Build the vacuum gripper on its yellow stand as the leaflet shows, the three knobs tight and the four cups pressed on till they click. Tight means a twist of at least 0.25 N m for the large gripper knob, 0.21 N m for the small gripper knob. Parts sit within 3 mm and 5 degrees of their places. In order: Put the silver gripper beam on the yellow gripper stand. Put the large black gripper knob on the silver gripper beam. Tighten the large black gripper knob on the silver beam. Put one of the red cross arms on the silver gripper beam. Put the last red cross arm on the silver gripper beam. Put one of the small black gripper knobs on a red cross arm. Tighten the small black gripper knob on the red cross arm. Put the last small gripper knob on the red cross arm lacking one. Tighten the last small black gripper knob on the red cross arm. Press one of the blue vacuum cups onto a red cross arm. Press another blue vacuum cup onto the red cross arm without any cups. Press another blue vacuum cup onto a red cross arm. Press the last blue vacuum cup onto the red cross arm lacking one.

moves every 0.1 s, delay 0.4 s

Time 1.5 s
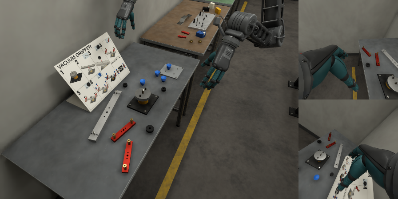C546 R469608482499600500453500412096t515488623i521606624m504606625r487607622e453498565 L552614398459589519518488598096t515512623i521394624m504394625r487393622e647606459

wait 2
Ri501500500r500489501
Ri502500500m501500500r500458494
Rm502500500r502437467
Rr503452448
Ri501500500r502481459
Rr501498479
Rr500500492
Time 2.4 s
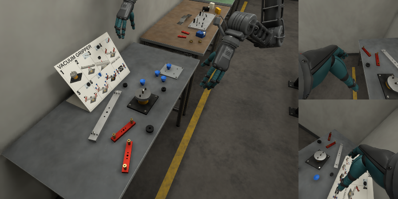C546 R469608482499600500453500412096t515488623i523605624m505606625r487574619e453498565 L552614398459589519518488598096t515512623i521394624m504394625r487393622e647606459

Rt500501500i500499500m500499500
R496502495t500512501i500485501m500488500
R489506488t500512501i500485501
R481509480t500514501i500488500m500488500
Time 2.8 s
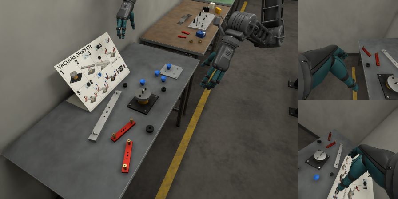C546 R469608482499600500453500412096t515488623i524605624m506606625r490540570e453498565 L552614398459589519518488598096t515512623i521394624m504394625r487393622e647606459

R477509476t500512500m500488500
R480502480t500506500i500495500m500495500e501497481
R488491488t500504500i500496500m501495500
R495488495t500505500m500498500
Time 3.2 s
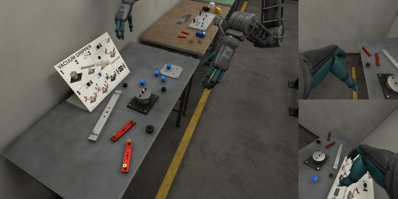C546 R466610479499600500453500412079t515499624i524591625m506595625r490540566e453499563 L552614398459589519518488598096t515512623i521394624m504394625r487393622e647606459

R499493499t501515499i500494500m500493499r500500497
Rt500505500i500496500m500497500r500500499
Rt500495500i500501500m500501500r500500501
hold
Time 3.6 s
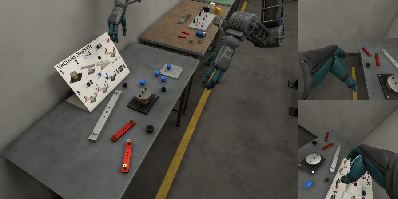C546 R459610472499600500453500412064t515508624i524585625m506587625r490540566e453498556 L552613398459589519518488598096t515512623i521394624m504394625r487393622e647606459

R500499500 L500499500
R500495500e500495500 L500495500e500496500
R500488500e500488500 L500488500e500488500
R500480499e500480500 L500480500e500481500
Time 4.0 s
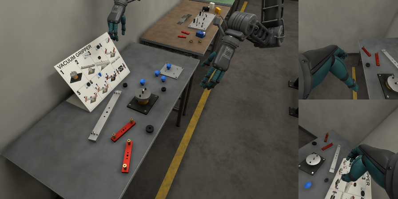C546 R459608472499600500453500412056t515512624i524583625m506584625r490540566e454496556 L552614398459589519518488598096t515512623i521394624m504394625r487393622e647606459

R500474500e502475501 L500474500e499477498
R500473500e503473501 L500472500e499477498
R500476500e501476500 L500476500e499478499
R500478500e500478500 L500479500e500478500
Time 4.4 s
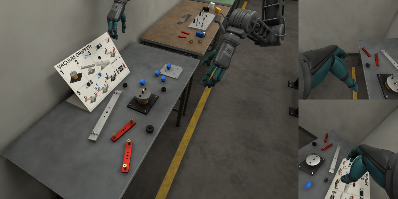C546 R459605472499600500453500412060t515509624i524584625m506585625r490540566e454494557 L552610398459589519518488598096t515512623i521394624m504394625r487393622e647604459

R500479500e500479500 L500479500e500478500
R500478500e500479500 L500478500e500478500
R500479500e499479500 L500479500e500478500
R500482500e498481499 L500482500e501478502
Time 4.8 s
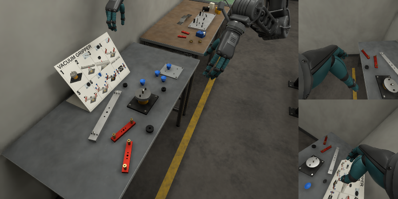C546 R459594472499600500453500412060t515509624i524584625m506585625r490540566e455484557 L552600398459589519518488598096t515512623i521394624m504394625r487393622e646594458

R500488500e497488498 L500489500e501483503
L500496500
hold
hold
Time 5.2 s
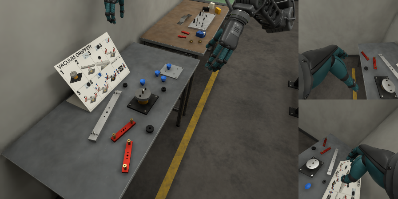C546 R459585472499600500453500412060t515509624i524584625m506585625r490540566e455475557 L552591398459589519518488598096t515512623i521394624m504394625r487393622e646585458

hold
hold
R500500500 B502500502
B508500511
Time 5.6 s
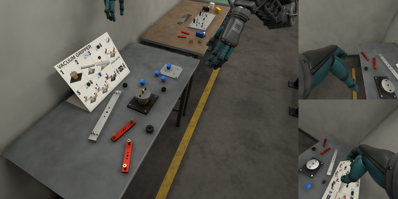C546 R459584472499600500453500412060t515509624i524584625m506585625r490540566e454472556 L552589398459589519518488598096t515512623i521394624m504394625r487393622e647581459

B518500525
B529500541
B539499554
L500499499 B547497565
B552494572
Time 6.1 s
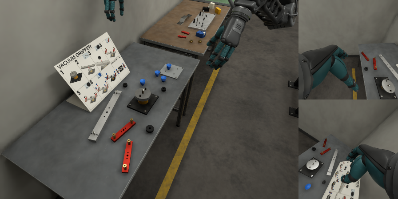C546 R459584470499600500454500411060t515509624i524584625m506585625r490540566e453472554 L553589397459589519517488598096t515512623i521394624m504394625r487393622e647581459

B555491576
B555489576
B552486574
B547484568
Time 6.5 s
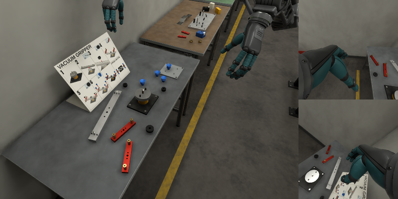C546 R463584440499600500467500406060t515509624i524584625m506585625r490540566e445472522 L566589381457589512503488599096t515512623i521394624m504394625r487393622e650581455

B539485559
B530487547
B520490533
B511494517
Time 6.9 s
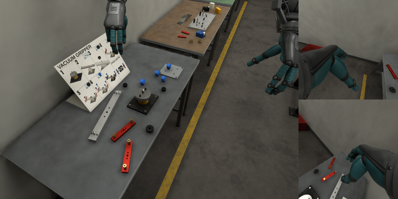C546 R471583401499600500485500401060t515509624i524584625m506585625r490540566e437471473 L584589363455589504484488598096t515512623i521394624m504394625r487393622e652581453

hold
hold
hold
hold
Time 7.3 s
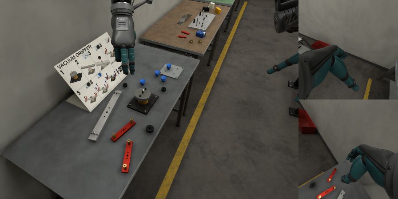C546 R481583371499600500502500400060t515509624i524584625m506585625r490540566e435471442 L598589353455589496468488594096t515512623i521394624m504394625r487393622e651581452

hold
hold
R499500500
R496501499500501500500
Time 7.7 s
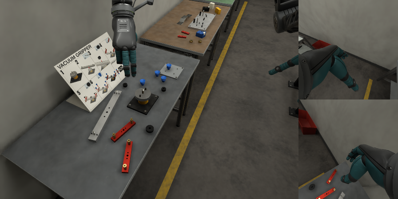C546 R482583370499600500503500400060t515509624i524584625m506585625r490540566e435472441 L599589352455589496467488594096t515512623i521394624m504394625r487393622e651581452

R493502498500503499500
R489503497499505499500
R485505497499506498500e487514510
R481507498499507498500e484518512
R478509498499509498500e483521514
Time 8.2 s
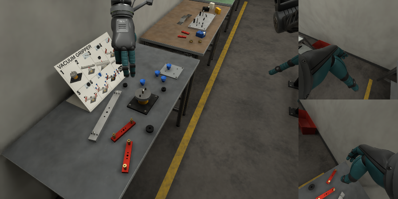C546 R481584370499600500502500400060t515509624i524584625m506585625r490540566e435472441 L599589352455589496467488594096t515512623i521394624m504394625r487393622e651581452

R475511499499510498500e483523515
R473515501500511497500e482527518
R471518503500512497500e482529520
R469522506501514497500e483534521
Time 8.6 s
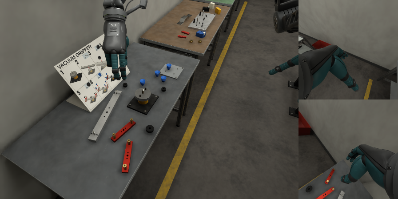C546 R475586369502600498494499400060t515509624i524584625m506585625r490540566e430477444 L599589352455589496467488594096t515512623i521394624m504394625r487393622e651581452

R469526509502515496500e484537523
R470531513503515496500e486539524
R472536518503515496500e488543528
R475538521504515496500e491546528
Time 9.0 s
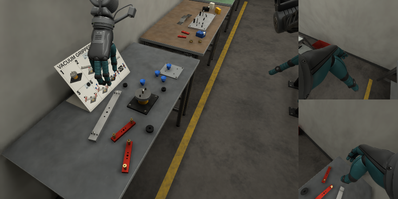C546 R463593370506600497476499403060t515509624i524584625m506585625r490540566e423487451 L599589352455589496467488594096t515512623i521394624m504394625r487393622e651581452

R479541523505516496500
R483542524505516496500e499548528
R486541525504517497500e503546527
R488536521503517498500e507546526
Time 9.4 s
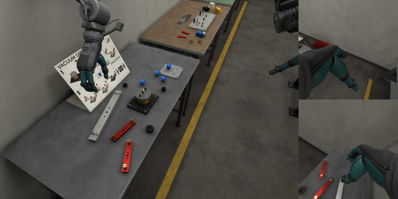C546 R451606376512599500456505410060t515509624i524584625m506585625r490540566e417503462 L599589352455589496467488594096t515512623i521394624m504394625r487393622e651581452

R491533520503519499500e512550527
R492527516502520501500e515548525
R491521513501521503500e519546522
R489517512500522504500e522544521
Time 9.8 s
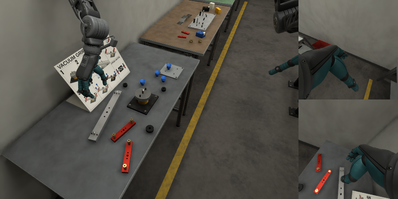C546 R444622385518598503437513424060t515509624i524584625m506585625r490540566e417523473 L599589352455589496467488594096t515512623i521394624m504394625r487393622e651581452

R489513512500523504500e525542519
R490511513500524505500e526540516
R491509514500524505500e527537513
R493509516501523505500e528534511
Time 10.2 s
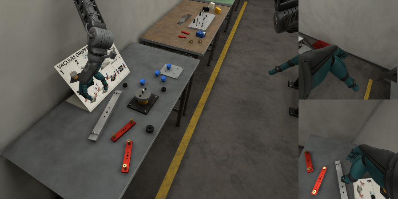C546 R440633392517599500418514445060t515509624i524584625m506585625r490540566e423542483 L599589352455589496467488594096t515512623i521394624m504394625r487393622e651581452

R495508517502521505500e529530510
R498508518502520504500e528527508
R500507518502519503500e527523507
R501507518502517503500e525520505
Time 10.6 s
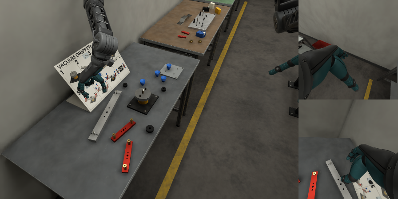C546 R436637398510599496403509476060t515509624i524584625m506585625r490540566e433559491 L599589352455589496467488594096t515512623i521394624m504394625r487393622e651581452

R502505516502515503500e522516504
R503505515503513502500e519514502
R504504512502511502500e516511501
R503503509502508502500e512508501
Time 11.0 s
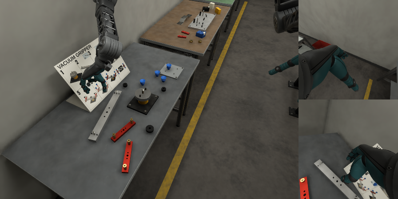C546 R435641405504600496400504504060t515509624i524584625m506585625r490540566e445570494 L599589352455589496467488594096t515512623i521394624m504394625r487393622e651581452

R502502507501505501500e508506501
R501501504501503500500e505503501
hold
hold
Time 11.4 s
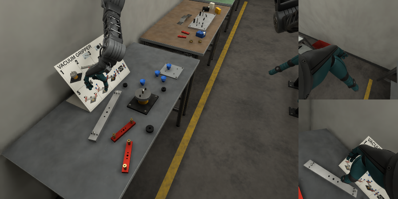C546 R437642411501600499402501522060t515509624i524584625m506585625r490540566e453576496 L599589352455589496467488594096t515512623i521394624m504394625r487393622e651581452

R500500500
hold
R500502500
R500511500
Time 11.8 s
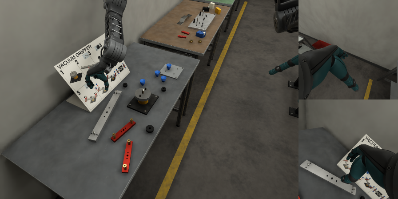C546 R437643412500600500403500526060t515509624i524584625m506585625r490540566e455577496 L599589352455589496467488594096t515512623i521394624m504394625r487393622e651581452

R500522500
R500532500
R500538500
R501544500e509508489
R501546500e509508486
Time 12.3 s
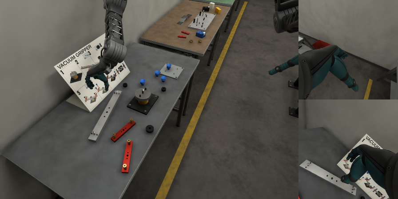C546 R437644412500600500403500525060t515509624i524584625m506585625r490540566e456577496 L599589352455589496467488594096t515512623i521394624m504394625r487393622e651581452

R500542500
R500536500
R500528500
R500520500
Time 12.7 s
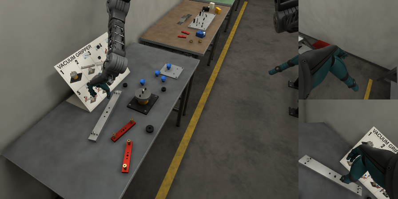C546 R437660412500600500403500525060t515509624i524584625m506585625r490540566e459581492 L599589352455589496467488594096t515512623i521394624m504394625r487393622e651581452

R500510500
hold
hold
hold
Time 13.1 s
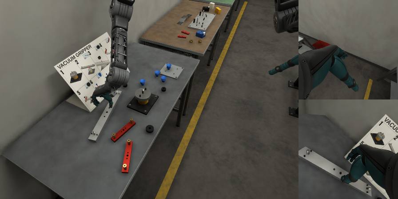C546 R437675412500600500403500525060t515509624i524584625m506585625r490540566e463584487 L599589352455589496467488594096t515512623i521394624m504394625r487393622e651581452

hold
R500510502
R501521503
R502529503
R501529502
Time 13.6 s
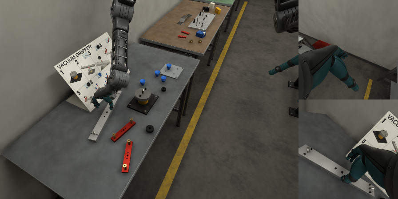C546 R437678412500600500403500525060t515509624i524584625m506585625r490540566e464584485 L599589352455589496467488594096t515512623i521394624m504394625r487393622e651581452

R500524501
R500517500
R501509500
hold
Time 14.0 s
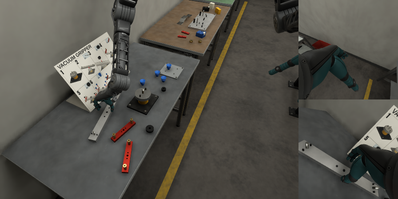C546 R437683413500600500403500525060t515509624i524584625m506585625r490540566e467585482 L599589352455589496467488594096t515512623i521394624m504394625r487393622e651581452

hold
R500500500t500506500i500495500m500495500
R500499500
Ri500495500
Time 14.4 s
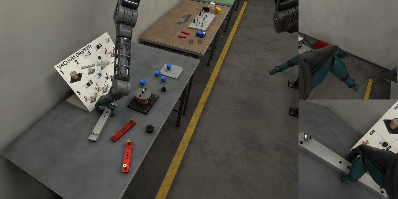C546 R437692414500600500403500526060t515509624i523584625m506585625r490540566e469587478 L599589352455589496467488594096t515512623i521394624m504394625r487393622e651581452

R500499501t500504500i500495500m500496500
Rt500504500i500495500m500496500
Rt500504500i500495500m500496500
Rt500504500i500495500m500496500
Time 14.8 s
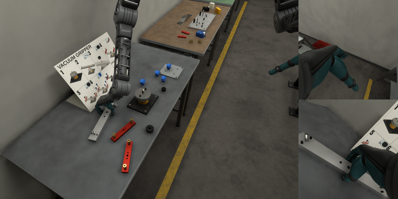C546 R437692413500600500403500525051t515514624i523580625m506580625r490540566e469587478 L599589352455589496467488594096t515512623i521394624m504394625r487393622e651581452

Rt500499500i500495500m500496500
Ri500495500m501496500
Ri500495500m501496501
Ri500501500m500496501
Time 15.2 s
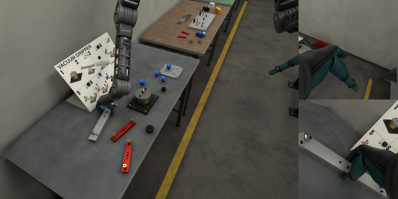C546 R437692414500600500403500525043t515517624i523574625m506576625r490540566e469587478 L599589352455589496467488594096t515512623i521394624m504394625r487393622e651581452

Ri500501500m500495500
Rm500494500
Rt500510499i500494499m500495498r500500499
R501493499t501525495i499487497m499489495r500500497
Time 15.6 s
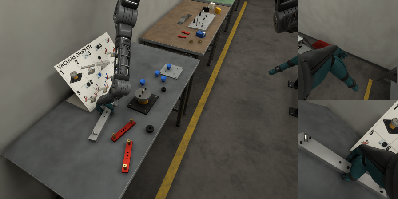C546 R437692414500600500403500525039t515516624i523569626m507570625r490540566e469587478 L599589352455589496467488594096t515512623i521394624m504394625r487393622e651581452

R501483499t503537488i498482494m499483492e491497511
R500470499t503538487i498481494m499481491r500500497e487494517
R497460499t504539486i498480493m499480491r500500497e486492521
R498451499r500500497e486491523
R500447499r500500497e485490522
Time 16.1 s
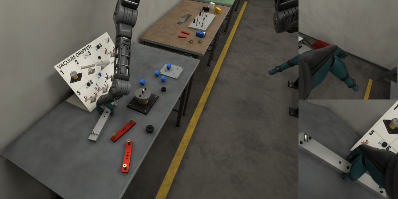C546 R437691414500600500403500525035t515518624i524568625m507568626r490540565e469586479 L599589352455589496467488594096t515512623i521394624m504394625r487393622e651581452

R505447502500501500500r500501497e488491521
R513452507500502500500e494493520
R526464513500504500500e502497520
R536478518500505500500r500501498e511501518
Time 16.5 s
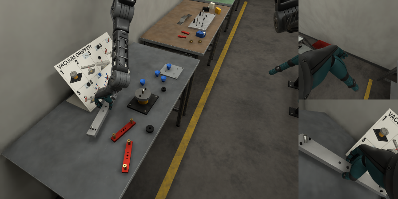C546 R438677414500600500403500526034t515519624i525568625m507568625r490540561e464584487 L599589352455589496467488594096t515512623i521394624m504394625r487393622e651581452

R544491522500506500500e518504516
R546496523500506500500e521504515
R545498523500506500500i496479493r500501499e522504514
R545499523500506500500e523504513
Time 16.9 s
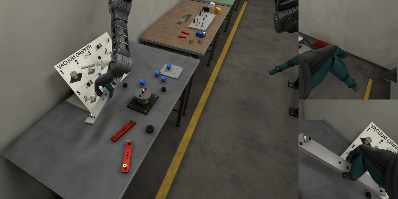C546 R443658416500600500404500528034t515519624i525568625m507568625r490541558e461581496 L599589352455589496467488594096t515512623i521394624m504394625r487393622e651581452

R545499523500506500500e524503513
R545498522500506499500e524503512
R541498520500505499500e523502511
R536499518500504500500e520501509
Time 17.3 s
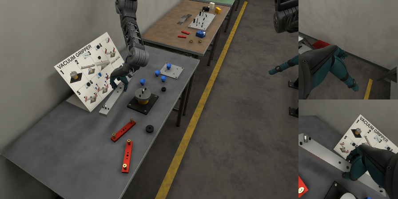C546 R461656426500600500407500536034t515519624i524568625m507568625r490542556e469582503 L599589352455589496467488594096t515512623i521394624m504394625r487393622e651581452

R527501514500504500500
R518504509
R509504504
hold
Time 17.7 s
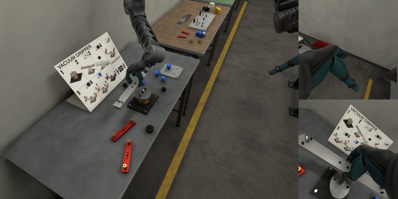C546 R480656435500600500410500544034t516519624i523568625m506568625r490543556e479583508 L599589352455589496467488594096t515512623i521394624m504394625r487393622e651581452

hold
hold
hold
hold
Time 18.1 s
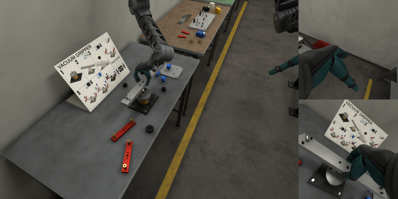C546 R488658439500600500412500547034t516519624i523568625m506568625r490543556e484584509 L599589352455589496467488594096t515512623i521394624m504394625r487393622e651581452

hold
R498501497500499501500
R497505494499498502500t502538486m499480492
R497509494
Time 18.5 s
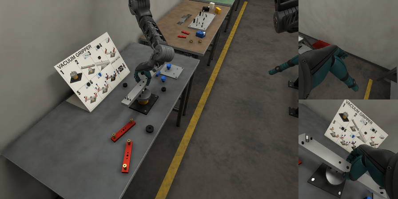C546 R488659439500600500412500547034t516519624i523568625m506568625r490543556e484584509 L599589352455589496467488594096t515512623i521394624m504394625r487393622e651581452

R498511496499499501500
R499510499
R500508499
hold
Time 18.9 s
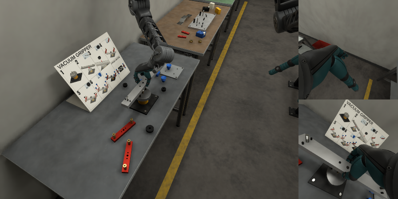C546 R488660438499600499411499546034t516519624i523568625m506568625r490543556e484584508 L599589352455589496467488594096t515512623i521394624m504394625r487393622e651581452

hold
R500498500
hold
R500499500
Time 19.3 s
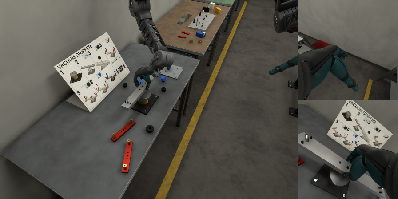C546 R487665437497600499411498545034t515519624i523568625m505568626r490543556e485585507 L599589352455589496467488594096t515512623i521394624m504394625r487393622e651581452

R500502500
R500507500
R500511500
R500513500500501500500
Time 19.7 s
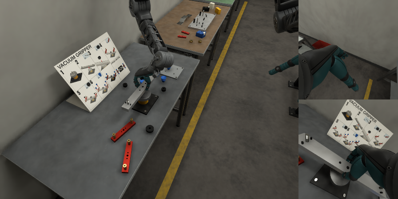C546 R487665437498600498411499545034t515519624i523568625m505568626r490543556e485585506 L599589352455589496467488594096t515512623i521394624m504394625r487393622e651581452

R500511500e500502494
R500508500
hold
hold
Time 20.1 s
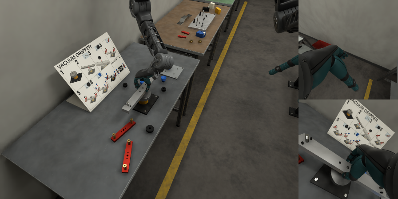C546 R487669437498600499411498545034t515519624i523568625m505568626r490543556e486585505 L599589352455589496467488594096t515512623i521394624m504394625r487393622e651581452

hold
R500500501
hold
hold
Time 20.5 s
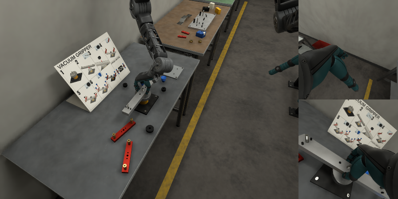C546 R487673437497600499411498546034t515519624i522568625m505567626r490543556e486586504 L599589352455589496467488594096t515512623i521394624m504394625r487393622e651581452

R500502501t500521495i500490497m500490496
R500502501500499500500t500501500i500500501m500499500
Rt500498500i500502500m500502500
R500499500500499500500t500497500i499504500m500504500
R501490500500500500500t500493499i500510499m500512499r500499502
R501478500t500490500i500514500m500515500r500499505
R501467496500498500500t500495500i501510500m501511500r500499506
R502464488500494500500t500499500m501504500r500499506
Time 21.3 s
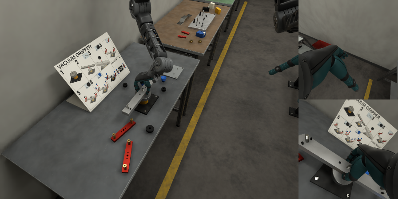C546 R487673437498600498411499545039t515516625i523570626m505569626r490543556e486586504 L599589352455589496467488594096t515512623i521394624m504394625r487393622e651581452

R506475468501482500500t500502500r500499505e485503484
R510490449501471500500e480508466
R511498438501465500500e480508457
R512500438501464499500r500500501e482505458
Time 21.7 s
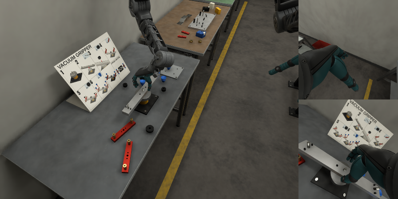C546 R488663436498600498410499543060t515508624i523583626m506584625r490541561e485585506 L599589352455589496467488594096t515512623i521394624m504394625r487393622e651581452

R512500439501464499500e483502459
R511502439501465499500e485501460
R510511443500467499500e489499462
R509523450500471499500e494499466
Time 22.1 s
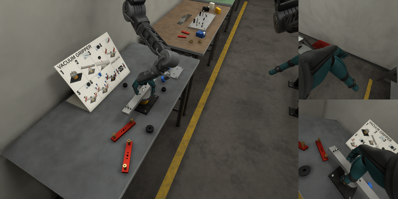C546 R491658415498600499400498504059t515510624i523583625m506584625r490541565e478587495 L599589352455589496467488594096t515512623i521394624m504394625r487393622e651581452

R506534470500482499500e503500476
R503540488e510502485
R502537500
R501527501499500499500
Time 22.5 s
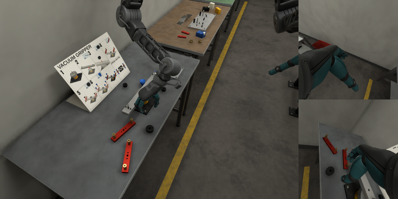C546 R495661391499600500410499457059t515510624i523583625m506584625r490541566e472588479 L599589352455589496467488594096t515512623i521394624m504394625r487393622e651581452

R500514500
hold
hold
hold
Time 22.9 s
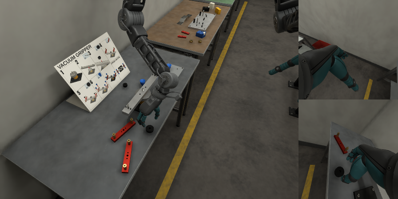C546 R497676386500600501415500448059t515510624i523583625m506584625r490541566e476588470 L599589352455589496467488594096t515512623i521394624m504394625r487393622e651581452

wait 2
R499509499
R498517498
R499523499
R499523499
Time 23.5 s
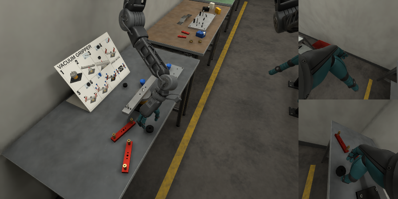C546 R496678386500600500415500448059t515510624i523583625m506584625r490541566e477589470 L599589352455589496467488594096t515512623i521394624m504394625r487393622e651581452

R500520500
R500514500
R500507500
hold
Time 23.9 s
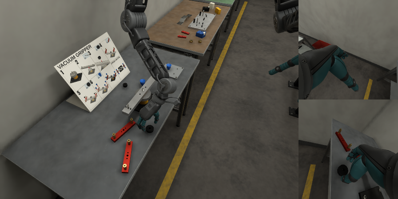C546 R496684385500600500415500448059t515510624i523583625m506584625r490541566e479589468 L599589352455589496467488594096t515512623i521394624m504394625r487393622e651581452

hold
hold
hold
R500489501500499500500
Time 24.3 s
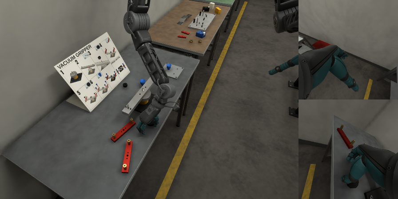C546 R496690385500600500415500448059t515510624i523583625m506584625r490541566e483589465 L599589352455589496467488594096t515512623i521394624m504394625r487393622e651581452

R500479502500497500500
R500475509500490500500
R502478517500483500500e466493523
R504483525500476500500e460489524
R504489527500472500500
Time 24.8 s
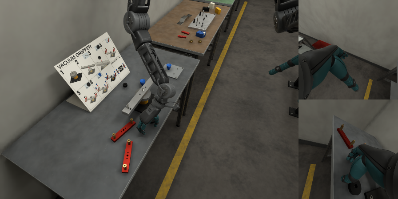C546 R496689385500600500415500447059t515510624i523583625m506584625r490541566e482589466 L599589352455589496467488594096t515512623i521394624m504394625r487393622e651581452

R504494525500474500500
R503498520500479499500
R502500511500488499500
hold
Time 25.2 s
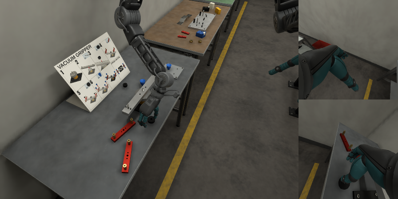C546 R497680391500600500428500430059t515510624i523583625m506584625r490541566e469587475 L599589352455589496467488594096t515512623i521394624m504394625r487393622e651581452

R500500500
hold
hold
R500509500
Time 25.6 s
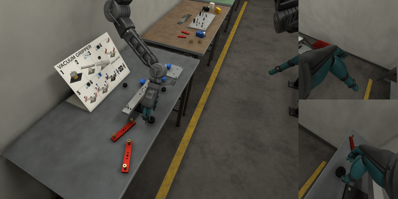C546 R498678400500600500452500412059t515510624i523583625m506584625r490541566e459582481 L599589352455589496467488594096t515512623i521394624m504394625r487393622e651581452

R501518499
R502523499
R501523499
R499520500
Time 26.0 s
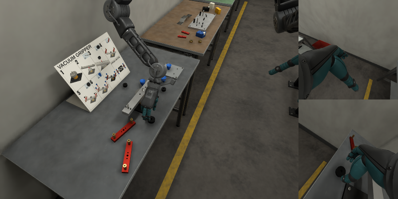C546 R498678400500600500452500412059t515510624i523583625m506584625r490541566e459582481 L599589352455589496467488594096t515512623i521394624m504394625r487393622e651581452

R500514501
R500507500
hold
hold
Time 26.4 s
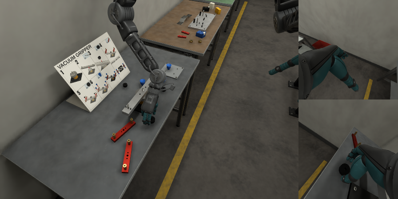C546 R498688400500600500452500412059t515510624i523583625m506584625r490541566e464584479 L599589352455589496467488594096t515512623i521394624m504394625r487393622e651581452

hold
Rt500512500i500488500m500488500
hold
Rt500511500i500490500m500489500
Rt500504499i500498499m500498499
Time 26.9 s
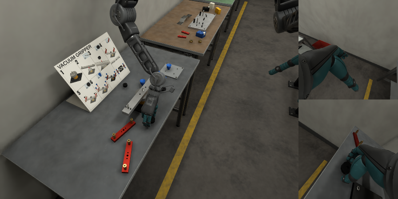C546 R498691400500600500452500412059t515510624i523583625m506584625r490541566e466585478 L599589352455589496467488594096t515512623i521394624m504394625r487393622e651581452

Rt501510498i500496499m500496498r500500498
Rt501517496i499492498m499493497r500500497
Rr500500497
Rt501517496i499490498m500491498r500500497
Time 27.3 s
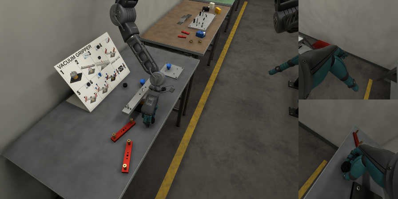C546 R498691400500600500452500412037t515520625i524572626m507572626r490541566e466585478 L599589352455589496467488594096t515512623i521394624m504394625r487393622e651581452

Rr500500497
Rt501514497i499491498m500493498r500500497
Rt501511498i499493499m500494499r500501497
R500493500r500501497e494497499
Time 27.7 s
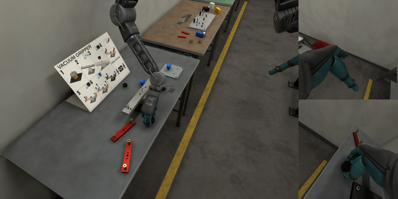C546 R498691400500600500452500412035t515522624i523572625m506572625r490541563e466585478 L599589352455589496467488594096t515512623i521394624m504394625r487393622e651581452

R500481500r500501497e487494502
R499466499r500501498e480491506
R499454500e476488509
R499445503500497500500t501513498m500494498r500501499e469482510
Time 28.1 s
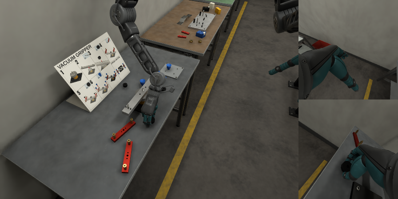C546 R498690400500600500452500412035t515522624i524572625m506571625r490541559e466585478 L599589352455589496467488594096t515512623i521394624m504394625r487393622e651581452

R497440508500493500500t501515497i499492498m500493497e462475510
R491449521500483500500t501517496i499491498m500492497
R485467536500469500500t501518496
R482485549501460500500i499491498
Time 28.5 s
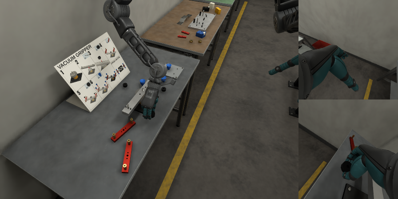C546 R498675400500600500452500412035t515521624i524572625m506571625r490543556e458582480 L599589352455589496467488594096t515512623i521394624m504394625r487393622e651581452

R481495553501456500500
R482499550500458500500
R482500546500462499500
R486502537501469499500
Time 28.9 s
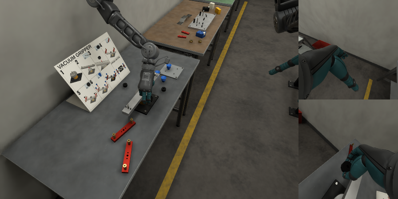C546 R494657410500600499482499402035t515521624i524571625m507571625r490543556e440567485 L599589352455589496467488594096t515512623i521394624m504394625r487393622e651581452

R489504527501477500500
R494504516500486500500t501515497i499492499m499494499
R497502508t500512498i499494499m499495499
hold
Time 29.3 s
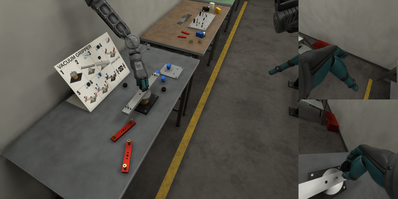C546 R487656430500600499537500407035t515521624i524571625m507571625r490543556e424545485 L599589352455589496467488594096t515512623i521394624m504394625r487393622e651581452

R500500500501500500500
hold
hold
hold
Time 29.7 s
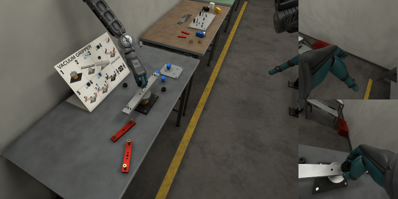C546 R485657435500600500552500415035t515521624i523572625m506571625r490543556e422540485 L599589352455589496467488594096t515512623i521394624m504394625r487393622e651581452

hold
R503503499500500499500
R505507500e503508500
R506511500500500499500e505512501
R504513500e506513503
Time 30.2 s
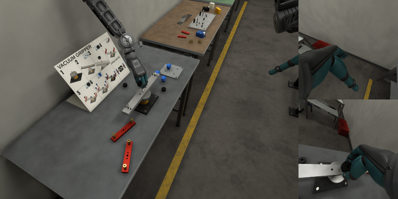C546 R485658435500600500552500415035t515521624i523572625m506571625r490543556e422540484 L599589352455589496467488594096t515512623i521394624m504394625r487393622e651581452

R503514500e507513505
R502513500e506511504
R500511500e505509503
R500509499e504507503
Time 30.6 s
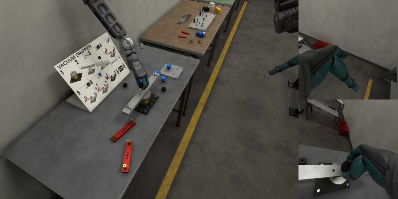C546 R487661435501600500552500415035t515521624i523572625m506571625r490543556e423543485 L599589352455589496467488594096t515512623i521394624m504394625r487393622e651581452

R500504499e502504502
Rt501515497i500493499e501502501
Rt501517496i499492498m500494498
Rt502519496m500493498
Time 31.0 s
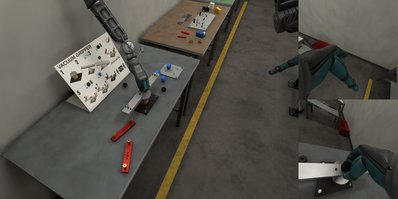C546 R488666436501600501553500415035t515521624i523571625m506571625r490543556e425547486 L599589352455589496467488594096t515512623i521394624m504394625r487393622e651581452

Ri499492498
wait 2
R500501499500525500500t502524494i499489498m500491498e508510516
R500500498500550500500t502525493m500491497
R501500499500562500500
R500500498501563500500t503523494e537535538
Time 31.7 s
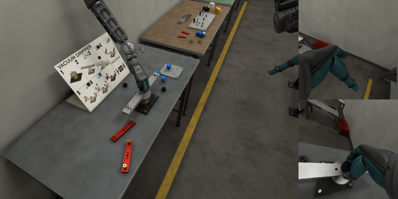C546 R488666435501600501553500415035t515521624i523571625m506570625r490543556e426548487 L599589352455589496467488594096t515512623i521394624m504394625r487393622e651581452

R500500498501563501500t503522495i499491498m500493498
R500500498501559501500t504520495i499492498
R500500498500539501500t504519496i499494499m500495499e537526517
R500500498500516501500t505517497i499495499
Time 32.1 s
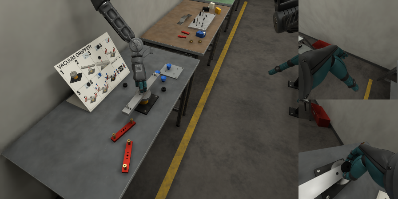C546 R488666436502600500501500400034t513521624i524570625m506570625r490543556e432555497 L599589352455589496467488594096t515512623i521394624m504394625r487393622e651581452

R499500498t505516497
Rm500495499
Rt505515497m500496499
hold
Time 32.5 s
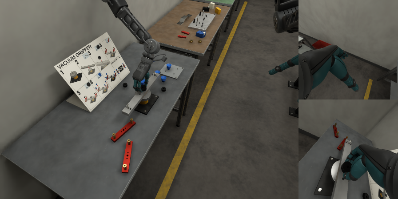C546 R488666436502600500432502427035t512520624i524570625m506570625r490543556e449568508 L599589352455589496467488594096t515512623i521394624m504394625r487393622e651581452

R500501498500504500500
R500500498500522500500t504517496m500495498
R500500499500541500500t504518496i499494498
R501500499500552500500t504520495i499493498m500495498e557529507
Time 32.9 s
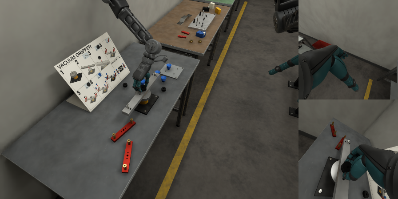C546 R487666436501600501430501428035t514520624i524570625m506570625r490543556e450568508 L599589352455589496467488594096t515512623i521394624m504394625r487393622e651581452

R500500498501554500500t504522495i499491498m500493498
R500500498501554501500t505525493i498489497m500491497
R500500498501554501500t505527492i498488497m500490497e546522481
R500500498501555500500e538519476
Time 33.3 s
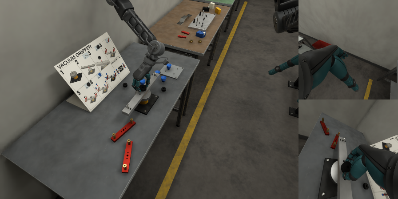C546 R487666436502600500413502451035t514520624i524570625m506570625r490543556e459573511 L599589352455589496467488594096t515512623i521394624m504394625r487393622e651581452

R499500498501554500500t505526493i499487497m500489497
R499500498501554500500
R500500498501551500500t505524493i499488497m500490497e536509476
R500500498501534501500t505522494i498489497m500491497
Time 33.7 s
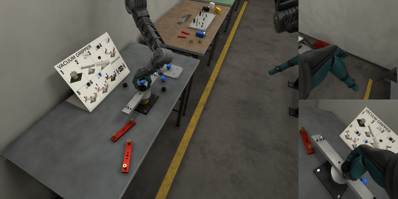C546 R488666436502600500403502524034t515522624i523571625m506571625r490543556e481583509 L599589352455589496467488594096t515512623i521394624m504394625r487393622e651581452

Rt504520495i498489498
Rt504518496i499489498m500491498
Ri499489498m500492498
hold
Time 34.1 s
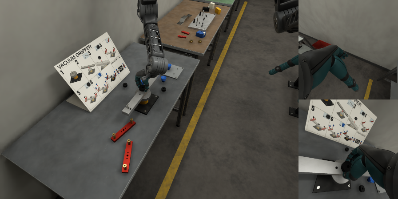C546 R488666436502600500445501584034t515522624i524571625m506571625r490543556e497588500 L599589352455589496467488594096t515512623i521394624m504394625r487393622e651581452

Rt503517496
Rt502513497i499492498m500494498
Rt501504499i500497499m500498499
Rt500499500i500501500m500501500
R498500498500499500500t500497500i500503500m500503500
R499500499500498500500t500495500i500505500m500505500
R499500500500497500500t500491500i500509500m500509500r500498504
R500500502499492500500t500494500i500505500r500499505
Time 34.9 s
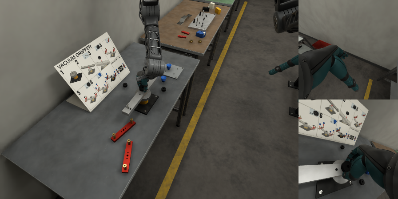C546 R488666436501600501455500590036t515521624i524573625m506572625r490543556e499589498 L599589352455589496467488594096t515512623i521394624m504394625r487393622e651581452

R500500501499474500500m500503500r500499505e476496512
R499500501499454500500r500499506
R499500501499442500500
R500500501499440499500r500499504e444482518
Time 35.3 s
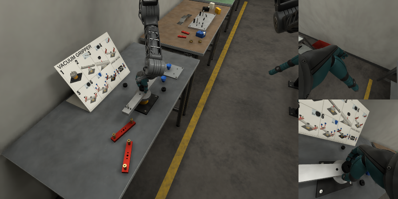C546 R488666436501600501452500588051t515514624i524580625m506580625r490542558e499589498 L599589352455589496467488594096t515512623i521394624m504394625r487393622e651581452

R500500501499440499500
R498500501499440500500e437474506
R499500500499440500500
R499500499499441499500
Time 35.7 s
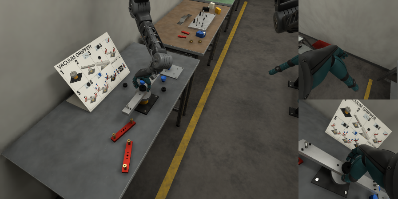C546 R488666436501600500409501541053t515513624i524581625m506581625r490541565e485586504 L599589352455589496467488594096t515512623i521394624m504394625r487393622e651581452

R500500499499441499500e439463484
R500500499499440499500
R499499498499440499500
R499499498499440498500
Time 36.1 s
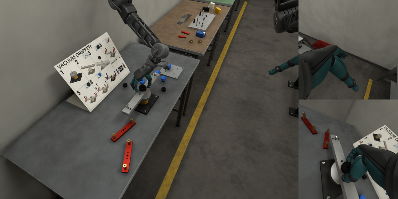C546 R487666436501600501409501458053t515513624i524581625m506581625r490540566e460576507 L599589352455589496467488594096t515512623i521394624m504394625r487393622e651581452

R499500498499440498500
R499500497499441498500e473469465
R500500497499441498500
R500499497499442499500
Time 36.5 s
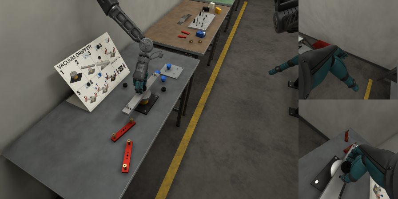C546 R487666436500600501472501404053t515513624i524581625m506581625r490540566e438561499 L599589352455589496467488594096t515512623i521394624m504394625r487393622e651581452

R500499498499450499500
R501499496499460499500
R501500496500465498500
R501499496500461499500e501498469
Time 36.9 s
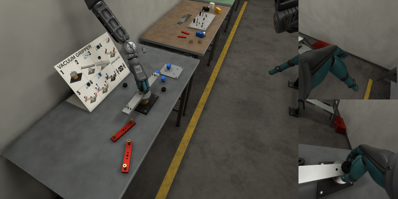C546 R487667436501600500554500416053t515513624i524581625m506581625r490540566e426548486 L599589352455589496467488594096t515512623i521394624m504394625r487393622e651581452

R500499497499451499500e505504473
R500501499499443500500
R501500497499440500500
R502500498500440500500
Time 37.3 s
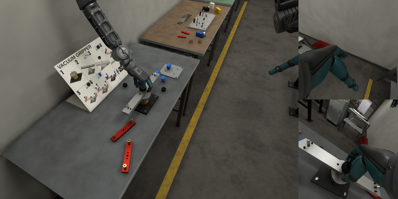C546 R488666436502600500592498460053t515513624i524581625m506581625r490540566e423544472 L599589352455589496467488594096t515512623i521394624m504394625r487393622e651581452

R502500498500440500500
R502500498499440500500
R502500497499440500500
R502500498499440500500
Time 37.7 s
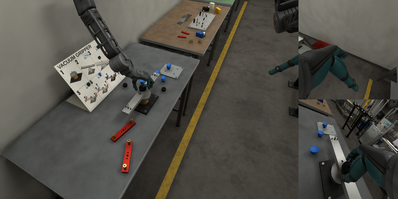C546 R488666436502600499592499538053t515513624i524581625m506581625r490540566e426547461 L599589352455589496467488594096t515512623i521394624m504394625r487393622e651581452

R503500498499440500500
R503499499499440500500
R503499498499440500500
R503500498499453500500e517505481
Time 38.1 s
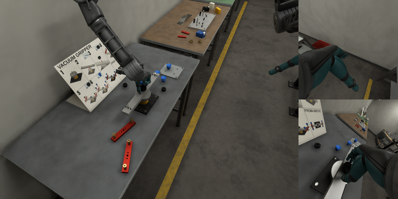C546 R488666436502600500532499595053t515513624i524581625m506581625r490540566e434553450 L599589352455589496467488594096t515512623i521394624m504394625r487393622e651581452

R503500498499476500500
hold
hold
R502500500500500500500
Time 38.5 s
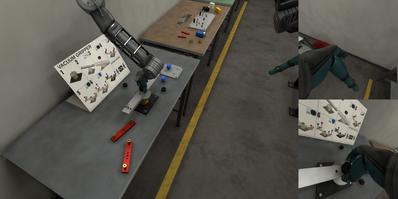C546 R488666436502600501450500587053t515513624i524581625m506581625r490540566e442558440 L599589352455589496467488594096t515512623i521394624m504394625r487393622e651581452

Rt500511500i500489500m500489500
Rt500507500i500497500m500497500r500500499
Rt500503500i500497500m500497500r500501500
Rt500501500i500499500m500498500r500500501
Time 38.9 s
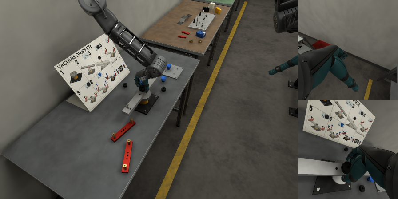C546 R488666436502600500440501580053t515513624i524581625m506581625r490540566e444558438 L599589352455589496467488594096t515512623i521394624m504394625r487393622e651581452

Rt501512498i499492499m500492498r500500499
Rt502522495i499488498m500488497r500500497
Rt502526493i499487497m499488496
Ri499487497r500500497
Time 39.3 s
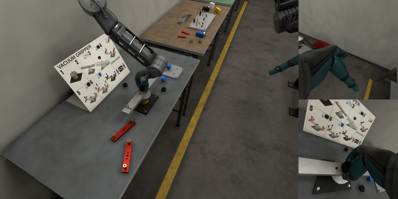C546 R488666436502600500440501580042t515519624i524575625m506576625r490541566e444558437 L599589352455589496467488594096t515512623i521394624m504394625r487393622e651581452

R500500500500513500500t502527492i498485497m500487496r500500497
R500500499501536500500
R500500498501553500500r500500497
R500500498501560500500t503525493i498486497
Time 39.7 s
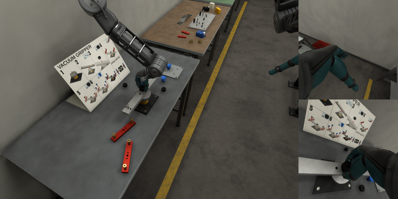C546 R488666436502600500440501580034t515522624i524572625m506571624r490541563e444558437 L599589352455589496467488594096t515512623i521394624m504394625r487393622e651581452

R500500498501561500500t503522494i499487497m499489497r500501497
R500500498501561500500t503520495i499488497m499490497
R500500499501560500500t502517496i498490497m500491497r500501498
R500500499500560500500t502515497i498490498m500492498r500501498
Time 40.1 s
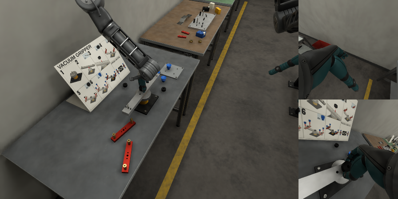C546 R488666435501600500489500599034t514523624i524572625m507571625r490541560e441557441 L599589352455589496467488594096t515512623i521394624m504394625r487393622e651581452

R499500499500560500500i498491498m500493498r500501499
R499500499500561500500t502517496i499490498m500492498r500501499
R499500499501561500500t502519495i499489497m500491497
R500500499501560500500i498488497
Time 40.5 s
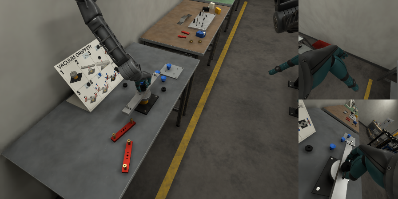C546 R488666435501600501569498573034t515522624i524572625m506571625r490542557e432553453 L599589352455589496467488594096t515512623i521394624m504394625r487393622e651581452

R500500499500555500500t502520495m499490497
R500500499500546500500t502522494i498488497m499490497
R499500499500539501500t502523494i498487497m499489497
R499500499500539501500
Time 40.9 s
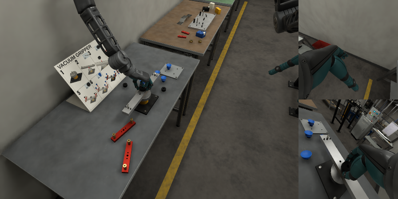C546 R488666435501600501600499495034t516522624i524572625m507571625r490543555e425546465 L599589352455589496467488594096t515512623i521394624m504394625r487393622e651581452

R500500499500548501500t501523494e507512533
R499500499500556500500
R499500499500560500500t500521494i499488497m500491497
R499500499500560501500t500520495i499489498m501492498e523528529
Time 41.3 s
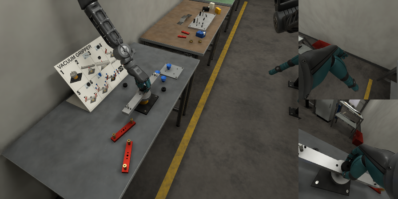C546 R487666435501600501576500435034t516522624i524572625m506570625r490543555e423545475 L599589352455589496467488594096t515512623i521394624m504394625r487393622e651581452

R500500499501560502500t500519496i499490498m501493498
R500500499501560501500t501518496
R500500500501560501500t502517496i499492498m500494498e545540527
R500500500501560501500t503516497i499493499m499495499
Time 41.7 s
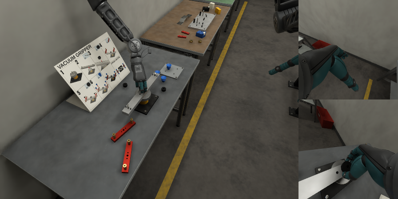C546 R487666436503600501507500400034t516522624i524571625m506570625r490543555e428551489 L599589352455589496467488594096t515512623i521394624m504394625r487393622e651581452

R500500500501560501500t502515497i498494499
R500500500501560501500m500496499e560536510
R500501500502560501500t502514497e557532499
R501500499502560501500e554527491
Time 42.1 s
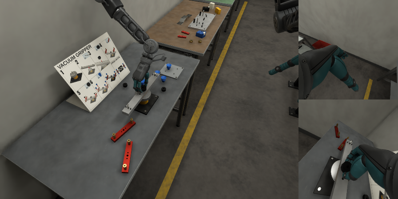C546 R487666436503600500437502422035t514521624i524570625m507570625r490543555e442565501 L599589352455589496467488594096t515512623i521394624m504394625r487393622e651581452

R501500499502560501500
R501500499501560501500t503516496m500495498e555519486
R501500499501560500500t503517496i499493498m500494498
R500500499501553500500t503517496i499491498m499493498
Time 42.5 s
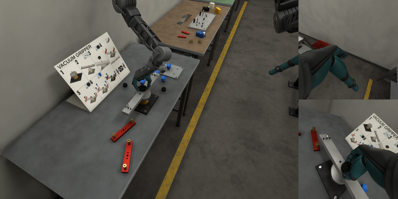C546 R488666436502600500400502508035t515521624i523571625m507570625r490543555e465580505 L599589352455589496467488594096t515512623i521394624m504394625r487393622e651581452

R500500499501531500500t503520495i499489497m499491497
R500500499500511500500t503522494i499488497m500490497
hold
hold
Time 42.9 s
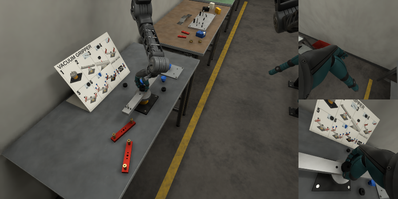C546 R488667436502600500441501580035t515522624i523572625m507571625r490543555e488587500 L599589352455589496467488594096t515512623i521394624m504394625r487393622e651581452

Rt503520495i498489497m500491497
R500500499500499500500t501509498i499495499m500496499
R500500499500498500500t500499500i500501500m500501500
R500500499500498500500t500497500i500502500m500502500
R500500500500497500500t500496500i500504500m500504500
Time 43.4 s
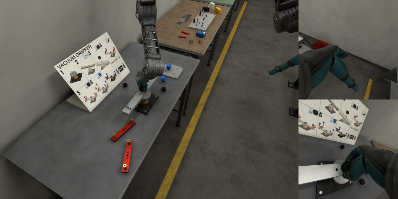C546 R488667436502600500456500590034t515522624i524571625m507571625r490543555e495589497 L599589352455589496467488594096t515512623i521394624m504394625r487393622e651581452

R500500500500492500500t500492500i500508500m500509500r500499503e491499502
R499500500499473500500m500509500r500497506
R498500500499453500500t500496500i500504500m500505500r500497507
R499500502499443500500r500499506e449487515
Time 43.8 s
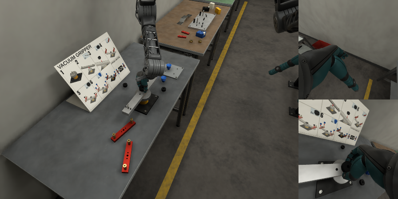C546 R488667436502600501454500589039t515520624i524574625m506573625r490543555e494589497 L599589352455589496467488594096t515512623i521394624m504394625r487393622e651581452

R500500501499441500500m500499500r500500504
R499500501499440500500r500500503
R500500501499440499500e441473502
R499500500499440499500
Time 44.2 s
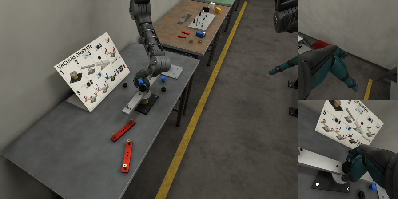C546 R488667436501600501419501559054t515513624i524581625m506582625r490540562e486587501 L599589352455589496467488594096t515512623i521394624m504394625r487393622e651581452

R499500499499441499500
R499500499499441499500e444463483
R499500499499440499500
R498499498498440499500
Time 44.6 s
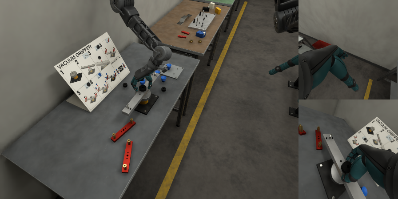C546 R488667436501600501403501478054t515513624i524581625m506581625r490540566e463579504 L599589352455589496467488594096t515512623i521394624m504394625r487393622e651581452

R500500499499441498500
R500500498499441498500
R499500497499440498500e475469468
R500499497499440498500
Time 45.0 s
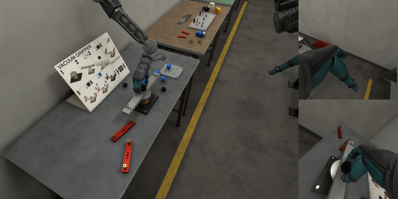C546 R487667436500600501453501412054t515513624i524581625m506581625r490540566e440564498 L599589352455589496467488594096t515512623i521394624m504394625r487393622e651581452

R499499497499441499500
R500499497499445499500
R500499496499450499500e497493467
R501499495499450499500e501499469
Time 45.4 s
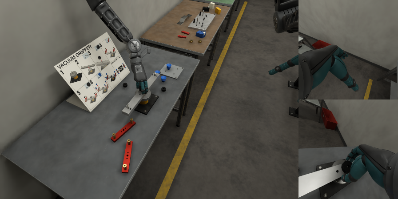C546 R487667436501600500525500403054t515513624i524581625m506581625r490540566e427550487 L599589352455589496467488594096t515512623i521394624m504394625r487393622e651581452

R501500497500445499500
R502500496500442499500
R502500496500440499500
R502500496499440500500
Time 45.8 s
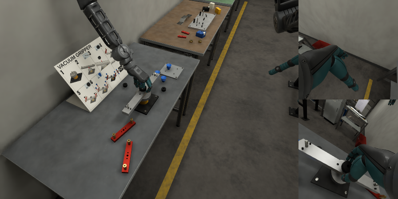C546 R487667436501600500591499458054t515513624i524581625m506581625r490540566e423544474 L599589352455589496467488594096t515512623i521394624m504394625r487393622e651581452

R502500496499440500500
R502500496499440500500
R503500496500440500500
R502500496499440500500
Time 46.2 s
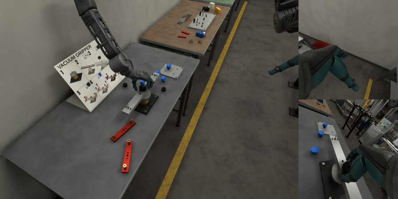C546 R487667436502600500596498528054t515513624i524581625m506581625r490540566e426548464 L599589352455589496467488594096t515512623i521394624m504394625r487393622e651581452

R503499496499440500500
R503499497499440500500
R504500497499440500500e520508476
R503500497499453500500e515504481
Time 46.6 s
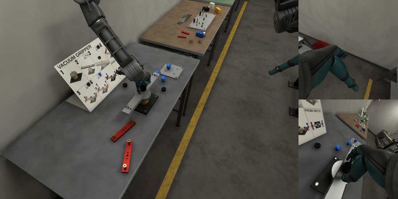C546 R487667436502600501532499595054t515513624i524581625m506581625r490540566e434555453 L599589352455589496467488594096t515512623i521394624m504394625r487393622e651581452

R503499496499476500500
hold
hold
hold
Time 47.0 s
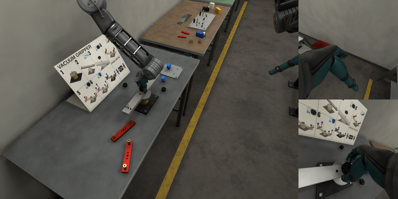C546 R488667436502600501450500587054t515513624i524581625m506581625r490540566e442560443 L599589352455589496467488594096t515512623i521394624m504394625r487393622e651581452

hold
hold
R501500500
hold
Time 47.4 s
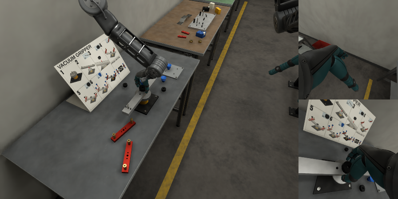C546 R488667435502600501440500580054t515513624i524581625m506581625r490540566e444560441 L599589352455589496467488594096t515512623i521394624m504394625r487393622e651581452

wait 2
Rt500511500i500489500m500489500
Rt500507500i500497500m500497500
Rt500503500i500497500m500497500
Rt500503500i500495500
Ri500495500
Ri500498500
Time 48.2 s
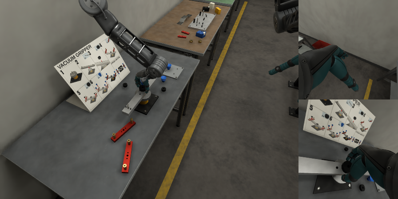C546 R488667435502600501441500580048t515515624i524578625m506578625r490540566e444560440 L599589352455589496467488594096t515512623i521394624m504394625r487393622e651581452

Rt500504499i499497499m500497499
Rt501511498i499493499m500494499r500500497
Rt501511498
Rt501513497i499491498m500493498r500500497
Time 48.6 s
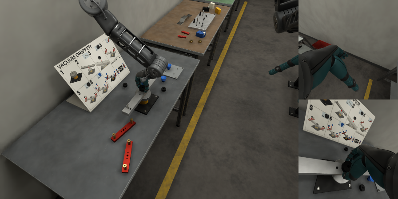C546 R488667435502600501441500580038t515521624i524573626m506575625r490540566e444560440 L599589352455589496467488594096t515512623i521394624m504394625r487393622e651581452

R501500500500512500500t501516497i499490498m499492498r500500497
R501500500500535501500t501517496
R501500500500553500500r500500497
R501500500501560500500r500501497
R500500500501561500500
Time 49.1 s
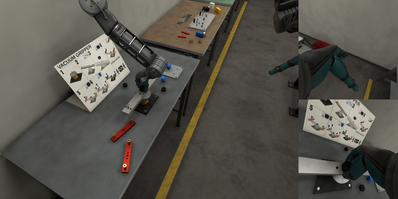C546 R488667435502600501441500580035t515523624i524572625m507573625r490540563e444560440 L599589352455589496467488594096t515512623i521394624m504394625r487393622e651581452

R501500500501561500500
R501500499501560500500t501516496r500501498
R501500499501560499500
R501500499500560499500
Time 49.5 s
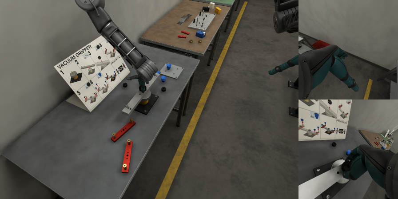C546 R488667435501600500500500600035t515523624i524572625m506573625r490540559e439558447 L599589352455589496467488594096t515512623i521394624m504394625r487393622e651581452

R501500499500560500500t501517496r500501499
R501500499500560500500t501515496i498491498m500494498
R501500499500560500500
R501500498500560500500t501517496r500501500
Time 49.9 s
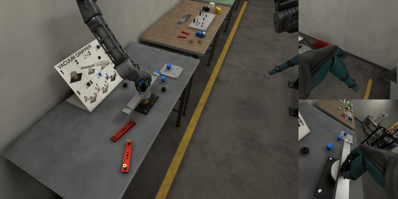C546 R488667435501600501576499565034t516523624i524572625m506573625r490542557e430553458 L599589352455589496467488594096t515512623i521394624m504394625r487393622e651581452

R500500498500560500500t501521495i498490498m500492498
R500500498500560501500t502525493i498488497m500491497
R500500498500561501500t502526492i498487497m500490497
R500500498500561501500
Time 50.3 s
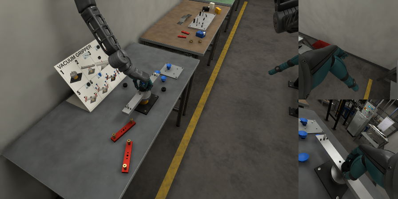C546 R488667435501600501599499484035t515522624i524571625m506572625r490543556e424546469 L599589352455589496467488594096t515512623i521394624m504394625r487393622e651581452

R500500498500560501500t502525493i498488497m500491497
R499500498500560501500t502523493
R499500499500560501500t502521494i499490497m501492497
R499500499501560501500t502519495i499491498m501494498e535537525
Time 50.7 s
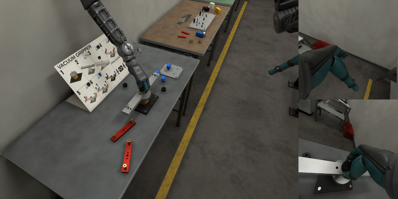C546 R488667436502600501552500415034t515523624i524571625m506572625r490543556e425547480 L599589352455589496467488594096t515512623i521394624m504394625r487393622e651581452

R499500499501560502500t501518495
R500500499501560502500t501516496i498493498m500495499
R500500500501560501500t502519496i498492499e551537515
R500500500501560501500m500494499
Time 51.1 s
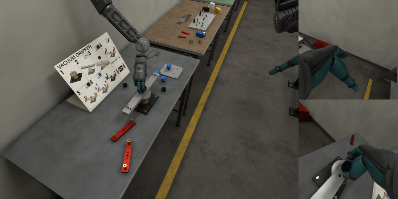C546 R488667436503600500469501405034t515522624i524571625m506572624r490543556e433558491 L599589352455589496467488594096t515512623i521394624m504394625r487393622e651581452

R500500500502560501500t503516497i498493499m500495499
R500500500502560501500t503516496e556527499
R500500500502560501500t503514497
R500500500501560501500t502512497i499494498m500496499
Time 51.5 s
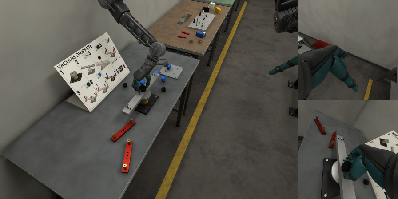C546 R488667436502600500408502461035t514522624i524571625m507572625r490543556e452574500 L599589352455589496467488594096t515512623i521394624m504394625r487393622e651581452

R500500500501560500500t502513497e549514489
R501500500501547500500t502516496i499492498m500495498
R501500500501524500500t502522494i498489498m500491498
Rm500491497
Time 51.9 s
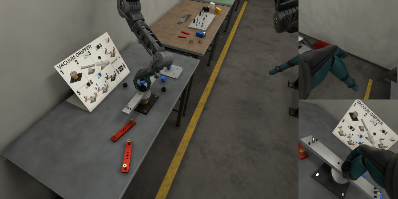C546 R488667436501600500411501545035t514522624i524571626m506573625r490543556e474585500 L599589352455589496467488594096t515512623i521394624m504394625r487393622e651581452

Rt503524493i498487497m499490497
Rt503525493i498486497m499489497
Ri498487497m500490497
Rt502524493
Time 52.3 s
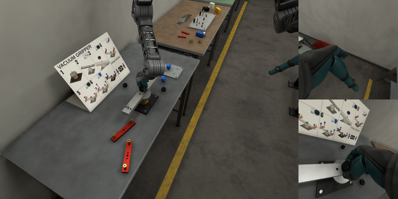C546 R488667436502600500456500590035t515523624i524572625m507573625r490543556e490589496 L599589352455589496467488594096t515512623i521394624m504394625r487393622e651581452

Rt501512498i499494499m500495499
Rt500500499i499500500m499500500
R501500500500498500500t500498500i500502500m500502500
Rt500496500i500504500m500504500
R500500500500497500500t500492500i500509500m500509500r500499502
R500500500499496500500t500492500m500506500r500499505
R499500500499484500500t500495500i500504500r500499505
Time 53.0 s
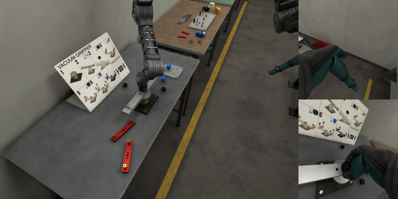C546 R488667436502600501456500590036t515522624i524572626m506573625r490543556e490589496 L599589352455589496467488594096t515512623i521394624m504394625r487393622e651581452

R499500500499463500500r500499505
R498500500499447500500r500499505e466489515
R499500501499442500500r500498504
R500500500499442500500
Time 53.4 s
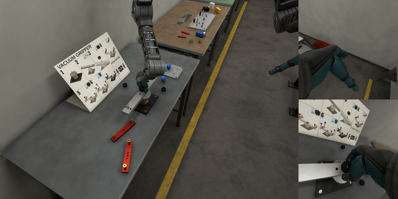C546 R488667436502600500453500588051t515514624i524580626m506580625r490542558e489589497 L599589352455589496467488594096t515512623i521394624m504394625r487393622e651581452

R499500500499442500500
R499500500499442499500e442473500
R500500500499442499500
R499499500499442499500
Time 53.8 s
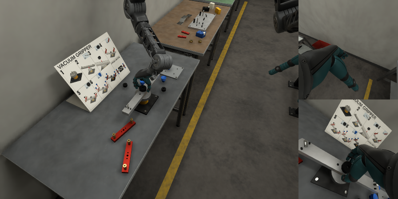C546 R488667436501600500409501542054t515512624i524581626m506581625r490541565e477585502 L599589352455589496467488594096t515512623i521394624m504394625r487393622e651581452

R500499500499442499500e447463482
R499500499499442499500
R499500498498442498500
R499500498499442498500
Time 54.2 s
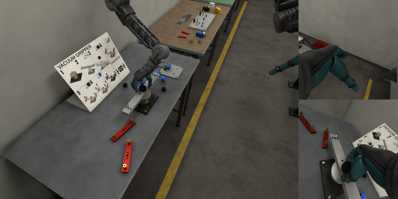C546 R488667436501600501408501461054t515512624i524581626m506581625r490540566e454575502 L599589352455589496467488594096t515512623i521394624m504394625r487393622e651581452

R499500498499442499500
R499499497499442499500e478471470
R500499498499442498500
R499500497499442498500
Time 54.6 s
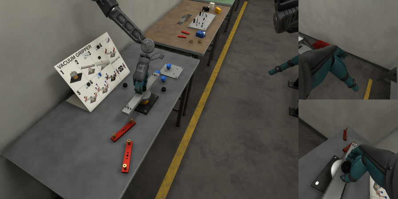C546 R488667436501600500467501406054t515512624i524581626m506581625r490540566e435560494 L599589352455589496467488594096t515512623i521394624m504394625r487393622e651581452

R500500497500442498500
R501499496499442499500e497494462
R500499495499442499500e502501467
R500500498500442500500
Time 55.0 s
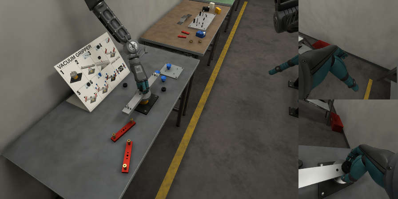C546 R488667436500600500548500412054t515512624i524581626m506581625r490540566e425548483 L599589352455589496467488594096t515512623i521394624m504394625r487393622e651581452

R501500497500442500500
R501500496500442500500
R502500496500442499500
R502499496500442499500
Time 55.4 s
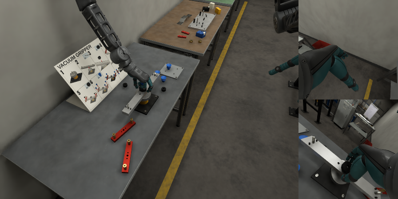C546 R488667436501600499597499476054t515512624i524581626m506581625r490540566e424545470 L599589352455589496467488594096t515512623i521394624m504394625r487393622e651581452

R502499496499442500500
R502500496499454501500
R502500496500476501500
R501500497500493500500
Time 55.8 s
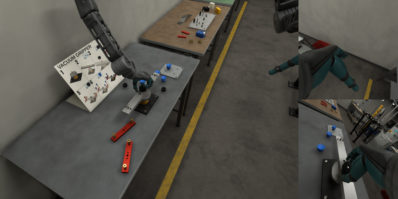C546 R488667436502600500583499555054t515512624i524581626m506581625r490540566e429551460 L599589352455589496467488594096t515512623i521394624m504394625r487393622e651581452

hold
hold
hold
Rt500511500i499489500m501489500
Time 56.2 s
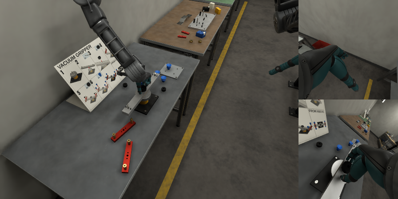C546 R488667435501600500535499594054t515512624i524581626m506581625r490540566e435556451 L599589352455589496467488594096t515512623i521394624m504394625r487393622e651581452

Rt500507500i499497500m500497500
Rt500503500i500496500m500497500
Rt500503500
Ri500499500m501500500
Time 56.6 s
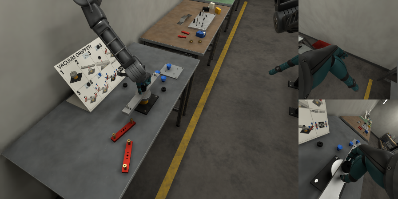C546 R488667435502600500535499594054t515512624i524581626m506581625r490540566e435556451 L599589352455589496467488594096t515512623i521394624m504394625r487393622e651581452

Rm500501500
Rt500504499i500496499m500498499
Rt501514497i499490498m499492498r500501498
Rt502524494i499486497m499487497r500500497
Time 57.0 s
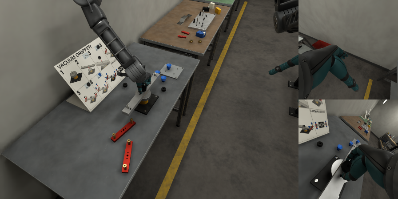C546 R488667435502600500535499594041t515519624i524575626m506575625r490540566e435556451 L599589352455589496467488594096t515512623i521394624m504394625r487393622e651581452

Rt502526493i498485497m500488497r500500497
R500499500500513500500t503526492i498484497m500488497r500500497
R500500500501535501500t502523493i498485497m500489497r500500497
R500500500501552500500t502519495i499488498m500491498r500500497
R500500500501558500500t502516496i499490498m500493498r500501497
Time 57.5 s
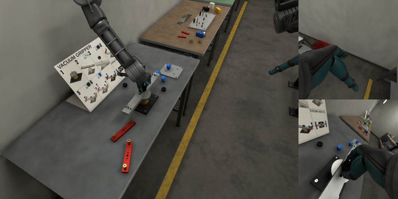C546 R488667435502600500535499594034t515524624i524573625m506572625r490540564e435557451 L599589352455589496467488594096t515512623i521394624m504394625r487393622e651581452

R500500500501559500500t502515496i499491498m500494498r500501497
R500500500501559500500
R500500500500558500500t502517496i498491498r500501498
R501500500500558500500t502521495i498490498m500492498
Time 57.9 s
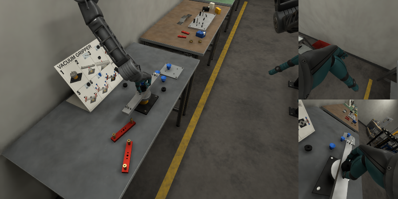C546 R488667435501600501570499572034t515524624i524573626m506572625r490540560e431554457 L599589352455589496467488594096t515512623i521394624m504394625r487393622e651581452

R501500500500559500500t503523494i498488498r500501499
R501500499501559500500i499488497m499491497
R501500500501558501500t503522494r500501500
R501500499500558501500t503521495i499489498m500493498e508513527
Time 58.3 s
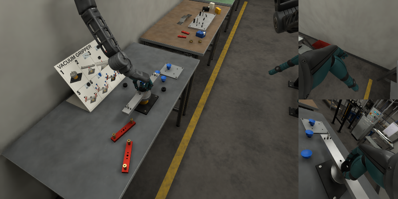C546 R488667435501600501600499496034t515523624i524572625m506572625r490542557e425547468 L599589352455589496467488594096t515512623i521394624m504394625r487393622e651581452

R501500499500559501500
R501499499500559500500
R501500499500559501500t502519496i498491498m500494499
R501500499500558501500t502517496i498492498m499495499e529535526
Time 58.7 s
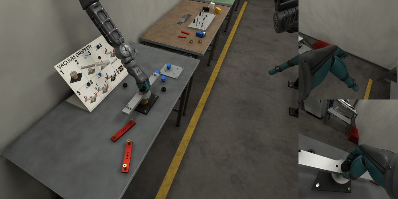C546 R487667435502600501564500424034t515523624i524572625m506571624r490543556e424546479 L599589352455589496467488594096t515512623i521394624m504394625r487393622e651581452

R501500500501546501500t502516496i498493498m499496499
R501500500501524501500t503514497i499494499
R500500499t503512498i499495499m500497499
Rt504516496i499492498m500495498
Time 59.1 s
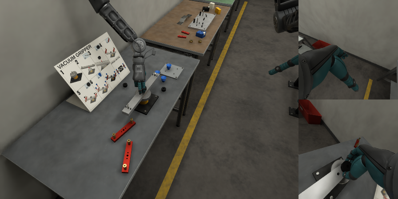C546 R487667436502600501486501401034t515522624i524571626m507571625r490543556e431555490 L599589352455589496467488594096t515512623i521394624m504394625r487393622e651581452

Rt504518495m500494498
Rt504519495i499491498
Rt505522494i498490498m500493498
R500499499500513500500t506533489i498484496m500487496
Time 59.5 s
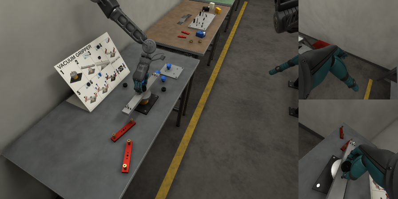C546 R487667436502600501447501415035t514522624i524572626m506572625r490543556e438563495 L599589352455589496467488594096t515512623i521394624m504394625r487393622e651581452

R500499499500535500500t506537486i497482495m499485495
R501499499500540500500t506539485i497481495m499484495e531524513
R500499500500524500500
Rt511539485i498481495
Rm499483494
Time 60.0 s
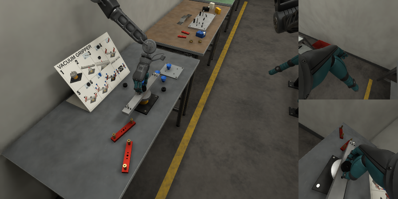C546 R487667436501600501443501418034t515522624i524571625m507571624r490543556e439564496 L599589352455589496467488594096t515512623i521394624m504394625r487393622e651581452

R499500500501501500500
hold
Rt513539484
R499500500500514500500
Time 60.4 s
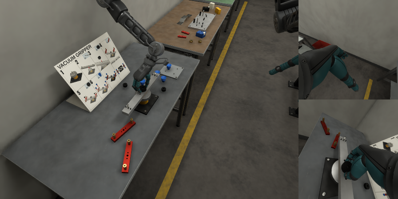C546 R488667436502600500418501443033t510523624i524570625m506571625r490543556e447570499 L599589352455589496467488594096t515512623i521394624m504394625r487393622e651581452

R500500500500536500500
R500499500501540500500
R500499500501525500500t515539485e522513502
hold
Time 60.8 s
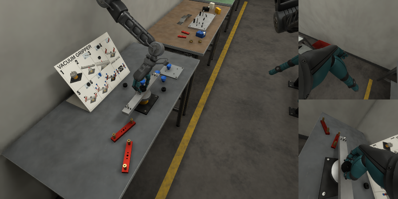C546 R488667436502600500418502443033t511523624i525570625m506571625r490543556e447570499 L599589352455589496467488594096t515512623i521394624m504394625r487393622e651581452

Rt519539484i495481494
hold
hold
Rt509521494i497490497m500491497
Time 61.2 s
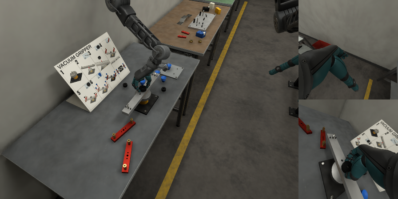C546 R488667436502600500402502480032t508524624i526570625m505571625r490543556e458577502 L599589352455589496467488594096t515512623i521394624m504394625r487393622e651581452

R499499501500501500500t498500500i501500500m500499500
R499499501500500500500t498498500i500502500m500502500
Rt499497500i500504500m500504500
Rt501490499i500510500m500510500r500499502
R500497500501500500500t504489499i498511500r500498506
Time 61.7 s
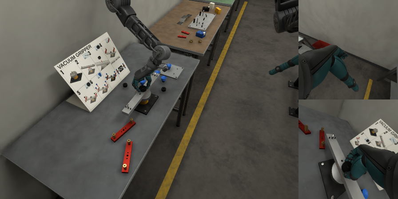C546 R488667436502600500402502481033t511523624i526570625m505572625r490543556e458577501 L599589352455589496467488594096t515512623i521394624m504394625r487393622e651581452

R500487500t505494500i498506500m501503500r500497507
R500475499500501500500t504500501i498501500r500499506
R499464494500502500500r500500504
R497459484500503500500t501502500e491496496
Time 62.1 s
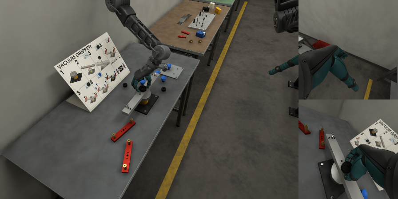C546 R488667436502600500402501481044t509517624i526575625m505577625r490543556e458577501 L599589352455589496467488594096t515512623i521394624m504394625r487393622e651581452

R493465464500503500500e496504482
R490474447500504501500e504513469
R490481437500505501500r500499501e511517461
R489482436500505500500e513516457
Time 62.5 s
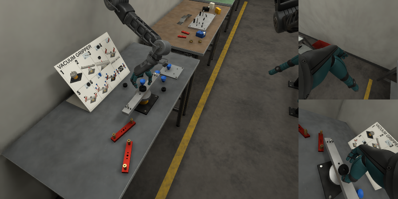C546 R488658435502600500402502482054t514512624i524581625m506580625r490541564e456575503 L599589352455589496467488594096t515512623i521394624m504394625r487393622e651581452

R488482436500505500500e513514454
R489482436500505501500e514511452
R490482436500505501500e515507449
R489481436500505500500e515502448
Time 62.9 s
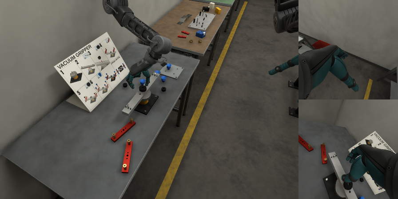C546 R484646417501600500401501488052t515513624i524581625m506580625r490540566e456579492 L599589352455589496467488594096t515512623i521394624m504394625r487393622e651581452

R488482436499505500500e515499447
R489482437499505501500e516494446
R489483439499505501500
R490483442500505500500
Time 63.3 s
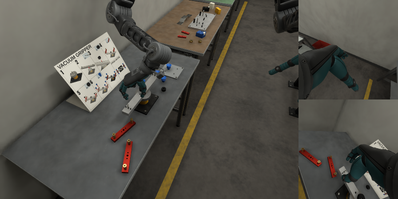C546 R479638390501600501400501495052t515513624i524581625m506580625r490540566e462583472 L599589352455589496467488594096t515512623i521394624m504394625r487393622e651581452

R491486451500504500500
R493488462499503500500
R496494479
R499498492
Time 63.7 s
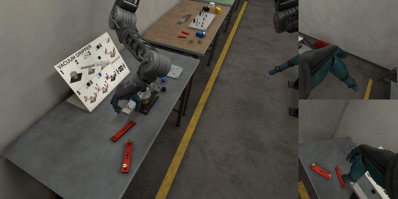C546 R474631364500600500400500503052t515513624i524581625m506580625r490540566e469581450 L599589352455589496467488594096t515512623i521394624m504394625r487393622e651581452

hold
hold
hold
hold
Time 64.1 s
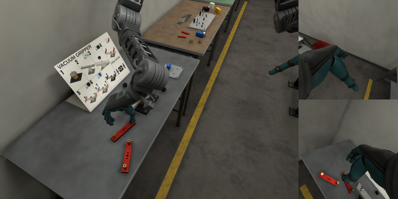C546 R471626348501600500400501507052t515513624i524581625m506580625r490540566e474576435 L599589352455589496467488594096t515512623i521394624m504394625r487393622e651581452

R499500501
hold
hold
hold
hold
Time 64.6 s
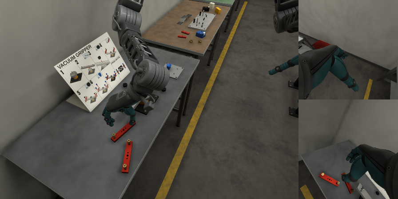C546 R471626348500600500400500507052t515513624i524581625m506580625r490540566e474576435 L599589352455589496467488594096t515512623i521394624m504394625r487393622e651581452

R500504500e498503499 L500504500e500505500
R500512500e498511499 L500512500e500512500
R499520500e499519499 L500520500e500519500
R500526500e501522500 L500526500e500523502
R500527500e502522500 L500527500e500523502
R500524500e501522500 L500524500e500522501
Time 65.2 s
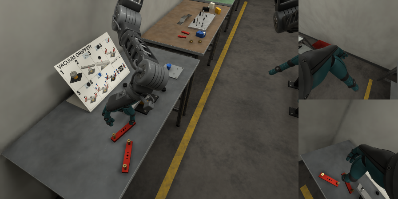C546 R471627348500600500400500507052t515513624i524581625m506580625r490540566e474577435 L599589352455589496467488594096t515512623i521394624m504394625r487393622e651581452

R500521500e500522500 L500522500e500522500
R500521500e500522499 L500521500e500522500
R500522500e500521499 L500522500e500522500
R500522500e500521499 L500521500e500521500
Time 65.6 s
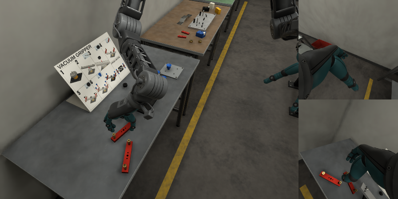C546 R471637348500600500400500507052t515513624i524581625m506580625r490540566e474585435 L599599352455589496467488594096t515512623i521394624m504394625r487393622e651590453

R500518500e500521499 L500519500e500521499
R500513500e499520499 L500513500e500519497
hold
hold
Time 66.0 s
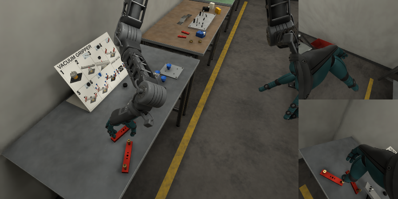C546 R471646348500600500400500507052t515513624i524581625m506580625r490540566e474594435 L599608352455589496467488594096t515512623i521394624m504394625r487393622e651599453

hold
hold
hold
R500511500
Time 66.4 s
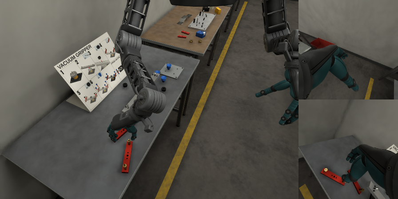C546 R471652348500600500400500507052t515513624i524581625m506580625r490540566e473601435 L599614352455589496467488594096t515512623i521394624m504394625r487393622e651606452

R500523500
R500537501500500501500
R500543500
R500545500
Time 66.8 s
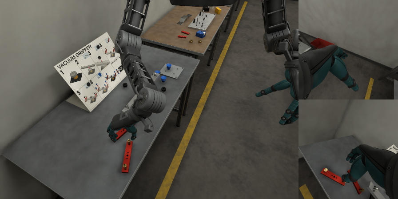C546 R471651348500600500400500507052t515513624i524581625m506580625r490540566e473601435 L599614352455589496467488594096t515512623i521394624m504394625r487393622e651606452

R501542500500500500500
R500534501
R500524501
R500513500
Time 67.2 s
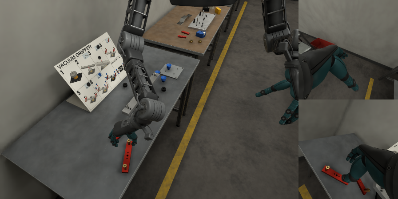C546 R471662348500600500400500507052t515513624i524581625m506580625r490540566e477602435 L599614352455589496467488594096t515512623i521394624m504394625r487393622e651606452

hold
hold
hold
hold
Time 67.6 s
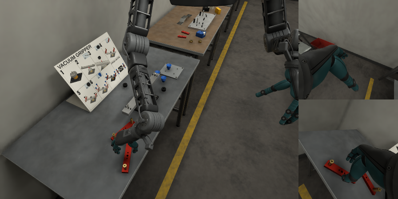C546 R471679349500600501400499507052t515513624i524581625m506580625r490540566e482602432 L599614352455589496467488594096t515512623i521394624m504394625r487393622e651606452

hold
R499508503
R499516505
R499522505
R500522502
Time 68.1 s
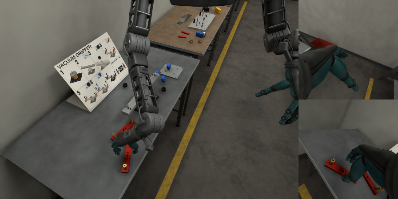C546 R471680348500600500400500507052t515513624i524581625m506580625r490540566e483602432 L599614352455589496467488594096t515512623i521394624m504394625r487393622e651606452

R500519500
R500514500
R500507500
hold
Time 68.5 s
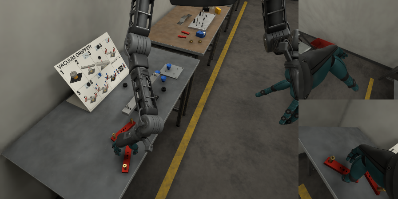C546 R471686350500600500400500507052t515513624i524581625m506580625r490540566e484601431 L599614352455589496467488594096t515512623i521394624m504394625r487393622e651606452

R500500500
hold
hold
hold
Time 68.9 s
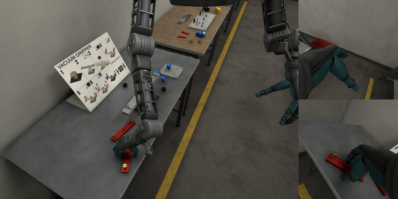C546 R470692350500600500400500507052t515513624i524581625m506580625r490540566e488600428 L599614352455589496467488594096t515512623i521394624m504394625r487393622e651606452

Rt500505500i500495500m500495500
hold
Ri500495500m500495500
Rt500504500i500495500m500495500
Ri500495500m500495500
Rt500503500i500495500m500495500
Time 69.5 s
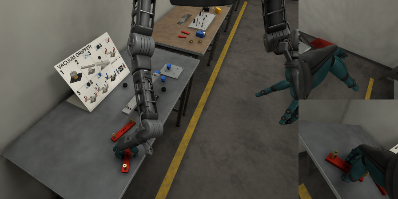C546 R471692350500600500400500507052t515513624i524581625m506580625r490540566e488600428 L599614352455589496467488594096t515512623i521394624m504394625r487393622e651606452

Rt500503500i500495500m500495500
Rt500504500i500495500m500495500
Ri500494500m500495500
Rt500504500i500494500m500495500
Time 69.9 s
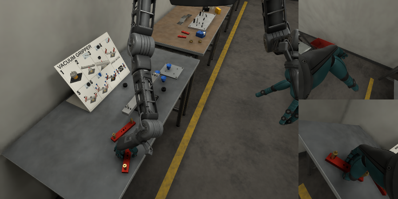C546 R471692350500600500400500507037t515520624i524572625m506572625r490540566e488600428 L599614352455589496467488594096t515512623i521394624m504394625r487393622e651606452

Rt500504500i500499500m500500499
Rt500501500i500498499m500499499
Rt501508498i499494498m500495498r500501498
Rt501516496i498489497m499490497r500500497
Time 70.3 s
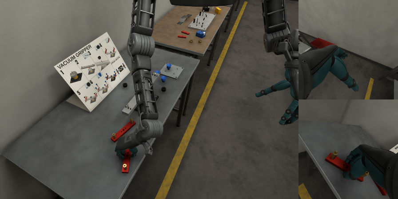C546 R470692350499600500400499507028t515524624i524566626m506566626r490540566e488600428 L599614352455589496467488594096t515512623i521394624m504394625r487393622e651606452

Rt502522493i498487496m499488495r500500497
Rm499489496r500500497
Rt502522493i498488496m500489496r500500497
Rr500500497
Rr500500497
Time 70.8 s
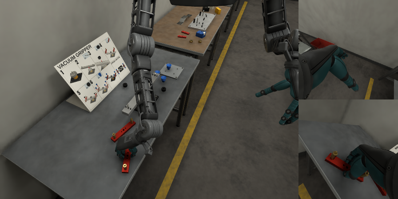C546 R470692350500600500400499507023t515526624i524564625m506564625r490540564e488600428 L599614352455589496467488594096t515512623i521394624m504394625r487393622e651606452

R500498499
R500487500r500501497
R500472500
R499456500e476507517
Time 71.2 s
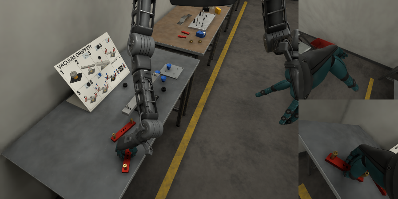C546 R471692350499600500400499507023t515526624i523564625m506564625r490540560e488600428 L599614352455589496467488594096t515512623i521394624m504394625r487393622e651606452

R499444499r500501499e475504515
R499437499e477501511
R500438500e481499507
R500446500
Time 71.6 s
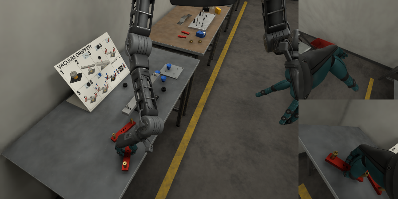C546 R471684350500600500400500507023t515526624i523564625m506564625r490541557e485602431 L599614352455589496467488594096t515512623i521394624m504394625r487393622e651606452

R500458499
R499476499
hold
hold
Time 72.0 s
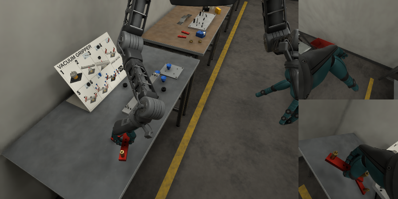C546 R471660350500600500400500507023t515526624i523564625m506564625r490542556e475602437 L599614352455589496467488594096t515512623i521394624m504394625r487393622e651606452

hold
hold
R500499500
B497502496
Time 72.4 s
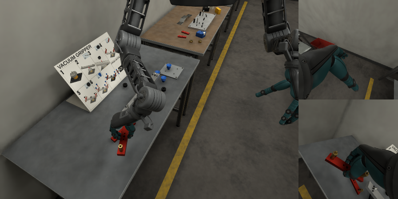C546 R470652350500600500400500507023t515526624i523564625m506564625r490542556e473602437 L599614352455589496467488594096t515512623i521394624m504394625r487393622e651606452

B490506486
B480511472
B470517457
B460521444
B452523434
B445524427
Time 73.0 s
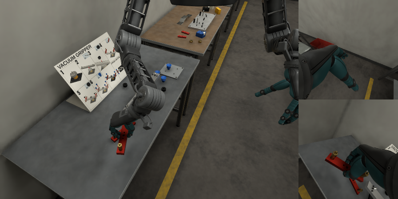C546 R469651352500600500400500509023t515526624i523564625m506564625r490542556e473602439 L598614353455589496469488594096t515512623i521394624m504394625r487393622e651606452

B442522424
B440519424
B442515427
B447510433
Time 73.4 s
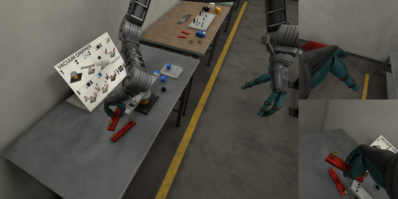C546 R458651383500600500403500523023t515526624i523564625m506564625r490542556e474602468 L586614364455589503483488598096t515512623i521394624m504394625r487393622e652606454

B455506443
B465503455
B476501469
B488500484
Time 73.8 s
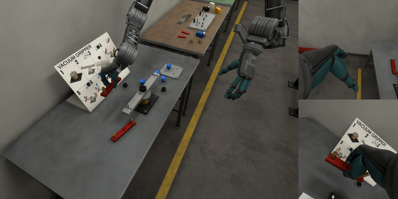C546 R447652432500600500410500544023t515526624i523564625m506564625r490542556e481602512 L567614386457589513504488599096t515512623i521394624m504394625r487393622e652606460

hold
hold
hold
hold
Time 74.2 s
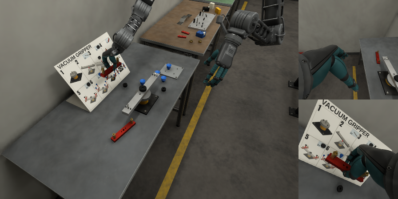C546 R443652465500600500417500556023t515526624i523564625m506564625r490542556e487602539 L556614403459589519518488598096t515512623i521394624m504394625r487393622e649606464

hold
Rt501522494i499488497r500501500
hold
hold
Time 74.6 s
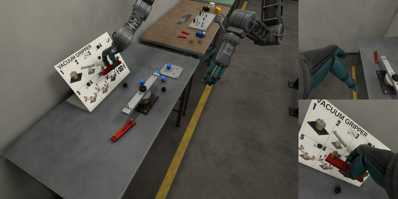C546 R442652466500600500417500556023t515526624i523564625m506564625r490542556e488602540 L555614404459589519518488598096t515512623i521394624m504394625r487393622e649606465

hold
R508499500500494500500
R517500501500487500500
R526501502500480500500
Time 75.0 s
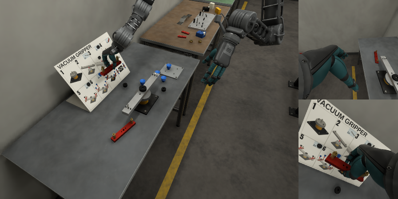C546 R442652467500600500417500556023t515526624i524563626m507564625r490543556e488602540 L555614404459589519518488598096t515512623i521394624m504394625r487393622e649606465

R531501502500475500500
R536500501500471500500
R540501502500469499500
R541501503500468499500e492498532
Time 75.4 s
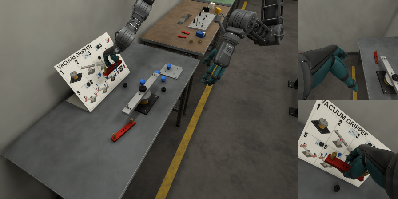C546 R445652467500600500413499549023t514526624i524563626m507564625r490543556e488603544 L555614404459589519519488597096t515512623i521394624m504394625r487393622e649606465

R540501503500468499500
R539501502500468500500t503523493
R540501502500468499500
R541501502500468499500
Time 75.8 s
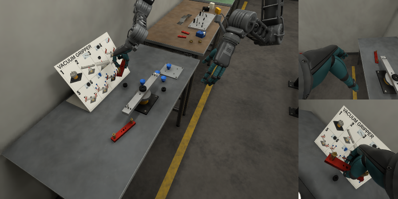C546 R460652467499600500401499512023t514526624i524563626m507564625r490543556e488605556 L555614404459589519519488597096t515512623i521394624m504394625r487393622e649606465

R540500502499468499500e488490518
R540501502499469500500e487489515
R538501502500469500500
R535501502500472499500
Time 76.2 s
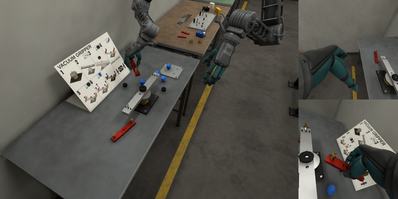C546 R477653468500600501406500466023t514526624i524563626m507564625r490543556e484603567 L555614404459589519519488597096t515512623i521394624m504394625r487393622e649606465

R531501501500476499500
R522504501500483499500
R513506500499489499500
R505505500
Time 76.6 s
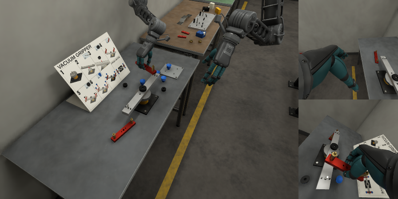C546 R493654469499600500430500429023t514526624i524563626m507564625r490543556e480599573 L555614404459589519519488597096t515512623i521394624m504394625r487393622e649606465

R501502500500498500500t504523493
hold
R499499500
hold
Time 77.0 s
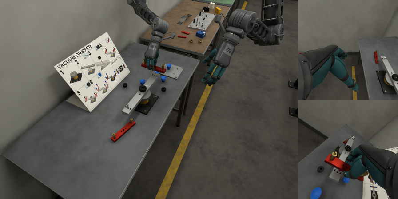C546 R503655469500600500450500413023t514526624i524563626m507564625r490543556e478598575 L555614404459589519519488598096t515512623i521394624m504394625r487393622e649606465

hold
hold
hold
hold
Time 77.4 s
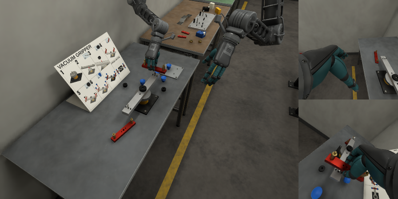C546 R503656469500600500453500412023t515526624i524563626m507563625r490543556e478597575 L555614404459589519519488598096t515512623i521394624m504394625r487393622e649606465

R500499499
R500499498
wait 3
R503502499499501499500
R505506498
R505511498
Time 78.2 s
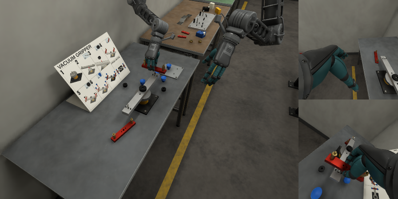C546 R503656469500600500453500412023t515526624i524563626m507563625r490543556e478598575 L555614404459589519519488598096t515512623i521394624m504394625r487393622e649606465

R503513499
R501512500
R500509500
R500505500t503523492m499490496
L500500500
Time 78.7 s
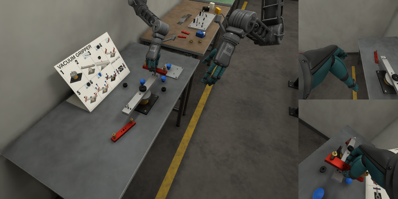C546 R505659468501600499452500412023t515526624i524563626m507563625r490543556e480599574 L555614404459589519519488598096t515512623i521394624m504394625r487393622e649606465

hold
hold
R500499501
R500494501
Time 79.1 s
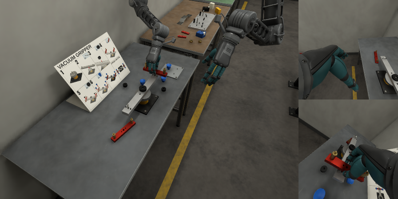C546 R505661468501600499452499412023t515525624i524563626m507563625r490543556e481600574 L555614404459589519519488598096t515512623i521394624m504394625r487393622e649606465

R498488502
R496484502
R494487503
R495491502
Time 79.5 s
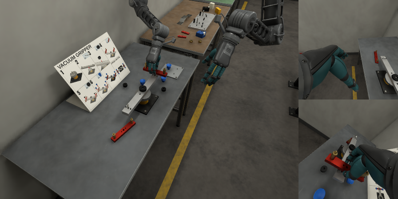C546 R505661468501600499452500412023t515526624i524563626m506563625r490543556e481600574 L555614404459589519519488598096t515512623i521394624m504394625r487393622e649606465

R497495502
hold
hold
hold
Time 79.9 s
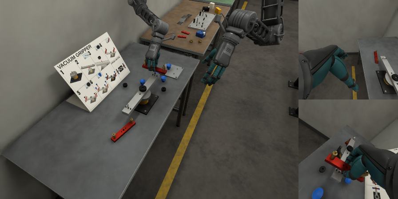C546 R503657469501600499452500412023t515526624i524563626m506563625r490543556e479598575 L555614404459589519519488597096t515512623i521394624m504394625r487393622e649606465

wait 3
R503503499499500500500e500500499
R506507498498500500500e502502499
R506512498498499501500
R504514499
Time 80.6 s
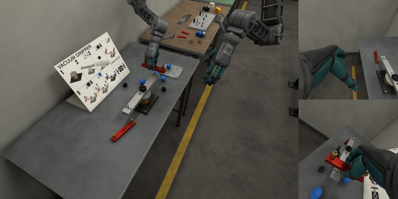C546 R503655470501600499452500412023t515526624i524563626m506563625r490543556e478597576 L555614404459589519519488598096t515512623i521394624m504394625r487393622e649606465

R502513499499500500500
R500509499i498488496m500491497
R500505500
hold
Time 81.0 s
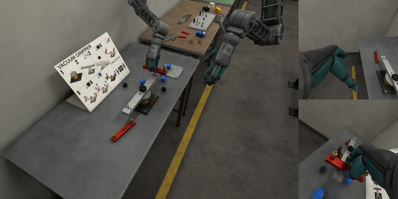C546 R505659469500600497453497412023t515526624i524563626m506563625r490543556e479598575 L555614404459589519518488598096t515512623i521394624m504394625r487393622e649606465

hold
hold
R499503499
R499507500
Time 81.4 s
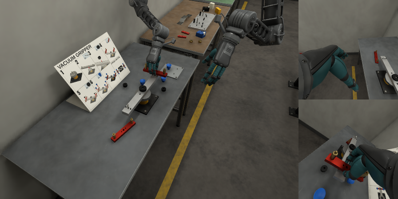C546 R505663469500600496453497412023t515526624i524563626m507564626r490543556e481599575 L555614404459589519519488598096t515512623i521394624m504394625r487393622e649606465

R500510500
R500510500
R500509500
R500507500
hold
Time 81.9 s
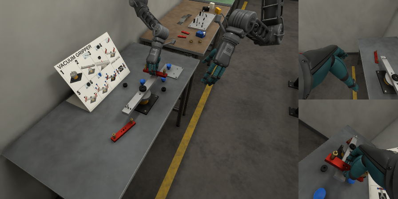C546 R505664469500600496453497412023t515526624i524563626m507564626r490543556e481600575 L555614404459589519519488598096t515512623i521394624m504394625r487393622e649606465

hold
R500501500
hold
hold
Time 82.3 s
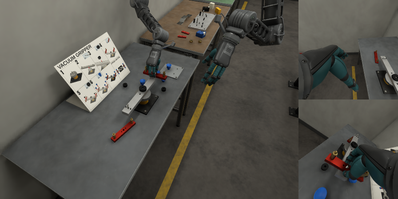C546 R505668469500600496453497412023t515526624i524563626m507563626r490543556e482601575 L555614404459589519519488598096t515512623i521394624m504394625r487393622e649606465

hold
Li501500500r500508501
Li502500500m501500500r500538496
Lm502500500r502562471
Li502500500r503551451
Lr503523453
Lr501503478
Lr500501493
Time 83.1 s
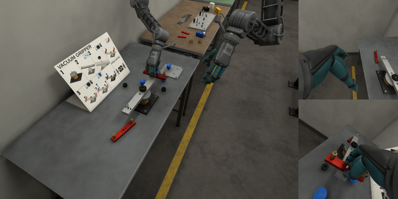C546 R505668469500600496453497412023t515526624i524563626m507563626r490543556e482601575 L555614404459589519519488598096t515512623i523395624m505394625r487422620e649606465

Lr500500496
Rt501512497i499494498m499495498 Lr500500497
Rt499500500i500499500m500499500
R500501500500499500500t500498500i500502500m500502500
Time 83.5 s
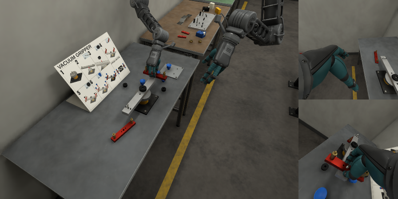C546 R505668469500600496453497412023t515526624i524563626m507563626r490543556e482601575 L555614404459589519519488598096t515512623i524395624m506394625r490460570e649606465

Rt500496500i500504500m500504500
R500494500t500491500i500513500m500513500r500499502
R500481501t500490500i499511499m500511499r500499505
R499466502499502500500t500496500m500506499r500499505
R498453504498504499500t500502501i500501500m500501500r500499506e487489506
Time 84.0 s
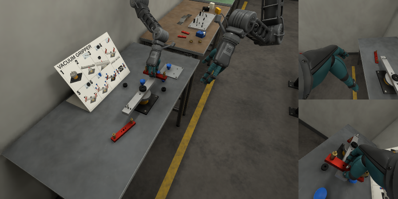C546 R505668469500600496453497412026t515523624i525564626m507564626r490543556e482601575 L555614404459589519519488598096t515512623i524395624m506394625r490460566e649606465

R496453511491510496500r500499505e488486520
R491462521481520491500t500502500i500499500r500499504
R488475531474527485500
R487481533472529481500
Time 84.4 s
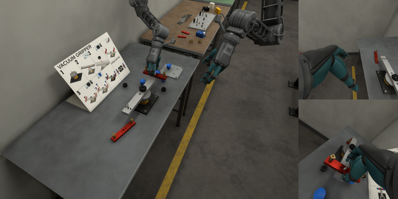C546 R505661469500600496452496412046t515515624i524576625m507576625r490542560e481599576 L555614404459589519519488598096t515512623i524395624m506394625r490460566e649606465

R486484532472528478500
R486485531473527475500
R487486530475524473500e523478547
R488488528478520473500e524478541
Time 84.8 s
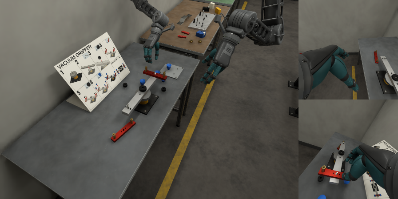C546 R502645476508596472432485429042t515518624i524575625m507576625r490540566e479593591 L555614404459589519519488597096t515512623i524395624m506394625r490460566e649606465

R490490523482515477500e525483533
R493493517487511482500e524489524
R496496510492507488500e517494515
R498498504e509498506
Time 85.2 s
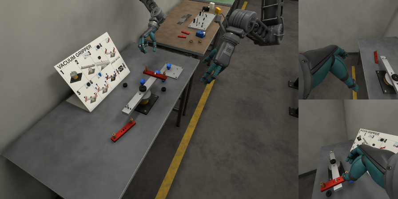C546 R497637487519573434407493465043t515518624i524575625m507576625r490540566e487584613 L555614404459589519519488597096t515512623i524395624m506394625r490460566e649606465

R499500501499501499500e503500502
hold
R500500500
B502501497
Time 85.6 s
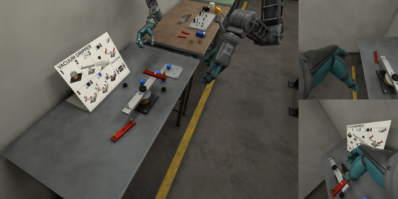C546 R494633494524552418403513480043t515518624i524575625m507576625r490540566e496578623 L555614404459589519519488597096t515512623i524395624m506394625r490460566e649606465

B506501490
B511500478
B518500466
B524501454
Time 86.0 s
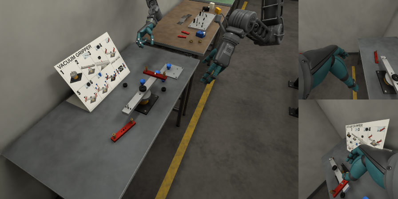C546 R494633494523551417403514481043t515518624i524575625m507576625r490540566e496578624 L555614404459589519519488598096t515512623i524395624m506394625r490460566e649606465

B530502444
B535503436
B539505429
R500500499 B542508423
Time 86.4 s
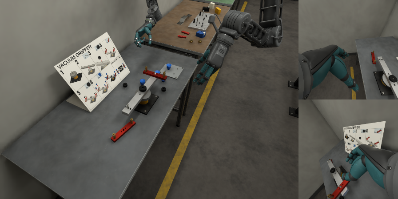C546 R490633496519551416402513486043t515518624i524575625m507576625r490540566e499578625 L545614403460589521524488596096t515512623i524395624m506394625r490460566e643606458

B543511419
B544513418
B543515418
B541518419
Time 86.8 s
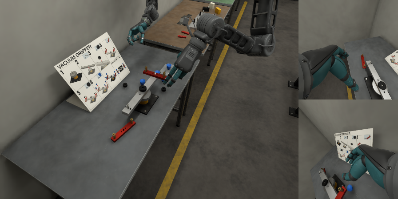C546 R477633501504551414401513504043t515518624i524575625m507576625r490540566e509578627 L515614400465589528540488591096t515512623i524395624m506394625r490460566e621606437

B537519423
B533519429
B529519437
B524518445
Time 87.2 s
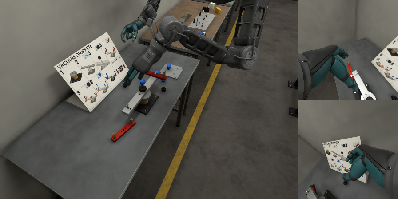C546 R465633509484551416405513527043t515518624i524575625m507576625r490540566e525578624 L479614401472589535560488579096t515512623i524395624m506394625r490460566e590606413

B518515455
B513511466
B508507478
B504504490
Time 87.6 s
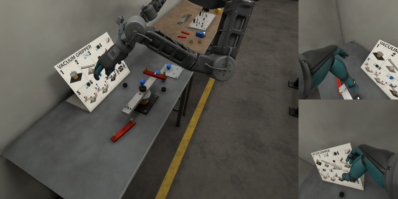C546 R460633517467551421412513546043t515518624i524575625m507576625r490540566e542578616 L451614409480589540575488564096t515512623i524395624m506394625r490460566e562606397

hold
hold
hold
hold
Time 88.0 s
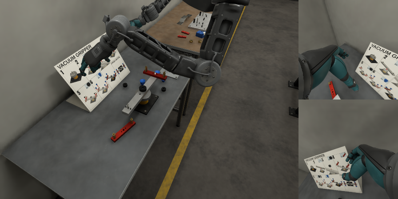C546 R459633520458551425417513555043t515518624i524575625m507576625r490540566e552578611 L438614414484589542582488556096t515512623i524395624m506394625r490460566e548606390

L504511495497506502500t500496501i500506501m500505500
L509523490493513504500t500488501i500515501m500512500
L515537483490519506500t500488501i500514500m500512500
L517545480488524507500t500488500i500511500m500512500
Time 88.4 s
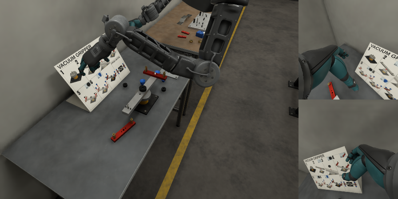C546 R459633520458551425418513555043t515518624i524575625m507576625r490540566e552578611 L438614414484589542582488556096t515512623i524395624m506394625r490460566e548606390

L520552477487529506500t500488500i500512500m500512500
L521554476486531506500t500487500i500506500m500512500
L521555475487532505500t500495500i500505500m500506500
L522556475487533504500t500496500i500504500m500505500
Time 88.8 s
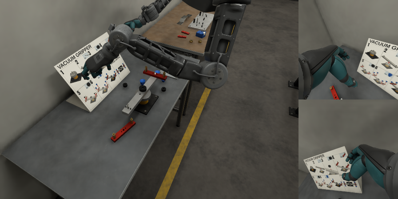C546 R459633520458551425418513555043t515518624i524575625m507576625r490540566e552578611 L441622410486592537590496543080t515502624i524409625m506405625r490460566e556605386

L521556474487533503500t500497500
L521556475487533502500t500501500i500501500m500501500
L520552478489531500500t500492499i499505499m500505499r500500499
L517545481491528499500t500498500i499500500m500501500
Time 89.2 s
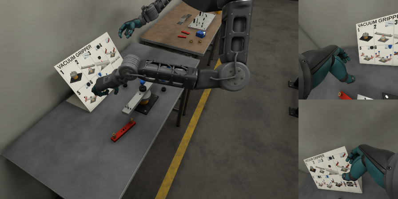C546 R459633520458551425418514555043t515518624i524575625m507576625r490540566e552578611 L450644400492597523600508500055t515488624i524418625m506418625r490460566e567598374

L513535485493523499500t500492500i500503500m500504500r500500499
L510526489494517499500t500502500i500498500m500499500r500500501
L506514494496509499500r500500501
L502505498i500498500
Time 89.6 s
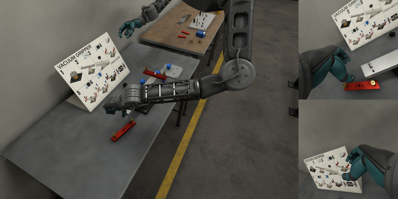C546 R459633520458551425418513555043t515518624i524575625m507576625r490540566e552578611 L457665390496599509591507460051t515487624i524422625m506421625r490460566e565593368

hold
hold
hold
hold
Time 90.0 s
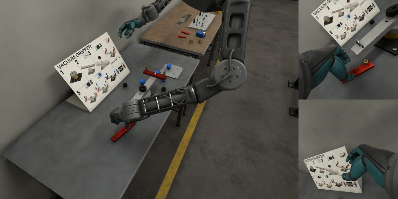C546 R459633520458551425418513555043t515518624i524575625m507576625r490540566e552578611 L463679384500600500575500434046t515483624i523423625m506423625r490460566e561594369

L501509500
L503518499
L503525500
L502525500
L500521500
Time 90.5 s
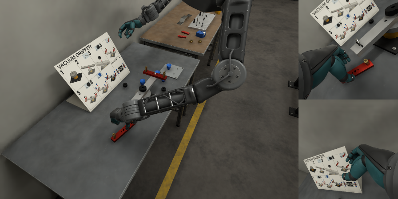C546 R459633520458551425418513555043t515518624i524575625m507576625r490540566e552578611 L463679384500600500575500434048t515485624i523422625m506422625r490460566e560594370

L500515500
L500508500
hold
hold
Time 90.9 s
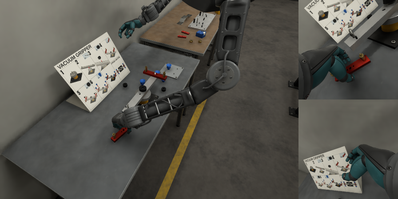C546 R459633520458551425418513555043t515518624i524575625m507576625r490540566e552578611 L464689384500600500575500434048t515485624i523422625m506422625r490460566e558597374

L500500500t500495500i500505500m500504500
L500499500
Lt500495500m500504500
Lt500496500i500504500m500504500
L500499500t500497500i500504500m500504500
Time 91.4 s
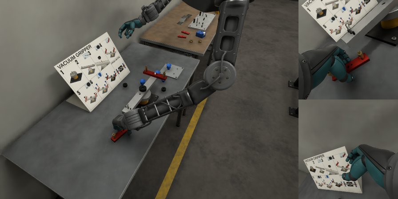C546 R459633520458551425418513555043t515518624i524575625m507576625r490540566e552578611 L464691384500600500575500434048t515485624i523422625m506422625r490460566e557599376

Lt500497500i500504500m500504500
Lt499497500i500504500m500504500
Lt499496500i500499500m500499500
Lt500496500i500499500
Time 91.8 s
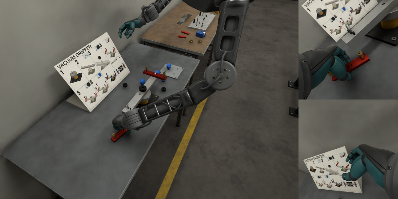C546 R459633520458551425418513555043t515518624i524575625m507576625r490540566e552578611 L464691384500600500575500434036t516479624i523429625m506428625r490460566e557599376

Lt500496500
Lt500496500
Lt500496500
Lt500496500
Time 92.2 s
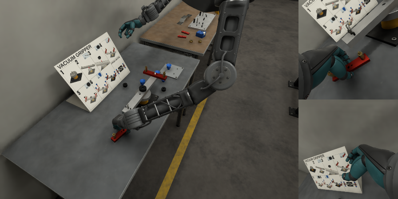C546 R459633520458551425418513555043t515518624i524575625m507576625r490540566e552578611 L464691384500600500575500434030t515476624i524431625m506430625r490460566e557599375

Lt500497499i500502500m500502500
Lt501489497i499507499m500506499r500500497
Lt502481493i499511497m500509497
L497498494t502479493i499511497m500509497r500500497
L491493485t502479493i499511497m500510497r500500497
L487484477500495500500r500500497
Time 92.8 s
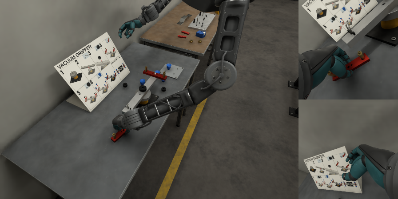C546 R459633520458551425418513555043t515518624i524575625m507576625r490540566e552578611 L464691384500600500575500434026t515470624i524430625m506429625r490460566e557599375

L487475477500485500500r500500497
L492470482500475499500r500500497
L496469491500470500500
L497470497500469500500r500499498e528498496
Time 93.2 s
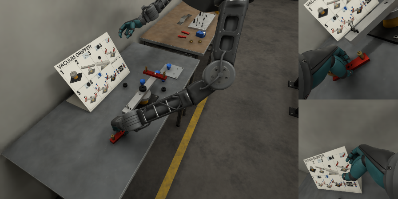C546 R459633520458551425418513555043t515518624i524575625m507576625r490540566e552578611 L462690380500600500576500435023t515469624i524431625m506431625r490460562e555598375

L499471500500468500500e527507506
L499471501500467500500e524512513
L499470500500466500500r500499498
L500470500500466500500
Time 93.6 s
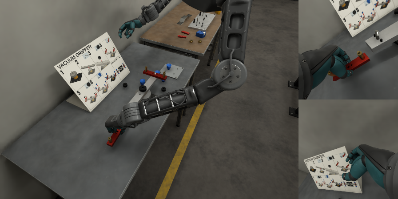C546 R459633520458551425418513555043t515518624i524575625m507576625r490540566e552578611 L459678374500600500593500464023t515469624i524431625m506431625r490460558e561594369

L501472503500466500500
L503474508499466500500
L506476513499466499500
L511481523500467499500
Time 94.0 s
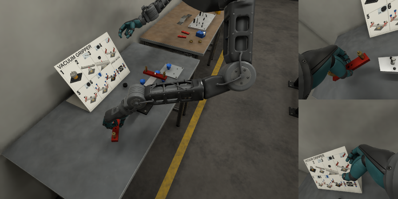C546 R459633520458551425418513555043t515518624i524575625m507576625r490540566e552578611 L458667374500600500600500504023t515469624i524431625m506431625r490458557e570598374

L518487537500468499500
L523493547500470499500
L524498550500474499500
L520502542500480499500
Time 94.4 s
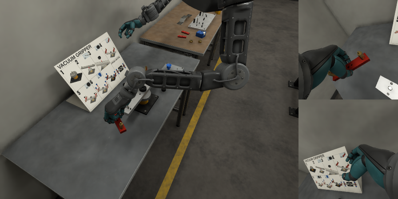C546 R459633520458551425418513555043t515518624i524575625m507576625r490540566e552578611 L460655377500600500583500555023t515469624i524431625m506431625r490458556e573606386

L514506530500487499500
L508507518500493499500
L503505508
hold
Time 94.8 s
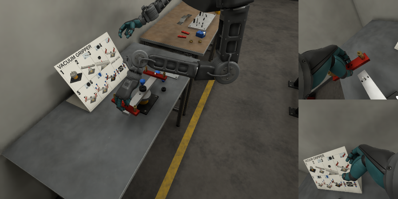C546 R459633520458551425418513555043t515518624i524575625m507576625r490540566e552578611 L469652395499600500555500583023t515469624i524431625m506431625r490458556e575614405

hold
L500499500
hold
hold
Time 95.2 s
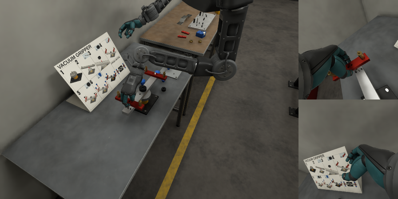C546 R459633520458551425418513555043t515518624i524575625m507576625r490540566e552578611 L473655401500600500547500588023t515469624i524431625m506431625r490458556e576615413

hold
L496503503499500500500e495500496
L493506506498500499500e491500495
L493511506e491500497
L495513505499499500500e493499495
L498514503e496499494
L498510500
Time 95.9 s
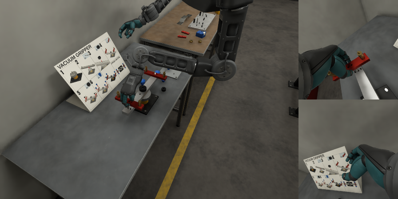C546 R459633520458551425418513555043t515518624i524575625m507576625r490540566e552578611 L472656402500600499547501588023t515469624i524431625m506431625r490458556e575615412

L499505499
L500501500
hold
hold
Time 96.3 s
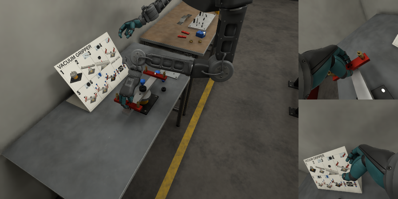C546 R459633520458551425418513555043t515518624i524575625m507576625r490540566e552578611 L470661403501600498547502588023t515469624i524431625m506431625r490458556e572615410

L500503500
L500507500
L500510500
L500510500
L500509500
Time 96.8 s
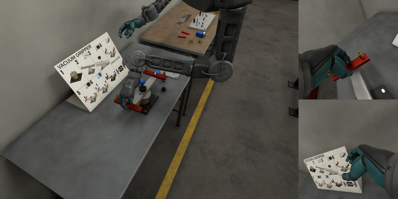C546 R459633520458551425418513555043t515518624i524575625m507576625r490540566e552578611 L470662403501600498547502588023t515469624i524431625m506431625r490458556e572615410

L500507500t503480493m499511496r500499500
L500503500
hold
hold
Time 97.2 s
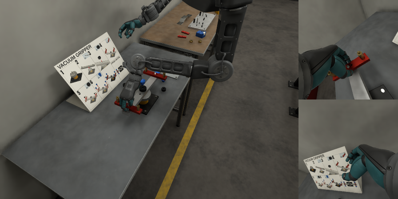C546 R459633520458551425418513555043t515518624i524575625m507576625r490540566e552578611 L470666403501600498547502588023t515469624i524431625m506431625r490458556e572615410

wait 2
Lt501490497i499506499m500505498
Lt499500500i500501500m500501500
L500501500500499500500t500502500i500498500m500498500
L500499500t500504500i500496500m500496500
L500489501t500512500i500490500m500490500r500501502
L500476501500501500500t500512500i500492500m500492500r500502506
L499462500i500497500m500497500r500503507
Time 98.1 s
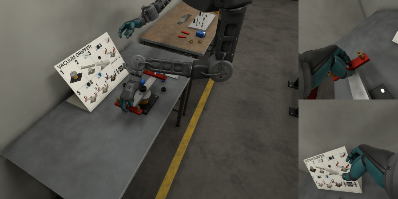C546 R459633520458551425418513555043t515518624i524575625m507576625r490540566e552578611 L470667403501600498547502588024t515470624i524431625m506431625r490457556e572615411

L499455504500503500500r500502506
L495462523500513500500r500500504e496499493
L491477545500525499500r500500503
L489491559501533499500
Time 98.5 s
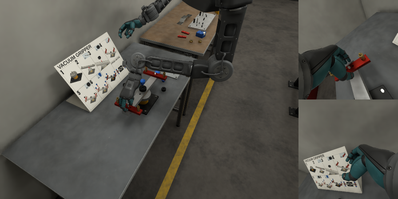C546 R459633520458551425418513555043t515518624i524575625m507576625r490540566e552578611 L470663404501600498546502589043t515480624i524422625m506422625r490458558e572615411

L488497563502535500500
L489500563501536500500
L489500563501536500500e485499494
L488500563502536500500e479498494
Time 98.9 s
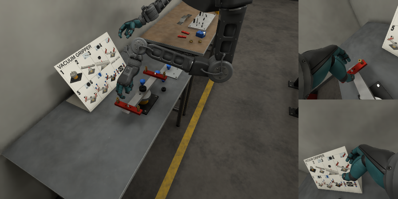C546 R459633520458551425418513555043t515518624i524575625m507576625r490540566e552578611 L468648413501600498562502579046t515484624i524423625m506422625r490460565e571615409

L488501562502536500500
L488505562502535500500
L489512559502533500500
L492530544501525500500
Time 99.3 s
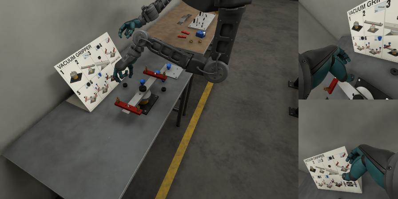C546 R459633520458551425418513555043t515518624i524575625m507576625r490540566e552578611 L464648439501600498592500539046t515484624i524423625m506422625r490460566e567615407

L495547527501516501500
L499554512
L499549505
L500539501501500500500
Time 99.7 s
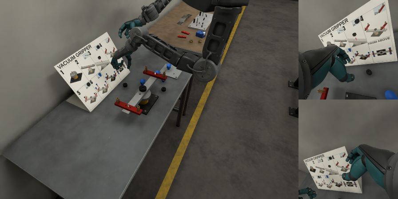C546 R459633520458551425418513555043t515518624i524575625m507576625r490540566e552578611 L459650464500600499600499491046t515484624i524423625m506422625r490460566e556614408

L500528499
L500515499
L500505500
hold
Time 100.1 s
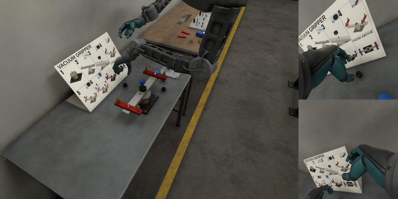C546 R459633520458551425418513555043t515518624i524575625m507576625r490540566e552578611 L458669471500600499597500477046t515484624i524423625m506422625r490460566e554614411

hold
hold
L501509499
L502519498
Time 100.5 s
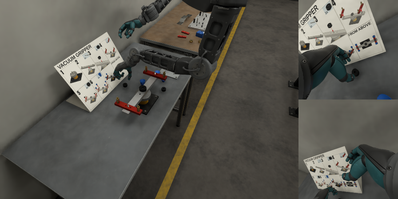C546 R459633520458551425418513555043t515518624i524575625m507576625r490540566e552578611 L458677471500600500597500476046t515484624i524423625m506422625r490460566e554614412

L503525498
L502525499e497500502
L501521500
L500516499
L500508500
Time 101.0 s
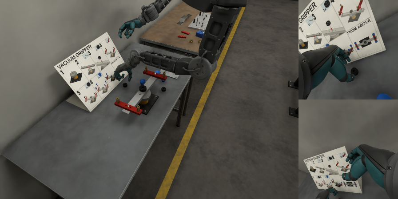C546 R459633520458551425418513555043t515518624i524575625m507576625r490540566e552578611 L458679471500600500597500477046t515484624i524423625m506422625r490460566e555615413

hold
hold
L500500500
Lt500494500i500506500m500506500
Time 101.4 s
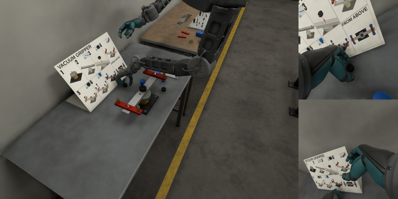C546 R459633520458551425418513555043t515518624i524575625m507576625r490540566e552578611 L459689470500600500597500477046t515484624i524423625m506422625r490460566e553615414

Lt500488500i500512500m500512500
Lt500489500i500512500m501512500
Lt500499500i500501500m500501500
Lt501494499i499503499m500502499r500500499
Lt501488497i499505498m500505498r500500497
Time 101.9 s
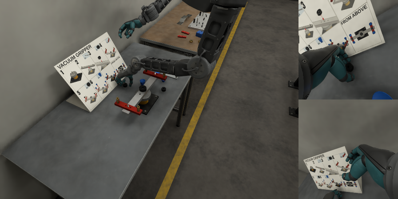C546 R459633520458551425418513555043t515518624i524575625m507576625r490540566e552578611 L459690470500600500597500477043t515482624i524424625m506424625r490460566e553615414

Lt501485496i499508498m500508497
Lm500507498r500500497
Li499508498r500500497
Lr500500497
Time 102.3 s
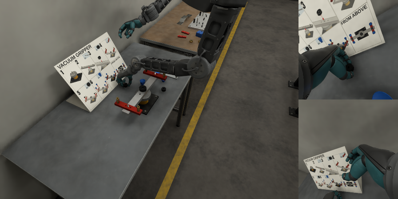C546 R459633520458551425418513555043t515518624i524575625m507576625r490540566e552578611 L459690470500600500597500477027t515474624i523433625m506432625r490460566e553615414

Lr500500497
L500498500r500499497
L500489500
L500477500
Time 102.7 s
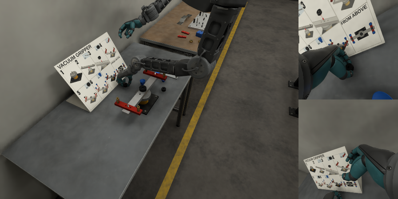C546 R459633520458551425418513555043t515518624i524575625m507576625r490540566e552578611 L459690470500600500597500477023t515471624i523434625m506434625r490460562e553615414

L499464499r500499498
L499455499
L499447500
L500442500r499498499
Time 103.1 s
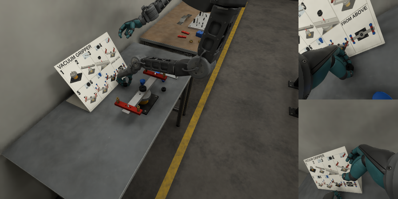C546 R459633520458551425418513555043t515518624i524575625m507576625r490540566e552578611 L459688470500600500597500477022t515472624i523434625m506434625r490459558e554615414

L500442500e494497491
L500446500
L499455500
L500466500
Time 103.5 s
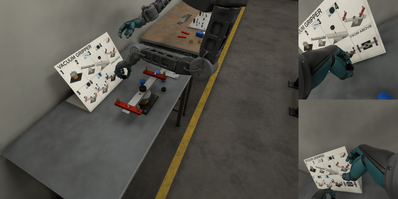C546 R459633520458551425418513555043t515518624i524575625m507576625r490540566e552578611 L459671470500600500597500477022t515472624i523434625m506434625r490458556e555614410

L500481500
L500493500
hold
hold
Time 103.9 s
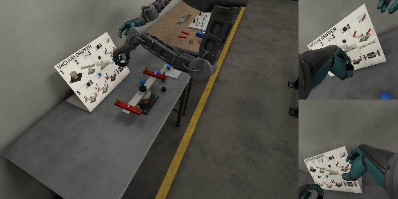C546 R459633520458551425418513555043t515518624i524575625m507576625r490540566e552578611 L459648470500600500597500477022t515472624i523434625m506434625r489456555e553613407

B499499501
B494494510
B485484527
B474474546
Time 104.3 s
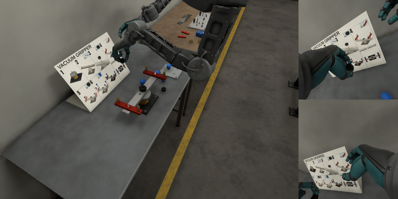C546 R459633520458551425418513555043t515518624i524575625m507576625r490540566e552578611 L459644470500600500597500477022t515472624i523434625m506434625r489456555e551613407

B465468558
B461466563
L500500500 B462469560
B467476550
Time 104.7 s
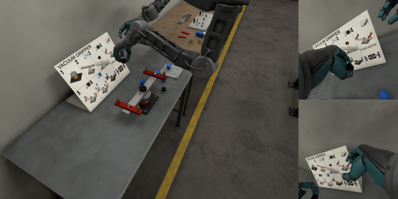C546 R459633520462551423415513551043t515518624i524575625m507576625r490540566e550578613 L462643470500600500598500481022t515472624i523434625m506434625r489456555e556613411

B477485533
B490494514
hold
hold
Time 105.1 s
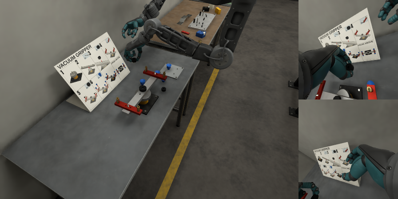C546 R466633521476551418408513536043t515518624i524575625m507576625r490540566e539579627 L477644472500600500600500499022t515472624i523434625m506434625r489456555e579613428

hold
hold
hold
L501500500500499500500
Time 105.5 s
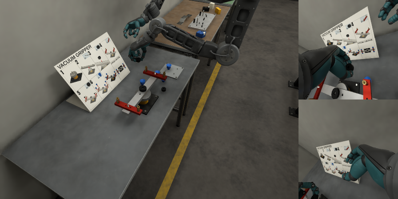C546 R468633520479551417406513532043t515518624i524575625m507576625r490540566e535578632 L481644472500600500600500503022t515472624i523434625m506434625r489456555e587613435

L506500499500492500500
L512501499500483500500
L519502499500473500500e512504512
L524502498500465500500e513504516
L528503496499460500500e515506528
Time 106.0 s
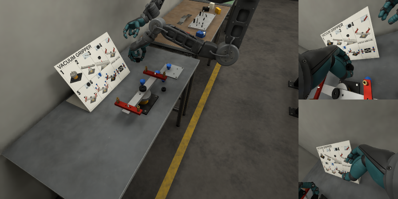C546 R468633520479551417406513532043t515518624i524575625m507576625r490540566e535578631 L481644472500600500600500503022t515472624i523434625m506434625r489456555e587613435

L530503498500458499500e515506539
L531504499500456499500e513504542
L530504497499456499500e509501541
L529507497499460499500e507500537
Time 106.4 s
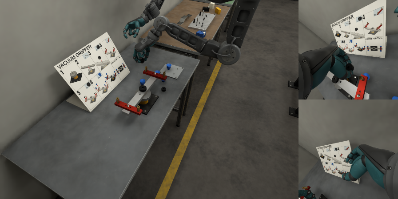C546 R468633520479551417406513532043t515518624i524575625m507576625r490540566e535578631 L488644471500600500593500537022t515472624i523434625m506434625r489456555e592615441

L524510498499466499500e505499530
L516516498499478499500
L507519499499490499500
L502514500
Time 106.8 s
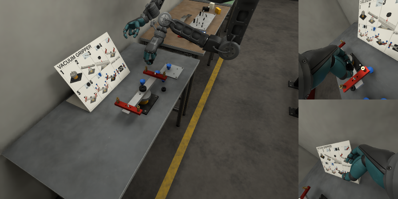C546 R468633520479551417406513532043t515518624i524575625m507576625r490540566e535578631 L501646470500600501555500584022t515472624i523434625m506434625r489456555e598616457

hold
hold
hold
hold
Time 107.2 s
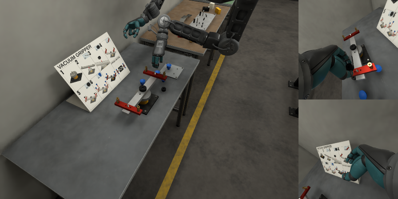C546 R468633520479551417406513532043t515518624i524575625m507576625r490540566e535578631 L508652469500600500524500597022t515472624i523434625m506434625r489456555e600616465

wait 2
L498504499
L495508499499500500500
L494512499
L495513500499500500500
L498514499
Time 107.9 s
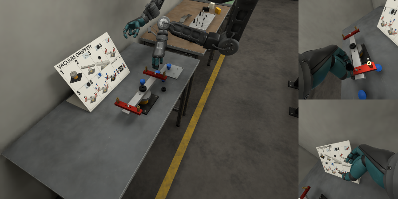C546 R468633520479551417406513532043t515518624i524575625m507576625r490540566e535578631 L508653469500600500524500597022t515472624i523434625m506434625r489456555e600616465

L499514499
L500512500
L501509500
L500504500
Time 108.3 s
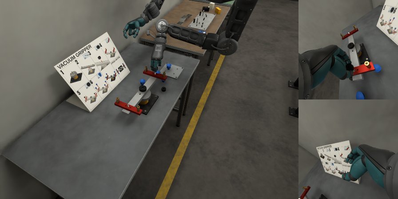C546 R468633520479551417406513532043t515518624i524575625m507576625r490540566e535578631 L506657469501600499524501597022t515472624i523434625m506434625r489456555e599616465

Lt502487497i499506499
hold
hold
hold
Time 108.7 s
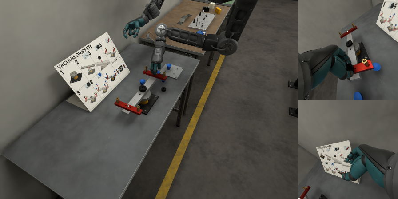C546 R468633520479551417406513532043t515518624i524575625m507576625r490540566e535578631 L506662468501600498524501597022t515472624i523435625m506434625r489456555e599616465

L500501500500524499500t503482495i499508498m499509497
L499501500500549499500t503481494e524500445
L500500499501562499500t504480494i499510497m500510496
L500500500501563499500t502480494e519488423
L499501500502563499500
L500500500502559500500
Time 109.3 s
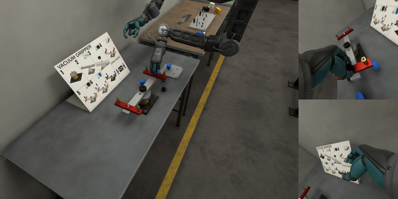C546 R468633520479551417406513532043t515518624i524575625m507576625r490540566e535578631 L506662469501600498543501590022t515472624i523435625m506435625r489456555e601616462

L500500500502538500500
L500500500501516500500
hold
hold
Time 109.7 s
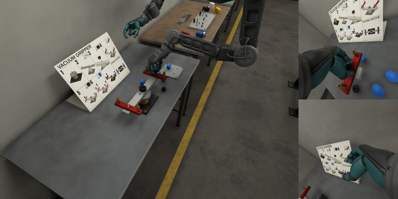C546 R468633520479551417406514532043t515518624i524575625m507576625r490540566e535578632 L506662468502600498597499524022t516472624i523436625m506436624r489456555e608612433

hold
L500500501500523500500t499479493m500508497e489486472
L500500501501546500500
L500500499501555499500
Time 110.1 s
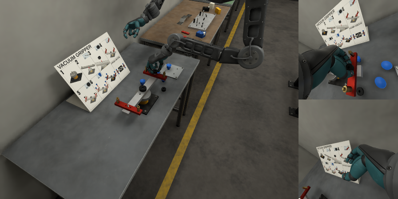C546 R468633520479551417406513532043t515518624i524575625m507576625r490540566e535578631 L506662468501600498600499501022t517472624i524436625m506436624r489456555e607608421

L500500500501552499500
L500500500502550499500
L500500499502549499500
L499500499501550499500e458482492
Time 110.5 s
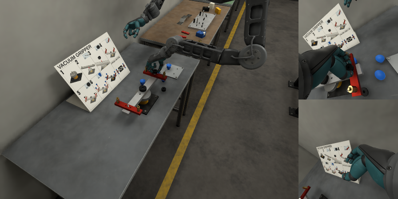C546 R468633520479551417406513532043t515518624i524575625m507576625r490540566e535578631 L506662468501600498592498462022t515472624i524436625m506435624r489456555e603603411

L499500500501552499500
L499500500501555499500
L500500500501558499500
L500500500501561498500
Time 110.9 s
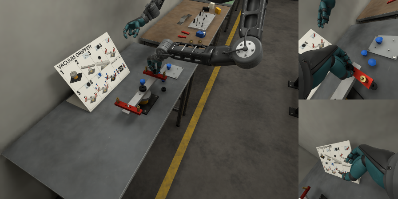C546 R468633520479551417406513532043t515518624i524575625m507576625r490540566e535578631 L506662468501600498546498411022t515472624i524435625m506435624r489456555e586590397

L500500500501562498500
L500500501501562499500
L500500501500562499500e453488532
L500500501500562499500
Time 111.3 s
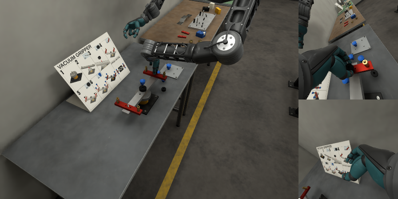C546 R468633520479551417406513532043t515518624i524575625m507576625r490540566e535578631 L506662468500600498470498405022t515472624i524435625m506435625r489456555e569587400

L500500501500563499500
L500500500500563499500
L500500500500562499500e474484521
L500500500500561499500
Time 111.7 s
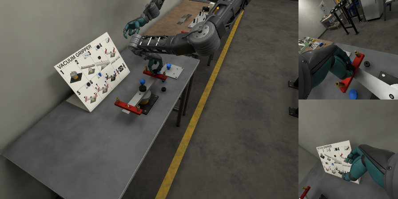C546 R468633520479551417406513532043t515518624i524575625m507576625r490540566e535578631 L506662468500600499408500462022t515471624i524435625m506435625r489456555e549584412

L500500500499544499500
L500500500499521499500
hold
hold
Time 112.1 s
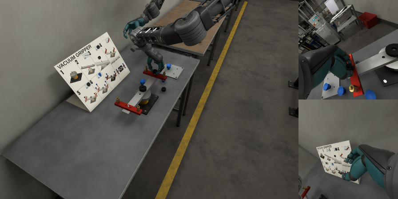C546 R468633520479551417406513532043t515518624i524575625m507576625r490540566e535578631 L506662468500600499411501547022t515471624i524435625m506435625r489456555e537578423

Lt502482495i499509498
L500500500500499500500t501492498i499504499m500504499
Lt500501500i500499500m500499500
L500500500500498500500t500502500i500497500m500497500
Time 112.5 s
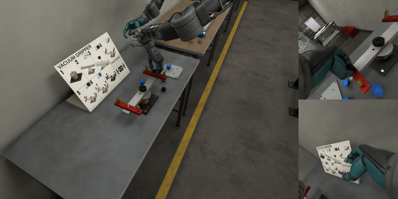C546 R468633520479551417406513532043t515518624i524575625m507576625r490540566e535578631 L506662468501600498429502570022t515471624i524435625m506435625r489456555e534575425

L500497500500497500500t500504500i500496500m500496500
L499494499500492500500t500508500i500492500m500492500r500502503
L499493499499473501500m500494500r501503506
L500494499499453501500t500504500i500496500r501502507
L501496499499442500500r500501506e519512482
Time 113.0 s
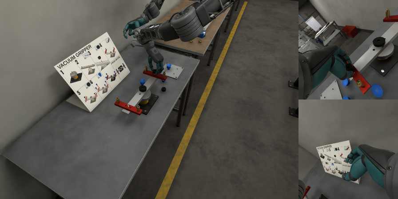C546 R468633520479551417406513532043t515518624i524575625m507576625r490540566e535578631 L506662469501600498427502569026t515474624i524433625m506432625r489456555e534575425

L501498499500440500500r500500504e523511477
L501500499500440501500r500500503
L501500499499439501500
L501500500499439501500
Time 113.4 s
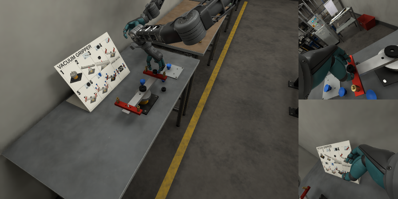C546 R468633520479551417406513532043t515518624i524575625m507576625r490540566e535578631 L505659468501600498404501529040t515481624i524426625m506426625r490459562e537577422

L501500500500440501500e545509469
L501501500500440501500
L501500500499440502500
L501500501499442502500
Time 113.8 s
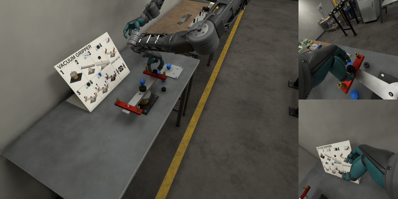C546 R468633520479551417406513532043t515518624i524575625m507576625r490540566e535578632 L506659468501600497416500446040t515481624i524426625m506426625r490459566e548583412

L501500501500444502500
L500500502500447502500e547509494
L501500503500450502500e546516504
L501500503500451502500
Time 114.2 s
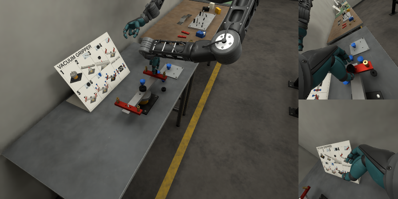C546 R468633520479551417406513532043t515518624i524575625m507576625r490540566e535578632 L506659468502600497485497401040t515481624i524426625m506426625r490459566e567586400

L500500502499451502500
L499499502499450502500
L499499503499447502500
L500500502498444502500
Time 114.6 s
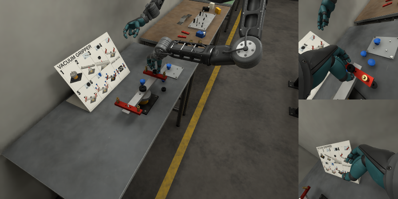C546 R468633520479551417406513532043t515518624i524575625m507576625r490540566e535578631 L506659468502600498556497417040t515481624i524426625m506426625r490459566e586590397

L499500502498442502500
L499499502498440501500
L499499501497439501500
L499499501497439501500e485518571
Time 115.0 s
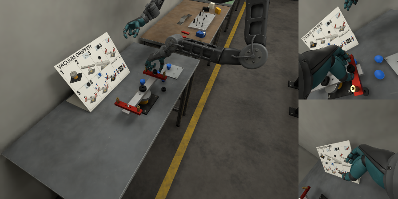C546 R468633520479551417406513532043t515518624i524575625m507576625r490540566e535578631 L506659468502600499597498476040t515481624i524426625m506426625r490459566e601601408

L499501501497439501500e474511565
L498503500497439501500
L499505502498439500500e462501557
L499506502498441500500e452497531
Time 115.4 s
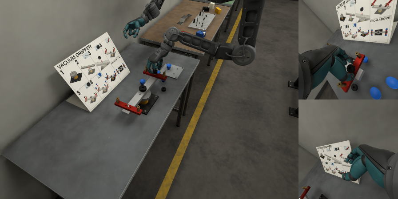C546 R468633520479551417406513532043t515518624i524575625m507576625r490540566e535578631 L506660468502600500582499557040t515481624i524426625m506426625r490459566e608613437

L498502500498459500500e461497509
L499499499498482500500
L501499501
hold
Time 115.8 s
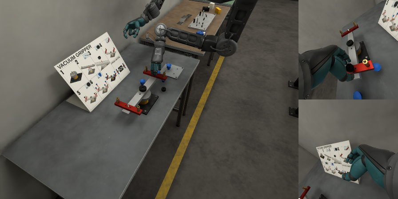C546 R468633521479551417406513532043t515518624i524575625m507576625r490540566e535578631 L506662469501600500509500600040t515481624i524426625m506426625r490459566e597616462

hold
hold
hold
L499499500
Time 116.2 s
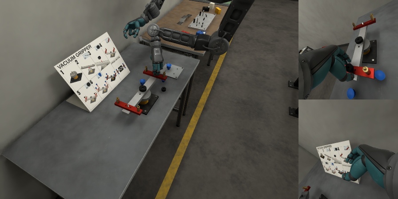C546 R468633520479551417406513532043t515518624i524575625m507576625r490540566e535578631 L506662468501600498483502599040t515481624i524426625m506426625r490459566e587615465

hold
hold
hold
Lt500491500i500510500m500509500
Lt500497500i500502500m500501500
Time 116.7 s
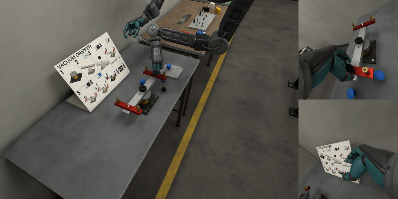C546 R468633520479551417406513532043t515518624i524575625m507576625r490540566e535578631 L505662468501600498484502599040t515481624i524426625m506426625r490459566e587615465

Li500502500m500501500
Lt500497500i500505500m500505500
Lt500497500i500505500m500505500
Lt500497500i500505500m500505500
Lt500497500m501500500
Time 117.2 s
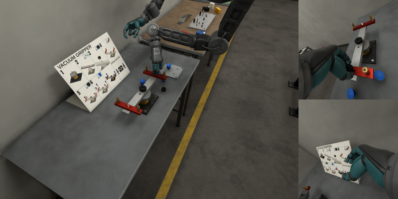C546 R468633520479551417406513532043t515518624i524575625m507576625r490540566e535578631 L505662468501600498484502599032t515476624i524430625m506429625r490459566e587615465

Li499502499m500502499
Lt501490498i499506498m500506498r500500498
Lt502482495i498509497m499510497r500500497
L500500500500508500500t502480494i499510497m499510496r500500497e502501487
L500500500501531499500t502480494i499511497m499511496r500500497
L500500500501551499500r500500497e524502445
L501500500501560499500r500500497
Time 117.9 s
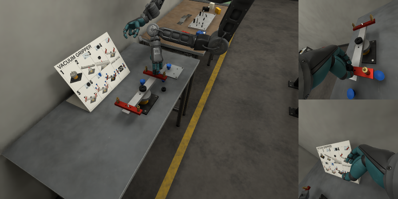C546 R468633520479551417406513532043t515518624i524575625m507576625r490540566e535578631 L505662468501600498484502599024t515473624i524436625m507434625r490459565e587615465

L501500500501561499500t500481494i498509497r500499497e525490431
L501500500501562499500t499481494m500508497r500499497
L501500499502562499500t499483495i498508498e514476429
L501500499502561499500t498483495r500499498
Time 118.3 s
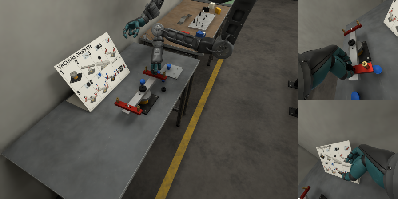C546 R468633520479551417406513532043t515518624i524575625m507576625r490540566e535578631 L505662468501600498511502599021t516472624i524437625m506435625r490459562e592616453

L501500499502561499500t498484495i499508498m501507497e496464435
L501500498502562500500t498485496i499507498m501507498r500499499
L501500497502559499500t498486496m500507498
L500500497502553499500t498487496i498506498m500506498
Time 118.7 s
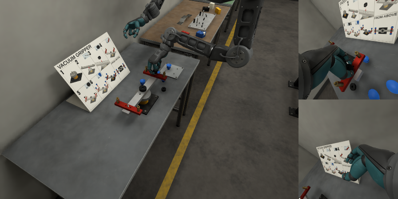C546 R468633520479551417406513532043t515518624i524575625m507576625r490540566e535578631 L505662469502600497589500546021t517472624i524437625m505435625r490458557e599610425

L500500497501548499500t498488497
L499500497501544499500t498489497i499505498
L499500497501542499500t499488497i499506498
L498500497501541499500t499487496i499507498
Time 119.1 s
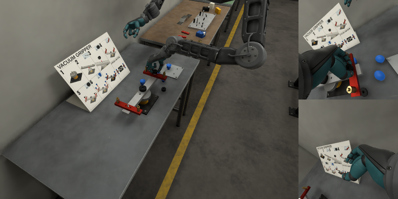C546 R468633520479551417406513532043t515518624i524575625m507576625r490540566e535578631 L506662469501600497593498463022t516472624i524437625m506434625r490457556e594595402

L498500497501543499500t499485496i498508498m500508497
L498500497501546499500t499484495m500509497
L497500497501550499500t499483495i498510498m499510497
L497500498500555499500
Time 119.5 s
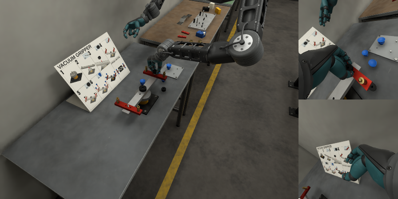C546 R468633520479551417406513532043t515518624i524575625m507576625r490540566e535578631 L506662469501600498552498415022t515472624i524437625m506434625r490457556e579581392

L497499498500559499500t499484495e451497530
L497499499500561499500t498486496i499508497m500509497
L496500500500562499500t498488496i499507497m501507497
L497500500500562499500t498489497i499506498m501507498e457492539
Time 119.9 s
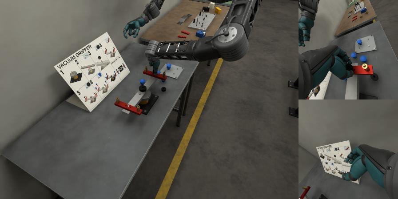C546 R468633520479551417406513532043t515518624i524575625m507576625r490540566e535578631 L506662468501600498490499400022t515472624i524436626m506434625r490457556e565578395

L497499501500562499500t498489497
L497499501500562499500t499484496i498508498m500509497
L498500501500562499500t500483495m499510496e473487531
L498500502500562499500t500484495
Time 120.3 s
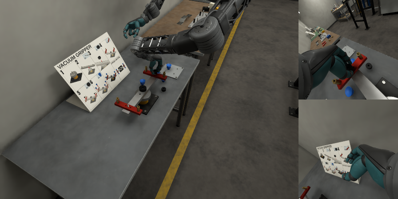C546 R468633520479551417406513532043t515518624i524575625m507576625r490540566e535578631 L506662468500600499419500441022t515472624i524437625m506434625r490457556e547577408

L499499502500557499500t500485496m500509497
L499499502500535499500t500486496i499507498m500508497
L500500501500514500500
Lt499487496i499506498
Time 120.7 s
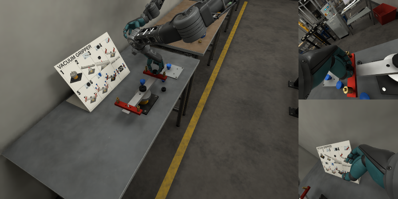C546 R468633520479551417406513532043t515518624i524575625m507576625r490540566e535578631 L506662468501600499403501524022t514472624i524437625m506434625r490457556e534573422

Lt499492498i499504499m500505499
hold
Lt499490498m500505498
hold
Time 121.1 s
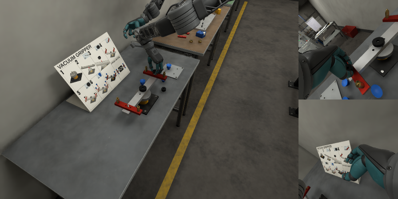C546 R468633520479551417406513532043t515518624i524575625m507576625r490540566e535578631 L505662468502600499428502569022t515472624i524437625m506434625r490457556e530569426

hold
L500500501t499491497
L500500502t499492498
hold
Lt499489497i499506498m500507498
L500500501500500500500t499486496i499507497m500508497
Lt499485496i499508498
Lt500493498i499504499m500504498e503505499
Lt500501500i500499500m500499500
L500500501500499500500t500503500i500497500m500498500e504507499
L500500501500498500500t500505500i500496500m500496500
L501499501500497500500t500508500i500490500m500493500r500501503
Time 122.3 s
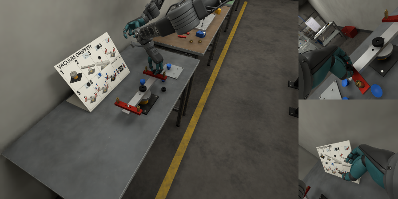C546 R468633520479551417406513532043t515518624i524575625m507576625r490540566e535578631 L505662468501600498429502570022t515472624i524437625m506434625r490457556e530569427

L500495500500496500500t500505501i499490500r500502506
L500493499500482500500i499495500m500497500r500503507
L500493499499460501500t500501500r500501505
L500495499499445501500r500500504e517511482
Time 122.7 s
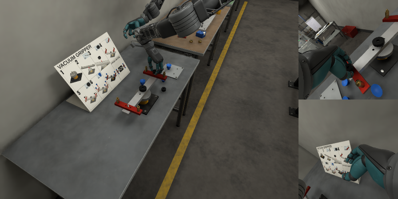C546 R468633520479551417406513532043t515518624i524575625m507576625r490540566e535578631 L505662468501600498428502569027t515474624i525434626m506431625r490457556e531572426

L501497499499440501500e523514477
L500499499500440501500
L501501499500440501500
L501500499500440501500
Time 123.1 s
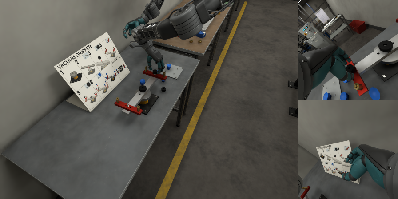C546 R468633520479551417406513532043t515518624i524575625m507576625r490540566e535578631 L505660468501600498411501546040t515480625i524425626m506426625r490460563e533573423

L501500500499439501500
L501500500499439501500e547508468
L501501500500440501500
L501500500500442502500e547500473
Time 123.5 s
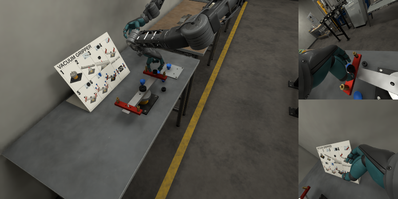C546 R468633520479551417406513532043t515518624i524575625m507576625r490540566e535578631 L505659468501600498407500464041t515481624i524425626m506426625r490459566e544579413

L501500501500446502500e541496477
L500499501500450502500
L501500502500453502500
L501500503500456502500
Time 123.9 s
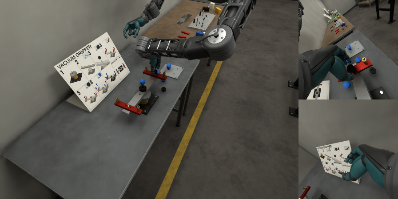C546 R468633520479551417406513532043t515518624i524575625m507576625r490540566e535578632 L506659468501600497467498406041t515481624i524425626m506426625r490459566e563583400

L501500503500457502500
L500500502499456501500
L500500502499454501500
L499500503499449502500
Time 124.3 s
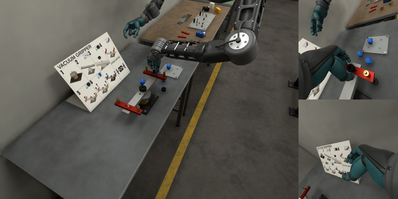C546 R468633520479551417406514532043t515518624i524575625m507576625r490540566e535578631 L506659468502600497539497408041t515481624i524425626m506426625r490459566e578582393

L499500502498443502500
L499499502498440502500
L499499501498439502500e510537564
L499499501498439501500
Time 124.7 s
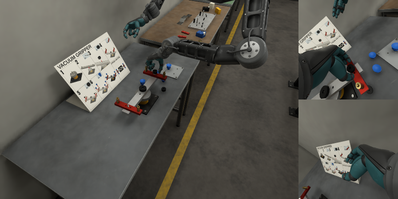C546 R468633520479551417406514532043t515518624i524575625m507576625r490540566e535578631 L506660468502600498586497449041t515481624i524425626m506426625r490459566e592592398

L498499501497439501500e488527570
L499501502497439501500
L499504501497439501500
L499506501498439500500e471505566
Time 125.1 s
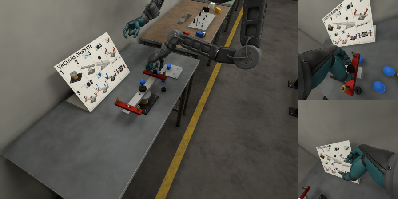C546 R468633520479551417406513532043t515518624i524575625m507576625r490540566e535578631 L506660469502600500596498528041t515481624i524425626m506426625r490459566e602608420

L499506502498441500500e461498546
L499503502498459500500e468496522
L499500500498482500500
hold
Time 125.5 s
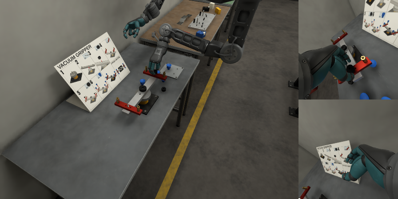C546 R468633520479551417406513532043t515518624i524575625m507576625r490540566e535579631 L506661468501600499541500591041t515481624i524425626m506426625r490459566e596616448

L500499501
hold
hold
hold
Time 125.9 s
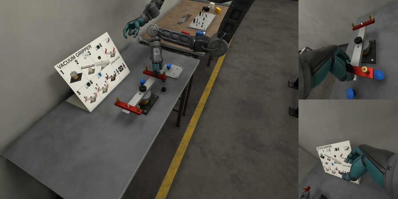C546 R468633520479551417406513532043t515518624i524575625m507576625r490540566e535578631 L505663468501600498483502599041t515481624i524425626m506426625r490459566e585615460

hold
L499499499
hold
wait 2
Lt500491500i500506500m500510500
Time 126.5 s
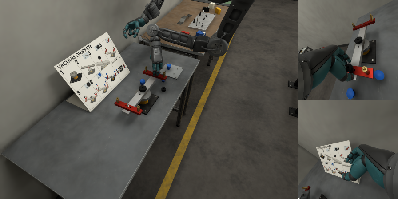C546 R468633520479551417406513532043t515518624i524575625m507576625r490540566e535578631 L505663468501600498484502599041t515481624i524425626m506426625r490459566e585615460

Lt500490500
Lt500496500i500506500m500505500
Li500506500
Lt500495499i500503499m500504498
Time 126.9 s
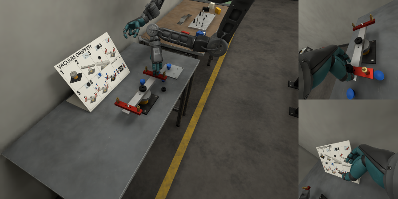C546 R468633520479551417406513532043t515518624i524575625m507576625r490540566e535578631 L505662468501600498484502599040t515481624i524426626m506426625r490459566e585615460

Lt501486497i499505498m500508497r500500497
Lt502479494i499507497m500511496
Lt502481494i499507498r500500497
L501500500501509500500t501486496i499505499m500510497r500500497
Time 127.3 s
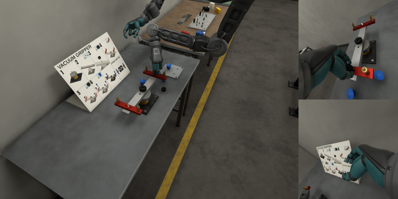C546 R468633520479551417406513532043t515518624i524575625m507576625r490540566e535578631 L505662468501600498484502599026t515475624i524434626m506433626r490459566e585615460

L500500500501531499500t500488497m500509497
L500500500501551499500r500500497e523500448
L501500500501560499500t499486496m500510497r500499497
L501500500501561500500t499483495i500506498e523488431
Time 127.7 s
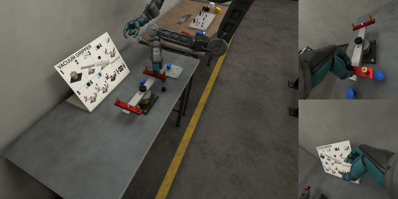C546 R468633520479551417406513532043t515518624i524575625m507576625r490540566e535578631 L505662468501600498484502599022t516471624i523436624m506434625r490459562e585615460

L501500500501561500500t499481494i500507498m499511496r500499498
L501500499501561499500t500480493r500499498
L501500499502562499500e505468434
L501500498502562499500t499480494r500499499
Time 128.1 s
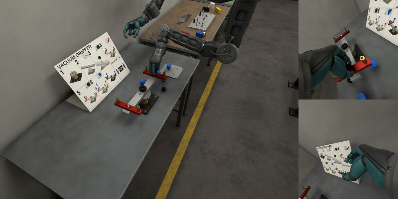C546 R468633520479551417406513532043t515518624i524575625m507576625r490540566e535578631 L505662469501600498552501585022t516472624i523436625m506435625r490459558e593615443

L501500498502561499500e485457442
L500500498502558499500
L500500498502552499500t498482494i499506498
L500500498502547499500
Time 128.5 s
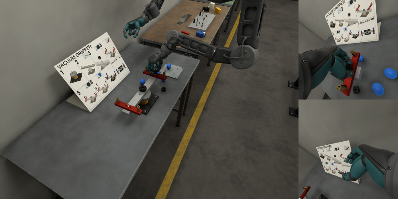C546 R468633520479551417406513532043t515518624i524575625m507576625r490540566e535578632 L506662469501600497597499526021t517472624i524437624m505435625r490458556e598606416

L499500498501543499500t497483495i499505499m501510496
L498500497501540499500
L498500497501539499500
L498500497501539499500t498484495
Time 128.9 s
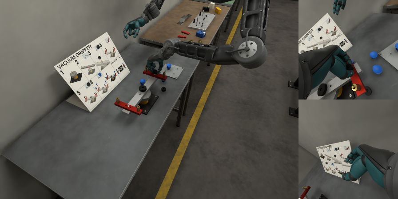C546 R468633520479551417406513532043t515518624i524575625m507576625r490540566e535578631 L506662469501600497580498441021t517472624i524437624m505435625r490457556e589589396

L498500498500542499500t497485495i499505498
L498500498500544499500t497486496e466498515
L497500498500550498500
L497500499501556498500t499483495i499506499m499512496
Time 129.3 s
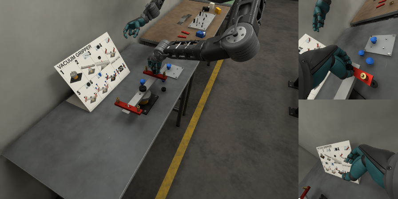C546 R468633520479551417406513532043t515518624i524575625m507576625r490540566e535578631 L506662469500600498535498406022t516472624i524436625m507434625r490457556e572576391

L497500499501560499500t499482494e454499534
L497499500501561499500t499481494
L497499500500562499500t499482494
L497500501500562499500e461493542
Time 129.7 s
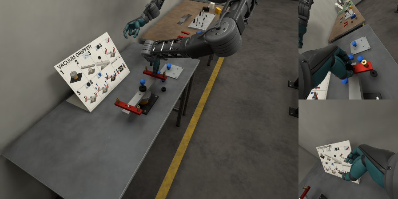C546 R468633520479551417406513532043t515518624i524575625m507576625r490540566e535578631 L506663468500600498480498402022t515471624i524436624m507434625r490457556e559574396

L498500502500562499500t499484495
L498500502499562499500e471488536
L499500502499562499500
L499500502500562499500t499485495i499504498m500511496e489500520
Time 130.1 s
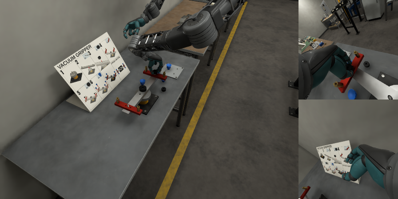C546 R468633520479551417406513532043t515518624i524575625m507576625r490540566e535579631 L506663468500600499408500460021t515471624i524436625m506434625r490457556e543574410

L500500502500547499500e499508510
L500499502500523500500t499485496i499504499m500510496
L500499501499506500500t499482495i499505499m500511496
Lt499481494i499506498
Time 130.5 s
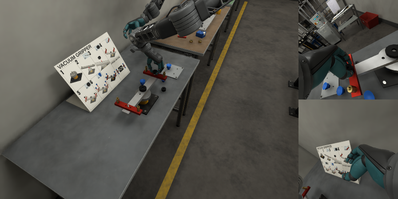C546 R468633520479551417406513532043t515518624i524575625m507576625r490540566e535578631 L505663468501600499411501545021t515472624i524437625m506434625r490457556e531569424

Lt499484495i499504499m500510496
Lt498488497i499502500m500509497
Lm500508497
Lt499494499i500502500m500504499
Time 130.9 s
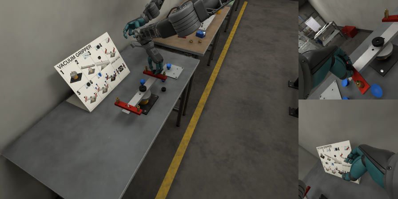C546 R468633520479551417406513532043t515518624i524575625m507576625r490540566e535578631 L505663468501600498429502570022t515472624i524437625m506434625r490457556e531571426

L500500501t500500499i500500499m499500500
L500500501500499500500t500502500i500498500m500498500
Lt500504500i500496500m500496500
L500498500500498500500t500508500i500492500m500492499r500501503
L500496500500496500500t500506500i500491500r500501505
L500493499500481501500i500495500m500497500r500501505
L500492499500460501500r500501505
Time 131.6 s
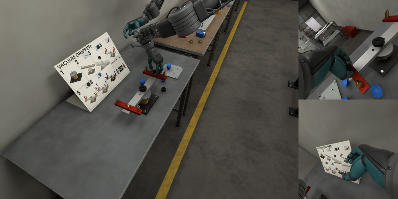C546 R468633520479551417406513532043t515518624i524575625m507576625r490540566e535578631 L505663468501600498428502569026t515474624i524434625m506432626r490457556e531571426

L500495498499444501500r500501505
L501498499500439500500r500501504e522513477
L501500500500439501500
L501500499499439501500
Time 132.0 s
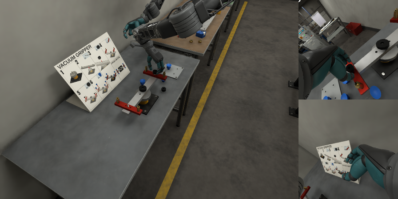C546 R468633520479551417406513532043t515518624i524575625m507576625r490540566e535578631 L505660468500600498416501555040t515480624i524426625m506425625r490458561e532572425

L501500500499439501500e538510466
L501500500500439501500
L501500500500439501500
L502500500500439501500e550504468
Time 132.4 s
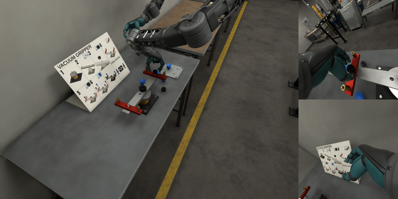C546 R468633520479551417406513532043t515518624i524575625m507576625r490540566e535578631 L505660468501600498404500473040t515481624i524426625m506426626r490460566e540577416

L501500501499440502500
L501500501500443502500e550506481
L501500503500446502500e558522496
L501500503500448502500e560532509
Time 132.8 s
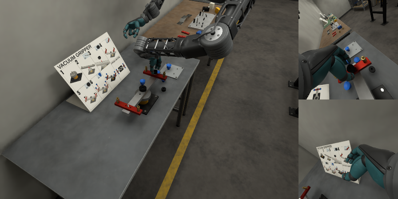C546 R468633520479551417406514532043t515518624i524575625m507576625r490540566e535578631 L506660468502600498459498409040t515481624i524426625m506426626r490460566e557581402

L501500502499450502500
L500500501499451502500e544526520
L499499501499451502500
L499501503499450502500
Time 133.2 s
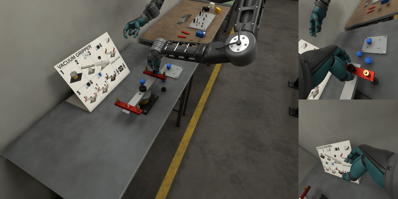C546 R468633520479551417406514532043t515518624i524575625m507576625r490540566e535578632 L506660468502600498537497407040t515481624i524426625m506426626r490460566e578584395

L499503503498446502500
L499505502498442502500
L499506502498440502500
L499505501497448501500e505525565
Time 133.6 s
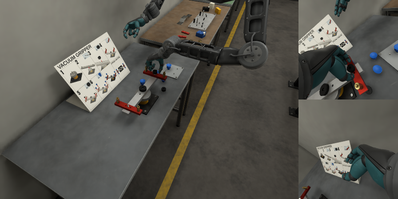C546 R468633520479551417406513532043t515518624i524575625m507576625r490540566e535578631 L506660468502600499589497454040t515481624i524426625m506426626r490460566e597596403

L499502501498470501500
L499500499498489501500
L500499499
hold
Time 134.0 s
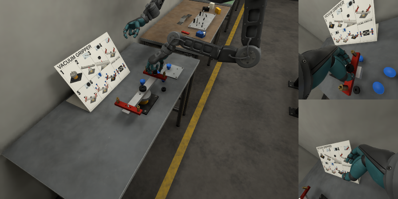C546 R468633520479551417406513532043t515518624i524575625m507576625r490540566e535578631 L506662469502600500595499532040t515481624i524426625m506426626r490460566e608610427

Lt500491500i500509500m500506499
Lt500490500i500510500
Lt500496500i500505500m500505500
Lt500502500i500503500m500504500
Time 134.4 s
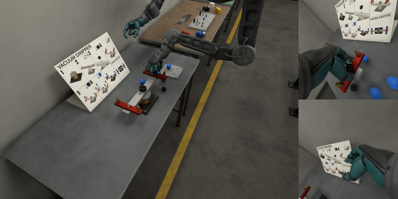C546 R468633520479551417406513532043t515518624i524575625m507576625r490540566e535578631 L506663468501600499588500548040t515481624i524426625m506426626r490460566e608613437

Lm500504500
Lt500494499i499503499m500502499
Lt501485497i499506498m500504498r500500497
Lt502479494i498509497m500508497
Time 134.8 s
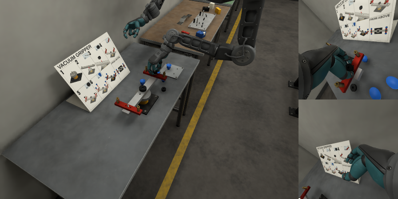C546 R468633520479551417406513532043t515518624i524575625m507576625r490540566e535578631 L506662469501600498588500548027t515475624i524434625m506432625r490460566e608613437

L500500500500509500500r500500497
L500500500500529499500t502481494i498511497m499509497r500500497
L500500499501547499500
L500500499501555499500r500500497e487471433
L500500499502556500500t501481494r500499497
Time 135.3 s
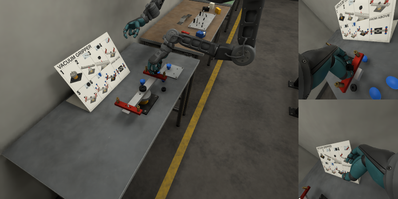C546 R468633520479551417406513532043t515518624i524575625m507576625r490540566e535578631 L506663469501600498588500547022t515472624i524436625m506434625r490459563e607613437

L500500499502554499500
L500500499502552499500t500480494r500499498
L500500498501550499500
L500500498501548499500i499510497r500499498
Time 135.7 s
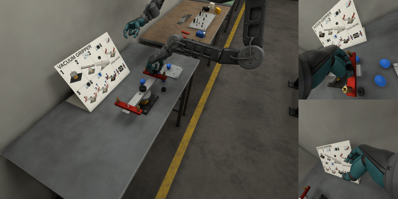C546 R468633520479551417406513532043t515518624i524575625m507576625r490540566e535578631 L506663469501600497599498484022t516472624i523436625m505435624r490459560e605606418

L499500498501548499500
L499500498501549499500
L499500498501551498500t500482495r500499500
L499500498501554498500
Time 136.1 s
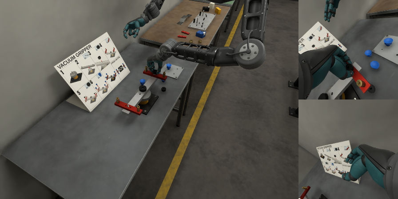C546 R468633520479551417406513532043t515518624i524575625m507576625r490540566e535578631 L506663469500600497563498422022t516472624i523436625m505435624r490458557e591593399

L499499499501546499500
L499499499500526499500t499483495m501508497
Le489497503
Lt499484495
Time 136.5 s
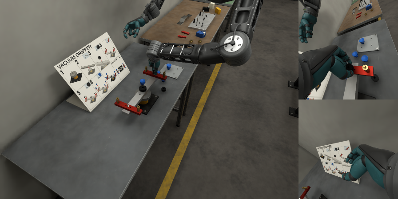C546 R468633520479551417406513532043t515518624i524575625m507576625r490540566e535578631 L506663468501600498498498400022t516472624i524436625m505435625r490457556e574586397

L499499499500500500500i498510497m500508497
hold
Lt500485495
L499500499500507500500t502476491i498514495m499512495
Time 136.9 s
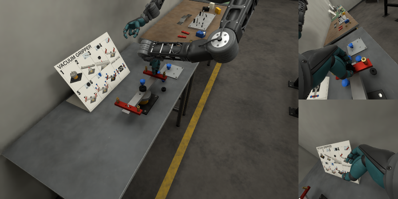C546 R468633520479551417406513532043t515518624i524575625m507576625r490540566e535578631 L506663468501600498466499406022t515472624i524436625m506434625r490457556e564585401

L499500499500522500500t503467486i497519493m499517493
L499499500500534500500t503467486
L498499500500539499500i497519493
L499499500500539499500e468492522
L499499500500537499500
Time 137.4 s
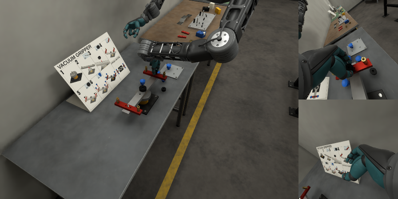C546 R468633520479551417406513532043t515518624i524575625m507576625r490540566e535578632 L506663468501600499463499407022t515471624i524436625m506434625r490457556e563585402

L499499500500529500500
L499499500500516500500
hold
hold
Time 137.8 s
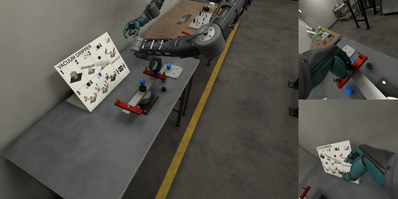C546 R468633520479551417406513532043t515518624i524575625m507576625r490540566e535578631 L506663468501600499423500436021t515471624i524436625m506434625r490457556e551583409

L499500499500523500500
L499500499500543499500
L499499500500536499500
hold
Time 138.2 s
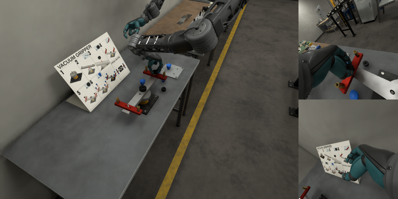C546 R468633520479551417406513532043t515518624i524575625m507576625r490540566e535578631 L506663468501600499409500459021t516471624i524436625m506435625r490457556e546582414

Lt496467486i497521492m500515493
hold
Lt495468486
hold
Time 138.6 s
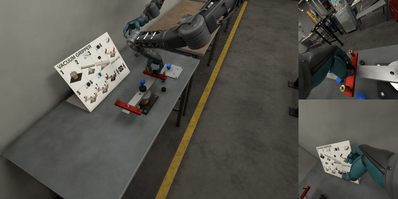C546 R468633521479551417406513532043t515518624i524575625m507576625r490540566e535578631 L506663468501600499400501497020t520471624i524435625m506436625r490457556e541580419

L499499499500503500500t494468485
L499500499500515500500e491493505
L499500499500526500500
L499499499500521500500t493468486
hold
Lt491468486
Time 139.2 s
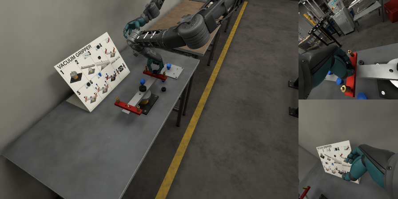C546 R468633520479551417406513532043t515518624i524575625m507576625r490540566e535578631 L506663468501600499400501500020t520470624i523435625m506436625r490457556e540580420

hold
hold
L499500500500516500500t490468485i498520492
L499500500500528500500
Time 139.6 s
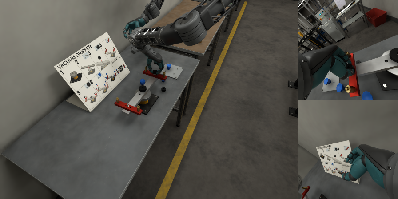C546 R468633520479551417406513532043t515518624i524575625m507576625r490540566e535578631 L506663468501600499403501524020t520470624i523435625m506435625r490457556e537578422

L499500500500523500500
L499499500500510500500t489468485i497518493
hold
Lt488469485
hold
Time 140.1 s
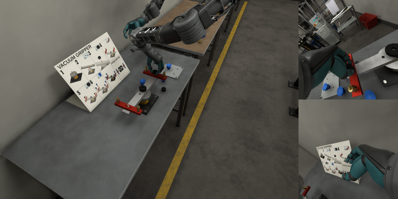C546 R468633520479551417406513532043t515518624i524575625m507576625r490540566e535578631 L505663468501600498409502542019t520470623i524436625m505435625r490457556e535577424

hold
L500500500500516500500
L500500501500529500500
L500500501500524500500
hold
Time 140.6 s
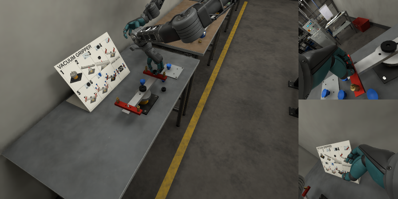C546 R468633520479551417406513532043t515518624i524575625m507576625r490540566e535578631 L505663468501600498412502548019t520470623i524437625m505435625r490457556e535576424

L503500504501503499500t489470486i498511496m500518492
hold
hold
L503499504t496477491i499508497m500513494
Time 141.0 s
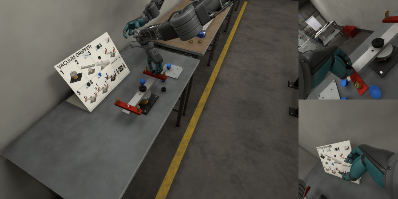C546 R468633520479551417406513532043t515518624i524575625m507576625r490540566e535578631 L504663467500600498428502569016t518469623i523442623m506434625r490457556e533574425

L503499504500500500500t496492498i500503499m500505499
Lt499501500i500499500m500499500
Lt499503500i499497500m500497500
L502499503501499499500t498504500i500496500m500495500
L501499502501497499500t496513501i501485501m500488500r500502504
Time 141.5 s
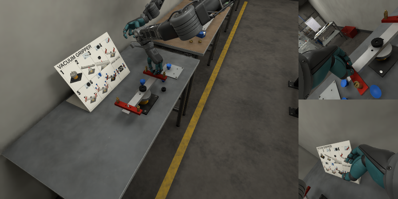C546 R468633520479551417406513532043t515518624i524575625m507576625r490540566e535578631 L505663467501600498429502570017t520469623i524441624m507434625r490457556e533574425

L501497501500492500500t496513501i500483501m500491500r500501505
L501493501500484501500t497508500i499487500m500496500r500501505
L500488500500474501500i499497500r500501505e504500491
L500484499499465500500t499500500r500501504
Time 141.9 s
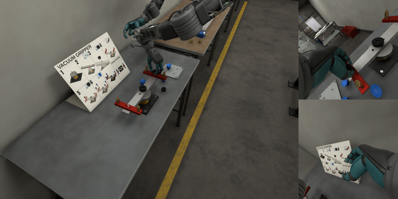C546 R468633520479551417406513532043t515518624i524575625m507576625r490540566e535578631 L505662468501600498428502569027t519474624i524435624m506429625r490457556e533574426

L499482499500459500500i500502500r500501503
L500484500500457501500i500501500r500501502
L500486500501456501500
L500489500502455502500e524504473
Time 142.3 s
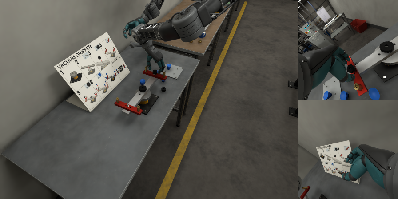C546 R468633520479551417406513532043t515518624i524575625m507576625r490540566e535578631 L505659468500600498412501547047t515484624i524421625m507422625r490459563e534575423

L500492499503455502500e528504471
L501494499503455502500e532506471
L501495500504456502500e537508472
L501496500505456502500e541507473
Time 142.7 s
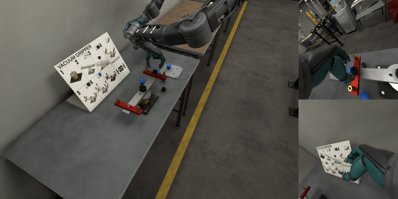C546 R468633520479551417406513532043t515518624i524575625m507576625r490540566e535578631 L505652469500600499401500487047t515484624i524422625m506423625r490460566e540577415

L500497499506456502500e544506476
L501498499507455501500
L501499499507456501500
L501500499507456500500
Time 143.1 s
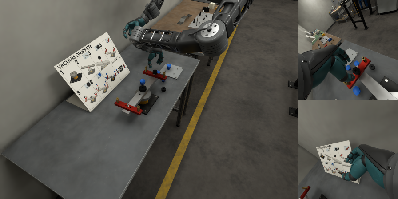C546 R468633520479551417406513532043t515518624i524575625m507576625r490540566e535578632 L505650468497600502423499436047t515484624i524423625m506423625r490460566e553579404

L501500500508456500500
L502500500509456500500
L502500499510457500500e542500493
L503500499510458499500
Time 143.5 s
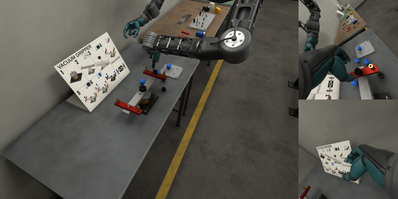C546 R468633520479551417406513532043t515518624i524575625m507576625r490540566e535578631 L505649468492599507476505403047t515484624i524423625m506423625r490460566e571581395

L504500498510459498500
L505500499510461498500
L506501499510462497500
L506501498511462497500
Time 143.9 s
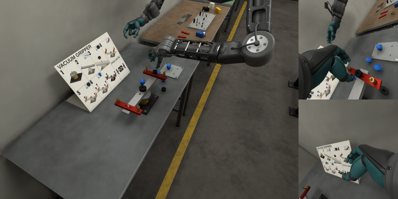C546 R468633520479551417406514532043t515518624i524575625m507576625r490540566e535578631 L505649468486598513544518412047t515484624i524423625m506423625r490460566e589582391

L507501496511462496500
L510501494511461496500
L513501491511460495500
L518502488513459494500
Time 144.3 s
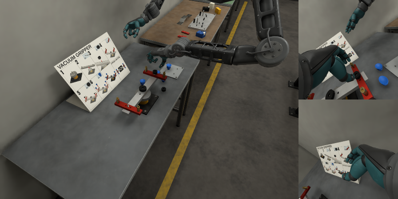C546 R468633520479551417406513532043t515518624i524575625m507576625r490540566e535578631 L507648467481596519584526452047t515484624i524423625m506423625r490460566e607589396

L523503484514458493500
L530507480514458492500e542499574
L533516479514460491500e534494569
L528536482512468493500e520495559
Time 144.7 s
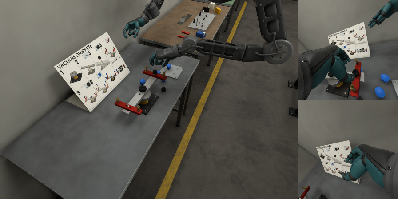C546 R468633520479551417406514532043t515518624i524575625m507576625r490540566e535578631 L511648465476594524597523507047t515484624i524423625m506423625r490460566e628599417

L520552488508477495500e506499546
L510557495504488497500e494505530
L502551500e487509518
L496540503e486510512
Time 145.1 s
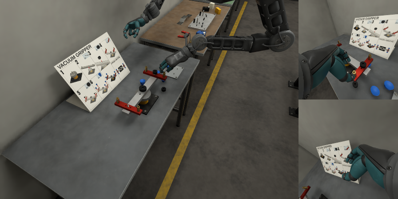C546 R468633520479551417406514532043t515518624i524575625m507576625r490540566e535578632 L521650458471591528582509556047t515484624i524423625m506423625r490460566e645600445

L495526505e488507509
L497512504
hold
hold
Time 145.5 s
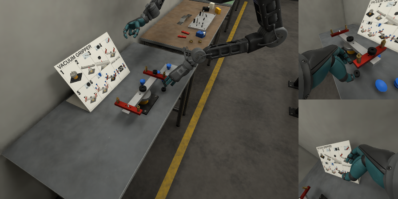C546 R468633520479551417406513532043t515518624i524575625m507576625r490540566e535578631 L526674455469590530569500573047t515484624i524423625m506423625r490460566e645601458

hold
hold
L497508502
L493517503
L491522506
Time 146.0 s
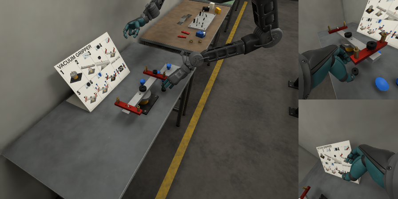C546 R468633520479551417406513532043t515518624i524575625m507576625r490540566e535578631 L524678456469590529569500573047t515484624i524423625m506423625r490460566e642603461

L492521506
L495518506e489506504
L495513504e492505499
L497507502
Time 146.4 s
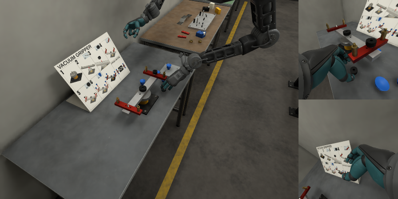C546 R468633520479551417406513532043t515518624i524575625m507576625r490540566e535578631 L523683457469591529569500573047t515484624i524423625m506423625r490460566e640604462

hold
hold
hold
hold
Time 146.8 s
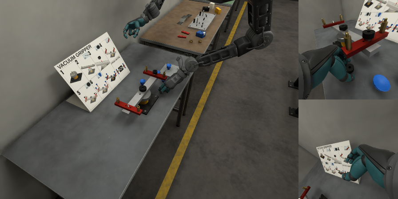C546 R468633520479551417406513532043t515518624i524575625m507576625r490540566e535578631 L521689459469591529569500573047t515484624i524423625m506423625r490460566e635607464

hold
L501500499
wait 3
Lt500494500i500506500m500506500
Lt500488500i500512500m500512500
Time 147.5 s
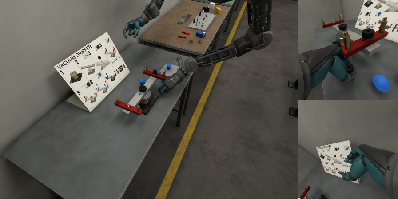C546 R468633520479551417406513532043t515518624i524575625m507576625r490540566e535578631 L520690459469591529569500573047t515484624i524423625m506423625r490460566e635607464

Lt500488500i500512500m500512500
Lt500498500i500501500m500501500
Lt501493498i499502499m500503498r500500498
Lt501487496i499505498m499505497r500500497
Lt501485496i499508498m499508497r500500497
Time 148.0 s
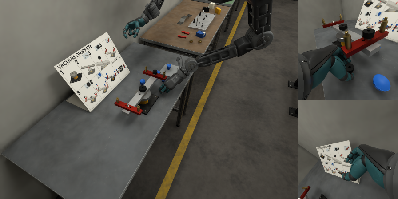C546 R468633520479551417406513532043t515518624i524575625m507576625r490540566e535578631 L520690459469591529569500573035t515478624i524429625m507429625r490460566e635607464

Lt501487497m500507498r500500497
Lr500500497
Lr500500497
Lr500500497
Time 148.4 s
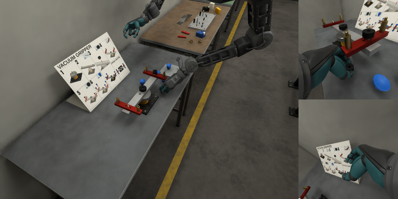C546 R468633520479551417406513532043t515518624i524575625m507576625r490540566e535578631 L521690459469591529569500573024t516472624i523433625m506433624r490460564e635607464

L501500499
L508498492r500499498
L518495483
L529491473
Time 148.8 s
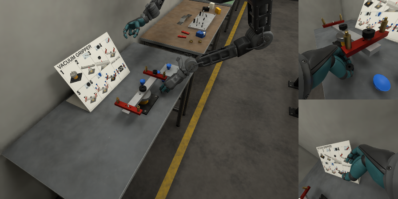C546 R468633520479551417406513532043t515518624i524575625m507576625r490540566e535578631 L520690459469591529569500573023t515472624i523433625m506434624r490460560e635607464

L534486469t500487496r500499499
L531474471
L523463478e529475470
L512460488r500499499
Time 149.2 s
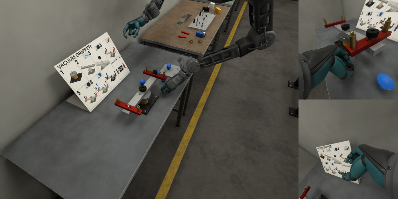C546 R468633520479551417406513532043t515518624i524575625m507576625r490540566e535578631 L524689456469591529569500573023t515472624i523433625m507434624r490459557e638606461

L504465495
L500479500
hold
hold
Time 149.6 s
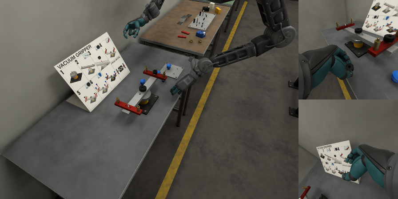C546 R468633520479551417406514532043t515518624i524575625m507576625r490540566e535578632 L536679444469590529569500573023t515472624i523433625m507434624r490458557e650597450

hold
hold
hold
R500496500e500496500 L500496500e500496499
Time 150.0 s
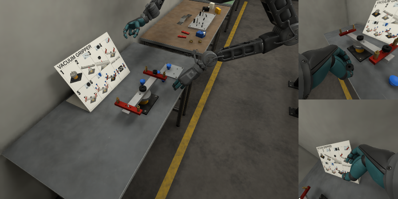C546 R468633520479551417406513532043t515518624i524575625m507576625r490540566e535578631 L537669443469590529569500573023t515472624i523433625m507434625r490457556e654593446

R500488500e500488500 L500488500e500489499
R500480500e500481500 L500480500e500481500
R500475500e499476501 L500474500e501477500
R500473500e499475501 L500473500e501476499
R500475500e499476501 L500475500e500477499
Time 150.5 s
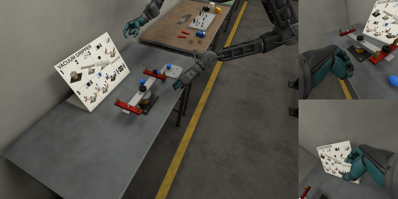C546 R468632520479551417406513532043t515518624i524575625m507576625r490540566e535578631 L537668443469590529569500573023t515472624i523433625m507434625r490457556e654592446

R500478500e500478500 L500478500e500478500
R500479500e500479500 L500479500e500479500
R500479500e500480500 L500480500e500479500
R500479500e500479500 L500479500e500479500
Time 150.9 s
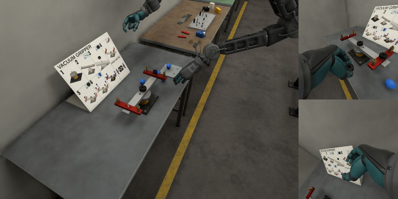C546 R468621520479551417406513532043t515518624i524575625m507576625r490540566e535569632 L537658443469590529569500573023t515472624i523433625m507434625r490457556e654583445

R500481500e501480499 L500481500e499479501
R500486500e502483498 L500486500e498482502
Re502491498 Le498490501
hold
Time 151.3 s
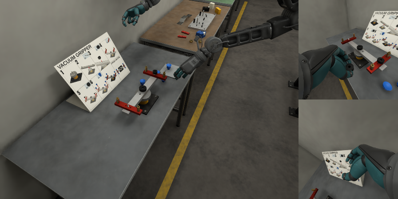C546 R468613520479551417406513532043t515518624i524575625m507576625r490540566e535560632 L537649443469590529569500573023t515472624i523433625m507434625r490457556e654575445

L500500500
hold
hold
B501500499
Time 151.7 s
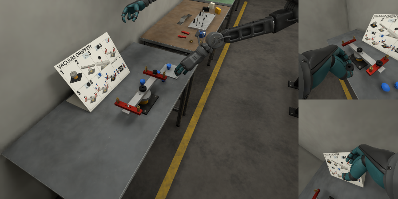C546 R468608520479551417406513532043t515518624i524575625m507576625r490540566e535553631 L537645443469591529569500572023t515472624i523433625m507434625r490457556e654568446

B502501493
B504503483
B506504470
Lt502487497 B509505459
B512507448
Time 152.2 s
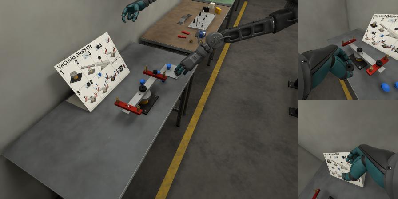C546 R468608520479551417406513532043t515518624i524575625m507576625r490540566e535553631 L537644443469590529569500572023t515472624i523433625m507434625r490457556e654568446

B514510439
B515511432
B515513426
B516515421
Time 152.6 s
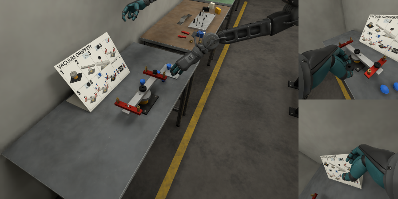C546 R468608526473551418409513539043t515518624i524575625m507576625r490540566e543553632 L530644444471590532574500567023t515472624i523433625m507434624r490457556e647568437

B516516418
B515517417
B513517418
B512517421
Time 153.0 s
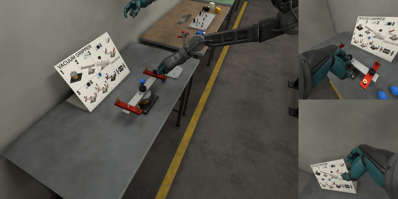C546 R469608539458551425418513555043t515518624i524575625m507576625r490540566e562553629 L514644447478590536585500552023t516472624i523433625m507434624r490457556e628568418

B511517427
B509516433
B506515441
B504512450
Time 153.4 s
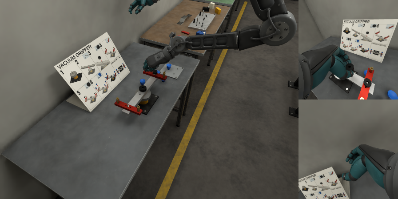C546 R475608553442551437433514573043t515518624i524575625m507576625r490540566e587553619 L498644453487591540595500530023t516472624i523433625m507434624r490457556e601568399

B504509461
B503507472
Lt500487496 B501504484
hold
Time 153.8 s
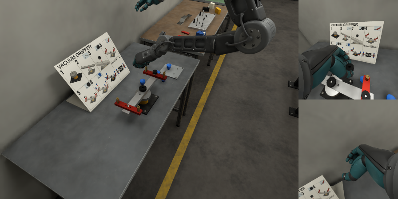C546 R484608563430551450449513585043t515518624i524575625m507576625r490540566e606553605 L486644460495591542599500511023t516472624i523433625m507434624r490457556e578568386

hold
hold
hold
hold
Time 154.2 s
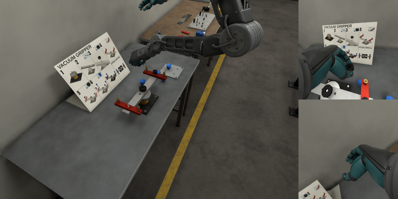C546 R489608566426551456456514589043t515518624i524575625m507576625r490540566e615553598 L482644463499591542600500502023t515472624i523433625m507434624r490457556e567568382

L499500488499496500500
L498501474499491500500
L498502459498486499500
L497502449498483499500
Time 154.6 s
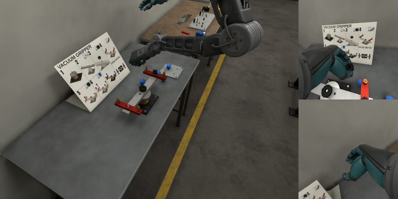C546 R489608567426551456456513589043t515518624i524575625m507576625r490540566e615553598 L482644464499590543600500502023t515472624i523433625m507434624r490457556e567568383

L496502441498481500500e526485506
L495502438498479500500e524487509
L495502437499478500500e522490511
L495503436499478501500e519493513
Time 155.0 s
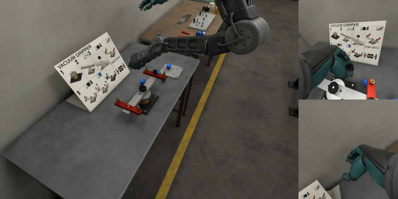C546 R489608567426551456456513589043t515518624i524575625m507576625r490540566e615553598 L481645454495591541599500513023t515472624i523433625m507434624r490457556e572565383

L496503435500478501500
L495503437501478501500
L495506444501480501500
L496511454501484501500
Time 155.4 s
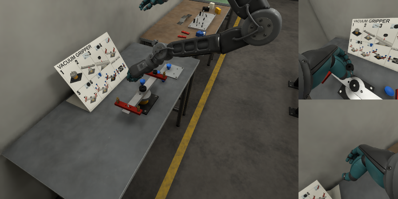C546 R489608567426551456456513589043t515518624i524575625m507576625r490540566e615553598 L479645433486592537593499537023t515472624i523433625m507434624r490457556e582559386

L498517472500490501500e497510509
L499519489e495511509
L500514500
L500505501
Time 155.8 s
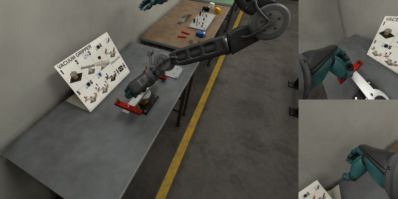C546 R489608566426551456456513589043t515518624i524575625m507576625r490540566e615553598 L476647404473591531575500566023t515472624i523433625m507434624r490457556e586559390

hold
hold
L500500500
hold
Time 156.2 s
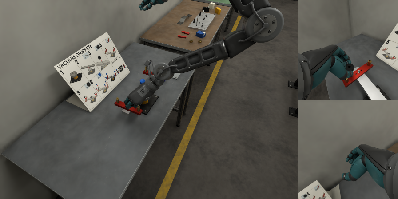C546 R489608567426551456457513589043t515518624i524575625m507576625r490540566e615553598 L475654397469591529569500572023t515472624i523433625m507434624r490457556e585562394

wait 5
L498501504
L494502507
L491503511
L490504512
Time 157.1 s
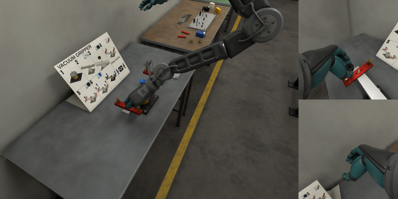C546 R489608567426551456456513589043t515518624i524575625m507576625r490540566e615553598 L476654396469591529569500572023t515472624i523433625m507434624r490457556e585562394

L490507512500500499500
L491509511
L494512506
L498514503
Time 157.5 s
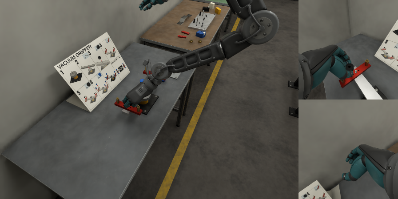C546 R489608566426551456456513589043t515518624i524575625m507576625r490540566e615553598 L473655399469591529569500572023t515472624i523433625m507434624r490457556e584565395

L500512500
L501509500
L501505500
L500502501
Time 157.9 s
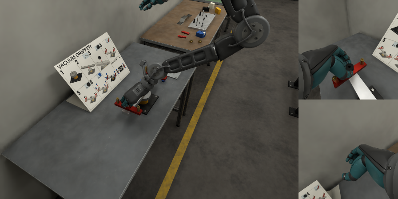C546 R489608567426551456457513589043t515518624i524575625m507576625r490540566e615553598 L470659403470591529569500572023t515472624i523433625m507434624r490457556e580569398

hold
hold
hold
Lt500494498i500504499m500503499
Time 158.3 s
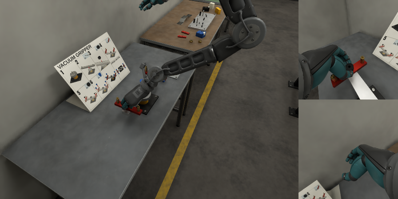C546 R489608566426551456456513589043t515518624i524575625m507576625r490540566e615553598 L470662403470591529569500572023t515472624i524433625m507434624r490457556e579571400

Lt500501500i500501500m500501500
Lt500502500i500498500m500498500
Lt500504500i500495500m500496500
Lt500509500i500490500m500490500r500501502
Li500491500m500489500r500501505
Lt500506501i500496501m500493501r500501505
Lm500498501r500501506
L500500500498500498500r500501505
L499499501494500495500m500501500r500501504
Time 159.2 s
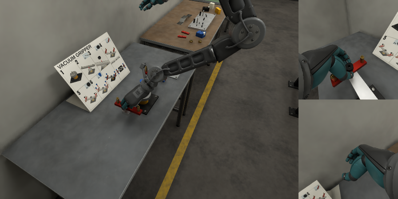C546 R489608567426551456456513589043t515518624i524575625m507576625r490540566e615553598 L470662403470591529569500572034t515477624i524427625m507429625r490458556e579571400

L497498502491500491500e491504495
L497497503489500487500
L497497502487500486500
L496498503487500486500
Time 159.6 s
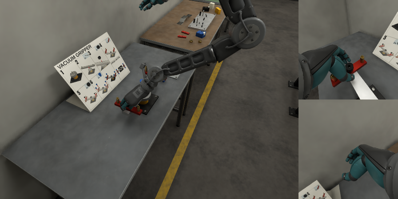C546 R489608567426551456456513589043t515518624i524575625m507576625r490540566e615553598 L470662403471592528569500572046t515483625i524423626m507422626r490459564e579571400

L497499503489500488500i500499500
L498499502492501490500
L500500501494501494500
L499500500497500497500
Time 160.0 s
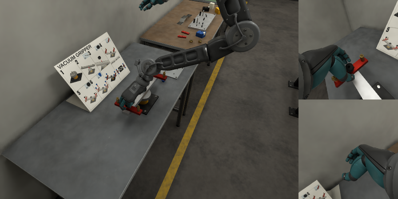C546 R489608566426551456457513589043t515518624i524575625m507576625r490540566e615553598 L470661403486598513569500573046t515483625i524423626m507422625r490460566e575574399

hold
hold
L500500500
hold
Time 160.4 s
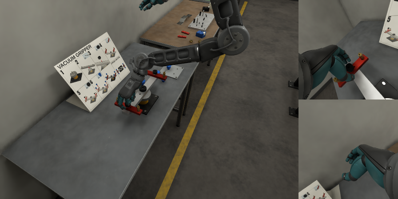C546 R489608567426551456457513589043t515518624i524575625m507576625r490540566e615553598 L469661403499600501569500572046t515483625i524423626m507422625r490460566e569577400

hold
Lt500488500i500513500m500512500
hold
Lt500498499i500503499m500502499
Lt501493498i499504498m499503498r500500499
Lt501486496i499508497m499507497r500500497
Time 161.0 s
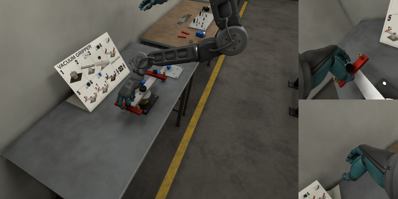C546 R489608567426551456456513589043t515518624i524575625m507576625r490540566e615553598 L469661404500600500569500572046t515483625i524423626m507422625r490460566e569578401

Lt502478494i499512497m499511497
Lt501484496i499510498m500508498r500500497
Lt502484495r500500497
L500500499500513500500t502483495
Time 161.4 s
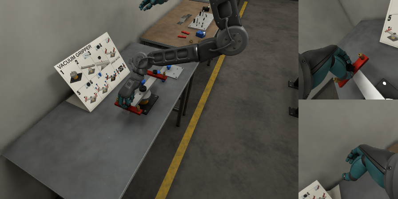C546 R489608567426551456456513589043t515518624i524575625m507576625r490540566e615553598 L469661404500600500569500572028t515474624i524432625m506431625r490460565e569578401

L500500499500536500500r500500497e496473446
L500500498501552500500
L500500499501556500500t501481494i498510497m500508497r500499497
L500500500501554500500
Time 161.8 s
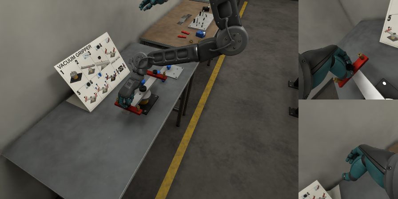C546 R489608567426551456456513589043t515518624i524575625m507576625r490540566e615553598 L469661404500600500569500572023t515471624i524434625m506433625r490460561e569578401

L499500500501554500500
L499500501501553500500t500481494r500499499
L499499500501546500500
L499499500502538500500
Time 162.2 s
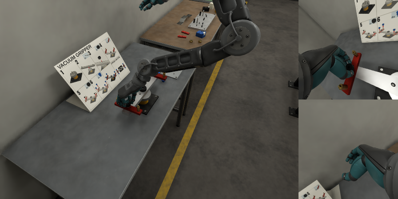C546 R489608566426551456456514589043t515518624i524575625m507576625r490540566e615553598 L469661403500600499598500519022t517471624i524434625m506434624r490459558e563564376

L499500501502533500500r499499499
L499499501501532500500e454481498
L499499501500533500500
L499499501500534499500
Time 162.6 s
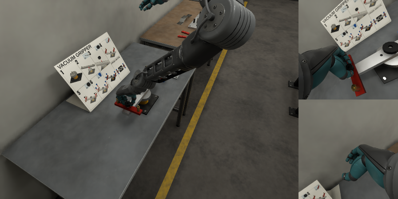C546 R489608566426551456456514589043t515518624i524575625m507576625r490540566e615553598 L469661404500600499586500449022t516472624i524435625m506435624r490458556e537545356

L499499500501534499500e480501505
L499500501501540500500
L499500501500550500500
L499500501500558500500
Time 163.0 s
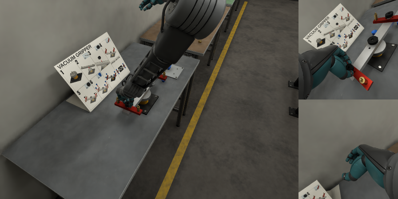C546 R489608566426551456457513589043t515518624i524575625m507576625r490540566e615553598 L470661403499600500554500416022t516472624i523435625m506435624r489457555e518537355

L499500501500561499500
L499500501500561499500t499481494
L499500501500561500500
L499500501500562500500
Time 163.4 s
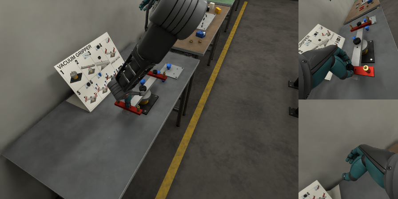C546 R489608566426551456457513589043t515518624i524575625m507576625r490540566e615553598 L470661403499600500499500400022t516471624i524434625m506434624r489457555e510539358

L499500501500562500500
L499500502500561500500t500483495i499508498m500507498
L500500502500561500500t501481494i499510497m500508497
L500500501500561500500
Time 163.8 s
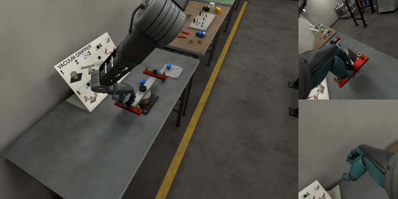C546 R489608567426551456457513589043t515518624i524575625m507576625r490540566e615553598 L469661403500600500423500436022t515471624i524435625m506434624r489457555e501547366

L500500501500561500500
L500500501500561500500
L500500501500561500500
L500500500500561500500
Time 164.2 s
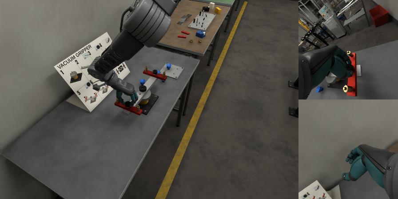C546 R489608567426551456457513589043t515518624i524575625m507576625r490540566e615553598 L469661403500600501402499518022t514471624i524435625m506434625r489457555e494551372

L500500500500561501500e500490494
L500499500500548501500
L500499500500524500500
L499500500500506500500
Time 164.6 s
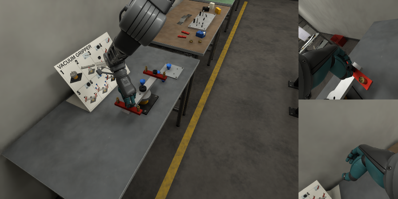C546 R489608567426551456457513589043t515518624i524575625m507576625r490540566e615553598 L469662403500600501451500587022t514471624i524435625m506434624r489457555e492551374

Lt501488497i498506499m500505499
hold
hold
Li499507498
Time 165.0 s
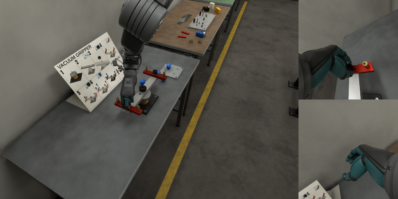C546 R489608567426551456456513589043t515518624i524575625m507576625r490540566e615553598 L469661404501600500513500599022t515471624i524435625m506434624r489457555e492548372

Lt501490497i500505498m500504498
Lt500497499i500502499m500501499
Lt500501500i500499500m500499500
L500500500500499500500t500503500i499496500m500497500
L500499500500498500500t500505500i499495500m500495500
L500497500500497500500t500507500i500492500m500492500r500502504
L501494500500492500500i501495500m500495500r500501505
L501493499500473500500r500500506
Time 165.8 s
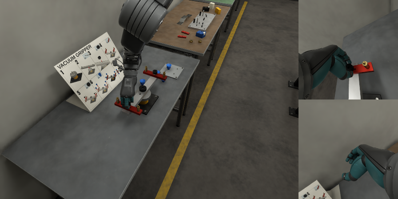C546 R489608567426551456456513589043t515518624i524575625m507576625r490540566e615553598 L469662404500600500513500599025t514473624i524434625m506433625r489457555e492548372

L500493499500454500500t501501500r501501506
L499496500500443500500
L500498500499440500500r500501503
L501500500499440499500
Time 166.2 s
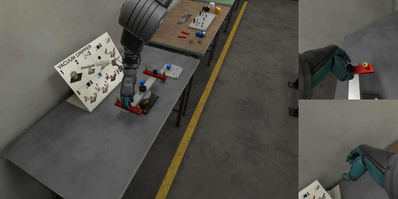C546 R489608567426551456456513589043t515518624i524575625m507576625r490540566e615553598 L469660404500600500507500600039t514480624i523426625m506425625r489459559e492547372

L500500500500440499500r500500501
L500500500500440500500
L500500499500440500500
L501500499500441500500
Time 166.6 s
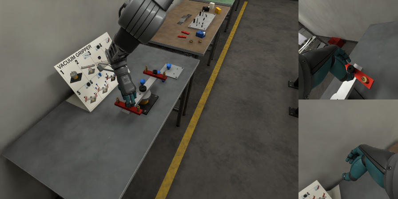C546 R489608567426551456457513589043t515518624i524575625m507576625r490540566e615553598 L469658403499600500439500579040t515481624i524426625m506425625r490460565e491549373

L501500499500440500500
L501500499500440500500
L500500499500440500500
L500500499500441501500
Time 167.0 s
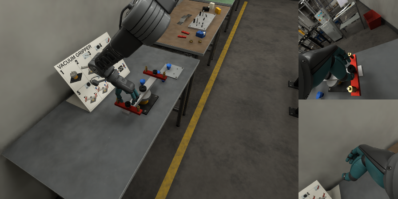C546 R489608567426551456456513589043t515518624i524575625m507576625r490540566e615553598 L469658403500600499401500516040t515481624i524426625m506425625r490460566e495549371

L501500500500441501500
L501500500501440501500
L501500500501442501500
L501500499500451501500
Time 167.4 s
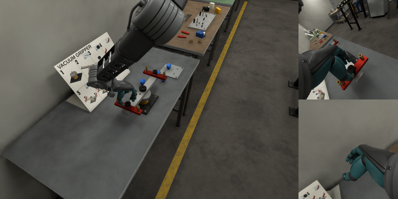C546 R489608567426551456456513589043t515518624i524575625m507576625r490540566e615553598 L469658403501600499430500429040t515481624i524426625m506425625r490460566e502544364

L501501499499461500500
L501501500500467500500
L501501501500469501500
L502501501500473500500
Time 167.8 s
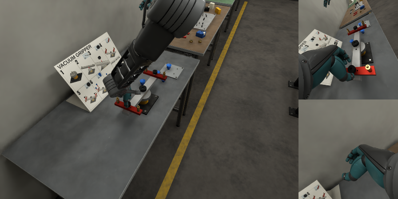C546 R489608566426551456456514589043t515518624i524575625m507576625r490540566e615553598 L469658404500600500507500400040t515481624i524426625m506425625r490460566e511536357

L502500500499476500500
L500500500499477500500
L501500499500477500500
L499500500500474501500
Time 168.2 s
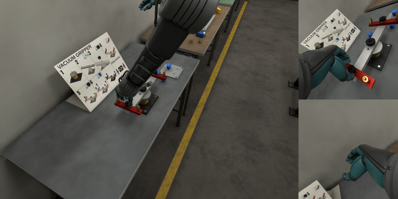C546 R489608566426551456456513589043t515518624i524575625m507576625r490540566e615553598 L469658403500600500555500416040t515481624i524426625m506425625r490460566e517534354

L500500501500463501500e556531516
L501501501499451500500
L499500501499444500500
L499500501499443500500e563558565
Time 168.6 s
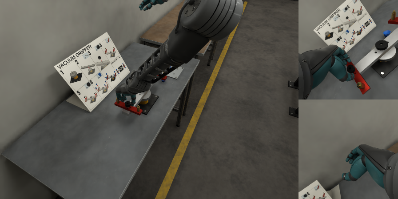C546 R489608567426551456456513589043t515518624i524575625m507576625r490540566e615553598 L470658404501600500580500440040t515481624i524426625m506425625r490460566e530539354

L498500502499442501500e546557577
L498500502499441501500
L498500504499440501500e507550584
L498501505499440500500e482539558
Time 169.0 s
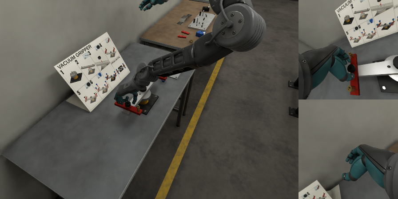C546 R489608566426551456456513589043t515518624i524575625m507576625r490540566e615553598 L470658403501600500599499489040t515481624i524426625m506425625r490460566e555554365

L496502503499440500500e463530533
L495504501498441500500e453525521
L496506502499441500500e449521518
L496506503499443499500e450516516
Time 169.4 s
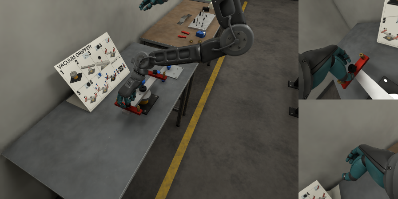C546 R489608567426551456457513589043t515518624i524575625m507576625r490540566e615553598 L470659403500600501568499574040t515481624i524426625m506425625r490460566e569576397

L496503501499462499500e465509511
L496500502499484500500e483504505
L499500501499497500500
hold
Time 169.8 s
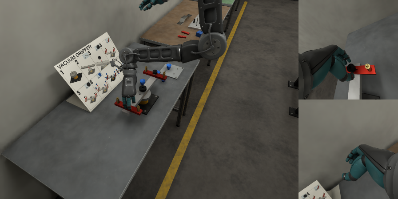C546 R489608567426551456457513589043t515518624i524575625m507576625r490540566e615553598 L470661403500600501489499599040t515481624i524426625m506425625r490460566e553586408

Lt500496500i500504500m500504500
Lt500498500i500502500m500502500
Lt500493500i499503500m500502500r500500499
Lt500497500i500504500m501504500r500500501
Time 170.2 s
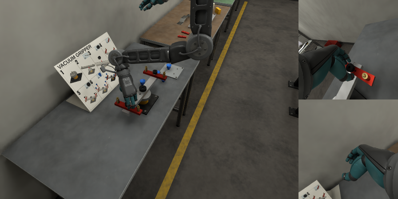C546 R489608567426551456457513589043t515518624i524575625m507576625r490540566e615553598 L470662403500600500456500590040t515481624i524426625m506425625r490460566e545588411

Lt500497500i500504500r500500501
Lt500497500i500504500m500504500
Li500504500m500504500
Lt500497500i500501500m500504500
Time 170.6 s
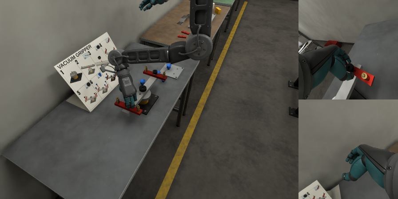C546 R489608567426551456456513589043t515518624i524575625m507576625r490540566e615553598 L469662403500600500456500590034t515477624i524428625m506428625r490460566e545588411

Lt500495499i500502499m500501499r500500499
Lt501487497i499506498m499504498r500500497
L499500500500503500500t501483495i499509498m499506497
L499500499500521500500m500507498r500500497
L499499499500544500500t501488496r500500497
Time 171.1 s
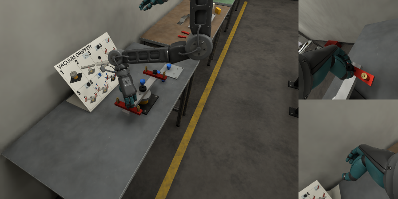C546 R489608566426551456456513589043t515518624i524575625m507576625r490540566e615553598 L469661403500600500456500590026t515474624i524433625m507434625r490460566e544588411

L499499499500557500500t502488497r500500497e524474444
L499499499501560501500t502485496r500500497
L499499500501560501500t502483496i499508498r500499497e511459435
L499499500501561500500t502481494i499509497m500507497r500499497
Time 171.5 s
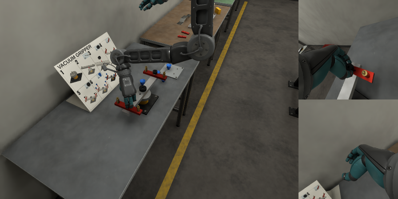C546 R489608567426551456456513589043t515518624i524575625m507576625r490540566e615553598 L469662403500600500475500597023t515471624i524433625m506434624r490460563e546588409

L499499500501561500500t502480494i498510497e488449439
L499499500502560500500r500499498
L499499500502560500500e468447453
L499499500501561500500
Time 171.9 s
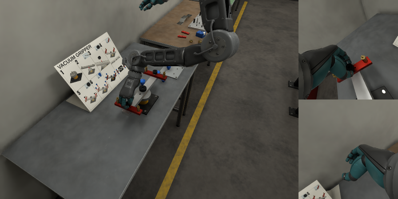C546 R489608567426551456456514589043t515518624i524575625m507576625r490540566e615553598 L469662403500600499556501583023t515472624i524434625m506435624r490459559e554575385

L500499500501561500500
L500499500502560500500
L500499501502560500500
L500499501501560500500
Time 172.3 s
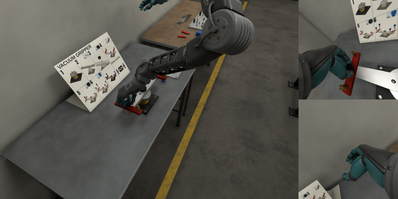C546 R489608566426551456456514589043t515518624i524575625m507576625r490540566e615553598 L469662403500600499599500512022t515472624i523434625m506435624r490458556e545555363

L500499501501560500500e462494502
L500499501501560499500
L500499501501560499500
L500499501500560499500
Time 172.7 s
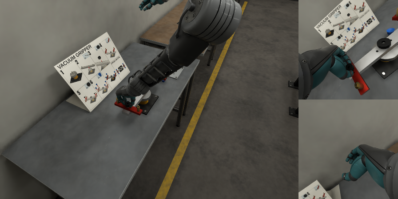C546 R489608566426551456457513589043t515518624i524575625m507576625r490540566e615553598 L469662403499600499573500432022t515472624i523434625m506435624r490458556e529541355

L501499501500560499500
L500499500500560499500
L500499500500560499500
L500499500500560499500
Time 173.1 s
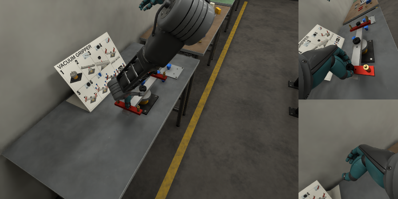C546 R489608567426551456457513589043t515518624i524575625m507576625r490540566e615553598 L469662403499600500496500400022t516472624i523434625m506435624r490458556e516542357

L500499500499560499500
L500499500499560500500
L500499500500560500500
L500499499500559500500
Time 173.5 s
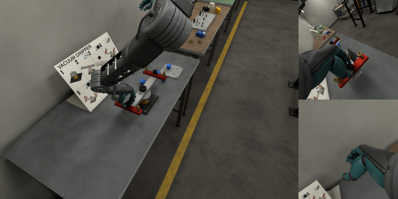C546 R489608567426551456457513589043t515518624i524575625m507576625r490540566e615553598 L469662403499600501422500438022t516472624i523434625m506435624r490458556e507551365

L500500500499559500500
L499499499499560500500
L499499499500560500500
L499499499500560500500
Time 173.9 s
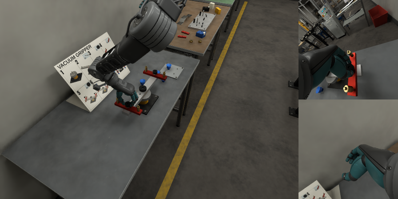C546 R489608567426551456457513589043t515518624i524575625m507576625r490540566e615553598 L469662403500600501400499508022t516472624i523434625m506435624r490458556e499555372

L499499500500560501500
L499500500500557501500
L499499500500538500500
L499499500500516500500
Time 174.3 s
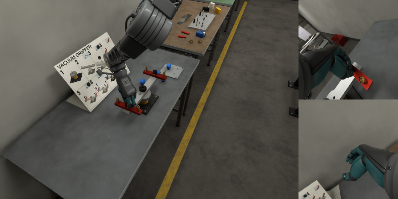C546 R489608567426551456456513589043t515518624i524575625m507576625r490540566e615553598 L469662403500600500449500586022t515472624i523434625m506435624r490458556e496555374

hold
hold
Lt501484495i499509497m500506498r500499499
L499499500500499500500t500494498i500503499m500502499r500499500
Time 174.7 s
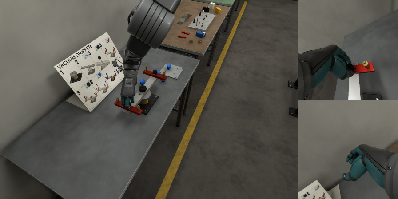C546 R489608567426551456456513589043t515518624i524575625m507576625r490540566e615553598 L469662403501600500513500599022t516472624i523434625m506435624r490458556e497551371

Lt500501500i500499500m500499500r500501500
L499499500500498500500t500503500i500497500m500497500r500501501
L499497500500497500500t500504500i500495500m500495500
L499494500500492500500t500507500i500493500m500492500r500501504
L500493500500473500500i500496500m500495500r500501505
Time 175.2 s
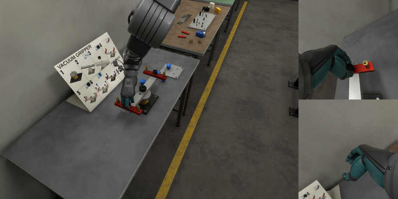C546 R489608567426551456456513589043t515518624i524575625m507576625r490540566e615553598 L469662403500600500513500599024t515473624i523433625m506434624r490457556e497551370

L500493500500453500500i500498500r500502506
L500496500500443500500m500500501r500501505
L500499499499441500500r500500504
L501500500499440499500
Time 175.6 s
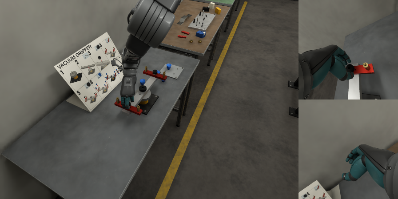C546 R489608567426551456456513589043t515518624i524575625m507576625r490540566e615553598 L469660403500600500504500600037t515479624i523427625m506427625r490459559e497551370

L500500500500440499500
L500500499500440500500
L501500499500440500500m500499500
L501500499500440500500
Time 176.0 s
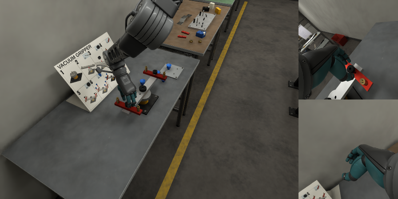C546 R489608567426551456457513589043t515518624i524575625m507576625r490540566e615553598 L469659403499600500431500572040t515481624i523426625m506426625r490460565e496553372

L501500499500441500500
L500500499500441500500
L501500499500441500500
L501500499500440501500
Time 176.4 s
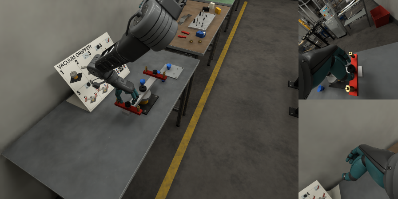C546 R489608567426551456456513589043t515518624i524575625m507576625r490540566e615553598 L469659403500600500400500495040t515481624i523426625m506426625r490459566e499553371

L501500499500440501500
L501500499500440501500
L501500500500441501500
L502500500500444501500
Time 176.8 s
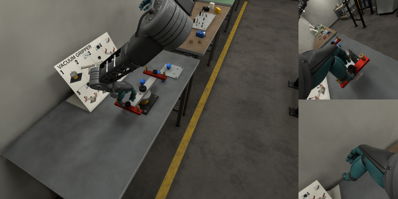C546 R489608567426551456456513589043t515518624i524575625m507576625r490540566e615553598 L469659403501600499438500422040t515481624i523426625m506425626r490459566e506549364

L502501500500447501500
L502501500500449501500
L502501501500450500500
L503501501499449500500
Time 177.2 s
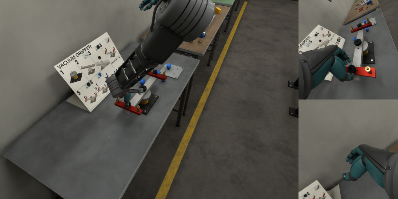C546 R489608567426551456456514589043t515518624i524575625m507576625r490540566e615553598 L469659403500600500518500402040t515481624i523426625m506425626r490459566e515539356

L502501500499445500500e555528511
L502500500499442500500
L500500501498441501500
L500500502498441500500e551553545
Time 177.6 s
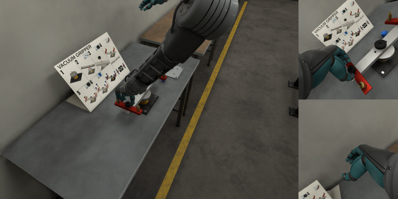C546 R489608567426551456456513589043t515518624i524575625m507576625r490540566e615553598 L469659404500600501573500432040t515481624i523426625m506425626r490459566e526537354

L500500502499440500500e539555555
L499499501498440500500
L500499502498440500500e513554568
L499501503498441500500
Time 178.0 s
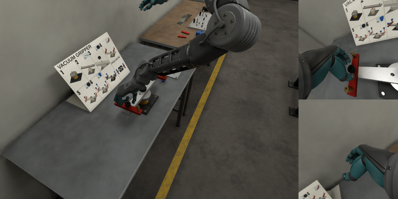C546 R489608566426551456457513589043t515518624i524575625m507576625r490540566e615553598 L469659403500600501599500516040t515481624i523426625m506425626r490459566e548551361

L498503502498441500500e484543569
L499505502499441499500e471534560
L499506502499440499500e459524540
L499505501499449499500e459514520
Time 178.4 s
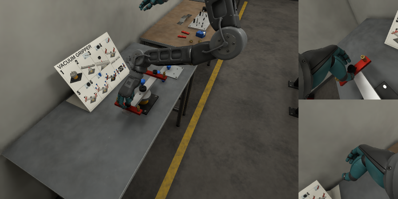C546 R489608567426551456457513589043t515518624i524575625m507576625r490540566e615553598 L469659403500600501552499585041t515481624i523426625m506425626r490459566e560573385

L498502501498471499500e474506506
hold
hold
hold
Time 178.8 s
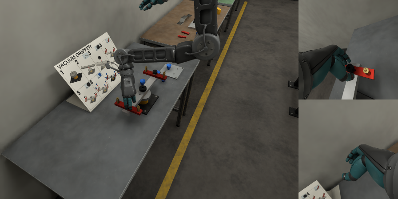C546 R489608567426551456457513589043t515518624i524575625m507576625r490540566e615553598 L469662403499600501471499596041t515481624i523426625m506425626r490459566e550587408

hold
Lt500497500i500503500m500504500
Lt500498500i500502500m500502500
Lt500493499i500503500m500504499r500500499
Lt500496500i500504500m500505500r500500501
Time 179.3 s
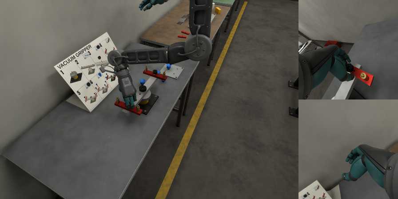C546 R489608567426551456457513589043t515518624i524575625m507576625r490540566e615553598 L469662403500600500456500590041t515481624i523426625m506425626r490459566e544588410

Li500504500m500505500
Lt500498501i500504500m500505500
Lt500497500i500504500m500501500
Lt500496500i500504500
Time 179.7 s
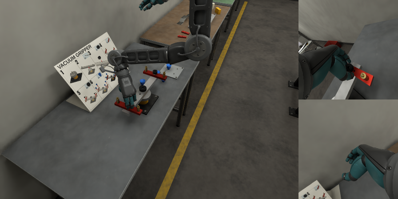C546 R489608567426551456456513589043t515518624i524575625m507576625r490540566e615553598 L469662403500600500457500590032t515476624i523429625m506429625r490459565e544588410

Lt500495499i500502500m500503499r500500499
Lt501488497i499505498m500508497r500500497
L500500501500501500500t502481494i499509497m499511496
L500500500501519500500t501481494i499510497m499511496r500500497
L500500499501541500500t501481494i499510497m499512496r500500497
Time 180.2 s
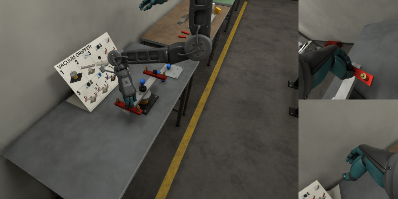C546 R489608566426551456456513589043t515518624i524575625m507576625r490540566e615553598 L469662403500600500457500590025t515473624i524433626m506433625r490459566e544588410

L501499499500556500500m500512496r500500497e523474446
L500499499500559501500r500500497
L500499499501560501500m500510496r500499497e510459437
L500499499501560500500
L500499499501560500500t500480494r500499497e489450440
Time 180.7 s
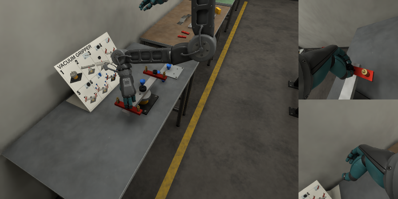C546 R489608567426551456456513589043t515518624i524575625m507576625r490540566e615553598 L469662403500600500482500598022t516471624i524435625m505434625r490459562e548586403

L500499499501560501500
L500499499501560501500e470448453
L500499499501560500500t499480494r500499499
L499499499501560500500
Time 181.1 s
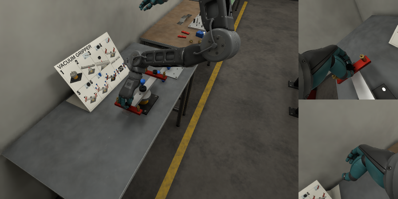C546 R489608567426551456456514589043t515518624i524575625m507576625r490540566e615553598 L469662403500600500562500579022t517472624i524435625m505435625r490459558e552570379

L500499499501560500500
L500499499501560500500
L499499500501560500500
L499499500501560500500e464493501
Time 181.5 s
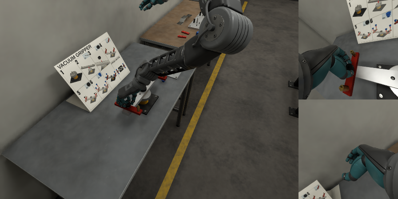C546 R489608566426551456456514589043t515518624i524575625m507576625r490540566e615553598 L469662404500600499600500506022t517472624i524435625m505435625r490458556e541550360

L499499499501560500500
L499499500500559499500
L499499500500559499500
L499500500500560499500
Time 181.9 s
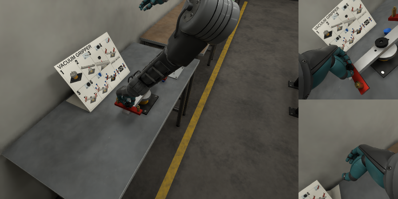C546 R489608566426551456457513589043t515518624i524575625m507576625r490540566e615553598 L470662404500600500570500428022t516472624i524435625m505435625r490457556e526540355

L499500500501560500500t499481494
L499499501500560500500
L499499501500559500500
L499500501500559499500
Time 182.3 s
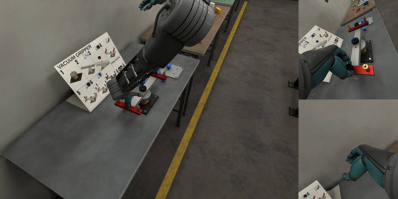C546 R489608567426551456457513589043t515518624i524575625m507576625r490540566e615553598 L470662403500600500493500400022t516472624i524435625m505435625r490457556e515544359

L499500501500560499500
L499500501500560500500
L500499502500560500500
L500500502500559500500
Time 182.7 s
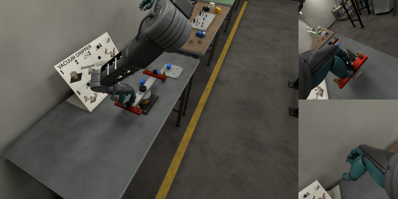C546 R489608567426551456457513589043t515518624i524575625m507576625r490540566e615553598 L469662403499600500420500440022t515472624i524435625m505435625r490457556e506552366

L500500501500559500500
L500499501500559500500
L500500501500558500500
L500500501500540500500
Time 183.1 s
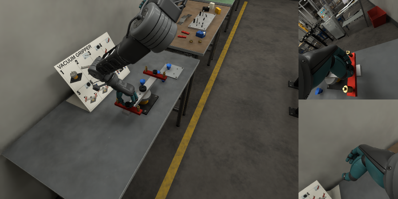C546 R489608567426551456457513589043t515518624i524575625m507576625r490540566e615553598 L469662403500600501402500520022t515472624i524435625m505435625r490457556e498556373

L501499501500518500500
Lt499483494i498508498m501509497
Lt498487496i498506499m501507498
hold
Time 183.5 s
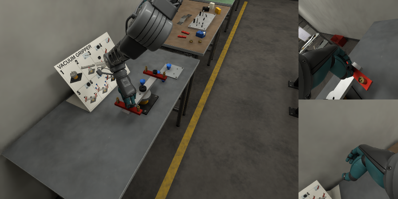C546 R489608567426551456456513589043t515518624i524575625m507576625r490540566e615553598 L469662403500600500450500587022t515472624i524435625m505435625r490457556e496555374

hold
L500500500500510500500t498484496i499508498m500508497
L500500500501521500500t500476492i499512496m500512495
L501500500501527500500t500475491m500513495
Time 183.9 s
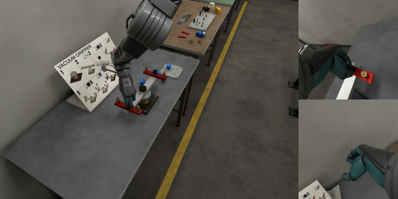C546 R489608567426551456456513589043t515518624i524575625m507576625r490540566e615553598 L469662403500600500464500593023t515472624i523435625m506434626r490457556e496554373

L501500500500527501500i498512496
L501499500500526501500t501472489i497513496m499515494
L500499500500523500500t502468487i497515495m499516493
L500500500500514500500t502466485i497517494m499518492
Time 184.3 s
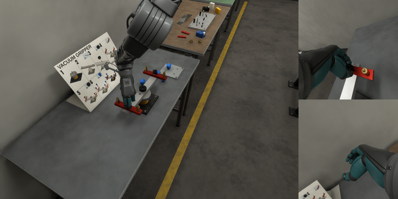C546 R489608567426551456456513589043t515518624i524575625m507576625r490540566e615553598 L469662403501600500482500598022t515472624i524435625m506434625r490457556e496554373

hold
L500499500500501500500t501473489i498514495m500515493
Lt500476491i499512496m500513494
Lt501473489i498514495m500515493
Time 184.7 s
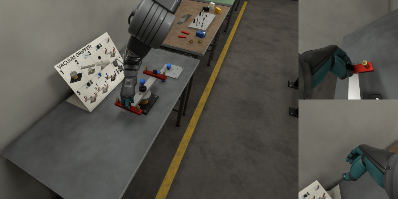C546 R489608567426551456456513589043t515518624i524575625m507576625r490540566e615553598 L469662404500600500517500599021t515471624i523435625m506435625r490457556e497551370

Lt502469487i498515495m499516493
Lt501475491i498512496m499513495
Lt500491498i500504499m500505499
L500500500501499500500t500501500i500499500m501499500
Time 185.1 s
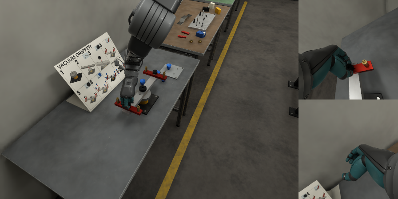C546 R489608567426551456456513589043t515518624i524575625m507576625r490540566e615553598 L469662404500600499519501598021t515471624i524435625m506435625r490457556e497551370

Lt500503500i500497500m501497500
L500500500500499500500t500505500i500495500m500495500
L500500500500498500500t500509500i500491500m500491500r500502504
L500499500500497500500t500507500i500493500m500494499r500503506
L500497499t500503500i500497500r500502507
L500494500500494500500r500500506
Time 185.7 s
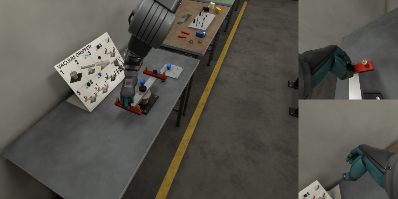C546 R489608566426551456456513589043t515518624i524575625m507576625r490540566e615553598 L469662404500600500518500598027t515474624i524433625m507432626r490457556e498551370

L500493500500474500500m500501500r500500504
L499493500500453500500
L499496500499441500500
L500498499499439499500
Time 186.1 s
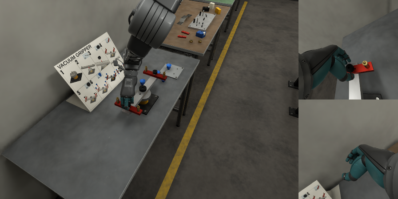C546 R489608567426551456456513589043t515518624i524575625m507576625r490540566e615553598 L469661403500600500514500599041t515481624i524425625m506425625r490460563e497551370

L500500500500438499500
L500500499500438500500
L500503499500439500500
L501505499500439499500
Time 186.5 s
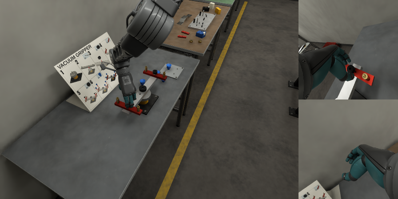C546 R489608567426551456457513589043t515518624i524575625m507576625r490540566e615553598 L469659403499600500451500587040t515481624i524426625m506426625r490460566e497553372

L501507500500439500500
L500507499500443500500
L500505498500463500500
L500502499500485500500
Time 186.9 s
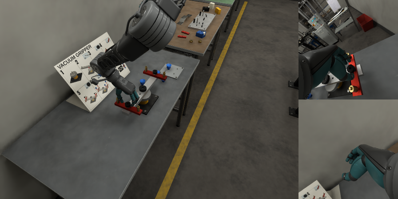C546 R489608567426551456456513589043t515518624i524575625m507576625r490540566e615553598 L469660403500600500402500518040t515481624i524426625m506426625r490460566e498554372

hold
L500500500
Lt500494500i500506500m500505500
Lt500498500i500501500m500501500
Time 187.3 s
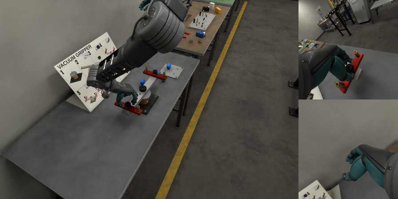C546 R489608566426551456456514589043t515518624i524575625m507576625r490540566e615553598 L469662403500600500410500456040t515481624i524426625m506426625r490460566e503554369

Lt501491498i499504499m500503499r500500499
Lt500496500i500505500m500504500r500500501
Li500504501m500504501r500500501
Lt499504501i500503501m500503501
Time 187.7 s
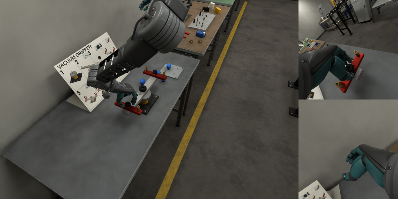C546 R489608567426551456456513589043t515518624i524575625m507576625r490540566e615553598 L469662403500600500411500454034t515478624i524429625m506429625r490460566e503554369

Lt500501500
Lt500492498i499504498m500503498r500500499
Lt501483496i499508497m500507497r500500497
Lt502480494i499510497m499509497
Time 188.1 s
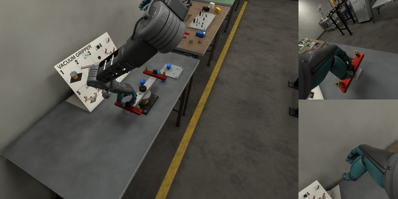C546 R489608567426551456456513589043t515518624i524575625m507576625r490540566e615553598 L469662403500600500411500454028t515476624i524433626m506433625r490460566e503554369

Lr500500497
Lt502481494i499510497r500500497
Lm500509497r500500497
Lt501488497i499507498m500506498r500500497
Lr500499497
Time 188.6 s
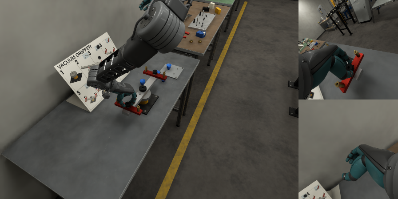C546 R489608567426551456457513589043t515518624i524575625m507576625r490540566e615553598 L469662403500600500411500454023t515472624i524434625m506434625r490460563e503554369

L500500500500504500500t501485496i498508498m500507497r500499497
L500500500501523500500t502477493i498512497m500511496
L500500500501541500500t502476492r500499498
L500500500500533500500t502475492i498514496m500512496
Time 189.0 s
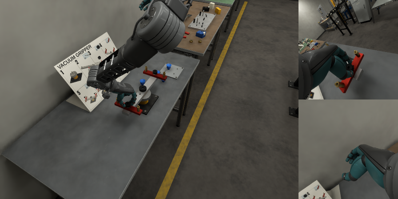C546 R489608567426551456456513589043t515518624i524575625m507576625r490540566e615553598 L469662403500600500411500454023t515472624i524435625m506434625r490460560e503554369

L501500500499514500500t500473490i498516495m500512495r500499499
L501500499m500512495r500499499
Lt500469487i498517494m500514494
Lt500466485i497519493m500515493
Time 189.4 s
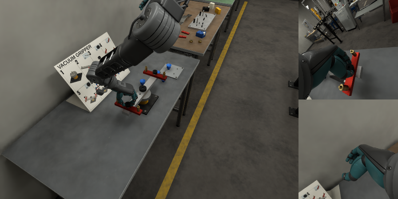C546 R489608567426551456457513589043t515518624i524575625m507576625r490540566e615553598 L469662403500600501402500482022t517471624i524434625m506435625r490459557e501555371

Lt500465485
L500500499500504500500
L500500499500523500500
L500500499500541500500
L500500499500533500500
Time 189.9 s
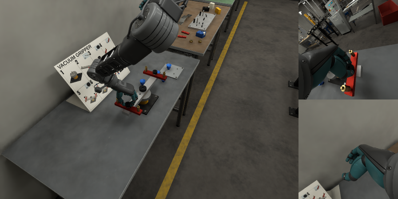C546 R489608567426551456457513589043t515518624i524575625m507576625r490540566e615553598 L469662403500600500400500494021t517471624i524435625m506436625r490457555e500555372

L500500499500514500500
hold
Lt497466484
hold
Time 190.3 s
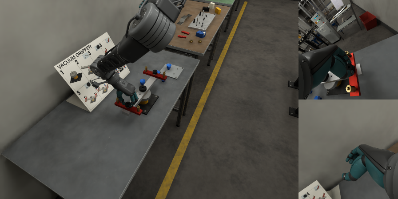C546 R489608567426551456457513589043t515518624i524575625m507576625r490540566e615553598 L469662403500600500405500530021t518471624i523435625m506436625r490457555e498556373

hold
L500500499500515500500
L499500499500527500500
L499500499500522500500t496466485
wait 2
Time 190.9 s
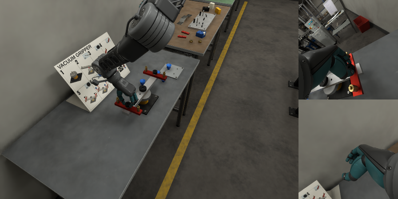C546 R489608567426551456456513589043t515518624i524575625m507576625r490540566e615553598 L469662403500600500406500535021t519471624i523435625m506436624r490457555e498556374

Lt495474490i499515495m500511495
L499499498t498491498i500505499m500504499
Lt500501500i500499500m500499500
Lt500503500i499497500m500497500
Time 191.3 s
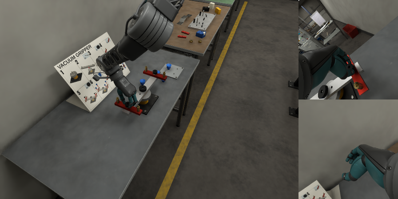C546 R489608567426551456456513589043t515518624i524575625m507576625r490540566e615553598 L469662404501600501418500558020t520471624i523434625m506436624r490457555e497556374

L499499499500499500500t499504500i499495500m500495500
L500497500t497517500i500485500m501483500r500502505
L500487500500500500500t496515500i501488500m501482500r500501505
L500476500500499500500t496509500m501490500r500501505
L499472499502486499500m500499500r500501506
L499475500504472497500
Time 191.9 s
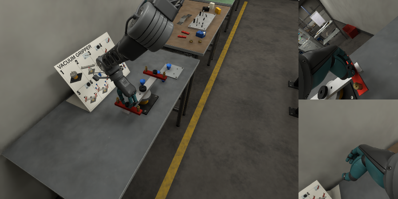C546 R489608567426551456456513589043t515518624i524575625m507576625r490540566e615553598 L469662403500600500418500558028t520474624i523431625m505433625r490457555e497556374

L499483499505461495500
L499490499505456493500r500500502
L500495499505455492500r500500501
L500497499505455491500
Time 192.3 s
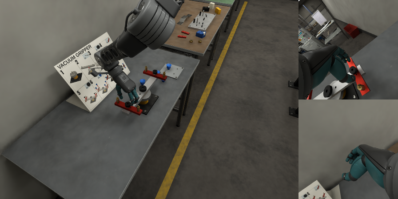C546 R489608567426551456456513589043t515518624i524575625m507576625r490540566e615553598 L469654403501600501414500552055t516488624i524419625m506417625r490459562e497551370

L499498498504455490500
L499499498503455489500
L500500499503456488500
L500501500502457487500
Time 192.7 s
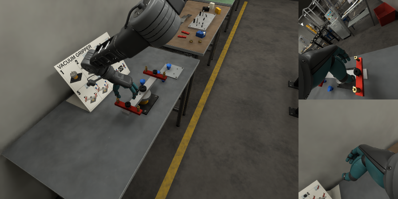C546 R489608567426551456456513589043t515518624i524575625m507576625r490540566e615553598 L469649403506599510400506496054t515488624i524419625m506418625r490460566e500547366

L500500501501457486500
L501500502501457485500
L504501504500457484500
L506501508500458483500
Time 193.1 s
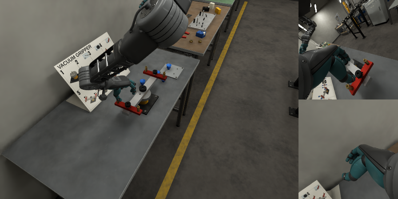C546 R489608567426551456456513589043t515518624i524575625m507576625r490540566e615553598 L469648403512597520424522438054t515488624i524419625m506418625r490460566e504547364

L510500518499459482500
L516500528499461482500
L524500543499470485500
L531501554499480490500
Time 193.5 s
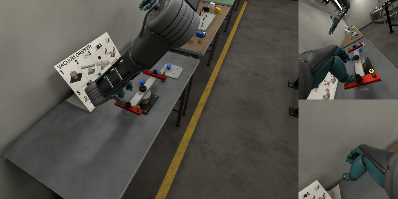C546 R489608567426551456456513589043t515518624i524575625m507576625r490540566e615553598 L470648404517594530480533408054t515488624i524419625m506418625r490460566e510545360

L533500561499487493500
L534500562500488494500
L534499562500488494500
L534500562499488493500
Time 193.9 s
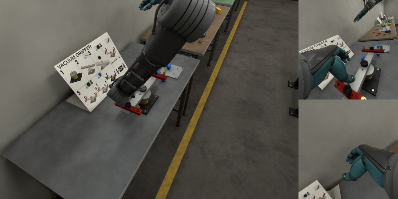C546 R489608566426551456456514589043t515518624i524575625m507576625r490540566e615553598 L476648415521590538537529412054t515488624i524419625m506418625r490460566e516539356

L533500561499489493500
L532500561499488493500
L534500561499488493500
L533499561499488493500
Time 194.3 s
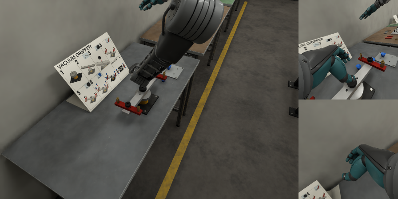C546 R489608567426551456457513589043t515518624i524575625m507576625r490540566e615553598 L490648440522588542555524420054t515488624i524419625m506418625r490460566e521542356

L533499561499489493500
L533500561499489493500e538538535
L533501561499489493500
L532504559499489493500
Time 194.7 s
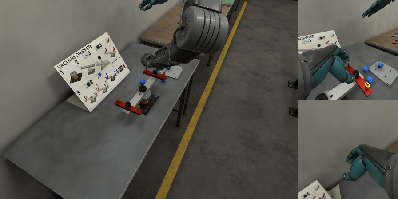C546 R489608566426551456457513589043t515518624i524575625m507576625r490540566e615553598 L504648466524586544570516431054t515488624i524419625m506418625r490460566e529554361

L527520550499490494500
L521538539499492495500
L512549523
L506550510
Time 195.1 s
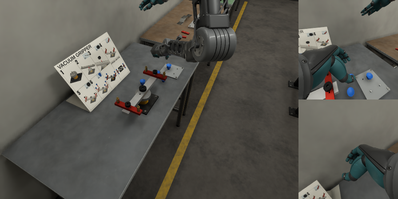C546 R489608567426551456457513589043t515518624i524575625m507576625r490540566e615553598 L516648488526585547580508441054t515488624i524419625m506418625r490460566e545570375

L503542504
L504529506
L503514506
L501505502
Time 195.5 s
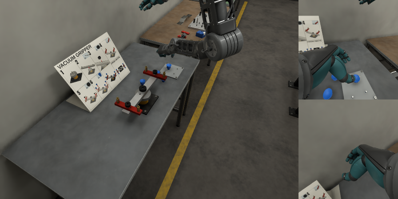C546 R489608567426551456457513589043t515518624i524575625m507576625r490540566e615553598 L527661508527583549588500452054t515488624i524419625m506418625r490460566e560579396

hold
hold
hold
L503508501
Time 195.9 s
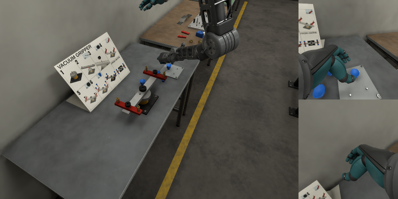C546 R489608567426551456457513589043t515518624i524575625m507576625r490540566e615553598 L528674510526583549588500452054t515488624i524419625m506418625r490460566e562583405

L506517503
L508523508
L507522511
L505518510
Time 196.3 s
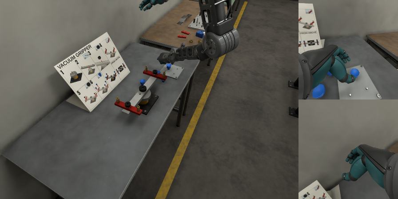C546 R489608567426551456456513589043t515518624i524575625m507576625r490540566e615553598 L528675510526583549588500452054t515488624i524419625m506418625r490460566e562583405

L504513507
L502507503
hold
L500500500
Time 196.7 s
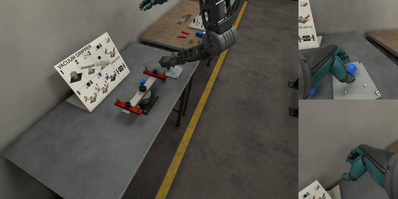C546 R489608567426551456457513589043t515518624i524575625m507576625r490540566e615553598 L531683512526583549588500452054t515488624i524419625m506418625r490460566e564584414

hold
Lt500494500i500506500m500506500
Lt500488500i500512500m500512500
Lt500488500i500512500m500512500
Lt500490500i500506500m500510500
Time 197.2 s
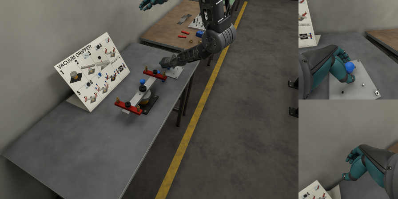C546 R489608567426551456457513589043t515518624i524575625m507576625r490540566e615553598 L532686514526583549588500452054t515488624i524419625m506418625r490460566e565585419

Lt500498500i500506500m500505500
Li500503500m500500499
Lt500493498i499505499m500502499r500500498
Lt501485496i499506498m500505498r500500497
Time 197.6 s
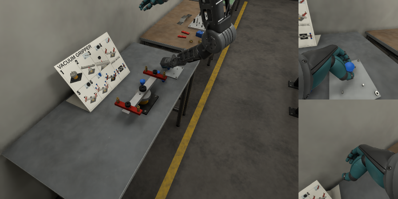C546 R489608567426551456456513589043t515518624i524575625m507576625r490540566e615553598 L532686514526583549588500452033t515478624i524430626m506429625r490460566e565585419

Lt501484496i499507498m500506498r500500497
Lt502484496i499510498m500508498r500500497
Lr500500497
Lr500500497
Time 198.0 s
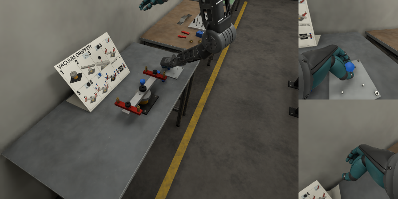C546 R489608567426551456456513589043t515518624i524575625m507576625r490540566e615553598 L532686514526583549588500452028t515475624i524433626m506433625r490460565e565585419

Lr500500497
L500498500
L500487500i498509497r500499498
L500473500
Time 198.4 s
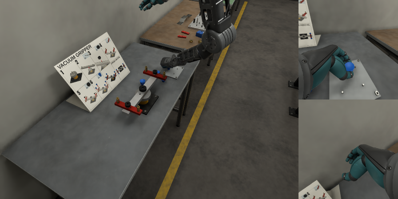C546 R489608567426551456456513589043t515518624i524575625m507576625r490540566e615553598 L532686514526583549588500452026t515474624i524433626m506433625r490460561e565585418

L500456500
L500445500r500499499e499490463
L499437498500499500500
L496436493499497500500
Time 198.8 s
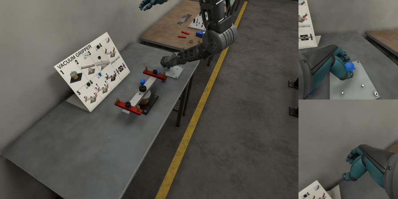C546 R489608567426551456456513589043t515518624i524575625m507576625r490540566e615553598 L532683514526583549588500452026t515474624i524434626m506434625r490459558e565584417

L488446479497492500500r500499499
L477461462494485500500e523476477
L470480448492480500500e530473484
L466492443492477500500e533473493
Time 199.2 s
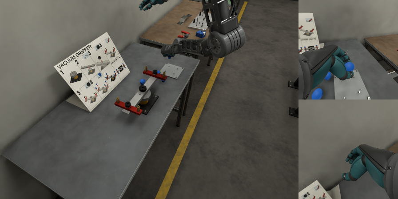C546 R489608567426551456456513589043t515518624i524575625m507576625r490540566e615553598 L531660514526583549588500453026t515474624i523433625m506434625r490458557e566580403

L466499441493476501500e534475501
L465500440494475502500e532477507
L466501440495475502500e529480511
L465500440496474502500e525484515
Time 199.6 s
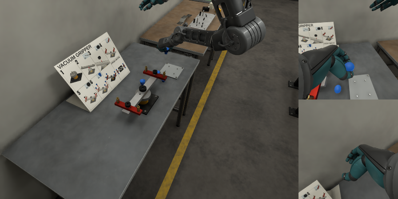C546 R489608566426551456456514589043t515518624i524575625m507576625r490540566e615553598 L522645498516587546596497473026t515474624i523433625m506434625r490457556e574571393

L465501439497474502500e521489518
L466501439497474503500e513494512
L466501440498474503500e505499507
L465500440500475503500e501503506
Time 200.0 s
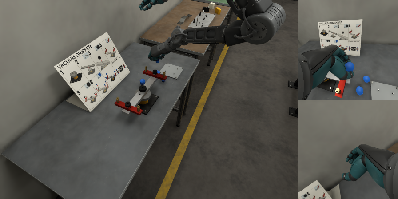C546 R489608567426551456456513589043t515518624i524575625m507576625r490540566e615553598 L507645474499591542600497508026t515474624i523433625m506434625r490457556e586562394

L465500440501475503500e496506501
L466501440502475504500e494509502
L466500440503475505500m499508497e493511506
L467500442504475505500e491514507
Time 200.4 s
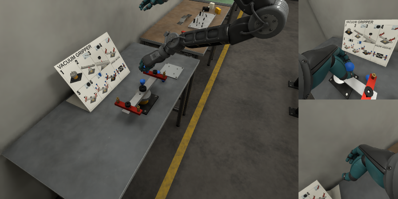C546 R489608567426551456456513589043t515518624i524575625m507576625r490540566e615553598 L492644449481591537591501542026t515474624i523433625m506434625r490457556e591559397

L469500446505477504500e487514501
L472500452505480504500e486514500
L479502463504485503500
L486503476503490502500
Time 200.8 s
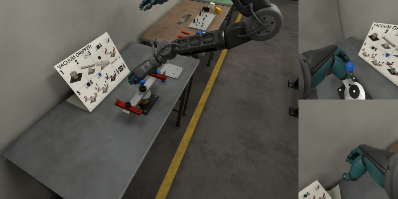C546 R489608567426551456456513589043t515518624i524575625m507576625r490540566e615553598 L477644425464588532570503571026t515474624i523433625m506434625r490457556e589562398

L493503488501495501500
hold
hold
hold
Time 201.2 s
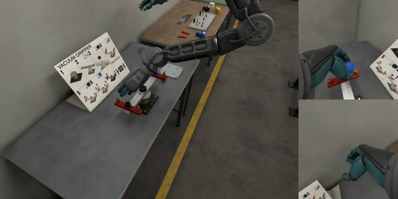C546 R489608566426551456456513589043t515518624i524575625m507576625r490540566e615553598 L466644407453584527550500587026t515474624i523434625m505434625r490457556e583567398

hold
L500500500
hold
hold
L496501503
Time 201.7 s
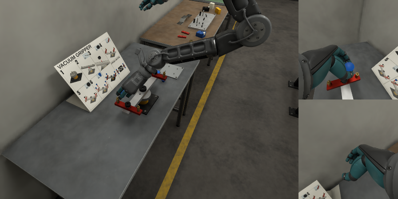C546 R489608567426551456456513589043t515518624i524575625m507576625r490540566e615553598 L464644405451583526548500588026t515474624i523434625m505434625r490457556e582568399

L491503506500500499500
L487504509499500498500
L486505509499500498500
L486507510500500498500e484511501
L488510509500500498500e485510501
L491512505
L497515502
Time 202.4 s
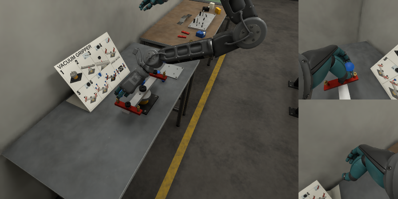C546 R489608567426551456457513589043t515518624i524575625m507576625r490540566e615553598 L461646407453584526548500588026t515474624i523434625m505434625r490457556e579571400

L500514501
L500510500
L500506500
hold
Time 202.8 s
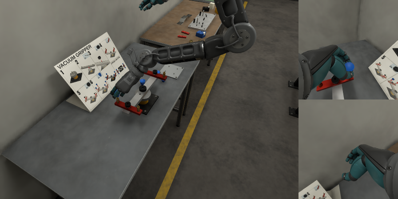C546 R489608567426551456457513589043t515518624i524575625m507576625r490540566e615553598 L457649410454585526548499588026t515474624i523434625m505434625r490457556e574575401

hold
L501503501
hold
Lt500485496i499508498
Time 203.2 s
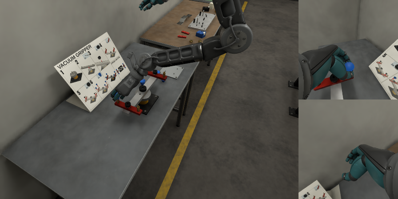C546 R489608566426551456457513589043t515518624i524575625m507576625r490540566e615553598 L456653410454585526548499588025t516474624i523434625m505434624r490457556e573577403

hold
hold
L501500501
L501497501
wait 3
R503510491503497499500t500494500i500506500m500506500 L500498500t500492499i500504499m500504499
R507522481506494497500 Lt501500500i500501500m500501500
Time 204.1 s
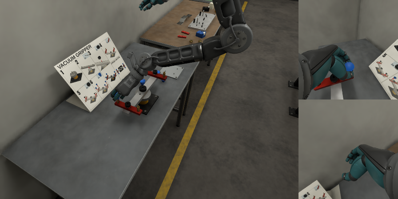C546 R489608566426551456456513589043t515518624i524575625m507576625r490540566e615553598 L456653410454585525548499588026t515474624i524433625m505434625r490457556e573577403

R511533470509490496500 L500497500500499500500t500502500i500498500m500498500
R513540465512487496500e495515489 Lt500504500i500496500m500496500
R515546460513484495500 L500498500501499500500t500510500i500488500m500489500r500501502
R516548457512483494500 L502498499t500510500i500488500m500487500r500502506
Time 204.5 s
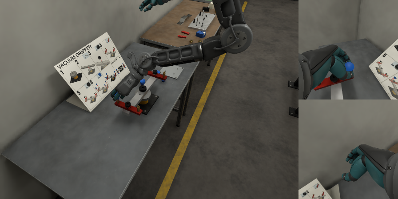C546 R490611564428553456454512588049t515515624i524578625m507579625r490540566e615554597 L456653410454585525548499588027t515475624i524433626m505434625r490457556e573577403

R517549456511482494500 L506490497500501500500i500492500m501491500r500503507
R517549456510482495500e488520487 L510480496499502500500m501497500r500501506e512486485
R516550456509481495500 L509467502502504501500r500500504
R515550456508480495500 L504460512505506503500
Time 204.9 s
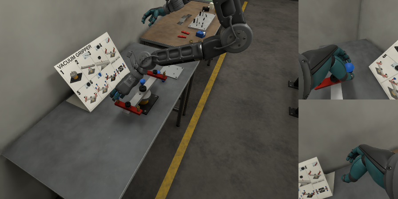C546 R495628549440565453439501579054t515512624i524581625m507582625r490540566e613560592 L456652410454585525546499589043t515482624i524424626m505425625r490458557e573576404

R516550457508480495500 L493459528509509505500i500501499
R516549458507480495500e478521487 L483464541512512506500r500500501e491494479
R514546460505481495500e476519488 L477466548513513507500e483500480
R512541464503482496500e476517488 L476467549513512508500e480504485
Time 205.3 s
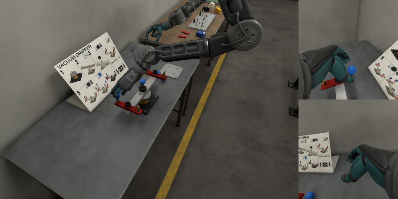C546 R503649531459576450420496560054t515512624i524581625m507582625r490540566e608569586 L460642411454584528550498587053t515487624i524419626m506419625r490460565e577572399

R511533471502486496500 L477468549513512509500
R508525479502490497500 L477469547513512509500
R504514489501494498500 L479472544512510509500
R502505496 L482475539510508508500
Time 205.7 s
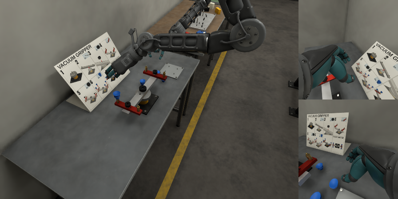C546 R509669513478582448407498536054t515512624i524581625m507582625r490540566e600578579 L453626428454574548564490577052t515487624i524420625m506419625r490459566e575569391

L486480531508506507500
L489485522506505505500e486506499
L494493511e491503497
L498498504501501501500
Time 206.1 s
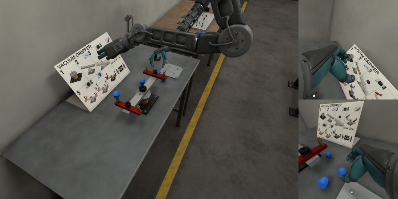C546 R512678505488584447403500523054t515512624i524581625m507582625r490540566e594582575 L445614448454559567576486564052t515487624i524420625m506419625r490459566e567572389

hold
hold
R500508497
R500516493
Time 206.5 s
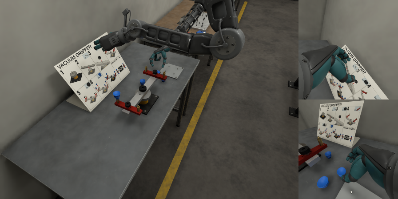C546 R512678506488584447403500523054t515512624i524581625m507582625r490540566e593582575 L441608456455551573580487559052t515487624i524420625m506419625r490459566e561575390

R500521489e498508473
R499521488e495508474
R498518490e493507480
R498513492
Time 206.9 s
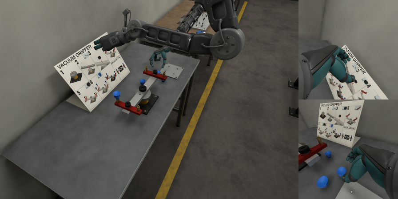C546 R512680505488584447403500523054t515512624i524581625m507582625r490540566e593583574 L441608456455551573580487558052t515487624i524420625m506419625r490459566e561575390

hold
R500502499
hold
hold
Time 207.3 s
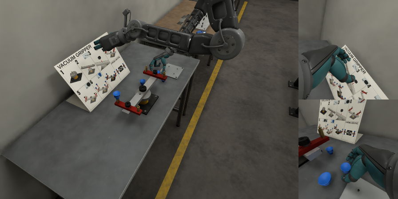C546 R512688501488584447403500523054t515512624i524581625m507582625r490540566e591586564 L441608456455551573580487559052t515487624i524420625m506419625r490459566e561575390

Rt500507500i500494500m500494500
Rt500513500i500488500m500488500
Rt500513500i500488500m500488500
Rt500510500i500490500
Rt500503499i500498499m500498499
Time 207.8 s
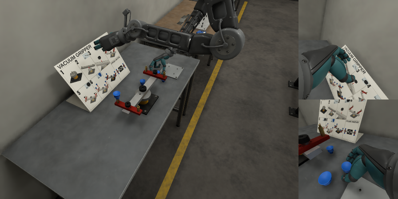C546 R512689500488584447403500523054t515512624i524581625m507582625r490540566e590586563 L441608456455551573580487558052t515487624i524420625m506419625r490459566e561575390

Rt501508498i499496499m499496498r500500497
Rt502514496i499493498m499494497
Rm500494498r500500497
Rt501514497i499491498m500493499r500500497
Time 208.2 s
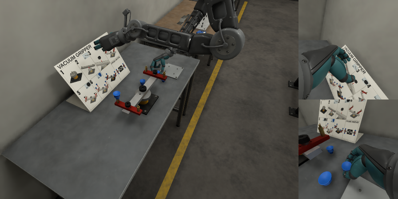C546 R512689500488584447403500523029t515525624i524569626m507569625r490540566e590586563 L441608456455551573580487558052t515487624i524420625m506419625r490459566e561575390

hold
Rt501514496i499490498m500493498r500500497
Rr500501497
Rt502515496
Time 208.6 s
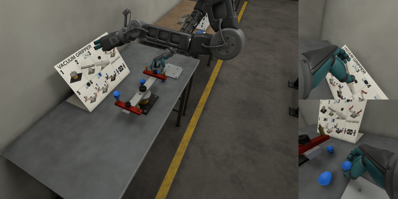C546 R512689500488584447403500523025t515527623i524568625m506567624r490540563e590586563 L441608456455551573580487558052t515487624i524420625m506419625r490459566e561575390

Rr500501497
hold
hold
Rr500501499
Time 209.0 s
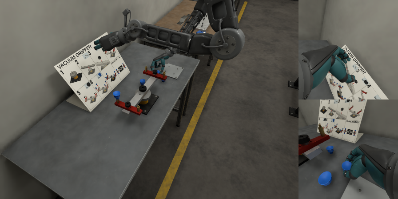C546 R512689500488584447403500523025t515527624i524567625m506566625r490541559e590586563 L441608456455551573580487558052t515487624i524420625m506419625r490459566e561575390

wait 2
R500488500
R500474501500500501500
R500460501
R500450501
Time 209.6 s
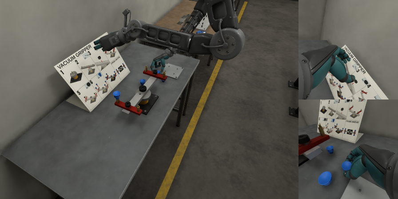C546 R512689500488584447403500523025t515527624i524567625m506566625r490543556e590586563 L441608456455551573580487558052t515487624i524420625m506419625r490459566e561575390

R500442500
R501438499e500485539
R501438499e499485534
R499442500e499486527
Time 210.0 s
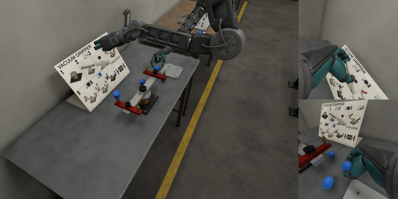C546 R511677500487584447403500523025t515527624i524567625m506566625r490543556e594584568 L441608456455551573580487558052t515487624i524420625m506419625r490459566e561575390

R500451499e500489519
R500462499
R500479500
hold
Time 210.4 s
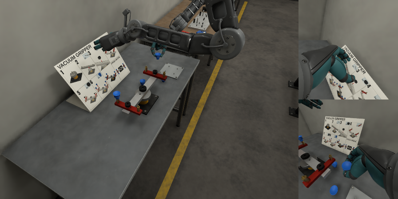C546 R512655500487584448403500523025t515527624i524567625m506566625r490543556e595578584 L441608456455551573580487558052t515487624i524420625m506419625r490459566e561575390

hold
R499500500
B500500501
B500500506
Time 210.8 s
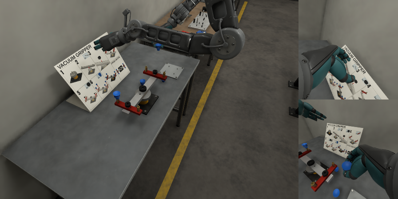C546 R512639500487584447403500523025t515527624i524567625m506566625r490543556e596574590 L441608456455551573580487558052t515487624i524420625m506419625r490459566e561575390

B500500516
B500500528
B500500540
B500500551
B500500561
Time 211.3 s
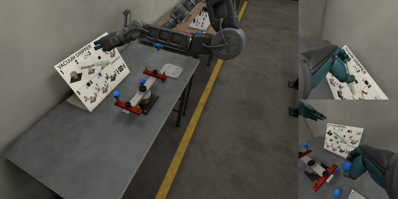C546 R512639500488584447403500522025t515527624i524567625m506566625r490543556e595574590 L441608455454551573579487559052t515487624i524420625m506419625r490459566e562575390

B500500568
B500500574
B500500579
R500500500500500499500 B500500582
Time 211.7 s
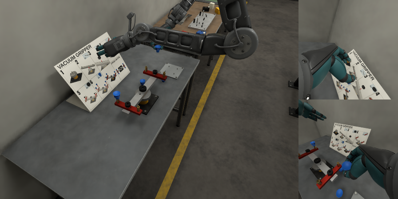C546 R510639494494584446401500510025t515527624i524567625m506566625r490543556e584574593 L446608441446551567572487569052t515487624i524420625m506419625r490459566e572575391

Rt503515496i498491497 B500500583
B500500582
B500500579
B499500575
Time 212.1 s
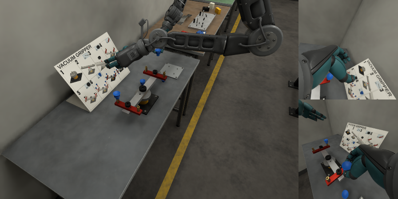C546 R510639483506584446401500489025t515527624i524567625m506566625r490543556e562574596 L459608417433551553555487582052t515487624i524420625m506419625r490459566e592575395

B499500568
B500500560
B501500551
B500500541
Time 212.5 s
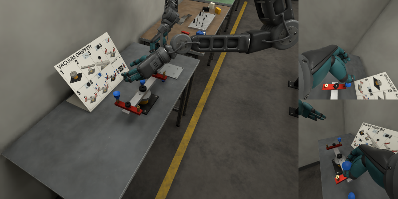C546 R513639472519584449406500466025t516527624i524567625m506566624r490543556e536574594 L478608396422551537535487593052t515487624i524420625m506419625r490459566e613575406

B500500529
B500500517
hold
hold
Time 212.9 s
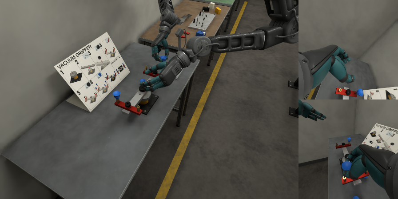C546 R516639465527584453413500451025t516527624i524567625m506565624r490543556e518574588 L494608384417551523519487597052t515487624i524420625m506419625r490459566e627575417

hold
hold
hold
R494507508t501515496
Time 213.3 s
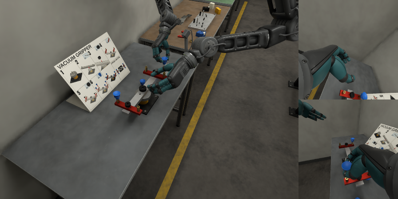C546 R517639463529584454415500447025t516527624i524567625m506565624r490543556e512574585 L499608381416551519515487598052t515487624i524420625m506419625r490459566e631575421

R487514515
R485518517500501500500
R489516513
R494510507
R497504503
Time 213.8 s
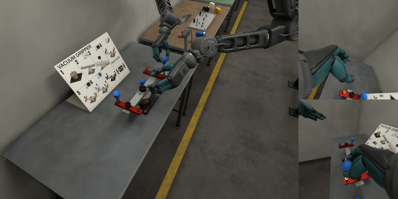C546 R517639464529584454415500447025t516527624i524567625m506565624r490543556e512574586 L499608381416551519515487598052t515487624i524420625m506419625r490459566e631575421

hold
hold
hold
hold
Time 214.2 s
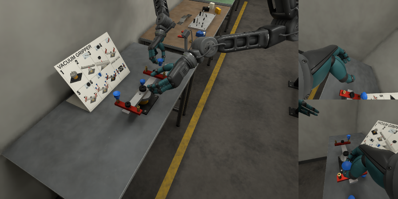C546 R512646469529584454415500448025t516527624i524567625m506566624r490543556e511571589 L499608382416551519515487598052t515487624i524420625m506419625r490459566e631575421

hold
R504501497500500501500
R508503493500500502500
R512505490501500502500
R512506488501500502500t500515496i499491498
R512508488501500503500e510510488
R512509489
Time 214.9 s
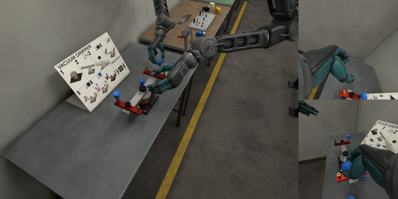C546 R512646469528584454415500448025t516527624i524567625m506566624r490543556e512572588 L499608382416551519515487598052t515487624i524420625m506419625r490459566e631575421

R507513494
R503515498
R501514500
R500510500
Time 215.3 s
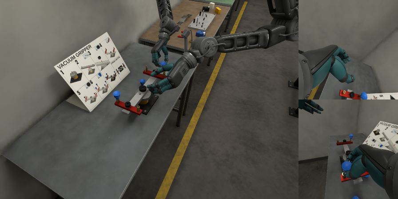C546 R517649464526585454415498448025t515527624i524567625m506566624r490543556e517576584 L499608382416551519515487598052t515487624i524420625m506419625r490459566e631575421

R500506500
R500504501501500501500
hold
hold
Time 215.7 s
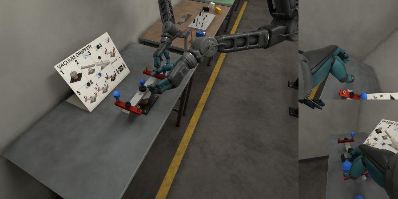C546 R519654463525586455415497448025t515527624i524567625m506566624r490543556e519578581 L499608382416551519515487598052t515487624i524420625m506419625r490459566e631575421

hold
R501500500
R501497500
R500497500
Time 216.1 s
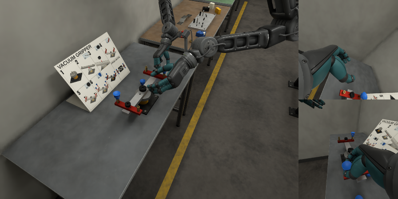C546 R519655463524586455415497448024t515527624i524567625m507565624r490543556e520578580 L499608382416551519515487598052t515487624i524420625m506419625r490459566e631575421

hold
hold
Rt501507499i499495499m500496499
R500498500499499500500t501500500i500499500m500499500
Rt500498500i500502500m500502500
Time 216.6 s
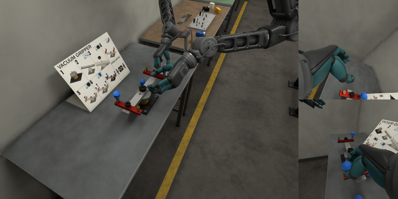C546 R519654463524586455415497448025t515527624i524567625m506566625r490543556e520578580 L499608382416551519515487598052t515487624i524420625m506419625r490459566e631575421

R500498500t500496500i500504500m500504500
R501498500500499501500t500490500i500510500m500512500r500499502
R500498502t501487500i500512500m500515500r500499505
R497490507500500500500t501491500m500510500r500499505
R493483514500502499500m500503500r500499506
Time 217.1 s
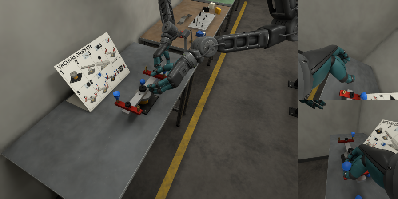C546 R519654463524586455415496447029t514524624i524569625m506568625r490543556e520578581 L499608382416551519515487598052t515487624i524420625m506419625r490459566e631575421

R492492526501505499500i500501500r500499505e498484521
R495510536500508498500r500499504e509484520
R500533539500511498500e524489512
R504549538500512499500e532497501
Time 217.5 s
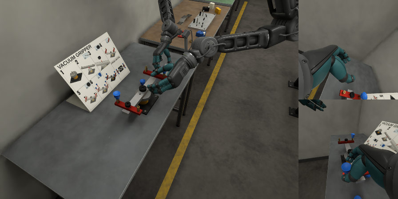C546 R518651464524586455415496447054t515512624i524581625m506582625r490541561e519577582 L499608381416551519515487598052t515487624i524420625m506419625r490459566e631575421

R506553532500511499500e530502493
R505549529499510499500e520506490
R503538523499508499500e509506490
R502527516500506499500
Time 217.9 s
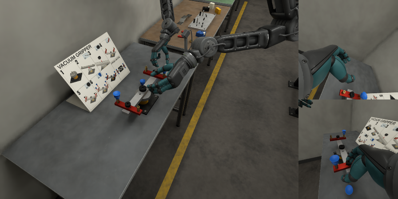C546 R516658478521586452409498458055t515512624i524582625m506581625r490540566e522571590 L499608382416551520515487598052t515487624i524420625m506419625r490459566e631575421

R501514508
hold
hold
hold
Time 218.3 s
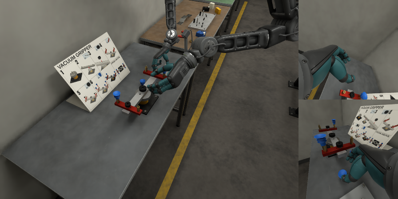C546 R518676489515585449405499470055t515512624i524582625m506581625r490540566e531573586 L499608382416551519515487598052t515487624i524420625m506419625r490459566e631575421

hold
R502508497
R504515493
R505520488
R505520488
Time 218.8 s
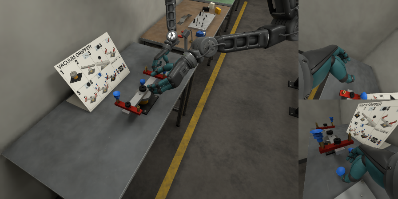C546 R518678490515585449404500471055t515512624i524582625m506581625r490540566e531573585 L499608382416551519515487598052t515487624i524420625m506419625r490459566e631575421

R503517490
R502513493
R501507496
hold
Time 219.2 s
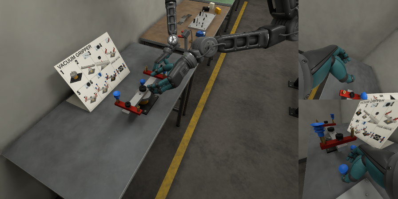C546 R520684487515585449404500471055t515512624i524582625m506581625r490540566e531577580 L499608382416551519515487598052t515487624i524420625m506419625r490459566e631575421

hold
hold
Rt500512500i500488500m500488500
hold
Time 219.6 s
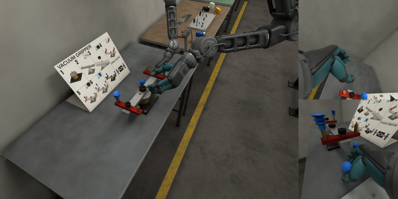C546 R520689485515585449404500471055t515512624i524582625m506581625r490540566e531580574 L499608382416551519515487598052t515487624i524420625m506419625r490459566e631575421

Rt500511500i500487500m500488500
Rt500508500i500494500m500495500
Rt500502500i500496500m500496500
Ri499497499m500499499
Rt501507498i499494498m500496498r500500498
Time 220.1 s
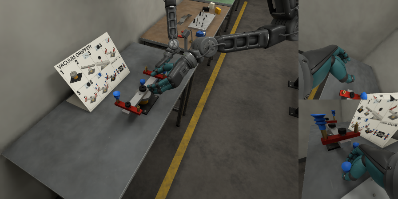C546 R521689485515585449404500471037t515520624i524572626m506572625r490540566e531580574 L499608382416551519515487598052t515487624i524420625m506419625r490459566e631575421

Rt501515496i499492498m500494498r500500497
Rt502516496r500500497
Rt502516496i498490498m499493498r500500497
Rt502516496r500500497
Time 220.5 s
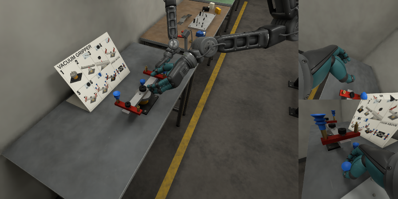C546 R520689485515585449404500471028t515524625i524567626m506566625r490540566e531580574 L499608382416551519515487598052t515487624i524420625m506419625r490459566e631575421

Rm500492498r500500497
Rm500493498r500501497
R500493500
R500480500
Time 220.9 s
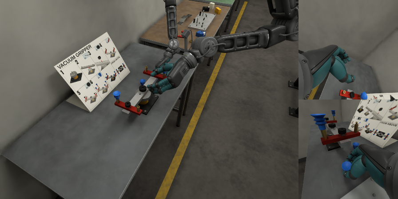C546 R521689485515585449404500471025t515526624i524566626m506565625r490540562e531580574 L499608382416551519515487598052t515487624i524420625m506419625r490459566e631575421

R500464501r500501498
R500451501
R500440500
R500434499r500501499
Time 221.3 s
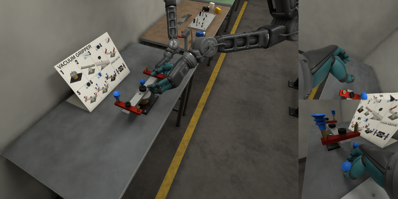C546 R521688485515585449404500471025t515525624i523566626m506565625r490541558e531580575 L499608382416551519515487598052t515487624i524420625m506419625r490459566e631575421

R494433500500504500500e499474528
R484437500500509500500e498479522
R470451500501516501500e504488510
R457472500501524501500e514500496
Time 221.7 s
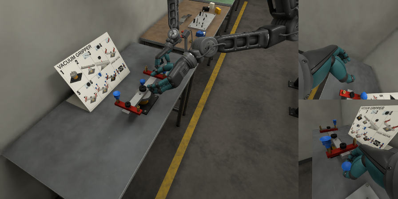C546 R521669485515585450404500471025t515525624i523566626m506565625r490542556e535571586 L499608382416551520515487598052t515487624i524420625m506419625r490459566e631575421

R452490500500528500500e518510485
R453500500499527500500
R463507501499521501500
R478514501499513501500
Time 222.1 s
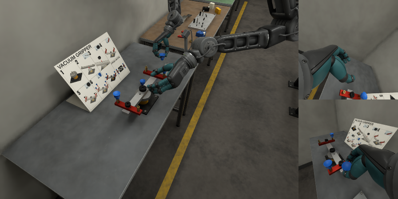C546 R514644485509586449402500483025t515525624i523566626m506565625r490543556e536563595 L499608382416551520515487598052t515487624i524420625m506419625r490459566e631575421

R490514501499506501500
hold
hold
R500500500
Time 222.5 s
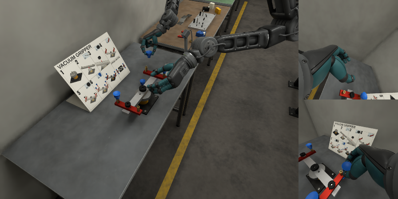C546 R495643485491585448402500518025t515525624i523566626m506565625r490543556e542567588 L499608382416551519515487598052t515487624i524420625m506419625r490459566e631575421

hold
hold
hold
hold
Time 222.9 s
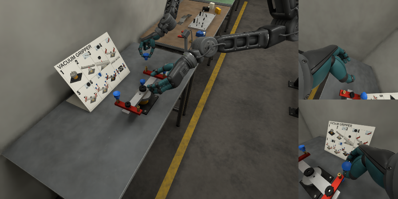C546 R493646486487585448403500523025t515525624i523566626m506565625r490543556e543569586 L499608382416551519515487598052t515487624i524420625m506419625r490459566e631575421

R500501495501500500500
R500503490
R501504485501500500500
R501505485502500500500
R501508485
R500511487501500500500
R500513492501500500500
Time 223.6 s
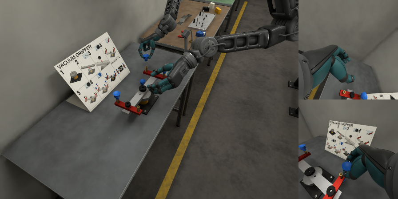C546 R493647483487585449403499523025t515525624i523566626m506565625r490543556e544571584 L499608382416551519515487598052t515487624i524420625m506419625r490459566e631575421

R500514497
R500512500e496504496
R500509501e496503498
R500506501e497501499
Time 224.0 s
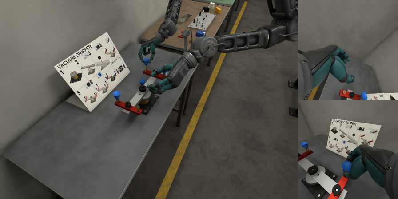C546 R493651477487586451403499523025t515525624i523566626m506565625r490543556e545575577 L499608382416551519515487598052t515487624i524420625m506419625r490459566e631575421

hold
hold
Rt500516496i499490497
hold
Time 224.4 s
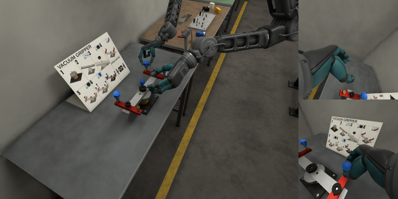C546 R493654477487586451403498523025t515525624i523566626m506564625r490543556e544576575 L499608382416551519515487598052t515487624i524420625m506419625r490459566e631575421

hold
R501500500
R501498500
R500498499
hold
R500498500
hold
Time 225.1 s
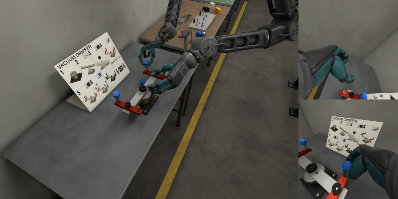C546 R493655477487586451403499523024t516526624i524565626m506564625r490543556e543576575 L499608382416551519515487598052t515487624i524420625m506419625r490459566e631575421

hold
Rt500512497i499493498m500496499
R500498500500499501500t500504499i500497499m500499499
Rt500499500i500501500m500501500
R500498500500499501500t500497500i500503500m500503500
Rt500495500i500505500m500505500
R501498501t500486500i500516500m500517500r500498504
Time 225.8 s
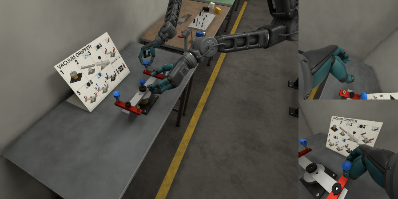C546 R493654477487586451403499524025t515525624i524566626m506564625r490543556e543576575 L499608382416551519515487598052t515487624i524420625m506419625r490459566e631575421

R502490506t500489500i500513500m500514500r500499505
R502483512500499499500t500494500i500507499r500499505
R497491516501490499500r500499506
R490508515502479499500r500499505
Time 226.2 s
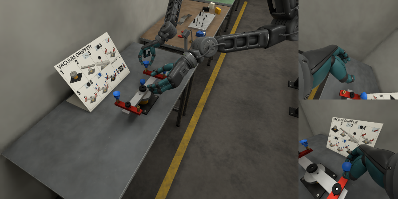C546 R493654477487586451403498522035t515521624i524571626m506570625r490543556e543576576 L499608382416551519515487598052t515487624i524420625m506419625r490459566e631575421

R482531508501469499500e441499521
R479549501500465498500e432505508
R478554498498466498500r500500501e438509495
R480549498497469498500e452509487
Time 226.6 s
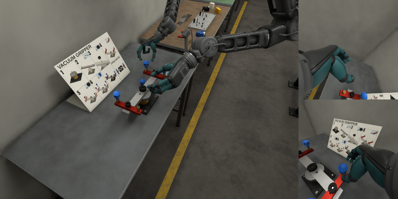C546 R493650482492587451401499513055t515512624i524581625m506582625r490541564e542573582 L499608382416551519515487598052t515487624i524420625m506419625r490459566e631575421

R485539500496476498500e468509485
R489527499496483498500
R496515500498491499500
hold
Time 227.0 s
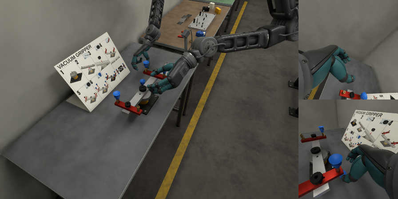C546 R486669482517586452406500467055t515512624i524581625m506582625r490540566e518574586 L499608382416551519515487598052t515487624i524420625m506419625r490459566e631575421

R501501500500499500500
hold
hold
hold
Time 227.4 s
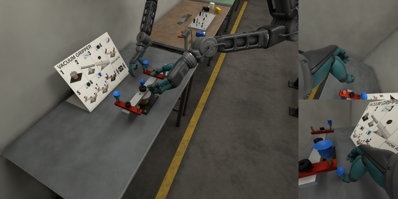C546 R482678482528584454414499448055t515512624i524581625m506582625r490540566e509577581 L499608382416551519515487598052t515487624i524420625m506419625r490459566e631575421

R503507496
R506515491
R508520488
R507520489
R505517491
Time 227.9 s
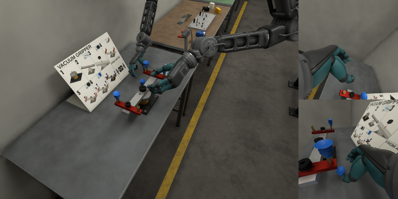C546 R482678482528584454415500448055t515512624i524581625m506582625r490540566e509577581 L499608382416551519515487598052t515487624i524420625m506419625r490459566e631575421

R505513493
R502507496
hold
hold
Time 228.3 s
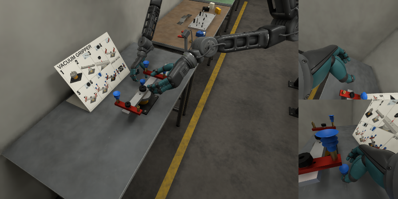C546 R484685478528584454415500448055t515512624i524581625m506582625r490540566e516582573 L499608382416551519515487598052t515487624i524420625m506419625r490459566e631575421

hold
Rt500506500i500494500m500494500
Rt500512500i500488500m500488500
Rt500512500i500488500m500488500
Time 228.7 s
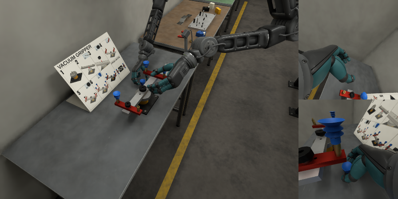C546 R486689476528584454415500448055t515512624i524581625m506582625r490540566e519585568 L499608382416551519515487598052t515487624i524420625m506419625r490459566e631575421

Rt500510500i499490500m500489500
Rt500503500i500496500m500495500
Rt500499500i500501500m501500500
Rt501506498i499498499m500499499r500500499
Rt501513497i499495499m500495498r500500497
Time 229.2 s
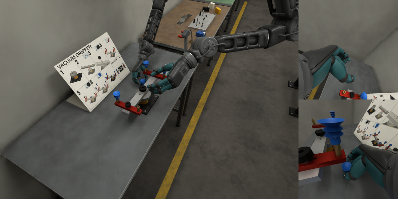C546 R486689476528584454415500448034t515522624i524571625m506571625r490540566e519584568 L499608382416551519515487598052t515487624i524420625m506419625r490459566e631575421

Rt501515496i499492498m500493497
Rr500500497
Rt501514497i499490498m500492498r500500497
Ri499491498r500500497
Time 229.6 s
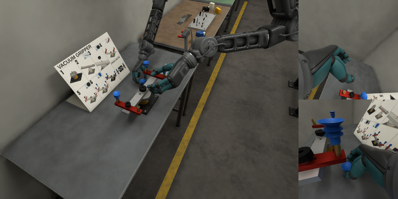C546 R486689476528584454415500448029t515524624i524568625m506567625r490540566e519584568 L499608382416551519515487598052t515487624i524420625m506419625r490459566e631575421

Rt501515496r500500497
R499499502r500501497
R494495511
R487489521
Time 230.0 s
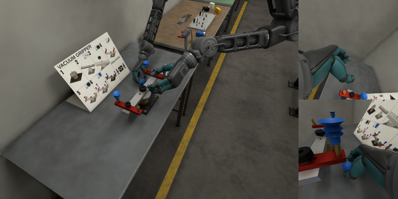C546 R486689476528584454415500448025t515526624i524567625m507566625r490541562e519584568 L499608382416551519515487598052t515487624i524420625m506419625r490459566e631575421

R483474526r500501498
R484458523
R490443515
R497435505e449456538
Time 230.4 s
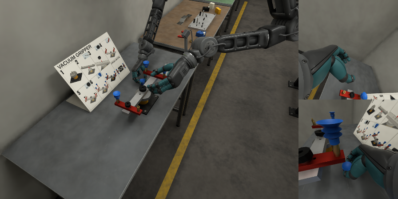C546 R485688478528584454415500448025t515526624i524567625m507565625r490541558e518584570 L499608381416551519515487598052t515487624i524420625m506419625r490459566e631575421

R501432498e452456529
R501434492
R500447474
R499463453
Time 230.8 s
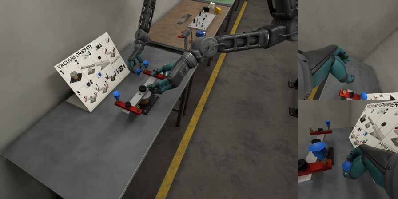C546 R479672487528584454415499448025t515526624i524567625m507565625r490542556e505572586 L499608382416551520515487598052t515487624i524420625m506419625r490459566e631575421

R499481437
R499493432
R498500430e490536446
R498500430e491531442
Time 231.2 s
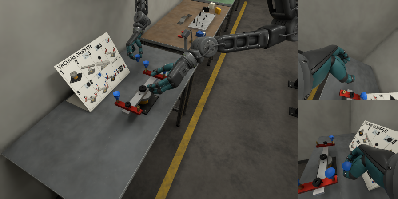C546 R479646483528584454415500448025t515526624i524567625m507565625r490542556e488558594 L499608382416551520515487598052t515487624i524420625m506419625r490459566e631575421

R497499431e494527440
R499500431e497523438
R499500431e499519436
R498499432e501514436
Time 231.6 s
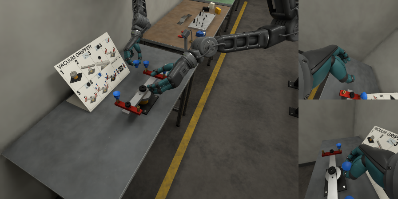C546 R478642456528584454415500448025t515526624i524567625m507565625r490542556e482570577 L499608382416551519515487598052t515487624i524420625m506419625r490459566e631575421

R498500437e503508439
R499503446e504504446
R499509464
R499515482
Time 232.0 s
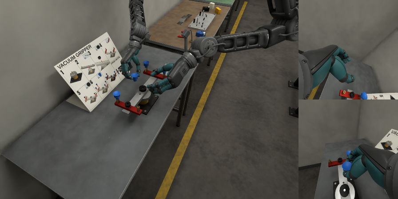C546 R477642428528584454415500448025t515526624i524567625m507565625r490542556e480580551 L499608382416551519515487598052t515487624i524420625m506419625r490459566e631575421

R500512495
hold
hold
hold
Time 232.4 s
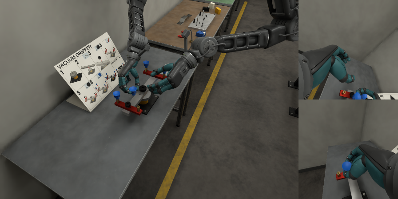C546 R477643405528584454415500448025t515526624i524567625m507565625r490542556e481582530 L499608381416551519515487598052t515487624i524420625m506419625r490459566e631575421

hold
hold
hold
R502501496501500501500
R506503492
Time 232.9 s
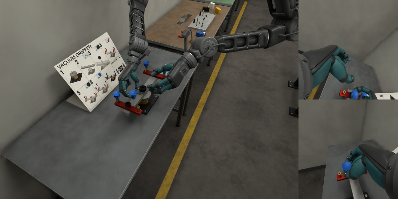C546 R477646404528584454415500448025t515526624i524567625m507565625r490542556e483583527 L499608382416551519515487598052t515487624i524420625m506419625r490459566e631575421

R510503488501500502500
R511505487501500502500
R510507487502500502500
R509509489502500502500
R506512493
R503514498
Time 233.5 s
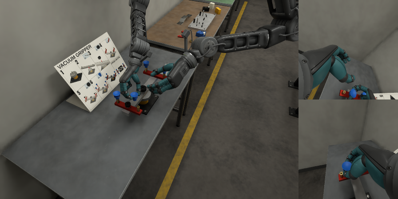C546 R479647401527585455415499448025t515526624i524567625m507565625r490542556e485583524 L499608382416551519515487598052t515487624i524420625m506419625r490459566e631575421

R500513500
R499510500
R500506500
Re498499499
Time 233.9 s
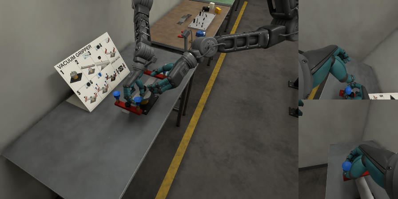C546 R482651397525587457415498448025t515526624i524567625m507565625r490542556e489584518 L499608382416551519515487598052t515487624i524420625m506419625r490459566e631575421

hold
hold
hold
R500500501
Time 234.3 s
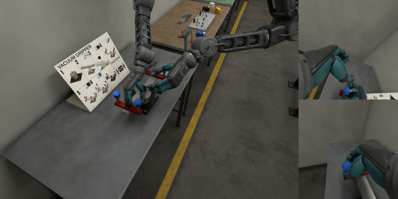C546 R482654397525587456415498448025t515525624i524566625m507565625r490542556e491584517 L499608382416551519515487598052t515487624i524420625m506419625r490459566e631575421

R500497501
hold
R500498500
hold
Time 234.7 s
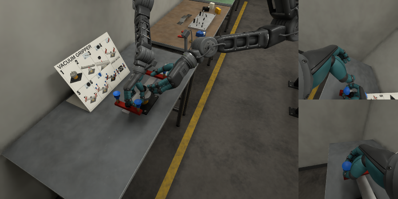C546 R482654397525587456415498448025t515526624i524566625m507565625r490542556e490584517 L499608382416551519515487598052t515487624i524420625m506419625r490459566e631575421

hold
Rt500508498i500496499m500496498
R500498500t501500500i501500500m500499500
R500498500499499501500t500498500i500502500m500502500
R500498500t500496500i499504500m500504500
Rt500490500i500511500m500513500r500499502
R499498501500499500500t500485500i500515500m500518500r500499505
R497492505500500500500t500489500m500513500r500499505
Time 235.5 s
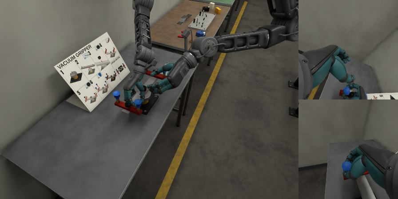C546 R482654397525587457415498448027t515525624i525567625m507566625r490542556e490584517 L499608382416551519515487598052t515487624i524420625m506419625r490459566e631575421

R495484509501501499500r500499506
R493477515r500499505
R491471519
R490469527500501500500r500500502e481495532
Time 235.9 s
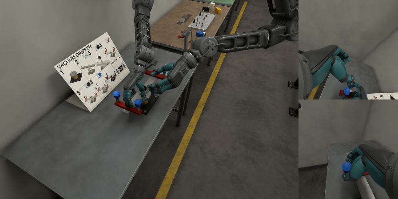C546 R482653397524587456415497447049t515514624i524578625m507579626r490541558e489584518 L499608382416551519515487598052t515487624i524420625m506419625r490459566e631575421

R490468533
R490470537500500500500
R491473536
R492477533
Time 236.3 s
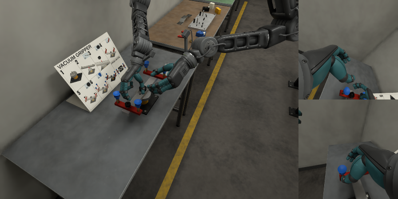C546 R479644402524587457415498448060t515509624i524584625m507585625r490540565e485583526 L499608382416551519515487598052t515487624i524420625m506419625r490459566e631575421

R493480528
R495484522e490490522
R497488516e491491516
R498494509
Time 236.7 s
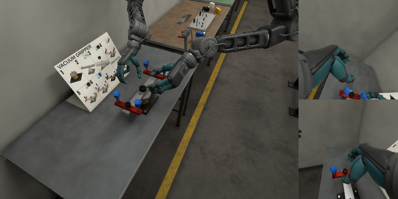C546 R476632417524587456415498448061t515509624i524584625m507585625r490540566e478580541 L499608382416551520515487598052t515487624i524420625m506419625r490459566e631575421

hold
hold
hold
hold
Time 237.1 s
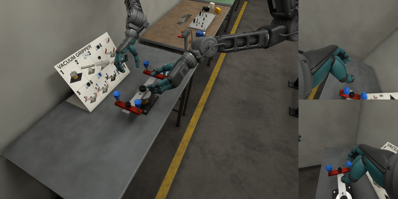C546 R473625426524587456415497448061t515509624i524584625m507585625r490540566e474577551 L499608382416551520515487598052t515487624i524420625m506419625r490459566e631575421

hold
hold
hold
hold
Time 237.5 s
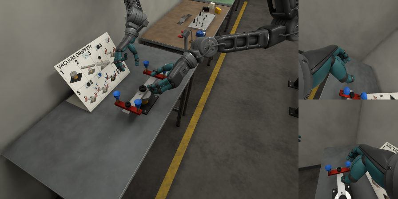C546 R473624427524587456415498448061t515509624i524584625m507585625r490540566e474576552 L499608382416551519515487598052t515487624i524420625m506419625r490459566e631575421

hold
hold
hold
hold
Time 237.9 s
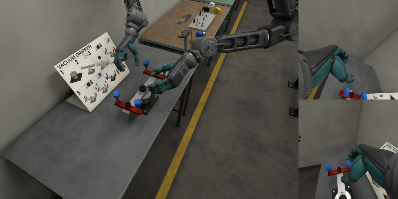C546 R473624427524587456415498448061t515509624i524584625m507585625r490540566e474576552 L499608382416551519515487598052t515487624i524420625m506419625r490459566e631575421

done
